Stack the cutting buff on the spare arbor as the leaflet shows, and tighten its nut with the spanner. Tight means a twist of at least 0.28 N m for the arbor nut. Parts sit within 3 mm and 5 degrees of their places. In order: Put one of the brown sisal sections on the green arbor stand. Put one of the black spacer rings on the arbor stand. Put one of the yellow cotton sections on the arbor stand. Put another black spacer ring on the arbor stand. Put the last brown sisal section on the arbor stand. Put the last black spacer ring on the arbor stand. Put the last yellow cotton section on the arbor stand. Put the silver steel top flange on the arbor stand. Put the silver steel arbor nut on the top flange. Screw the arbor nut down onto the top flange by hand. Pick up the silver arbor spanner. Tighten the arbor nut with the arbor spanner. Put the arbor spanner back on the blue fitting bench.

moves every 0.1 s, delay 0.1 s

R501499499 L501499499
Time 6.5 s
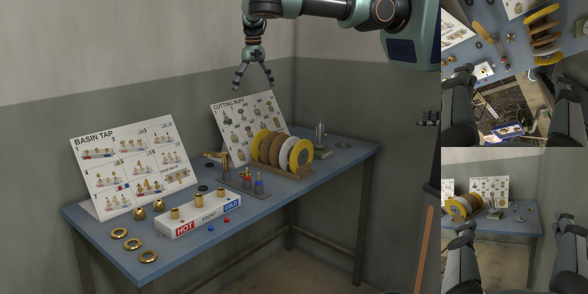C520 R707617622420507560560500580126t500425646i512574647m488574647e775557535 L526568593500600500595500530126t500575645i512426647m488426647e528495514

B499503505
B496509517
B492518533
B487527548
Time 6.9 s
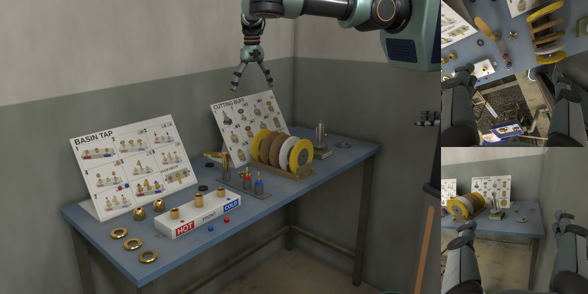C520 R703617622419507558558500582126t500425646i512574647m488574647e774556536 L523568587500600499594500533126t500575645i512426647m488426647e528495510

R496498496 B484534561
B482538568
B481540572
B481539570
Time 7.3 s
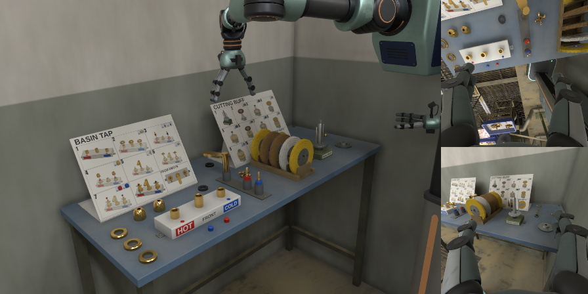C520 R674617615410507542542500591126t500425646i512574647m488574647e761556543 L503568548500600500587500550126t500575645i512426647m488426647e523496477

B482536566
B486529555
B490521539
B494513525
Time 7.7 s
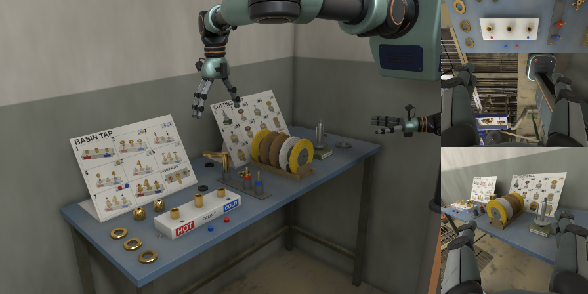C520 R650617604404507527527500596126t500425646i512574647m488574647e746557548 L492568510500600501578499563126t500575645i512426647m488426647e524496439

hold
hold
hold
hold
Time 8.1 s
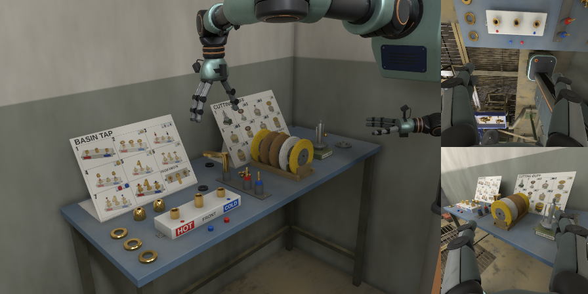C520 R645617601403507523523500597126t500425646i512574647m488574647e742557549 L491568501500600500575500566126t500575645i512426647m488426647e525495430

hold
hold
hold
hold
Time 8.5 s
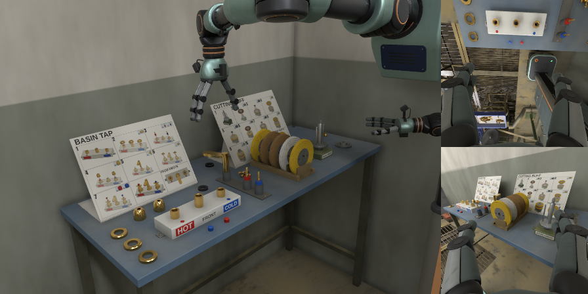C520 R645617601403507523523500597126t500425646i512574647m488574647e742557549 L491568501500600500575500566126t500575645i512426647m488426647e525496431

hold
hold
R494496519506505501500t500502500i500498500m500498500
R486491537512509503500t500511500i500489500m500489500
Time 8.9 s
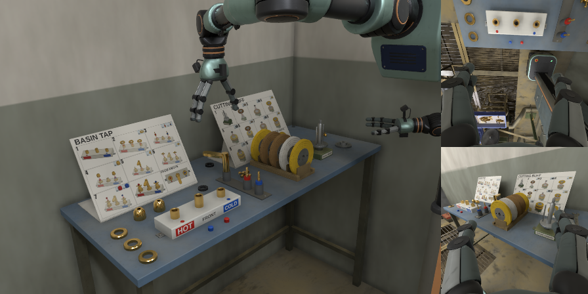C520 R645617602403507523523499597126t500425646i512574647m488574647e742557549 L491568501500600500575500566126t500575645i512426647m488426647e525496431

R482487546514512503500t500512500i500488500m500488500
R483486547514513502500t500511499i500489499m500489499
R483485548513513502500t500508499i500490499m500490499
R484484546512513502500t500506500i500489500m500489500
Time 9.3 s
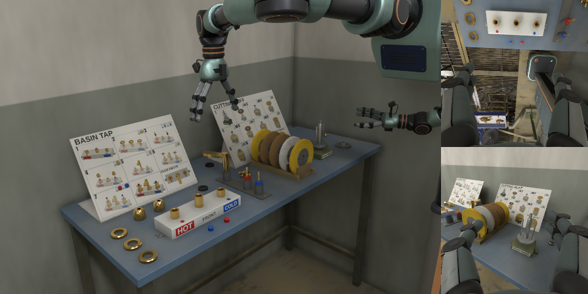C520 R637611622408496540540482590105t500438646i512560647m488560647e736564552 L491568501500600500575500566126t500575645i512426647m488426647e525496431

R484482546512513502500t500506500i500488500m500488500
R484480545512514502500t500506500i500487500m500487500
R484479544511513502500t500507500i500488500m500488500
R483478543510513502500t500508500i500488500m500488500
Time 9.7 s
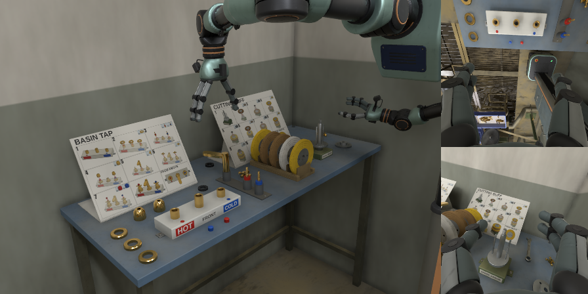C520 R630604641418485555556469577084t500446646i512546646m488546646e726573557 L491568501500600500575500566126t500575645i512426647m488426647e525496431

R482476544509513502500t500508500i500488500m500488500
R482475543508513501500t500509500i500488500m500488500
R482473542507513501500t500509500i500488500m500488500
R482472539506512501500t500509500i500489500m500489500
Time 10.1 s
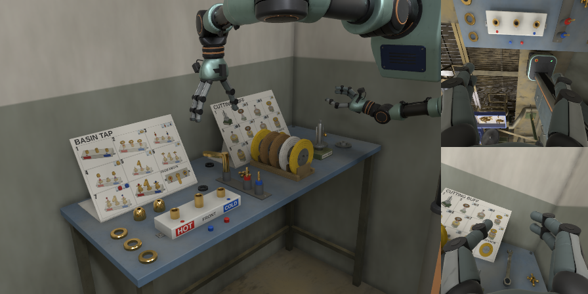C520 R621594660429475566570462560061t500455646i512533647m488533647e713580563 L491568501500600500575500566126t500575645i512426647m488426647e525496431

R480470537506511501500t500511500i500495500m500495500
R478468537505510501500t500512500i500496500m500496500
R477467534504509501500t500512500
R477466532504508500500t500502499i500496499m500496499
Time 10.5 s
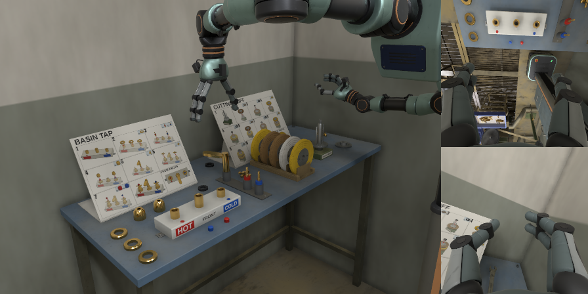C520 R612581676440469574579459546040t500468646i512525647m488525647e699584571 L491568501500600500575500566126t500575645i512426647m488426647e525496431

R476464530503507500500t500510497i500490497m500490497
R476463527503506501500t500502500i500499500m500499500
R474460524503505501500t500511498i500495499m500495499
R474460521502504500500t500500502i500505502m500505502
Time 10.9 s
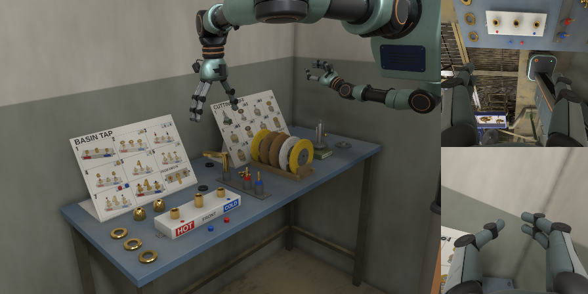C520 R602568687447465577583458537027t500475644i512519645m488519645e684584580 L491568501500600500575500566126t500575645i512426647m488426647e525496431

R473457520502503500500t500500501
R474458517503503500500
R474456514503502500500
R474460511502500499500
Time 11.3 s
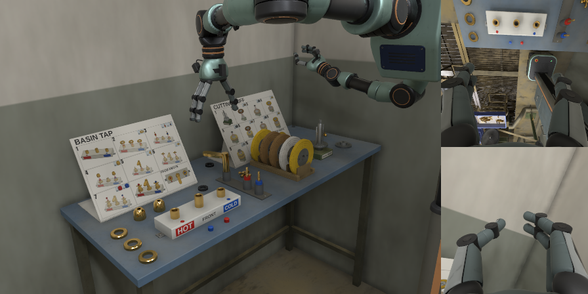C520 R589548696452461578585456530030t500476645i512523647m488523647e670580588 L491568502500600500575500566126t500575645i512426647m488426647e525496431

R475484504498495495500
R475509498493491491500
R478524493491488489500
R480525490491488489500
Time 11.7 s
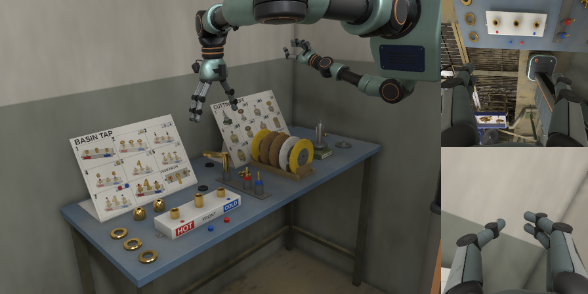C520 R577545697442469576578451539031t500476645i512523647m488523647e662577592 L491568502500600500575500566126t500575645i512426647m488426647e525496430

R482526489491488488500
R483526487490488488500
R484527486490488488500
R485527484491488489500
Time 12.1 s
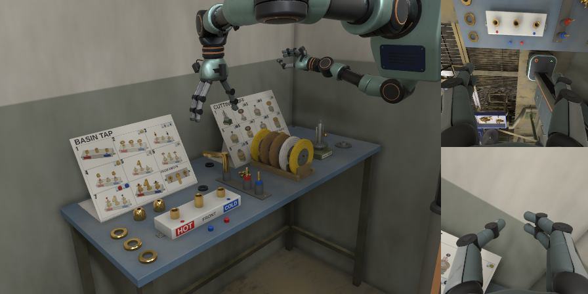C520 R569556692428487568563446556031t500476645i512523647m488523647e662577592 L491568502500600500575500566126t500575645i512426647m488426647e525496430

R488526483491489489500
R489526481491489489500
R492526480491488489500
R493526479491488489500
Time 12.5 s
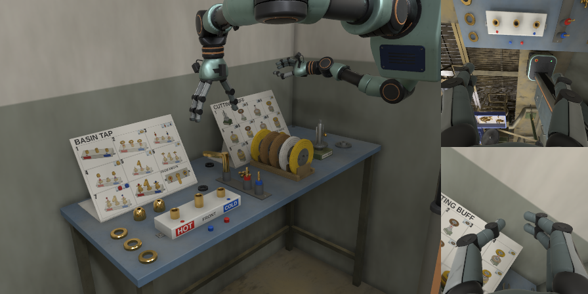C520 R563568685417508556543445571031t500476645i512523647m488523647e662577592 L491568502500600500575500566126t500575645i512426647m488426647e525496430

R495526478491488489500
R497525477491489489500
R499525476490489489500
R501524475490488489500
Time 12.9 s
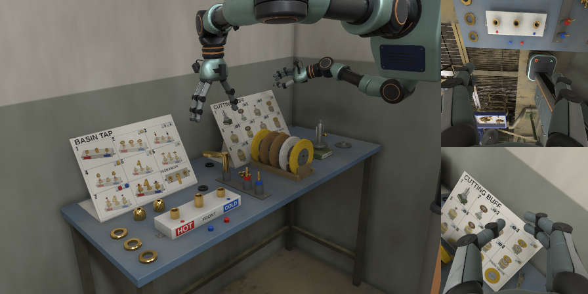C520 R560581674412530537519450585031t500476645i512523647m488523647e662577592 L491568502500600500575500566126t500575645i512426647m488426647e525496430

R503523474491488489500
R505522473491488489500
R507521473491488489500
R509519473491489489500
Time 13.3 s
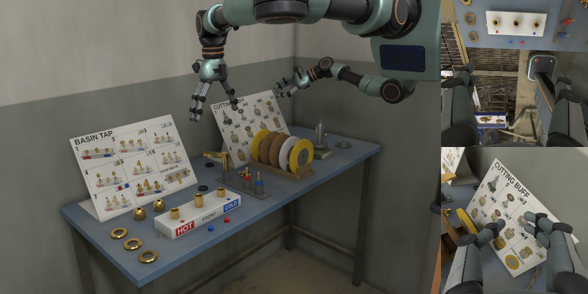C520 R561591662414548517497461592031t500476645i512523647m488523647e662577592 L491568502500600500575500566126t500575645i512426647m488426647e525496431

R511518473491489489500
R512516473491489489500
R509510483494493493500
R504502494498497498500
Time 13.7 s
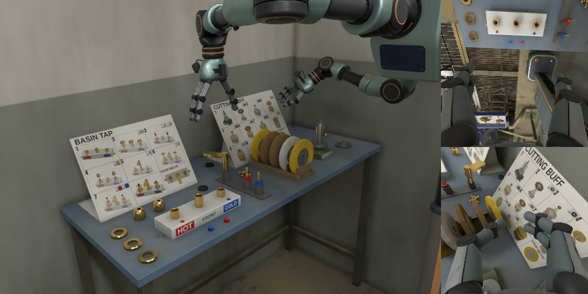C520 R565599652421561500479473594031t500476645i512523647m488523647e662577592 L491568502500600500575500566126t500575645i512426647m488426647e525496431

hold
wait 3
R502499500
R503498500
hold
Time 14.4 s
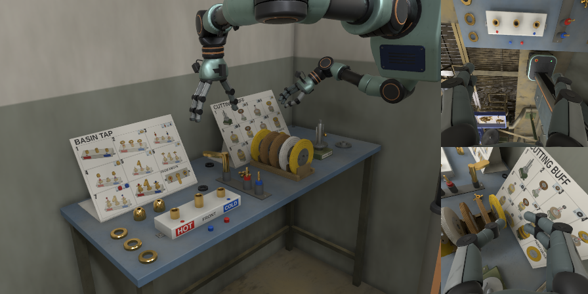C520 R566600651422562497476475594031t500476645i512523647m488523647e662577592 L491568501500600500575500566126t500575645i512426647m488426647e525496431

hold
hold
R507506488496496495500
R514511477493491491500
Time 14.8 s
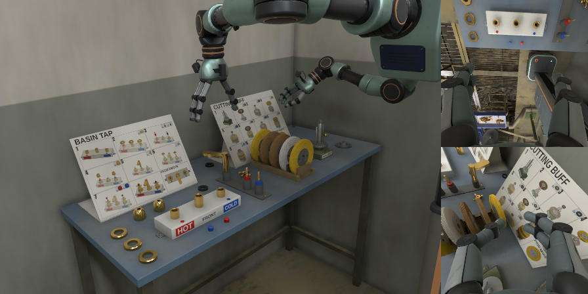C520 R566600650422563496475475594031t500476645i512523647m488523647e662577592 L491568502500600500575500566126t500575645i512426647m488426647e525496431

R518512472491488489500
R519511474492489490500
R513506484495493494500
hold
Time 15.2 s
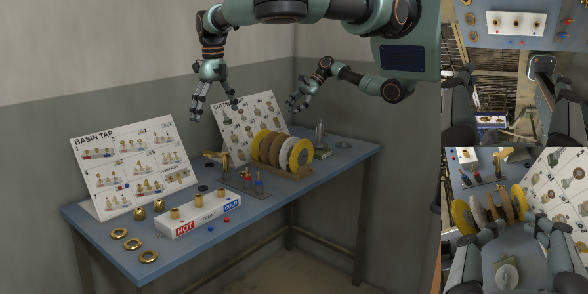C520 R573605639434572478459490591031t500476645i512523647m488523647e662577592 L491568501500600500575500566126t500575645i512426647m488426647e525496431

R502500499499499499500
hold
hold
R498510493499493498500
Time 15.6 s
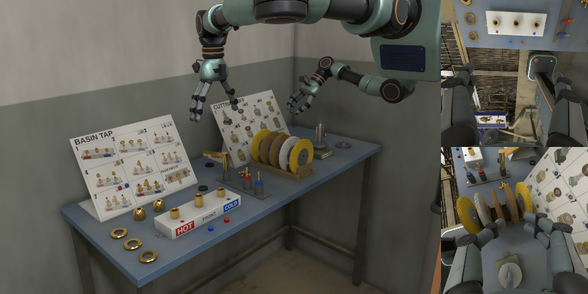C520 R574606639436573476457492590031t500476645i512523647m488523647e662577592 L491568502500600500575500566126t500575645i512426647m488426647e525496431

R496522486498486496500
R494528483498483495500
R493529483498483495500
R492528483499487496500
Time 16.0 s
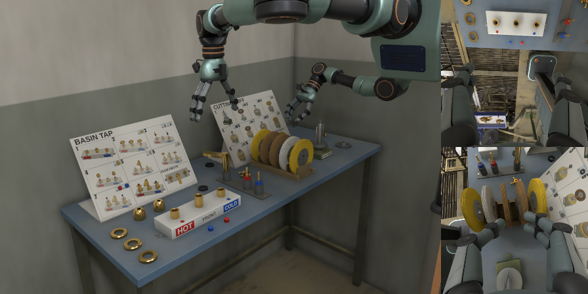C520 R572615633446575463441497581031t500476645i512523647m488523647e656574593 L491568501500600500575500566126t500575645i512426647m488426647e525496431

R491524484499492498500
R494515490500496499500
R499505496
R501499499
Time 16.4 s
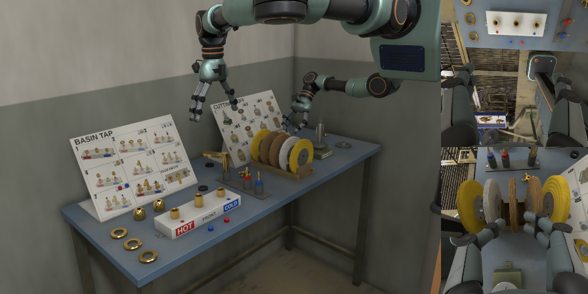C520 R569624628453577457432500574031t500476645i512523647m488523647e649572593 L491568502500600500575500566126t500575645i512426647m488426647e525496430

hold
R501500500
hold
hold
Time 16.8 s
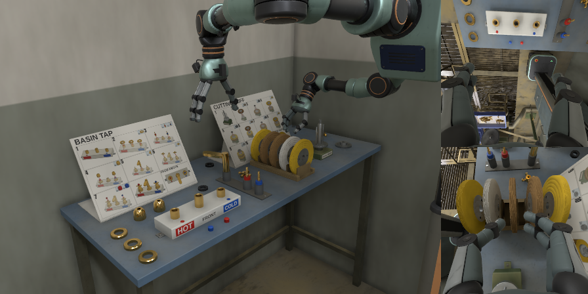C520 R569624627453577457432500574031t500476645i512523647m488523647e649572593 L491568502500600500575500566126t500575645i512426647m488426647e525496430

hold
R500504495
R497510490499500500500
R495513489
R494512492
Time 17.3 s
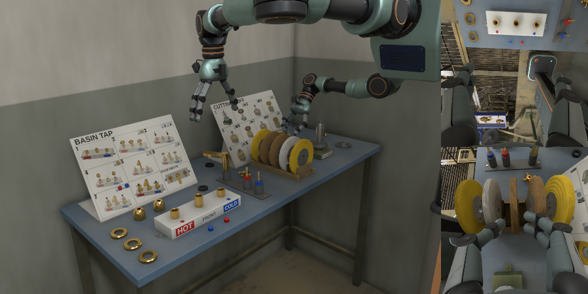C520 R568626625453576456432500574031t500476645i512523647m488523647e648572592 L491568502500600500575500566126t500575645i512426647m488426647e525496430

R495509494
R497505497
hold
hold
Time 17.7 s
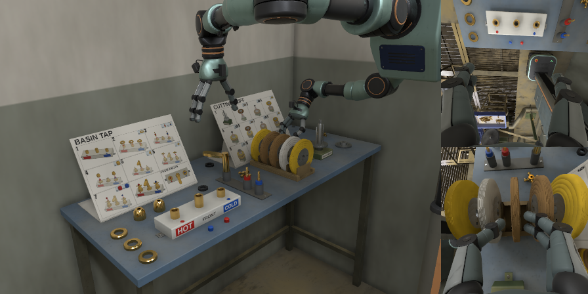C520 R565630623453576456432501574031t500476645i512523647m488523647e646572591 L491568501500600500575500566126t500575645i512426647m488426647e525496430

hold
Rt500505500i500494500m500494500
hold
Rt500505500
Rt500505500i500494500m500494500
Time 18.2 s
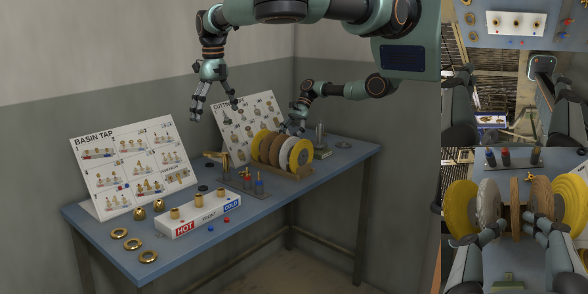C520 R565630623453576456432500574024t500479645i512520647m488520647e646572591 L491568502500600500575500566126t500575645i512426647m488426647e525496430

Rt500505500i500494500m500494500
Rt500505500i500494500m500494500
Rt500505500i500494500m500494500
Rt500500499i500497500m500499500
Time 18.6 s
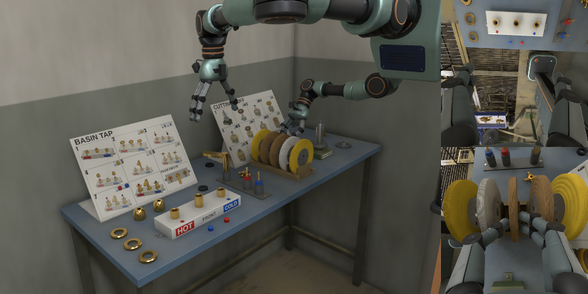C520 R565630623453576456432500574013t500484646i512514647m488514647e646572591 L491568502500600500575500566126t500575645i512426647m488426647e525496430

Rt500510495i500492496m500491496
Rt500520490i500484492m500484492
Rt500528485i500479489m500478489
hold
R504489501
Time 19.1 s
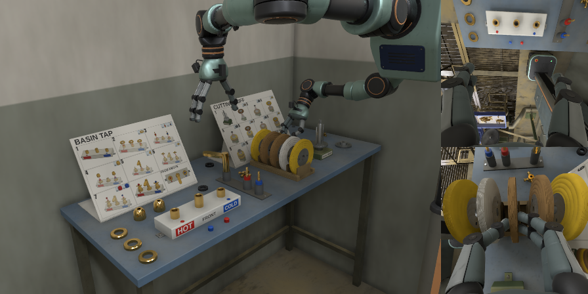C520 R565630623453576456432500574008t500486645i512511646m488512646e646572591 L491568502500600500575500566126t500575645i512426647m488426647e525496430

R508473505
R512461509500499501500
R515458510500499502500
R518463512501501506500
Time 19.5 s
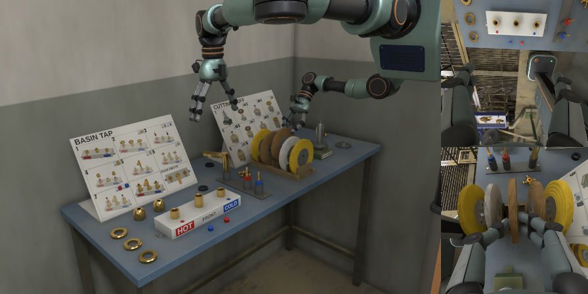C520 R567621625453576456432500574008t500487645i512511646m488512646e649572591 L491568502500600500575500566126t500575645i512426647m488426647e525496430

R520473512503502512500
R523481511504502517500
R525485509505501519500
R527488508506500519500
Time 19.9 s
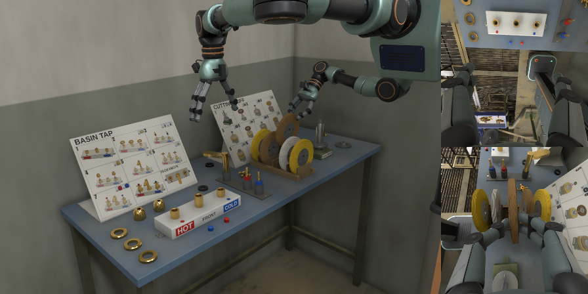C520 R574609630441570460435487575008t500487645i512511646m488512646e660576592 L491568502500600500575500566126t500575645i512426647m488426647e525496430

R528490506506499519500
R528493504507499518500
R527494504508499517500
R525496504510499517500
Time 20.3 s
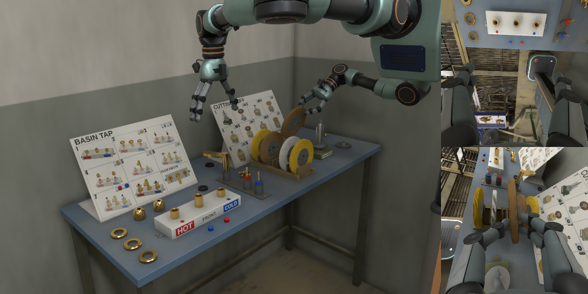C520 R584605633426557465440467573008t500487644i512511646m488512646e679579592 L491568502500600500575500566126t500575645i512426647m488426647e525496430

R523497504511499516500
R520498504511499515500
R518497505512500515500
R517499506513501515500
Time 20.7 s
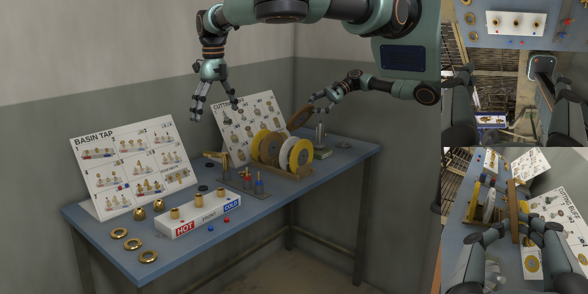C520 R593604636415543471449444565008t500487644i512512646m488512646e694578590 L491568502500600500575500566126t500575645i512426647m488426647e525496431

R517499506513501514500
R517499507513501514500
R518499507514502514500
R519501507514504513500
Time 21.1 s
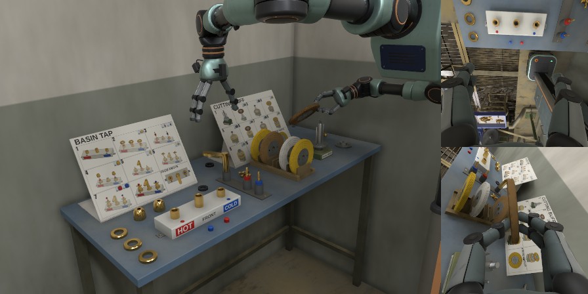C520 R600603639407529478463424554008t500487644i512512647m488512646e703577589 L491568501500600500575500566126t500575645i512426647m488426647e525496431

R520501507515505512500
R521502507515505512500
R522504507515506511500
R522507506515507511500
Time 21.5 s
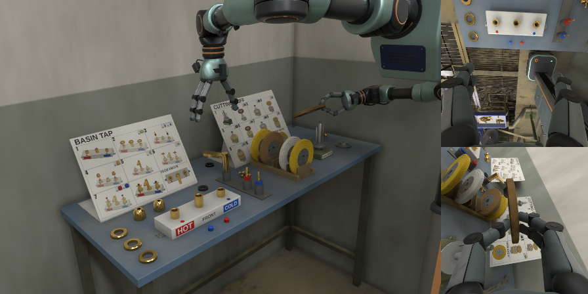C520 R608604643402513489483408536008t500487644i512512647m488512647e709575586 L491568501500600500575500566126t500575645i512426647m488426647e525496431

R521508506515507510500t500524487i500478489
R521511505515508510500
R521513505514509509500
R520517503513509508500
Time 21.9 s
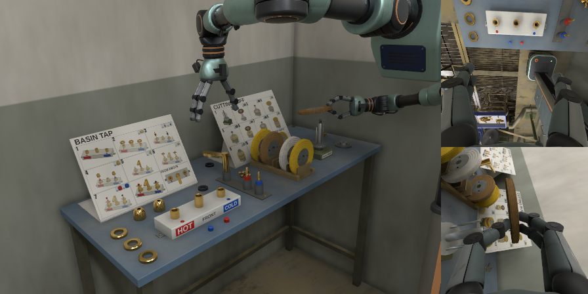C520 R617607647400500501500401517008t500487644i512512647m488512647e712575583 L491568501500600500575500566126t500575645i512426647m488426647e525496431

R515519502512509506500
R510517500509507504500
R505509500
R502502500
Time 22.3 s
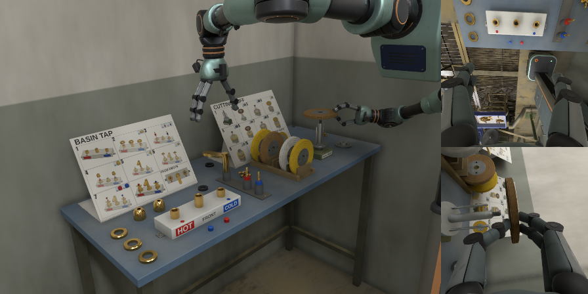C520 R623615648401490512510401500008t500487644i512512647m488512647e709577580 L491568501500600500575500566126t500575645i512426647m488426647e525496431

hold
hold
R501499499501500501500
hold
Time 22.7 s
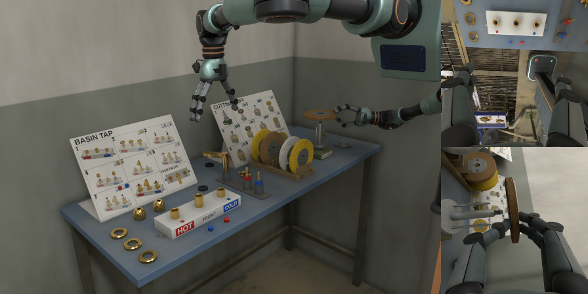C520 R623616648401489512511401499008t500488644i512512647m488512647e709578581 L491568501500600500575500566126t500575645i512426647m488426647e525496431

hold
Rt500523488m500478489
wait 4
R500502498499500501500
R500507497499500502500
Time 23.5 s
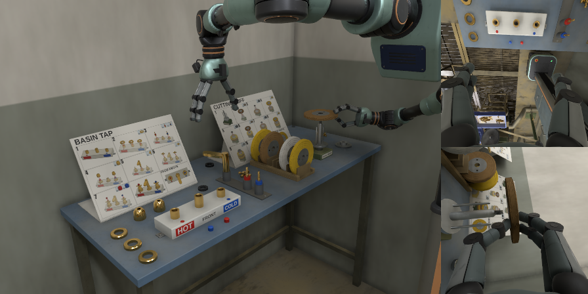C520 R623616648401489512511401499008t500487644i512512647m488512647e708578581 L491568501500600500575500566126t500575645i512426647m488426647e525496431

R500512497
R501516499
R501518500
R501517500
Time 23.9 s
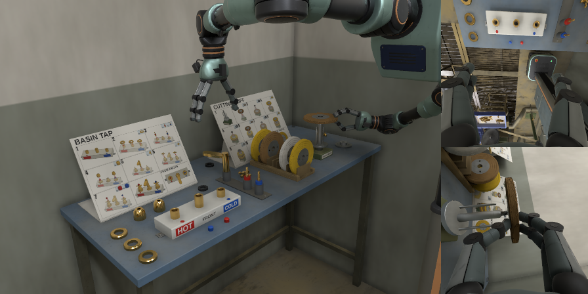C520 R623621648402487513513401500008t500487644i512512647m488512647e704579582 L491568501500600500575500566126t500575645i512426647m488426647e525496431

R501512499500500499500
R501508499499501497500
R501506499499501496500
R501505499500500497500
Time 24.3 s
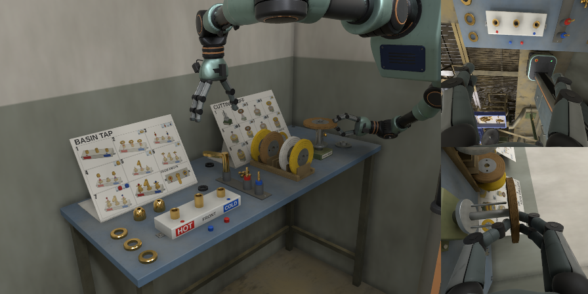C520 R623627648401489513511401500008t500487644i512512647m488512647e699580583 L491568502500600500575500566126t500575645i512426647m488426647e525496431

R501502500
Rt500523489i500477488m500477488
hold
R501499499500500500500
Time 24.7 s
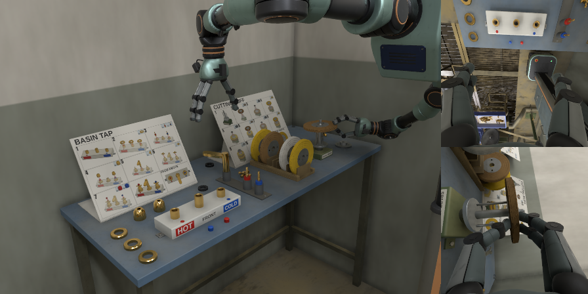C520 R623628648401492513508400500008t500487644i512512647m488512647e699580584 L491568501500600500575500566126t500575645i512426647m488426647e525496431

hold
hold
R501508499499500496500t500518492i500483492m500482492
R501517500498500492500t500506498i500494498m500494498
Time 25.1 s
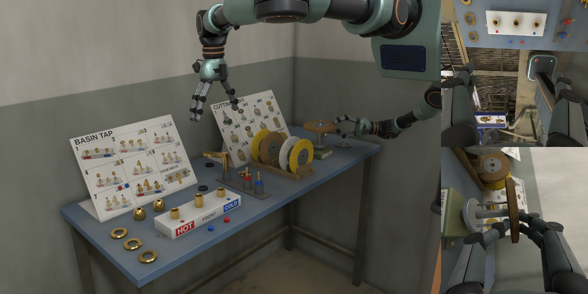C520 R623628648401493513508400500008t500487644i512512647m488512647e699580583 L491568501500600500575500566126t500575645i512426647m488426647e525496431

R501521500498500490500t500499500i500501500m500501500
R500521500499500490500t500498500i500502500m500502500
R500521499499500490500t500497500i500503500m500503500
R500521499498500490500i500503500m500503500
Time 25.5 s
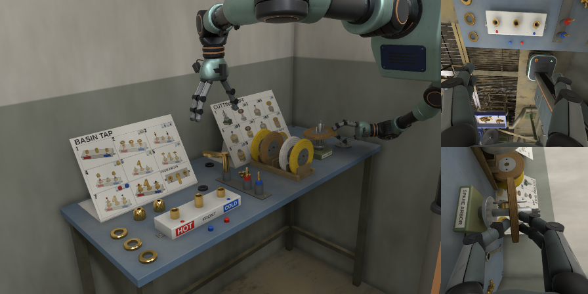C520 R623637648401506513495400502012t500485645i512514647m488514647e698580584 L491568501500600500575500566126t500575645i512426647m488426647e525496431

R501521499498500490500
R501519500499500490500i500502500m500502500
R502512500
R502504500500500498500
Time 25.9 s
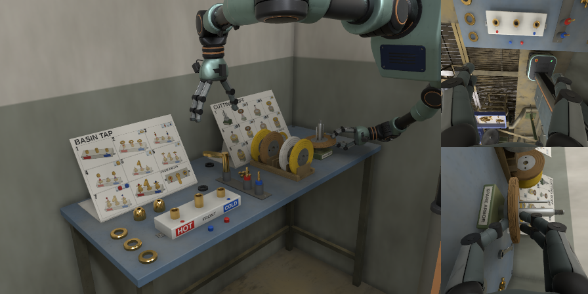C520 R623646648403520513480402504017t500483645i512516647m488517647e697580585 L491568501500600500575500566126t500575645i512426647m488426647e525496431

R501500499t500500499
hold
R503498499t500496500i500504500m500504500
R514496497t500492500i500506499m500506499
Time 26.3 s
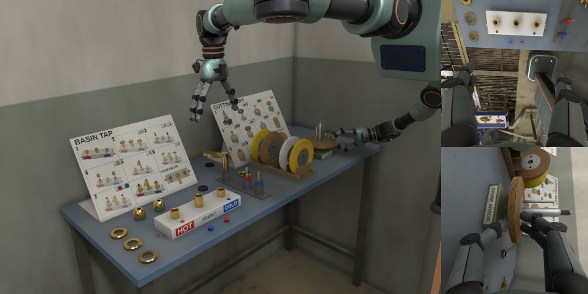C520 R623647648403522513479402504018t500482645i512517647m488517647e696580585 L491568501500600500575500566126t500575645i512426647m488426647e525496431

R525492496t500491501i500506500
R527485495t500496501
R521480496t500500501
R512484497
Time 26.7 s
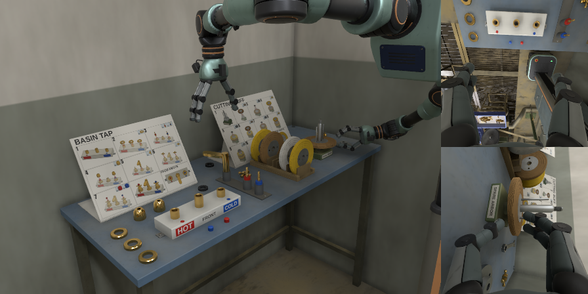C520 R630645647403522513478402504031t500475645i512522647m488522646e705579582 L491568502500600500575500566126t500575645i512426647m488426647e525496431

R504493499
hold
hold
hold
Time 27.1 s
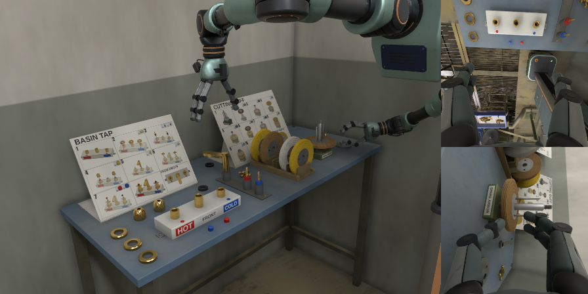C520 R634641646403522513478402504030t500476646i512523647m488523646e710577581 L491568501500600500575500566126t500575645i512426647m488426647e525496431

hold
hold
R502500499
R502500499
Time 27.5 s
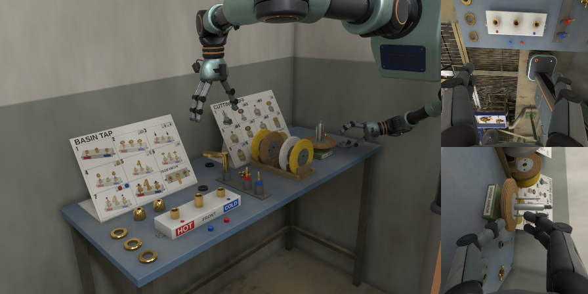C520 R634641646403522513479402504030t500476646i512523647m488523646e710577581 L491568501500600500575500566126t500575645i512426647m488426647e525496431

hold
hold
Rt500498501i500502501m500502502
Rt500486504i500515503m500515504
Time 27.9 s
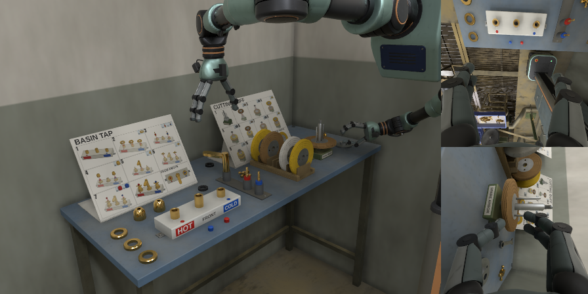C520 R634641646403522513479402504031t500476646i512523647m488523646e710577581 L491568501500600500575500566126t500575645i512426647m488426647e525496431

Rt500471504i500533503m500533504
Rt500457500i500540500m500539500
Rt500463497i500537497m500537497
Ri500524496m500524496
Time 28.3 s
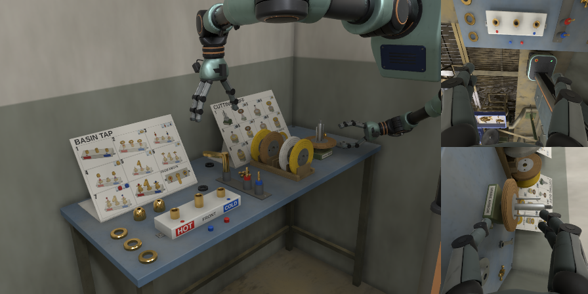C520 R634641646403522513479402504083t500450650i512550651m488550651e710577581 L491568501500600500575500566126t500575645i512426647m488426647e525496431

Rt500488497
Rt500495498
Rm500501499
R498489499502497498500t500508499i500492499m500492499
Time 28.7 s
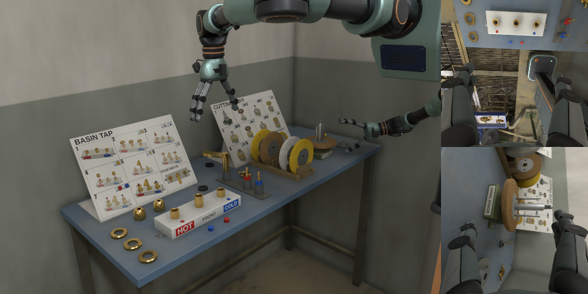C520 R634641646403522513479402504126t500425646i512574647m488574647e710577581 L491568501500600500575500566126t500575645i512426647m488426647e525496431

R494472497506492496500t500512500i500488500m500488500
R490458496509488495500t500512500
R487453494510486494500t500509499i500490499m500490499
R485452494511486494500t500507499i500489499m500490499
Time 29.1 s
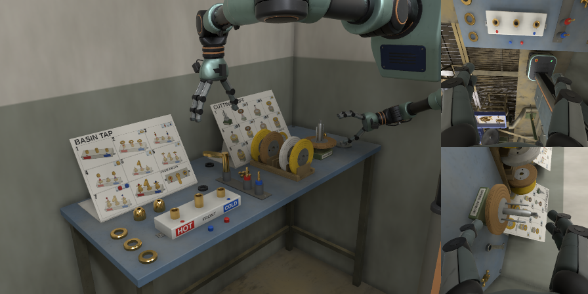C520 R631631645404526505474404494110t500436646i512563647m488563647e716574581 L491568501500600500575500566126t500575645i512426647m488426647e525496431

R483453494511487494500t500506500i500489500m500490500
R480451494512488494500t500506500i500488500m500488500
R479451493513488495500t500507500i500487496m500488497
R479452492513489495500t500507500i500488493m500488494
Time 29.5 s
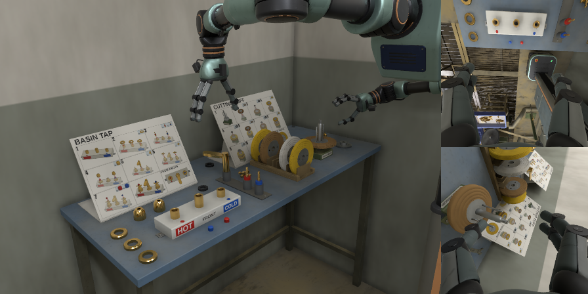C520 R623609642407536491468410470087t500445645i512549647m488549647e724566587 L491568501500600500575500566126t500575645i512426647m488426647e525496431

R479452492513490495500t500508500i500489489m500487487
R479450492513490496500t500508498i500495493m500495493
R480451491513490496500t500509495i500496493m500496493
R480450491514491496500t500509491
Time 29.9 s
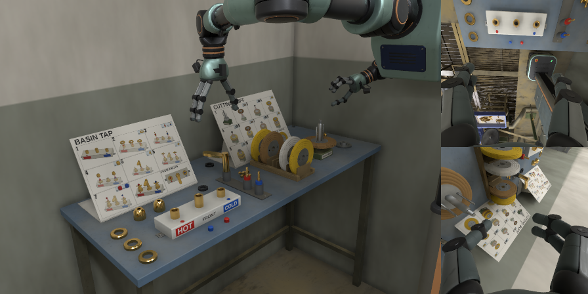C520 R614589638412544485468420449065t500454645i512536636m488536636e727559594 L491568501500600500575500566126t500575645i512426647m488426647e525496431

R482452490515493496500t500505494m500498497
R483451489515493497500t500505493
R483450488515494497500t500504495
R484450488515495498500t500503499i500499500m500499500
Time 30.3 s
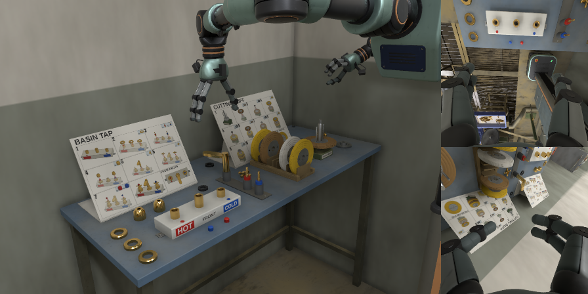C520 R606569634416552486471435430054t500463636i512534633m488534633e724555602 L491568501500600500575500566126t500575645i512426647m488426647e525496431

R486451488516495499500t500503501i500496499m500497499
R487449487517496499500t500500499i500501500m500501500
R488450486517497500500t500500497i500501500m500501500
R489449486517497501500
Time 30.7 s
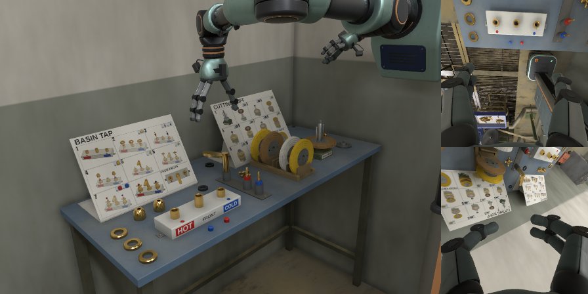C520 R600549629418556495474454415050t500466634i512533633m488533633e714556609 L491568502500600500575500566126t500575645i512426647m488426647e525496431

R490450486517497501500
R493461488513498501500
R498481494
R501495498502500501500
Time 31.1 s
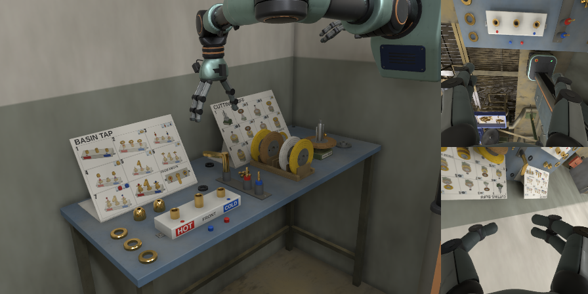C520 R596531624417555504478473406052t500465632i512534633m488534633e696559614 L491568501500600500575500566126t500575645i512426647m488426647e525496431

R503499500500500501500
hold
B502502503
B507509511
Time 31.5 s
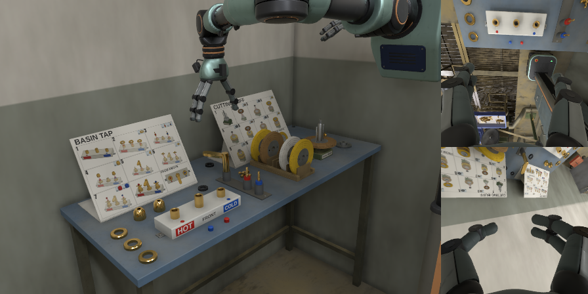C520 R596530625416554504478473406052t500465632i512534633m488534633e696559614 L491568502500600500575500566126t500575645i512426647m488426647e525496431

B514519524
B521529537
R492500496 B528537548
B533544557
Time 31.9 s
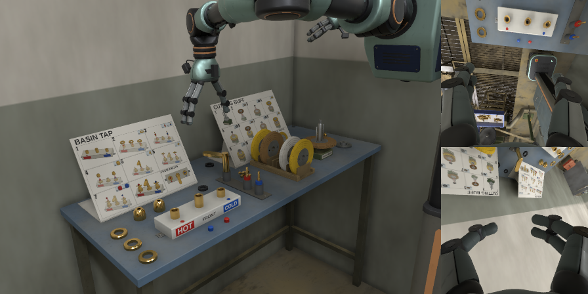C520 R578530620416554497486472405052t500465632i512534633m488534633e680560616 L483567488499600500569501572126t500575645i512426647m488426647e521495422

B536550564
B538555569
B538555568
B537554568
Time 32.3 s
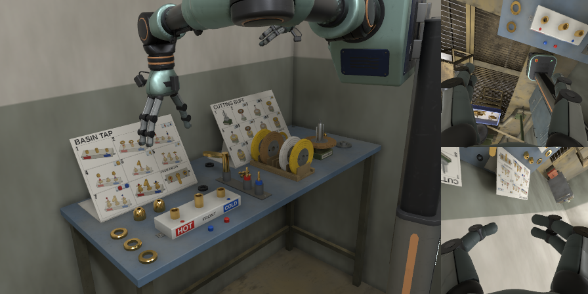C520 R528531601418555481504472404052t500465632i512534633m488534633e634560617 L460568454500600500554500584126t500575645i512426647m488426647e513496398

B536551566
B533546560
B529541553
B523533543
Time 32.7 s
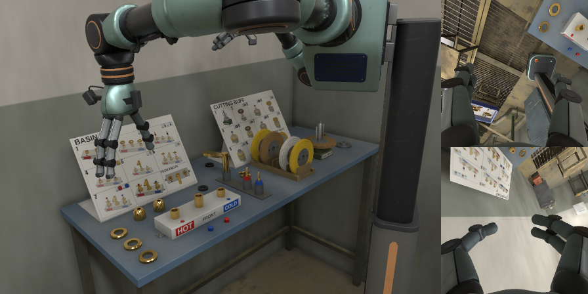C520 R487531572423555466522473406052t500465632i512534633m488534633e586559609 L447568416500600500538499593126t500575645i512426647m488426647e510497370

B517523531
B511513519
hold
hold
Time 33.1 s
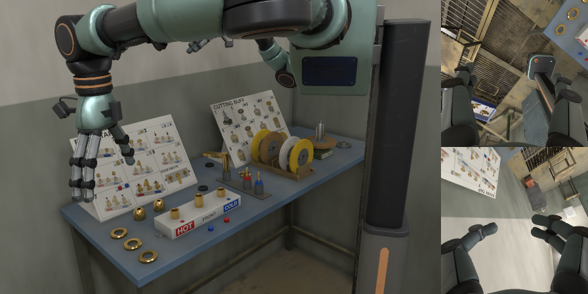C520 R471530557426555460529473408052t500465632i512534633m488534633e564559602 L443568398500600501530499595126t500575645i512426647m488426647e510497356

hold
hold
hold
hold
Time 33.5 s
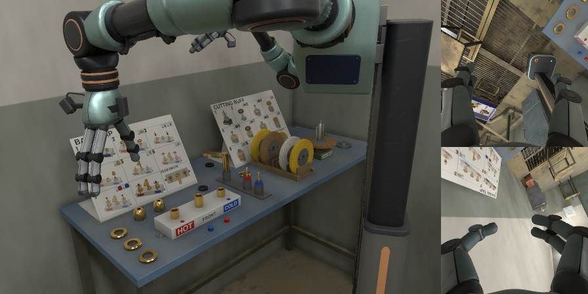C520 R473531560426554460529472408052t500465632i512534633m488534633e563559601 L445567401500600500531500595126t500575645i512426647m488426647e510496356

hold
hold
hold
hold
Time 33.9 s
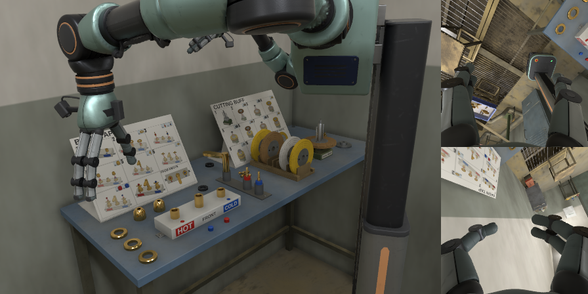C520 R471531558426555460529473408052t500465632i512534633m488534633e563560601 L444568399500600500530500595126t500575645i512426647m488426647e510496356

R502517504498505495500
R500535505496510490500
R499543506495512487500
R500544506496513487500
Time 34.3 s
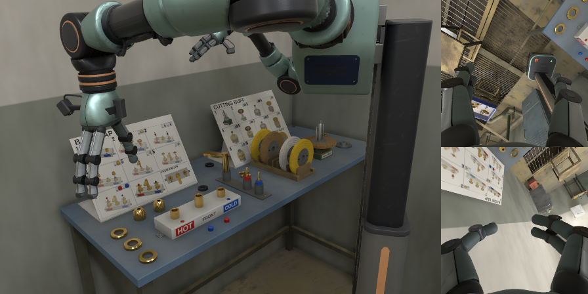C520 R472540561428560465518467407052t500465632i512534633m488534633e563564597 L445568400500600500530500595126t500575645i512426647m488426647e510496356

R501543507496513487500
R502543507495513487500
R502542508495513487500
R502543507496513488500
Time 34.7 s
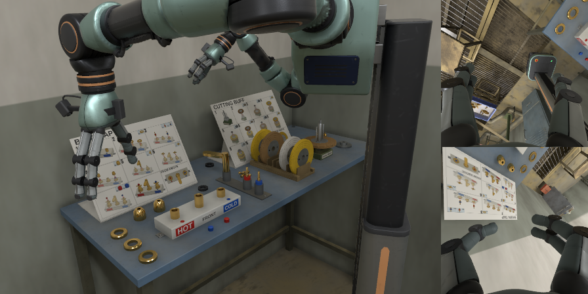C520 R471559563435571473494460409052t500465632i512534633m488534633e564574585 L444568400500600500530500595126t500575645i512426647m488426647e510496356

R502542506497513488500
R502544506497514487500
R501542506497514488500
R501543506496514488500
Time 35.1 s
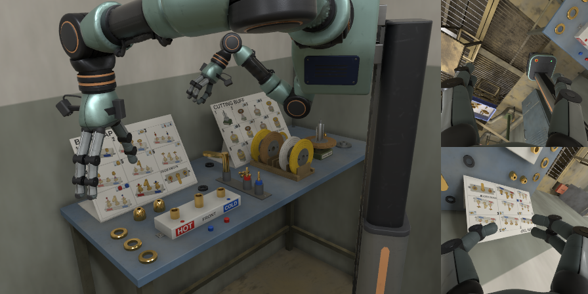C520 R472578566445581481469459414052t500465632i512534633m488534633e565581572 L444568400500600500530500595126t500575645i512426647m488426647e510496356

R502542506497513488500
R502542506498513488500
R502542506498514488500
R502542505498514488500
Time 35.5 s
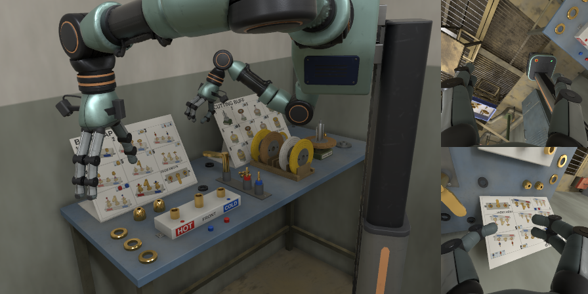C520 R472596568457589487446463424052t500465632i512534633m488534633e564584561 L444568400500600500530500595126t500575645i512426647m488426647e510496356

R502542505498514488500
R502541504499514488500
R502542505499514488500
R502544504500514488500
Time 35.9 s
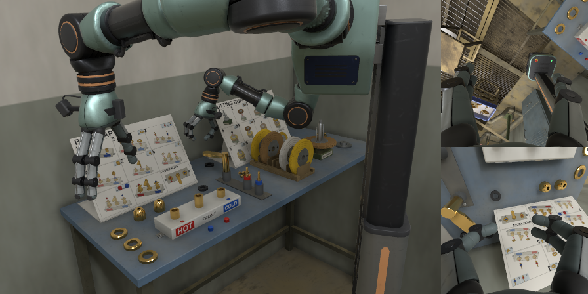C520 R473614570472596493426473438052t500465632i512534633m488534633e562585554 L444568400500600500530500595126t500575645i512426647m488426647e510496356

R502543504500514488500
R503544504500514488500
R503545505501515489500
R503547504501514489500
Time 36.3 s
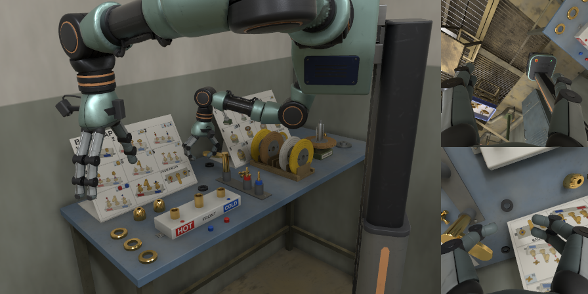C520 R473634572488599497412488455052t500465632i512534633m488534633e557584550 L444568400500600500530500595126t500575645i512426647m488426647e510496356

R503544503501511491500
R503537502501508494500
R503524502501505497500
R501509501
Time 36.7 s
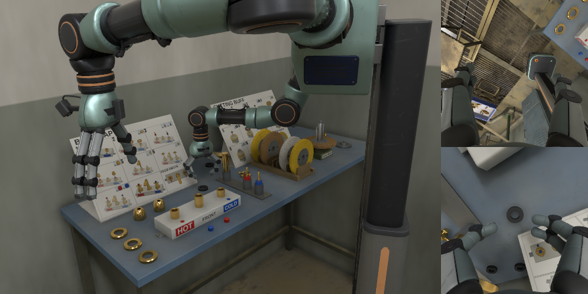C520 R474651573500600500405500468052t500465632i512534633m488534633e551582550 L444568400500600500530500595126t500575645i512426647m488426647e510496356

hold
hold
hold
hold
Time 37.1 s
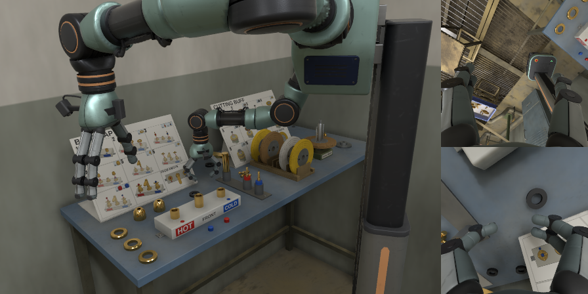C520 R474652573500600500405500469052t500465632i512534633m488534633e550582550 L444568400500600500530500595126t500575645i512426647m488426647e510496356

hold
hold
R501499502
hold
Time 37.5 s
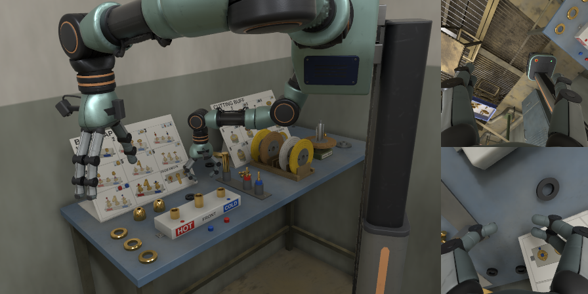C520 R474652573500600500405500469052t500465632i512534633m488534633e550582550 L444568400500600500530500595126t500575645i512426647m488426647e510496356

hold
hold
B500504500
B502516500
B503533500
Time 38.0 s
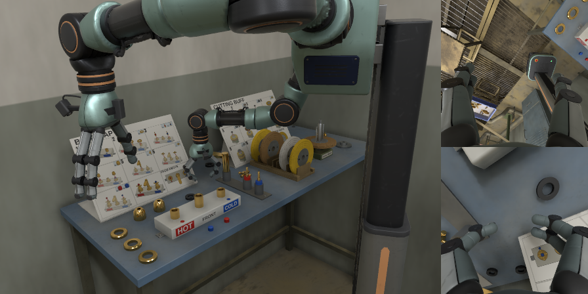C520 R474652573500600500405500469052t500465632i512534633m488534633e550582550 L444568399500600500530500595126t500575645i512426647m488426647e510496356

B505546500
B505550500
B505546500
B503536500
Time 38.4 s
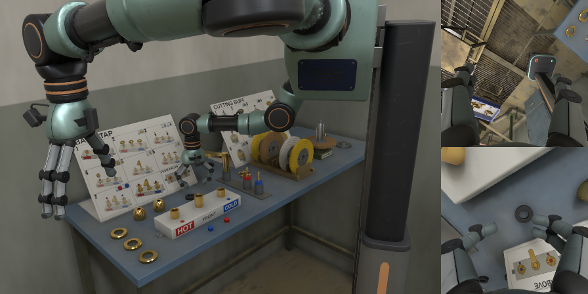C520 R466652555500600500405500469052t500465632i512534633m488534633e543582535 L436568381500600500530500595126t500575645i512426647m488426647e503496341

B501519500
hold
hold
hold
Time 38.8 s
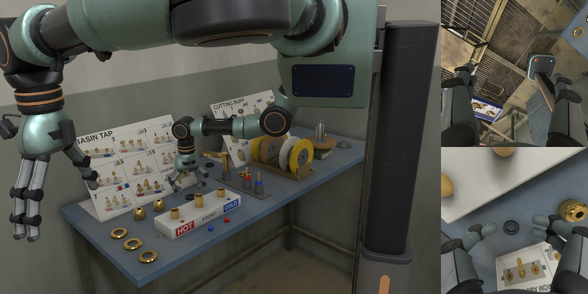C520 R463652548500600500405500469052t500465632i512534633m488534633e539582526 L434568374500600500530500595126t500575645i512426647m488426647e499495331

hold
hold
hold
hold
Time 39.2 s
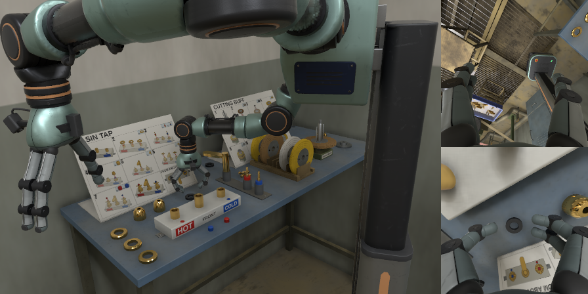C520 R464652549500600500405500469052t500465632i512534633m488534633e539582526 L434568376500600500530500595126t500575645i512426647m488426647e500496332

hold
hold
hold
R501493513
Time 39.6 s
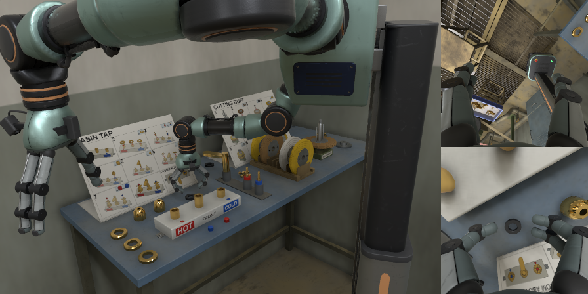C520 R464652549500600500405500469052t500465632i512534633m488534633e539582526 L434568376500600500530500595126t500575645i512426647m488426647e500496332

R499489522
R499495522
R501506513
R502507506
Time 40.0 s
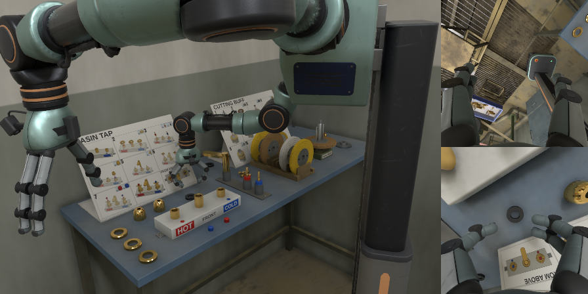C520 R463651556500600500405500469052t500465632i512534633m488534633e538581531 L434568375500600500530500595126t500575645i512426647m488426647e500496332

R502503503
hold
R501500500
hold
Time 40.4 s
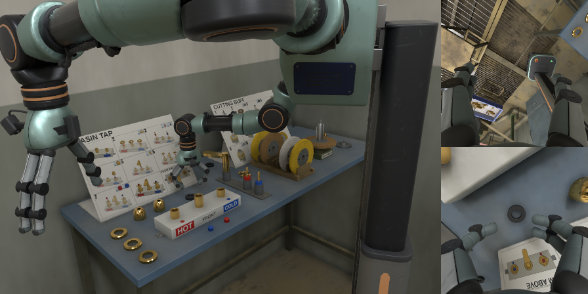C520 R463652557500600500405500469052t500465632i512534633m488534633e538580532 L434568375500600500530500595126t500575645i512426647m488426647e500496332

hold
hold
hold
R502508500
R501517499
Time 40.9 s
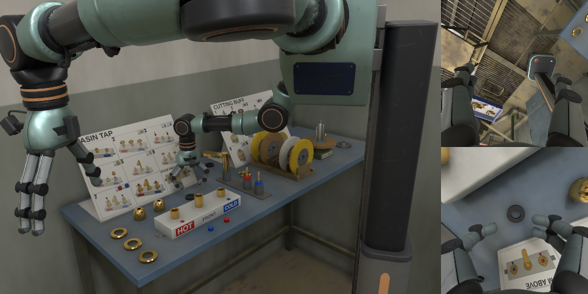C520 R463652557500600500405500469052t500465632i512534633m488534633e538580532 L434568375500600500530500595126t500575645i512426647m488426647e500496332

R501521498
R500520499
R501519499
R501516500
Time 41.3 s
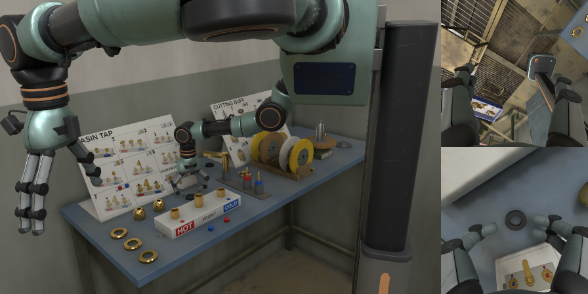C520 R463660556500600500405500469052t500465632i512534633m488534633e536579532 L434568375500600500530500595126t500575645i512426647m488426647e500496332

R501512501
R502508501
R503507500
Ri500501501
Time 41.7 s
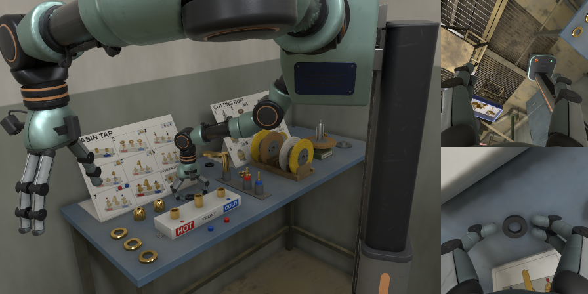C520 R463665556500600500405500469052t500465631i512533632m488533632e533578532 L434568375500600500530500595126t500575645i512426647m488426647e500496332

Rm500501501
Rt500500502i500501502
Rt500505499i500496499m500496499
Rt500506499i500495499m500495499
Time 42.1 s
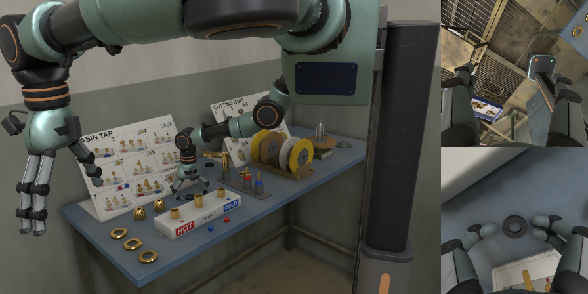C520 R463665556499600500405499469052t500464631i512533632m488533632e533578532 L435568375500600500530500595126t500575645i512426647m488426647e500496332

hold
Ri500496500
Rt500502500i500495500m500495500
R505504501t500508500i500495500m500495500
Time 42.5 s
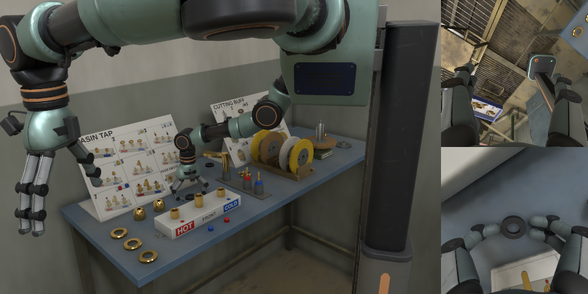C520 R462665556499600500405499469044t500469629i512530630m488530631e533578532 L434568375500600500530500595126t500575645i512426647m488426647e500496332

Rt500506500i500495500m500495500
Ri500495500m500495500
Rt500497501i500496501m500500501
Ri500496501
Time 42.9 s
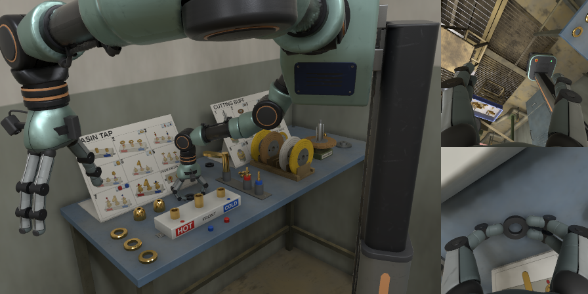C520 R462665556499600500405499469034t500474629i512525630m488526630e533578532 L434568375500600500530500595126t500575645i512426647m488426647e500496332

Rt500499500i500500501m500499500
Rt500502499i500499500m500498500
Rt500505498i500498499m500497499
Rm500496499
Rt500506499i500496499m500495499
R504501500
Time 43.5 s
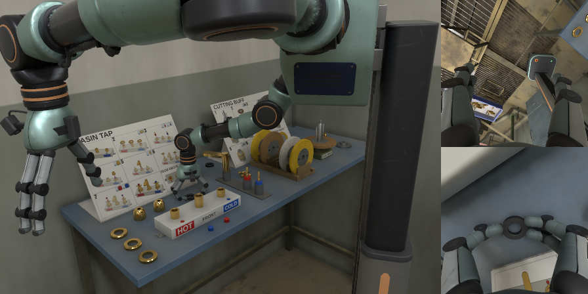C520 R462666556499600500405499469033t500474628i512522629m488525629e533578532 L434568375500600500530500595126t500575645i512426647m488426647e500496332

R504497500 L502499500
R504482501499501499500
R504465504499502500500
R509457512500505499500
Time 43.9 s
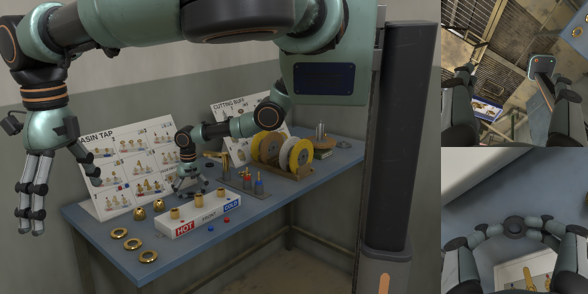C520 R463661556500600499405500470032t500475629i512522630m488525630e535579532 L434568375500600500530500595126t500575645i512426647m488426647e500496332

R514456520499508498500
R517457525499509497500
R519460528499509497500
R520463529499509497500
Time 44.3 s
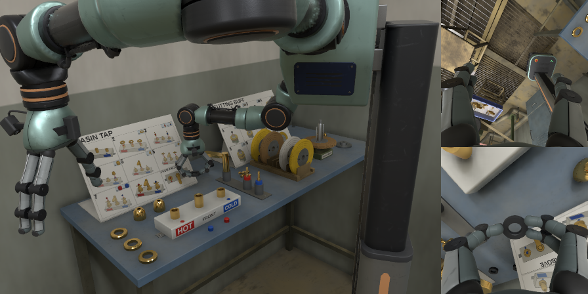C520 R468643565503600499402502480032t500475629i512522630m488525630e541580537 L434568375500600500530500595126t500575645i512426647m488426647e500497332

R521464530500509498500
R523466531500509499500
R525469533500510499500
R528475536500511500500
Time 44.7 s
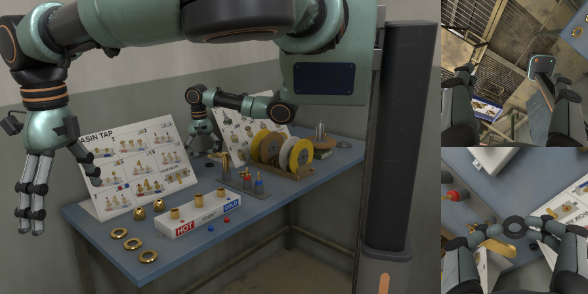C520 R476630576504600498400504492032t500475629i512522630m488525630e547578549 L434568375500600500530500595126t500575645i512426647m488426647e500496332

R530481538501511501500
R531486539501511501500
R532488541501511501500
R532490540500512502500
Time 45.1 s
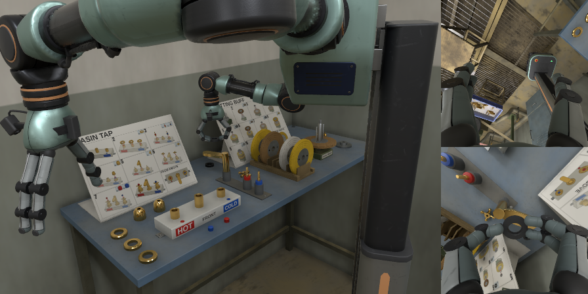C520 R488621594503600499401503510032t500475629i512522630m488525630e559572564 L434568375500600500530500595126t500575645i512426647m488426647e500496332

R532492540501512502500
R533492540501511502500
R530493536501510502500
R519495523501507501500
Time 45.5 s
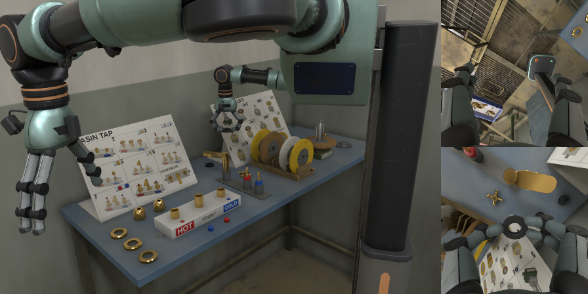C520 R501618611500600499403501526032t500475629i512522630m488525630e572561577 L434568375500600500530500595126t500575645i512426647m488426647e500496332

hold
R501499500
hold
B500500499
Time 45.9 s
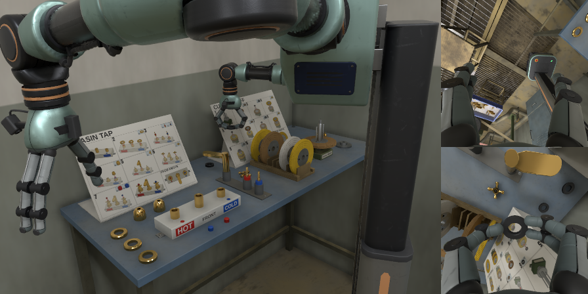C520 R504617615500600500405500530032t500475629i512522630m488525630e576556581 L434568375500600500530500595126t500575645i512426647m488426647e500496332

B496495491
B489487475
B481477458
B474469444
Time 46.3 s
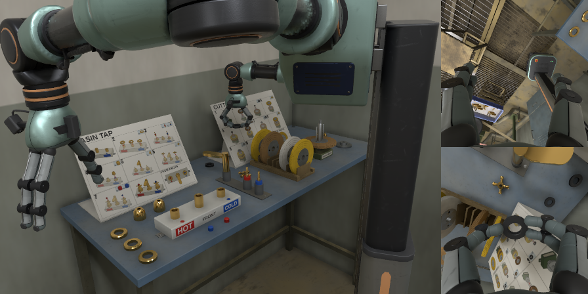C520 R514616619501600501406500535032t500475629i512522630m488525630e582556582 L432569383501600501535499594126t500575645i512426647m488426647e498497335

B470464435
B469464432
B471466436
B475470444
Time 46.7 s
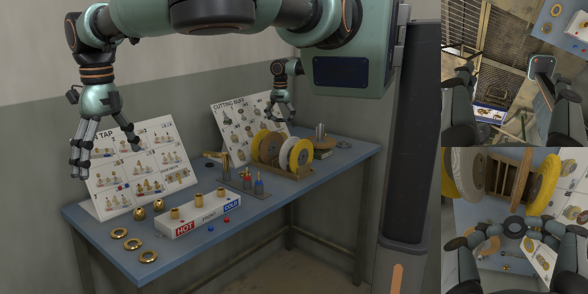C520 R564618638500600500414500552032t500475629i512522630m488525630e621556587 L441567421500600500552501586126t500575645i512426647m488426647e494497359

B480477456
B488487473
hold
hold
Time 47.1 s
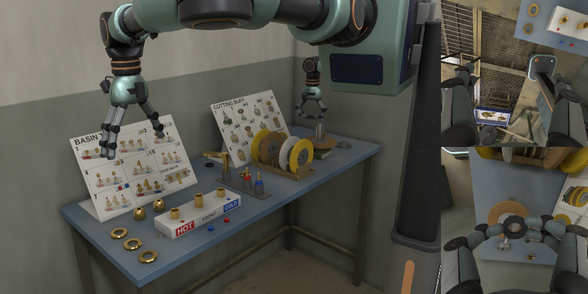C520 R594617642499600500421500561032t500475629i512522630m488525630e648556585 L447567440500600500561500579126t500575645i512426647m488426647e493496376

hold
hold
hold
hold
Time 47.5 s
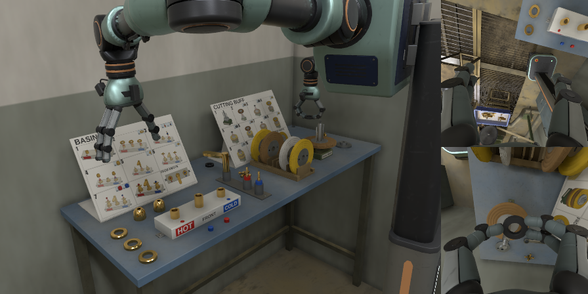C520 R591617641500600500420500561032t500475629i512522630m488525630e648557585 L444568439501600500561500579126t500575645i512426647m488426647e493496376

hold
hold
hold
hold
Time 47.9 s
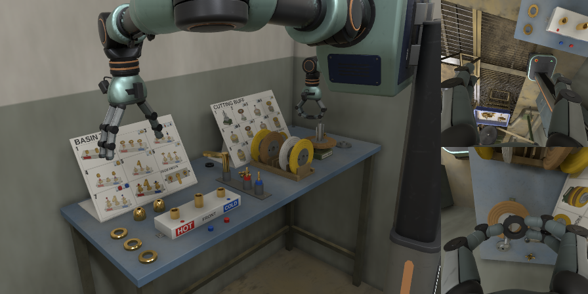C520 R593617642500600500420500561032t500475629i512522630m488525630e649556585 L446568439500600500561500579126t500575645i512426647m488426647e493496376

R510499505
R521499511
R527499514499500501500
R526501514
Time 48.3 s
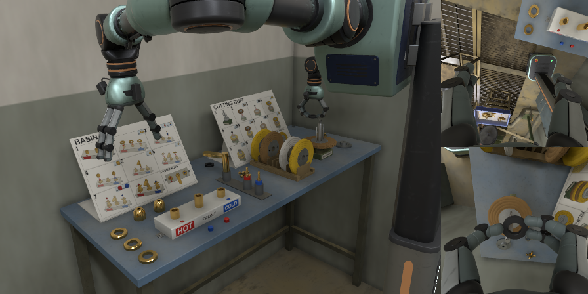C520 R596617644500600500420500561032t500475629i512522630m488525630e651554586 L445568439500600500561500579126t500575645i512426647m488426647e493496376

R522505512
R518509509500501500500
R510513505
R503517501
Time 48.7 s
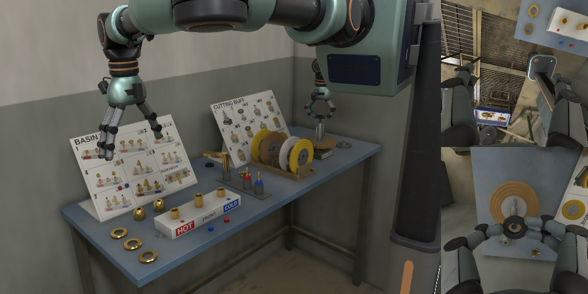C520 R605620650499600499421500561032t500475629i512522630m488525630e653550587 L446568439500600500561500579126t500575645i512426647m488426647e493496376

R500520499
R501521499501500499500
R502523499505500496500
R501525499510500492500
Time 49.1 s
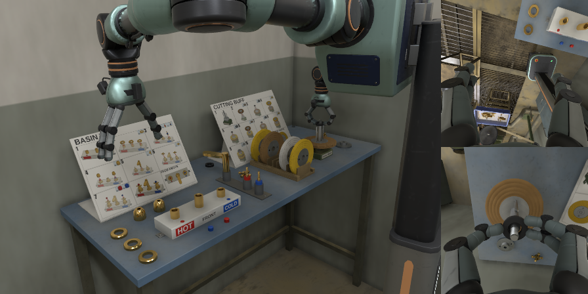C520 R606629650500600500421501561031t500475629i512521630m488525630e650555586 L446568439500600500561500579126t500575645i512426647m488426647e493496376

R499525498513500490500
R499522498514500488500
R499518498515500488500
R499515498514500489500
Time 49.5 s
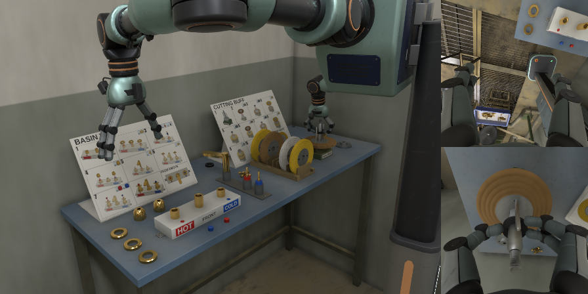C520 R606637650513598516421501561032t500475629i512522629m488525630e646563580 L446568439500600500561500579126t500575645i512426647m488426647e493496376

R499514498509500493500
R499514497
R499512498
R499510498
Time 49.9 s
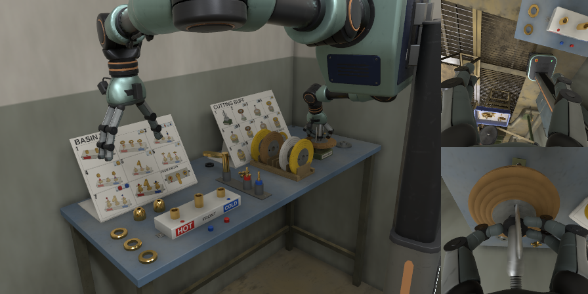C520 R606643651523593529421501561032t500475629i512521629m488525630e642569574 L446568439500600500561500579126t500575645i512426647m488426647e493496376

hold
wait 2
Rt500503499i500499500m500497499
Rt500500499i500499500m500499500
Rt500498500i500502500m500502500
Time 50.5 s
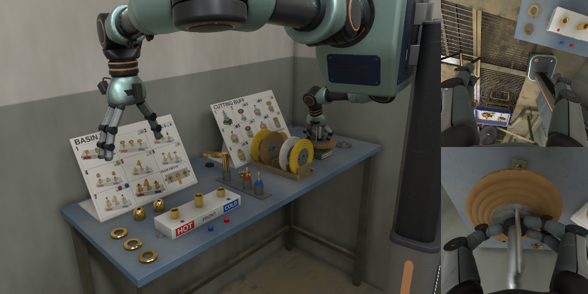C520 R606645651523593529421501561032t500474629i512521629m488525630e641570574 L446568439500600500561500579126t500575645i512426647m488426647e493496376

Rt500497500i500503500m500503500
Rt500496501i500505500m500504500
Rt500494500i500508500m500506500
R502499500t500496500i500508501
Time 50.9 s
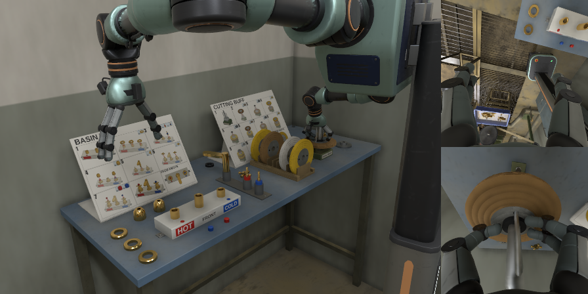C520 R605645650523593528421501561037t500471629i512524629m488528631e641570574 L446568439500600500561500579126t500575645i512426647m488426647e493496376

Rt500497500m500503500
hold
Ri500502501
R501494499i500502501
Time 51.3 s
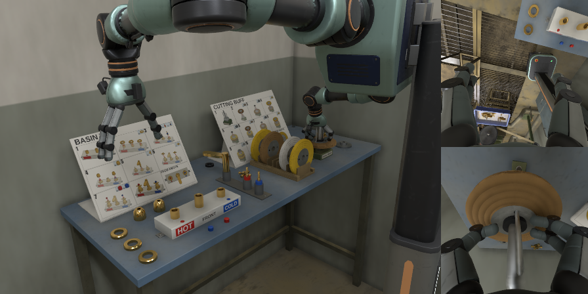C520 R606645650523593528421501561047t500467629i512531630m488532631e641570574 L446568439500600500561500579126t500575645i512426647m488426647e493496376

R501484499
R501475500497500503500
R501470501491500508500
R502467500487500511500
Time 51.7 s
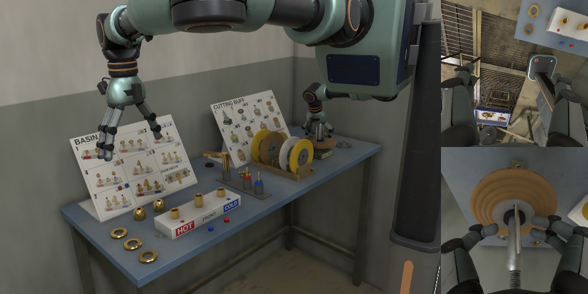C520 R606640650521594527421500561048t500467629i512532631m488532631e644568575 L446568439500600500561500579126t500575645i512426647m488426647e493496376

R502466500485500512500
R501473500488500509500
R501486500494500505500
hold
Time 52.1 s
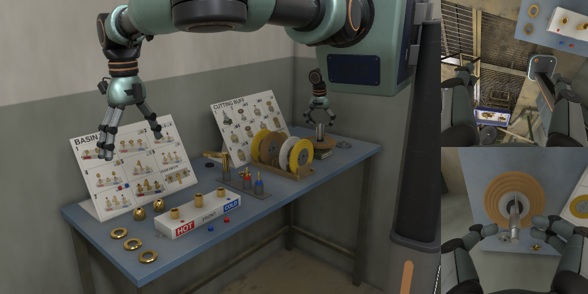C520 R606627650508599509421500561048t500467629i512532631m488532631e651557584 L446568439500600500561500579126t500575645i512426647m488426647e493496376

hold
hold
hold
hold
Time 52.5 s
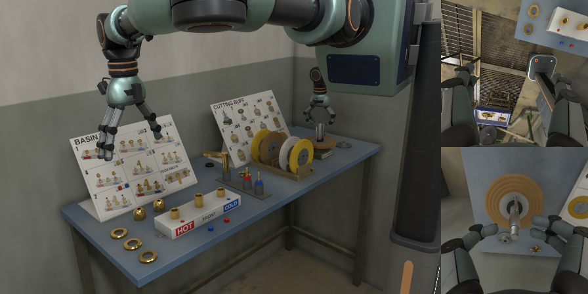C520 R606627650506599508421500561048t500467629i512532631m488532631e651556584 L446568439500600500561500579126t500575645i512426647m488426647e493496376

R501500499
hold
R501500499
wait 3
Rt500496506i500505506m500505506
Rt500483515i500518514m500518514
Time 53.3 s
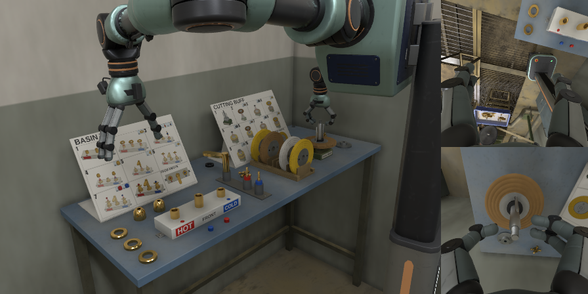C520 R606627650506599508421500561049t500467629i512532631m488532631e651556584 L446568439500600500561500579126t500575645i512426647m488426647e493496376

Rt500468517i500532516m500533516
Rt500468511i500535510m500535510
Rt500478503
Rt500486498i500511499m500511499
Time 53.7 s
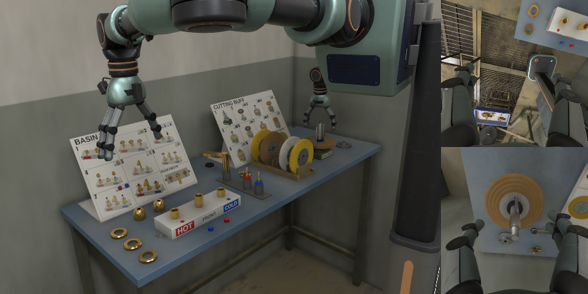C520 R606627650506599508421500561116t500434647i512568647m488567647e651556584 L446568439500600500561500579126t500575645i512426647m488426647e493496376

hold
Rt500496499
R501496499t500504500i500496500m500495500
R501482499497500503500t500513500i500488500m500487500
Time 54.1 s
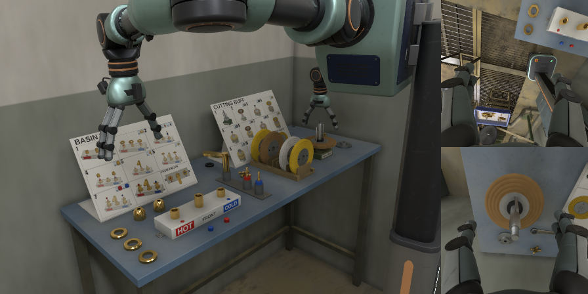C520 R606627650506599508421500561126t500425645i512574646m488573646e651556584 L446568439500600500561500579126t500575645i512426647m488426647e493496376

R500468499494500505500i500488500
R490466498495501503500t500510500i500489500m500488500
R476472495498502499500t500507500i500489500m500488500
R463484491502502496500t500506500i500489500m500488500
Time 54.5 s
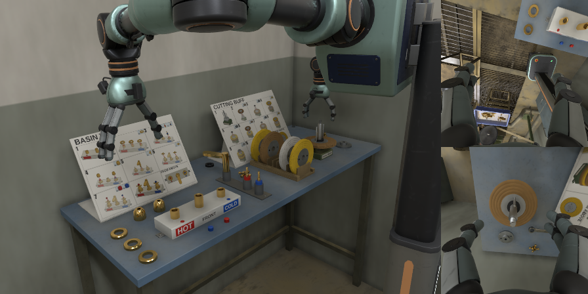C520 R604617650502600502421500561105t500438646i512561647m488560647e654550587 L446568439500600500561500579126t500575645i512426647m488426647e493496376

R454492490505502495500t500505500i500489500m500488500
R451498488506503495500t500506500i500489500m500488500
R451500487506503495500t500507500i500489500m500488500
R453501486506503496500t500508500i500488500m500488500
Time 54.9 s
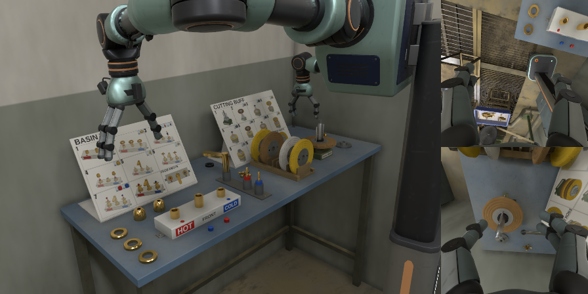C520 R584613645509599508424502565083t500446646i512547647m488544647e638561585 L446568439500600500561500579126t500575645i512426647m488426647e493496376

R452501486507503496500t500509500i500488500m500488500
R452501486507503495500t500509500i500488500m500488500
R452501485507503495500t500509500i500488500m500488500
R453501484507503494500t500509500i500489500m500495500
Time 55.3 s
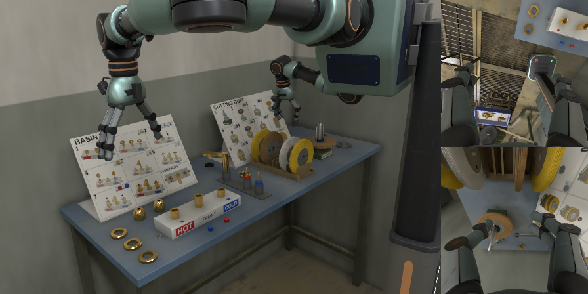C520 R564613639516597517427500568059t500456646i512533647m488530647e615571577 L446568439500600500561500579126t500575645i512426647m488426647e493496376

R454501484506502494500t500511500i500494500m500495500
R454500483506502494500t500512500i500496500
R455501482507503493500t500513500
R456505481508503492500t500506498i500493498m500494498
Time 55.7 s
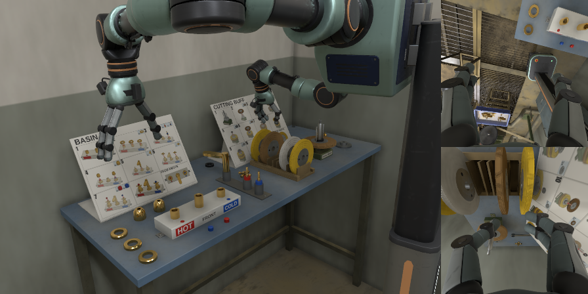C520 R544614631525594525429500571039t500469646i512525647m488524647e592572567 L445568439500600500561500579126t500575645i512426647m488426647e493496376

R460510483508503491500t500503500i500499500m500499500
R475516491507502493500t500502500
R491519499505501496500
R502514502
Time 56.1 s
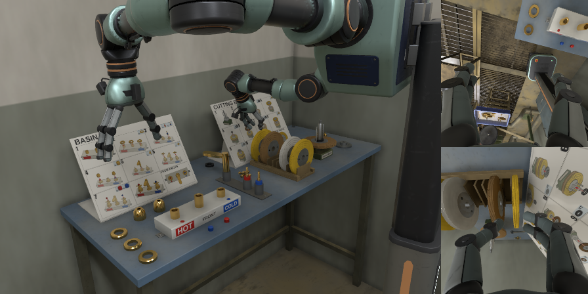C520 R530619626536587533432500573032t500474646i512523647m488523646e574565560 L445568439500600500561500579126t500575645i512426647m488426647e493497376

R503505502
R503501501
R502500500500500500500
hold
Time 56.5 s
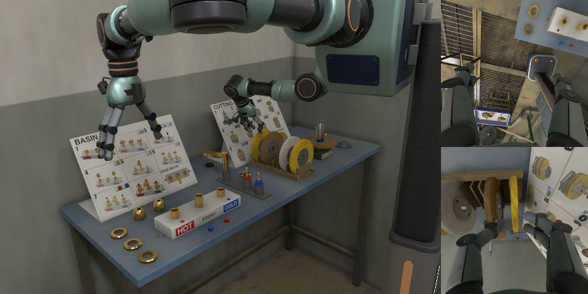C520 R530622626537587534432500574031t500475646i512523647m488523647e573565560 L446568439500600500561500579126t500575645i512426647m488426647e493497376

hold
hold
hold
hold
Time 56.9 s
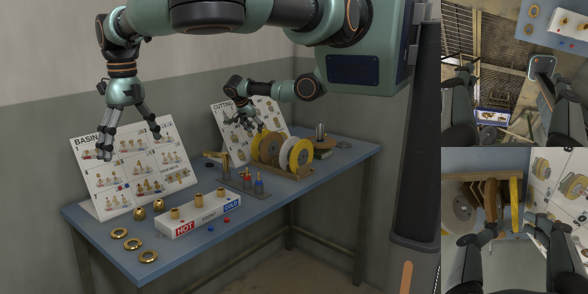C520 R530622626537586534432500574031t500475646i512523647m488523647e573564560 L445568439500600500561500579126t500575645i512426647m488426647e493497376

hold
hold
R502499500
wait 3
R505505504
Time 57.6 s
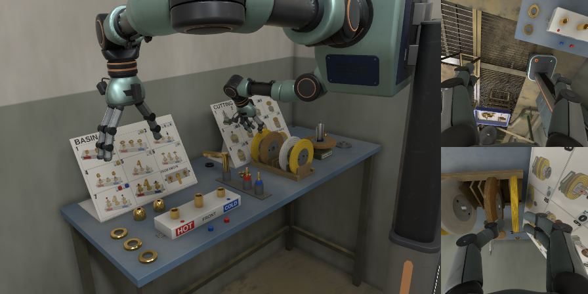C520 R530622626537586534432500574031t500475646i512523647m488523647e573564560 L445568439500600500561500579126t500575645i512426647m488426647e493497376

R508511507
R509513508
R508512506
R506510504
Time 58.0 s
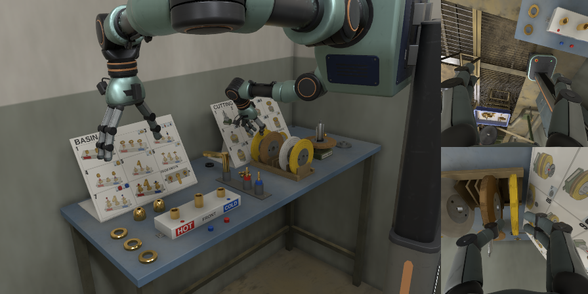C520 R532625628537586534432500574031t500475646i512523647m488523647e574564562 L445568439500600500561500579126t500575645i512426647m488426647e493497376

R505506502
R503502501
hold
hold
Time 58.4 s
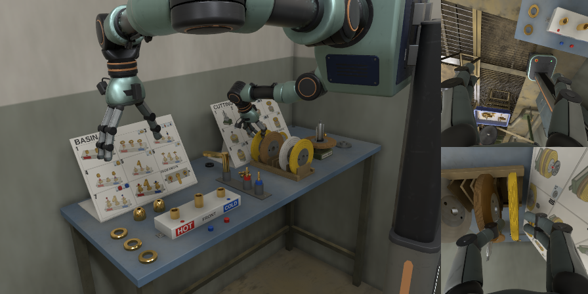C520 R533629630537586534432500574031t500475646i512523647m488523647e575564563 L445568439500600500561500579126t500575645i512426647m488426647e493497376

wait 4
R501499499
hold
hold
hold
Rt500505500i500495500m500495500
hold
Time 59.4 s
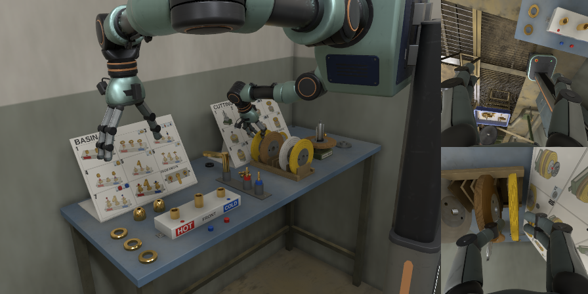C520 R533629630537586534432500574031t500475646i512523647m488523647e575564563 L445568439500600500561500579126t500575645i512426647m488426647e493497376

Rt500505500i500494500m500495500
Rt500505500i500494500m500495500
Rt500505500i500494500m500495500
Rt500505500i500494500m500495500
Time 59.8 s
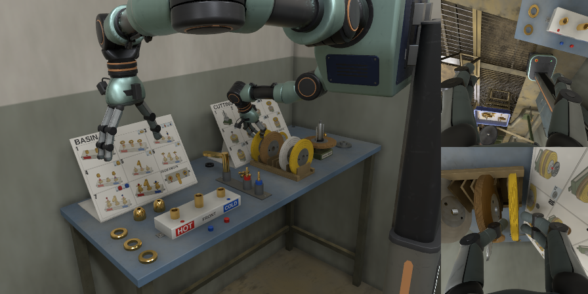C520 R533629630537586534432500574020t500481646i512517647m488518647e575564563 L445568439500600500561500579126t500575645i512426647m488426647e493497376

Rt500505500i500494500m500495500
Rt500505500i500497500m500495500
Rt500500499i500500499m500498500
Rt500511495i500491496m500492497
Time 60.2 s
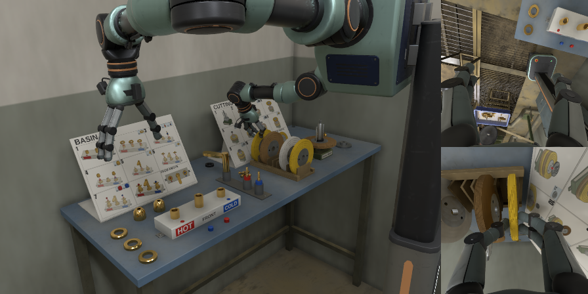C520 R533629630537586534432500574011t500485646i512513648m488513647e575564563 L445568439500600500561500579126t500575645i512426647m488426647e493497376

Rt500521489i500482492m500485493
Rt500529484i500477489m500479489
R500489498
R496471495t500527485
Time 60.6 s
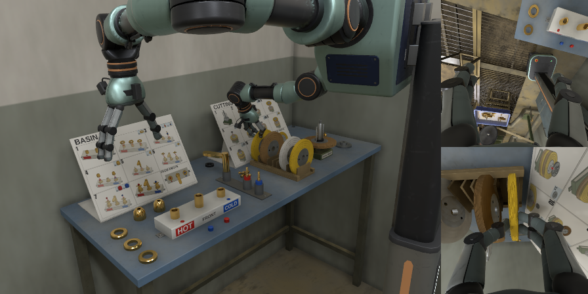C520 R533629630537586534432500574008t500487645i512512646m488512646e575564563 L445568439500600500561500579126t500575645i512426647m488426647e493497376

R494459493501500501500
R494458492503500501500
R500466494507501503500
R508477499512502506500
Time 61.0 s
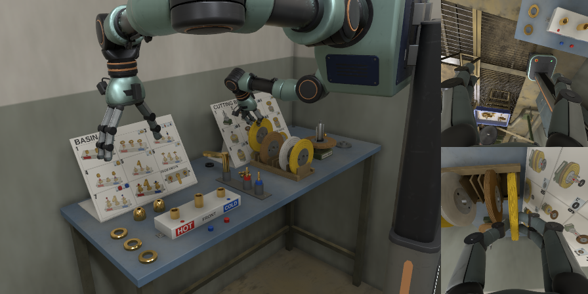C520 R531615627536586536432498573008t500487645i512512646m488512646e575566560 L445568439500600500561500579126t500575645i512426647m488426647e493497376

R517486503516503508500
R522491505517502509500
R525494505517502509500
R527496505518502509500
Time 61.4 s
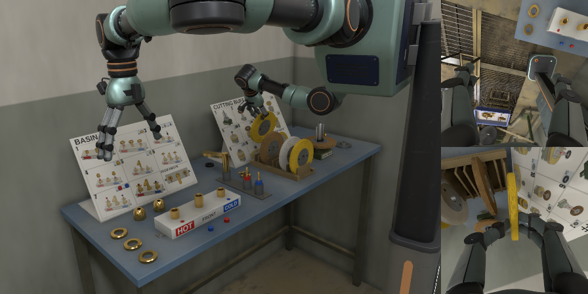C520 R537608629526580554437472572008t500487645i512512646m488512646e583575552 L445568439500600500561500579126t500575645i512426647m488426647e493497376

R527497505518502509500
R528498505517501509500
R529499505517501510500
R531500505518501510500
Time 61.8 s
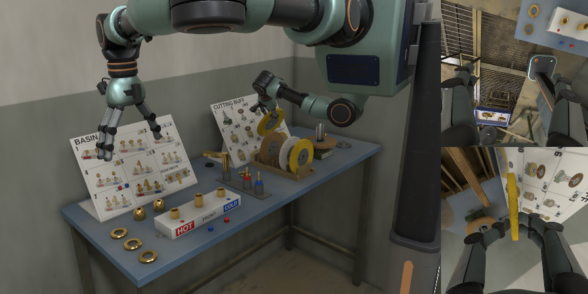C520 R546607631518570569443450565008t500487645i512512646m488512646e598583544 L445568439500600500561500579126t500575645i512426647m488426647e493496376

R533500504518501510500
R535500503517500509500
R536500502517500510500
R537501501518499510500
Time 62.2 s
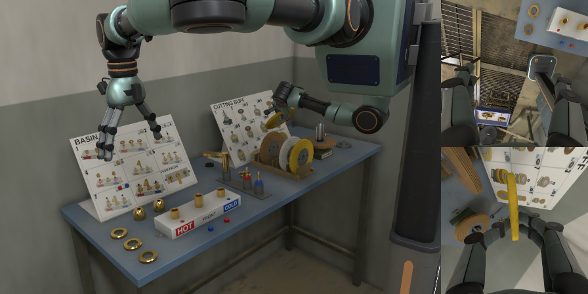C520 R561606634508550586454425548008t500487645i512512646m488512646e617587537 L446568439500600500561500579126t500575645i512426647m488426647e493496376

R538501500517499510500
R541502499517498511500
R542502499517497511500t500525486m500478489
R543503498516497511500
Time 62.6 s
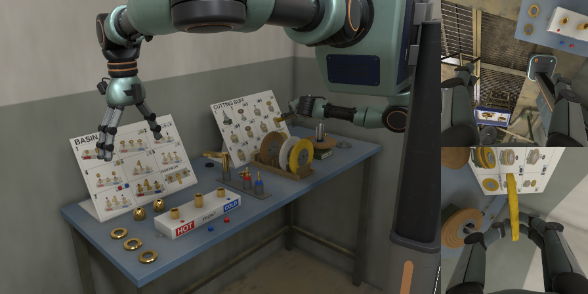C520 R574606634501532595465411530008t500487645i512512646m488512646e639585534 L446568439500600500561500579126t500575645i512426647m488426647e493496376

R543503499515496512500
R544504498515495513500
R544505498514494513500
R544508498514494513500
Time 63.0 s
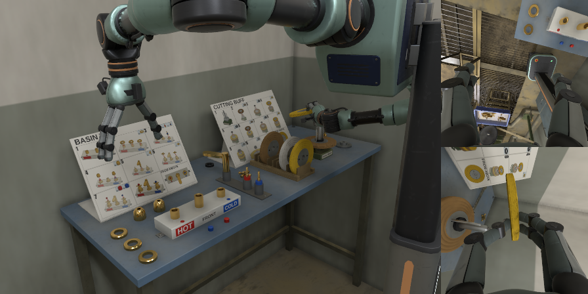C520 R594608634490508599482402506008t500487644i512512647m488512646e660577535 L446568439500600500561500579126t500575645i512426647m488426647e493496376

R541513498512493513500
R534519498509493512500
R524518499506494509500
R512511499503497505500
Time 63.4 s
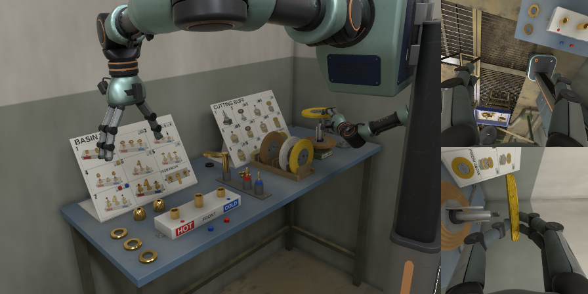C520 R609614634480491598499400491008t500487644i512512647m488512646e669570537 L446568439500600500561500579126t500575645i512426647m488426647e493496376

hold
hold
hold
R501499499500500501500
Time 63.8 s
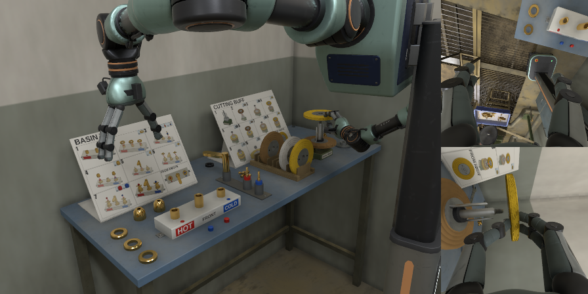C520 R610616634479489597502401489008t500488644i512512647m488512646e668571537 L446568439500600500561500579126t500575645i512426647m488426647e493496376

hold
hold
hold
R501502500501500500500
R502507499
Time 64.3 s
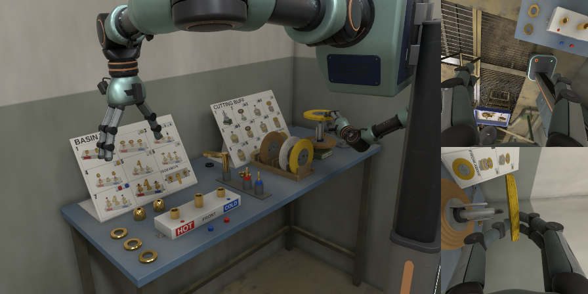C520 R610616634479489597503401490008t500488644i512512647m488512646e668571537 L446568439500600500561500579126t500575645i512426647m488426647e493496376

R502512499501500500500
R501516500
R501518500
R501518500t500524487i500477488m500478488
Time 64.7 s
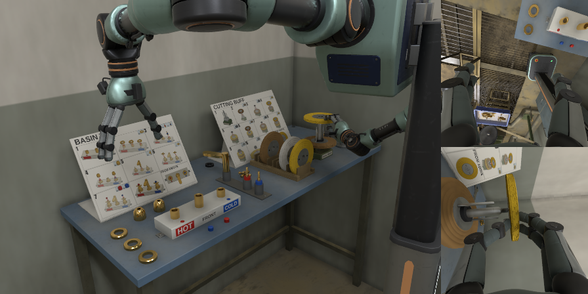C520 R611621634479488597502401489008t500488644i512512647m488512646e665574536 L446568439500600500561500579126t500575645i512426647m488426647e493496376

R501513500499500500500
R501508500497500500500
R501505499497500500500
R502504499497500499500
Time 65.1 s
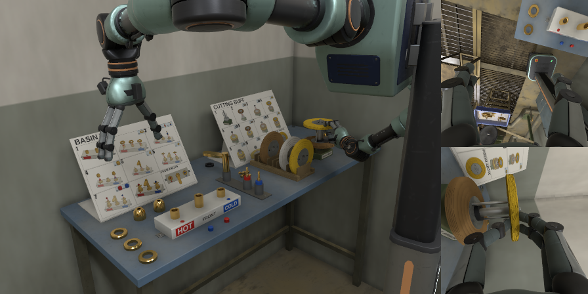C520 R610627634479490597502400490008t500487644i512512647m488512646e661576536 L446568439500600500561500579126t500575645i512426647m488426647e493496376

R502503500
R501501500
hold
hold
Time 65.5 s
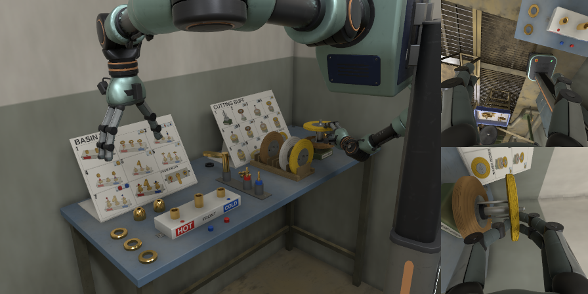C520 R611628634478493597501400493008t500487644i512512647m488512646e661576536 L446568439500600500561500579126t500575645i512426647m488426647e493496376

R501505499495500499500t500519491i500482492m500483492
R501512499489500498500t500506498i500494498m500494498
R502515499487500498500t500499500i500501500m500501500
R502516499487500498500t500498500i500502500m500502500
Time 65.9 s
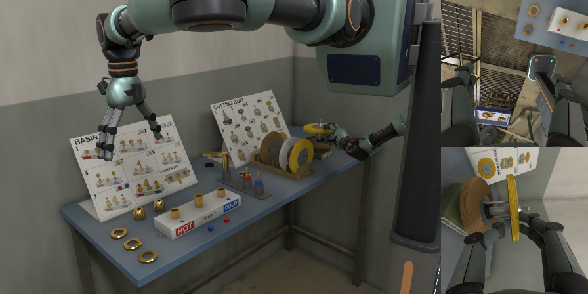C520 R610631634478501598499400501008t500487645i512512647m488512646e662575536 L446568439500600500561500579126t500575645i512426647m488426647e493496376

R501516500487500498500t500498500i500503500m500503500
R501514500487500498500t500498500i500503500m500503500
R501508500492500498500t500498499
R501503499497500499500
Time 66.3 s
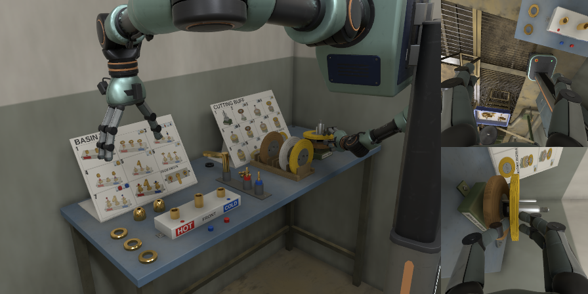C520 R611638634479520596496402519015t500484645i512515647m488515647e665573537 L446568439500600500561500579126t500575645i512426647m488426647e493496376

hold
hold
R501499498
R503497490t500494501i500506500m500506500
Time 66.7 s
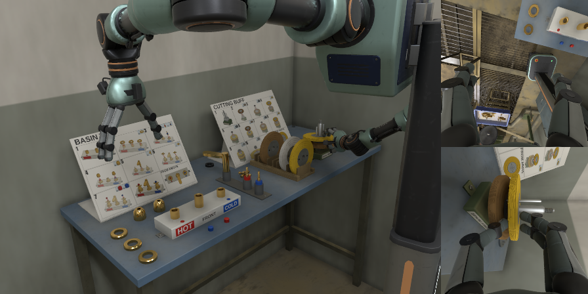C520 R611639634479523595495403522018t500482644i512517647m488517647e665573537 L446568439500600500561500579126t500575645i512426647m488426647e493496376

R505495480t500492501
R506492475t500492501
R505492476t500497501m500503500
R504494485t500501500
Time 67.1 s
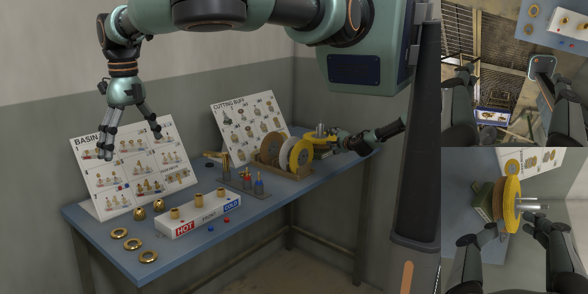C520 R612638627479523595495403522030t500475645i512522647m488522647e669571533 L446568439500600500561500579126t500575645i512426647m488426647e493496376

hold
hold
hold
hold
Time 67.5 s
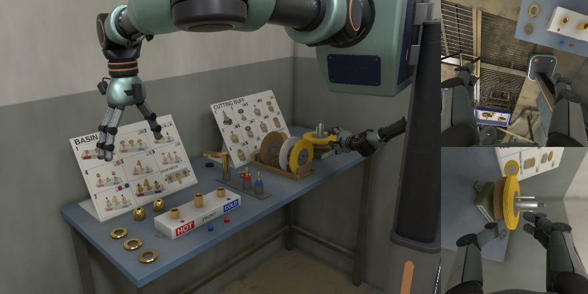C520 R613636623479522595495403522030t500476645i512522647m488523647e671570530 L446568439500600500561500579126t500575645i512426647m488426647e493496376

hold
R500500500
hold
hold
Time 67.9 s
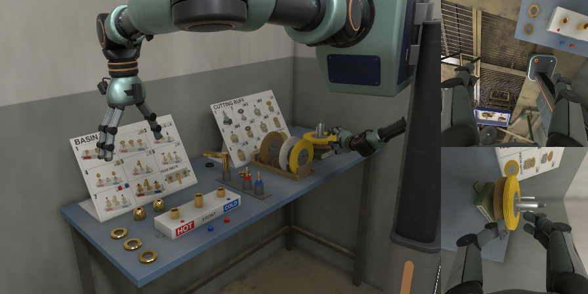C520 R613636624479522595495403522030t500476645i512522647m488523647e670570530 L446568439500600500561500579126t500575645i512426647m488426647e493496376

hold
Rt500498501i500503500m500503501
R501500499t500485504i500515503m500515503
Rt500467504i500528503m500533503
Rt500458501i500543501m500539501
Rt500465497i500539497m500537497
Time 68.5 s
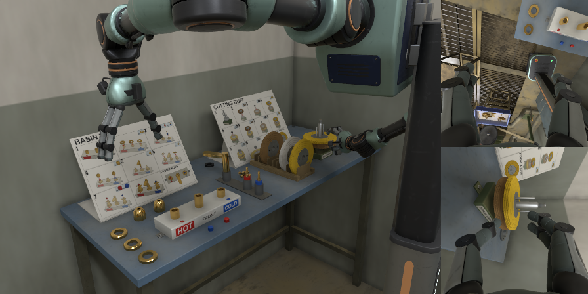C520 R613636623479522595495403522056t500462649i512535650m488536650e670570530 L446568439500600500561500579126t500575645i512426647m488426647e493496376

Rm500524496
Rt500488496
hold
hold
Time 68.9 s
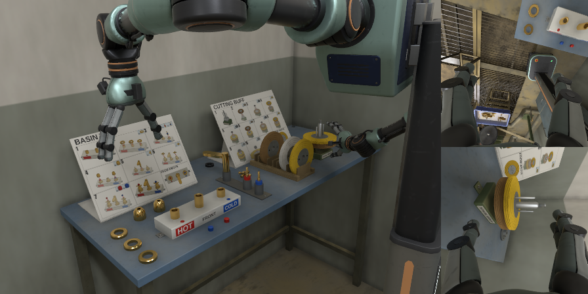C520 R613636623479522595495403522126t500428647i512572647m488573647e670570530 L446568439500600500561500579126t500575645i512426647m488426647e493496376

Rt500499500
R500494500500501500500t500509500i500492500m500492500
R499484501500504500500t500513501i500488500m500488500
R497476501500506499500t500512500
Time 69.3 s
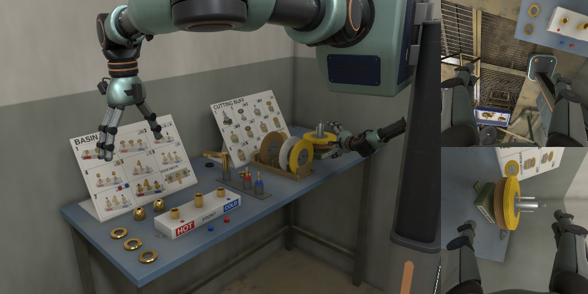C520 R612636623480522595495403522126t500426646i512572647m488572647e670570530 L446568439500600500561500579126t500575645i512426647m488426647e493496376

R497473501499506499500t500509499i500491499m500490499
R497473501499506498500t500507499i500490499m500490499
R497474500499506498500t500506500i500490500m500489500
R496474500499507499500t500506500i500489500m500488500
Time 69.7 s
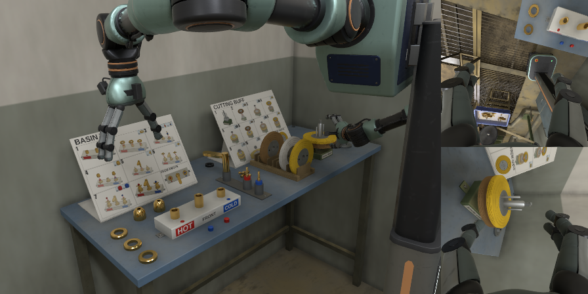C520 R611627624487524596495403523103t500439646i512559647m488559647e673567531 L446568439500600500561500579126t500575645i512426647m488426647e493496376

R496474501499506499500t500507500i500488498m500488497
R496473501499506498500t500507500i500489495m500488494
R497474501498506498500t500508500i500488489m500487487
R497473501498506499500t500508498i500494493m500495493
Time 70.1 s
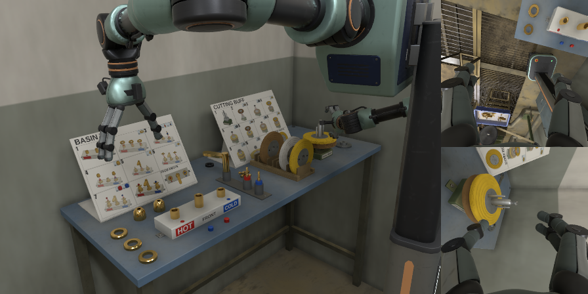C520 R609615624497526597495404526078t500448646i512543645m488542644e675566533 L446568439500600500561500579126t500575645i512426647m488426647e493496376

R497473501498506499500t500509495i500496493m500496493
R497474500498506499500t500509492i500497495
R497474500498506498500
R497473500498506498500t500504493
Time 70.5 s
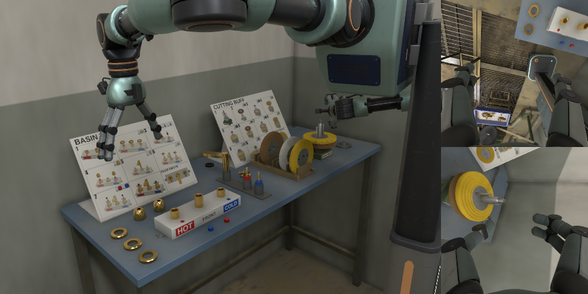C520 R608605624505529596495404529061t500457643i512536636m488535635e675565538 L446568439500600500561500579126t500575645i512426647m488426647e493496376

R497473501497505499500t500503494m500500499
R499480500498504499500t500503498i500499500m500499500
R500490500t500503502i500497499m500496499
Rt500501499i500501500m500500499
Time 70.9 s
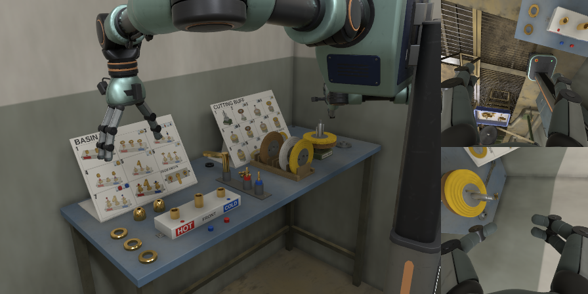C520 R607594624514532594495406533053t500464634i512534633m488534633e674565544 L446568439500600500561500579126t500575645i512426647m488426647e493496376

Rt500500497i500501500m500501500
hold
hold
B501500501
B508499509
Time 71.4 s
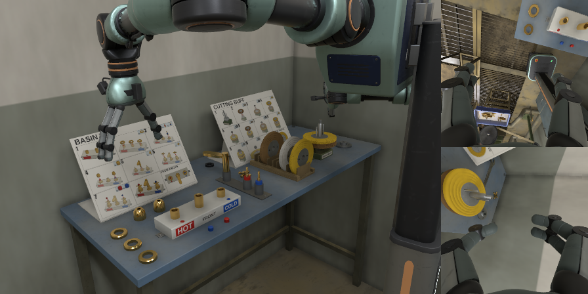C520 R607593624514532594495406533052t500465632i512534633m488534633e673566544 L446568439500600500561500579126t500575645i512426647m488426647e493496376

B521497524
B536496542
B548495556
B556495564
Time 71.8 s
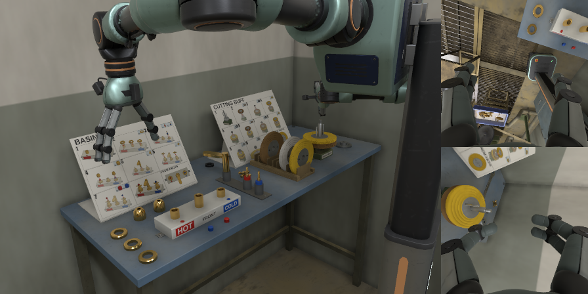C520 R597592627510532594495406532052t500465632i512534633m488534633e662566554 L445567434500600500557500582126t500575645i512426647m488426647e493496375

B559495567
B556496563
B548496555
B537497544
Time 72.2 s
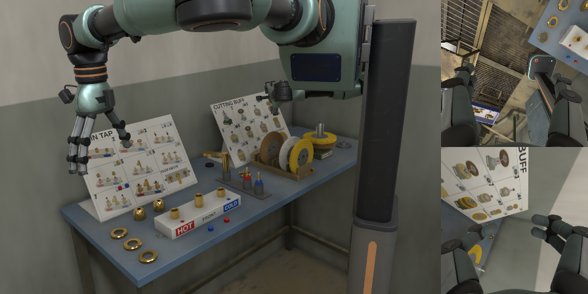C520 R548594641493532594488406531052t500465632i512534633m488534633e628566579 L434568424500600500541500591126t500575645i512426647m488426647e495496372

B520498526
hold
hold
hold
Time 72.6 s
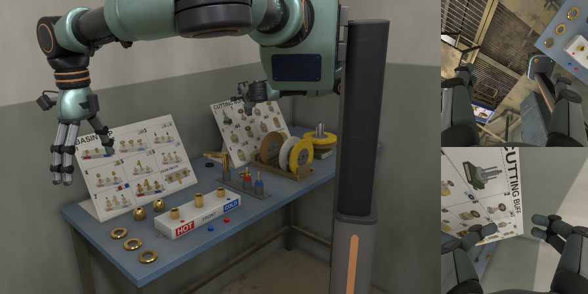C520 R520593643483532593484406530052t500465632i512534633m488534633e611565589 L429568415501600500531500595126t500575645i512426647m488426647e496497371

hold
hold
hold
hold
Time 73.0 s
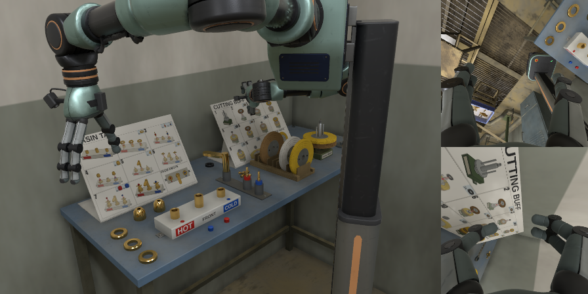C520 R522593643482532593485406530052t500465632i512534633m488534633e611566588 L432568414500600500531500595126t500575645i512426647m488426647e496496371

hold
hold
hold
R493506492493498497500
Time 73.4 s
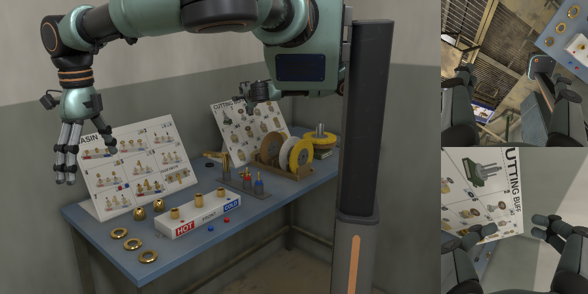C520 R521593643483532593485406530052t500465632i512534633m488534633e611566589 L431568415500600500531500595126t500575645i512426647m488426647e496496371

R482514484486497494500
R477517480483496493500
R478518479483495492500
R479517479483494492500
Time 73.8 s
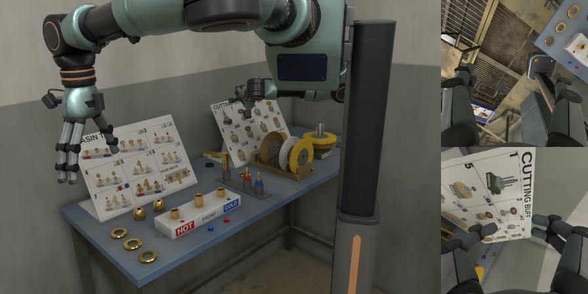C520 R516598637482547586477413543052t500465632i512534633m488534633e606572584 L431568415500600500531500595126t500575645i512426647m488426647e496496371

R480517480483495493500
R479518480482495493500
R479519481482495493500
R478520484483495493500
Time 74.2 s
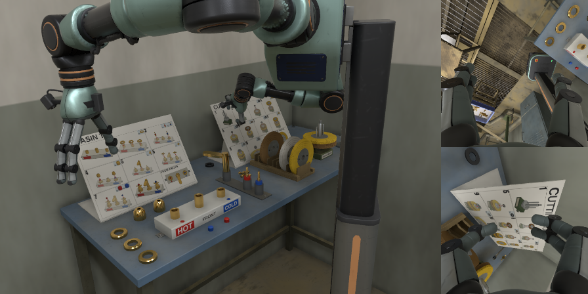C520 R507606628483569571463429560052t500465632i512534633m488534633e594579578 L431568415500600500531500595126t500575645i512426647m488426647e496496371

R477521486483495493500
R476524490482495493500
R476527496482496493500
R475531505482498493500
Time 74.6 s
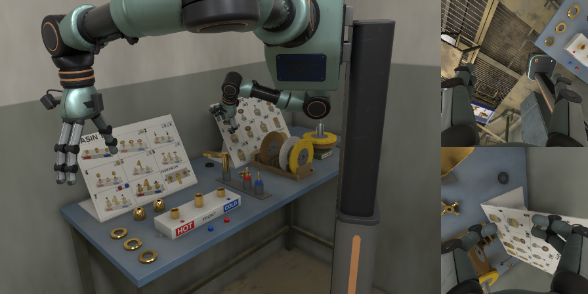C520 R497616621488585551452450572052t500465632i512534633m488534633e581583577 L431568415500600500531500595126t500575645i512426647m488426647e496496371

R475534512482499493500
R476536518482500494500
R480537520483502495500
R484537520484504496500
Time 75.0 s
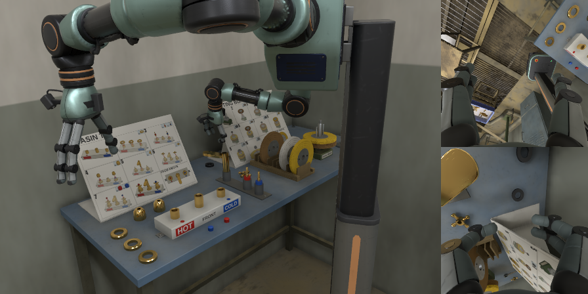C520 R487629623496595530446473580052t500465632i512534633m488534633e563582585 L431568415500600500531500595126t500575645i512426647m488426647e496496371

R488536517486506497500
R493533513489506498500
R497530508492504499500
R500519504496502500500
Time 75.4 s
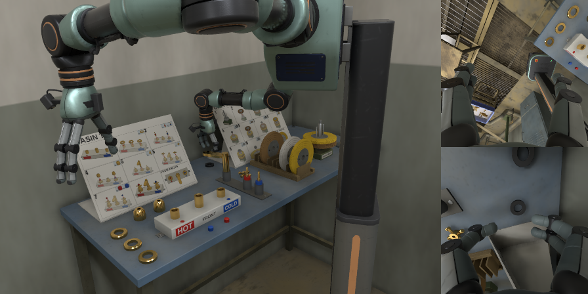C520 R480644630504600508450495587052t500465632i512534633m488534633e548577592 L431568415500600500531500595126t500575645i512426647m488426647e496496371

R501507501
R502501500
hold
hold
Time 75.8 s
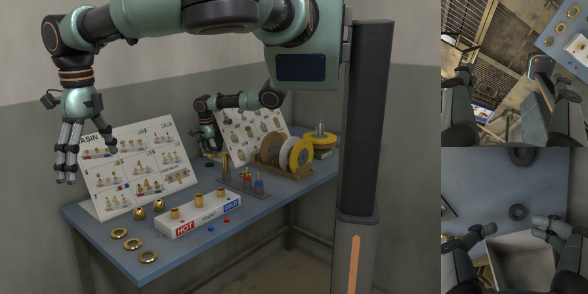C520 R479651631505600503453500588052t500465632i512534633m488534633e545576592 L431568415500600500531500595126t500575645i512426647m488426647e496497371

hold
R501508502
R501517504500500499500
R502521505
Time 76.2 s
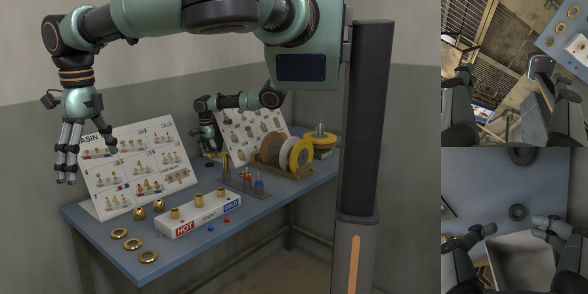C520 R479652631504600503453499588052t500465632i512534633m488534633e545576592 L431568415500600500531500595126t500575645i512426647m488426647e496496371

R501519505500500499500
R502519503
R501516501
R501512500
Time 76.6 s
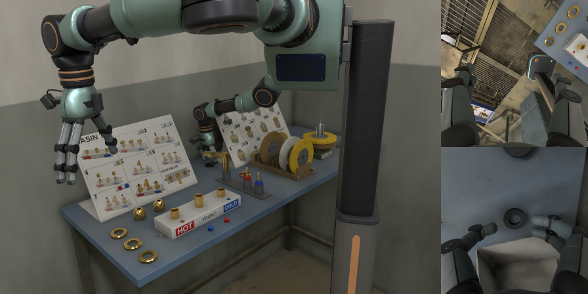C520 R479661633506600503453501588052t500465632i512534633m488534633e539574592 L431568415500600500531500595126t500575645i512426647m488426647e496496371

R501507500
R501504500
R502503499
Ri500502502
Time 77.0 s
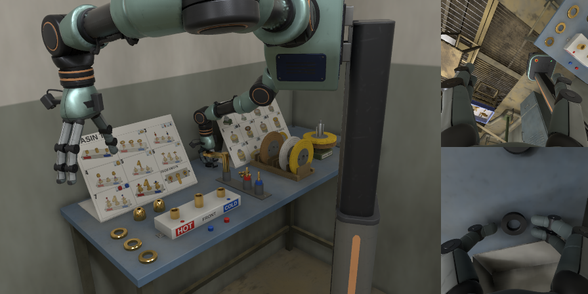C520 R479664633506600503453500588052t500465632i512533632m488534633e536573592 L431568415500600500531500595126t500575645i512426647m488426647e496496371

Rt500500501
Rt500505498i500496499m500496497
Rt500506498m500495497
Ri500495499
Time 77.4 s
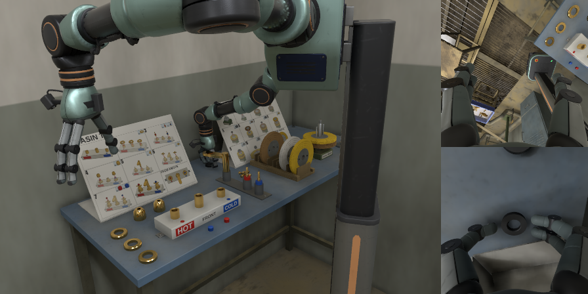C520 R479665633506600503453500588051t500465631i512533632m488533633e537573592 L431568415500600500531500595126t500575645i512426647m488426647e496496371

Rm500496499
Ri500495500m500495500
Rt500508500i500495500m500495500
Rt500506500i500495500m500495500
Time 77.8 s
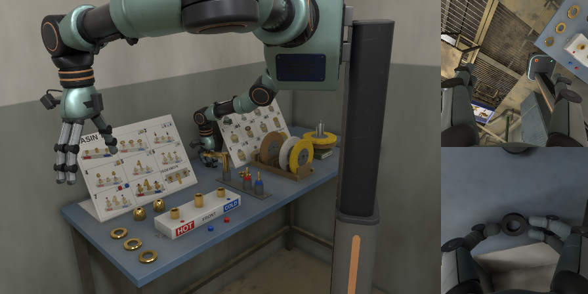C520 R479665633506600503453500588041t500470629i512529630m488528630e536573592 L431568415500600500531500595126t500575645i512426647m488426647e496496371

Rt500504500i500495500m500495500
Rt500497500i500500501m500499500
Rt500500499i500498500m500498499
Rt500503497i500497499m500498498
Rt500506497m500497498
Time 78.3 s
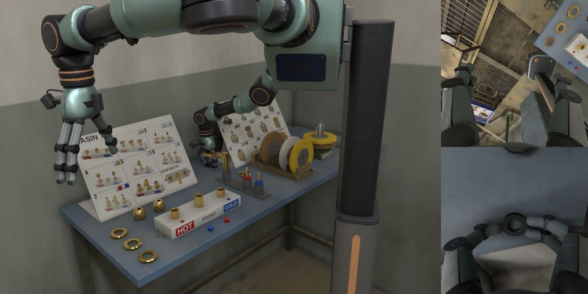C520 R479665633506600503453500588035t500473630i512525630m488524631e536573592 L431568415500600500531500595126t500575645i512426647m488426647e496496371

Rt500505498i500497499m500497499
R502498500t500505499i500495499m500496499
R501494500
R501480500t500505499
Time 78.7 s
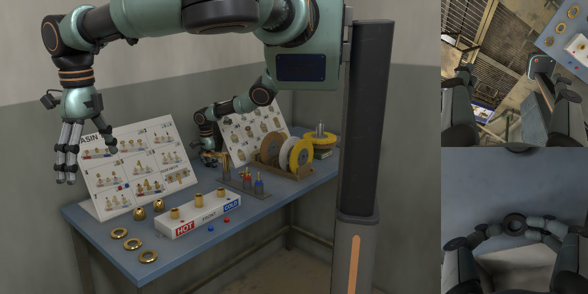C520 R479665633506600503453500588033t500475628i512525630m488523630e537573592 L431568415500600500531500595126t500575645i512426647m488426647e496496371

R501466499501499500500m500496499
R502459496503496502500t500506498
R502459493504493503500
R503457492504492504500
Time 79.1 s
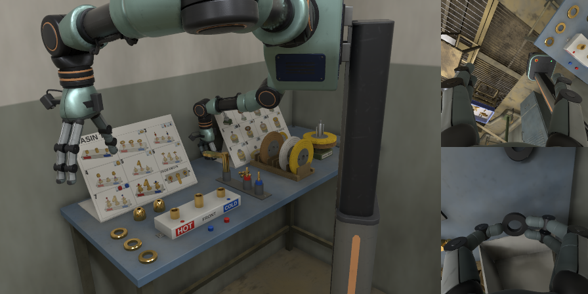C520 R479654632505600505451498587032t500475629i512524630m488523630e544576592 L431568415500600500531500595126t500575645i512426647m488426647e496497371

R503452493504491505500
R504449494502491505500
R505450495501491504500
R505449497500492503500
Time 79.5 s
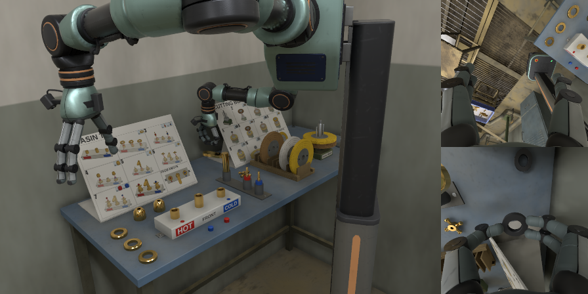C520 R480634629497599511441490580032t500475629i512524630m488523630e556578594 L431568415500600500531500595126t500575645i512426647m488426647e496496371

R506449498499492503500
R507449499499492503500
R509449500499492502500
R512449503499493501500
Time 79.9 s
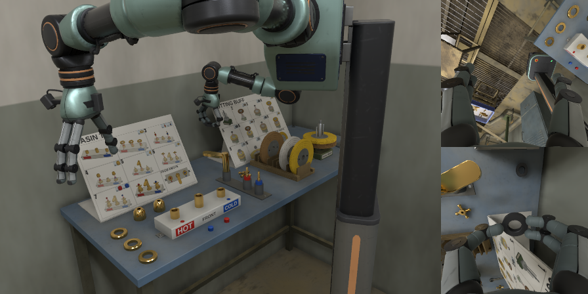C520 R482613628491599510432486572032t500475629i512524630m488523630e563573603 L431568415500600500531500595126t500575645i512426647m488426647e496496371

R516453508498495500500
R523459515497497497500
R530465521495498495500
R535472525494500493500
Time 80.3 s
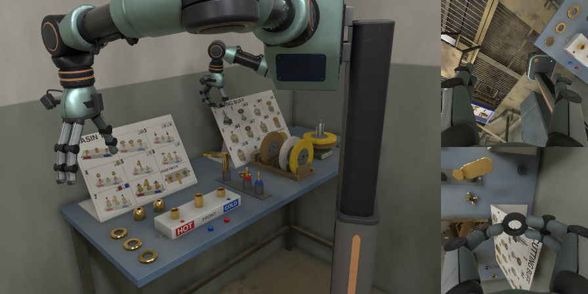C520 R488594632491599507427488567032t500475629i512525630m488523630e569560617 L431568415500600500531500595126t500575645i512426647m488426647e496496371

R535477526494501493500
R523486516496501495500
R510494507498501498500
R502499500
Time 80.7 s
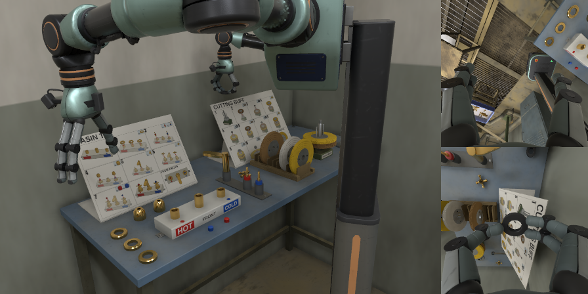C520 R500584641500600501426499568032t500475629i512525630m488523630e578539629 L431568415500600500531500595126t500575645i512426647m488426647e496496371

hold
hold
hold
hold
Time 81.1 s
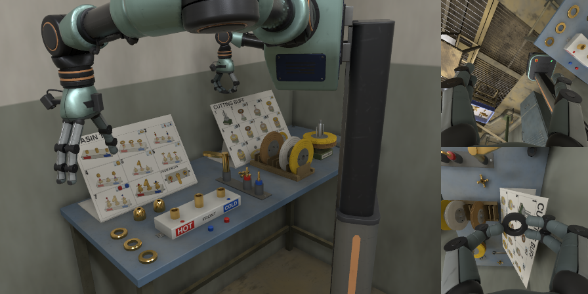C520 R500584641500600500427500568032t500475629i512525630m488523630e578539629 L431568415500600500531500595126t500575645i512426647m488426647e496496371

R503499499
hold
hold
hold
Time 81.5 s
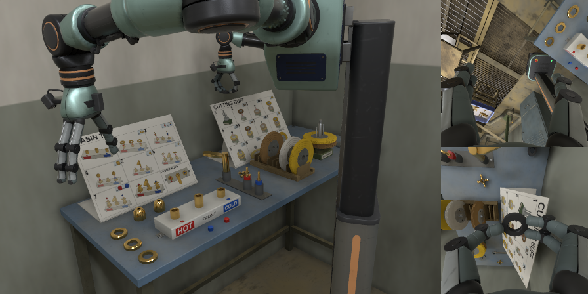C520 R501584641500600500427500568032t500475629i512525630m488523630e579538630 L431568415500600500531500595126t500575645i512426647m488426647e496496371

B497500496
B487502486
B472504472
B458507458
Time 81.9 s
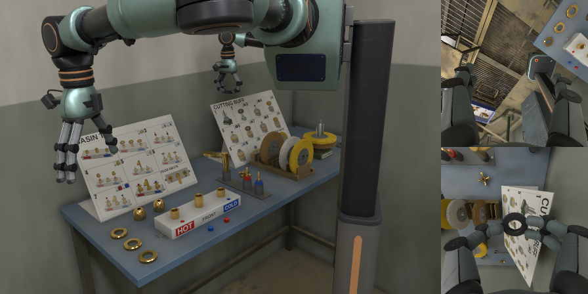C520 R506585642501600500429501570032t500475629i512525630m488523630e583538629 L430569418501600500533500594126t500575645i512426647m488426647e496496371

B446509447
B440510440
B438510438
B442510441
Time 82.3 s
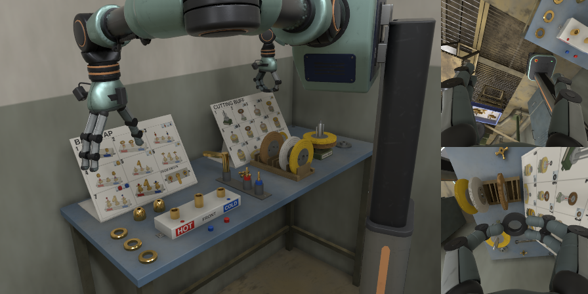C520 R552584637500600500440500580032t500475629i512525630m488523630e621536615 L442567428500600500548500588126t500575645i512426647m488426647e497498372

B449509448
B459508456
B472505470
R497501501 B487502485
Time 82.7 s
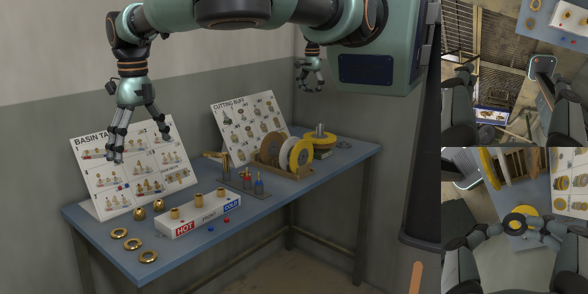C520 R591584627499600500452500588032t500475629i512525630m488523630e657539593 L452567435500600500560500580126t500575645i512426647m488426647e499496373

hold
hold
hold
hold
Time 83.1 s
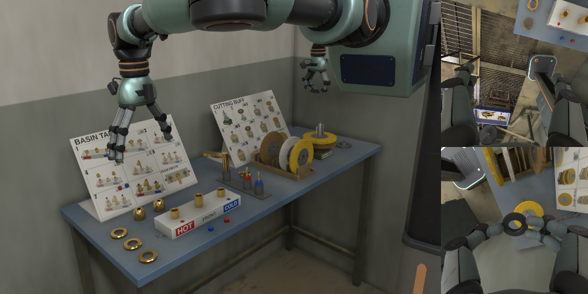C520 R593585627500600500454500589032t500475629i512525630m488523630e663539589 L451568437500600500561500579126t500575645i512426647m488426647e498496373

hold
hold
hold
hold
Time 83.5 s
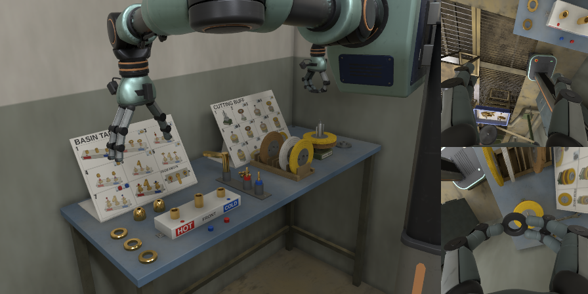C520 R594584626500600500454500589032t500475629i512525630m488523630e663538590 L452568437500600500561500579126t500575645i512426647m488426647e498497373

hold
Ri500494498
R501505504
R502519514500500501500
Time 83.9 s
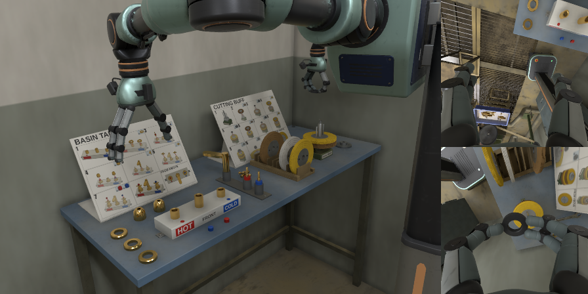C520 R593585627500600500454500589032t500475629i512524630m488523630e663539590 L452568437500600500561500579126t500575645i512426647m488426647e498496373

R501532523
R500538527
R499538528
R498539528
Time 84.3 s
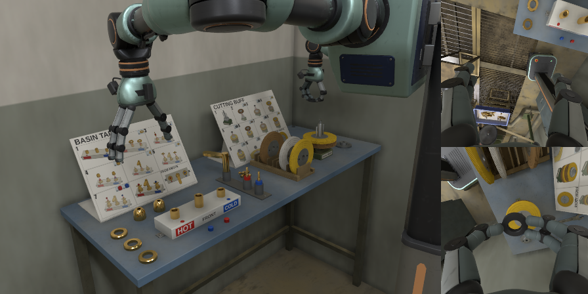C520 R593598636499600499454501589032t500475629i512524630m488523630e655550587 L452568437500600500561500579126t500575645i512426647m488426647e498496373

R498539528
R499537527
R500530522
R500518512
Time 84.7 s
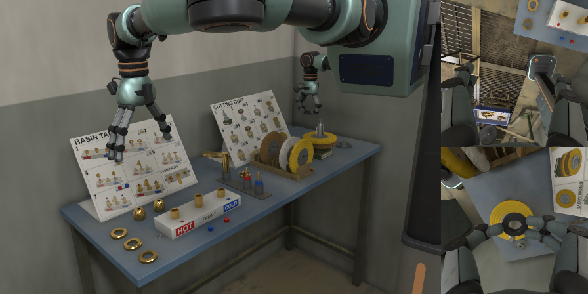C520 R591614648499600499454501589032t500475629i512524630m488523630e642558585 L452568437500600500561500579126t500575645i512426647m488426647e498496373

hold
R501500500
R502499500501500499500
hold
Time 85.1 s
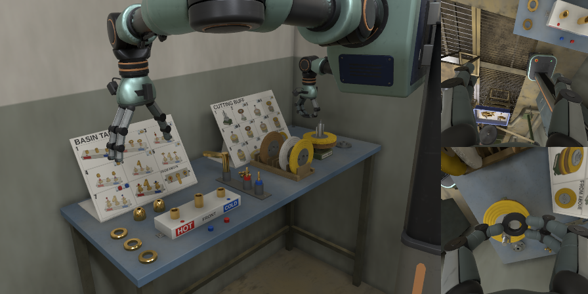C520 R591617650500600500454500589032t500475629i512524630m488523630e638559585 L452568437500600500561500579126t500575645i512426647m488426647e498497373

hold
hold
hold
R500498499
hold
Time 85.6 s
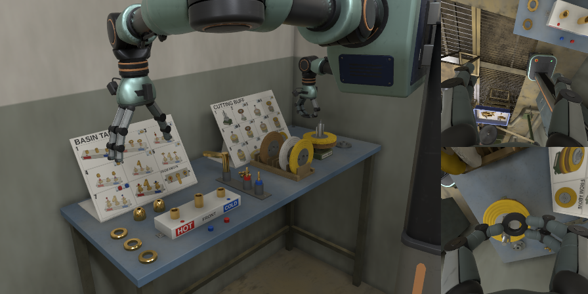C520 R591617650500600500454500589032t500475629i512524630m488523630e637560585 L452568437500600500561500579126t500575645i512426647m488426647e498496373

hold
hold
R512499500
R523499500501500498500
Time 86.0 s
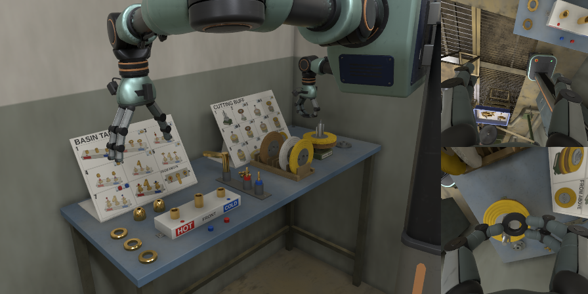C520 R591617650500600500454500589032t500475629i512524630m488523630e637560585 L452568437500600500561500579126t500575645i512426647m488426647e498496373

R529499500
R528500500501500498500
R526503500500500498500
R521508500500500498500
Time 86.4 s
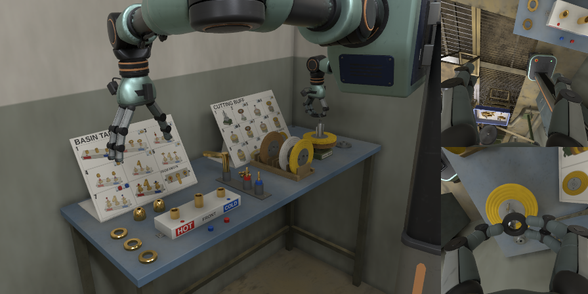C520 R603617651503600501454500589032t500475629i512524630m488523630e646557585 L452568437500600500561500579126t500575645i512426647m488426647e498497373

R512514500
R504518499
R501520499
R500520499
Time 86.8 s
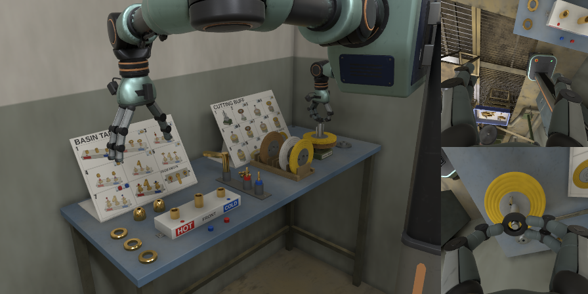C520 R607624651505600501454501589032t500475629i512524630m488523630e648557584 L452568437500600500561500579126t500575645i512426647m488426647e498496373

R501522499
R501524499
R500525499
R500524499
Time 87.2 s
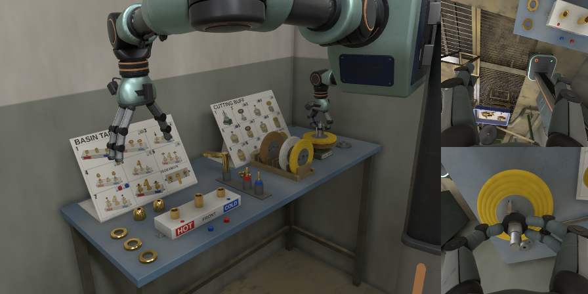C520 R607634651505600501454501589032t500475629i512524630m488523630e644561582 L452568437500600500561500579126t500575645i512426647m488426647e498496373

R500518499
R500510499
R500503499501500500500
hold
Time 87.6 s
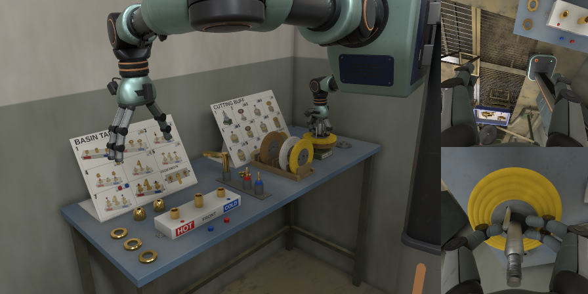C520 R607641651505600501454501589032t500475629i512524630m488523630e640563582 L452568437500600500561500579126t500575645i512426647m488426647e498496373

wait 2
Rt500504499i500496499m500497500
Rt500501500i500498500m500499500
Rt500499500i500501500m500501500
Rt500498500i500502500m500502500
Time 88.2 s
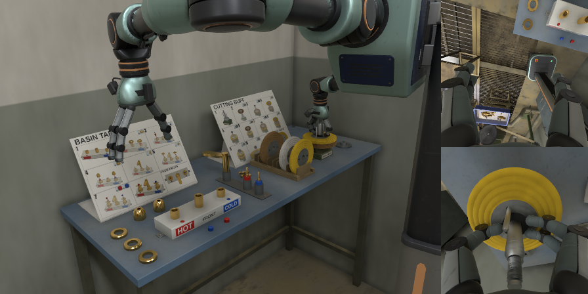C520 R607641651505600502454501589032t500474630i512524630m488523630e640563581 L452568437500600500561500579126t500575645i512426647m488426647e498496373

Rt500497500i500504500m500504500
Rt500496500i500504500m500505500
Rt500494500i500505500m500507500
Ri500504500
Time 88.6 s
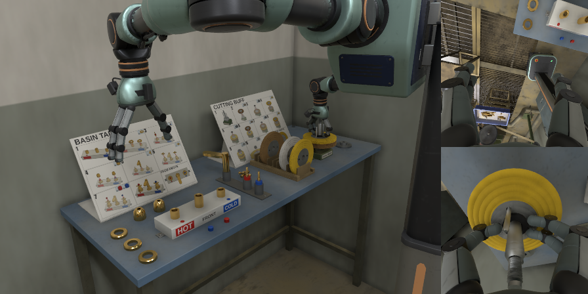C520 R606641651505600502454501589039t500471630i512528630m488527631e640563581 L452568437500600500561500579126t500575645i512426647m488426647e498496373

hold
Rt500499500
R501496500
R501482499
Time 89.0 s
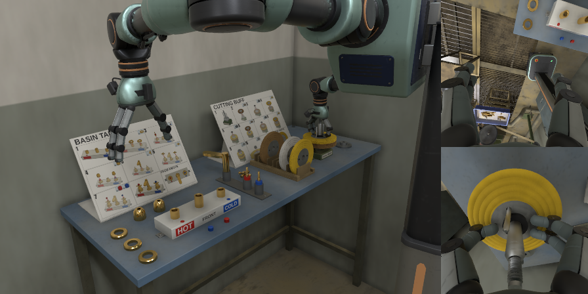C520 R606641651505600502454501589048t500467630i512531630m488532631e640563581 L452568437500600500561500579126t500575645i512426647m488426647e498496373

R501469499
R502474499
hold
hold
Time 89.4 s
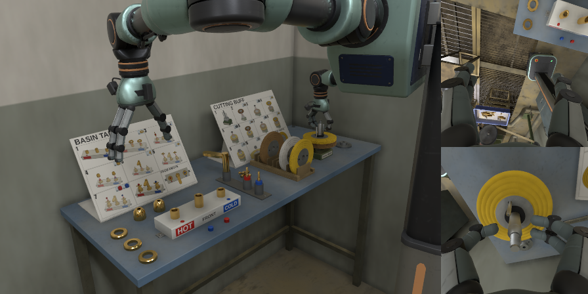C520 R607632651505600502454500589048t500467630i512532630m488532631e645561582 L452568437500600500561500579126t500575645i512426647m488426647e498496373

hold
hold
hold
Rt500499502i500502502m500502502
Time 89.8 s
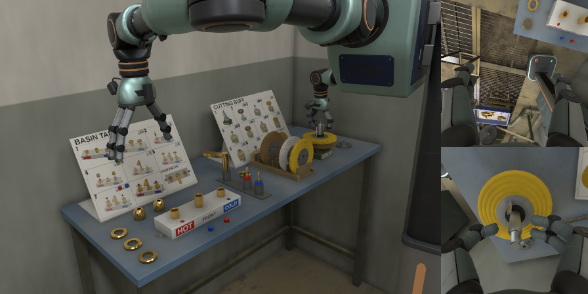C520 R607632651505600502454501589048t500467630i512532630m488532631e645561582 L452568437500600500561500579126t500575645i512426647m488426647e498496373

Rt500491510i500511510m500511510
Rt500476516i500526516m500526516
Rt500468514i500532514m500531514
Rt500471507i500527507m500526507
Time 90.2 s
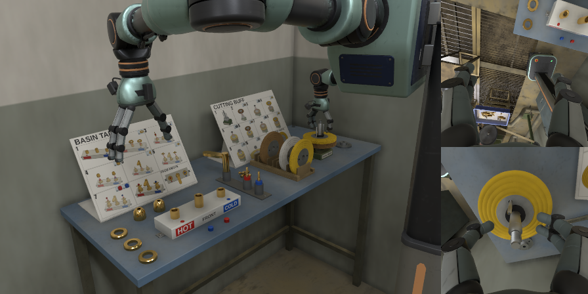C520 R607632651505600502454501589081t500452643i512549643m488550644e645561582 L452568437500600500561500579126t500575645i512426647m488426647e498496373

Rt500482501
Rt500489499i500509500m500510500
hold
hold
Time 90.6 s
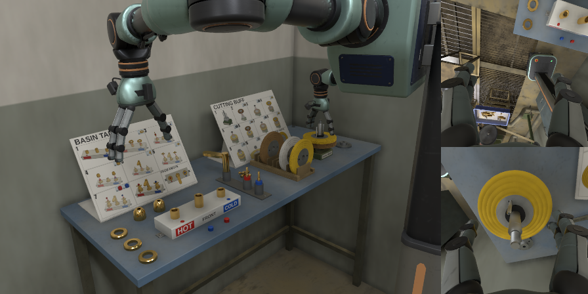C520 R607632651505600502454501589126t500428646i512571647m488570647e645561582 L452568437500600500561500579126t500575645i512426647m488426647e498496373

Ri500501500
R501490499t500509500i500492500m500491500
R501473500t500512500i500488500m500488500
R500461500t500511499
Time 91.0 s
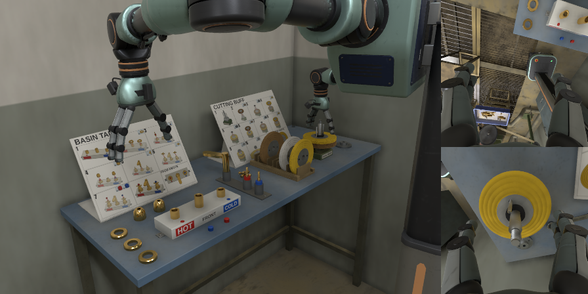C520 R607631651505600502454501589126t500427646i512572647m488572647e645560583 L452568437500600500561500579126t500575645i512426647m488426647e498496373

R499458498500499499500t500509499i500490499m500491499
R488465494501498497500t500507499i500490499m500490499
R470478488504496495500t500506500i500489499m500490499
R456491483505495494500t500506500i500489500m500489500
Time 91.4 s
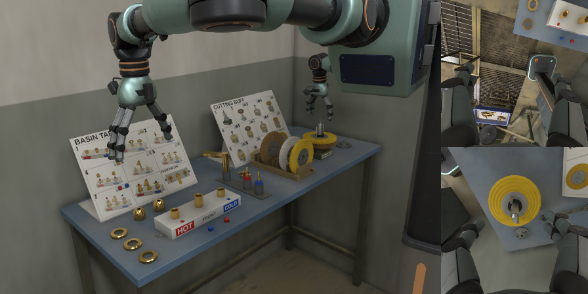C520 R603614649508600504452500588097t500441645i512556647m488556647e649555585 L452568437500600500561500579126t500575645i512426647m488426647e498496373

R452497481506495493500t500507500i500488500m500488500
R451500480506495494500t500507500i500487500m500488500
R454501480506495495500t500508500i500488500m500488500
R454502479506495496500t500508500i500488500m500488500
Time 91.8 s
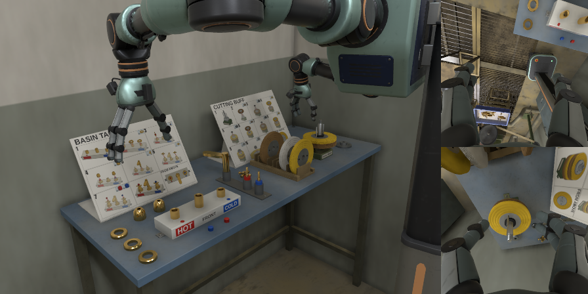C520 R583613642515598513445497584077t500449645i512542646m488543647e633566580 L451568437500600500561500579126t500575645i512426647m488426647e498496373

R455502479507496496500t500509500i500488500m500488500
R455502477506496495500t500509500i500488500m500488500
R456501477505496494500t500509500i500490500m500489500
R455500476505496494500t500512500i500495500m500495500
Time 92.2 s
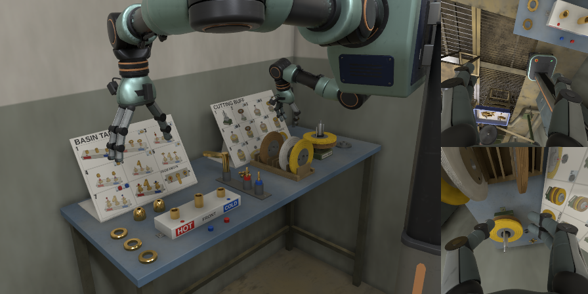C520 R567614633520596522441494580056t500458645i512530647m488531647e614574569 L452568437500600500561500579126t500575645i512426647m488426647e498496373

R456500475504496493500t500512500i500497500m500496500
R458501473503496492500t500512500m500498500
R459504472504496490500t500502499i500496499m500495499
R469511478504496491500t500509497i500490497m500490497
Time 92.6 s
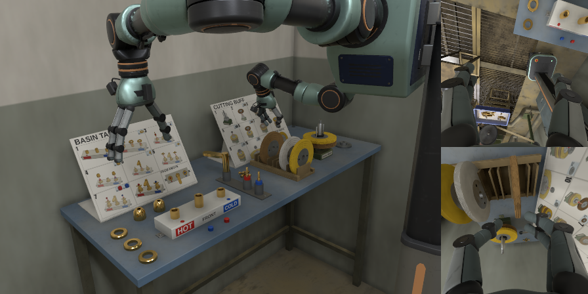C520 R546614621529591529435497576035t500472645i512524646m488524647e593573557 L451568437500600500561500579126t500575645i512426647m488426647e498496373

R483518488503497493500t500502500i500499500m500498500
R496518497501498496500t500510498i500496499m500495499
R501510501500499498500t500499502i500505502m500505502
Rm500504501
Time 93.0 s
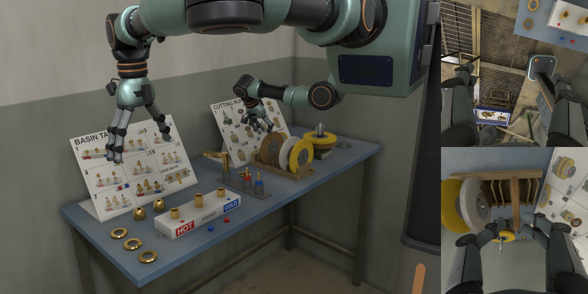C520 R539621616537587534432500573024t500478644i512519645m488519645e583570551 L451568437500600500561500579126t500575645i512426647m488426647e498497373

R502500501
hold
hold
hold
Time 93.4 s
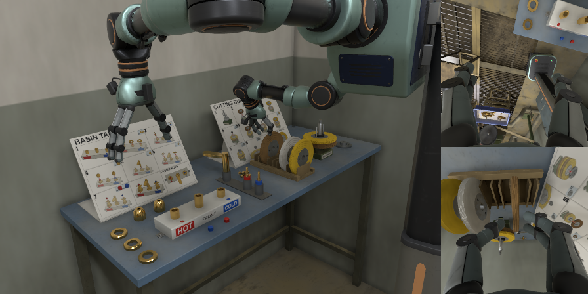C520 R539621616537587534432501573031t500475646i512523647m488523647e583570551 L451568437500600500561500579126t500575645i512426647m488426647e498497373

R502499500
hold
R504503502
R506509506
R507513508501501501500
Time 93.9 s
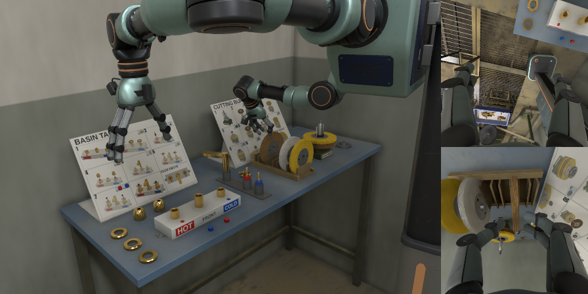C520 R539622617537587534432500573031t500475646i512523647m488523647e583570551 L451568437500600500561500579126t500575645i512426647m488426647e498497373

R507514507
R507512505
R506508503
R503504502
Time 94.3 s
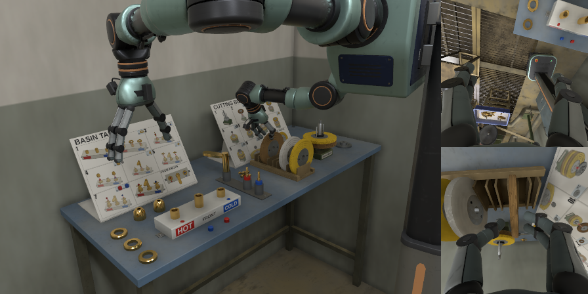C520 R541628619536587534432499574031t500475646i512523647m488523647e585570553 L451568437500600500561500579126t500575645i512426647m488426647e498497373

hold
hold
hold
R502499500t500506500i500495500m500495500
hold
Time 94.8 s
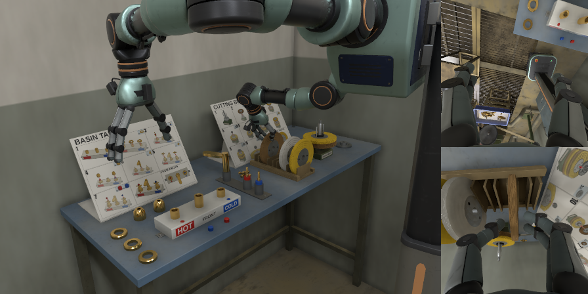C520 R542629620536587534432499574031t500475646i512523647m488523647e585570553 L451568437500600500561500579126t500575645i512426647m488426647e498497373

Ri500495500m500495500
Rt500506500i500494500m500495500
Rt500505500i500495500m500495500
Rt500505500i500494500m500495500
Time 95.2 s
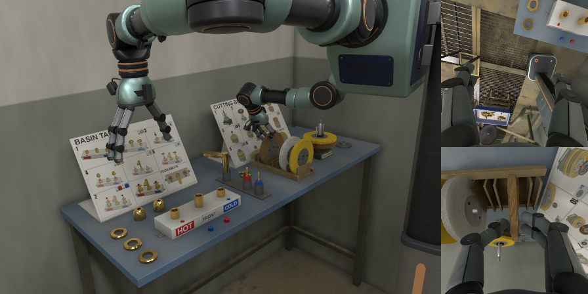C520 R542629620536587534432499574019t500482646i512518647m488518647e585570553 L451568437500600500561500579126t500575645i512426647m488426647e498497373

Rt500506500i500494500m500495500
Rt500501500i500494500m500495500
Rt500505498i500496498m500496499
Rt500516492i500488494m500489495
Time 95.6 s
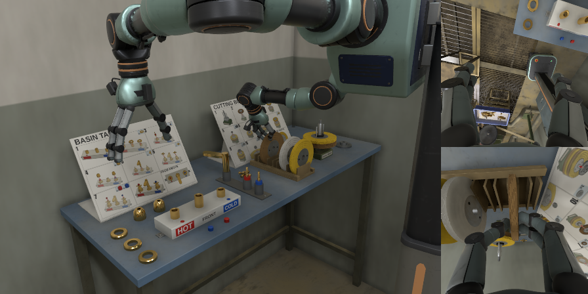C520 R542629620536587534432499574011t500485646i512513648m488514647e585570553 L451568437500600500561500579126t500575645i512426647m488426647e498497373

Rt500527485i500482490m500482491
Rt500529484i500479490m500480490
R500489498i500479490m500480490
R496471495t500527485
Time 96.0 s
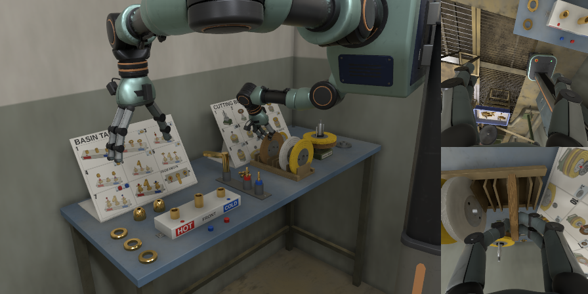C520 R542629620536587534432499574008t500487645i512512646m488512646e585570553 L451568437500600500561500579126t500575645i512426647m488426647e498497373

R494459493501500500500
R494456492503500501500
R501466494506501504500
R510477500512501507500
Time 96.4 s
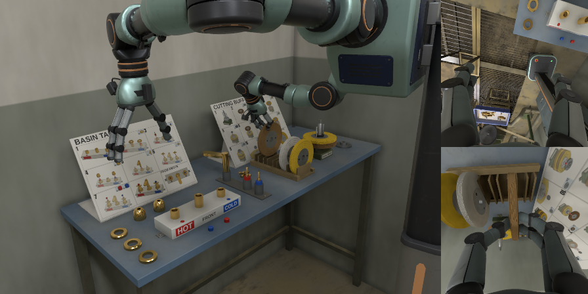C520 R539615618535586536432497573008t500487645i512512646m488512646e584571551 L451568437500600500561500579126t500575645i512426647m488426647e498497373

R520486505516502509500
R525491506517502510500
R527494507517502509500
R527497507518502509500
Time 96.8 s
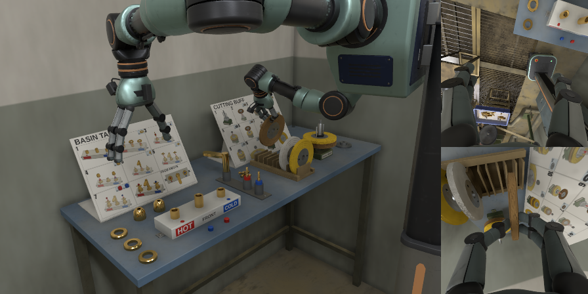C520 R544608619527583549435478573008t500487645i512512646m488512646e593578543 L451568437500600500561500579126t500575645i512426647m488426647e498497373

R527499506518501509500
R528500505518501509500
R528500505518501508500
R529500506518501508500
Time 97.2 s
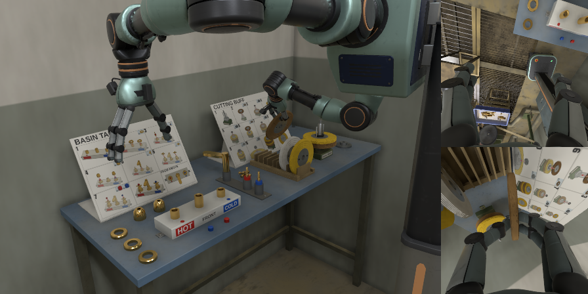C520 R556607622516570570442449564008t500487645i512512646m488512646e608585534 L451568437500600500561500579126t500575645i512426647m488426647e498496373

R530501506518500509500
R531501506519500509500
R532501505518499509500
R531501504517499510500
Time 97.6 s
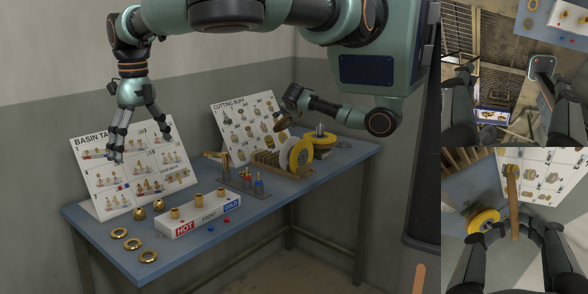C520 R567607626508551586451427548008t500487645i512512646m488512646e626588528 L451568437500600500561500579126t500575645i512426647m488426647e498496373

R531501504517498510500
R533501505518498510500
R534501505517497511500
R535502505516497512500
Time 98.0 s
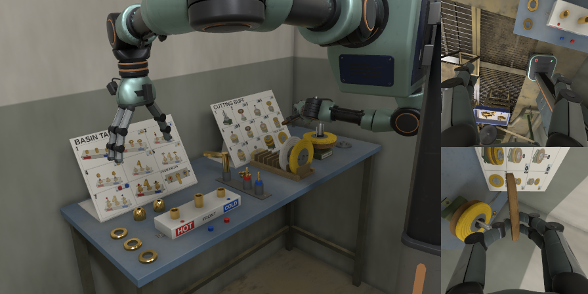C520 R580607628500530596462412527008t500488645i512512646m488512646e645585526 L452568436500600500561500579126t500575645i512426647m488426647e498496373

R537503506515496513500t500526486m500478490
R537503506515495513500
R538505506514494514500
R538507506512493515500
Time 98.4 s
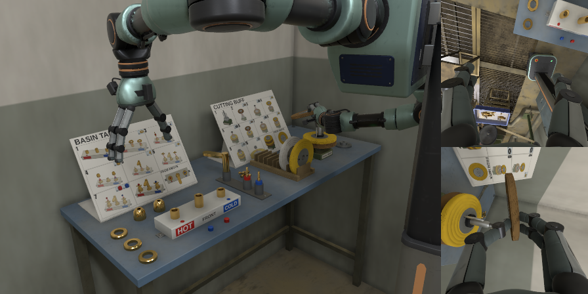C520 R594608631491508599478403505008t500488645i512512647m488513647e662579530 L452568437500600500561500579126t500575645i512426647m488426647e498496374

R536512505510492514500
R531519504507493513500
R521518502505495510500
R511509500t500525486i500478489m500478488
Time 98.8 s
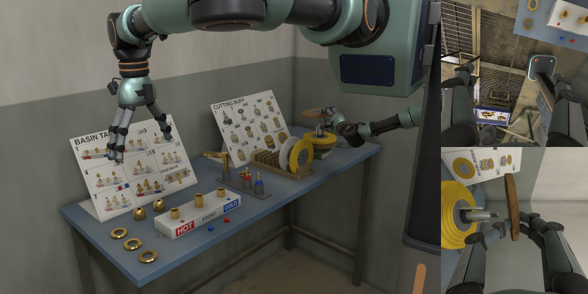C520 R608614634480492598497400491008t500488645i512513647m488513647e671574534 L452568437500600500561500579126t500575645i512426647m488426647e498496374

R503502500
R501499500500500501500
R501499499
hold
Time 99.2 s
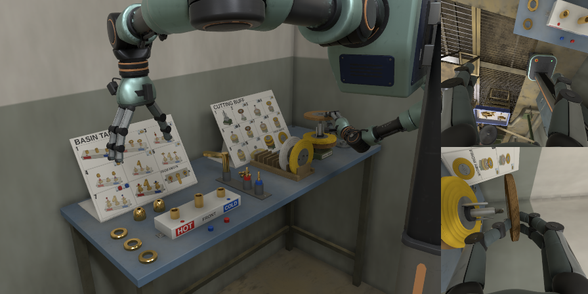C520 R611616634478489597502401489008t500488644i512513647m488513647e670574535 L452568437500600500561500579126t500575645i512426647m488426647e498496374

hold
hold
R501501500498500502500
R501504499497501502500
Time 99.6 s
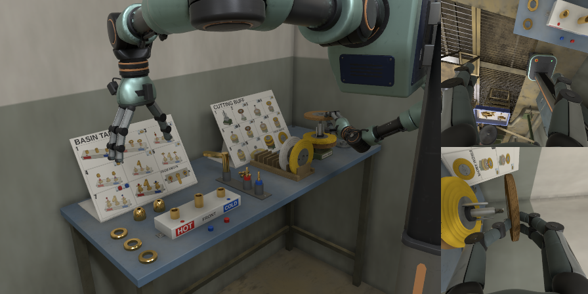C520 R611616634478489597503401490008t500488644i512513647m488513647e670574535 L452568437500600500561500579126t500575645i512426647m488426647e498496374

R501509499498500502500
R501515499499500501500
R501518500
R501517500
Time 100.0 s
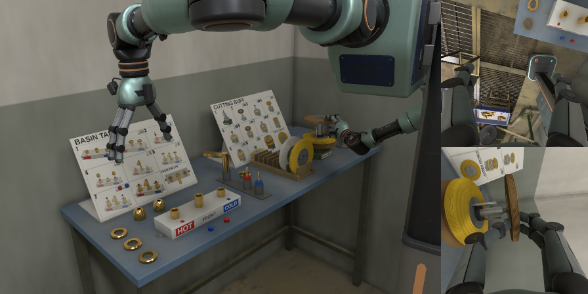C520 R611620634478492597505400493008t500488644i512513647m488513646e668575534 L452568437500600500561500579126t500575645i512426647m488426647e498496374

R501513500499500500500
R502509500497500500500
R502506499496500499500
R502505499497500499500
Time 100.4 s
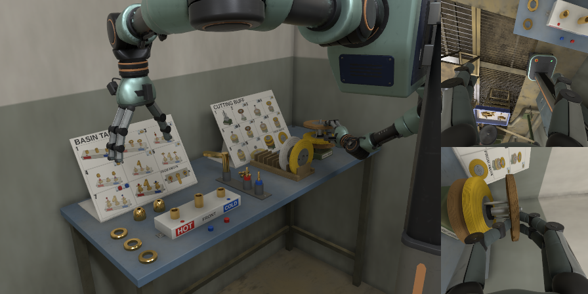C520 R611627634479495598504400496008t500488644i512513647m488513646e665577534 L452568437500600500561500579126t500575645i512426647m488426647e498496374

R501503499498500500500
hold
R501499499
hold
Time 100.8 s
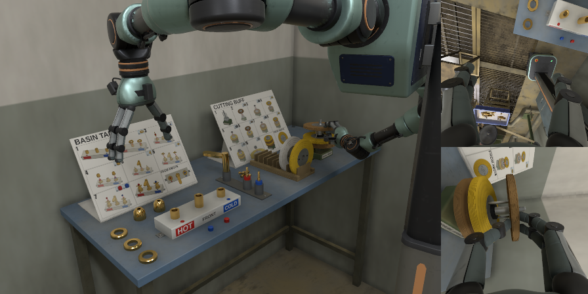C520 R611628634479497598504400498008t500488644i512513647m488513646e665577534 L452568437500600500561500579126t500575645i512426647m488426647e498496374

R501497499t500524487m500477488
R501487499502500500500
R502476499503500500500
R501468498504500501500
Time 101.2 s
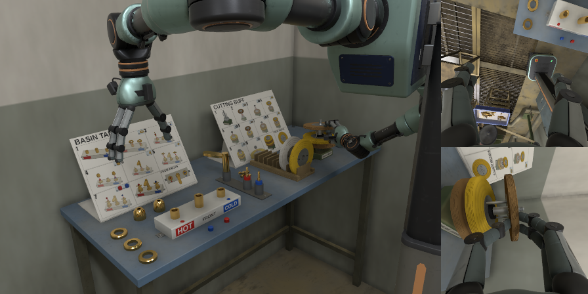C520 R611627634478498598503400498008t500486645i512511646m488510646e666577534 L452568437500600500561500579126t500575645i512426647m488426647e498496374

R500463499506500502500t500531484m500484492
R499467501t500538482i500488494
R498472502t500544480i500494497m500496498
Rt500548479i500499500
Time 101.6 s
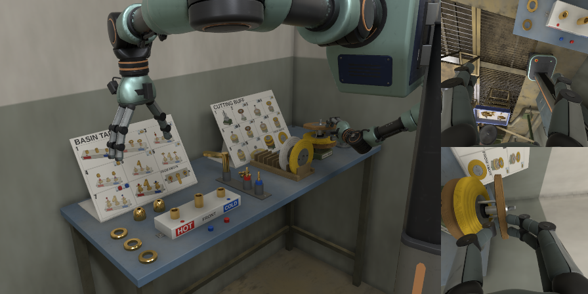C520 R612622633478498598504400499010t500467649i512494638m488494638e671573533 L451568438500600500561500579126t500575645i512426647m488426647e499497373

R497476504m500501501
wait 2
R497474504508500501500
R496471505510500501500
R496469505510501500500
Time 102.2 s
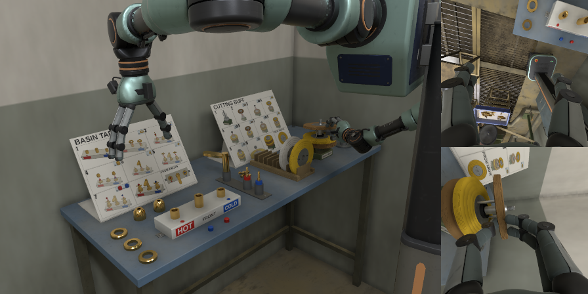C520 R612621633478498598504400499011t500466649i512493638m488494638e672573533 L451568438500600500561500579126t500575645i512426647m488426647e498497373

R495467506510501501500
R501497496501500500500t500554478 L502499493
R501498496
R500492498502500500500
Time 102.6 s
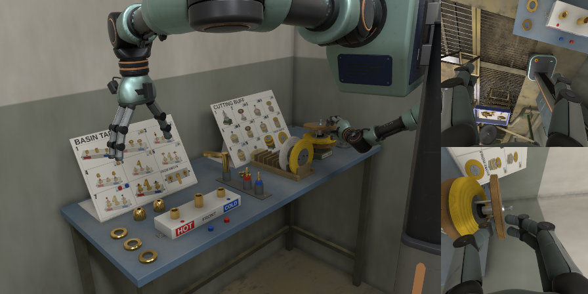C520 R612622632478498598504400499010t500466649i512493638m488494638e672573532 L451568438500600500561500579126t500575645i512426647m488426647e498497373

Rt500543479i500496498m500497498
hold
R498484500505500500500
R497477501506500500500t500543480
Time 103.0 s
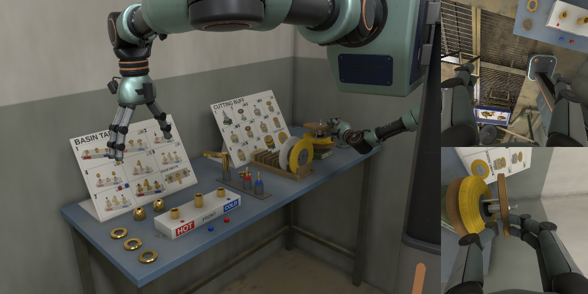C520 R612623632478500598504400501007t500473648i512496639m488496640e672573532 L452568438500600500561500579126t500575645i512426647m488426647e498496373

R496470503508501501500
R494465504509501501500i500497499m500498499
R493463505510500501500t500546479i500499500
R501498495500500500500
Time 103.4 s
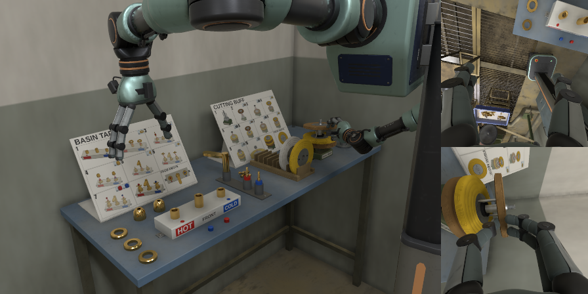C520 R612622632479498598503400499009t500468649i512493638m488494638e672573532 L452568438500600499561500579126t500575645i512426647m488426647e498496373

R500497495500500500500t500554478
R499490497
Rt500538481
R498482499505500501500
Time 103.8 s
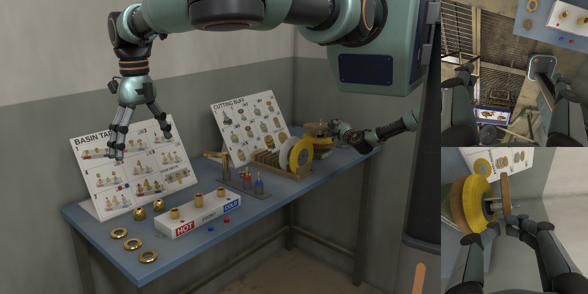C520 R613624631479501598502400502000t500477648i512493638m488494638e672573532 L452568438500600500561500579126t500575645i512426647m488426647e498496373

R498483499
R498484499
R497485499
R497486499
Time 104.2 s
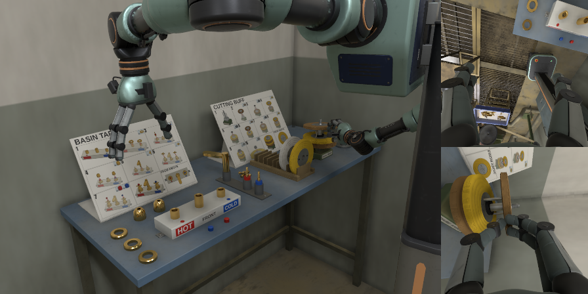C520 R613624631479501598503400501000t500477648i512493638m488494638e672573532 L452568438500600500561500579126t500575645i512426647m488426647e498496373

hold
R498486499
hold
hold
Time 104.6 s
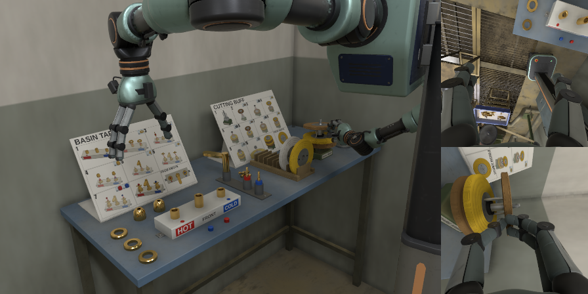C520 R613625631479500598503400501000t500479647i512493638m488494638e671574532 L452568438500600500561500579126t500575645i512426647m488426647e498496373

hold
R497481499505500501500
R496478500506500501500
R495475501507500501500
R494473502507500501500
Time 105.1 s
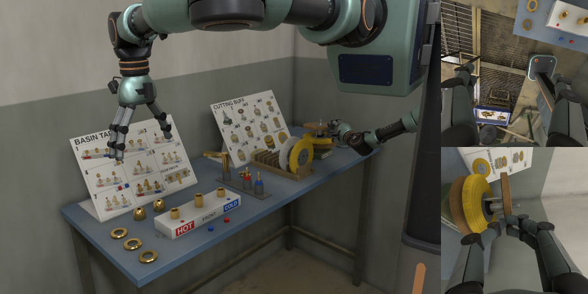C520 R613624631479499598503400500000t500478648i512493638m488494638e671574532 L452568438500600500561500579126t500575645i512426647m488426647e498496373

R493471504508499502500
R492470505508499502500
R492468506509500502500t500543480
R500498496500500500500
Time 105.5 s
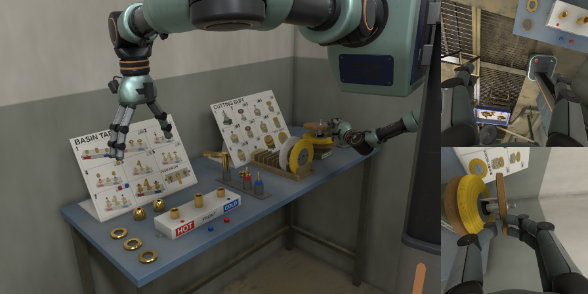C520 R613622631479497598503400498007t500469649i512493638m488494638e672573531 L452567438500600500561500579126t500575645i512426647m488426647e498496373

hold
hold
R498491500t500526486i500497499m500498500
Rt500527485m500497499
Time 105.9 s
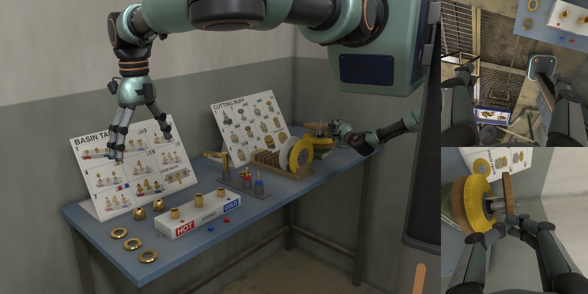C520 R613624630479500598502400500000t500488644i512494639m488495639e671573531 L452568437500600500561500579126t500575645i512426647m488426647e498496374

R497490501
R495483504505500501500
R493476507507500501500
R491470510508499502500m500498499
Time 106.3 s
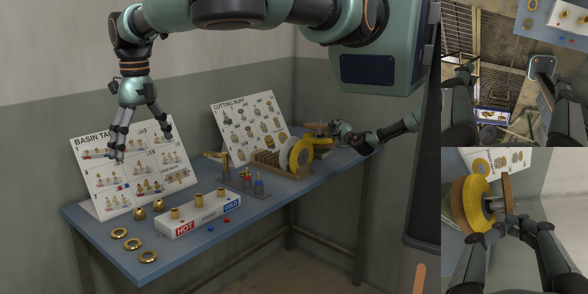C520 R613623630479499598503400499000t500486645i512493639m488494639e671574531 L452568437500600500561500579126t500575645i512426647m488426647e498496374

R490466513508499502500
R489469515508499502500t500535482
R499500499500500500500t500540481
Rt500543480
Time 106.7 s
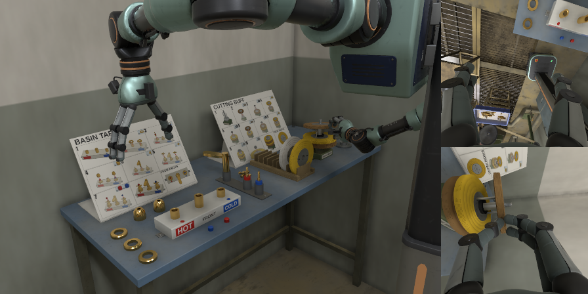C520 R613620629479498598503400499002t500473648i512492638m488493638e673572531 L452567436500600500561500579126t500575645i512426647m488426647e498496374

hold
R501499499t500523486i500494497m500495498
Rt500521487i500494497
R504501497t500519488i500495498m500496498
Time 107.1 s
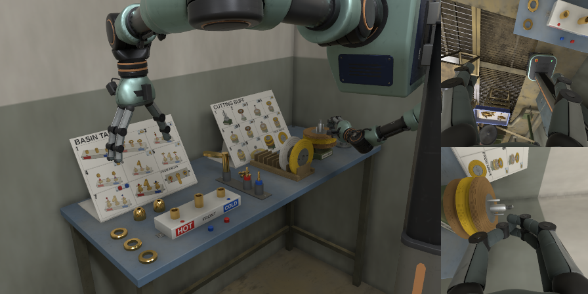C520 R612621630479498598503400499000t500495643i512496640m488497640e672573532 L451568437500600500561500579126t500575645i512426647m488426647e498496374

R505501488t500494503i500512507m500512507
R506500476t500498503i500509507m500509507
R505499477t500498502i500509506m500509506
Rt500498500i500508503m500507503
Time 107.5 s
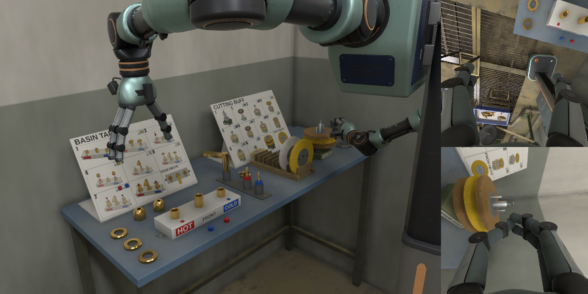C520 R614621623479498598503400499000t500492646i512503645m488504645e674572528 L452568437500600500561500579126t500575645i512426647m488426647e498496374

Rt500509495i500496498m500496498
Rt500519489i500487493m500487493
Rt500526484i500480489m500480489
Rt500518489i500485492m500486492
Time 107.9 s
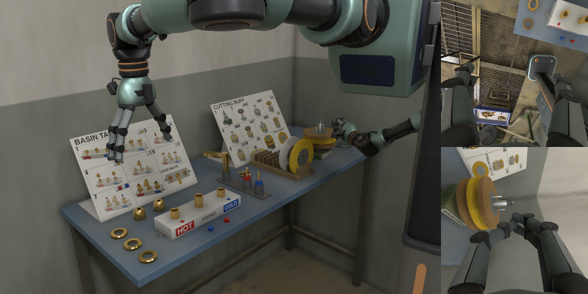C520 R614621622479498598503400499000t500498642i512503645m488504644e674572526 L452568436500600500561500579126t500575645i512426647m488426647e498496374

Rt500510494i500491496m500492496
R502500499t500503498i500497499m500497499
Rt500497501i500501501m500502501
Rt500495501i500503501m500503501
Rt500496501m500503501
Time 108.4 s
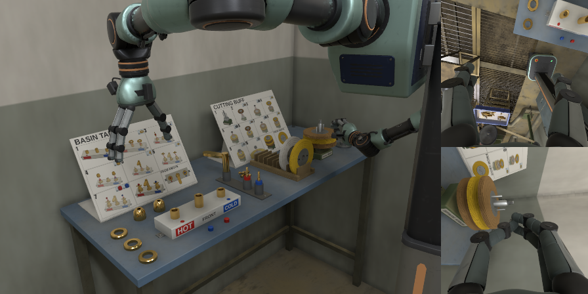C520 R615621622479498598503400499000t500497643i512504645m488504645e674572526 L452568436500600500561500579126t500575645i512426647m488426647e498496374

hold
Rt500497501i500503501m500503501
R501499500t500486506i500515506m500515506
Rt500462509i500530507m500535507
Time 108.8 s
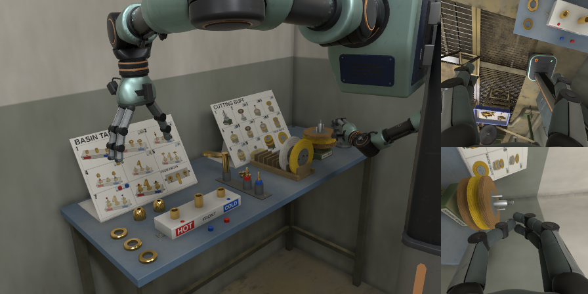C520 R615621622479498598503400499000t500493643i512506646m488507646e674572526 L452568437500600500561500579126t500575645i512426647m488426647e498496374

Rt500445505i500554503m500558502
Rt500446498i500555497m500547499
Rt500466494
Rt500481494i500522494m500519495
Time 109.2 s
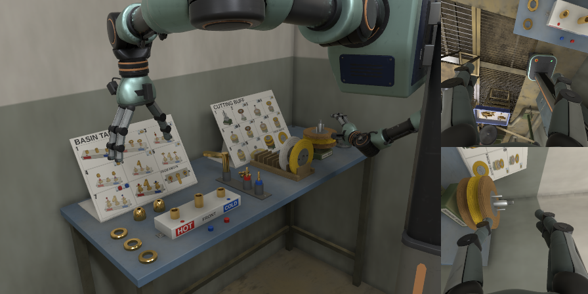C520 R615621622479498598503400499094t500443652i512553653m488556652e674572526 L452568436500600500561500579126t500575645i512426647m488426647e498496374

Rt500491496i500508496m500511496
Ri500503498
R499497499t500506499i500494499m500496498
R495491497t500512500i500489500m500489499
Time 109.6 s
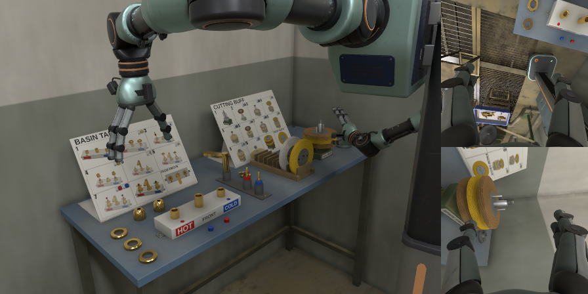C520 R615621622479498598503400499126t500425646i512573647m488573647e674572526 L452568436500600500561500579126t500575645i512426647m488426647e498496374

R490485495t500512500i500489500
R488482495t500510500i500489500m500489500
R488482497t500508500i500489500m500488500
R488483498t500506500i500489500m500488500
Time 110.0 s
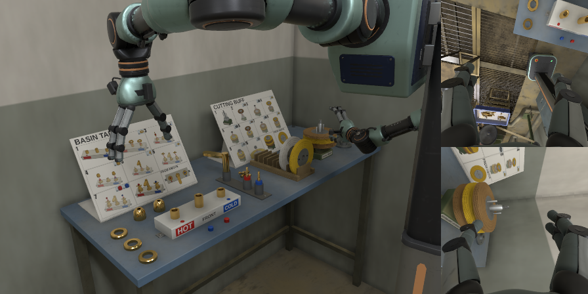C520 R611616620479498598503400499107t500437646i512561647m488561647e675571525 L452568436500600500561500579126t500575645i512426647m488426647e498496374

R488483498t500505500i500489500m500489500
R488482498t500506500i500489499m500488497
R488482499t500507500i500489495m500488493
R488482499t500508500i500488490m500487488
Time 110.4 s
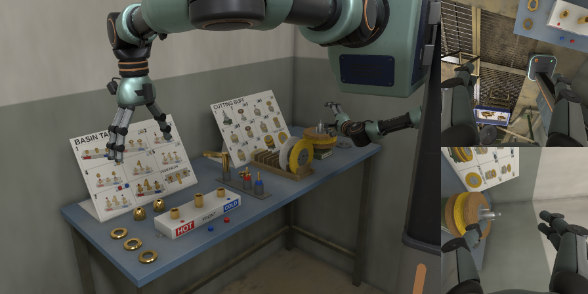C520 R605609619479498598503400499086t500445646i512548647m488547646e675571524 L452568436500600500561500579126t500575645i512426647m488426647e498496374

R488482500t500509498i500494493m500495493
R488482500t500509495i500496493m500496493
R488482500t500509491i500497494
R488482499t500507492
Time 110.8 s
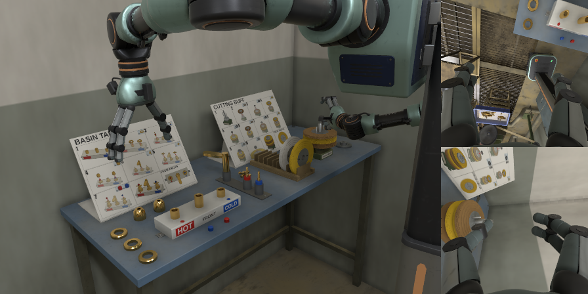C520 R600601619479498598503400499064t500455644i512537638m488535636e674572523 L452568436500600500561500579126t500575645i512426647m488426647e498496374

R488482499t500505493
R489482499t500503495
R489482499t500502498
R489482500t500502502i500497499m500497499
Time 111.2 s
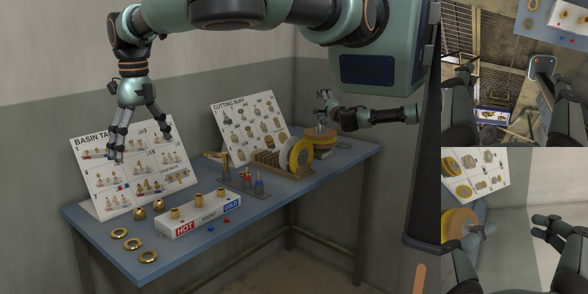C520 R594594619479498598503400499053t500464635i512534633m488534633e672573522 L452568436500600500561500579126t500575645i512426647m488426647e498496374

R491485500t500500501i500501500m500501500
R495491500t500500499i500501500m500501500
Rt500500496
Rt500500497
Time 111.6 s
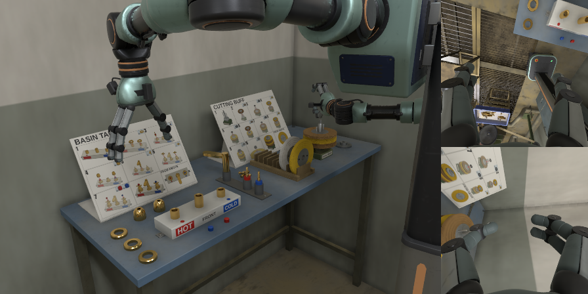C520 R590588618479498598503400499052t500465635i512533633m488533633e670575522 L452568436500600500561500579126t500575645i512426647m488426647e498496374

hold
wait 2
B503500505
B510499517
B519497532
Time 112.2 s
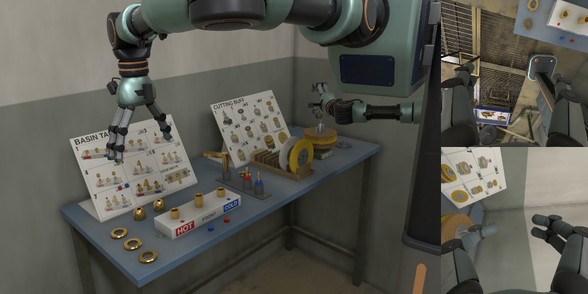C520 R590588618479498598503400499052t500465632i512534633m488534633e670575522 L452568436500600500561500579126t500575645i512426647m488426647e498496373

B528496546
B535495558
B540495567
B544494574
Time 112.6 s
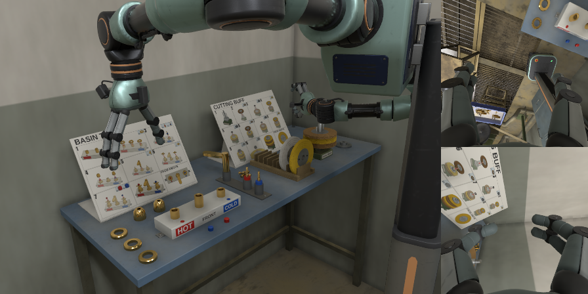C520 R569588622469498595503400499052t500465632i512534633m488534633e655575537 L450567426500600500553500585126t500575645i512426647m488426647e503496368

B545494575
B545495575
B543496573
B539496566
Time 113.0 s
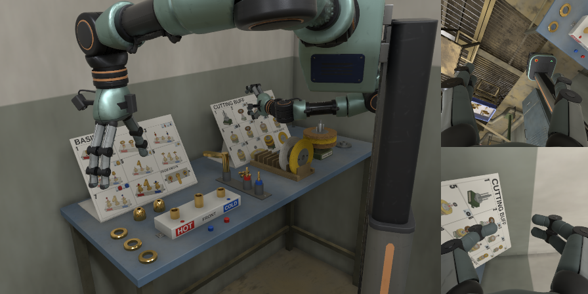C520 R523589624450498587503400500052t500465632i512534633m488534633e625575559 L448568408500600500534500594126t500575645i512426647m488426647e513496362

B533496557
B525496543
B517497530
B509498516
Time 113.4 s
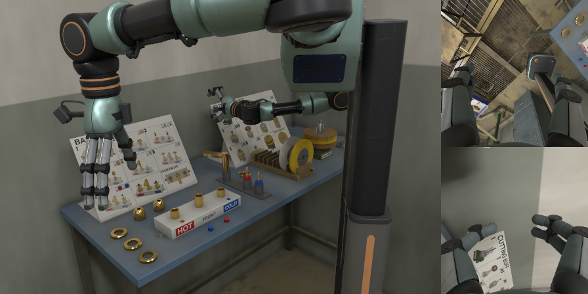C520 R484589617435498576503400500052t500465632i512534633m488534633e599575571 L449568391500600500516500599126t500575645i512426647m488426647e521496358

hold
hold
hold
hold
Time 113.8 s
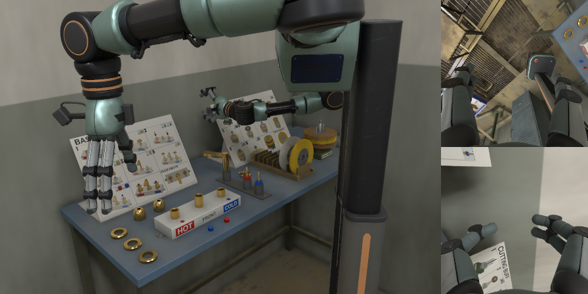C520 R477588615432498573503400500052t500465632i512534633m488534633e595574573 L451568388500600500512500599126t500575645i512426647m488426647e523496357

hold
hold
hold
hold
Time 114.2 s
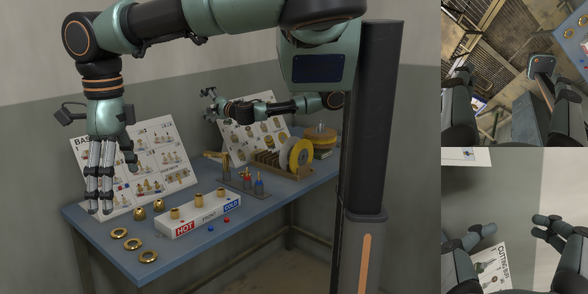C520 R476588615432498573503400500052t500465632i512534633m488534633e594575573 L451568387500600500512500599126t500575645i512426647m488426647e523496357

hold
R500504502503497493500
R497510504505494487500
R496513505506492484500
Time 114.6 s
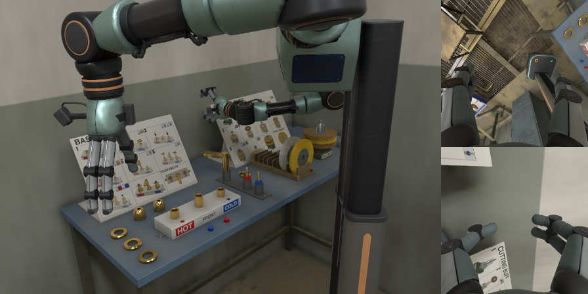C520 R476589615431499572500400499052t500465632i512534633m488534633e595574574 L451568387500600500512500599126t500575645i512426647m488426647e523496357

R496513505506492483500
R497512505506492483500
R497511504506491484500
R497512504507491484500
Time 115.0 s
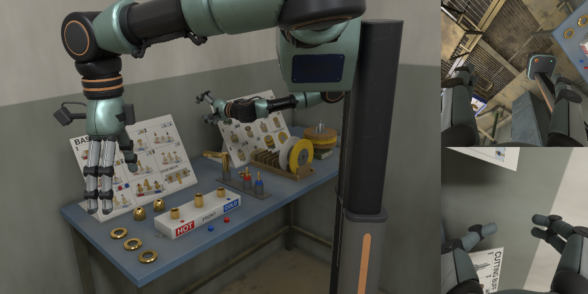C520 R474595616424510564477403488052t500465632i512534633m488534633e595570584 L450568388500600500512500599126t500575645i512426647m488426647e523496357

R496512504507492484500
R496512504506492484500
R496512504506491484500
R497512504507491484500
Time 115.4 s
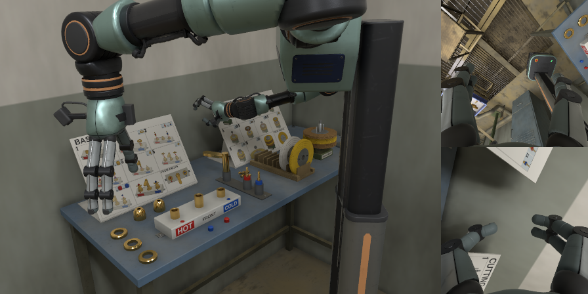C520 R472600618420522556458413474052t500465632i512534633m488534633e594565594 L451568388500600500512500599126t500575645i512426647m488426647e523496357

R497512505507491484500
R497512504506491484500
R497511504506491485500
R498511504507491485500
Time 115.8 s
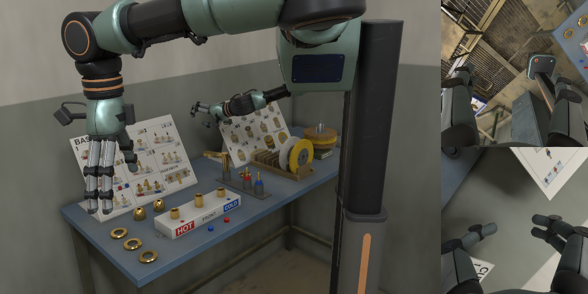C520 R470606619420535548444428459052t500465632i512534633m488534633e591560602 L451568388500600500512500599126t500575645i512426647m488426647e523496357

R497511505507490485500
R497511504507489485500
R498511504506489485500
R498511505506490485500
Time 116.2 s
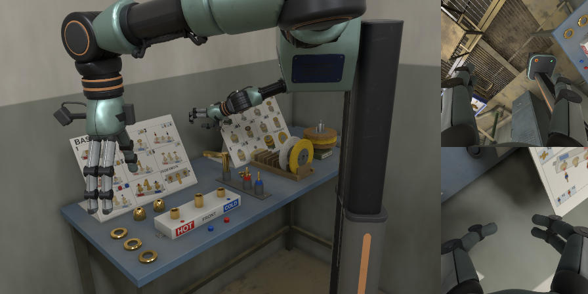C520 R468612621422547541437446444052t500465632i512534633m488534633e587556608 L451568388500600500512500599126t500575645i512426647m488426647e523496357

R498511505506489485500
R498511504507488485500
R498510504506488486500
R499510504506488486500
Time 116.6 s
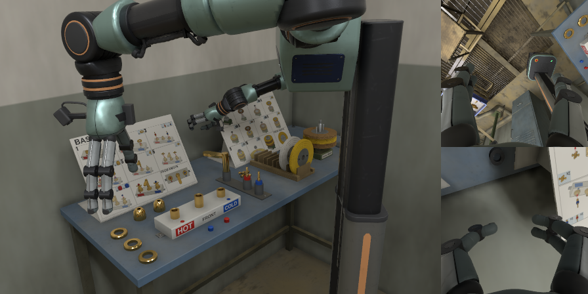C520 R467617622427560535438466429052t500465632i512534633m488534633e583554612 L451568388500600500512500599126t500575645i512426647m488426647e523496357

R499509504506488486500
R498510504505487486500
R498510504505487486500
R498510504505486486500
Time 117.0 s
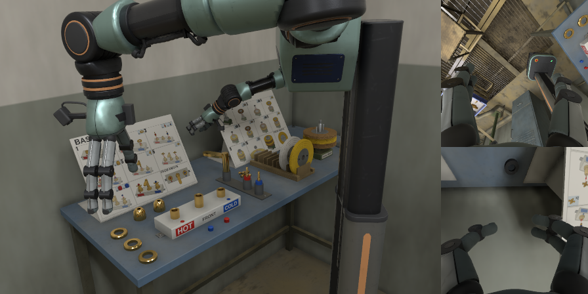C520 R466622624435571528447484417052t500465632i512534633m488534633e579555613 L451568388500600500512500599126t500575645i512426647m488426647e523496357

R498509503504486487500
R498509502504485487500
R498509502504485487500
R497509502503485488500
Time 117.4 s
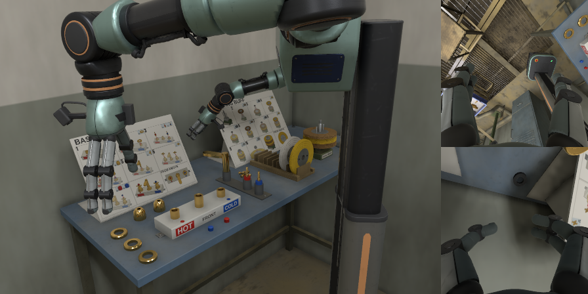C520 R465626625444580521463499407052t500465632i512534633m488534633e574558613 L450568388500600500512500599126t500575645i512426647m488426647e523496357

R497509502502485488500
R497509501502484488500
R496509500502484489500
R496510499501484489500
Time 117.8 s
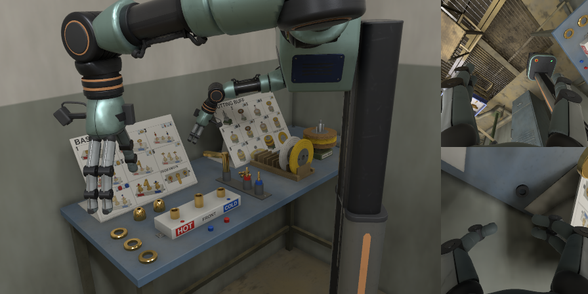C520 R463631625455589513485507401052t500465632i512534633m488534633e567563610 L450568388500600500512500599126t500575645i512426647m488426647e523496357

R496510499501484489500
R496510499500484489500
R496511498500484489500
R495513497500484489500
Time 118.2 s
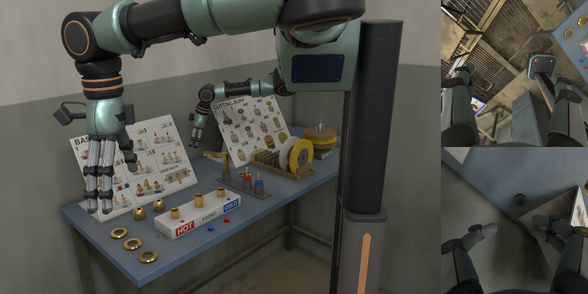C520 R461635624468595505510509401052t500465632i512534633m488534633e557568606 L450568388500600500512500599126t500575645i512426647m488426647e523496357

R494515497500484489500
R493517495499484489500
R492520494499485489500
R493522494500488491500
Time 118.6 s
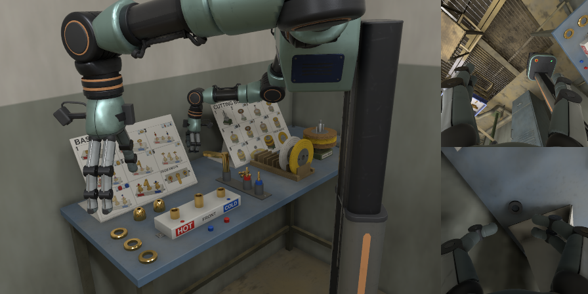C520 R459641623481598500531506405052t500465632i512534633m488534633e544572599 L450568388500600500512500599126t500575645i512426647m488426647e523496357

R495523494500491494500
R498516496500495496500
hold
R501500501
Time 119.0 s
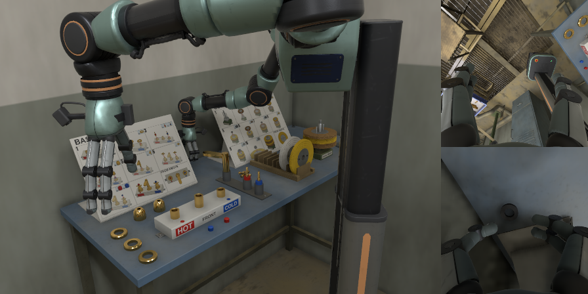C520 R456651620494600497547500412052t500465632i512534633m488534633e532573593 L450568388500600500512500599126t500575645i512426647m488426647e523496357

hold
hold
hold
hold
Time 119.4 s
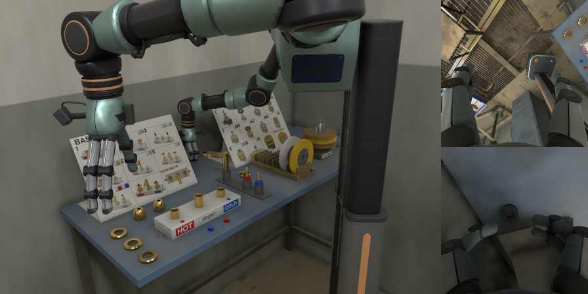C520 R456651620494600497547500412052t500465632i512534633m488534633e532573593 L450568388500600500512500599126t500575645i512426647m488426647e523496357

hold
hold
R501499499
hold
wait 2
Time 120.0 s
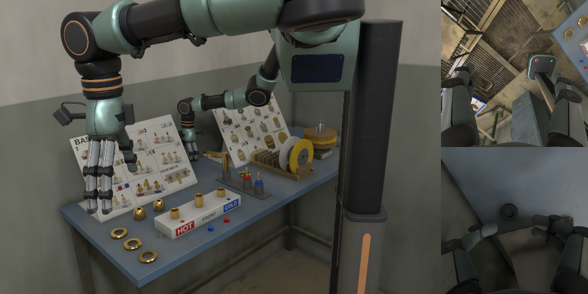C520 R456651620494600497547500412052t500465632i512534633m488534633e532573593 L450568388500600500512500599126t500575645i512426647m488426647e523496357

R499508502
R497516504500499500500
R496520504
R496520504
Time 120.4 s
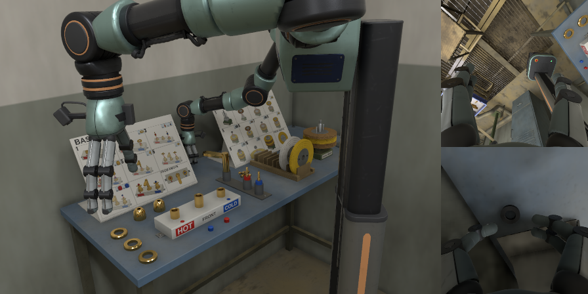C520 R456655620494600497547500412052t500465632i512534633m488534633e529573592 L450568388500600500512500599126t500575645i512426647m488426647e523496357

R499518503
R501516501
R502512500
R501507500500500501500
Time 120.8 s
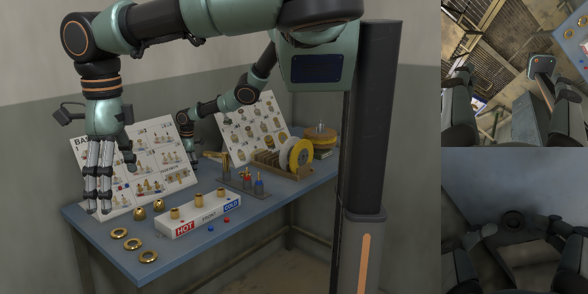C520 R454664621494600497548500412052t500465632i512534633m488534633e522570590 L450568388500600500512500599126t500575645i512426647m488426647e523496357

R501503500
Ri500500501
hold
Ri500500502
Rt500505498i500495499m500496497
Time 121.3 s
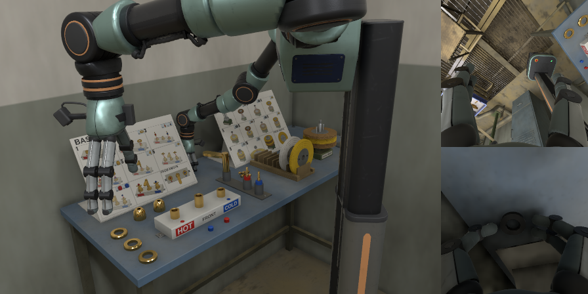C520 R454664621494600497548500412053t500464632i512534632m488534633e520569590 L451568387500600500512500599126t500575645i512426647m488426647e523496357

Rt500506498i500494499m500495498
Rm500495498
Rm500496499
Ri500495500m500494500
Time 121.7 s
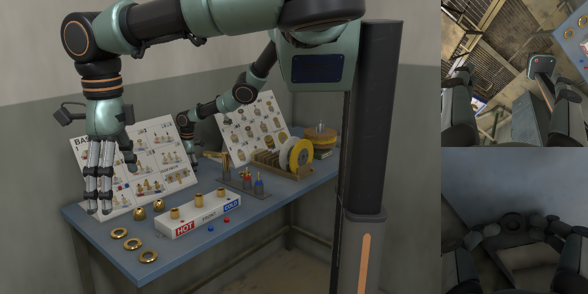C520 R454665621494600497548500412043t500470630i512529631m488530631e520570589 L450568388500600500512500599126t500575645i512426647m488426647e523496357

Rt500505500i500495500m500495500
Rt500506500i500495500m500495500
Rt500505500i500495500m500495500
Rt500498500i500500501m500495500
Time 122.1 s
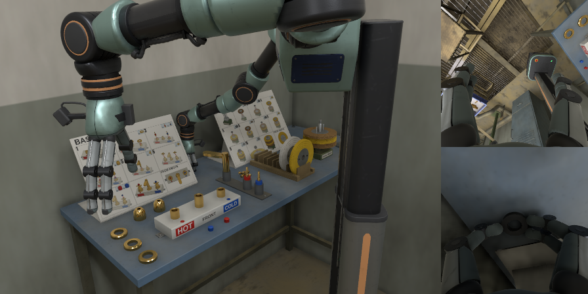C520 R454665621494600497548500412035t500473630i512526630m488525631e520570589 L450568388500600500512500599126t500575645i512426647m488426647e523496357

Rm500495500
Rt500501499i500498499m500499499
Rt500505498i500497499m500499499
Rt500507497i500495498m500498498
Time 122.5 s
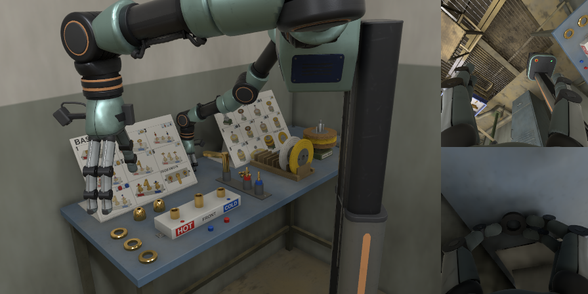C520 R454665621494600497548500412034t500472630i512525630m488521631e520570589 L450568388500600500512500599126t500575645i512426647m488426647e523496357

R501498501t500504499i500497500m500499499
R501494501t500504499i500496499m500497499
R501481500
R503468500499500500500
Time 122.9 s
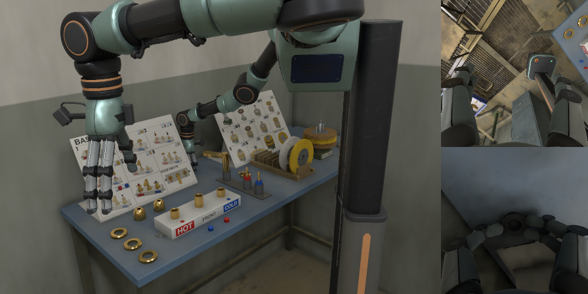C520 R454664622494600497548500412032t500474629i512525631m488522630e521570590 L450568388500600500512500599126t500575645i512426647m488426647e523496357

R509458499498498499500i500496499
R514454498496496499500t500505499i500495499m500496499
R514451499496495499500t500506498
R512450501496495499500i500494498m500495498
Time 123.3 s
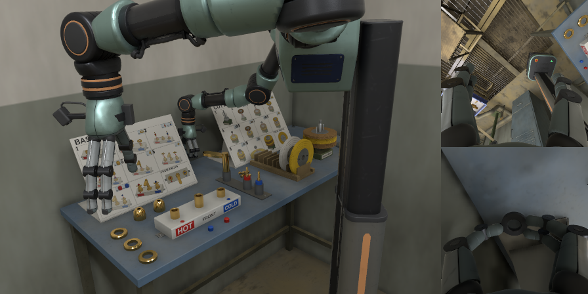C520 R458646621495600494550497414032t500474630i512524631m488521631e532572595 L450568388500600500512500599126t500575645i512426647m488426647e523496357

R510450502498494499500
R511449503499493499500
R512450502500493499500i500495498
R513451501501493499500
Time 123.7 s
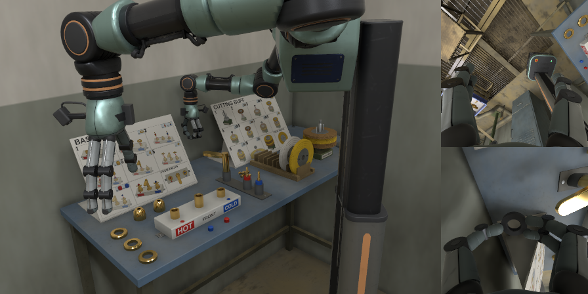C520 R462625622496600491558495419031t500474630i512524630m488521631e540568604 L450568388500600500512500599126t500575645i512426647m488426647e523496357

R514451500502492499500
R515450500503491499500
R515452500503492499500
R515450500503492499500
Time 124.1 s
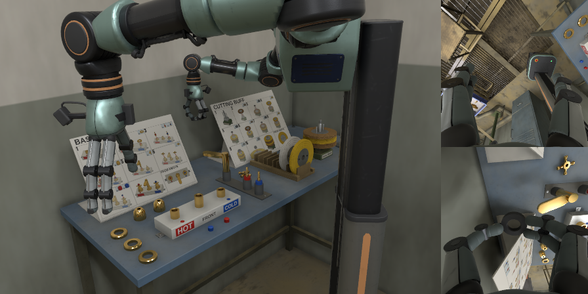C520 R467605622498600495567498426031t500474630i512524630m488521631e546559614 L450568388500600500512500599126t500575645i512426647m488426647e523496357

R515450499503492499500
R514454499503492499500
R510470499
R505489499
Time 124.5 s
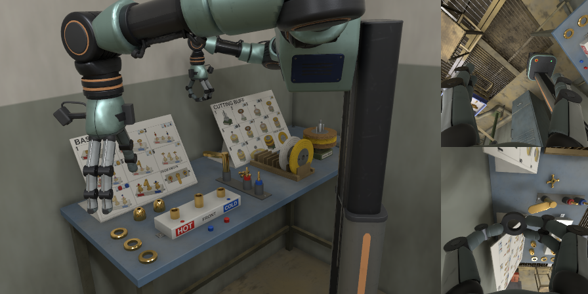C520 R473585622500600500575501434031t500474630i512524630m488521631e551545624 L450568388500600500512500599126t500575645i512426647m488426647e523496357

hold
hold
R501500501
hold
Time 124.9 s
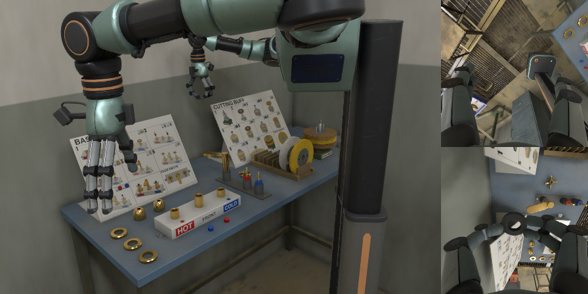C520 R473585622500600500575500434031t500474630i512524630m488521631e551542625 L450568388500600500512500599126t500575645i512426647m488426647e523496357

hold
R503499501
hold
hold
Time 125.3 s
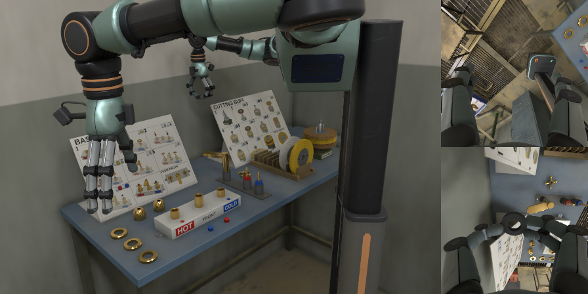C520 R474585622500600500575500434031t500474630i512524630m488521631e552542626 L450568388500600500512500599126t500575645i512426647m488426647e523496357

hold
B497499498
B490497493
B478493485
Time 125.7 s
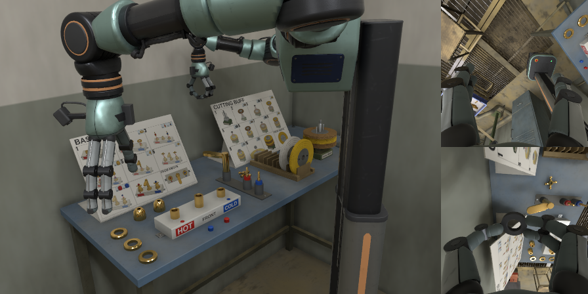C520 R474585623500600500575500433031t500474630i512524630m488521631e552542626 L450568388500600500512500599126t500575645i512426647m488426647e523496358

B466489476
B456486469
B448485464
B441483458
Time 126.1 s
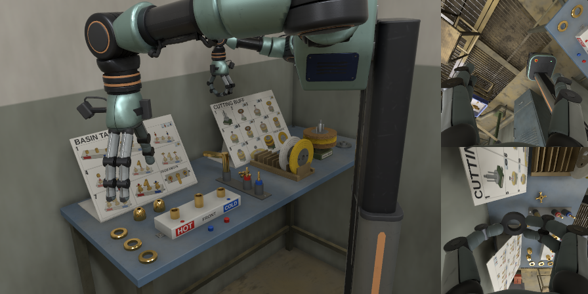C520 R499585632500600500570500428031t500474630i512524630m488521631e574540629 L458568400500600500519500598126t500575645i512426647m488426647e528497362

B437481455
B436481454
B435481455
B438482456
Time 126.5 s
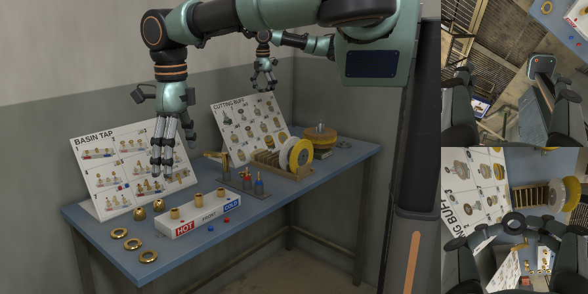C520 R546585644500600500560500420031t500474630i512524630m488521631e617541631 L475567419500600500532500595126t500575645i512426647m488426647e538496372

R501499498 B443484460
B449485463
B458487470
B471491478
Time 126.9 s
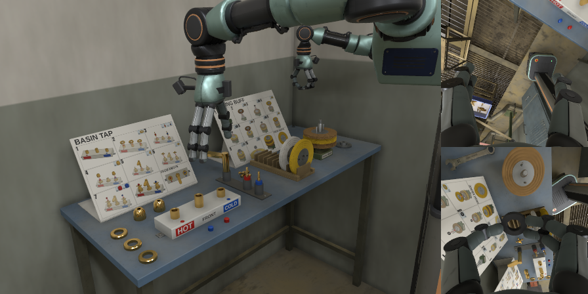C520 R588585648499600500550500413031t500474630i512524630m488521631e659542627 L492567433500600500543500590126t500575645i512426647m488426647e549496380

B481494486
hold
hold
hold
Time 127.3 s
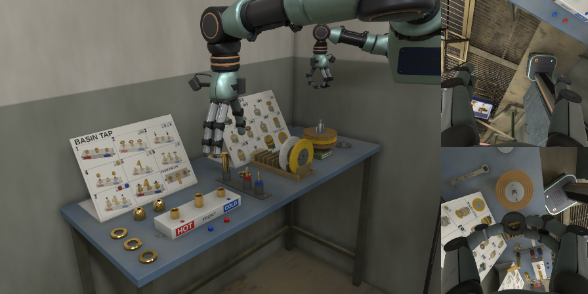C520 R601585648499600500547500412031t500474630i512524630m488521631e674542624 L497567436500600500546500589126t500575645i512426647m488426647e554496383

hold
hold
hold
hold
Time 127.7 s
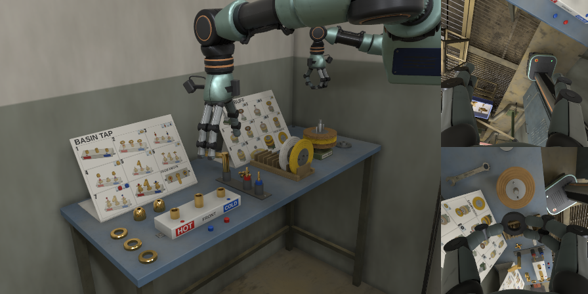C520 R598585649500600500547500412031t500474630i512524630m488521631e673542624 L495568437500600500546500589126t500575645i512426647m488426647e553496383

hold
hold
hold
hold
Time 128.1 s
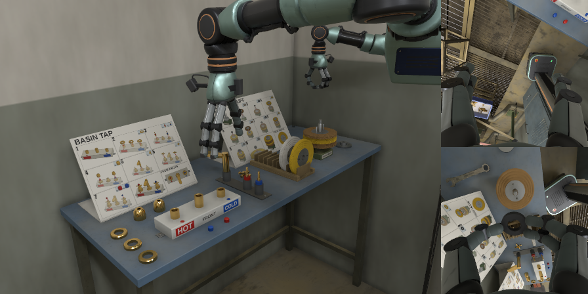C520 R599585649500600500547500412031t500474630i512524630m488521631e674542624 L496568437500600500546500589126t500575645i512426647m488426647e553496383

R501520501
R501540502
R500550502
R499550502
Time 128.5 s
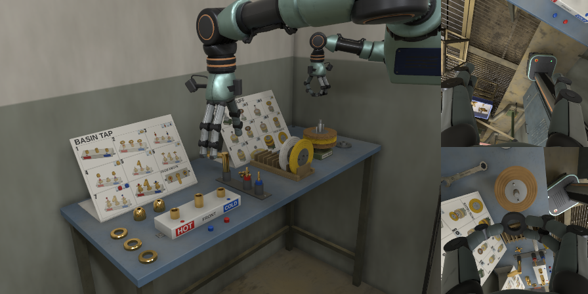C520 R599596649500600500547500412031t500474630i512524630m488521631e673547621 L496568437500600500546500589126t500575645i512426647m488426647e553496383

R499550501501501500500
R501545501
R502529500
R502510500
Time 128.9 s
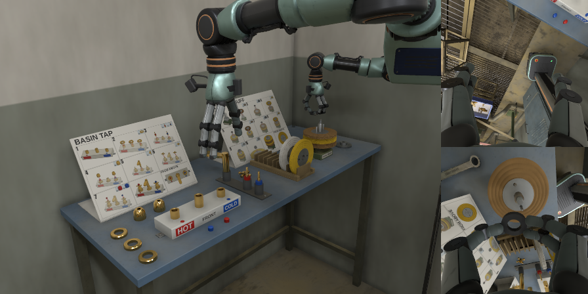C520 R598616650500600500546500411031t500474630i512524630m488521631e669560613 L496568437500600500546500589126t500575645i512426647m488426647e553496383

R501501500
hold
hold
R501499499
hold
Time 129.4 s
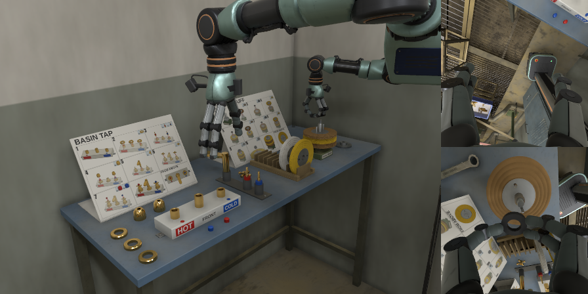C520 R598617650500600500546500411031t500474630i512524630m488521631e669561612 L496568437500600500546500589126t500575645i512426647m488426647e553496383

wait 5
R501499499
hold
hold
hold
R510499501499500502500
R518499501498501504500
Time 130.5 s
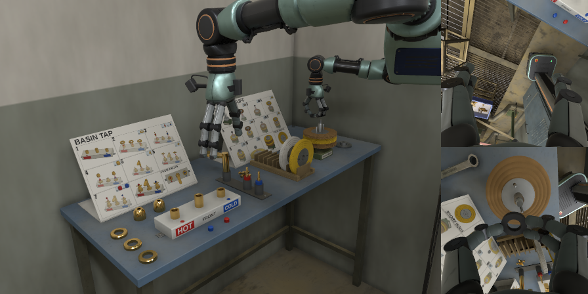C520 R599617650499600500546500411031t500474630i512524630m488521631e669561612 L496568437500600500546500589126t500575645i512426647m488426647e553496383

R520503501498501504500
R516508500498500504500
R509513500
R503517500
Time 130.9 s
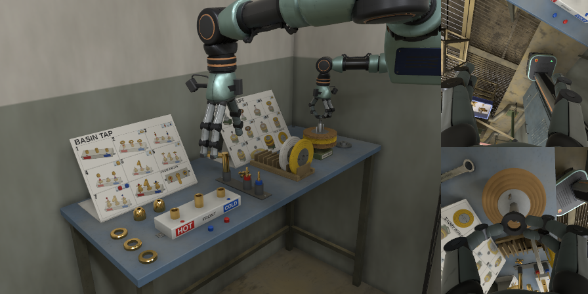C520 R606620650494600497546500411031t500474630i512524630m488521631e679553615 L496567437500600500546500589126t500575645i512426647m488426647e553496383

R500520499
R500520500
R501523500
R502523499
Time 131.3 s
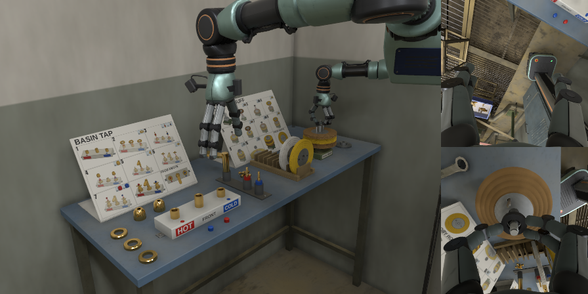C520 R605627650494600497546500411031t500474630i512524630m488521630e677558612 L496568437500600500546500589126t500575645i512426647m488426647e553496383

R502517499t500507497i500494498m500496499
R501510500
R501504500
hold
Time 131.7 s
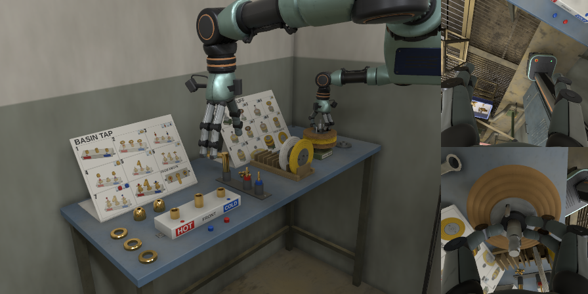C520 R605635650494600497546500411031t500475629i512524630m488521631e675563609 L496568437500600500546500589126t500575645i512426647m488426647e553496383

hold
hold
Rt500505498i500495499m500497499
Rt500502500i500498500m500499500
R502501499t500499500i500501500m500501500
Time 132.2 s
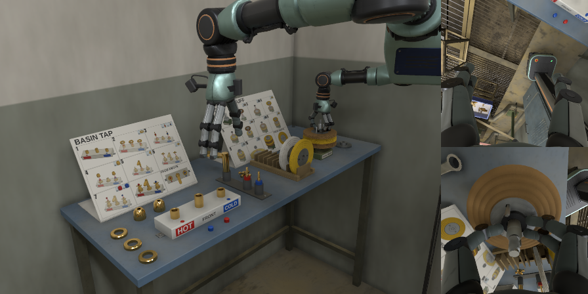C520 R605635650494600497546501411031t500475629i512524631m488521631e674563609 L496568436500600500546500589126t500575645i512426647m488426647e553496383

Rt500497500i500502500m500502500
Rt500496500i500503499m500504500
Rt500495501i500504500m500505500
Rt500493501i500507501m500510500
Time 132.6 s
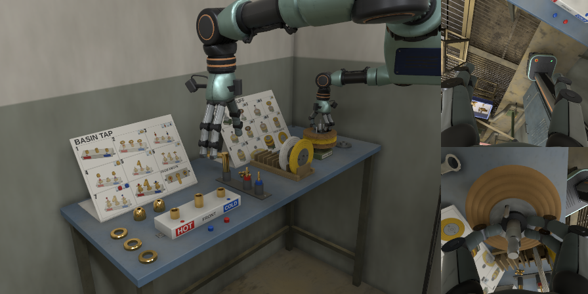C520 R606635650494600497546500411036t500472629i512526631m488523631e675563608 L496568437500600500546500589126t500575645i512426647m488426647e553496383

Rt500495500i500505500
Rt500498500
Rt500500499
R501496500
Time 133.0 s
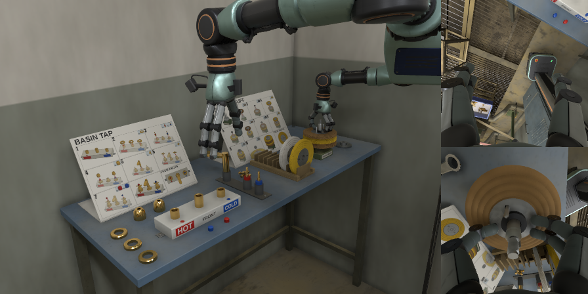C520 R606635650494600497546500411048t500466630i512532631m488532631e675563608 L496568437500600500546500589126t500575645i512426647m488426647e553496383

R501482500
R501469500
R501474499
R501490499
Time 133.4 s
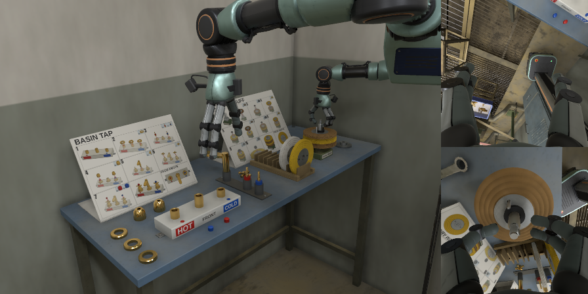C520 R606627651494600498546501411048t500467629i512532631m488532631e677559611 L496568437500600500546500589126t500575645i512426647m488426647e553496383

hold
hold
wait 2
Rt500499502i500502502m500501502
Rt500491510i500511510m500510509
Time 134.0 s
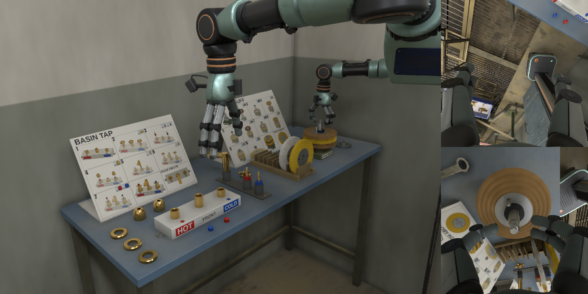C520 R606626650494600497546500411048t500467629i512532631m488532631e678557612 L496568437500600500546500589126t500575645i512426647m488426647e553496383

Rt500475517i500526516m500526516
Rt500468515i500531514m500531514
Rt500471507i500526507m500527507
Rt500481501i500514502
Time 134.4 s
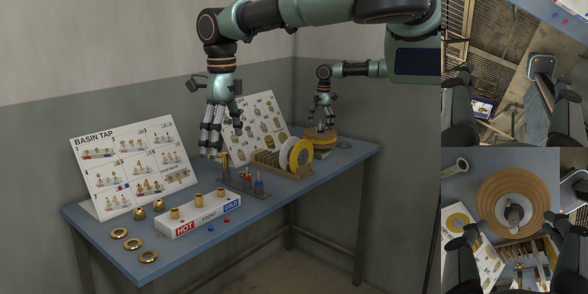C520 R606626650494600497546500411104t500440647i512560647m488560647e678557612 L496568437500600500546500589126t500575645i512426647m488426647e553496383

Rt500489498i500510499m500510499
Rt500495499
hold
R501493500t500509500i500491500m500490500
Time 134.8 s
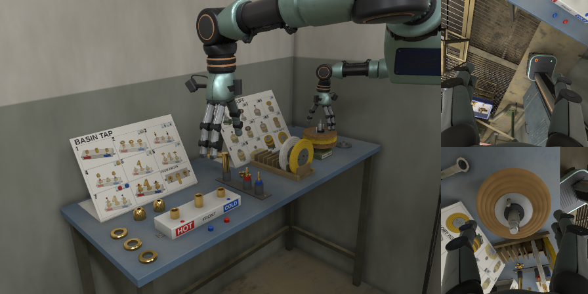C520 R606626650494600497546500411126t500425646i512573647m488574646e678557612 L496568437500600500546500589126t500575645i512426647m488426647e553496383

R501482500t500512500i500488500m500487500
R501474499t500511500i500488500m500488500
R501473499t500508499i500489499m500489499
R498477493499498502500t500507500i500489500m500488500
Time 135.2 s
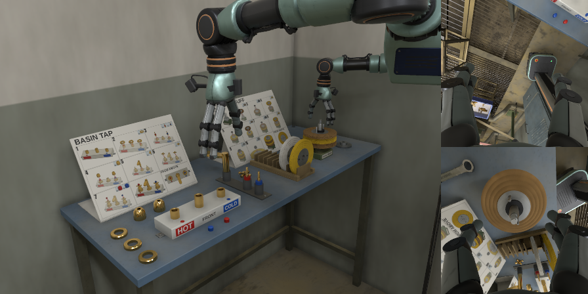C520 R606619650494600497546500411107t500437646i512561647m488561647e679553615 L496568437500600500546500589126t500575645i512426647m488426647e553496383

R492485483496496504500t500506500i500488500m500488500
R488493474494495506500t500506500i500487500m500487500
R486498471494494507500t500507499i500488500m500488500
R487500471495494507500t500508499i500488500m500488500
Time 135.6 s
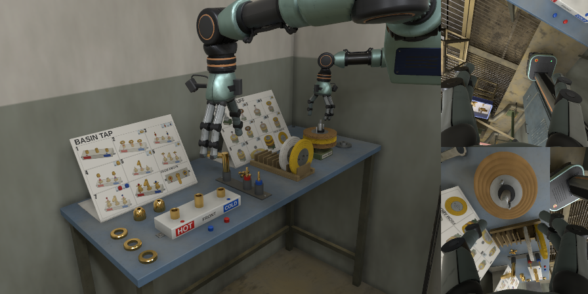C520 R602614643488599491551498414085t500445646i512547647m488546646e682548618 L496568437500600500546500589126t500575645i512426647m488426647e553496383

R487501471495495507500t500508500i500488500m500488500
R487501470495495507500t500509500i500488500m500488500
R487502470494495507500t500510500i500488500m500488500
R488502471495495507500t500510500i500489500m500489500
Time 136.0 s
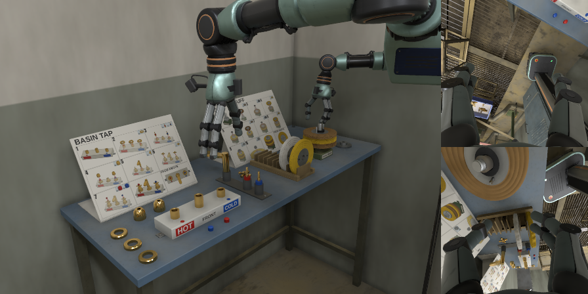C520 R596614630480596483558498418061t500455645i512533647m488533647e683550615 L496568437500600500546500589126t500575645i512426647m488426647e553496383

R488502471495495507500t500512500i500495500m500495500
R488502471495495508500t500512500i500495500m500496500
R488503471495496508500t500512500
R488505471495496509500t500502500i500497500m500497500
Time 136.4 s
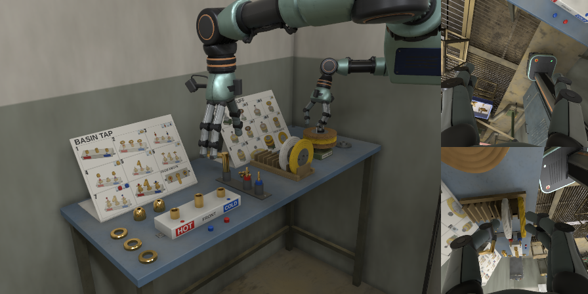C520 R590615618472592474564498423040t500468645i512525647m488525647e683555611 L496568437500600500546500589126t500575645i512426647m488426647e553496383

R488507472495495509500t500510497i500490497m500490497
R489509477496496507500t500502500i500499500m500499500
R492512486498498504500t500510498i500494499m500495499
R495511493t500500501i500505501m500505501
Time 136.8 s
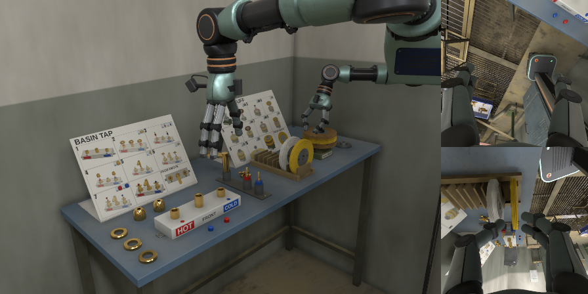C520 R585619607464587466568500427027t500475644i512519646m488520645e683563604 L496568437500600500546500589126t500575645i512426647m488426647e553496383

R498507497i500504501
Rm500504501
hold
hold
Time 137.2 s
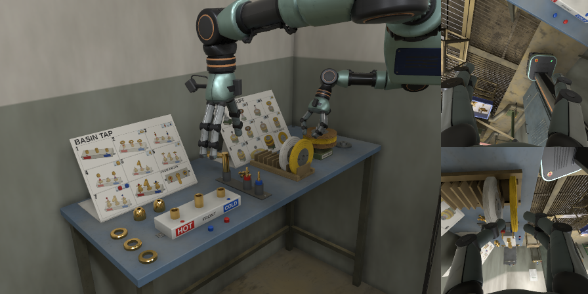C520 R584622606463587466568500427030t500476645i512523647m488523646e681567600 L496568437500600500546500589126t500575645i512426647m488426647e553496383

hold
R498506497
R495512494499500500500
R493515493
R494514494
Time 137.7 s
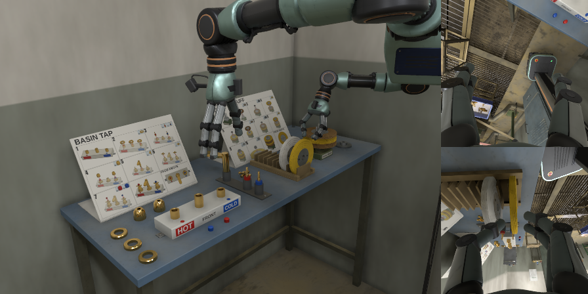C520 R583623605463587466568500427031t500476645i512523647m488524647e679570597 L496568437500600500546500589126t500575645i512426647m488426647e553496383

R496510496
R499506498
R500502499
hold
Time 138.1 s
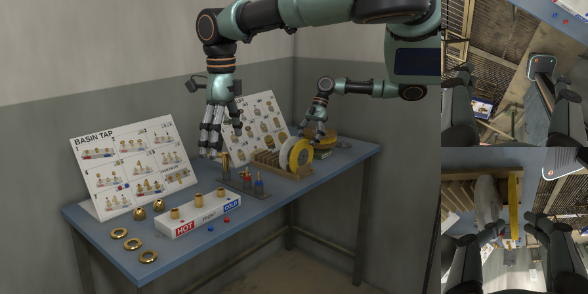C520 R581629602464586465568500427031t500476645i512523647m488524647e676574593 L496568436500600500546500589126t500575645i512426647m488426647e553496383

hold
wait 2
Rt500503500i500496500m500496500
Rt500504500i500495500m500495500
Ri500495500m500495500
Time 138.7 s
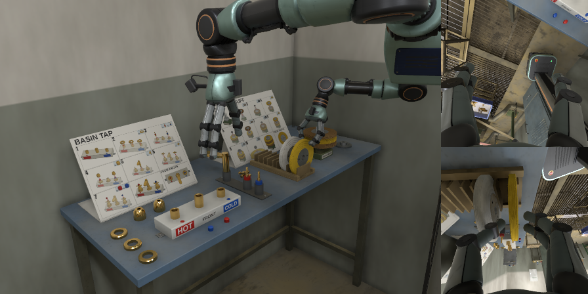C520 R581629602464587466568500427028t500477645i512522647m488522647e676574592 L496568436500600500546500589126t500575645i512426647m488426647e553496383

Rt500504500i500495500m500495500
Rt500504500i500495500m500495500
Rt500504500i500495500m500495500
Rt500504501i500495500m500495500
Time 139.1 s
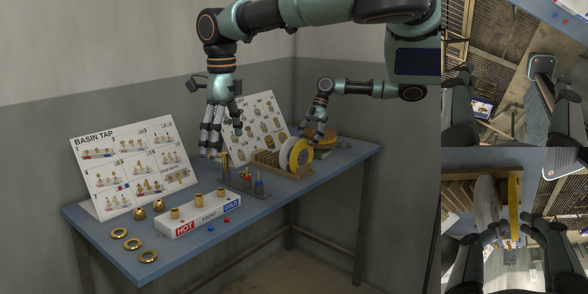C520 R581629602464587466568500427017t500482645i512516647m488516647e676574592 L496568436500600500546500589126t500575645i512426647m488426647e553496383

Rt500504501i500495500m500495500
Rt500504500i500495500m500495500
Rt500501500i500499500m500499500
Rt500511495i500492496m500492496
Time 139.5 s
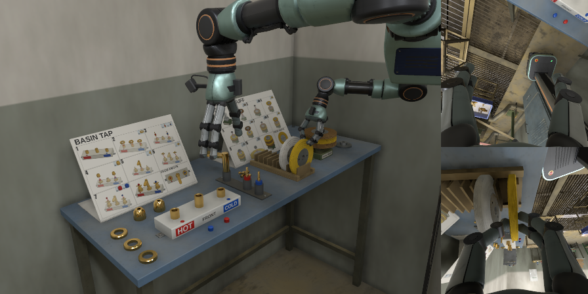C520 R581629602464587466568500427011t500484646i512512647m488512647e676574593 L496568436500600500546500589126t500575645i512426647m488426647e553496383

Rt500521489i500484492m500485492
R502496501t500529484i500478489m500479489
R505481503t500527485
R508464506
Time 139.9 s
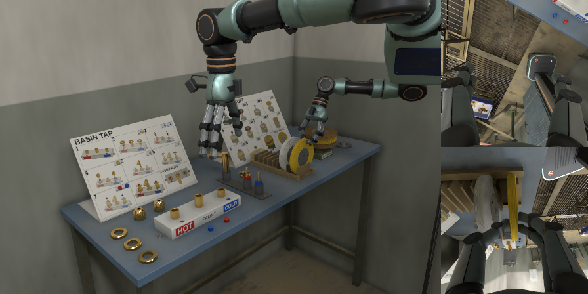C520 R581628603464587466568499427008t500486645i512511646m488511646e676574593 L496568437500600500546500589126t500575645i512426647m488426647e553496383

R512458508500502499500
R514462508500504497500
R514471504501508494500
R514481500501512490500
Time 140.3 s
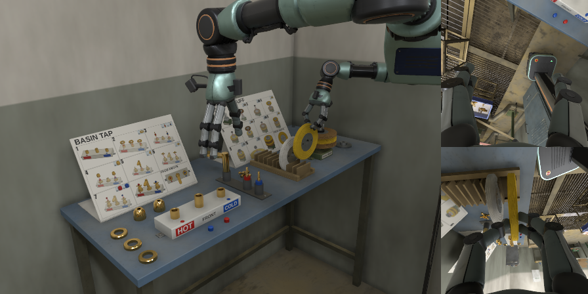C520 R585614606465588467566499425008t500487645i512511646m488511646e683561606 L496568437500600500546500589126t500575645i512426647m488426647e553496383

R514487499502515489500
R515490499502516489500
R516491499503516489500
R517492499503516489500
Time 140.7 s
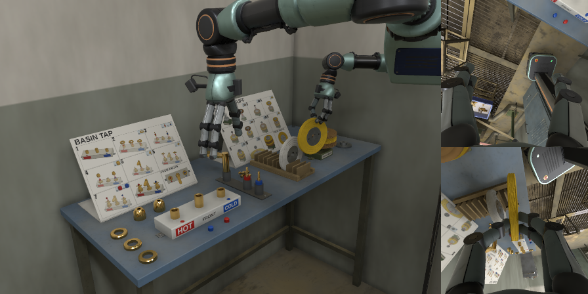C520 R591608606472593476549492413008t500487645i512511646m488511646e686553611 L496568437500600500546500589126t500575645i512426647m488426647e553496383

R517494499503516490500
R517495500503516490500
R517496500503517491500
R517497500503517492500
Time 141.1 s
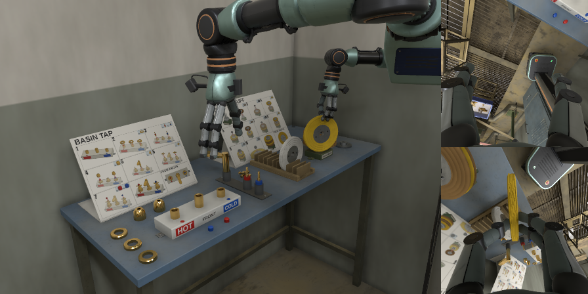C520 R598605607484598488523492403008t500487645i512511646m488511646e687550613 L496568437500600500546500589126t500575645i512426647m488426647e553496383

R518497499503517492500
R518498500504517492500
R518499500504517492500
R519500501504517492500
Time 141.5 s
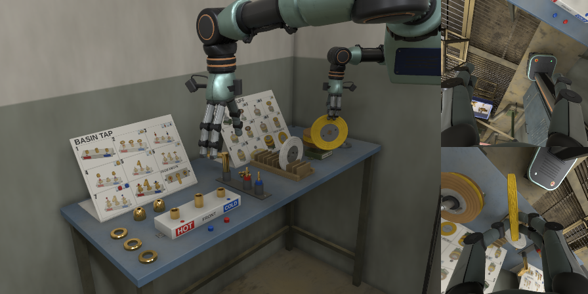C520 R605605607493600496497496400008t500487645i512511646m488511646e689546615 L496568437500600500546500589126t500575645i512426647m488426647e553496383

R519500501505518493500
R518500501505518493500
R518500501505518494500
R518500502505518494500
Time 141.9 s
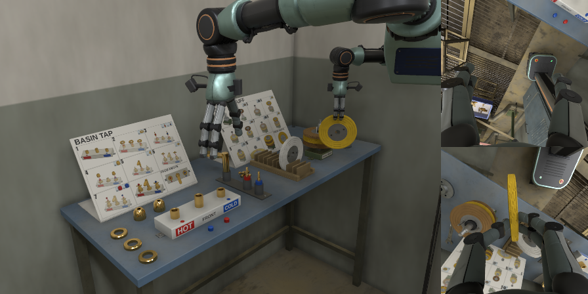C520 R613606608503600504471504404008t500487645i512511646m488511646e690547614 L496568437500600500546500589126t500575645i512426647m488426647e553496383

R517501503506517495500
R517502504507518495500
R517502504507518496500
R516502504508518496500
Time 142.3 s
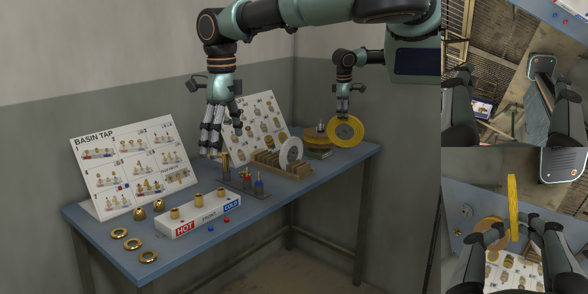C520 R620606610512599511449515416008t500487645i512511646m488511646e692547612 L496568437500600500546500589126t500575645i512426647m488426647e553496383

R515502505508517497500
R514502506509517498500
R514502508510516499500
R512503508511516500500
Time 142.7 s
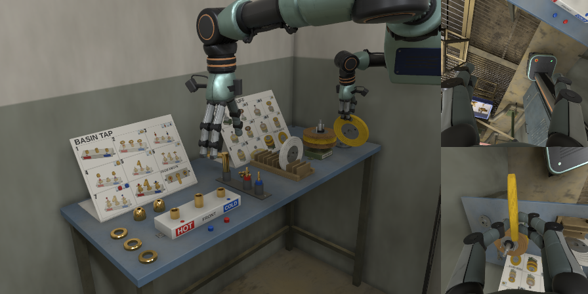C520 R625608612519596519430527434008t500487645i512511646m488511646e693549610 L496568437500600500546500589126t500575645i512426647m488426647e553496383

R511503509511515502500
R510503510512515503500
R509503511513514503500
R508503511513514504500
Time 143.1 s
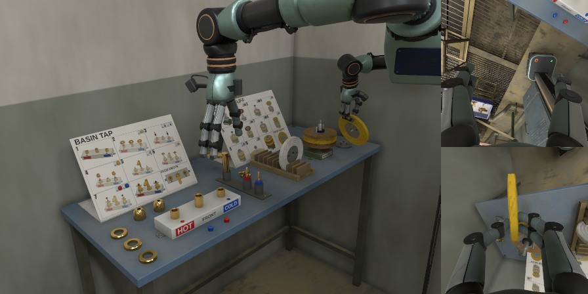C520 R629609617521593530417533456008t500487645i512511646m488511646e696549607 L496568437500600500546500589126t500575645i512426647m488426647e553496383

R507502511514513505500
R506501510514512506500
R505500510514512507500
R505499510515511507500
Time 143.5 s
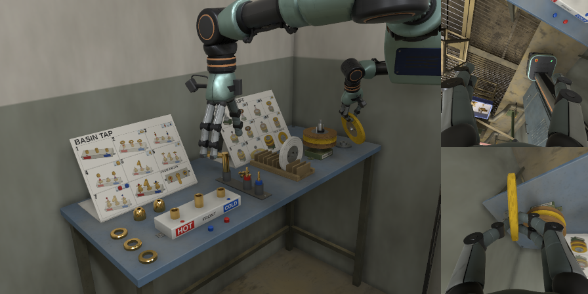C520 R631610622521588544408532479008t500487645i512511646m488511646e698554601 L496568437500600500546500589126t500575645i512426647m488426647e553496383

R505498510515510508500
R505497509515510509500
R504496508515509509500
R503496507514508509500
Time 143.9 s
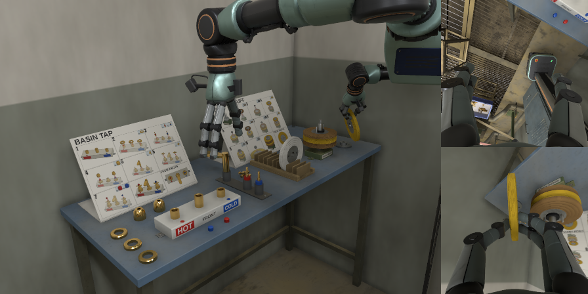C520 R633610626518579558403523499008t500487645i512511646m488511646e701557594 L496568436500600500546500589126t500575645i512426647m488426647e553496383

R503495507515508511500
R503494507515508511500
R503493506514507511500
R503492505514506511500
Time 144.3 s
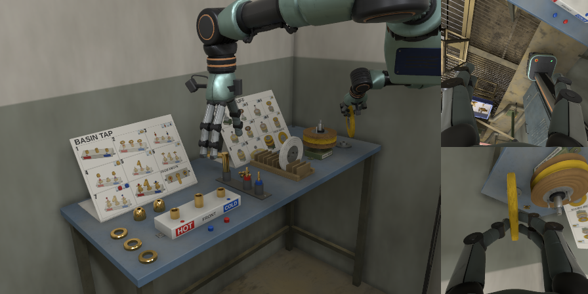C520 R633608630514569571401506514008t500487645i512511646m488511646e704561584 L496568436500600500546500589126t500575645i512426647m488426647e553496383

R502494503509503507500
hold
hold
hold
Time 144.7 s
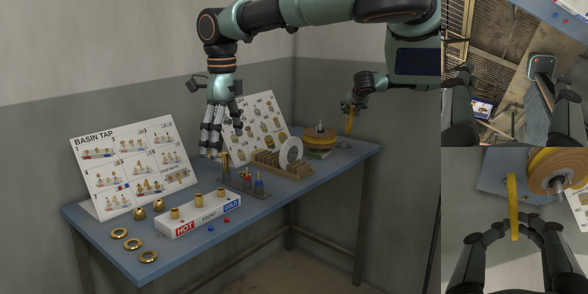C520 R634606631512563577402496518008t500487645i512511646m488511646e706562579 L496568436500600500546500589126t500575645i512426647m488426647e553496383

hold
hold
R502500500
hold
R501500500
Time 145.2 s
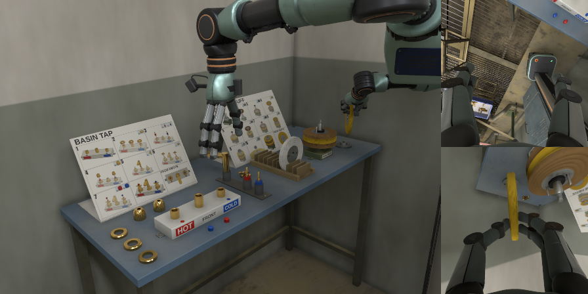C520 R634606631512563577402496518008t500487645i512511646m488511646e706562579 L496568436500600500546500589126t500575645i512426647m488426647e553496383

hold
hold
R501496501506503506500
R501493503511505512500
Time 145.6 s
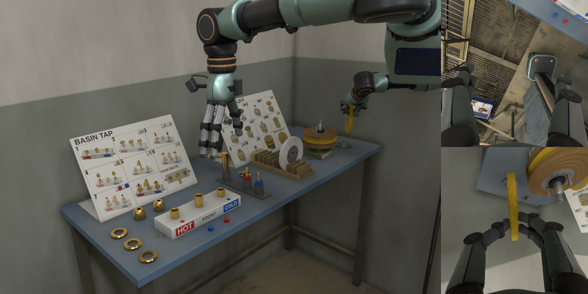C520 R634606631512563577402496518008t500487645i512511646m488511646e706562578 L496568436500600500546500589126t500575645i512426647m488426647e553496383

R501491503513505514500
R500491503514504514500
R499491503514504514500
R498492503513503515500
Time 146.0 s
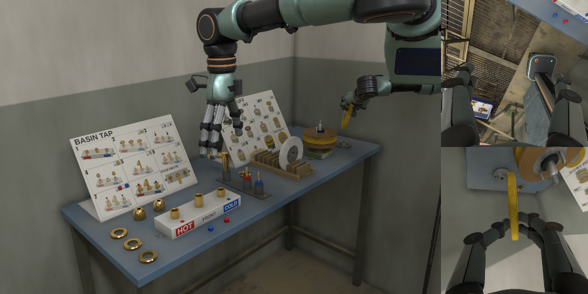C520 R633603633507551586406475522008t500487645i512511646m488511646e707564570 L496568436500600500546500589126t500575645i512426647m488426647e553496383

R496493503512503515500
R496494503512502515500
R495495502512502516500
R494496501511501516500
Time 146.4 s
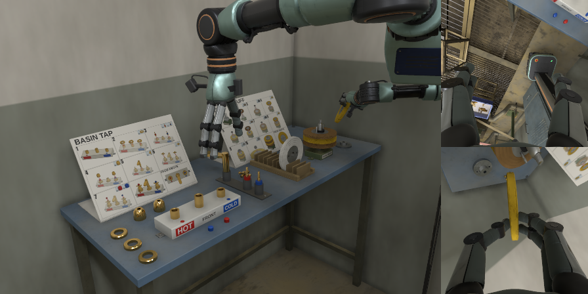C520 R631600634501536593415451520008t500487645i512511646m488511646e707566561 L496568436500600500546500589126t500575645i512426647m488426647e553496383

R493496501511500517500
R492498501510500517500
R491501501509500517500
R490503501509499517500t500525486i500478489m500479489
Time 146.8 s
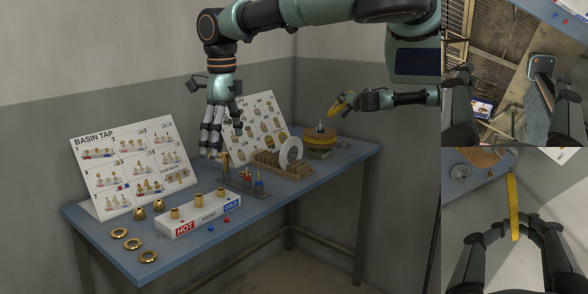C520 R628598635495522598430430512008t500487645i512511646m488512646e704568553 L496568436500600500546500589126t500575645i512426647m488426647e553496383

R489505501508498517500
R487508500508498518500
R486510499507497519500
R486512499506497519500
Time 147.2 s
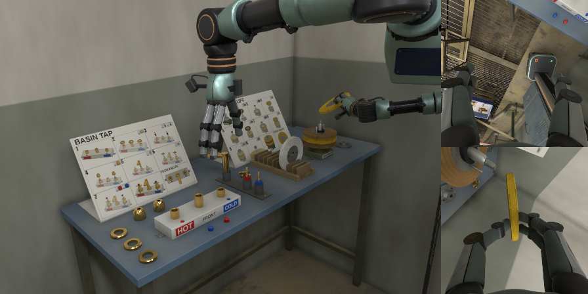C520 R622600635490508599450413502008t500487644i512511646m488512646e698572547 L496568436500600500546500589126t500575645i512426647m488426647e553496383

R487514499505496519500
R487516500504496519500
R488518500504496519500
R488519500504496519500
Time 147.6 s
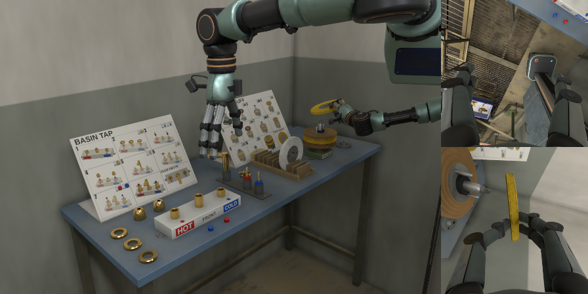C520 R616606634484498599475403494008t500487644i512511646m488512646e692576545 L496568436500600500546500589126t500575645i512426647m488426647e553496383

R489521499503495517500
R492521499502496513500
R496514499501498508500
R500505500
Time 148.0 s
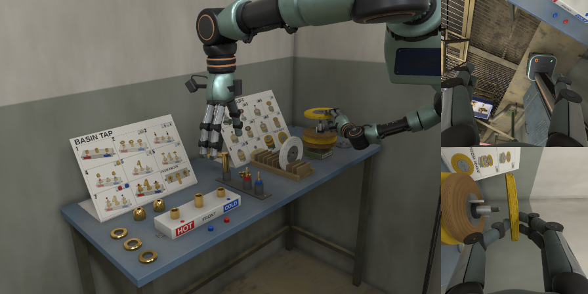C520 R610615633479490597499401489008t500487644i512511646m488512646e684580545 L496568436500600500546500589126t500575645i512426647m488426647e553496383

R502500500
R502500500t500524487m500478489
hold
hold
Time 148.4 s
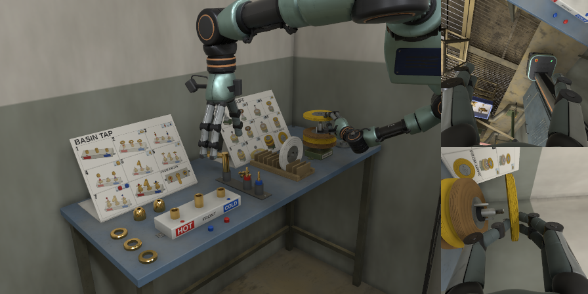C520 R610616633479489597502401489008t500487644i512511646m488512646e683581545 L496568436500600500546500589126t500575645i512426647m488426647e553496383

hold
R502501501501501501500
R502504501501501502500
R502510501501501501500
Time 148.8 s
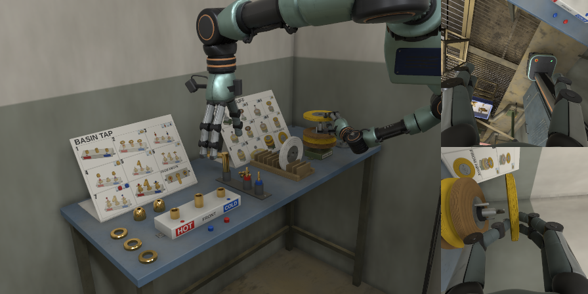C520 R610617633480489597503401489008t500487644i512511646m488512646e682581546 L496568436500600500546500589126t500575645i512426647m488426647e553496383

R502516501
R501518501
R501518501499500500500
R501513501495500500500
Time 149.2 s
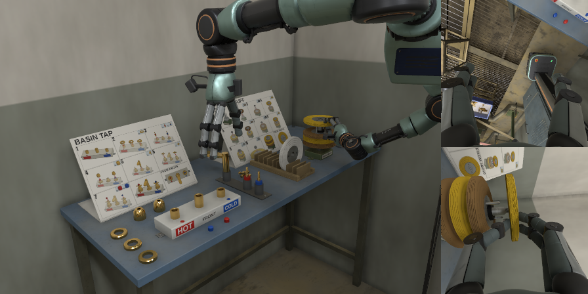C520 R610623634480488597503401488008t500487644i512511646m488512646e679583547 L496568436500600500546500589126t500575645i512426647m488426647e553496383

R502507500492500499500
R502502500493500499500
hold
hold
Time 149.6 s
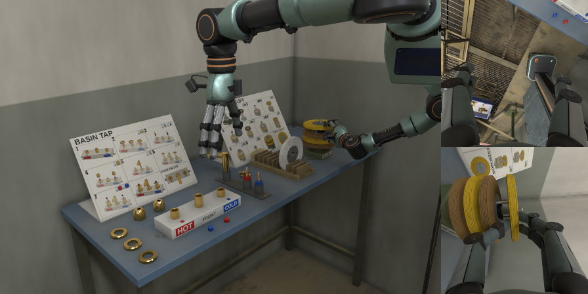C520 R610627634481497598501400497008t500487644i512511646m488512646e679582547 L496568436500600500546500589126t500575645i512426647m488426647e553496383

hold
R501500499495500499500t500518491i500483492m500483492
R501501499491500499500t500506498i500494498m500494498
R501501499489500498500t500499500i500501500m500501500
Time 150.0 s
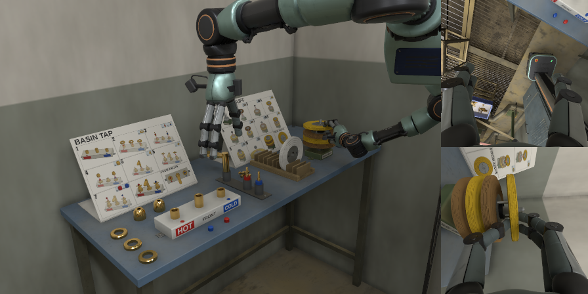C520 R610627634481500598501400500008t500487644i512511646m488512646e680582546 L496568436500600500546500589126t500575645i512426647m488426647e553496383

R501501499488500498500t500498500i500502500m500502500
R501501500488500498500t500498499i500504500m500504500
R501501500489499499500
R501500500493499499500
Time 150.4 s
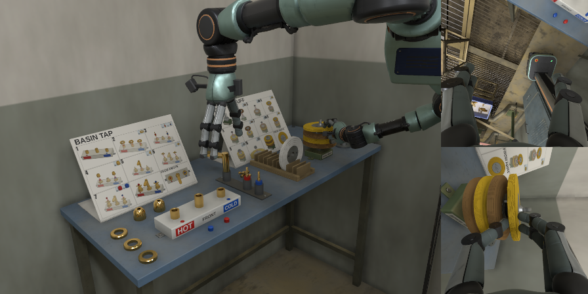C520 R610628634481518596497402518014t500483645i512514646m488514646e684580546 L496568436500600500546500589126t500575645i512426647m488426647e553496383

hold
hold
R503497490t500496500i500506500m500505500
R505494480t500493500i500507500m500507500
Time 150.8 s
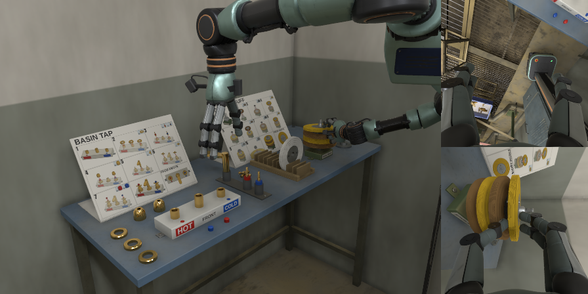C520 R610628634480523595496403522017t500482645i512516647m488516646e685580546 L496568436500600500546500589126t500575645i512426647m488426647e553496383

R506492475t500492500
R506492477t500496501i500504500
R504495486t500500501
R502498495
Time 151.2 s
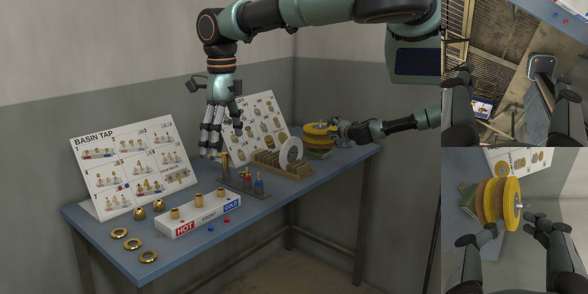C520 R612625624481523595496403523031t500474645i512522647m488522646e687577537 L496568436500600500546500589126t500575645i512426647m488426647e553496383

hold
hold
hold
hold
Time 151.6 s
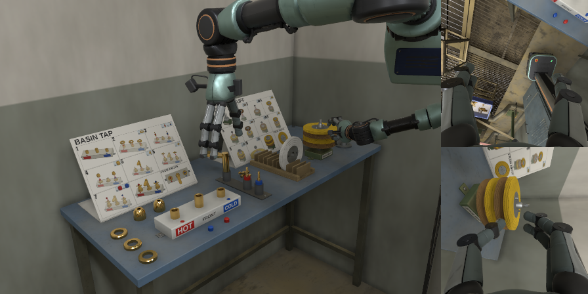C520 R612625623481523595496403522030t500476646i512523647m488523646e687577535 L496568436500600500546500589126t500575645i512426647m488426647e553496383

R522509499493499498500t500492500i500508500m500508500
R542518499486497496500
R549522507483496494500
R545521517482497494500
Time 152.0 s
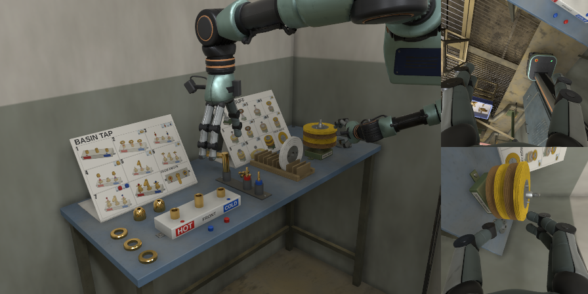C520 R622630623479535591491406534042t500470646i512529647m488529646e695573538 L496568436500600500546500589126t500575645i512426647m488426647e553496383

R539521526482497493500
R532519531482497493500
R526517535482498493500
R523515536482499493500
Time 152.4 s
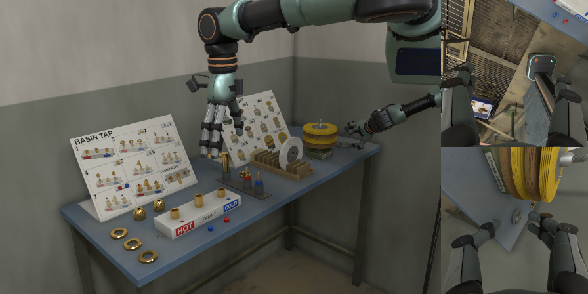C520 R637639634480558579480419555046t500468646i512531647m488531646e710561564 L496568436500600500546500589126t500575645i512426647m488426647e553496383

R522514536481499492500
R521512535481499492500
R520509537481499492500
R518507537482499493500
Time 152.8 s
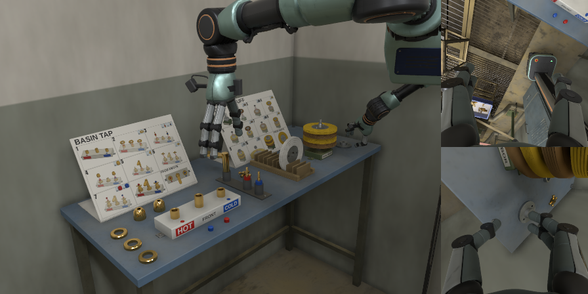C520 R645645647485577563471436571046t500468646i512531647m488531646e710547594 L496568436500600500546500589126t500575645i512426647m488426647e553496383

R515504535483500495500
R513501532484501496500
R509497531485502496500
R504495530485502496500
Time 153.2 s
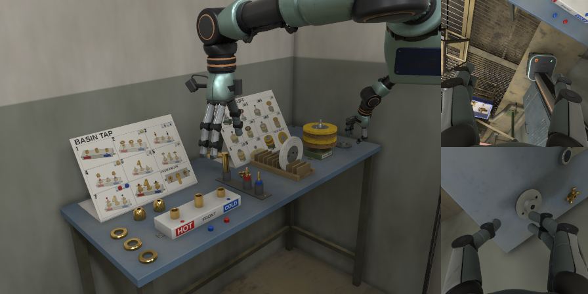C520 R652647664494592540465461585046t500468646i512531647m488531646e702536611 L496568437500600500546500589126t500575645i512426647m488426647e553496383

R499493528485503497500
R494492526484503498500
R489493522483502499500
R486495517484502500500
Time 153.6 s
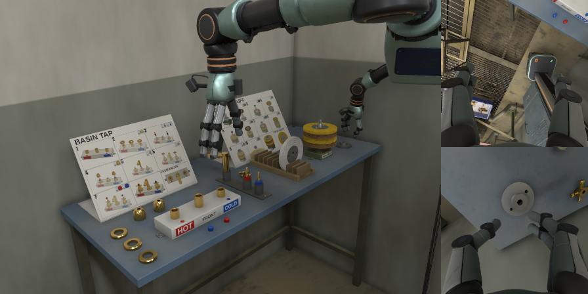C520 R650645676499598519468482593046t500468646i512531647m488531646e694541614 L496568437500600500546500589126t500575645i512426647m488426647e553496383

R488501510487501500500
R491508506491501500500
R495511502495500500500
R498506501498500500500
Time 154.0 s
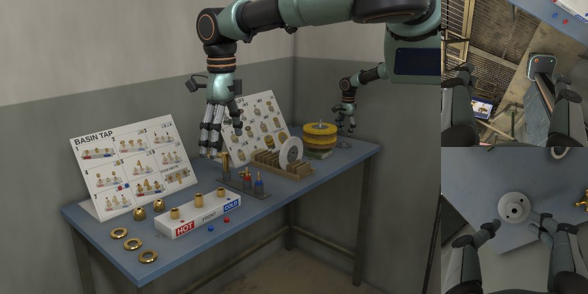C520 R645646679499600502469498595046t500468646i512531647m488531646e680553615 L496568437500600500546500589126t500575645i512426647m488426647e553496383

hold
R501500499
hold
hold
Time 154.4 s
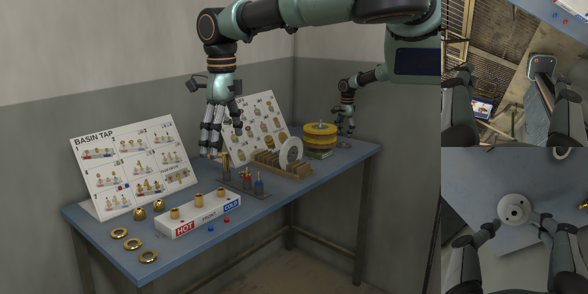C520 R645648680500600500469500595046t500468646i512531647m488531646e676555615 L496568437500600500546500589126t500575645i512426647m488426647e553496383

hold
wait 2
R500498499
hold
hold
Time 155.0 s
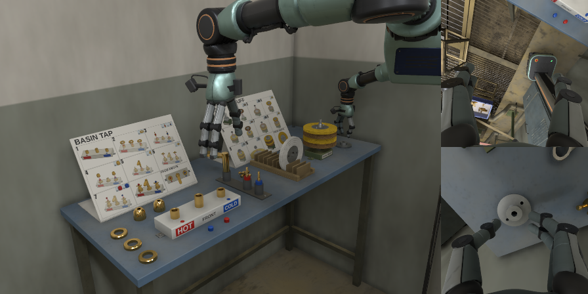C520 R644648679500600500469500595046t500468646i512531647m488531646e677555615 L496568437500600500546500589126t500575645i512426647m488426647e553496383

hold
R502511500
R503522500
R501525498499501500500
R500518499
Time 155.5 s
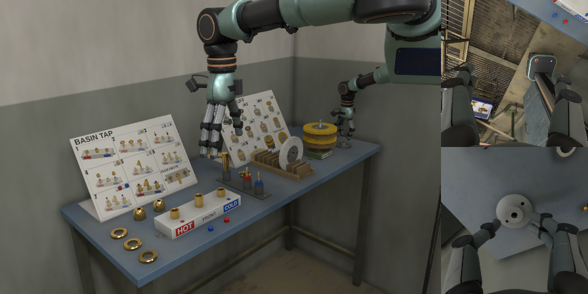C520 R645653679499600500469500595046t500468646i512531647m488531646e673557614 L496568437500600500546500589126t500575645i512426647m488426647e553496383

R500513499
R501507499
R501503499
hold
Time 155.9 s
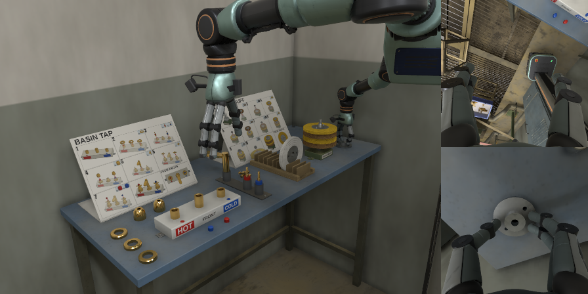C520 R645659679500600499470501595046t500468646i512531647m488531646e666560614 L496568437500600500546500589126t500575645i512426647m488426647e553496383

hold
hold
Rt500505500i500496500m500496500
Ri500495500m500495500
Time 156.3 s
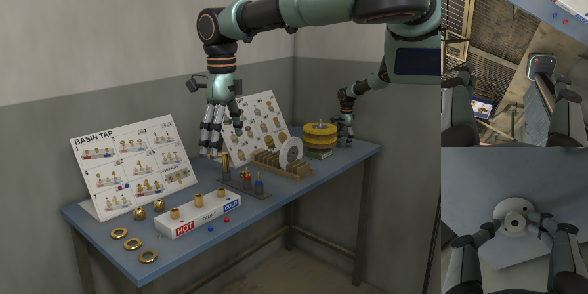C520 R645659679500600499470500595046t500468646i512531647m488531646e665560614 L496568437500600500546500589126t500575645i512426647m488426647e553496383

Rt500505500i500495500
Rt500505500i500495500m500495500
Rt500505500i500495500m500495500
Rt500505500i500495500
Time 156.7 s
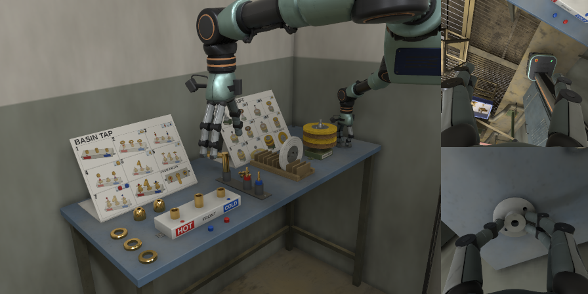C520 R645659679500600499470500595034t500475646i512525647m488525646e665560614 L496568437500600500546500589126t500575645i512426647m488426647e553496383

Rt500501500i500495500m500495500
Ri500499500m500495500
Rt500506498i500496499m500497499
Rt500517494i500489496m500491497
Rt500526489i500482493m500484494
Rt500520492i500486495m500487495
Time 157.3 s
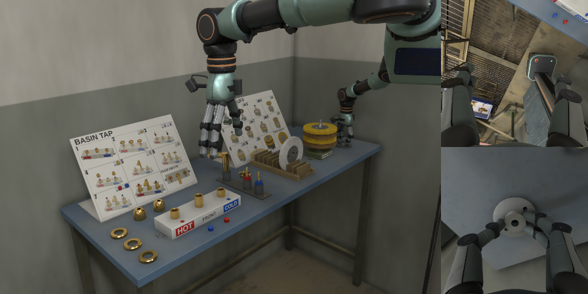C520 R645659679500600499470501595027t500478645i512522646m488521646e665560614 L496568437500600500546500589126t500575645i512426647m488426647e553496383

Rt500519493i500485495m500486495
hold
Rt500520492i500484495
R501498499
R501497500
R501496500
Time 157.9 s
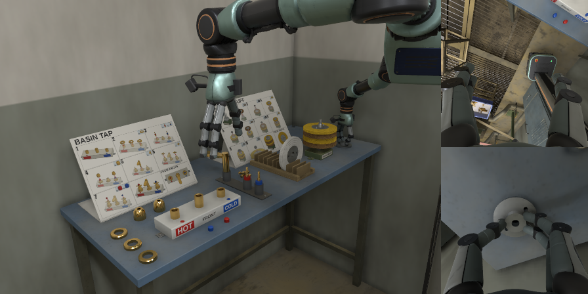C520 R645659679500600499470500595026t500478645i512522646m488521646e666560614 L496568437500600500546500589126t500575645i512426647m488426647e553496383

R501495500
R501492499t500521491i500483494m500484494
R500486500500499500500t500524490i500481493m500482493
R500473500500496500500t500526488i500479492m500480492
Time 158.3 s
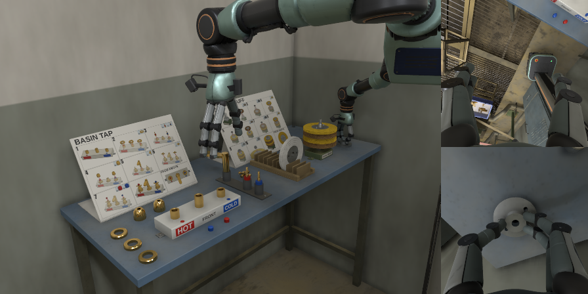C520 R645657679500600499470501595026t500478645i512522646m488521646e667560614 L496568437500600500546500589126t500575645i512426647m488426647e553496383

R498462499499493500500
R495459498499488499500
R492463498498484499500
R490467497498481500500
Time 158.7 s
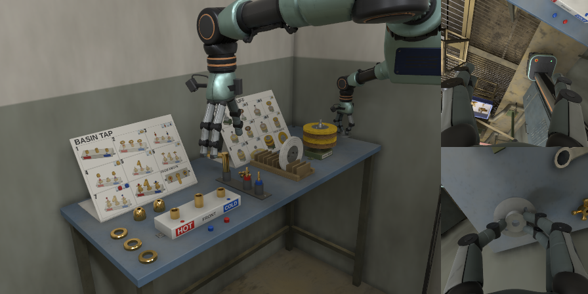C520 R643644679501600499457502590026t500479645i512522646m488521646e677554616 L496567437500600500546500589126t500575645i512426647m488426647e553496383

R490467498499480500500
R489469497499481500500
R489470496499481500500
R489471495499481500500
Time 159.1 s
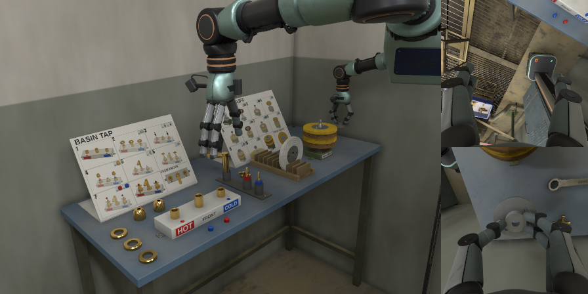C520 R639631678502600497434504575026t500479645i512522646m488521646e681546619 L496568437500600500546500589126t500575645i512426647m488426647e553496383

R489471495500481500500
R486473493500481500500
R485475490500482500500
R482478486499482500500
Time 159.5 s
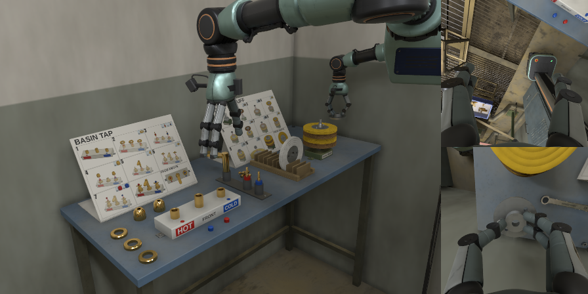C520 R633620676503600498416504554026t500479645i512522646m488521646e684539622 L496568437500600500546500589126t500575645i512426647m488426647e553496383

R479481483500481501500
R477485481500481502500
R477487478500481502500
R477488477501481502500
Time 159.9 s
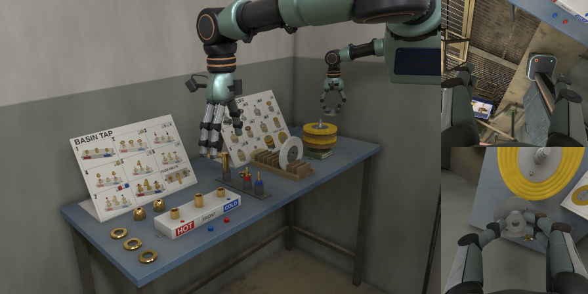C520 R624614669502600498404503529025t500479645i512522646m488521646e684535623 L496568437500600500546500589126t500575645i512426647m488426647e553496383

R480490479501483503500
R488493486500490502500
R495496494500496501500
hold
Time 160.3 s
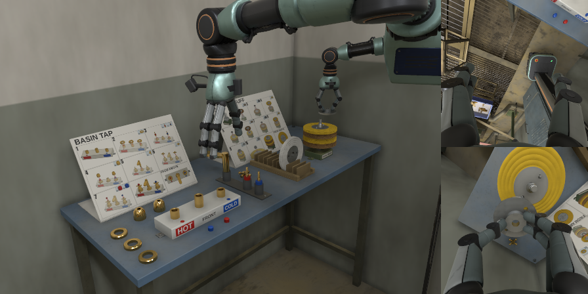C520 R617611662500600500400500510025t500479645i512522646m488521646e685534623 L496568437500600500546500589126t500575645i512426647m488426647e553496383

R501498499
hold
Rt500525489
R501498499
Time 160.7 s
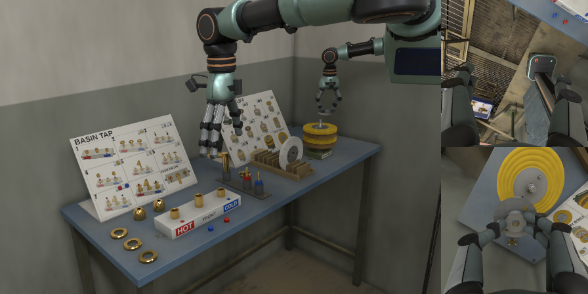C520 R617611662500600500400500510025t500479645i512522646m488521646e685534623 L496568437500600500546500589126t500575645i512426647m488426647e553496383

hold
R500498498
R493498491500499500500
R486498484500499501500
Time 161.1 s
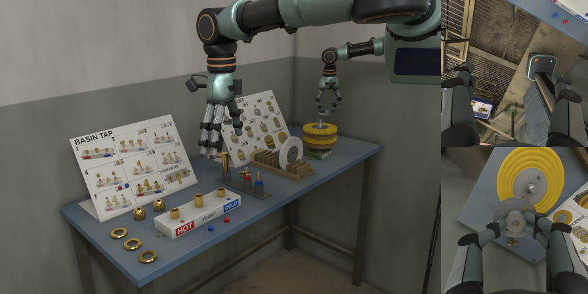C520 R617611662500600500400500510026t500479645i512522646m488521646e684535623 L496568437500600500546500589126t500575645i512426647m488426647e553496383

R483498480
R483499480499500501500
R485503482
R488506486
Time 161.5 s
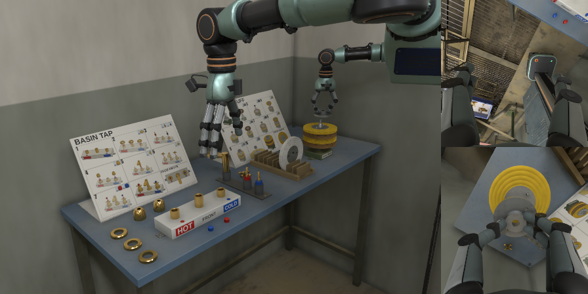C520 R609611654499600499400499509026t500479645i512522646m488521646e682543621 L496568437500600500546500589126t500575645i512426647m488426647e553496383

R493504491500499500500
hold
hold
R502498499
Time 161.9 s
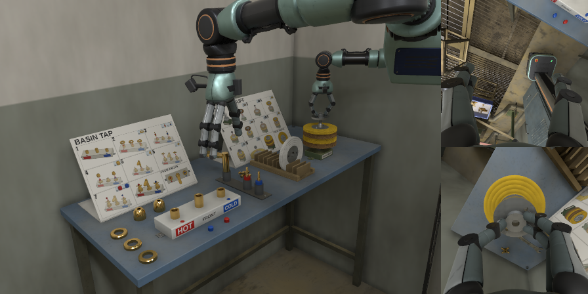C520 R607613651499600499400499508026t500479645i512522646m488521646e679549618 L496568437500600500546500589126t500575645i512426647m488426647e553496383

R502499499
R501503499
R501507499
R501509499
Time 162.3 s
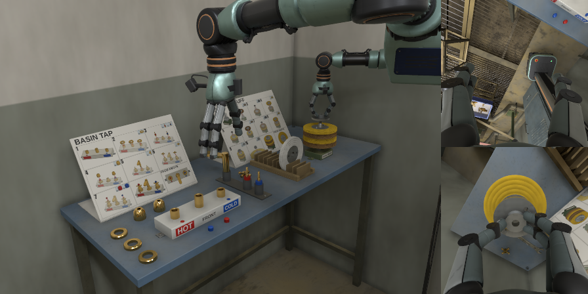C520 R607615651499600499400499508026t500479645i512522646m488521646e679550617 L496568437500600500546500589126t500575645i512426647m488426647e553496383

R501510499
R501510499
R501509499
R501507500
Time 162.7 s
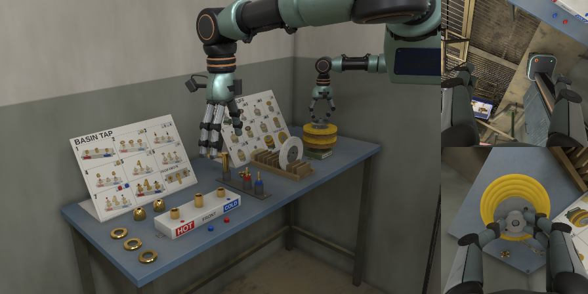C520 R607619651499600499400499508026t500479645i512522646m488521646e678554615 L496568437500600500546500589126t500575645i512426647m488426647e553496383

R501506500
R501505499
R501505499
hold
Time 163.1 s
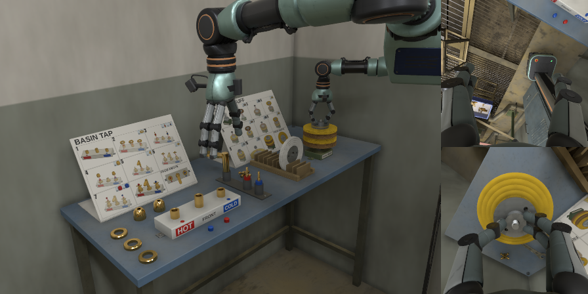C520 R607623651499600499400499508026t500479645i512522646m488521646e677556614 L496568437500600500546500589126t500575645i512426647m488426647e553496383

hold
R501498499
hold
R501499499t500519493i500483494m500484494
Rt500506498i500494498m500495498
Rt500499500i500501500m500501500
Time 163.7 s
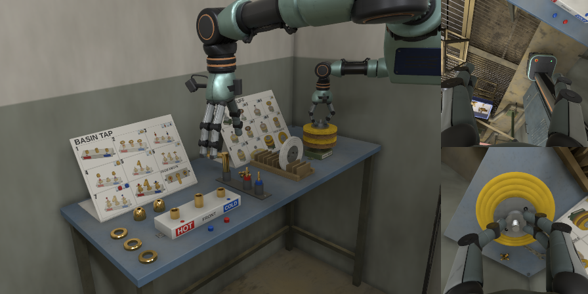C520 R607624651499600499400499508026t500478645i512522646m488521646e677557613 L496568437500600500546500589126t500575645i512426647m488426647e553496383

Rt500498500i500502500m500502500
Rt500497500i500503500m500503500
Rt500497500i500504500m500504500
Rt500494500i500505500m500506500
hold
Rt500497500m500503500
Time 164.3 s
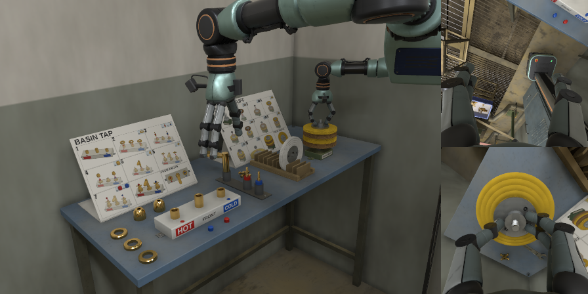C520 R607624651499600499400499508036t500473645i512527647m488526646e677557613 L496568437500600500546500589126t500575645i512426647m488426647e553496383

hold
R501497499
R501482499
R501468499
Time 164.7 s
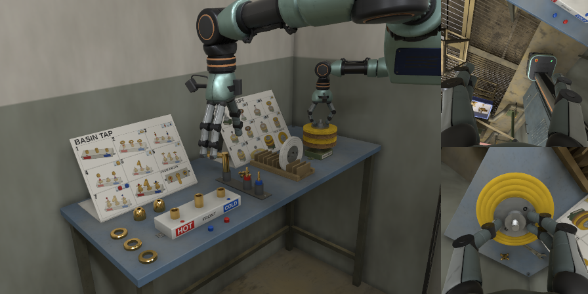C520 R607623651499600499400499508042t500470645i512529647m488529646e677557613 L496568437500600500546500589126t500575645i512426647m488426647e553496383

R502475499
R501489499
hold
hold
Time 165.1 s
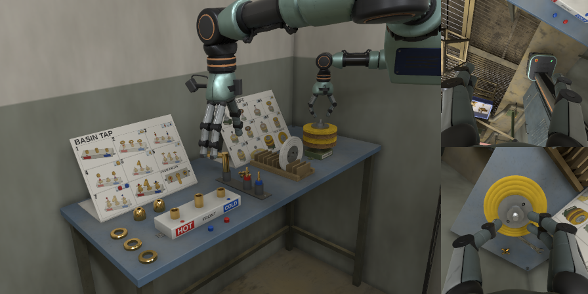C520 R607615651499600499400499508042t500470645i512529647m488529646e679550617 L496568437500600500546500589126t500575645i512426647m488426647e553496383

R501500500
hold
R502499500
R502499500
hold
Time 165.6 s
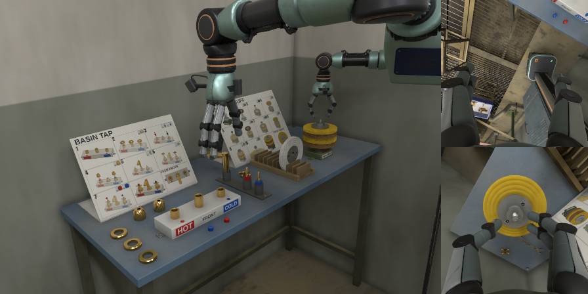C520 R607615651499600499400499508042t500470645i512529647m488529646e679550617 L496568437500600500546500589126t500575645i512426647m488426647e553496383

R501500500
hold
hold
R489484493500498504500t500505500i500495500m500495500
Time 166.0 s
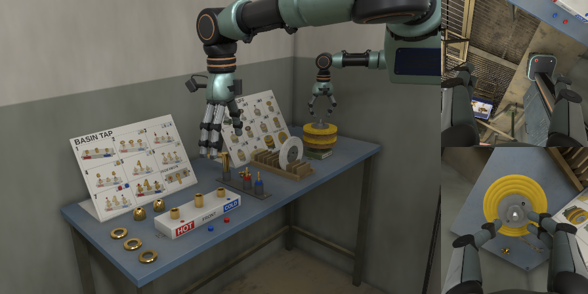C520 R607615651499600499400499508042t500470645i512529647m488529646e679551617 L496568437500600500546500589126t500575645i512426647m488426647e553496383

R476470485499496508500
R465465478499494511500t500505500i500495500
R461471474498494512500
R459474473498494514500t500508498i500494499m500494499
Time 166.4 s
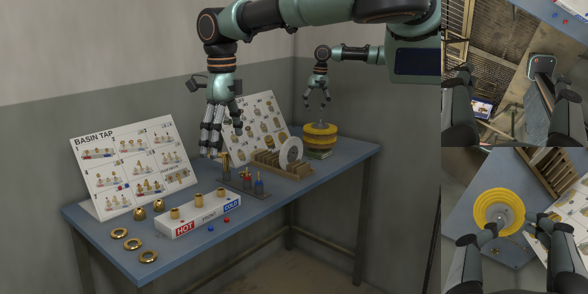C520 R596604644488599497401488502032t500475645i512524647m488524646e679548619 L496568437500600500546500589126t500575645i512426647m488426647e553496383

R459475473498494515500t500502500i500498500m500499500
R459475472499494515500t500499500i500499500
R459476472499495515500i500502500
R460476473499495516500
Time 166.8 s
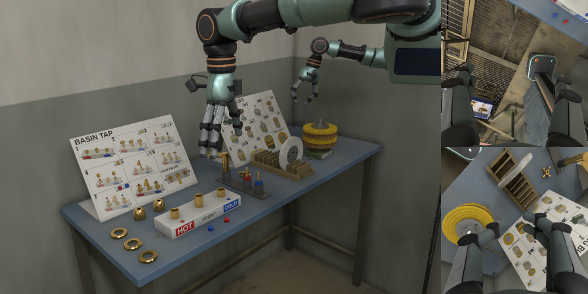C520 R578594632468595493406468494028t500478645i512522646m488522646e673553617 L496568437500600500546500589126t500575645i512426647m488426647e553496383

R459475472499495516500i500501500
R460475472499495516500
R463477474499495515500
R478486484499496510500
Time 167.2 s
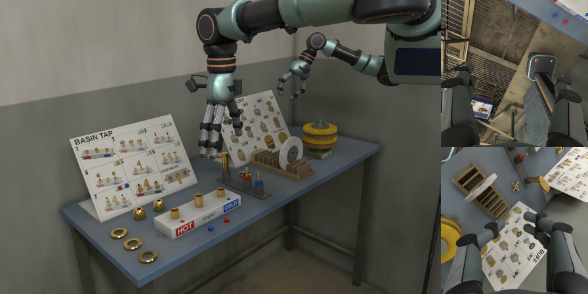C520 R562585622450586488414449489030t500476645i512523646m488523646e664563612 L496568437500600500546500589126t500575645i512426647m488426647e553496383

R493494494
hold
hold
hold
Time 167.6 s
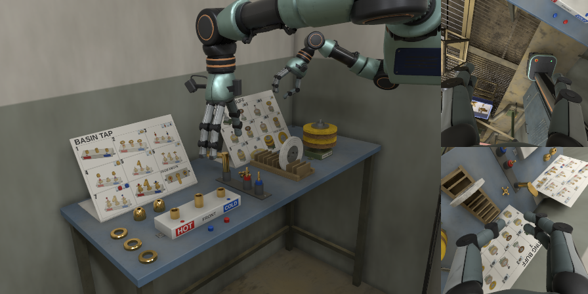C520 R556581617444581486420442487030t500476645i512523646m488523646e660566609 L496568437500600500546500589126t500575645i512426647m488426647e553496383

hold
B501497501
B503490503
B507479506
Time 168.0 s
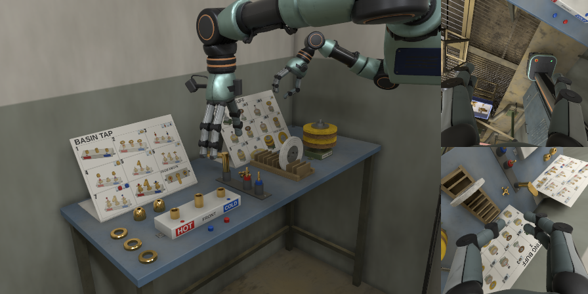C520 R556581617444581486420442487030t500476645i512523646m488523646e660566610 L496568437500600500546500589126t500575645i512426647m488426647e554496383

B510467510
B514457513
B517448515
B519442517
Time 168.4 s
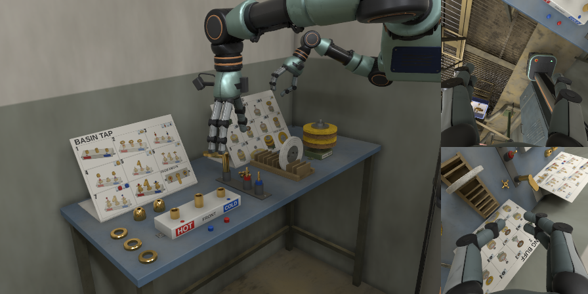C520 R555581630444581484420442484030t500476645i512523646m488523646e659565623 L501568447500600500543500590126t500575645i512426647m488426647e559495394

B520438519
B521436520
B521436519
B521438519
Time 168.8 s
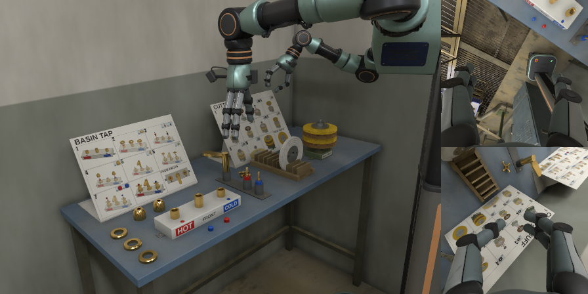C520 R551581653445581481421442480030t500476645i512523646m488523646e656566650 L507568468500600500538500593126t500575645i512426647m488426647e568496416

B520442518
B517449516
B514456513
B511465510
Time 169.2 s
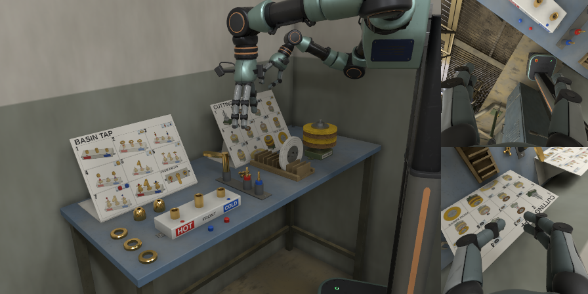C520 R547582674446581478422442476030t500476645i512523646m488523646e652566677 L512567487500600500533500594126t500575645i512426647m488426647e576496438

B508475507
B504487504
hold
hold
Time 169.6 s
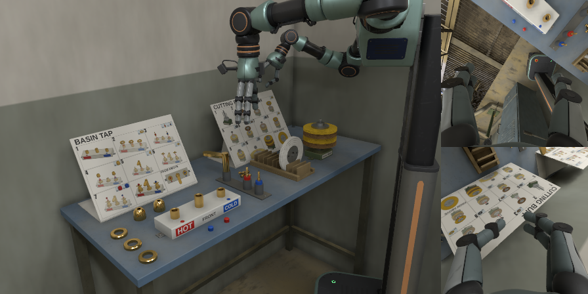C520 R545581681447581477423442475030t500476645i512523646m488523646e649566689 L514567494500600500531500595126t500575645i512426647m488426647e579496448

hold
hold
R501500502
hold
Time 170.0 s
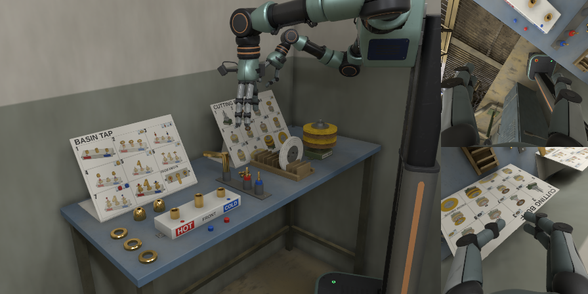C520 R545581679447581477423442474030t500476645i512523646m488523646e649566689 L514568492500600500531500595126t500575645i512426647m488426647e579496448

hold
hold
hold
hold
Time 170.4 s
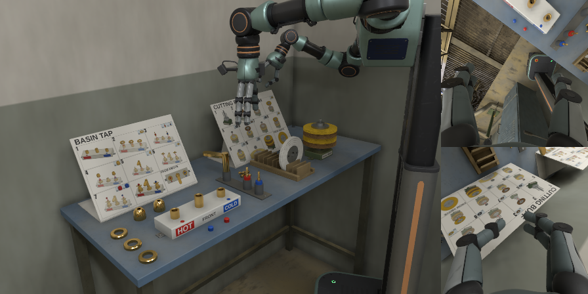C520 R545581681447581477423442475030t500476645i512523646m488523646e649566689 L514568493500600500531500595126t500575645i512426647m488426647e579496448

R508500513504504495500
R515502528508508490500
R519503536510510488500
R520503537510511488500
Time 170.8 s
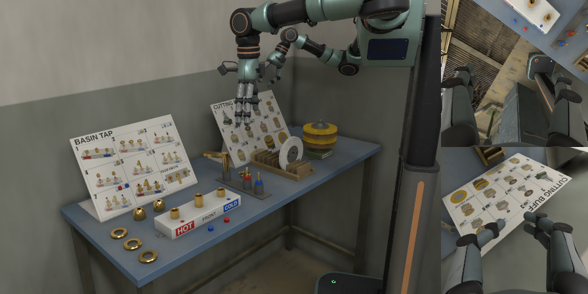C520 R549582688453587487416451476030t500476645i512523646m488523646e649564690 L514568492500600500531500595126t500575645i512426647m488426647e579496448

R521503536509511488500
R521503535510511488500
R522503535510511488500
R521504535510511489500
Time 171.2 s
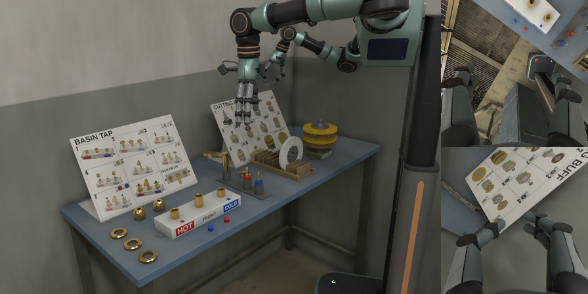C520 R557584704468594506406469485030t500476645i512523646m488523646e648561693 L514568493500600500531500595126t500575645i512426647m488426647e579496448

R522506536510511489500
R523508537510512489500
R524511537511512490500
R525514536511512491500
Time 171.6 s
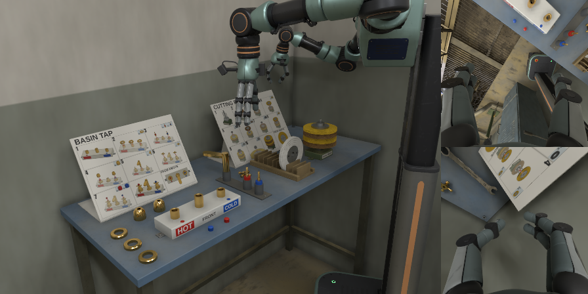C520 R564586717483596522401483496030t500476645i512523646m488523646e648560694 L514568492500600500531500595126t500575645i512426647m488426647e579496448

R525521534512511491500
R525528531512511493500
R524535528512510495500
R523540526512509496500
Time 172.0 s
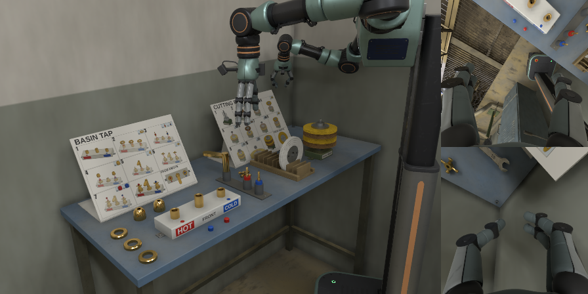C520 R575597734501591541401495512030t500476645i512523646m488523646e650562692 L514568493500600500531500595126t500575645i512426647m488426647e579496448

R523542523511508497500
R523543520510507499500
R523544520510506501500
R523544520510505502500
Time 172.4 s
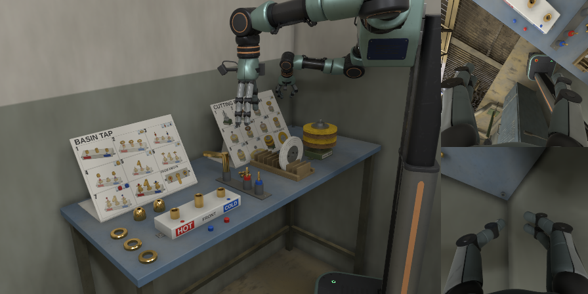C520 R585615744509584554403496523030t500476645i512523646m488523646e654567687 L514568493500600500531500595126t500575645i512426647m488426647e579496448

R523542520510504503500
R523544521509504505500
R522543522508502507500
R521542522506501507500
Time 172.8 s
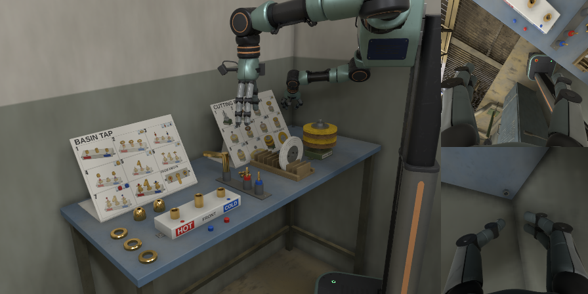C520 R594633754508577564405487528030t500476645i512523646m488523646e658571682 L514568492500600500531500595126t500575645i512426647m488426647e579496448

R517538519505500506500
R510532515503500505500
R504519508
R501507504
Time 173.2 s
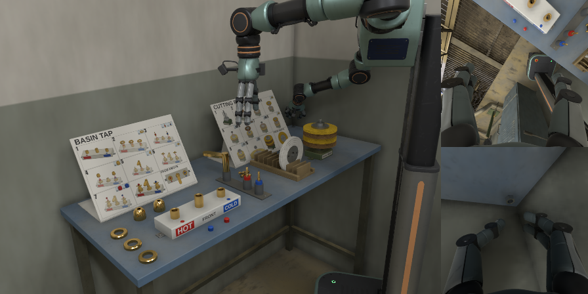C520 R599648761503573568406478527030t500476645i512523646m488523646e657573679 L514568493500600500531500595126t500575645i512426647m488426647e579496448

R501501501
hold
hold
hold
R502511505501503500500
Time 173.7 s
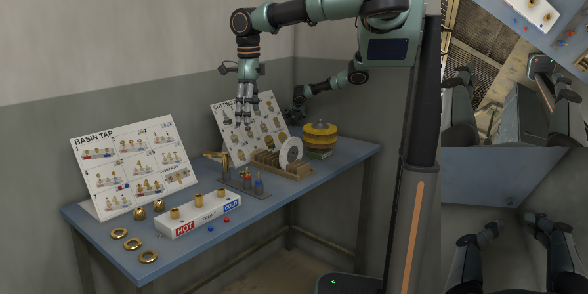C520 R599649762502573568406478527030t500476645i512523646m488523646e656573679 L514568492500600500531500595126t500575645i512426647m488426647e579496448

R503522509501505500500
R502524509500504500500
R501518507
R501511504
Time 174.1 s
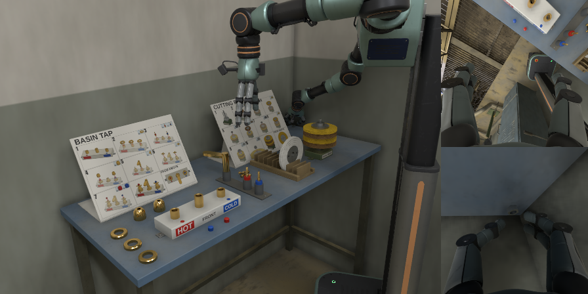C520 R600656765506573568408478531030t500476645i512523646m488523646e647574678 L514568492500600500531500595126t500575645i512426647m488426647e579496448

R502506502
R502503501
hold
R501501500
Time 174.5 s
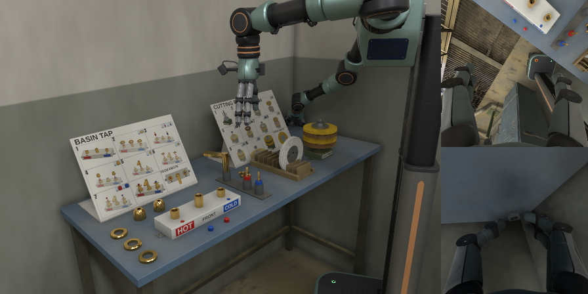C520 R600660766506573568408478531030t500476645i512523646m488523646e643574679 L514568492500600500531500595126t500575645i512426647m488426647e579496448

hold
Rt500499501
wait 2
R501501501500500499500t500504500i500495500m500496500
R501501501500500498500
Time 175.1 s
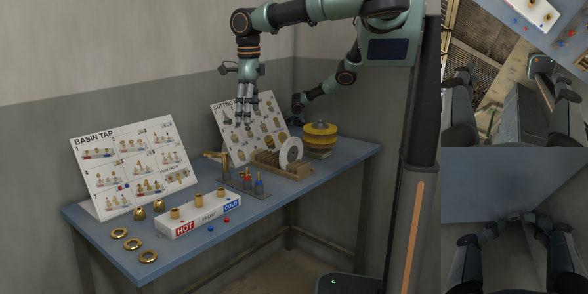C520 R600660766506573568408478531030t500476645i512523646m488523646e642574679 L514568492500600500531500595126t500575645i512426647m488426647e579496448

R501501501500500498500t500505500m500496500
Rt500504500i500495500m500496500
Rt500504500i500495500m500496500
Rt500503500i500496500m500496500
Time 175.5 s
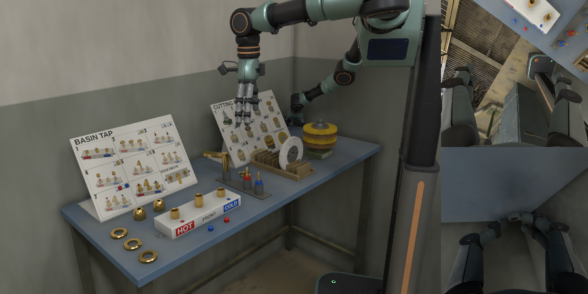C520 R600660767508573568407481532020t500481645i512518646m488519646e640573679 L514568492500600500531500595126t500575645i512426647m488426647e579496448

R502499499i500498500m500499500
R502498500t500505498i500495498m500496499
R501497500t500508497i500493497m500495498
R501496501t500505498i500495498m500497499
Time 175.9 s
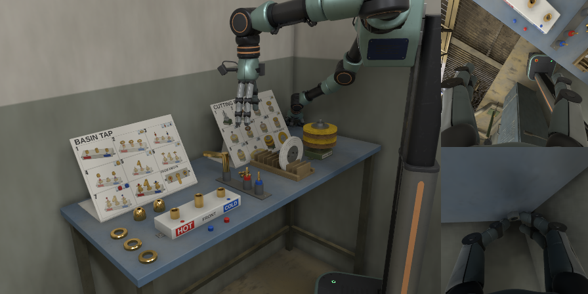C520 R600660766508573568407480532015t500484645i512516647m488516646e641574678 L514568492500600500531500595126t500575645i512426647m488426647e579496448

R501497500t500501500i500497500
R501498500t500499501
hold
R501498500
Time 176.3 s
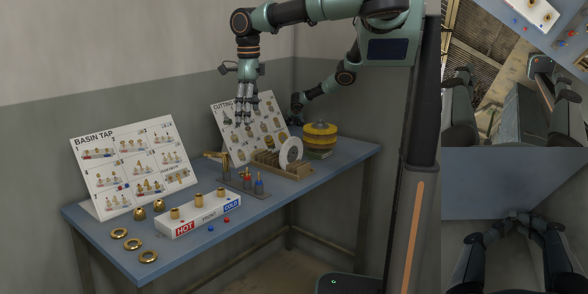C520 R600659766508573568407480532007t500488644i512513646m488512645e642573679 L514568492500600500531500595126t500575645i512426647m488426647e579496448

Rm500500501
hold
Rt500497501i500502500m500502501
Ri500502501
hold
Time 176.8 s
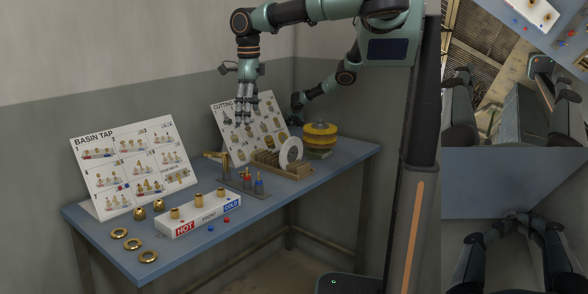C520 R600659767508573568407480532009t500487645i512513646m488513646e642573679 L514568493500600500531500595126t500575645i512426647m488426647e579496448

hold
R500499499
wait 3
Rt500492500i500508499m500508500
hold
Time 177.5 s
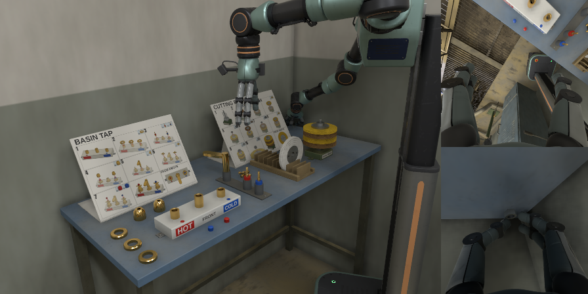C520 R599659766508573568407480532012t500485645i512514647m488514646e642574679 L514568492500600500531500595126t500575645i512426647m488426647e579496448

R501498500i500507500
R502498500500500501500
R503499499500499505500
R504501498500497508500
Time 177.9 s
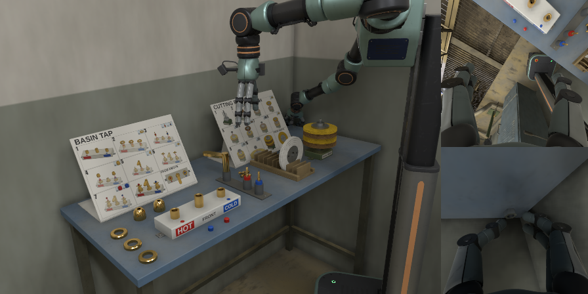C520 R599659766508573568407480531027t500478645i512521646m488522646e643574679 L514568492500600500531500595126t500575645i512426647m488426647e579496448

R504501498501497507500
R502501499
R500501500
R500502500
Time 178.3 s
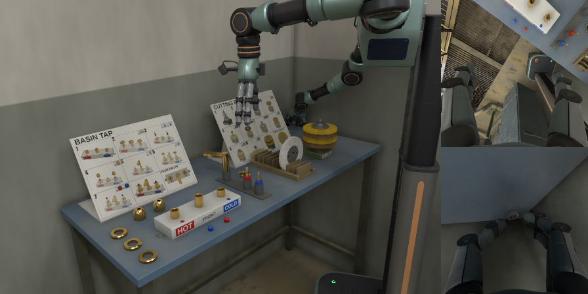C520 R601659766500573569408472529028t500477645i512522647m488522646e649574678 L514568493500600500531500595126t500575645i512426647m488426647e579496448

hold
hold
Rt500500501
hold
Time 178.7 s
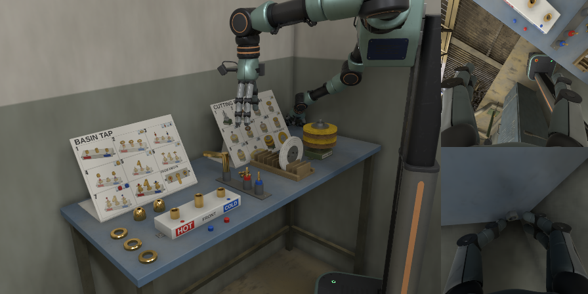C520 R600660766500573569408472529028t500477645i512522647m488522646e648574678 L514568492500600500531500595126t500575645i512426647m488426647e579496448

Rt500499501
hold
Rt500504500i500496500m500497500
Rt500505500i500495500m500496500
R502501501i500495500m500496500
Rt500504500i500495500m500496500
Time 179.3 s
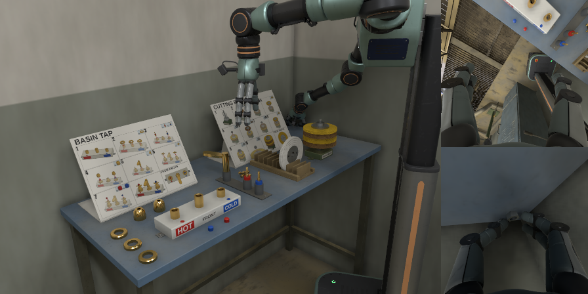C520 R600660766500573569408472529021t500482645i512518647m488520646e648574678 L514568492500600500531500595126t500575645i512426647m488426647e579496448

Rt500502500i500497500m500496500
Rt500503499i500498499m500498500
Rt500506498i500495498m500497499
Rt500503499i500497499m500499500
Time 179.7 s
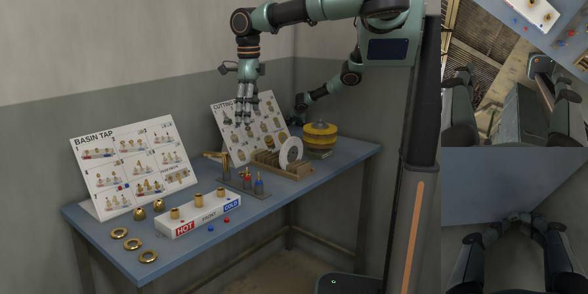C520 R601660766500573569408472529015t500484645i512516647m488516646e648574678 L514568492500600500531500595126t500575645i512426647m488426647e579496448

hold
R501498498i500497499
R502498495i500496499
R502499495
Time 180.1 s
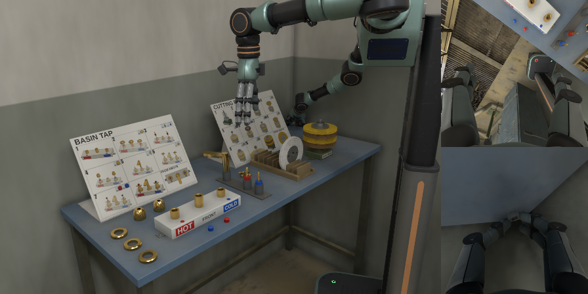C520 R601660766500573569408472529013t500485645i512516647m488515646e648574678 L514568492500600500531500595126t500575645i512426647m488426647e579496448

hold
hold
R501500499
hold
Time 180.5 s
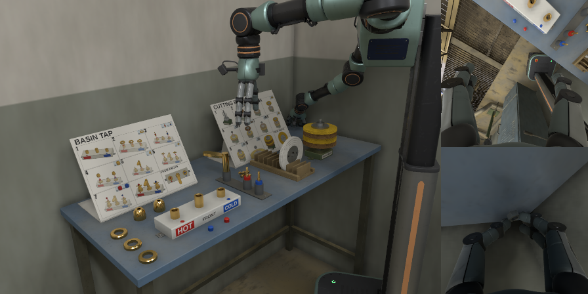C520 R601660765500573569408472529013t500485645i512515646m488515646e649574678 L514568492500600500531500595126t500575645i512426647m488426647e579496448

hold
hold
R501499492
R501499484
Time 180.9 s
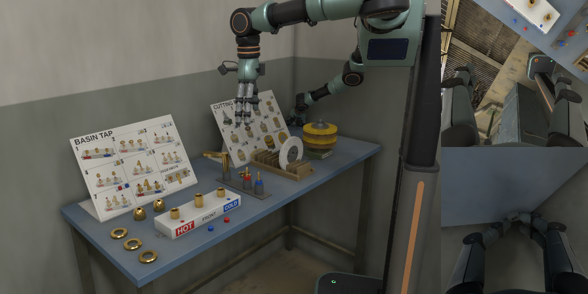C520 R601660764500573569408472529013t500485645i512515647m488515646e650574678 L514568492500600500531500595126t500575645i512426647m488426647e579496448

R502499477
R502499473
R502500470
R501500469
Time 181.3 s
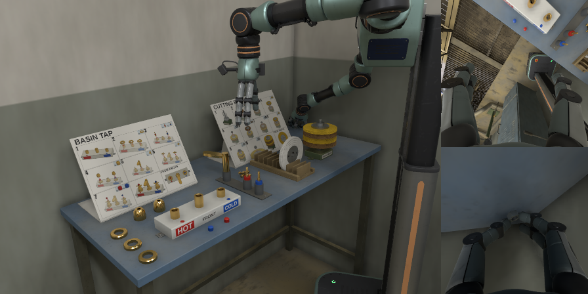C520 R601660756500573569408472529013t500485645i512515646m488515646e656576674 L514568492500600500531500595126t500575645i512426647m488426647e579496448

R502500470
R502500472
R502500476
R501500482
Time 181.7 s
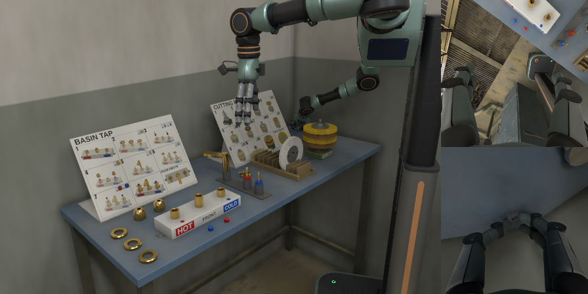C520 R602660742500572569408472529013t500485645i512515646m488515646e663579668 L514568492500600500531500595126t500575645i512426647m488426647e579496448

R501501489
R501500496
R501500499
Rt500503500m500499500
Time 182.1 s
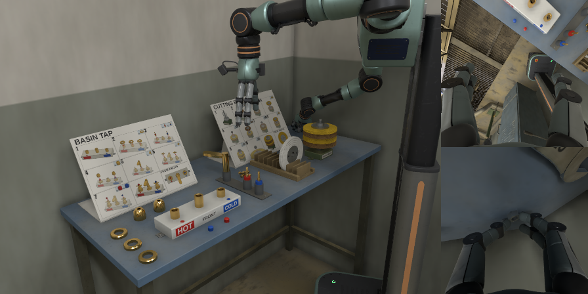C520 R602660738500572569408472529013t500485645i512515647m488515646e665580665 L514568492500600500531500595126t500575645i512426647m488426647e579496448

hold
Rt500503499i500496499m500499499
Rt500502499i500497499
Rt500501499m500501500
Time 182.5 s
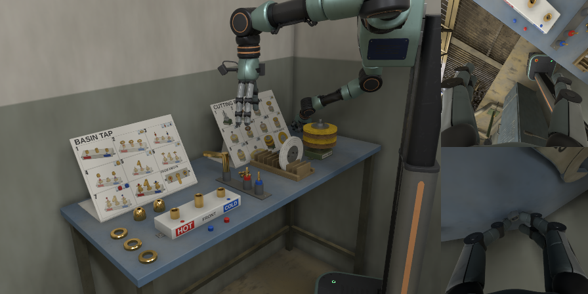C520 R602660738500573569408472529012t500486645i512515647m488514646e665580665 L514568492500600500531500595126t500575645i512426647m488426647e579496448

Ri500498500
Rt500501500i500499500m500500501
Rt500499500i500501500m500501500
Rt500498500i500502500m500502500
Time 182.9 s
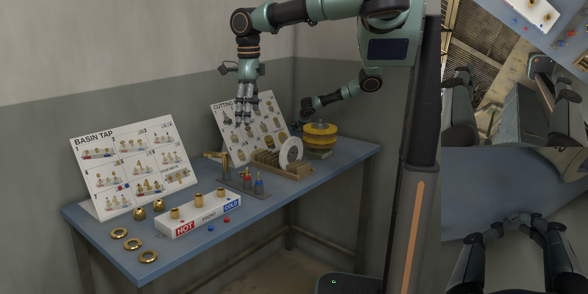C520 R602660738500573569408472529013t500486645i512516647m488515646e665580665 L514568492500600500531500595126t500575645i512426647m488426647e579496448

Rt500497500i500503500m500503500
Rt500496500i500504500m500505500
Rt500492500i500507499m500507500
Rt500491500
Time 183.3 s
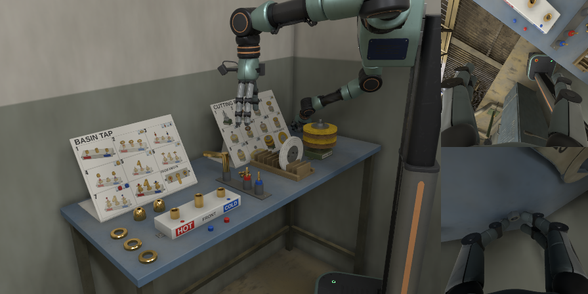C520 R602660738500573569408472529019t500482645i512519647m488518646e665580665 L514568492500600500531500595126t500575645i512426647m488426647e579496448

Rt500491501i500504500
Rt500493501
Rt500494501
R502500500t500494501
R502499500
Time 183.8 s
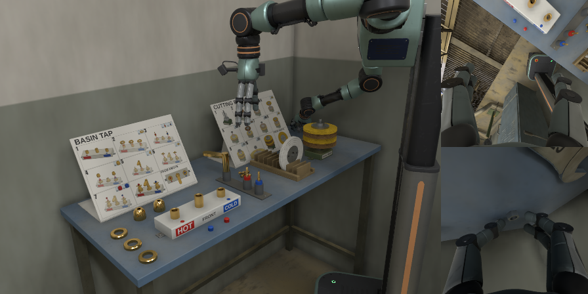C520 R602660738500572569408472529031t500476645i512524647m488523646e665580665 L514568492500600500531500595126t500575645i512426647m488426647e579496448

R502494500
R501489500
R500484501t500501500
R500484500t500503500
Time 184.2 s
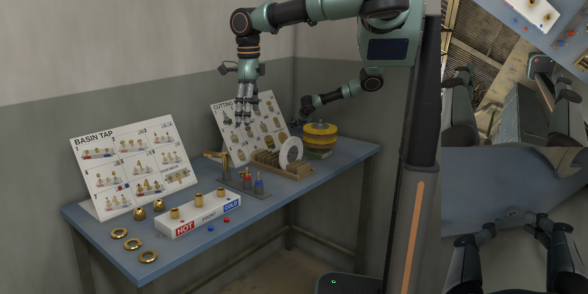C520 R602657738500573569408472529036t500471646i512524647m488523646e666579666 L514568492500600500531500595126t500575645i512426647m488426647e579496448

R499489500t500504500
hold
hold
hold
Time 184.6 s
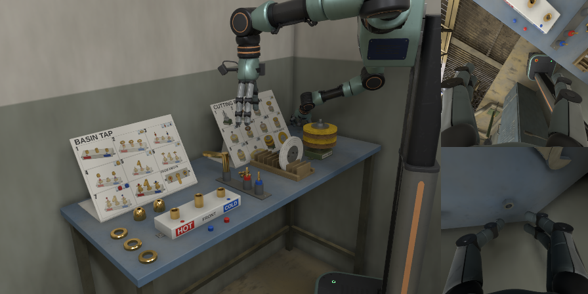C520 R602653738500573569408472529032t500475646i512524647m488523646e668578667 L514568492500600500531500595126t500575645i512426647m488426647e579496448

Rm500501501
Rt500493502i500507502m500508503
Rt500477505i500522504m500524505
Rt500462503i500537502m500537502
Rt500458498i500538499m500538499
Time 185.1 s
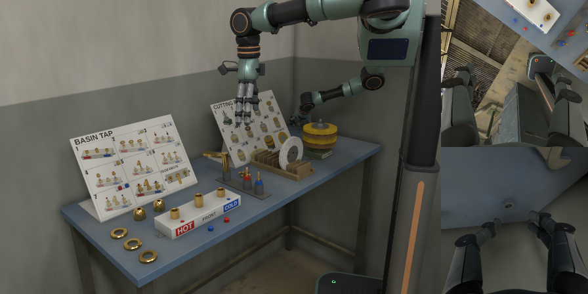C520 R602653738500573569408472529046t500468648i512531649m488531649e668578667 L514568492500600500531500595126t500575645i512426647m488426647e579496448

Rt500472496i500528497m500529496
Rt500483495i500518496m500518496
Rt500492497
hold
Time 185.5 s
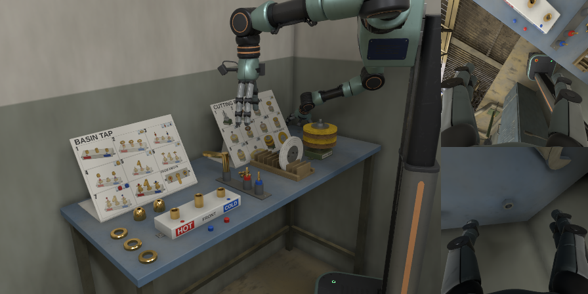C520 R602653738500573569408472529126t500427646i512571648m488572647e668578667 L514568492500600500531500595126t500575645i512426647m488426647e579496448

Rt500499499
R501499501499500499500t500505500i500496500m500496500
R499497503496499498500t500513500i500488500m500488500
R496495505492497496500t500513501i500488500
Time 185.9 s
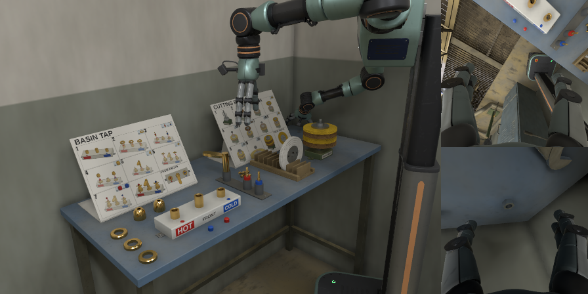C520 R602653738500573568408473529126t500426645i512573647m488573647e668578667 L514568492500600500531500595126t500575645i512426647m488426647e579496448

R496495506490496495500t500511500i500489499m500490499
R498496506490497494500t500507500i500489500m500490500
R499497505490497495500t500505500i500489500m500489500
R500498504489497495500t500505500i500488500m500488500
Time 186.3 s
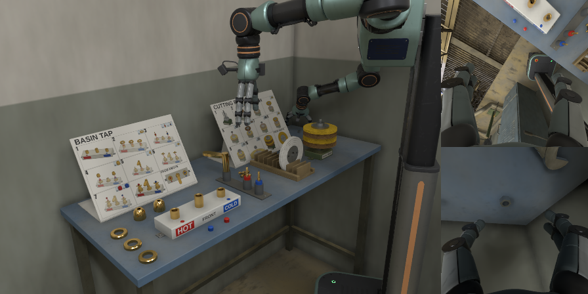C520 R600652740503582558405485527099t500441646i512556647m488557647e665576673 L514568492500600500531500595126t500575645i512426647m488426647e579496448

R501499503489497496500t500506500i500489499m500489500
R501499502489497496500t500507500i500488494m500489496
R501500502489497497500t500508500i500488489m500488491
R500501502489496498500t500508499i500487485m500487485
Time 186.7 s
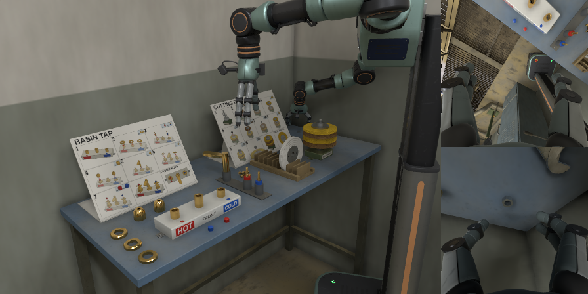C520 R600652741507589544403495524077t500448646i512541644m488543645e662573678 L514568492500600500531500595126t500575645i512426647m488426647e579496448

R500501501489496499500t500509496i500489489m500489487
R501501500488496499500t500509492i500490494m500490492
R501501500489497499500t500509489i500497498m500495497
R501502500489496500500t500512487i500496499m500496499
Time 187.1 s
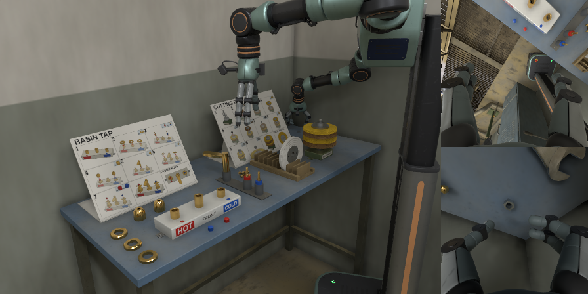C520 R600652741507595532402500520055t500458642i512529631m488530631e659571682 L514568492500600500531500595126t500575645i512426647m488426647e579496448

R501501500489496501500t500511491m500496500
R502501500488496501500t500509495m500497500
R502501499489496501500t500505499i500500501m500499500
R503501499489495502500t500498503i500496499m500496499
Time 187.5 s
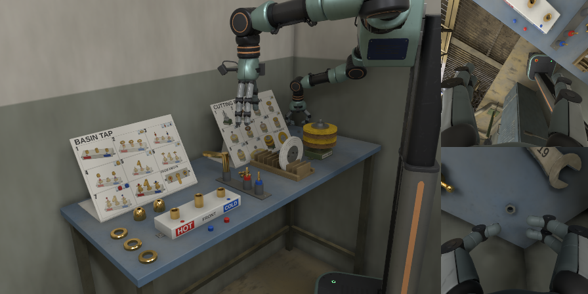C520 R600653741506599516401503514037t500471630i512525630m488525631e656568686 L514568492500600500531500595126t500575645i512426647m488426647e579496448

R505500499490496504500t500502500i500499500m500499500
R505499499491496504500
R504499498495497503500m500501500
hold
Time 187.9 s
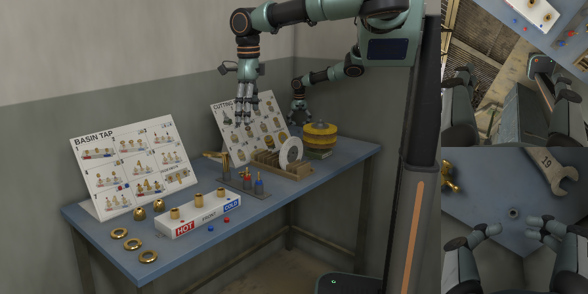C520 R601654740501600501400501507033t500473630i512524630m488523631e654566689 L514568493500600500531500595126t500575645i512426647m488426647e579496448

R502499499499500500500
R501499500
hold
hold
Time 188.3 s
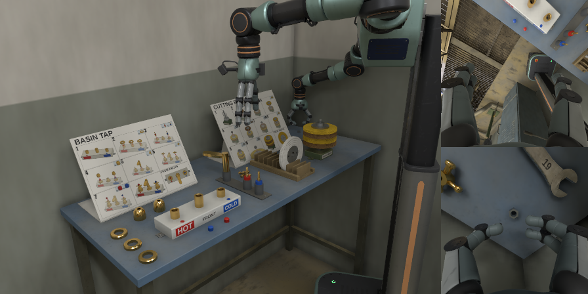C520 R601654740501600499400501506033t500474630i512524630m488524630e654565689 L514568492500600500531500595126t500575645i512426647m488426647e579496448

hold
R502512497501502501500
R502523495501504501500
R502524496
R501518499
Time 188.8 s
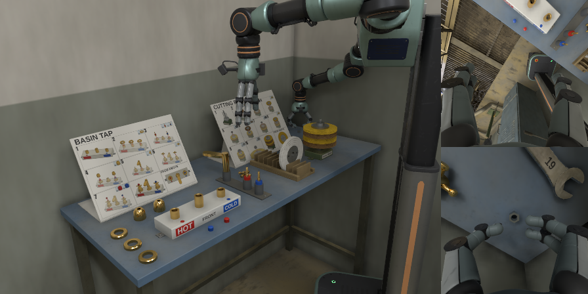C520 R602657739500600500400500508033t500474630i512524630m488524630e652567687 L514568493500600500531500595126t500575645i512426647m488426647e579496448

R500513500
R501508500
hold
hold
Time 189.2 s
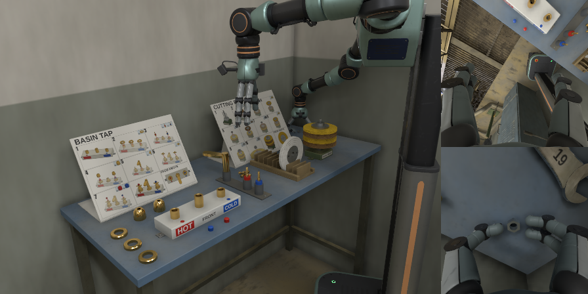C520 R601665739500600500400500510033t500474630i512524630m488524630e647568686 L514568493500600500531500595126t500575645i512426647m488426647e579496448

hold
R501501500
R500502500
hold
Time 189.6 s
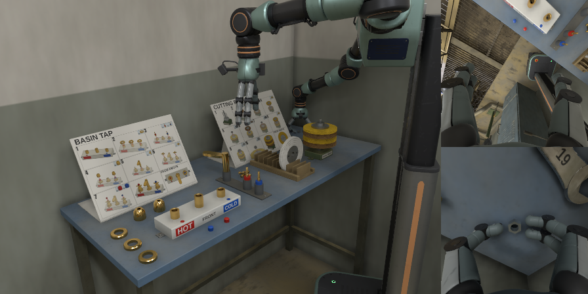C520 R602665739500600500400500510033t500474629i512524630m488524630e647568686 L514568493500600500531500595126t500575645i512426647m488426647e579496448

hold
Ri500501501
Rm500501501
Rt500504501i500497501m500497501
Rt500505500i500496500m500496500
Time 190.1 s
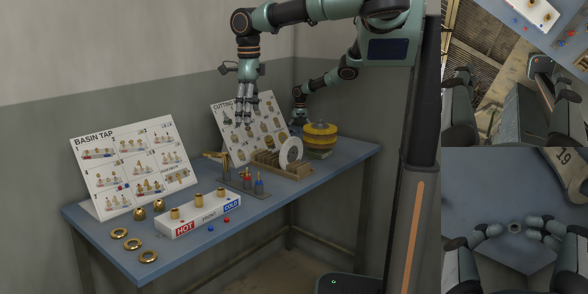C520 R602665739500600500400500510033t500474629i512524630m488524630e647568686 L514568492500600500531500595126t500575645i512426647m488426647e579496448

Ri500495500m500495500
Rt500504500i500495500m500495500
Ri500495500m500495500
Ri500496500m500496500
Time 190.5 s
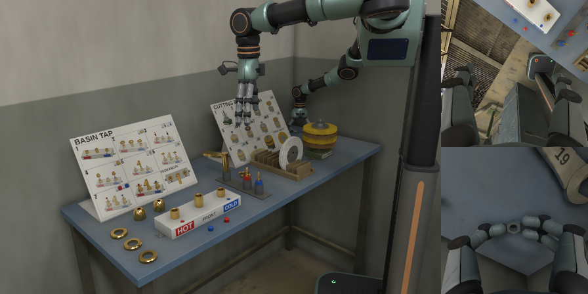C520 R601666739500600500400500510022t500479629i512518630m488519630e647568686 L514568492500600500531500595126t500575645i512426647m488426647e579496448

Rt500503500i500496500m500495500
Ri500496500m500496500
Rt500504501i500496501m500496501
Rt500504501i500496501m500496501
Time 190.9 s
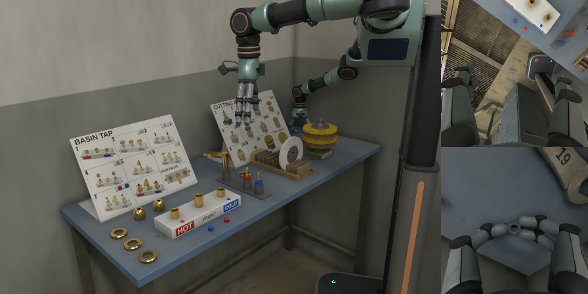C520 R601666739500600500400500510015t500482629i512514630m488514630e647569686 L514568492500600500531500595126t500575645i512426647m488426647e579496448

Rt500499500i500501500m500496500
Rm500495500
Rm500494500
Rt500499500i500501500
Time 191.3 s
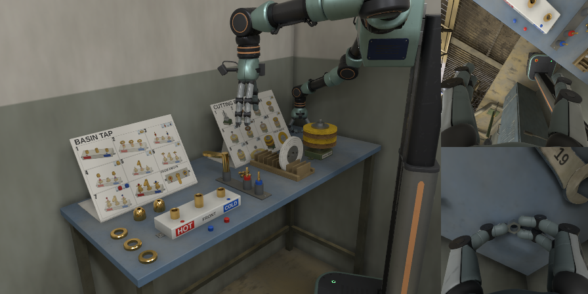C520 R601665739500600500400500510014t500482629i512514630m488510631e647568686 L514568492500600500531500595126t500575645i512426647m488426647e579496448

Rt500502500m500500499
Rt500504499i500498499m500500499
Rt500506498i500496499m500499499
Rt500507497i500495498m500496498
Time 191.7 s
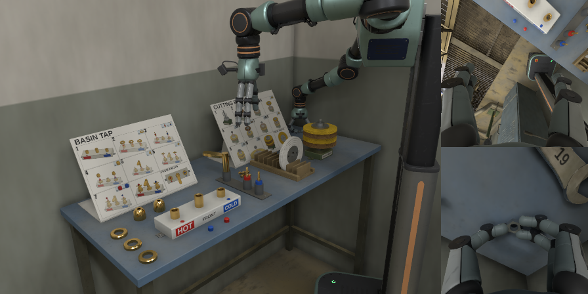C520 R601666739500600500400500510012t500483629i512515630m488509630e647569686 L514568492500600500531500595126t500575645i512426647m488426647e579496448

hold
R502499499t500505498i500495498
R502495499
R501481500
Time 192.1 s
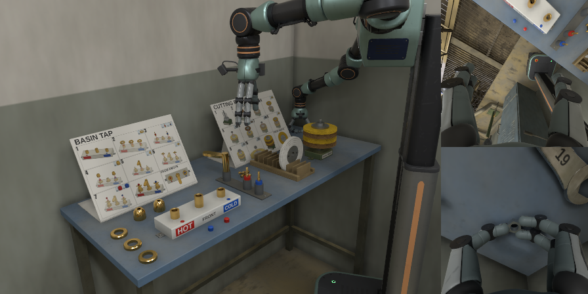C520 R602665739500600500400500510011t500484629i512514630m488509630e647569686 L514568492500600500531500595126t500575645i512426647m488426647e579496448

R500469499500497500500
R498472494499491499500
R496483488498486498500
R494491485498483498500
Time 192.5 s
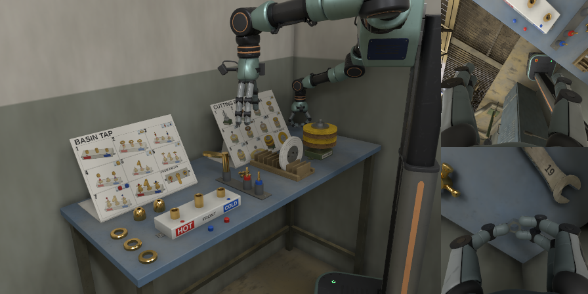C520 R601656737501600500400501502011t500484629i512514630m488509630e654567688 L514568493500600500531500595126t500575645i512426647m488426647e579496448

R494496484498481498500
R494498483499482499500
R495498483499482500500
R496498483499482501500
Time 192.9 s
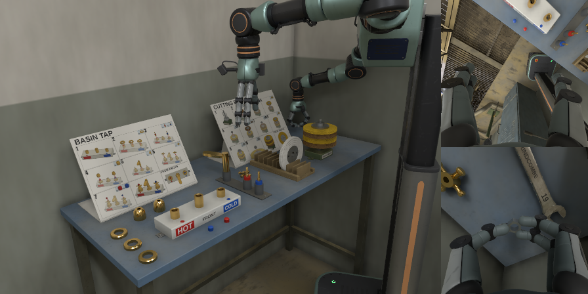C520 R598654730503600498403503476011t500484629i512514630m488509630e655568686 L514568492500600500531500595126t500575645i512426647m488426647e579496448

R496498482498482501500
R496498482498482500500
R496498483499482500500
R496498483499482501500
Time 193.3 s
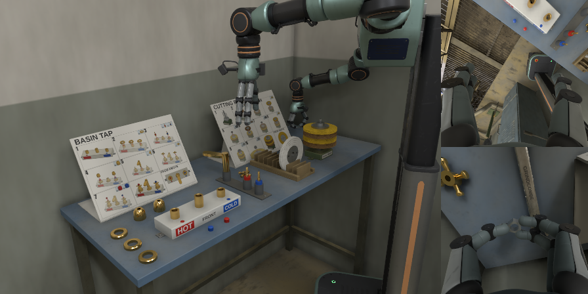C520 R597653724503600497411502454011t500484629i512514630m488509630e658570684 L514568492500600500531500595126t500575645i512426647m488426647e579496448

R496498484499483501500
R498499490499489501500
R500499496
hold
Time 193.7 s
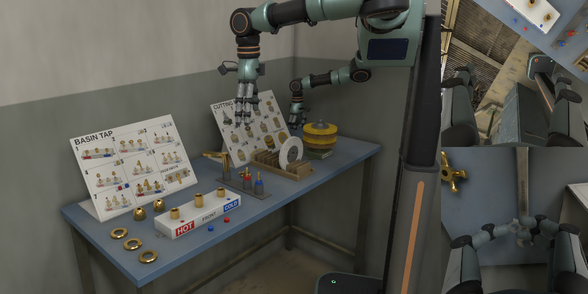C520 R595653718503600497424500435011t500484629i512514630m488509630e659571682 L514568492500600500531500595126t500575645i512426647m488426647e579496448

hold
hold
R501500500
B500504496
B501516486
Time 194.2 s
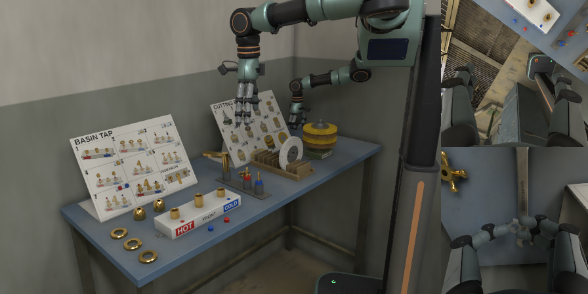C520 R595653718503600496424500435011t500484629i512514630m488509630e659571682 L514568493500600500531500595126t500575645i512426647m488426647e579496448

B503532473
R499497496501500500500 B504546462
B505552457
B505549460
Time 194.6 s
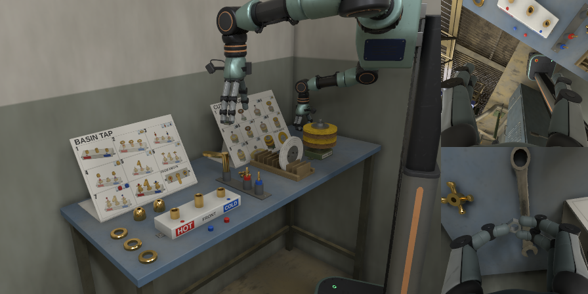C520 R602654710502600496419499442011t500484629i512514630m488509630e662571670 L503567493500600499539501592126t500575645i512426647m488426647e566496443

B504538469
B502522481
hold
hold
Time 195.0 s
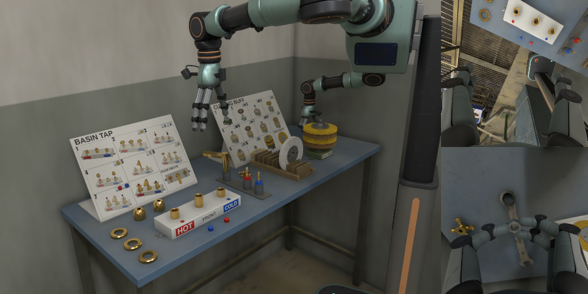C520 R606652697503600497415501448011t500484629i512514630m488509630e664571653 L489569488501600501546499589126t500575645i512426647m488426647e547495436

hold
hold
hold
hold
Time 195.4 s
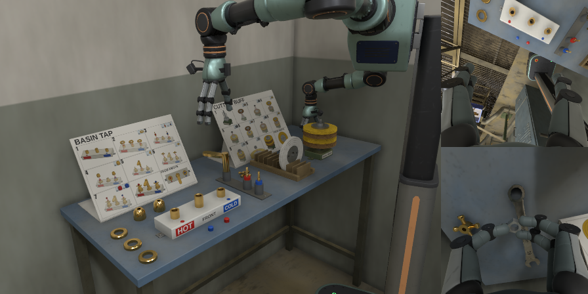C520 R608654701502600496415500448011t500484629i512514630m488509630e665571654 L492567492500600500546501589126t500575645i512426647m488426647e548496437

hold
hold
hold
hold
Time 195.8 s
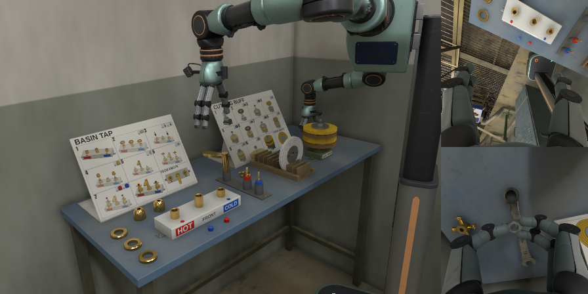C520 R606653699502600497415500448011t500484629i512514630m488509630e665571653 L490568490500600500546500589126t500575645i512426647m488426647e548496436

R500491498499492500500
R497482494499485500500
R495477492499482500500
R495478492498481500500
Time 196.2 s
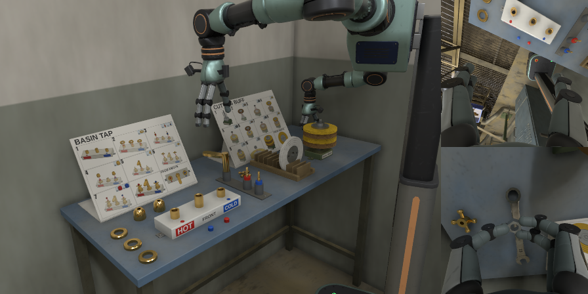C520 R606649698503600496422499437011t500484629i512514630m488509630e666570654 L491568491500600500546500589126t500575645i512426647m488426647e548496436

R497479494498481500500
R497480494498482500500
R498479493499482500500
R497479492499481500500
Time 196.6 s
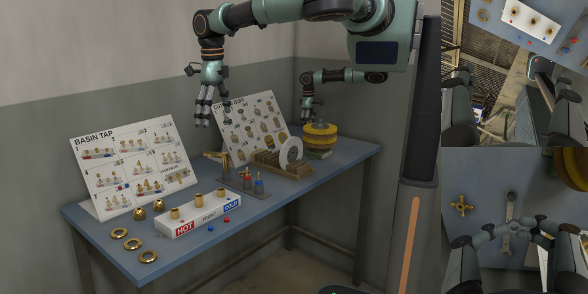C520 R604640695504600495442498418011t500484629i512514630m488509630e668568656 L491568490500600500546500589126t500575645i512426647m488426647e548496436

R497480491498481500500
R497480490498481500500
R498480489499482500500
R499482488499482501500
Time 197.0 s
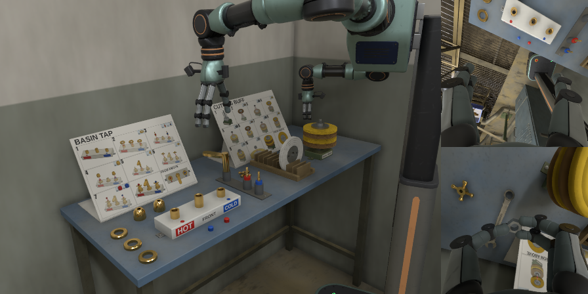C520 R603632692506600494467496406011t500484629i512514630m488509630e669566658 L491568490500600500546500589126t500575645i512426647m488426647e548496436

R499483486499481501500
R500484485500481500500
R500485484500481500500
R500487483500482500500
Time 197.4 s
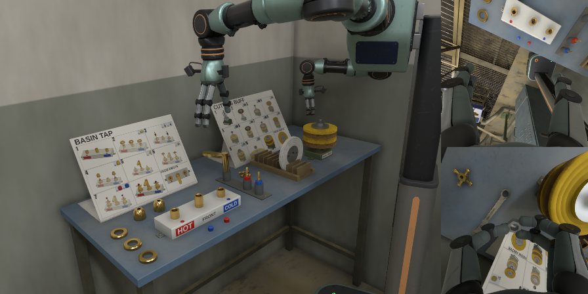C520 R602625686507600496494496400011t500484629i512514630m488509630e672565658 L491568490500600500546500589126t500575645i512426647m488426647e548496436

R500488481500482501500
R501488480500482501500
R501488480500481501500
R502489480500481500500
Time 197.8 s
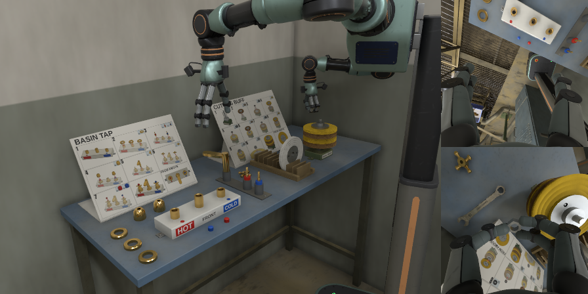C520 R602620678506600498520497402011t500484629i512514630m488509630e675564658 L491568490500600500546500589126t500575645i512426647m488426647e548496436

R502490479500481500500
R502491479500482501500
R502492479499482501500
R503493478499481501500
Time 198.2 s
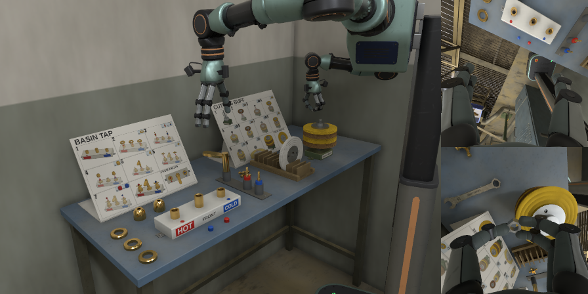C520 R603616670506600500546497411011t500484629i512514630m488509630e677565655 L491568490500600500546500589126t500575645i512426647m488426647e548496436

R503494478500481502500
R504495478500482502500
R504497477499482502500
R504499477499482502500
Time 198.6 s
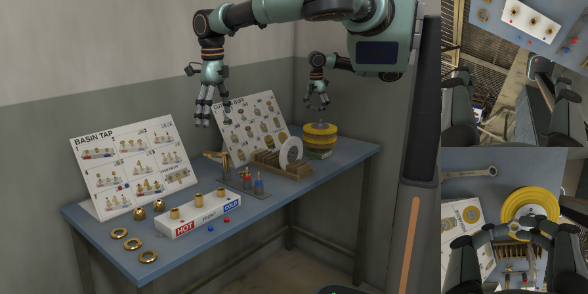C520 R604614660504600501568498427011t500484629i512514630m488509630e680566652 L491568490500600500546500589126t500575645i512426647m488426647e548496436

R504502476499481502500
R505504476499481501500
R505508477499482501500i500494497m500497499
R505510478499484502500
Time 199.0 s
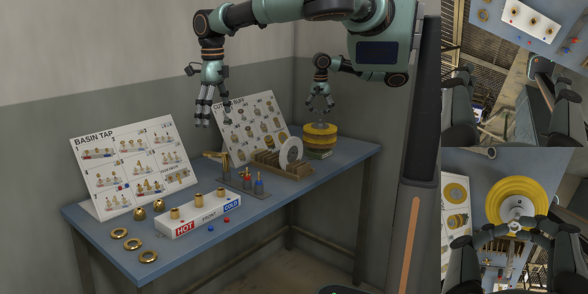C520 R605615651501600500585499448011t500484629i512514630m488509630e682570643 L491568490500600500546500589126t500575645i512426647m488426647e548496436

R504507486500490501500
R503503495500495500500
hold
R501500501
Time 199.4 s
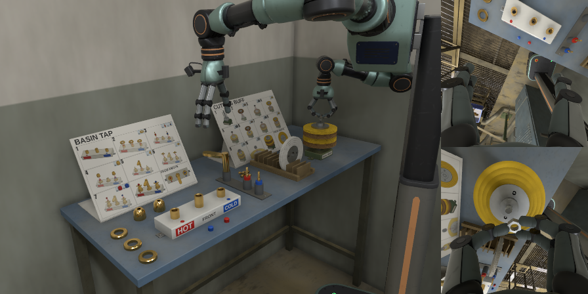C520 R607618646500600500592500460011t500484629i512514630m488508630e683574633 L491568490500600500546500589126t500575645i512426647m488426647e548496436

hold
hold
hold
R502504508501500501500
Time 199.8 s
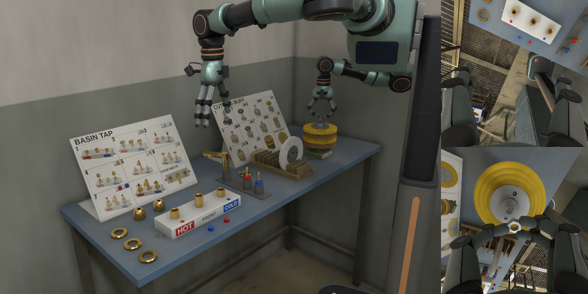C520 R606618646500600500591499460011t500484629i512514630m488508630e683574633 L491568490500600500546500589126t500575645i512426647m488426647e548496436

R501508516
R501507514
R501504507
R502502501
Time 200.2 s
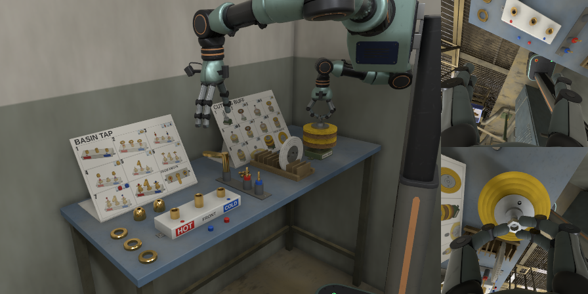C520 R606620651500600500591500460011t500484629i512514630m488508630e684572638 L491568490500600500546500589126t500575645i512426647m488426647e548496436

R502502499
R501502499
R501502499
R501501500
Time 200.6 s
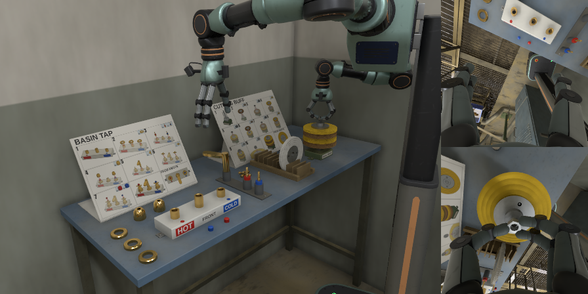C520 R606621650500600500591500460010t500484629i512514630m488508630e685572638 L491568490500600500546500589126t500575645i512426647m488426647e548496436

hold
hold
hold
R501501500t500506497m500496498
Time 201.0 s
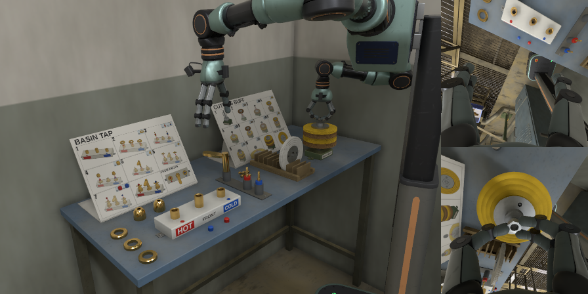C520 R606622651500600500591500460011t500484629i512514630m488508630e685572637 L491568490500600500546500589126t500575645i512426647m488426647e548496436

R501503500i500493497
R501504500
R501503500500503500500
R501502500500522500500
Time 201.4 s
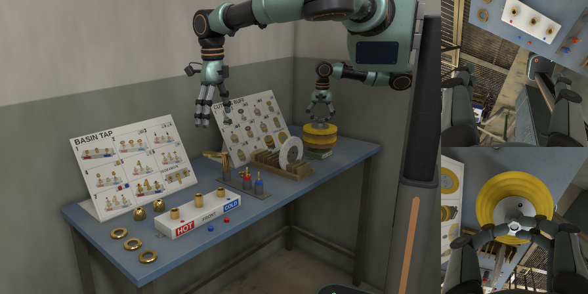C520 R606623650500600500591501459010t500484629i512514630m488508630e684573636 L491568490500600500546500589126t500575645i512426647m488426647e548496436

R501500501500542500500
R501500501500552501500
R502500501500554501500
R502499501500555500500
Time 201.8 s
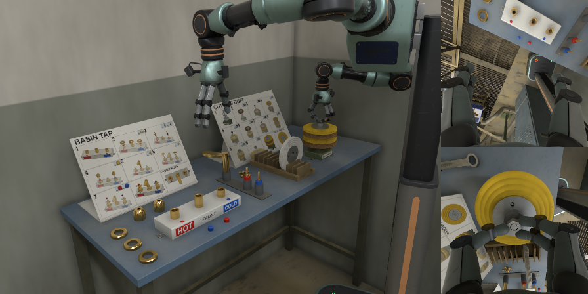C520 R606624651499600501554501416010t500484629i512514630m488508630e684573636 L491568490500600500546500589126t500575645i512426647m488426647e548496436

R502499501499555500500
R502500500500555500500
R503500500500554500500
R503499500500555500500
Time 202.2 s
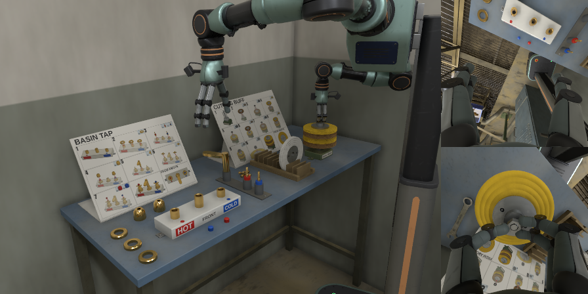C520 R606624651500600501479501402010t500484629i512514630m488508630e684573636 L491568490500600500546500589126t500575645i512426647m488426647e548496436

R503499500500555500500
R503499499500555500500
R503499499500554501500
R503499498500554501500
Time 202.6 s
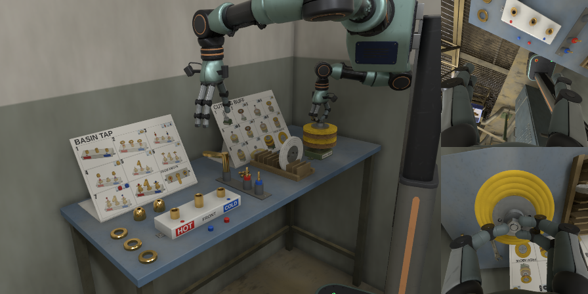C520 R606624651500600501415500447011t500484629i512514630m488508630e684573636 L491568491500600500546500589126t500575645i512426647m488426647e548496436

R503499498499554500500
R503500498499555500500
R503500497500551500500
R502499497500533500500
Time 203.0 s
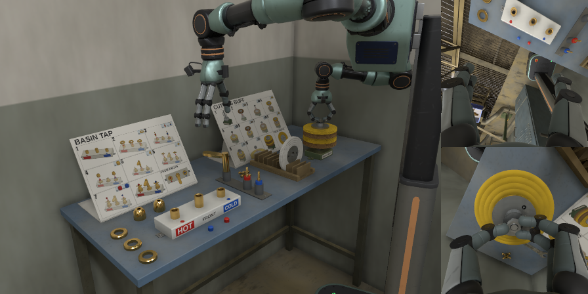C520 R606624652500600500402500521011t500484629i512514630m488508631e685572637 L491568491500600500546500589126t500575645i512426647m488426647e548496436

R502499497500513500500
hold
hold
R501499498499520501500
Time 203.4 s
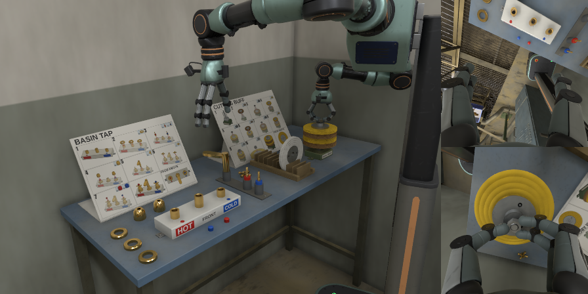C520 R607624652500600501409499541011t500484629i512514630m488509631e685572637 L491568491500600500546500589126t500575645i512426647m488426647e548496436

R501499498499540501500i500493496
R502499498499549500500
R501499498500550500500
R501499498500551500500
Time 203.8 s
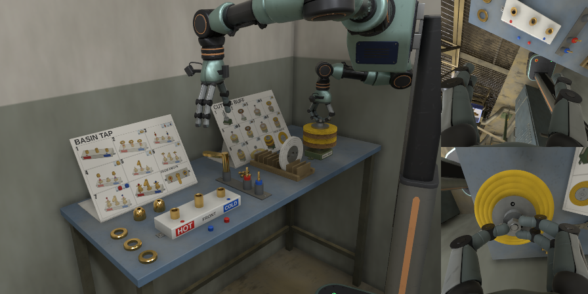C520 R607624651500600500443500582010t500484629i512514630m488509631e685572638 L491568490500600500546500589126t500575645i512426647m488426647e548496436

R501499499500550501500
R501499499500550501500
R501499499500550500500
R501499499500551500500
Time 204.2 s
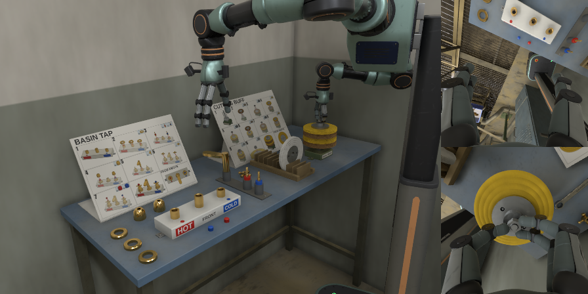C520 R607624651500600501512499599010t500484629i512514630m488509631e686572637 L491568490500600500546500589126t500575645i512426647m488426647e548496436

R502499499500550501500
R502499499500551501500
R502499499499551501500
R501499499499550500500
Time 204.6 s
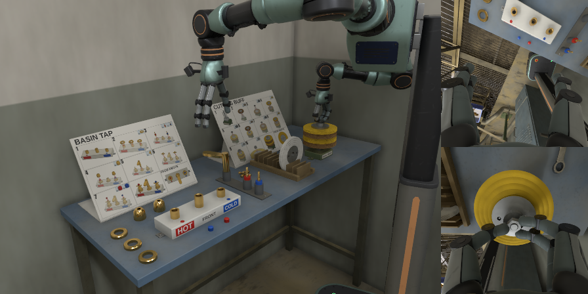C520 R607624651499600501575500566010t500484629i512514630m488508630e686572637 L491568490500600500546500589126t500575645i512426647m488426647e548496436

R501499499500548500500
R502499499500530500500
R502499499500511500500
hold
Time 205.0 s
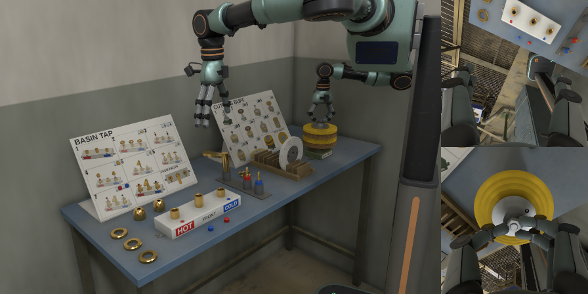C520 R607624650500600500598500518010t500483629i512514630m488508630e685572636 L491568490500600500546500589126t500575645i512426647m488426647e548496436

hold
R502499501t500506497i500495498m500498499
R501499503500498500500t500502499i500498499m500499500
R501499503500490500500t500499500i500501500m500501500
R501499503500479501500t500498500i500502500m500502500
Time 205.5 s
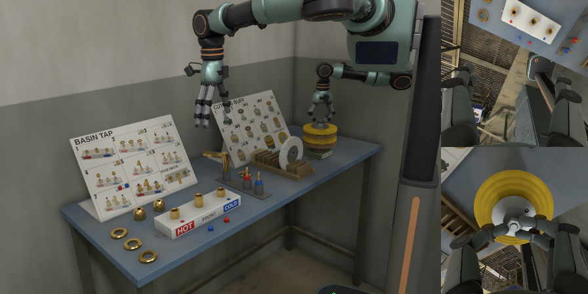C520 R607624650500600500598500519010t500483629i512514630m488508630e685572636 L491568490500600500546500589126t500575645i512426647m488426647e548496436

R501500503500464501500t500497500i500504500m500504500
R501500502500453500500t500496500i500504500m500505500
R501500501500446500500t500493500i500505500m500513500
R500499500500446500500m500514499
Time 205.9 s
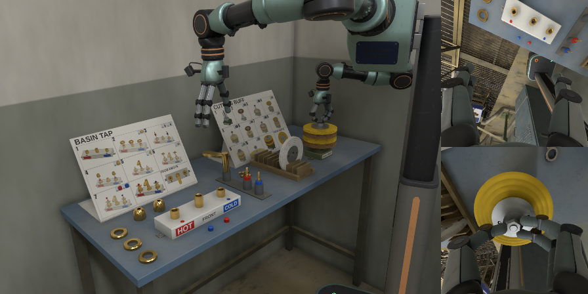C520 R607624651500600500579500561017t500480630i512517630m488511631e685572637 L491568490500600500546500589126t500575645i512426647m488426647e548496437

R501499500501444500500t500499500m500509500
R501499500501445500500t500502500m500503500
R501500500500444500500m500499500
R501500500500445500500
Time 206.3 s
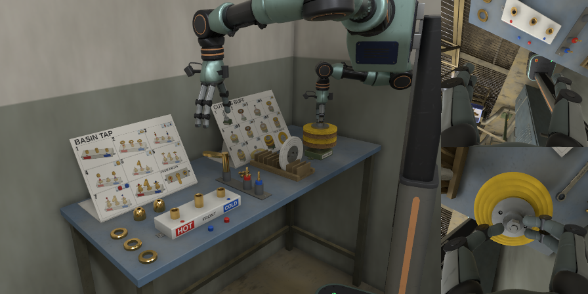C520 R607624651500600501512499599028t500476630i512520630m488523630e685572637 L491568490500600500546500589126t500575645i512426647m488426647e548496436

R501500500500446500500m500499500
R501499499500445500500
R501499499500445500500
R501499499500444500500
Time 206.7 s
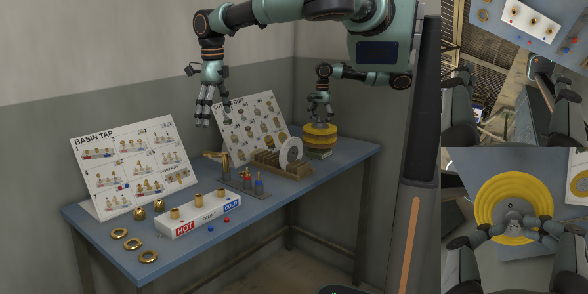C520 R606624651500600500439499579026t500478630i512520630m488521630e685572637 L491568490500600500546500589126t500575645i512426647m488426647e548496436

R501500500500445500500
R501500500500444500500
R501499500500444500500
R501499500500446500500
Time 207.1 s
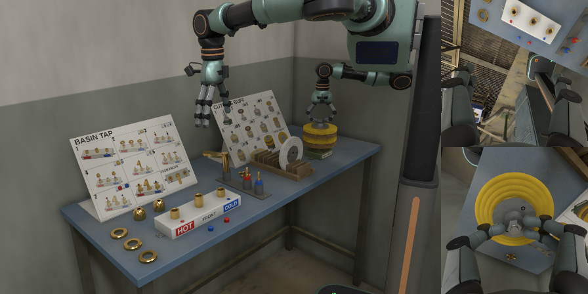C520 R606624651499600500400499510026t500478630i512520630m488521630e685572637 L491568490500600500546500589126t500575645i512426647m488426647e548496436

R501499500501445500500
R502500500501445500500
R502500499500446500500
R502499499500444500500
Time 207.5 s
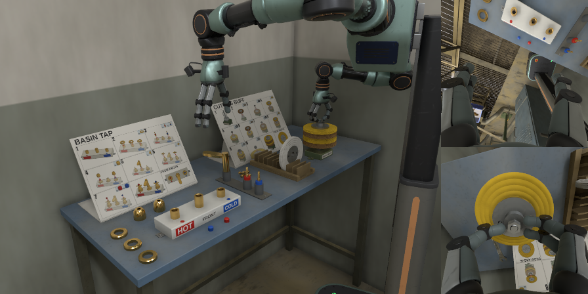C520 R606624651499600501422500437026t500478630i512520630m488521630e685572636 L491568490500600500546500589126t500575645i512426647m488426647e548496436

R501499500500444500500
R501500500500444500500
R501500500500446500500
R502499500501446500500
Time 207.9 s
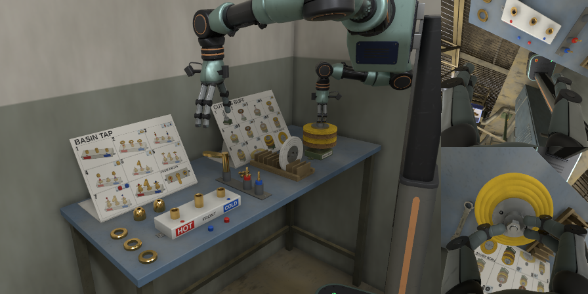C520 R606624651499600500492500400026t500478630i512520630m488521630e685572636 L491568490500600500546500589126t500575645i512426647m488426647e548496436

R502499500501445500500
R502499500500445500500
R501500501500445500500
R501500501500448500500
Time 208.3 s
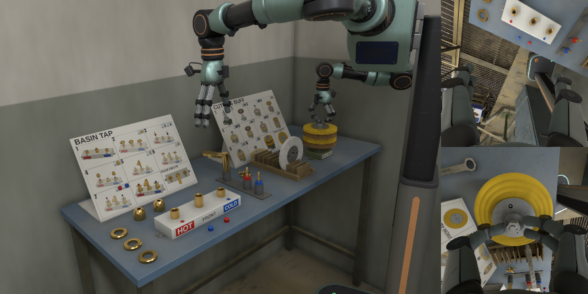C520 R607624651500600500557501418026t500478630i512520630m488521630e685572637 L491568490500600500546500589126t500575645i512426647m488426647e548496436

R501500500500467500500
R501499500500487500500
hold
hold
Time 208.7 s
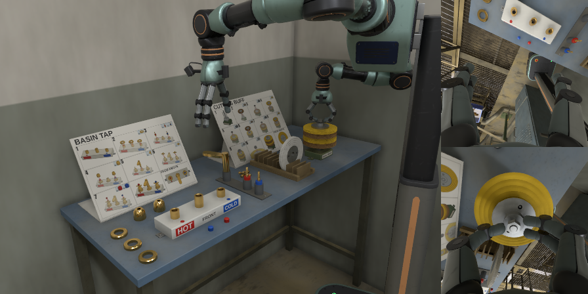C520 R607624651500600500593500463026t500478630i512520630m488521630e685572637 L491568490500600500546500589126t500575645i512426647m488426647e548496436

Rt500504499i500496500m500496500
Rt500505499i500495500m500495500
R501500500500501500500t500505500
R501500500500503500500i500495500m500495500
R502499499500510500500t500498500i500495500m500495500
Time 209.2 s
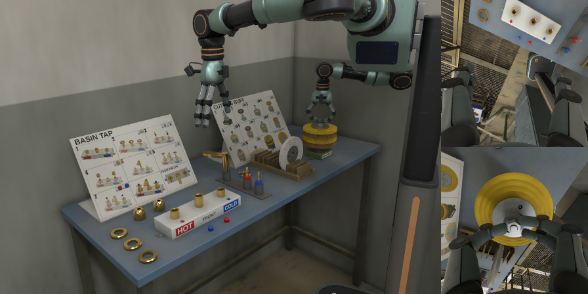C520 R607624651500600500593500463020t500481629i512517630m488518630e685572637 L491568490500600500546500589126t500575645i512426647m488426647e548496436

R502499499500519500500t500497500i500495500
R502500500500534500500i500495500m500495500
R501500500500547501500i500500501m500495500
R500499500500553501500i500501500m500495500
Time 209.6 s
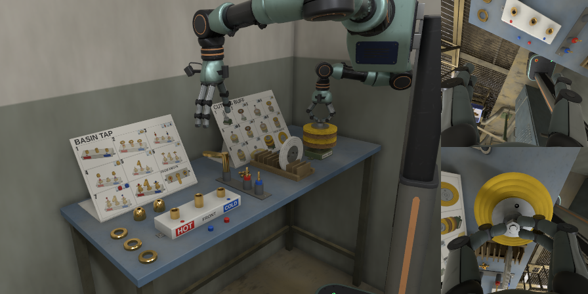C520 R607624651500600500584500445016t500480630i512512630m488513630e685572636 L491568490500600500546500589126t500575645i512426647m488426647e548496436

R500499499500555500500t500502500i500499500m500501500
R500500500500556500500t500505499i500497499m500499499
R501500500500555500500t500508497i500495498m500496497
R501500501500554500500t500509496i500494497m500494496
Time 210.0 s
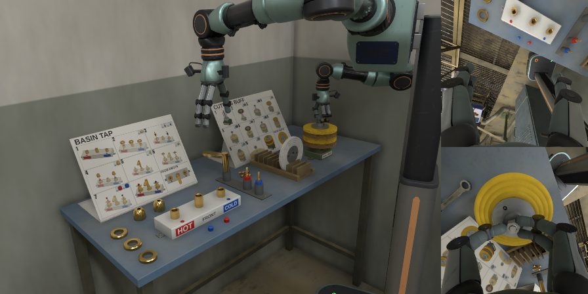C520 R606624651500600500512501401014t500480630i512511631m488511631e685573636 L491568490500600500546500589126t500575645i512426647m488426647e548496437

R501499501500555501500m500493496
R501499500500554501500i500494497m500492496
R501499500499555500500
R501499500499555500500t500506498i500494498m500493497
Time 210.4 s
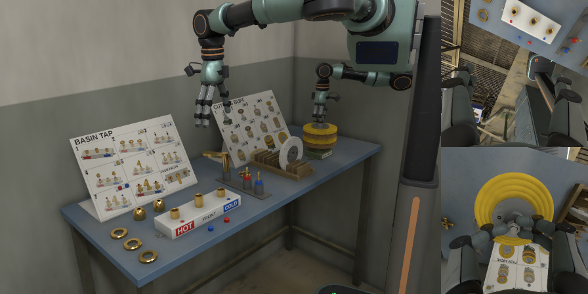C520 R606624651499600501438500421011t500482629i512510630m488511631e685573636 L491568490500600500546500589126t500575645i512426647m488426647e548496436

R502499500500556500500t500505498i500495498m500494497
R502499500500556500500t500506497
R502499500500554500500t500507497i500494497m500493496
R502499500500554500500
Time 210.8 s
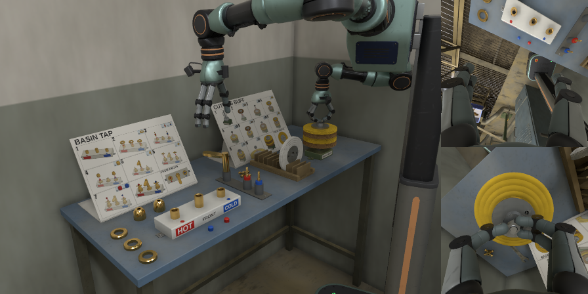C520 R606624651500600500401500489011t500482630i512510631m488511631e684573636 L491568490500600500546500589126t500575645i512426647m488426647e548496436

R502499500500556501500
R502499500500556501500m500492495
R502499500500555500500
R502499500500556500500
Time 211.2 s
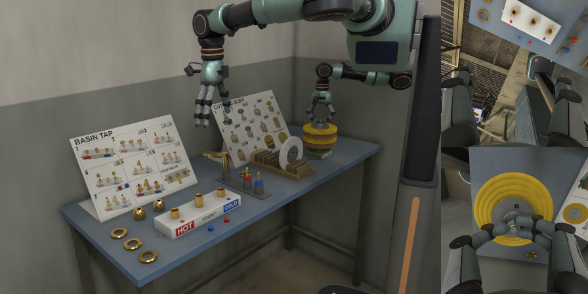C520 R606624651499600500422499563011t500483630i512510631m488511631e685572637 L491568490500600500546500589126t500575645i512426647m488426647e548496436

R502499499500554500500
R502499499500556500500
R502499499500556500500
R502499499500555500500
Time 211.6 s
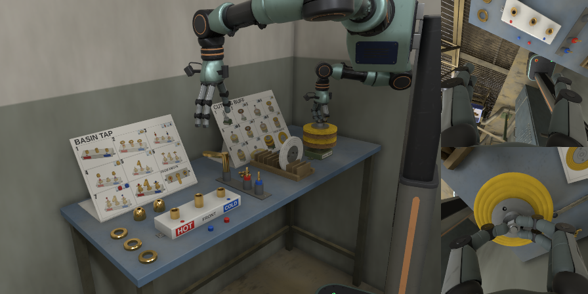C520 R606624651500600500490500600011t500483630i512510631m488511631e685572636 L491568490500600500546500589126t500575645i512426647m488426647e548496436

R502499499499555501500
R502500499499556501500
R502500499500555500500
R502499498500555500500
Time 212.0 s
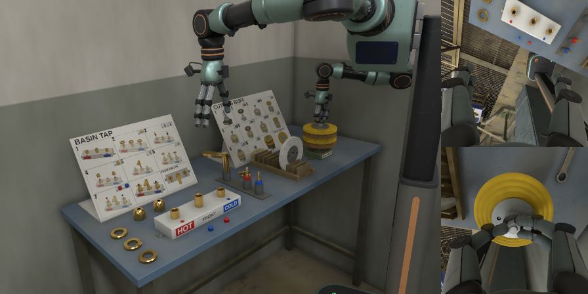C520 R606624651499600500565500576011t500483630i512510631m488511631e685572637 L491568490500600500546500589126t500575645i512426647m488426647e548496436

R501499498500552500500
R501499499499534500500
R501499499
hold
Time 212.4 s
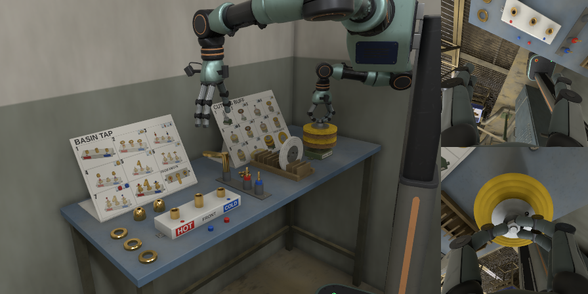C520 R607624651500600500598500520011t500483630i512510631m488511631e685572636 L491568490500600500546500589126t500575645i512426647m488426647e548496436

Rt500504498i500495498m500494496
Ri500496498m500495497
Rt500501499i500499499m500498499
R501499499500498501500t500499500i500501500m500501500
R501499499500490500500t500498500i500502500m500502500
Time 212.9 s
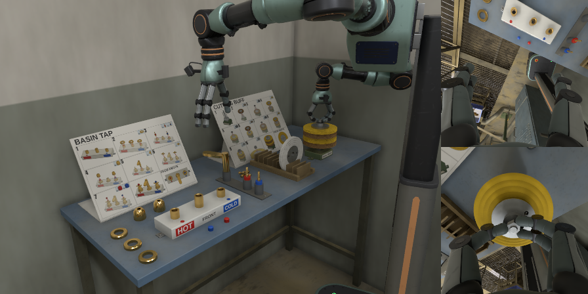C520 R607624651500600500598500518011t500482630i512510631m488511631e685572637 L491568490500600500546500589126t500575645i512426647m488426647e548496436

R501499499500479500500t500497500i500504500m500503500
R501499500500465500500t500496500i500505500m500505500
R501500500500453500500t500494500i500510500m500510500
R501500501501446500500t500497500i500508500m500508500
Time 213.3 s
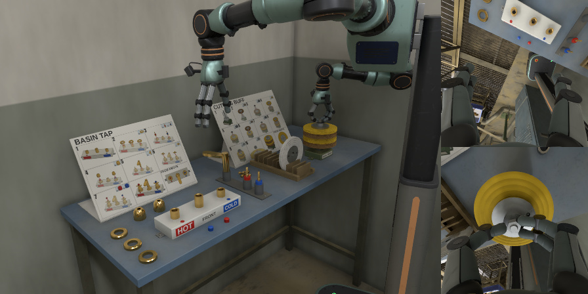C520 R607624651500600500589500545018t500479630i512514631m488514631e685572637 L491568490500600500546500589126t500575645i512426647m488426647e548496436

R501500501501445500500t500500499i500505500
R501499500500445500500t500502500m500501500
R500499500500446500500t500502500m500500499
R501499500500446500500
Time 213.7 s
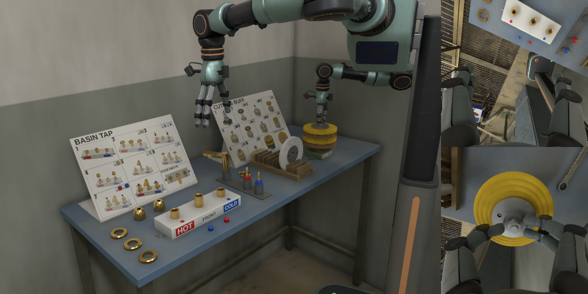C520 R607624651500600500531500595027t500477629i512521631m488521631e685572636 L491568490500600500546500589126t500575645i512426647m488426647e548496436

R501500500500446500500
R501500500500444500500
R501499500500445500500
R501499500500445500500
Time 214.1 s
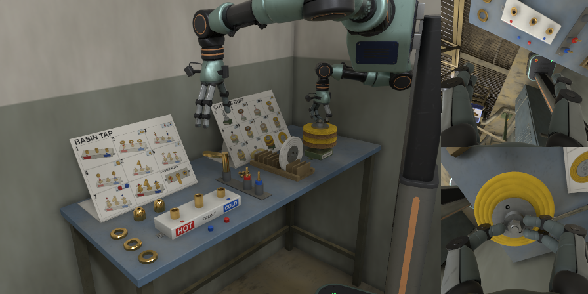C520 R606624651500600500464500593026t500478630i512521631m488521630e685573636 L491568490500600500546500589126t500575645i512426647m488426647e548496436

R501499500500444500500
R501500500500445500500
R501500499500446500500
R501500499501445500500
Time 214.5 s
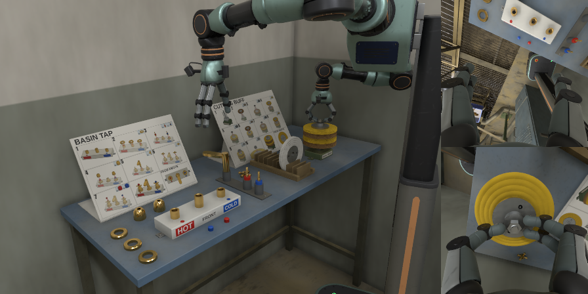C520 R606624651500600500405500531026t500478630i512521631m488521630e685573636 L491568490500600500546500589126t500575645i512426647m488426647e548496436

R501499500501445500500
R501499500500444500500
R501499500500446500500
R502500500500444500500
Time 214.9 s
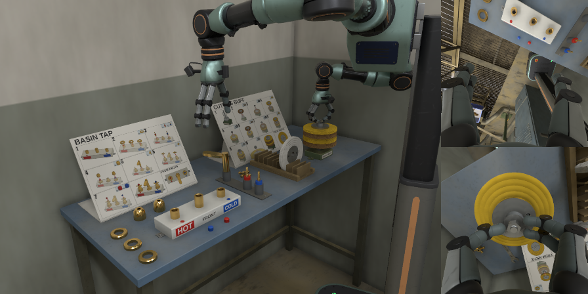C520 R606624651499600500411500454026t500478630i512521631m488521630e684573636 L491568490500600500546500589126t500575645i512426647m488426647e548496436

R502500500500444500500
R502499500500445500500
R501499500501446500500
R502499500501445500500
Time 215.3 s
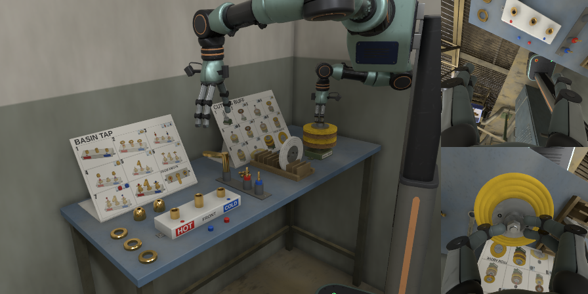C520 R606624651499600500471500404026t500478630i512521631m488521630e685572636 L491568490500600500546500589126t500575645i512426647m488426647e548496436

R502500499500445500500
R502500500500445500500
R501500501500446500500
R501499501501444500500
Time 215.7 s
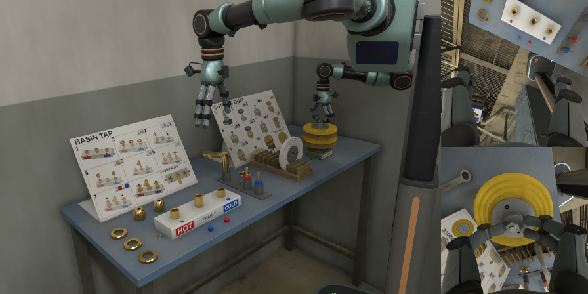C520 R607624651499600500547500412026t500478630i512521631m488521630e685572636 L491568490500600500546500589126t500575645i512426647m488426647e548496436

R501499500501448500500
R501499500500468500500
R501499500500488500500
hold
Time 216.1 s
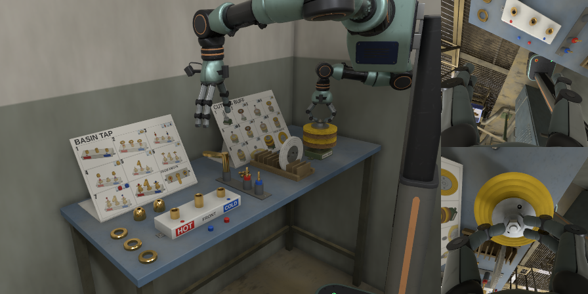C520 R607624651499600500592501461026t500478630i512521631m488521630e685572636 L491568490500600500546500589126t500575645i512426647m488426647e548496436

hold
R502500500t500504500i500496500m500496500
Rt500505500i500495500m500495500
R501500500500501500500i500495500
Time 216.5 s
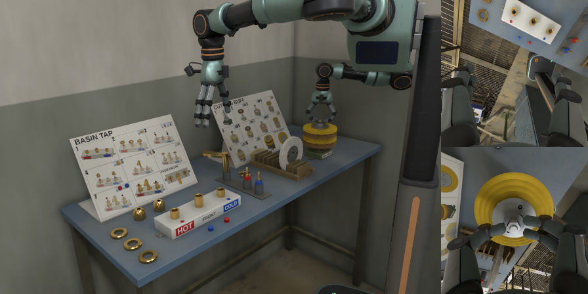C520 R607624651499600501593501463023t500479630i512519631m488520630e685572636 L491568490500600500546500589126t500575645i512426647m488426647e548496436

R501499500500503500500t500498500i500495500m500495500
R502499499500510500500i500495499m500495500
R502500499500519500500i500495499m500495500
R501500500500534500500i500495500m500495500
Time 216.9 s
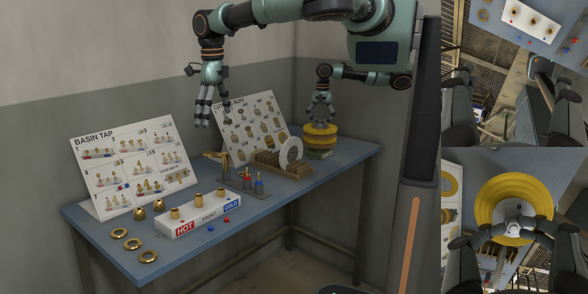C520 R607624651500600501590501457018t500479630i512514631m488515630e685572636 L491568490500600500546500589126t500575645i512426647m488426647e548496436

R501499500499547501500i500495500m500495500
R501499500499553501500i500496500m500495500
R500500500500555500500t500504499i500500499m500499499
R500500501500556500500t500507498i500499499m500498498
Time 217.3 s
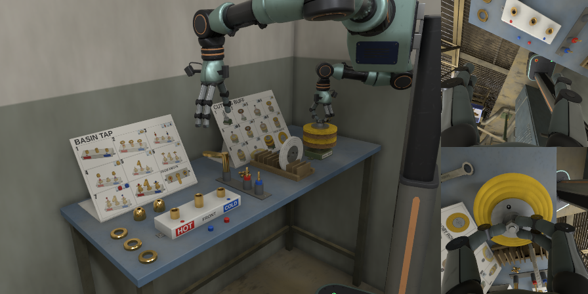C520 R607624650499600500541500409014t500478630i512509630m488510631e685572636 L491568490500600500546500589126t500575645i512426647m488426647e548496436

R500500501500555500500t500509496i500497497m500496496
R500499500500555500500i500496497m500494496
R500499500500554500500t500508497i500494497m500492496
R501499500500555501500
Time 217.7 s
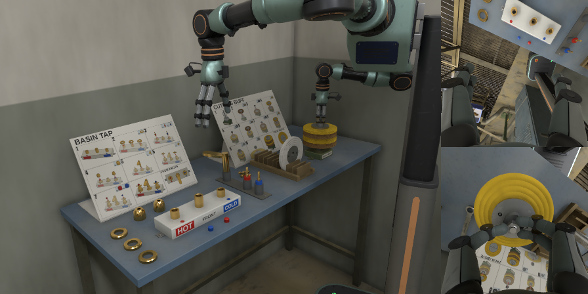C520 R606624650500600500464500407012t500482629i512510630m488511631e684573635 L491568490500600500546500589126t500575645i512426647m488426647e548496437

R501499501500555501500
R501499501500555500500
R501499501499555500500
R501500501500555500500
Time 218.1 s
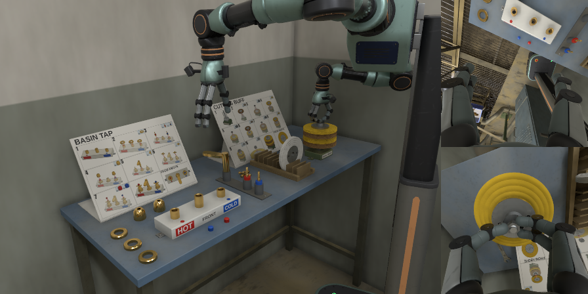C520 R606624651500600500409500460011t500482630i512510630m488511631e684573635 L491568490500600500546500589126t500575645i512426647m488426647e548496436

R502500500500556500500
R502500500500556500500
R502500500499555500500
R502500500499555500500
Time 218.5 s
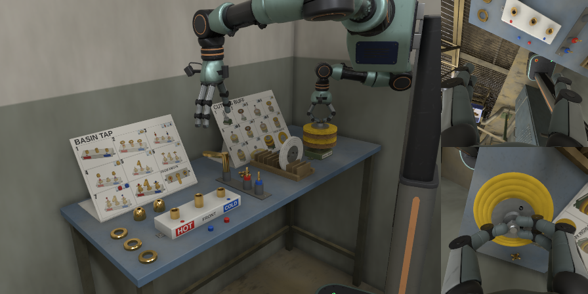C520 R606624651499600501407499537011t500482630i512510630m488511631e684573635 L491568490500600500546500589126t500575645i512426647m488426647e548496436

R503500500500556500500
R503500500500555500500
R503500499500554500500
R503500499499554501500
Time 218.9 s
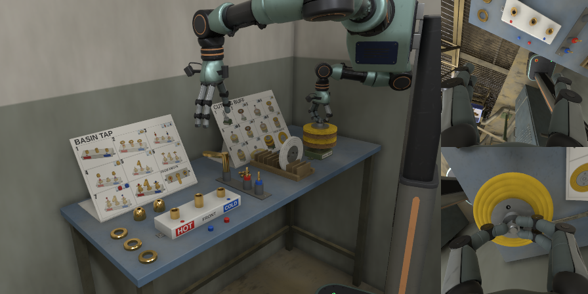C520 R606624651500600501462499592011t500482630i512510630m488511631e684573636 L491568490500600500546500589126t500575645i512426647m488426647e548496436

R503500499499556501500
R502500499499555500500
R502500498500555500500
R502500498500555500500
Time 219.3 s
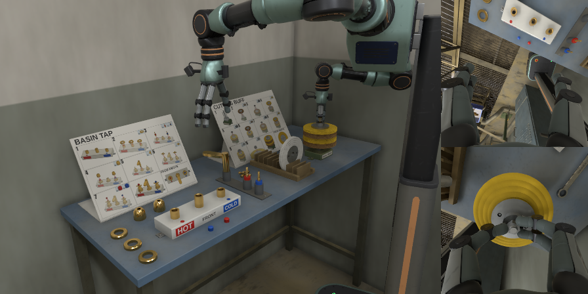C520 R606624651500600500538500592011t500482630i512510630m488511631e685572636 L491568490500600500546500589126t500575645i512426647m488426647e548496436

R502500498499556501500
R502500498499554501500
R501500498500551501500
R501499498500534500500
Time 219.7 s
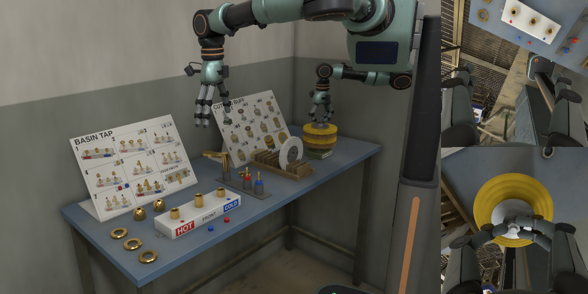C520 R607624651500600500593500537011t500482630i512510630m488511631e685572637 L491568491500600500546500589126t500575645i512426647m488426647e548496436

hold
hold
hold
Rt500503498i500497498m500496498
R501499498500497501500t500501500i500499500m500499500
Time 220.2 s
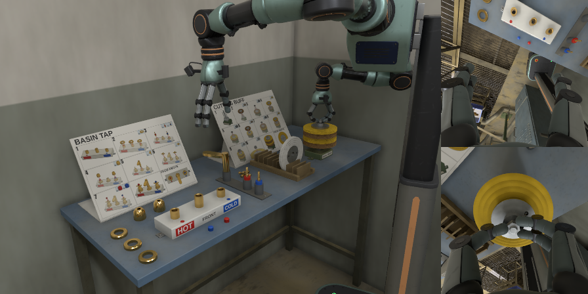C520 R607624651500600500598500518011t500482630i512510630m488511631e685573636 L491568490500600500546500589126t500575645i512426647m488426647e548496436

R501499498500490501500t500498500i500502500m500502500
R501499498500479500500t500497500i500503500m500503500
R501500499500464500500t500496500i500504500m500505500
R501500499500452500500t500494500i500510500m500509500
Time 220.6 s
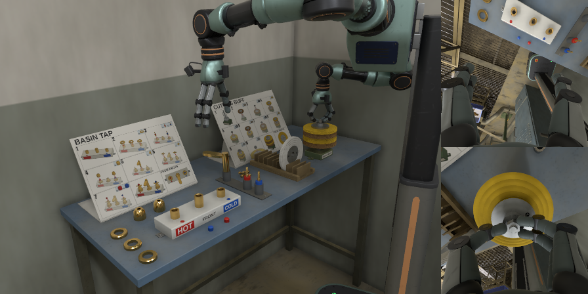C520 R607624651500600500593500537016t500480630i512512631m488513631e685572636 L491568490500600500546500589126t500575645i512426647m488426647e548496436

R501499500500446500500t500498500i500511500
R500499501500445500500i500507500
R500499501500445500500i500502500
R501500500500445500500t500501500
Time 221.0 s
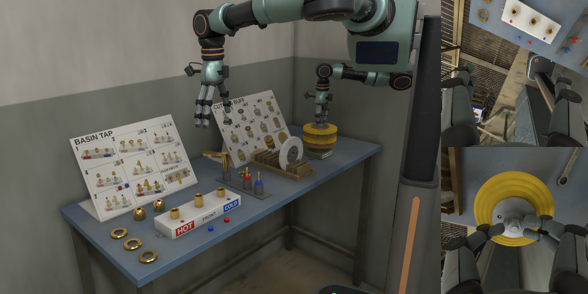C520 R607624651500600500549500587027t500477630i512521631m488520631e685573636 L491568490500600500546500589126t500575645i512426647m488426647e548496436

R501500500500446500500
R501500500500444500500
R501499500500445500500
R501499500500445500500
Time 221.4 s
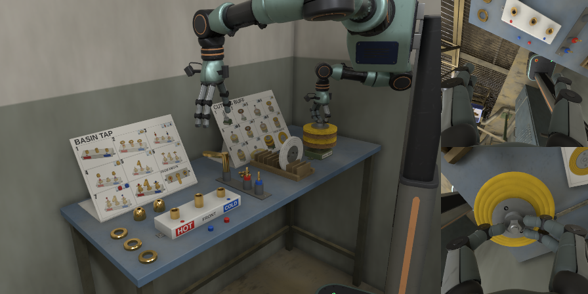C520 R606625651500600500463500593027t500477630i512521631m488521631e684573636 L491568490500600500546500589126t500575645i512426647m488426647e548496436

R501499500500446500500
R501500500500445500500m500500499
R501500499500445500500
R501500499500444500500
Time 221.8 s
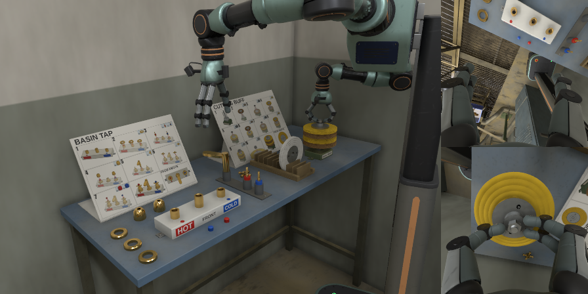C520 R606624651500600500408500540027t500477630i512521631m488521631e684573636 L491568490500600500546500589126t500575645i512426647m488426647e548496436

R501499499500445500500
R501499500500445500500
R501499500500445500500
R501500500500446500500
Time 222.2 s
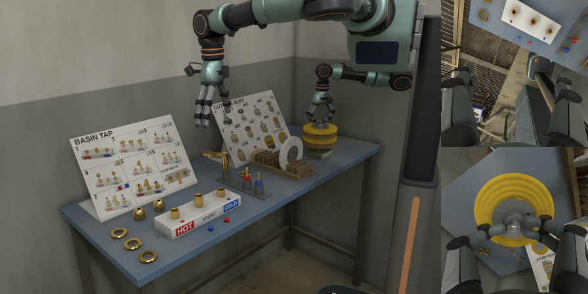C520 R606624651500600500407500462027t500477630i512521631m488521630e684573635 L491568490500600500546500589126t500575645i512426647m488426647e548496436

R502500500500445500500
R502499500500446500500
R502499500500444500500
R501499500500445500500
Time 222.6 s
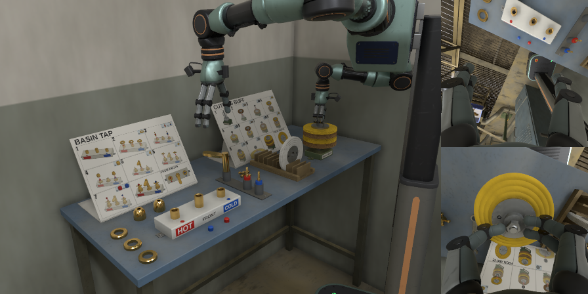C520 R606624651500600500461500408027t500477630i512521631m488521630e684573636 L491568490500600500546500589126t500575645i512426647m488426647e548496436

R502500500501444500500
R502500500501445500500
R502500500500444500500
R501499500500446500500
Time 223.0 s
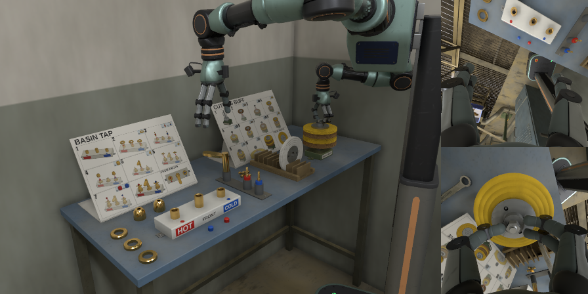C520 R607625651500600501538501408027t500477630i512521631m488521630e685573635 L491568490500600500546500589126t500575645i512426647m488426647e548496436

R501499501500444500500
R501499500500449500500
R501499500500467500500
R501500500500488500500
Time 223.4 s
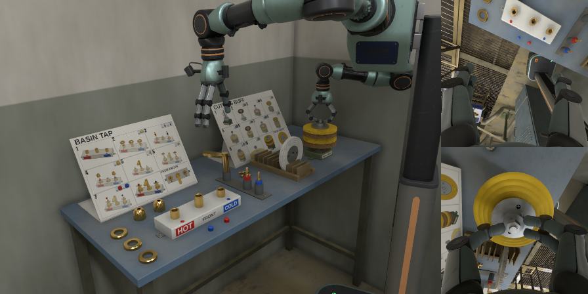C520 R607624651500600500591500459027t500477630i512521631m488521630e685573636 L491568490500600500546500589126t500575645i512426647m488426647e548496436

hold
hold
Rt500504499i500496500m500496500
Rt500505499i500495500m500495500
R502499500500501501500t500505500i500495500
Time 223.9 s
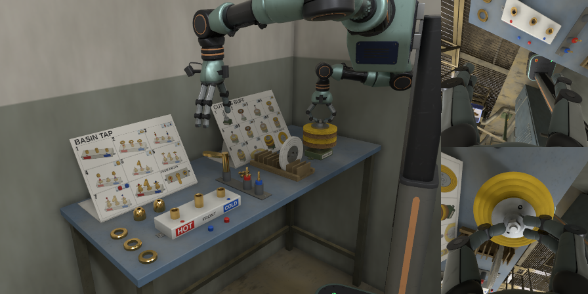C520 R607625651500600500593500463024t500479630i512519631m488520630e685573636 L491568490500600500546500589126t500575645i512426647m488426647e548496436

R502499500500503501500t500499500i500495500m500495500
R502499500500510500500i500495500m500495500
R502500500500519500500i500495500m500495500
R501500500500534500500i500495500m500495500
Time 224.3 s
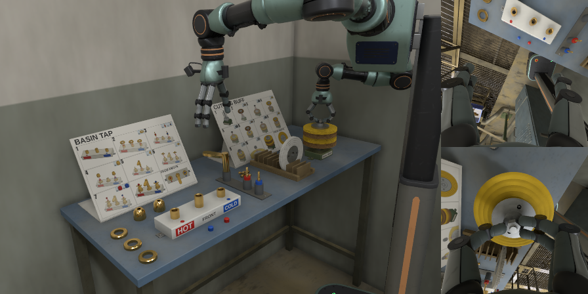C520 R607624651500600500589501454018t500479630i512514631m488514630e685572636 L491568490500600500546500589126t500575645i512426647m488426647e548496436

R501499500500547500500i500495500m500495500
R500499500500555500500i500495500m500495500
R500499500500555501500t500503499i500499499m500500499
R500500500500554501500t500506498i500498498m500498498
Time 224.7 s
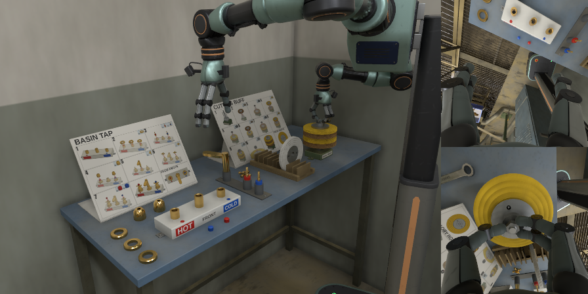C520 R607624651500600500541500409014t500479630i512509631m488510631e685573635 L491568490500600500546500589126t500575645i512426647m488426647e548496436

R500500501500555500500t500508497i500496497m500496497
R500499500499555500500t500508497i500495497m500494497
R500499500500555501500t500508497i500493497m500492497
R501499501500555501500
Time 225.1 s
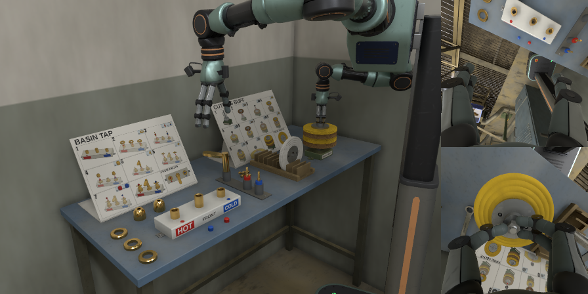C520 R606625650500600500463500407012t500482629i512510631m488511631e685573635 L491568490500600500546500589126t500575645i512426647m488426647e548496437

R501499501500554500500
R501500501499555500500i500493496m500492496
R501500501499556500500
R502500501500556500500
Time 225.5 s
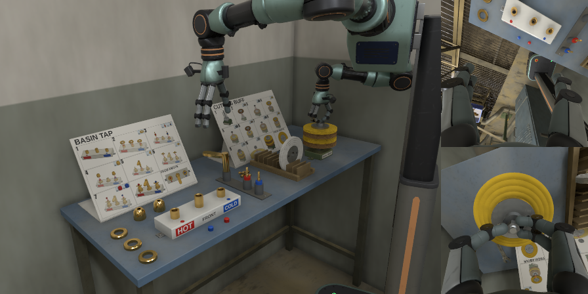C520 R606624651499600500408499460012t500482630i512510631m488511631e684573635 L491568490500600500546500589126t500575645i512426647m488426647e548496436

R502500501500556500500
R502500500500556500500
R503500500499555500500
R503500500499556500500
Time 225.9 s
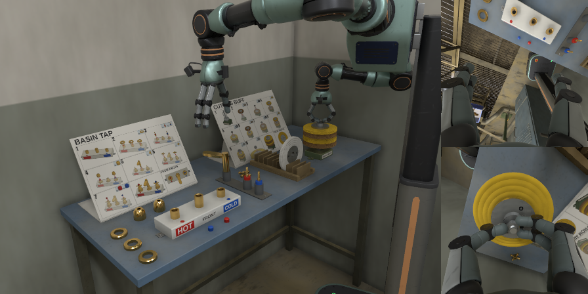C520 R606625651499600501408499538012t500482630i512510631m488511631e684573635 L491568490500600500546500589126t500575645i512426647m488426647e548496436

R503500500499555500500
R503499499500555500500
R503500499500555500500
R503500499499554500500
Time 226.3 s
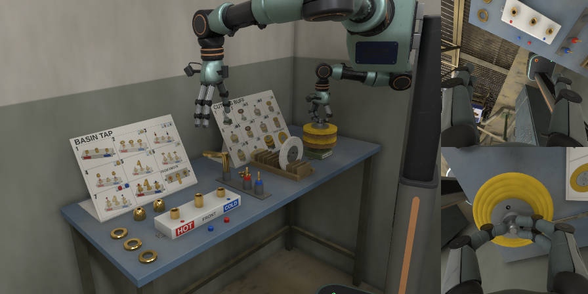C520 R606625651500600501463499593012t500482630i512510631m488511631e684573636 L491568490500600500546500589126t500575645i512426647m488426647e548496436

R503500499499554501500
R503500498499555501500
R503499498499556500500
R502499498499555500500
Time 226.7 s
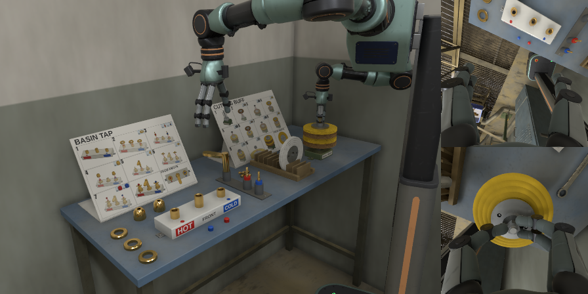C520 R606625652499600501539500592012t500482630i512510631m488511631e685572636 L491568490500600500546500589126t500575645i512426647m488426647e548496436

R502499498500555500500
R502499497500555501500
R501499498500551501500
R501499498499533501500
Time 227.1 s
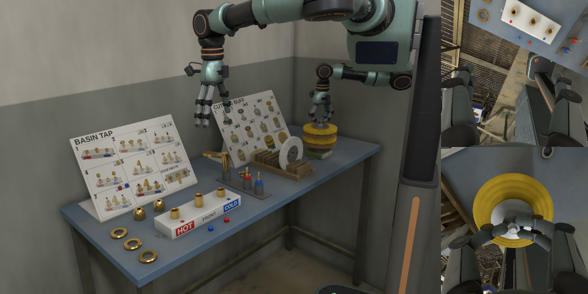C520 R607625651500600501593500537011t500482630i512510631m488511631e685572636 L491568491500600500546500589126t500575645i512426647m488426647e548496436

hold
R501499498500502500500
hold
hold
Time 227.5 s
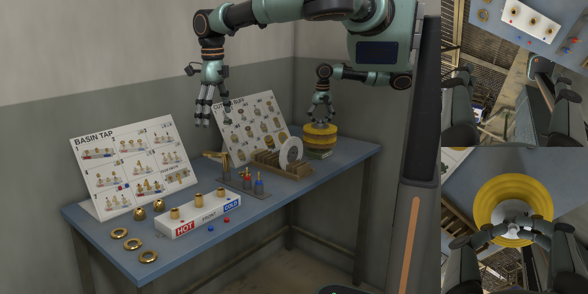C520 R607625651500600500598500518011t500482630i512510631m488511631e685572636 L491568491500600500546500589126t500575645i512426647m488426647e548496436

Rt500506497i500495497m500494497
R501499498500497501500t500502499i500498499m500498499
R501499498500489501500t500499500i500501500m500501500
R501499498500479500500t500498500i500502500m500502500
R501499499500464500500t500497500i500504500m500504500
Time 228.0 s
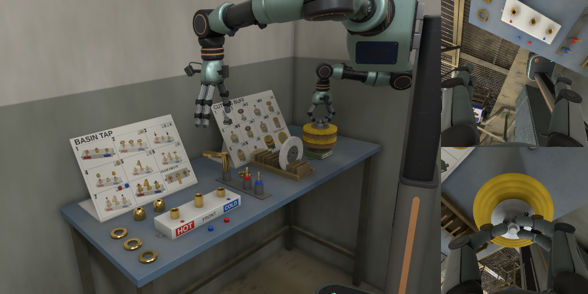C520 R607625651500600501597500523013t500481630i512510631m488511631e685572636 L491568490500600500546500589126t500575645i512426647m488426647e548496436

R500499499500452500500t500495500i500504500m500505500
R500500500500446500500t500495500i500511499m500509500
R500500500500445500500t500499500i500508499
R501500501500444500500
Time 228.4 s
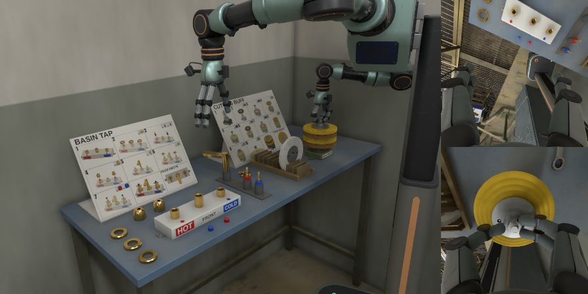C520 R607625651500600500566500575022t500477630i512516631m488516631e685573636 L491568490500600500546500589126t500575645i512426647m488426647e548496436

R501499501500445500500
R501499500500446500500
R501499500500446500500m500500499
R501499500500445500500
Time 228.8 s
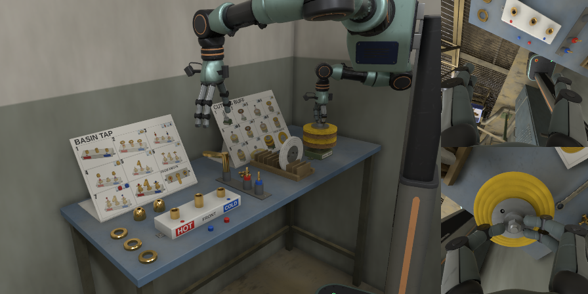C520 R606625651500600500492500600027t500477630i512521631m488521631e684573636 L491568490500600500546500589126t500575645i512426647m488426647e548496436

R501500500500445500500
R501500500500446500500
R501500499500445500500
R501499499500444500500
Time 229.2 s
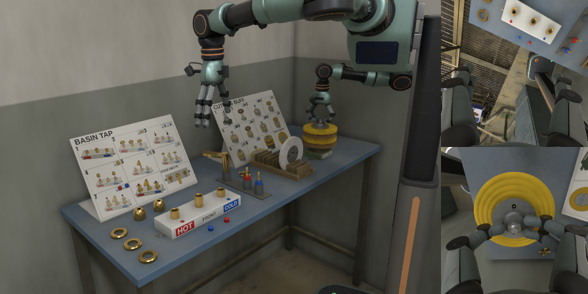C520 R606625651500600500424500565027t500477630i512521631m488521630e684573636 L491568490500600500546500589126t500575645i512426647m488426647e548496436

R501499499500444500500
R501499500500445500500
R501500500500446500500
R502500500500445500500
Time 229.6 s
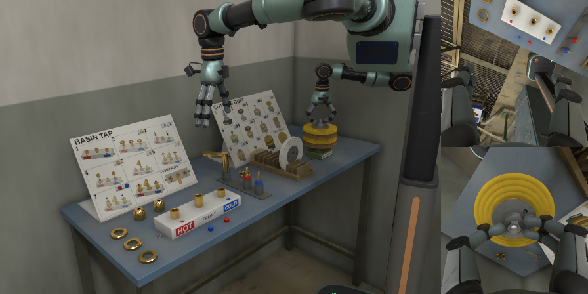C520 R606625651500600500400500491027t500477630i512521631m488521630e684573635 L491568490500600500546500589126t500575645i512426647m488426647e548496436

R502500500500446500500
R501499500500446500500
R501499500500444500500
R501499499500444500500
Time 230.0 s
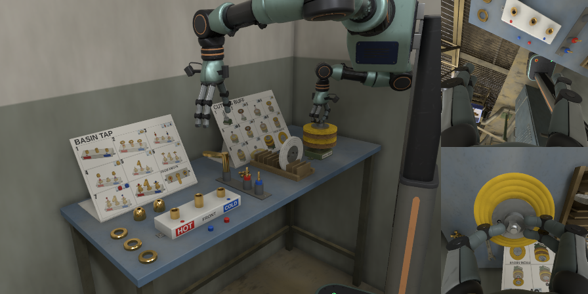C520 R606625651500600500436500423027t500477630i512521631m488521630e684573635 L491568490500600500546500589126t500575645i512426647m488426647e548496436

R502500499500445500500
R502500500500445501500
R502499501500445501500
R502499501501445500500
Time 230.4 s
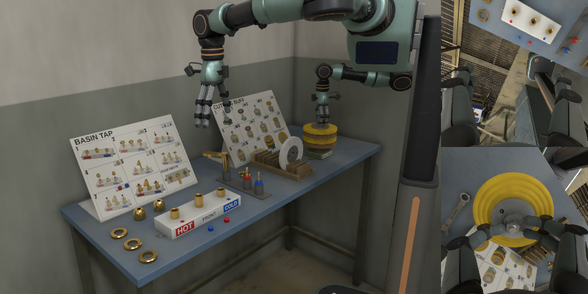C520 R606625650500600500510500401027t500477630i512521631m488521630e685573635 L491568490500600500546500589126t500575645i512426647m488426647e548496436

R501499500501445500500
R501500500500445500500
R501499500500448500500
R501499500500466500500
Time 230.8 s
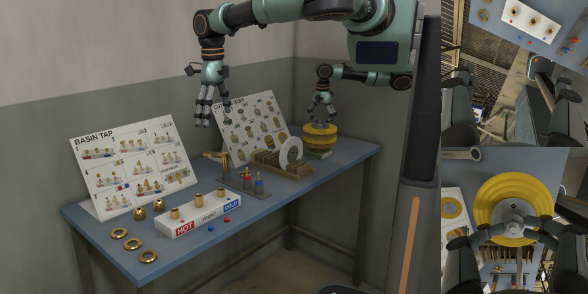C520 R607625651500600500578500437027t500477630i512521631m488521630e685573636 L491568490500600500546500589126t500575645i512426647m488426647e548496436

R501499500
hold
hold
Rt500505500i500495500m500495500
hold
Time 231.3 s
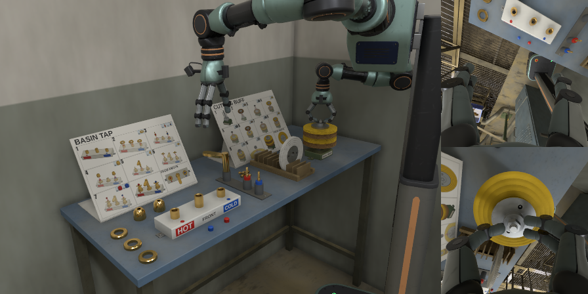C520 R607625651500600500593500463027t500477630i512521631m488521630e685573636 L491568490500600500546500589126t500575645i512426647m488426647e548496436

R501500500500501500500t500505500i500495500
R501500500500503500500t500499499i500495500m500495500
R502500500500510500500i500495500m500495500
R502499500500519500500i500495500m500495500
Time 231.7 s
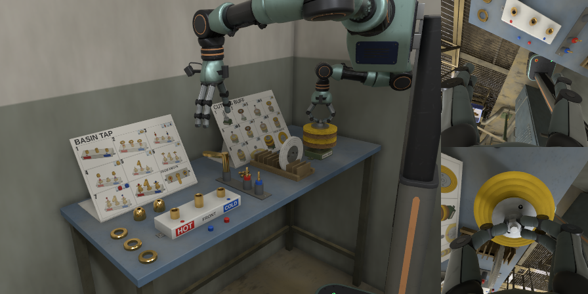C520 R606625651500600500592500461018t500481630i512516631m488516630e685573635 L491568490500600500546500589126t500575645i512426647m488426647e548496436

R502499500500534501500t500499500i500495500m500495500
R501499500500547501500i500495500m500495500
R501500500500553500500i500500499m500495500
R500500500500555500500t500502500i500499500m500500499
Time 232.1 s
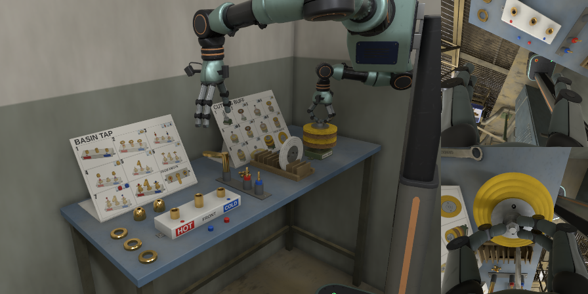C520 R607625651499600500566501425014t500479629i512511631m488510631e685572636 L491568490500600500546500589126t500575645i512426647m488426647e548496436

R499500500500555500500t500505498i500498498m500498498
R500499500500556500500t500508497i500495498m500496497
R500499500500555501500t500509496i500494497m500494497
R500499501500555501500
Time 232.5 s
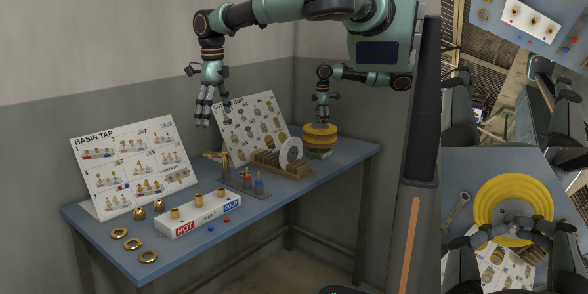C520 R606625650500600500493500400013t500481629i512511631m488510630e684573635 L491568490500600500546500589126t500575645i512426647m488426647e548496437

R501499501499556500500i500492497m500493497
R501499500499555500500
R501500500500556500500i500492496
R502500500500555500500
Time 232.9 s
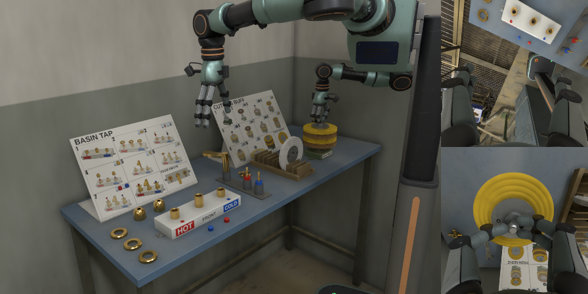C520 R606625651499600500424500435012t500481629i512511631m488510631e684573635 L491568490500600500546500589126t500575645i512426647m488426647e548496436

R502500500500555500500
R502499500500555500500
R503499500500555500500
R503499500500554500500
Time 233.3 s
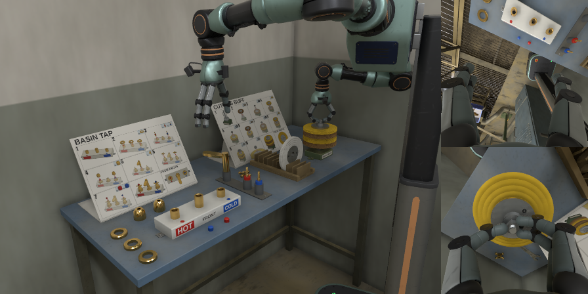C520 R606625651499600500400499510012t500481629i512511631m488510631e684573635 L491568490500600500546500589126t500575645i512426647m488426647e548496436

R503499499499556500500
R503500499499556500500
R503500499499555500500
R503499499500556500500
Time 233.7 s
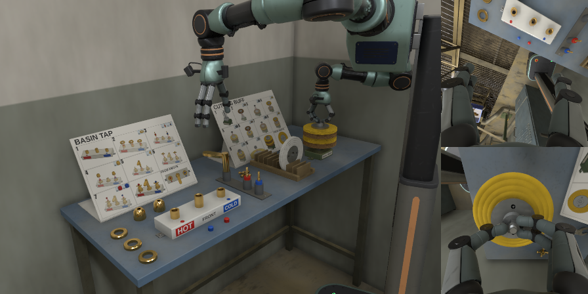C520 R606625651499600500436499577012t500482629i512511631m488510631e684573636 L491568491500600500546500589126t500575645i512426647m488426647e548496436

R503499498500556500500
R503499498500556500500
R502499498499555501500
R502499498499555501500
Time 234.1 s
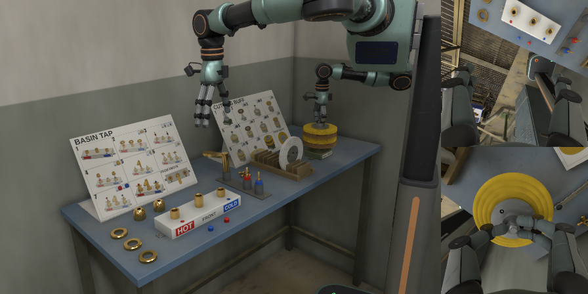C520 R606625651500600501511499599012t500482629i512511631m488511631e685573636 L491568491500600500546500589126t500575645i512426647m488426647e548496436

R502499498499556500500
R502499497499556500500
R502499497500555500500t500507497m500491495
R503499497500553500500
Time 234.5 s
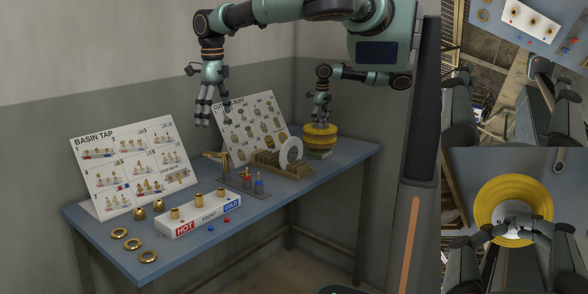C520 R606625652500600500571500570012t500482629i512510631m488512632e685573636 L491568491500600500546500589126t500575645i512426647m488426647e548496436

R503499496499534500500
R502499495i500499499m500488493
hold
hold
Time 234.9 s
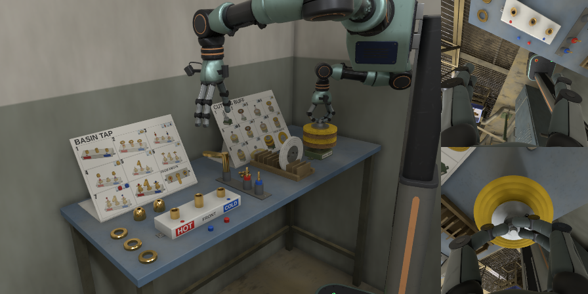C520 R607625652500600500598500518009t500483629i512505629m488513632e685572637 L491568491500600500546500589126t500575645i512426647m488426647e548496436

Rt500503499m500494497
R501498495t500500499m500499500
R501495495t500498500i500502500m500501500
R502491495t500497500i500503500m500503500
R502484495t500496500i500504499m500503499
R501480497t500493500i500512499m500509499
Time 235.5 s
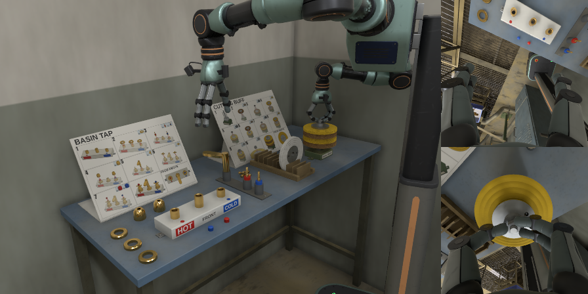C520 R607623651500600500598500518013t500481629i512508630m488514632e685572638 L491568491500600500546500589126t500575645i512426647m488426647e548496436

R500486499t500491502i500516501m500511499
R501495501t500495501m500508499
R501500501500500500500
hold
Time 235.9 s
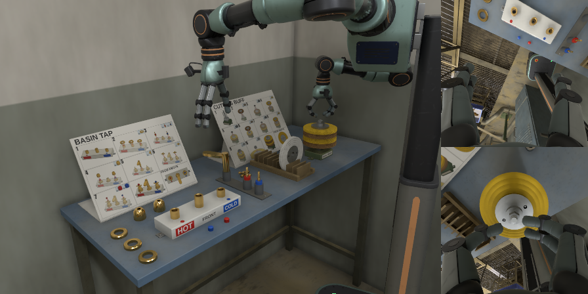C520 R607618650500600500598500518030t500474630i512519630m488523631e685570642 L491568490500600500546500589126t500575645i512426647m488426647e548496436

hold
R501495504501492500500t500501500
R499491509501485499500i500501500
R498490513500481499500
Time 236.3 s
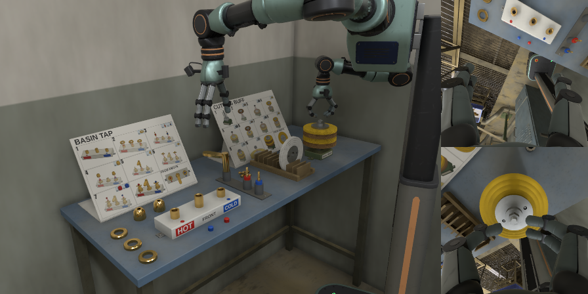C520 R607618651500600501598500522034t500473630i512524630m488525631e685569642 L491568490500600500546500589126t500575645i512426647m488426647e548496436

R498492513500481499500
R499493513500480499500
R500494511500481499500
R500496511500481499500
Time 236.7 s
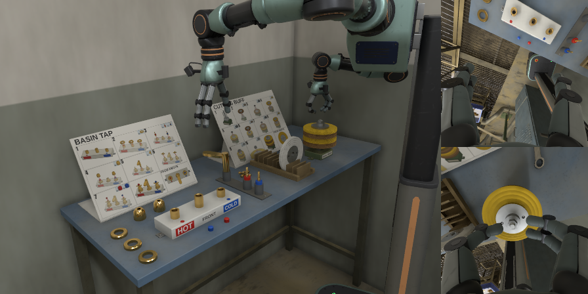C520 R605614656501600501589498545034t500474630i512525630m488525631e683566649 L491568490500600500546500589126t500575645i512426647m488426647e548496436

R499497511501481500500
R499498512500481500500
R499499512500481499500
R499500512500481499500
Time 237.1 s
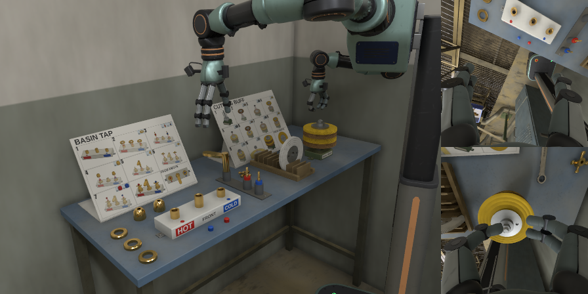C520 R604613661502600502571497570034t500474630i512525630m488525631e682563654 L491568490500600500546500589126t500575645i512426647m488426647e548496436

R499501512500481500500
R500501512500481500500
R500502511500481500500
R500503511500481500500
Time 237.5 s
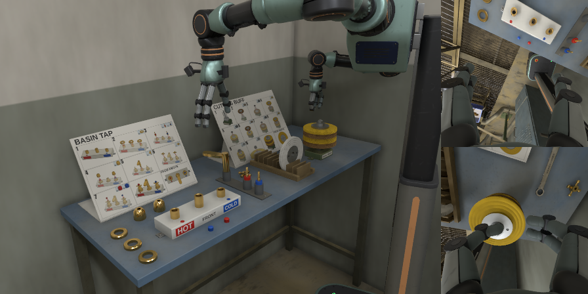C520 R603613666502600502549497587034t500474630i512525630m488525631e681562657 L491568490500600500546500589126t500575645i512426647m488426647e548496436

R499503512500481500500
R499503512500480500500
R500503511500481500500
R500503511500481499500
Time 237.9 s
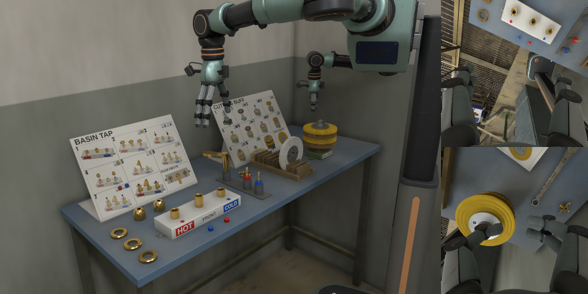C520 R603615671502600503526497596034t500474630i512525630m488525631e680561658 L491568490500600500546500589126t500575645i512426647m488426647e548496436

R500504512499481500500
R500504511499481500500
R500504512500481500500
R499504511500481500500
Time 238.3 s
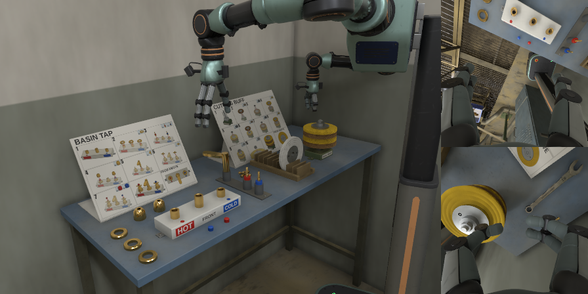C520 R602617676502600502495498600034t500474630i512525630m488525631e679560659 L491568490500600500546500589126t500575645i512426647m488426647e548496436

R500505511500481500500
R500505511500480500500
R500505512500481500500
R500505512499481500500
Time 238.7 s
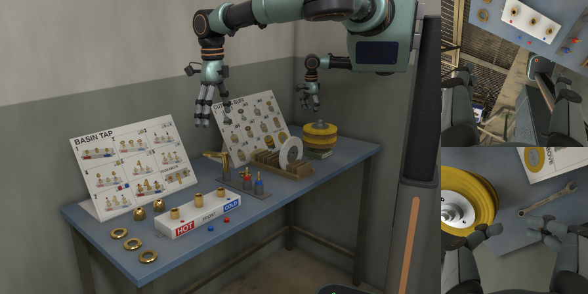C520 R601619681502600503468498595034t500474630i512525630m488525631e678561660 L491568490500600500546500589126t500575645i512426647m488426647e548496436

R500505511499481501500
R501505511500481501500
R501505511500481500500
R500505511500481500500
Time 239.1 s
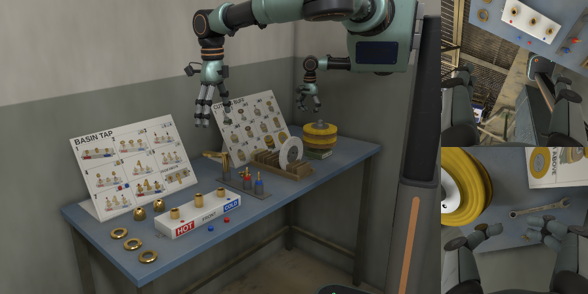C520 R601621685500600502445499584034t500474630i512525630m488525631e676561660 L491568490500600500546500589126t500575645i512426647m488426647e548496436

R500505511500481501500
R500505512500480501500
R500505511500481500500
R500505511500481500500
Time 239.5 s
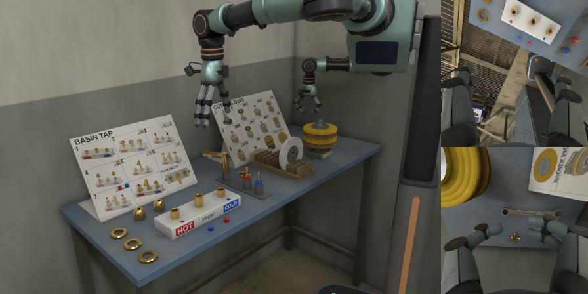C520 R600624691499600501422499563034t500474630i512525630m488525631e675561661 L491568490500600500546500589126t500575645i512426647m488426647e548496436

R501506511500481501500
R500506511500481501500
R500506511500481500500
R500506511500480500500
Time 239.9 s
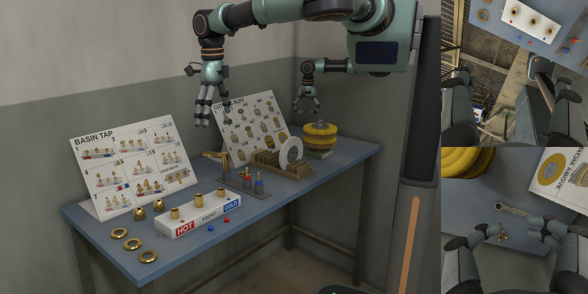C520 R600626695499600501409499542034t500474630i512525630m488525631e672562661 L491568490500600500546500589126t500575645i512426647m488426647e548496436

R500506510500481501500
R500506510500481501500
R500507510500481501500
R500508510500481501500
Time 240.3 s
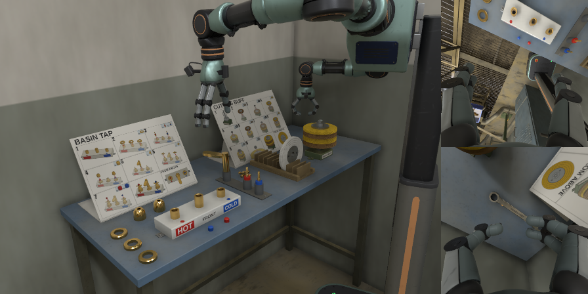C520 R599630700498600500401498512034t500474630i512525630m488525631e669564661 L491568490500600500546500589126t500575645i512426647m488426647e548496436

R499508510500481501500
R499508510500481501500
R499509510500481501500
R499510509500481501500
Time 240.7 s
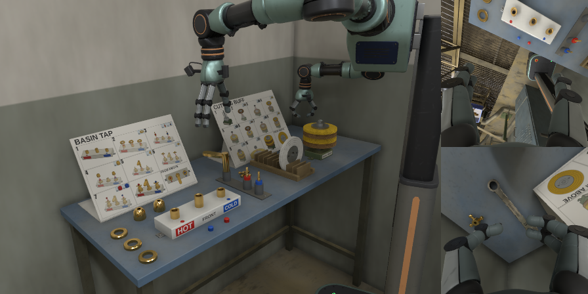C520 R598633704497600499401497484034t500474630i512525630m488525631e665565661 L491568490500600500546500589126t500575645i512426647m488426647e548496436

R498510508501482501500
R500506505501488500500
hold
R501499499
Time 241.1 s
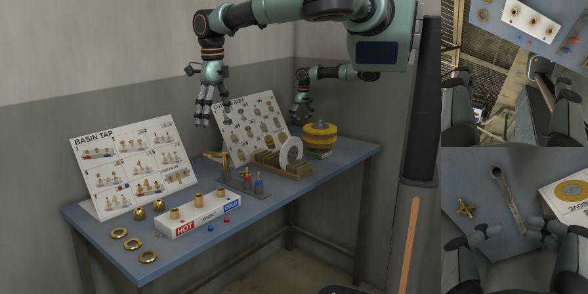C520 R597637708496600498408496461034t500474630i512525630m488525631e661567660 L491568491500600500546500589126t500575645i512426647m488426647e548496436

hold
hold
hold
R499506503500492501500
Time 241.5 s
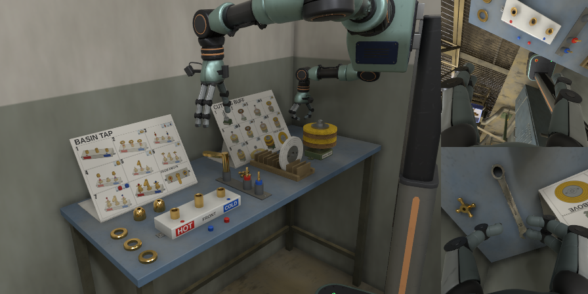C520 R597637708497600498408496461034t500474630i512525630m488525631e661567660 L491568490500600500546500589126t500575645i512426647m488426647e548496436

R498512506500484501500
R496516508500481501500
R496517508501481500500
R496520505501485500500
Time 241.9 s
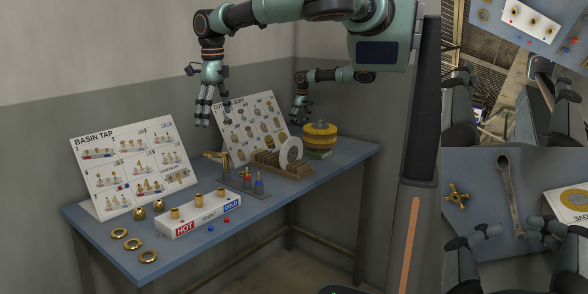C520 R596643710496600497419495442034t500474630i512525630m488525631e657568659 L491568490500600500546500589126t500575645i512426647m488426647e548496436

R498521503501489500500
R500514501500494500500
hold
R501500500
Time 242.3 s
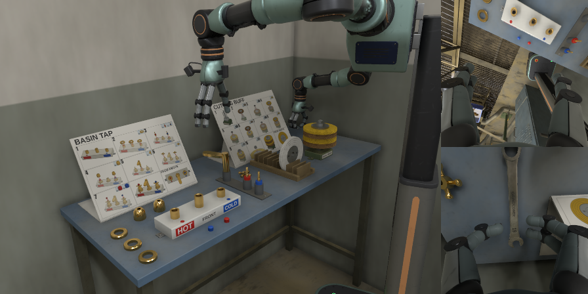C520 R594650711497600497427495432034t500474630i512525630m488525631e650570658 L491568491500600500546500589126t500575645i512426647m488426647e548496436

hold
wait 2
R501509499
R501519499
R500524499500499500500
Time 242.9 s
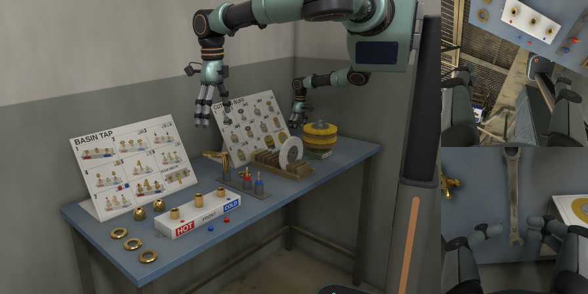C520 R595651711497600497427496432034t500474630i512525630m488525631e649570658 L491568490500600500546500589126t500575645i512426647m488426647e548496436

R500523500
R500520500
R501517500
R501512500
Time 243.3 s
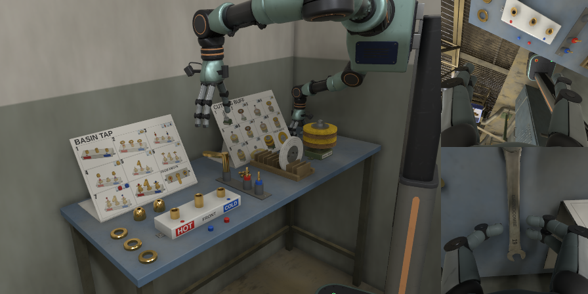C520 R594660711497600497428495431034t500474630i512525630m488525631e643571657 L491568490500600500546500589126t500575645i512426647m488426647e548496436

R502508499
hold
R501501500
hold
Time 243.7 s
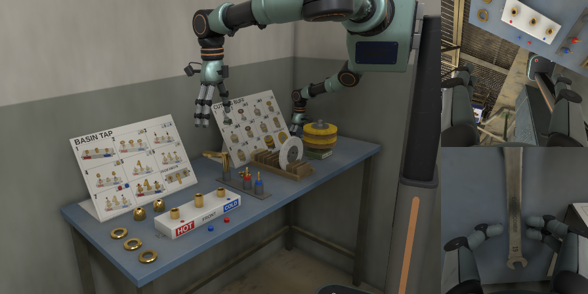C520 R594665711497600497428496431034t500474629i512525630m488525631e640571656 L491568490500600500546500589126t500575645i512426647m488426647e548496436

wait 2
R501501500
Rt500499500
Rt500499501
Rt500498501
hold
Rt500503501i500496500m500495500
Rt500504501i500495500
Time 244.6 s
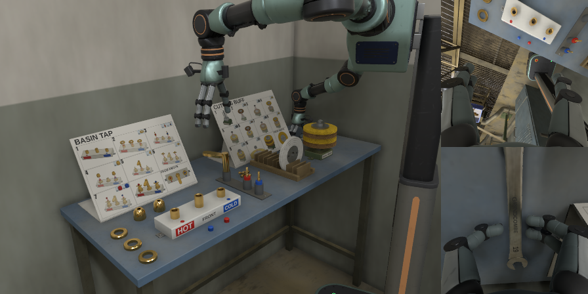C520 R594665711497600497428496431034t500474629i512525630m488525631e639571657 L491568490500600500546500589126t500575645i512426647m488426647e548496436

Rm500495500
Rt500503501i500495500m500495500
Ri500495500m500495500
Rt500502501i500495500m500495500
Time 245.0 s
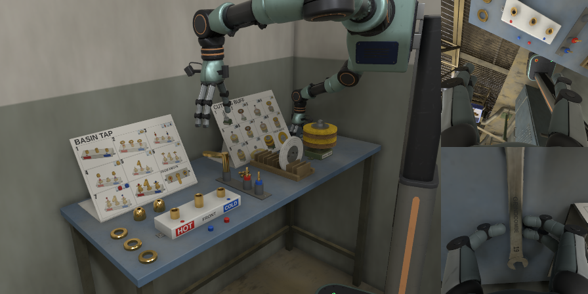C520 R594665712497600497428496431026t500478629i512521630m488520631e639571657 L491568490500600500546500589126t500575645i512426647m488426647e548496436

Rt500503500i500495500m500494499
Rt500504500i500495500m500495499
Ri500495500m500495500
Rt500502499i500498499m500498499
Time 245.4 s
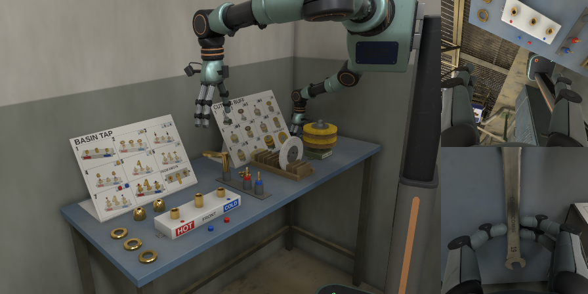C520 R594665712497600497428496431018t500480629i512516631m488515631e639571657 L491568490500600500546500589126t500575645i512426647m488426647e548496436

Rt500508496i500494496m500493496
Rt500514492i500489493m500489493
Rt500515492i500488493m500488493
R501497499t500516492i500487493m500486493
R501493499t500514493i500487494
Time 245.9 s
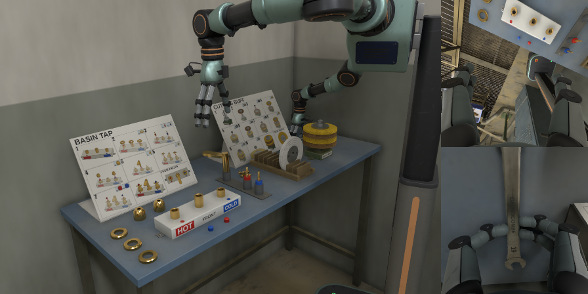C520 R594665711497600497428496431014t500482628i512513630m488513630e639571657 L491568490500600500546500589126t500575645i512426647m488426647e548496436

R501487500t500512494i500489495m500489495
R501483500t500510495i500491496m500491496
R501487499t500508496i500494497m500493497
R501493499t500505497i500496498m500495498
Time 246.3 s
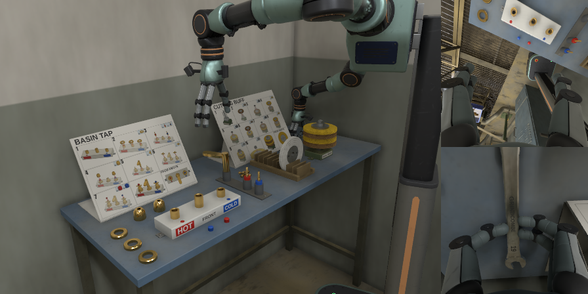C520 R594662711497600497428496431013t500483629i512513630m488512630e643571656 L491568491500600500546500589126t500575645i512426647m488426647e548496436

Rt500503498i500498499m500498499
hold
R501498500t500503498i500499499
hold
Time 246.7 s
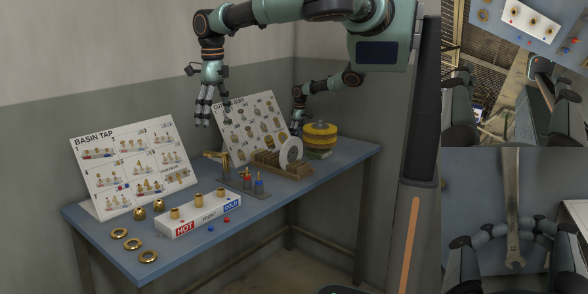C520 R594660711497600497428496431013t500482630i512513630m488512630e644571657 L491568491500600500546500589126t500575645i512426647m488426647e548496436

hold
Ri500498499
R501495500501501500500t500504498i500496499m500496499
R503479502501503499500
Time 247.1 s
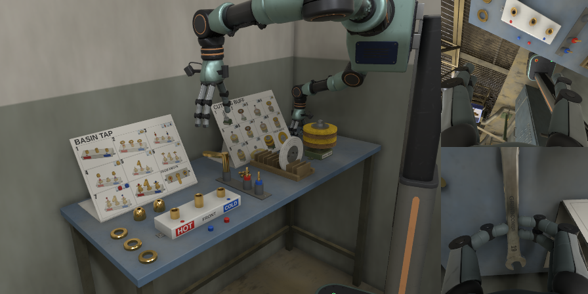C520 R594660711497600497428496431014t500482629i512513630m488512631e644571657 L491568491500600500546500589126t500575645i512426647m488426647e548496436

R506461503501507498500t500506497m500495498
R508450503502511498500
R507446501501513498500t500507497i500495498m500494497
R502446496500513499500
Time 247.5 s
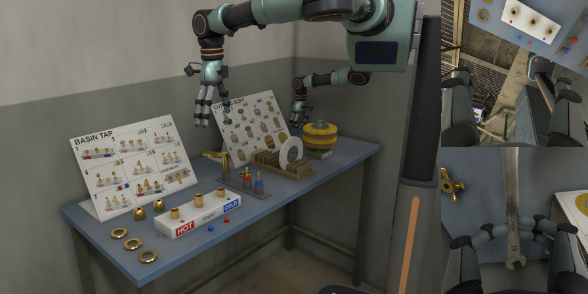C520 R596649712499600499423498436013t500482629i512513631m488512631e653569659 L490568491500600500546500589126t500575645i512426647m488426647e548496436

R495448491500513500500t500508496i500494497m500493496
R489448487500513500500
R487449486500513500500t500508495i500493496m500492495
R486449485499512500500
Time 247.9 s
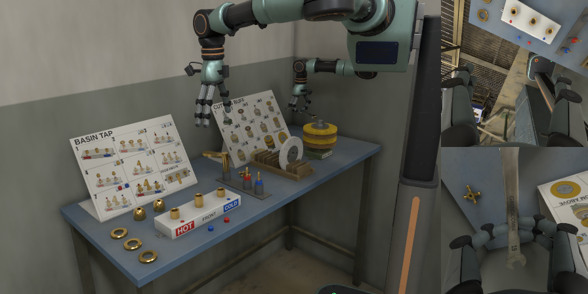C520 R595625710500600501411500454013t500483630i512513631m488512632e660564664 L491568491500600500546500589126t500575645i512426647m488426647e548496436

R486449485499512501500t500509495i500492496m500491495
R486450484499513504500t500510494
R487454485500512505500
R493470490500507504500t500511493i500491495m500490494
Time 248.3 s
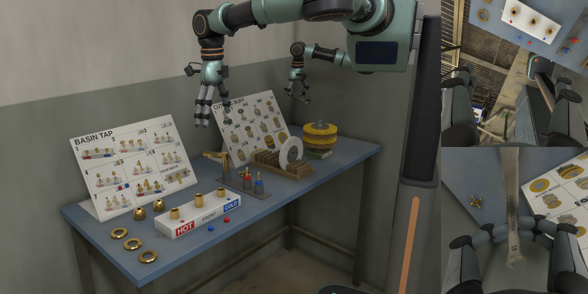C520 R588604703497600500404498471013t500482630i512513631m488512632e660559668 L491568491500600500546500589126t500575645i512426647m488426647e548496436

R498488496
hold
Rt500512492i500490494m500489493
hold
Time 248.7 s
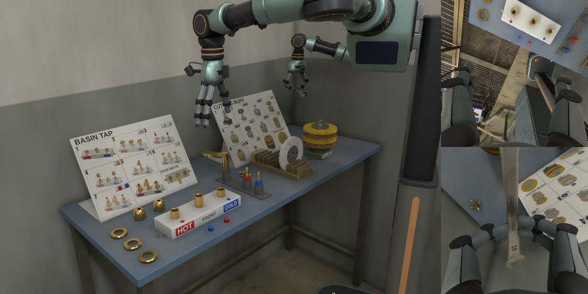C520 R586596701494600501403494477013t500483630i512513631m488512632e661556670 L491568490500600500546500589126t500575645i512426647m488426647e548496436

hold
Rt500514492i500489494m500487493 B498503500
B491510500
Rt500514491i500488493m500487492 B481521499
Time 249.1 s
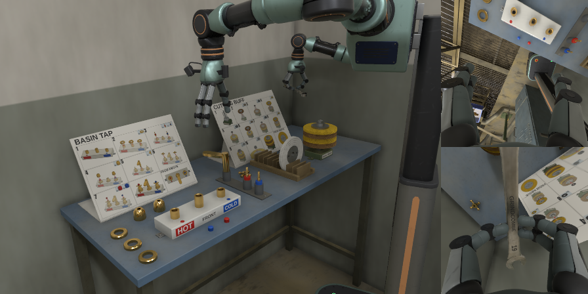C520 R586597701494600500403494477013t500483630i512513631m488512632e661556670 L491568490500600500546500589126t500575645i512426647m488426647e548496436

R502496495 B471532499
Rt500515490i500487492m500486491 B464540499
B459544499
Rt500516489i500486491m500485490 B459544499
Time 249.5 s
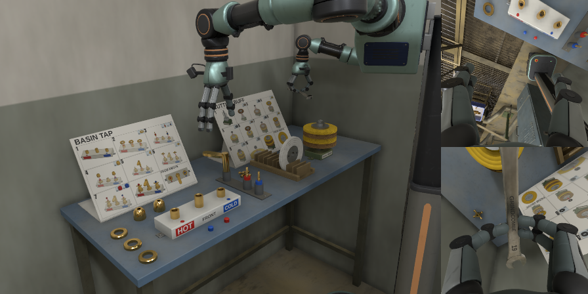C520 R589598690494600500403494477013t500483630i512513631m488512632e666556654 L493567480500600499546501589126t500575645i512426647m488426647e552497420

B461542499
B467536499
B474529499
B485517499
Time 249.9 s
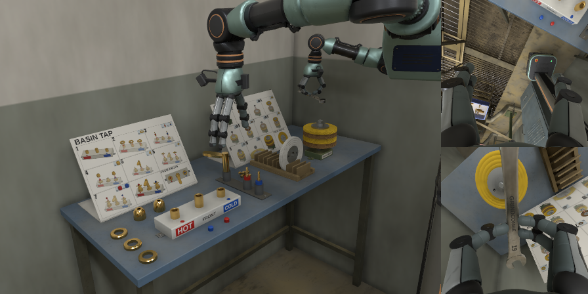C520 R598596661494600501403494477013t500483630i512513631m488512632e672557630 L501568450500600500547500588126t500575645i512426647m488426647e558496398

B494506500
hold
hold
hold
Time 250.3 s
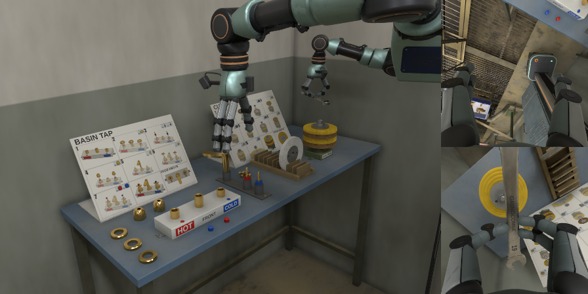C520 R599596655494600501403494477013t500483630i512513631m488512632e674557625 L503568445500600500547500588126t500575645i512426647m488426647e559495392

hold
hold
hold
hold
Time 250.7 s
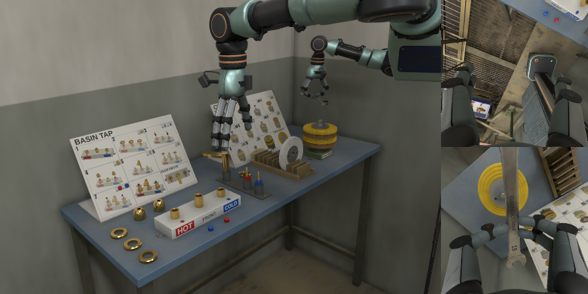C520 R599597657494600500403494477013t500483630i512513631m488512632e674556625 L502568447500600500547500588126t500575645i512426647m488426647e559496392

hold
hold
R502501498
R508506481500502497500
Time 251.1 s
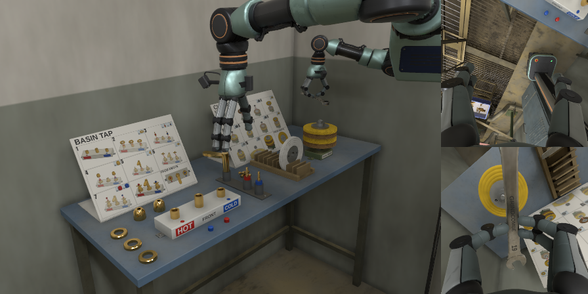C520 R599597656494600501403494477013t500483630i512513631m488512632e674557625 L502568446500600500547500588126t500575645i512426647m488426647e559496392

R514513463499503495500
R515517452499504496500
R512516451500504498500
R511516452500505499500
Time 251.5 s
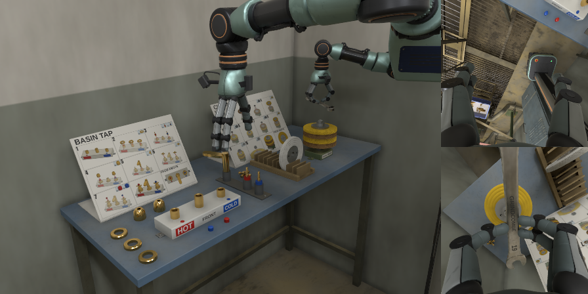C520 R603602644499600500402499481013t500483630i512513631m488512632e679559621 L502568447500600500547500588126t500575645i512426647m488426647e559496392

R510518453499505500500
R510523454499505502500t500517489m500484489
R509527460500506503500
R507530475499505504500
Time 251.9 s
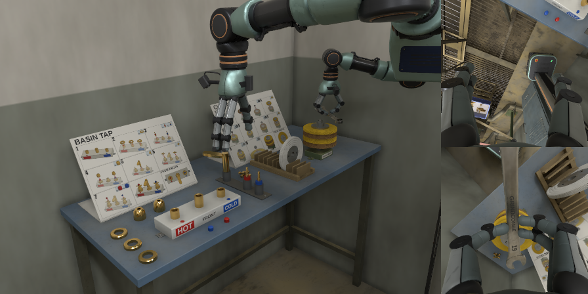C520 R607609627499600500401499487013t500483630i512513631m488512632e686567610 L502568446500600500547500588126t500575645i512426647m488426647e559496392

R504531491499504504500
R502521501499502503500
R501509501
hold
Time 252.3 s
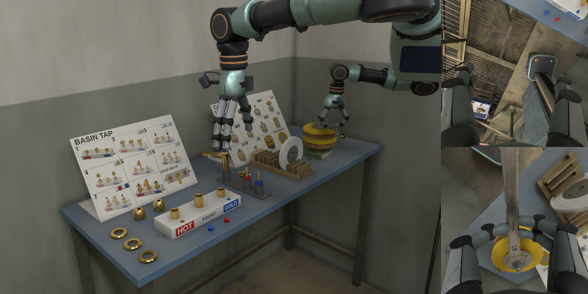C520 R609622618494600499400494494013t500483630i512513631m488512632e690571601 L502568446500600500547500588126t500575645i512426647m488426647e559496392

hold
hold
hold
hold
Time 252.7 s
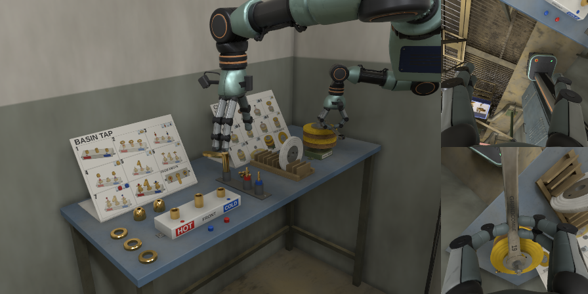C520 R609622618493600499400493494013t500483630i512513631m488512632e691571601 L502568446500600500547500588126t500575645i512426647m488426647e559496392

R501500503500500502500
R501501505500500504500
R502501506500501505500
R503500505500501505500
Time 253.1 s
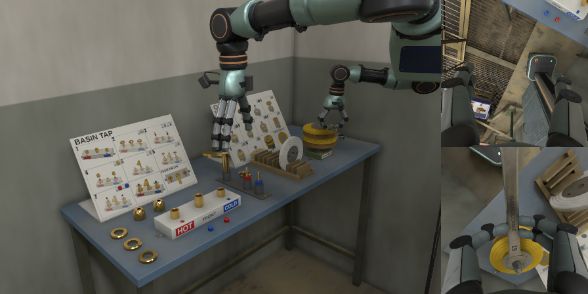C520 R609623619491600499401491494013t500483630i512513631m488512632e692569603 L502568446500600500547500588126t500575645i512426647m488426647e559496392

R502500505
R501500505
R500500505
R500499505
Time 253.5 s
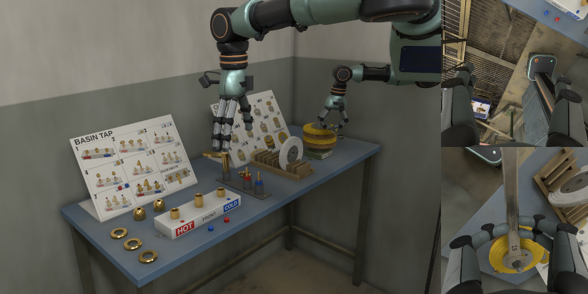C520 R609623622487599499401486495013t500483630i512513631m488512632e695565606 L503568446500600500547500588126t500575645i512426647m488426647e559496392

R501499504
R501498502
R500499501
R498499500500501501500
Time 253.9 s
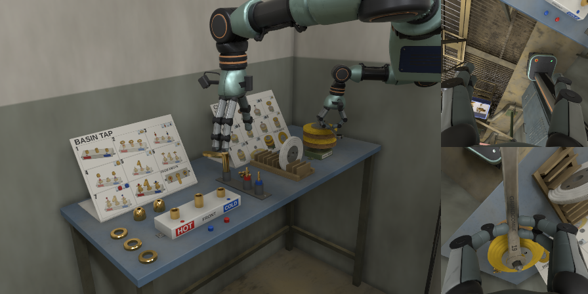C520 R609624623487599499401487495013t500483630i512513631m488512632e695564607 L502568446500600500547500588126t500575645i512426647m488426647e559496392

R494499500500506501500
R490498501501511500500
R487499503501513500500
R488499506500512500500
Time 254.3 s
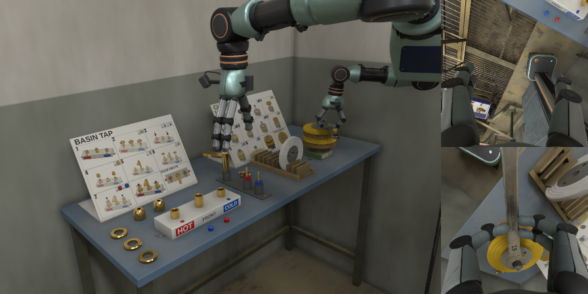C520 R606623623486599500401486503013t500483630i512513631m488512632e692568605 L503568446500600500547500588126t500575645i512426647m488426647e559496392

R492499506500509500500
R496499505500505500500
R500499502500502500500
R502499501
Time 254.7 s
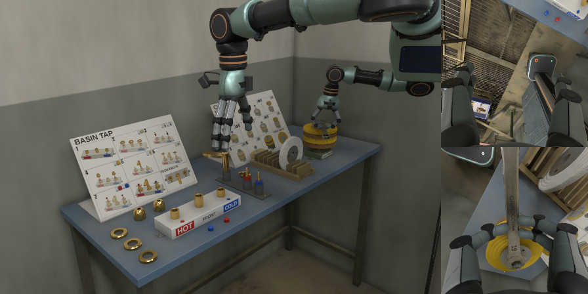C520 R602624625486599502402486516013t500483630i512513631m488512632e687572602 L502568446500600500547500588126t500575645i512426647m488426647e559496392

hold
hold
hold
R501499502
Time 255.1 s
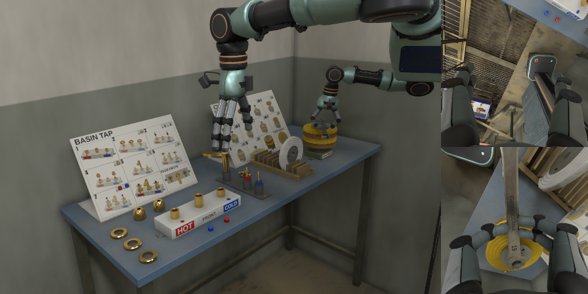C520 R602624625486599502402486517013t500483630i512513631m488512632e687572602 L502568446500600500547500588126t500575645i512426647m488426647e559496392

R501499504
R501499504
R500499503500501500500
R495499503500507500500
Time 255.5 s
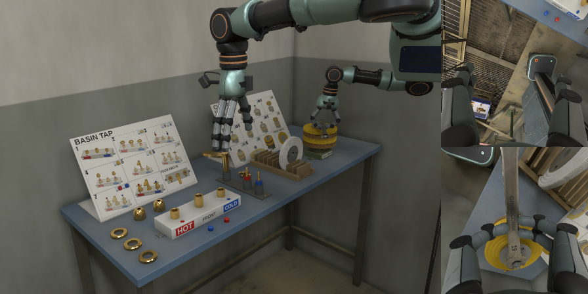C520 R602624627486599502402486517013t500483630i512513631m488512632e687571603 L502568446500600500547500588126t500575645i512426647m488426647e559496392

R490499503500514500500
R487499503501517500500
R487499504501517500500
R487498505500517500500
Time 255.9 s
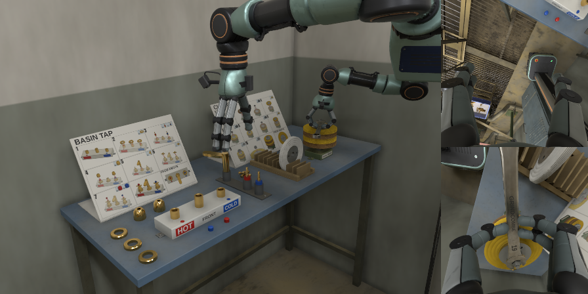C520 R599624628487599505406486532013t500483630i512513631m488512632e681575600 L502568446500600500547500588126t500575645i512426647m488426647e559496392

R488498506500517501500
R488499507500517501500
R488499508500518500500
R489498509500517500500
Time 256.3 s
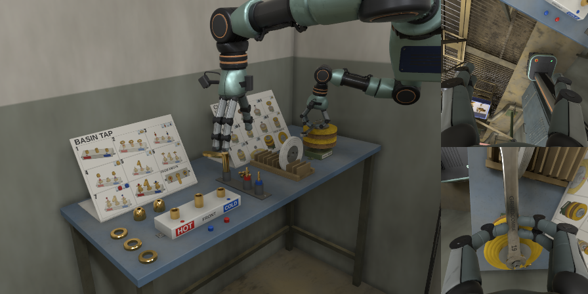C520 R592624631489599508419486557013t500483630i512513631m488512632e673579597 L502568446500600500547500588126t500575645i512426647m488426647e559496392

R490498509500517500500
R490499510500518500500
R491499511500517500500
R493499509500513500500
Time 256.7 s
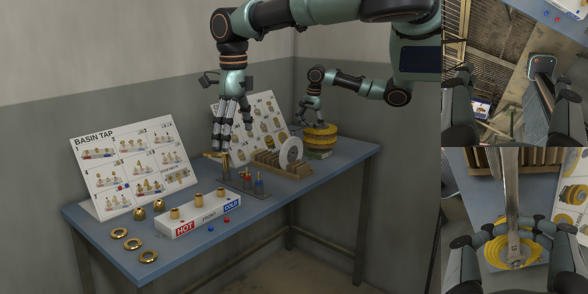C520 R588624635491599510436486576013t500483630i512513631m488512632e665580597 L502568446500600500547500588126t500575645i512426647m488426647e559496392

R496498506501509501500
R498498503
R499499501500501500500
R500499500
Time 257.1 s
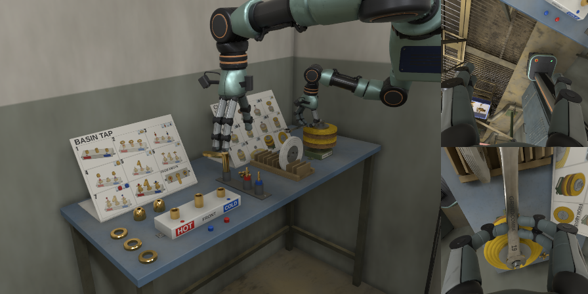C520 R586624637492599512445486582013t500483630i512513631m488512632e662580597 L502568446500600500547500588126t500575645i512426647m488426647e559496392

hold
R500498501500501500500
R497498505500506501500
R495499509500512501500
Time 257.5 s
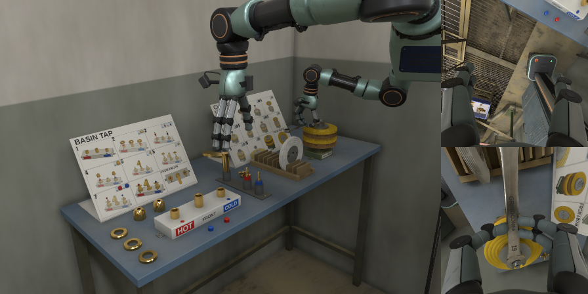C520 R586624638493599512446486583013t500483630i512513631m488512632e661580597 L502568446500600500547500588126t500575645i512426647m488426647e559496392

R494499512500515500500
R494499512500515500500
R496499510501512500500
R497498508501509500500
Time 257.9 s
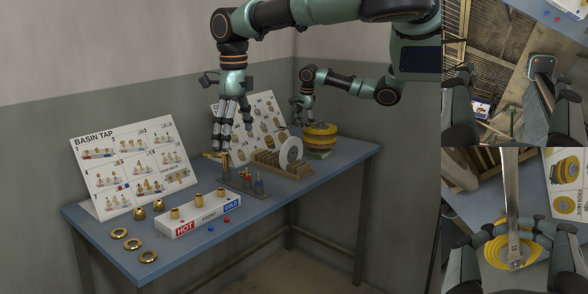C520 R584624642495599513462486592013t500483630i512513631m488512632e657579598 L502568446500600500547500588126t500575645i512426647m488426647e559496392

R498498505500505500500
hold
Ri500486493m500484489
hold
R500499502500501501500
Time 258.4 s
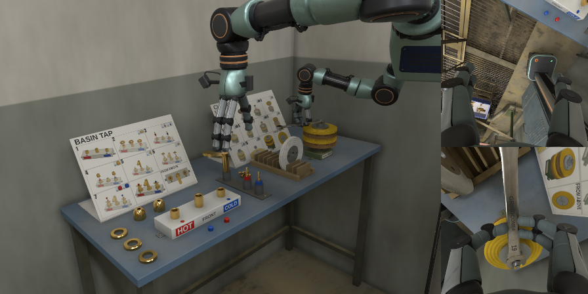C520 R583624644496599513470486595013t500483630i512512631m488512632e655579599 L502568446500600500547500588126t500575645i512426647m488426647e559496392

R498499507500507501500
R497498512501514500500
R497498512501514500500
R498499509500509500500
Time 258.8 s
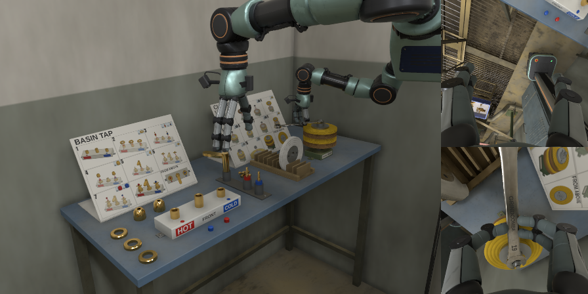C520 R583624646498599514483486597013t500483630i512512631m488512632e653578600 L502568446500600500547500588126t500575645i512426647m488426647e559496392

R499499506500505500500
hold
hold
hold
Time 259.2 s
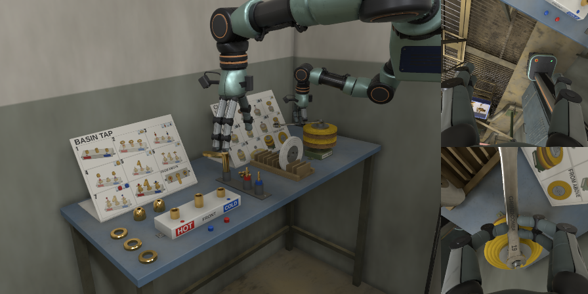C520 R582624648499599514489486598013t500483630i512512631m488512632e651578601 L502568446500600500547500588126t500575645i512426647m488426647e559496392

R500498499500496501500
R500498496500494501500
R498498496500495500500
R496499496
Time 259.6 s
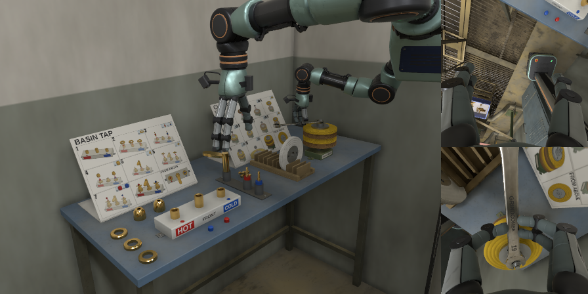C520 R582624647497599514484486598013t500483630i512512632m488512632e652578601 L502568446500600500547500588126t500575645i512426647m488426647e559496392

R494499497
R493498497
R492497497
R492497496
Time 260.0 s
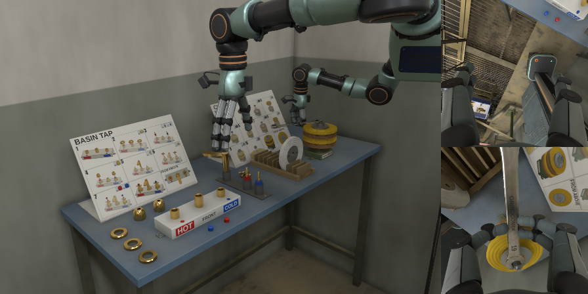C520 R579624645498599514483486598013t500483630i512512632m488512632e649578599 L502568446500600500547500588126t500575645i512426647m488426647e559496392

hold
hold
hold
hold
hold
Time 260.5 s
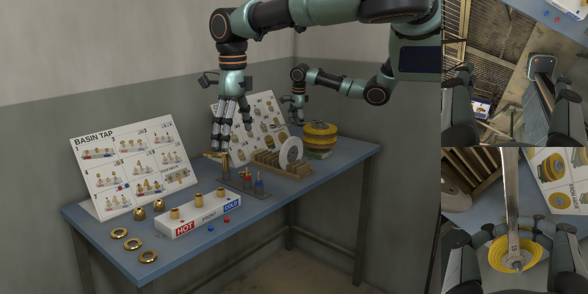C520 R577623645498599514483486597013t500483630i512512632m488512632e647579598 L502568446500600500547500588126t500575645i512426647m488426647e559496392

hold
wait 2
R502484500498498500500
R503470500496495500500
R509470503494490501500
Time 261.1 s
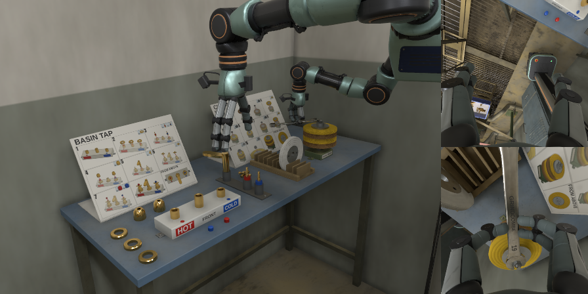C520 R577619644498599512481488597013t500483630i512512632m488512632e647578599 L502568446500600500547500588126t500575645i512426647m488426647e559496392

R518480504493486501500
R527489504493483500500
R530494502495482500500
R530495498497482499500
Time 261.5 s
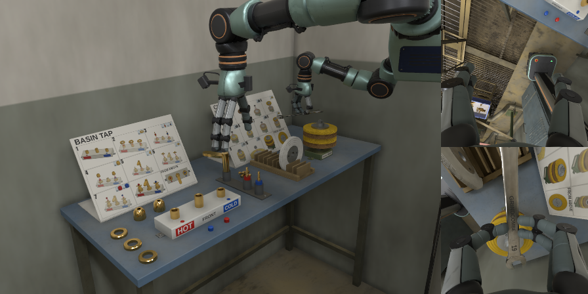C520 R585612646496600502461496592013t500483630i512512632m488512632e654574608 L502568446500600500547500588126t500575645i512426647m488426647e559496392

R529493495499482499500
R526491492500482498500
R524490489500482498500
R522488488500482498500
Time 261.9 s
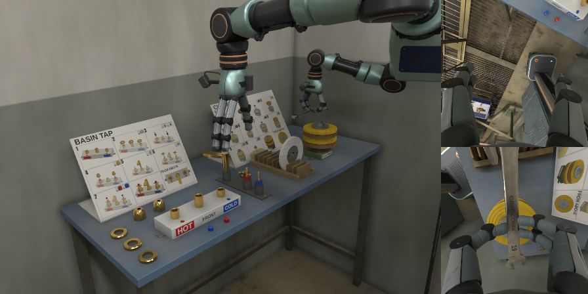C520 R596610644498600501438498579013t500483630i512512632m488512632e668570613 L502568446500600500547500588126t500575645i512426647m488426647e559496392

R520486487500482499500
R518484486500482499500
R516483485499482499500
R514482484499482500500
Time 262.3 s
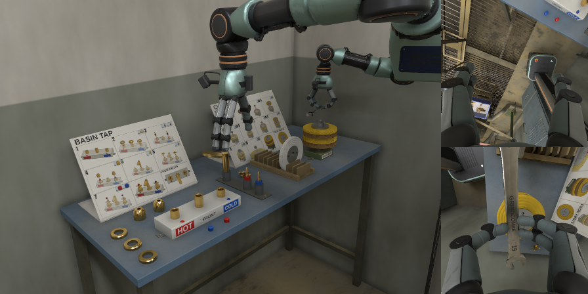C520 R604604638499600501420499560013t500483630i512512632m488512632e679563617 L502568446500600500547500588126t500575645i512426647m488426647e559496392

R512483484499482501500
R511483484498482502500
R509485485497483502500
R506490490498489501500
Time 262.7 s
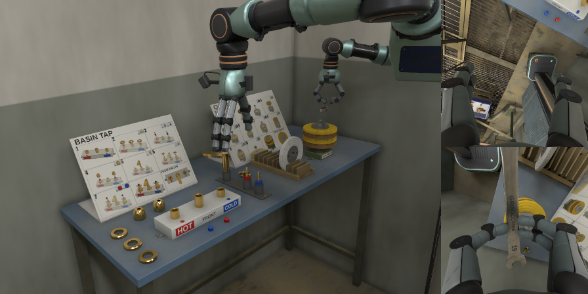C520 R609597632498600499407498537013t500483630i512512632m488512632e688552624 L502568446500600500547500588126t500575645i512426647m488426647e559496392

hold
hold
hold
hold
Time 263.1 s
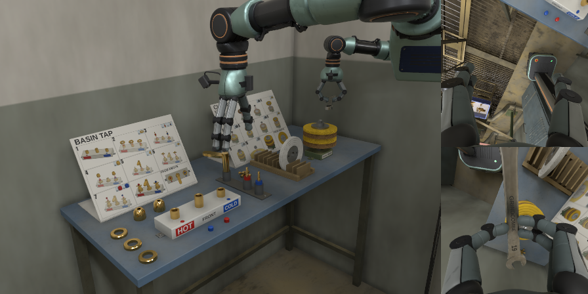C520 R609596630497600497405498531013t500483630i512512632m488512632e690546626 L502568446500600500547500588126t500575645i512426647m488426647e559496392

hold
B505494504
B513483512
B522470521
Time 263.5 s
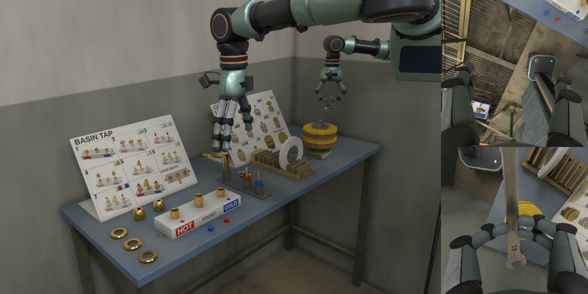C520 R608596631497600498405498530013t500483630i512512632m488512632e689546627 L503568446500600500546500589126t500575645i512426647m488426647e559496393

B529461527
B535454532
R500502506499500500500 B538451534
R500499501 B538451534
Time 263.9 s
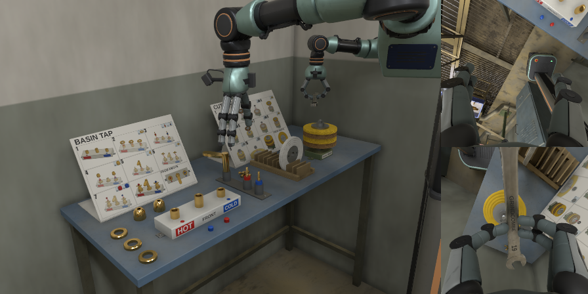C520 R594596649498600497402498522013t500483630i512512632m488512632e677546648 L504567456500600500539500592126t500575645i512426647m488426647e564495405

B533457530
B527465525
B519475519
B510487510
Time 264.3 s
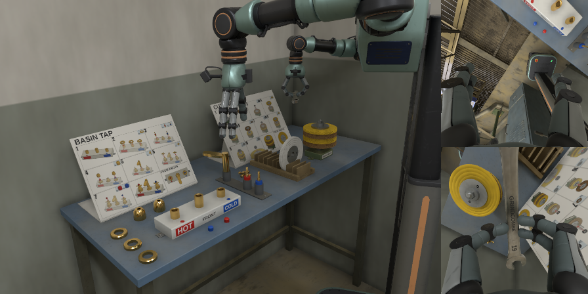C520 R577597667498600496401499514013t500483630i512512632m488512632e659546674 L503567467500600500531500595126t500575645i512426647m488426647e569496421

Ri500486491
hold
hold
hold
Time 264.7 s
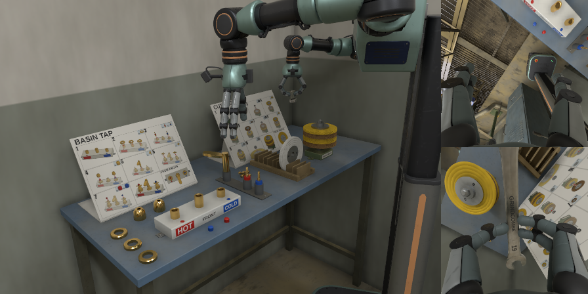C520 R576596666498600497401498513013t500483630i512512632m488512632e656545678 L504568466500600500530500595126t500575645i512426647m488426647e570497423

hold
hold
hold
hold
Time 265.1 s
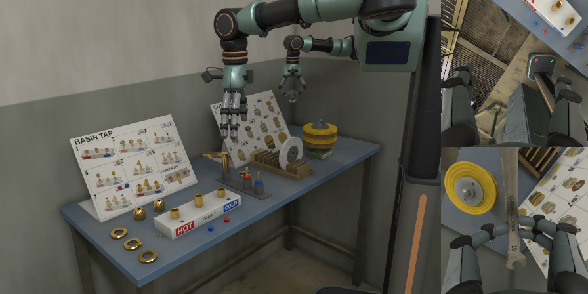C520 R576596667498600496401499513013t500483630i512512632m488512632e656546678 L504568467500600500530500595126t500575645i512426647m488426647e570496423

hold
hold
R507510516502494499500
R512522534503488498500
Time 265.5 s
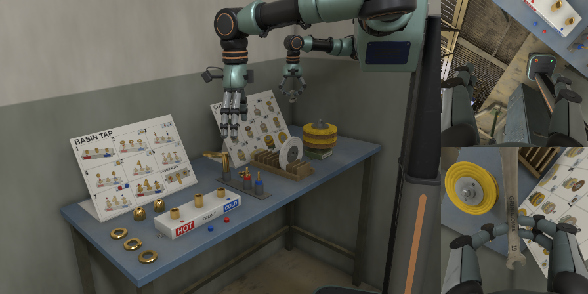C520 R576596667498600497401498512013t500483630i512512632m488512632e656546678 L504568466500600500530500595126t500575645i512426647m488426647e570496423

R515528544503484498500
R515527543501483499500
R516526540501483500500
R517526538501483500500
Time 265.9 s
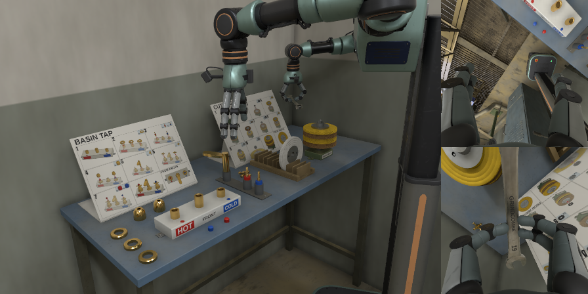C520 R581608685501600499401501490013t500483630i512512632m488512632e659540680 L504568467500600500530500595126t500575645i512426647m488426647e570496423

R516524534500482500500
R515523529500482500500
R516524526500482501500
R518527524500482501500
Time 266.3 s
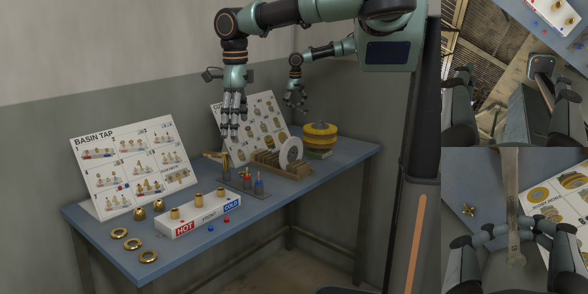C520 R587619699501600500407501464013t500483630i512512632m488512632e661539680 L504568467500600500530500595126t500575645i512426647m488426647e570496423

R518530518500482501500
R519535514501482501500
R516541512500484502500
R511546512498486504500
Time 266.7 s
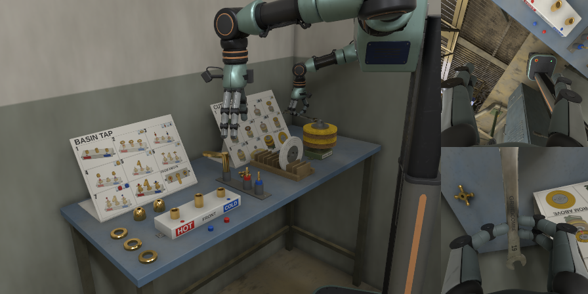C520 R593631706500600499417499444013t500483630i512512632m488512632e662545676 L504568467500600500530500595126t500575645i512426647m488426647e570496423

R503546510496489506500
R497544509496493506500
R496539505497496504500
R498531501
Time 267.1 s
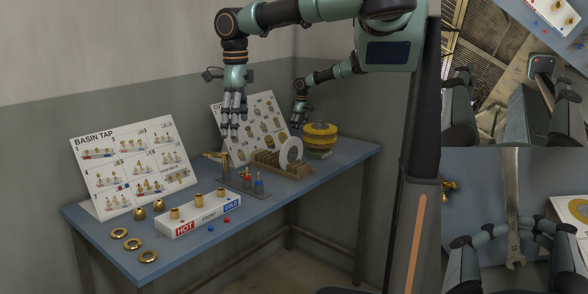C520 R595653711493599492427489432013t500483630i512512632m488512632e655560668 L504568467500600500530500595126t500575645i512426647m488426647e570496423

R500517499
R501505499
hold
R502499500
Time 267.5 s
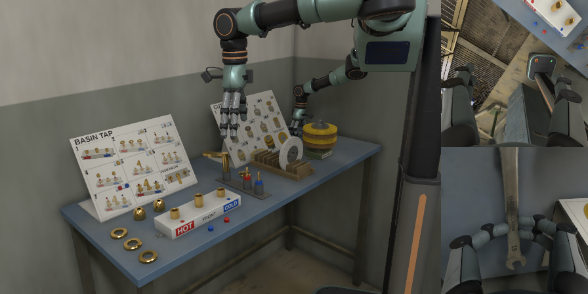C520 R594660711492599492428489431013t500483630i512512632m488512632e648565665 L504568467500600500530500595126t500575645i512426647m488426647e570496423

hold
hold
R500498500
hold
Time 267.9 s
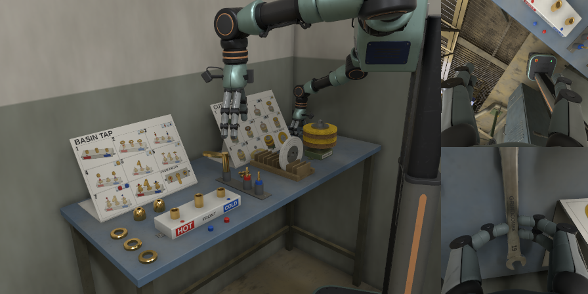C520 R594660711492599492428489431013t500483630i512512632m488512632e648565665 L504568467500600500530500595126t500575645i512426647m488426647e570496423

hold
hold
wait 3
R500503500
R500508500501500500500
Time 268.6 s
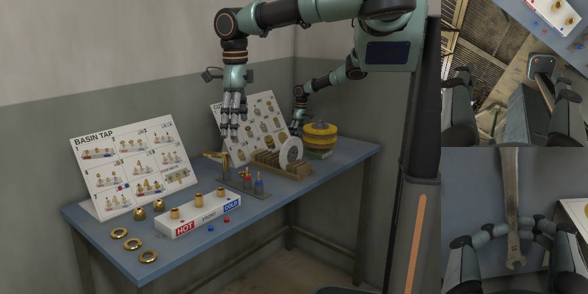C520 R594660711492599492428489431013t500483630i512512632m488512632e648565665 L504568467500600500530500595126t500575645i512426647m488426647e570496423

R500508500
R500506500
R501503500
hold
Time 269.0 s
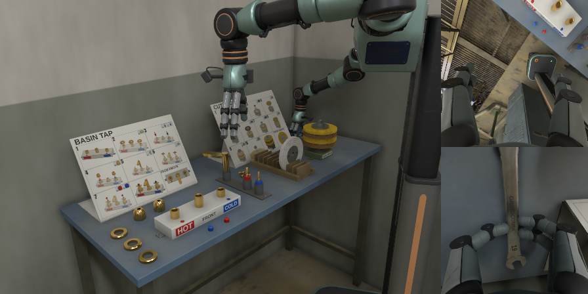C520 R594663711492599493428489431013t500483630i512512632m488512632e645566664 L504568467500600500530500595126t500575645i512426647m488426647e570496423

R501500499
hold
hold
R501499500
hold
hold
hold
R501500500
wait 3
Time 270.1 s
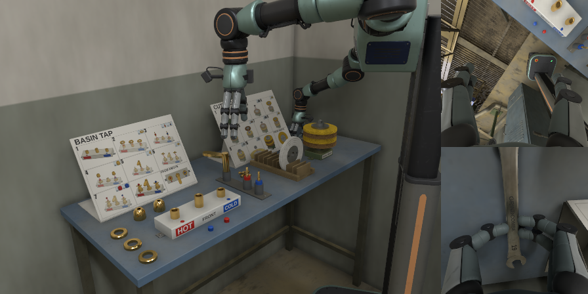C520 R594664711492599492428489431013t500483630i512512631m488512632e644567663 L504568467500600500530500595126t500575645i512426647m488426647e570496423

Rt500509495i500492496m500492495
R500498500t500500499i500499500m500499500
Rt500498500i500501500m500502500
R501494500t500497500i500503500m500503500
R502481499t500496500i500505500m500505500
R503467498t500491500i500511500m500511500
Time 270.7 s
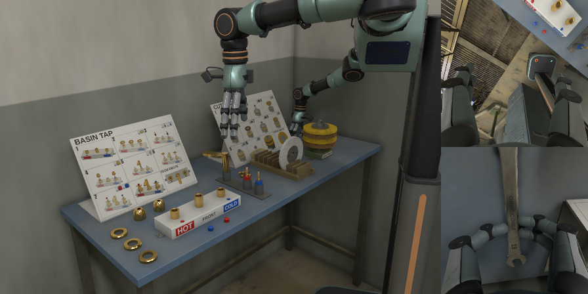C520 R594663711492599493428489431015t500481630i512513632m488513632e645566664 L504568467500600500530500595126t500575645i512426647m488426647e570496423

R507461493501500499500t500485501i500518499m500518499
R511460489t500487502i500516500m500516500
R513461486501500498500t500492501
R513463485502500498500t500498500
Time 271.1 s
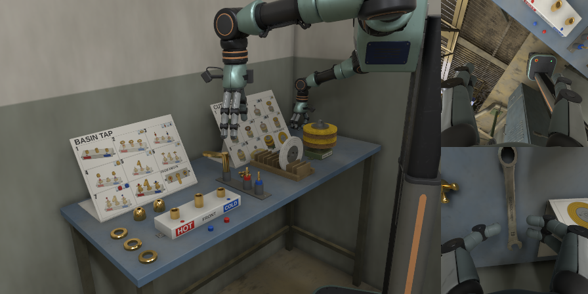C520 R596649709493600494428491431043t500468631i512528631m488528632e658557669 L504568467500600500530500595126t500575645i512426647m488426647e570496423

R512467485502500498500
R511470487
R508477489500500499500
R504488494
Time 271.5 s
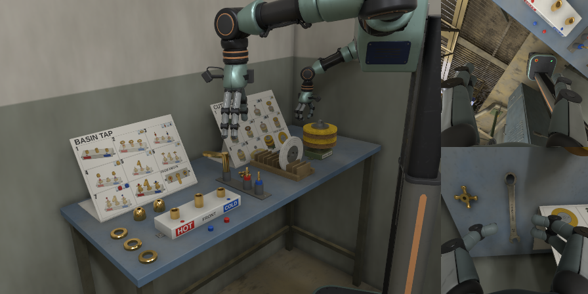C520 R602635704496600498428495431050t500466631i512533632m488533632e667535679 L504568467500600500530500595126t500575645i512426647m488426647e570496423

hold
R501499500
hold
hold
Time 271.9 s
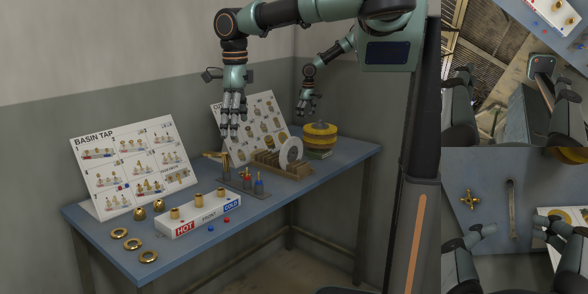C520 R602632702497600497428496431050t500466631i512533632m488533632e665526683 L504568467500600500530500595126t500575645i512426647m488426647e570496423

hold
R502499500
hold
hold
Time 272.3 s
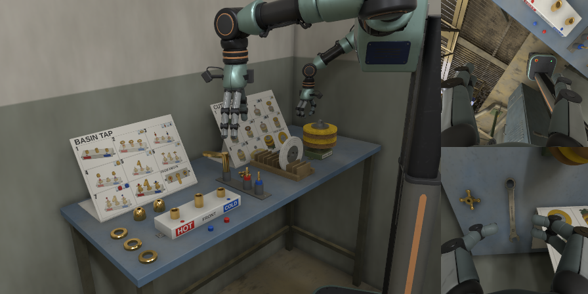C520 R602632702497600497428496431050t500466631i512533632m488533632e665526683 L504568467500600500530500595126t500575645i512426647m488426647e570496423

R501499499
hold
hold
hold
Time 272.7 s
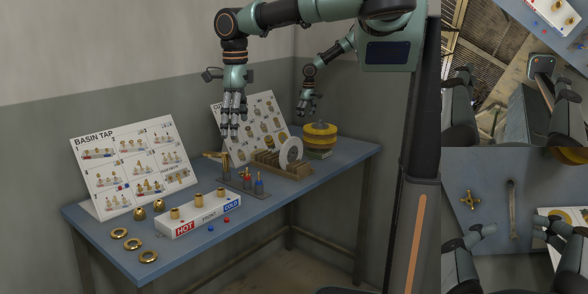C520 R602632702497600497428496431050t500466631i512533632m488533632e665526683 L504568467500600500530500595126t500575645i512426647m488426647e570496423

hold
hold
hold
hold
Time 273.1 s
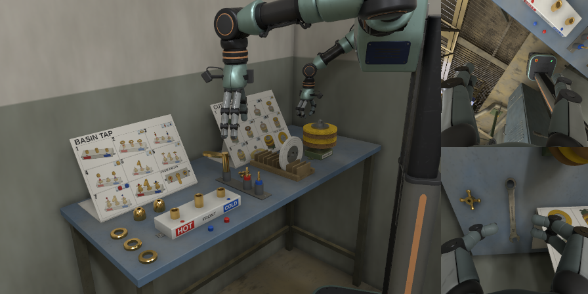C520 R602632702497600497428496431050t500466631i512533632m488533632e665526683 L504568467500600500530500595126t500575645i512426647m488426647e570496423

done
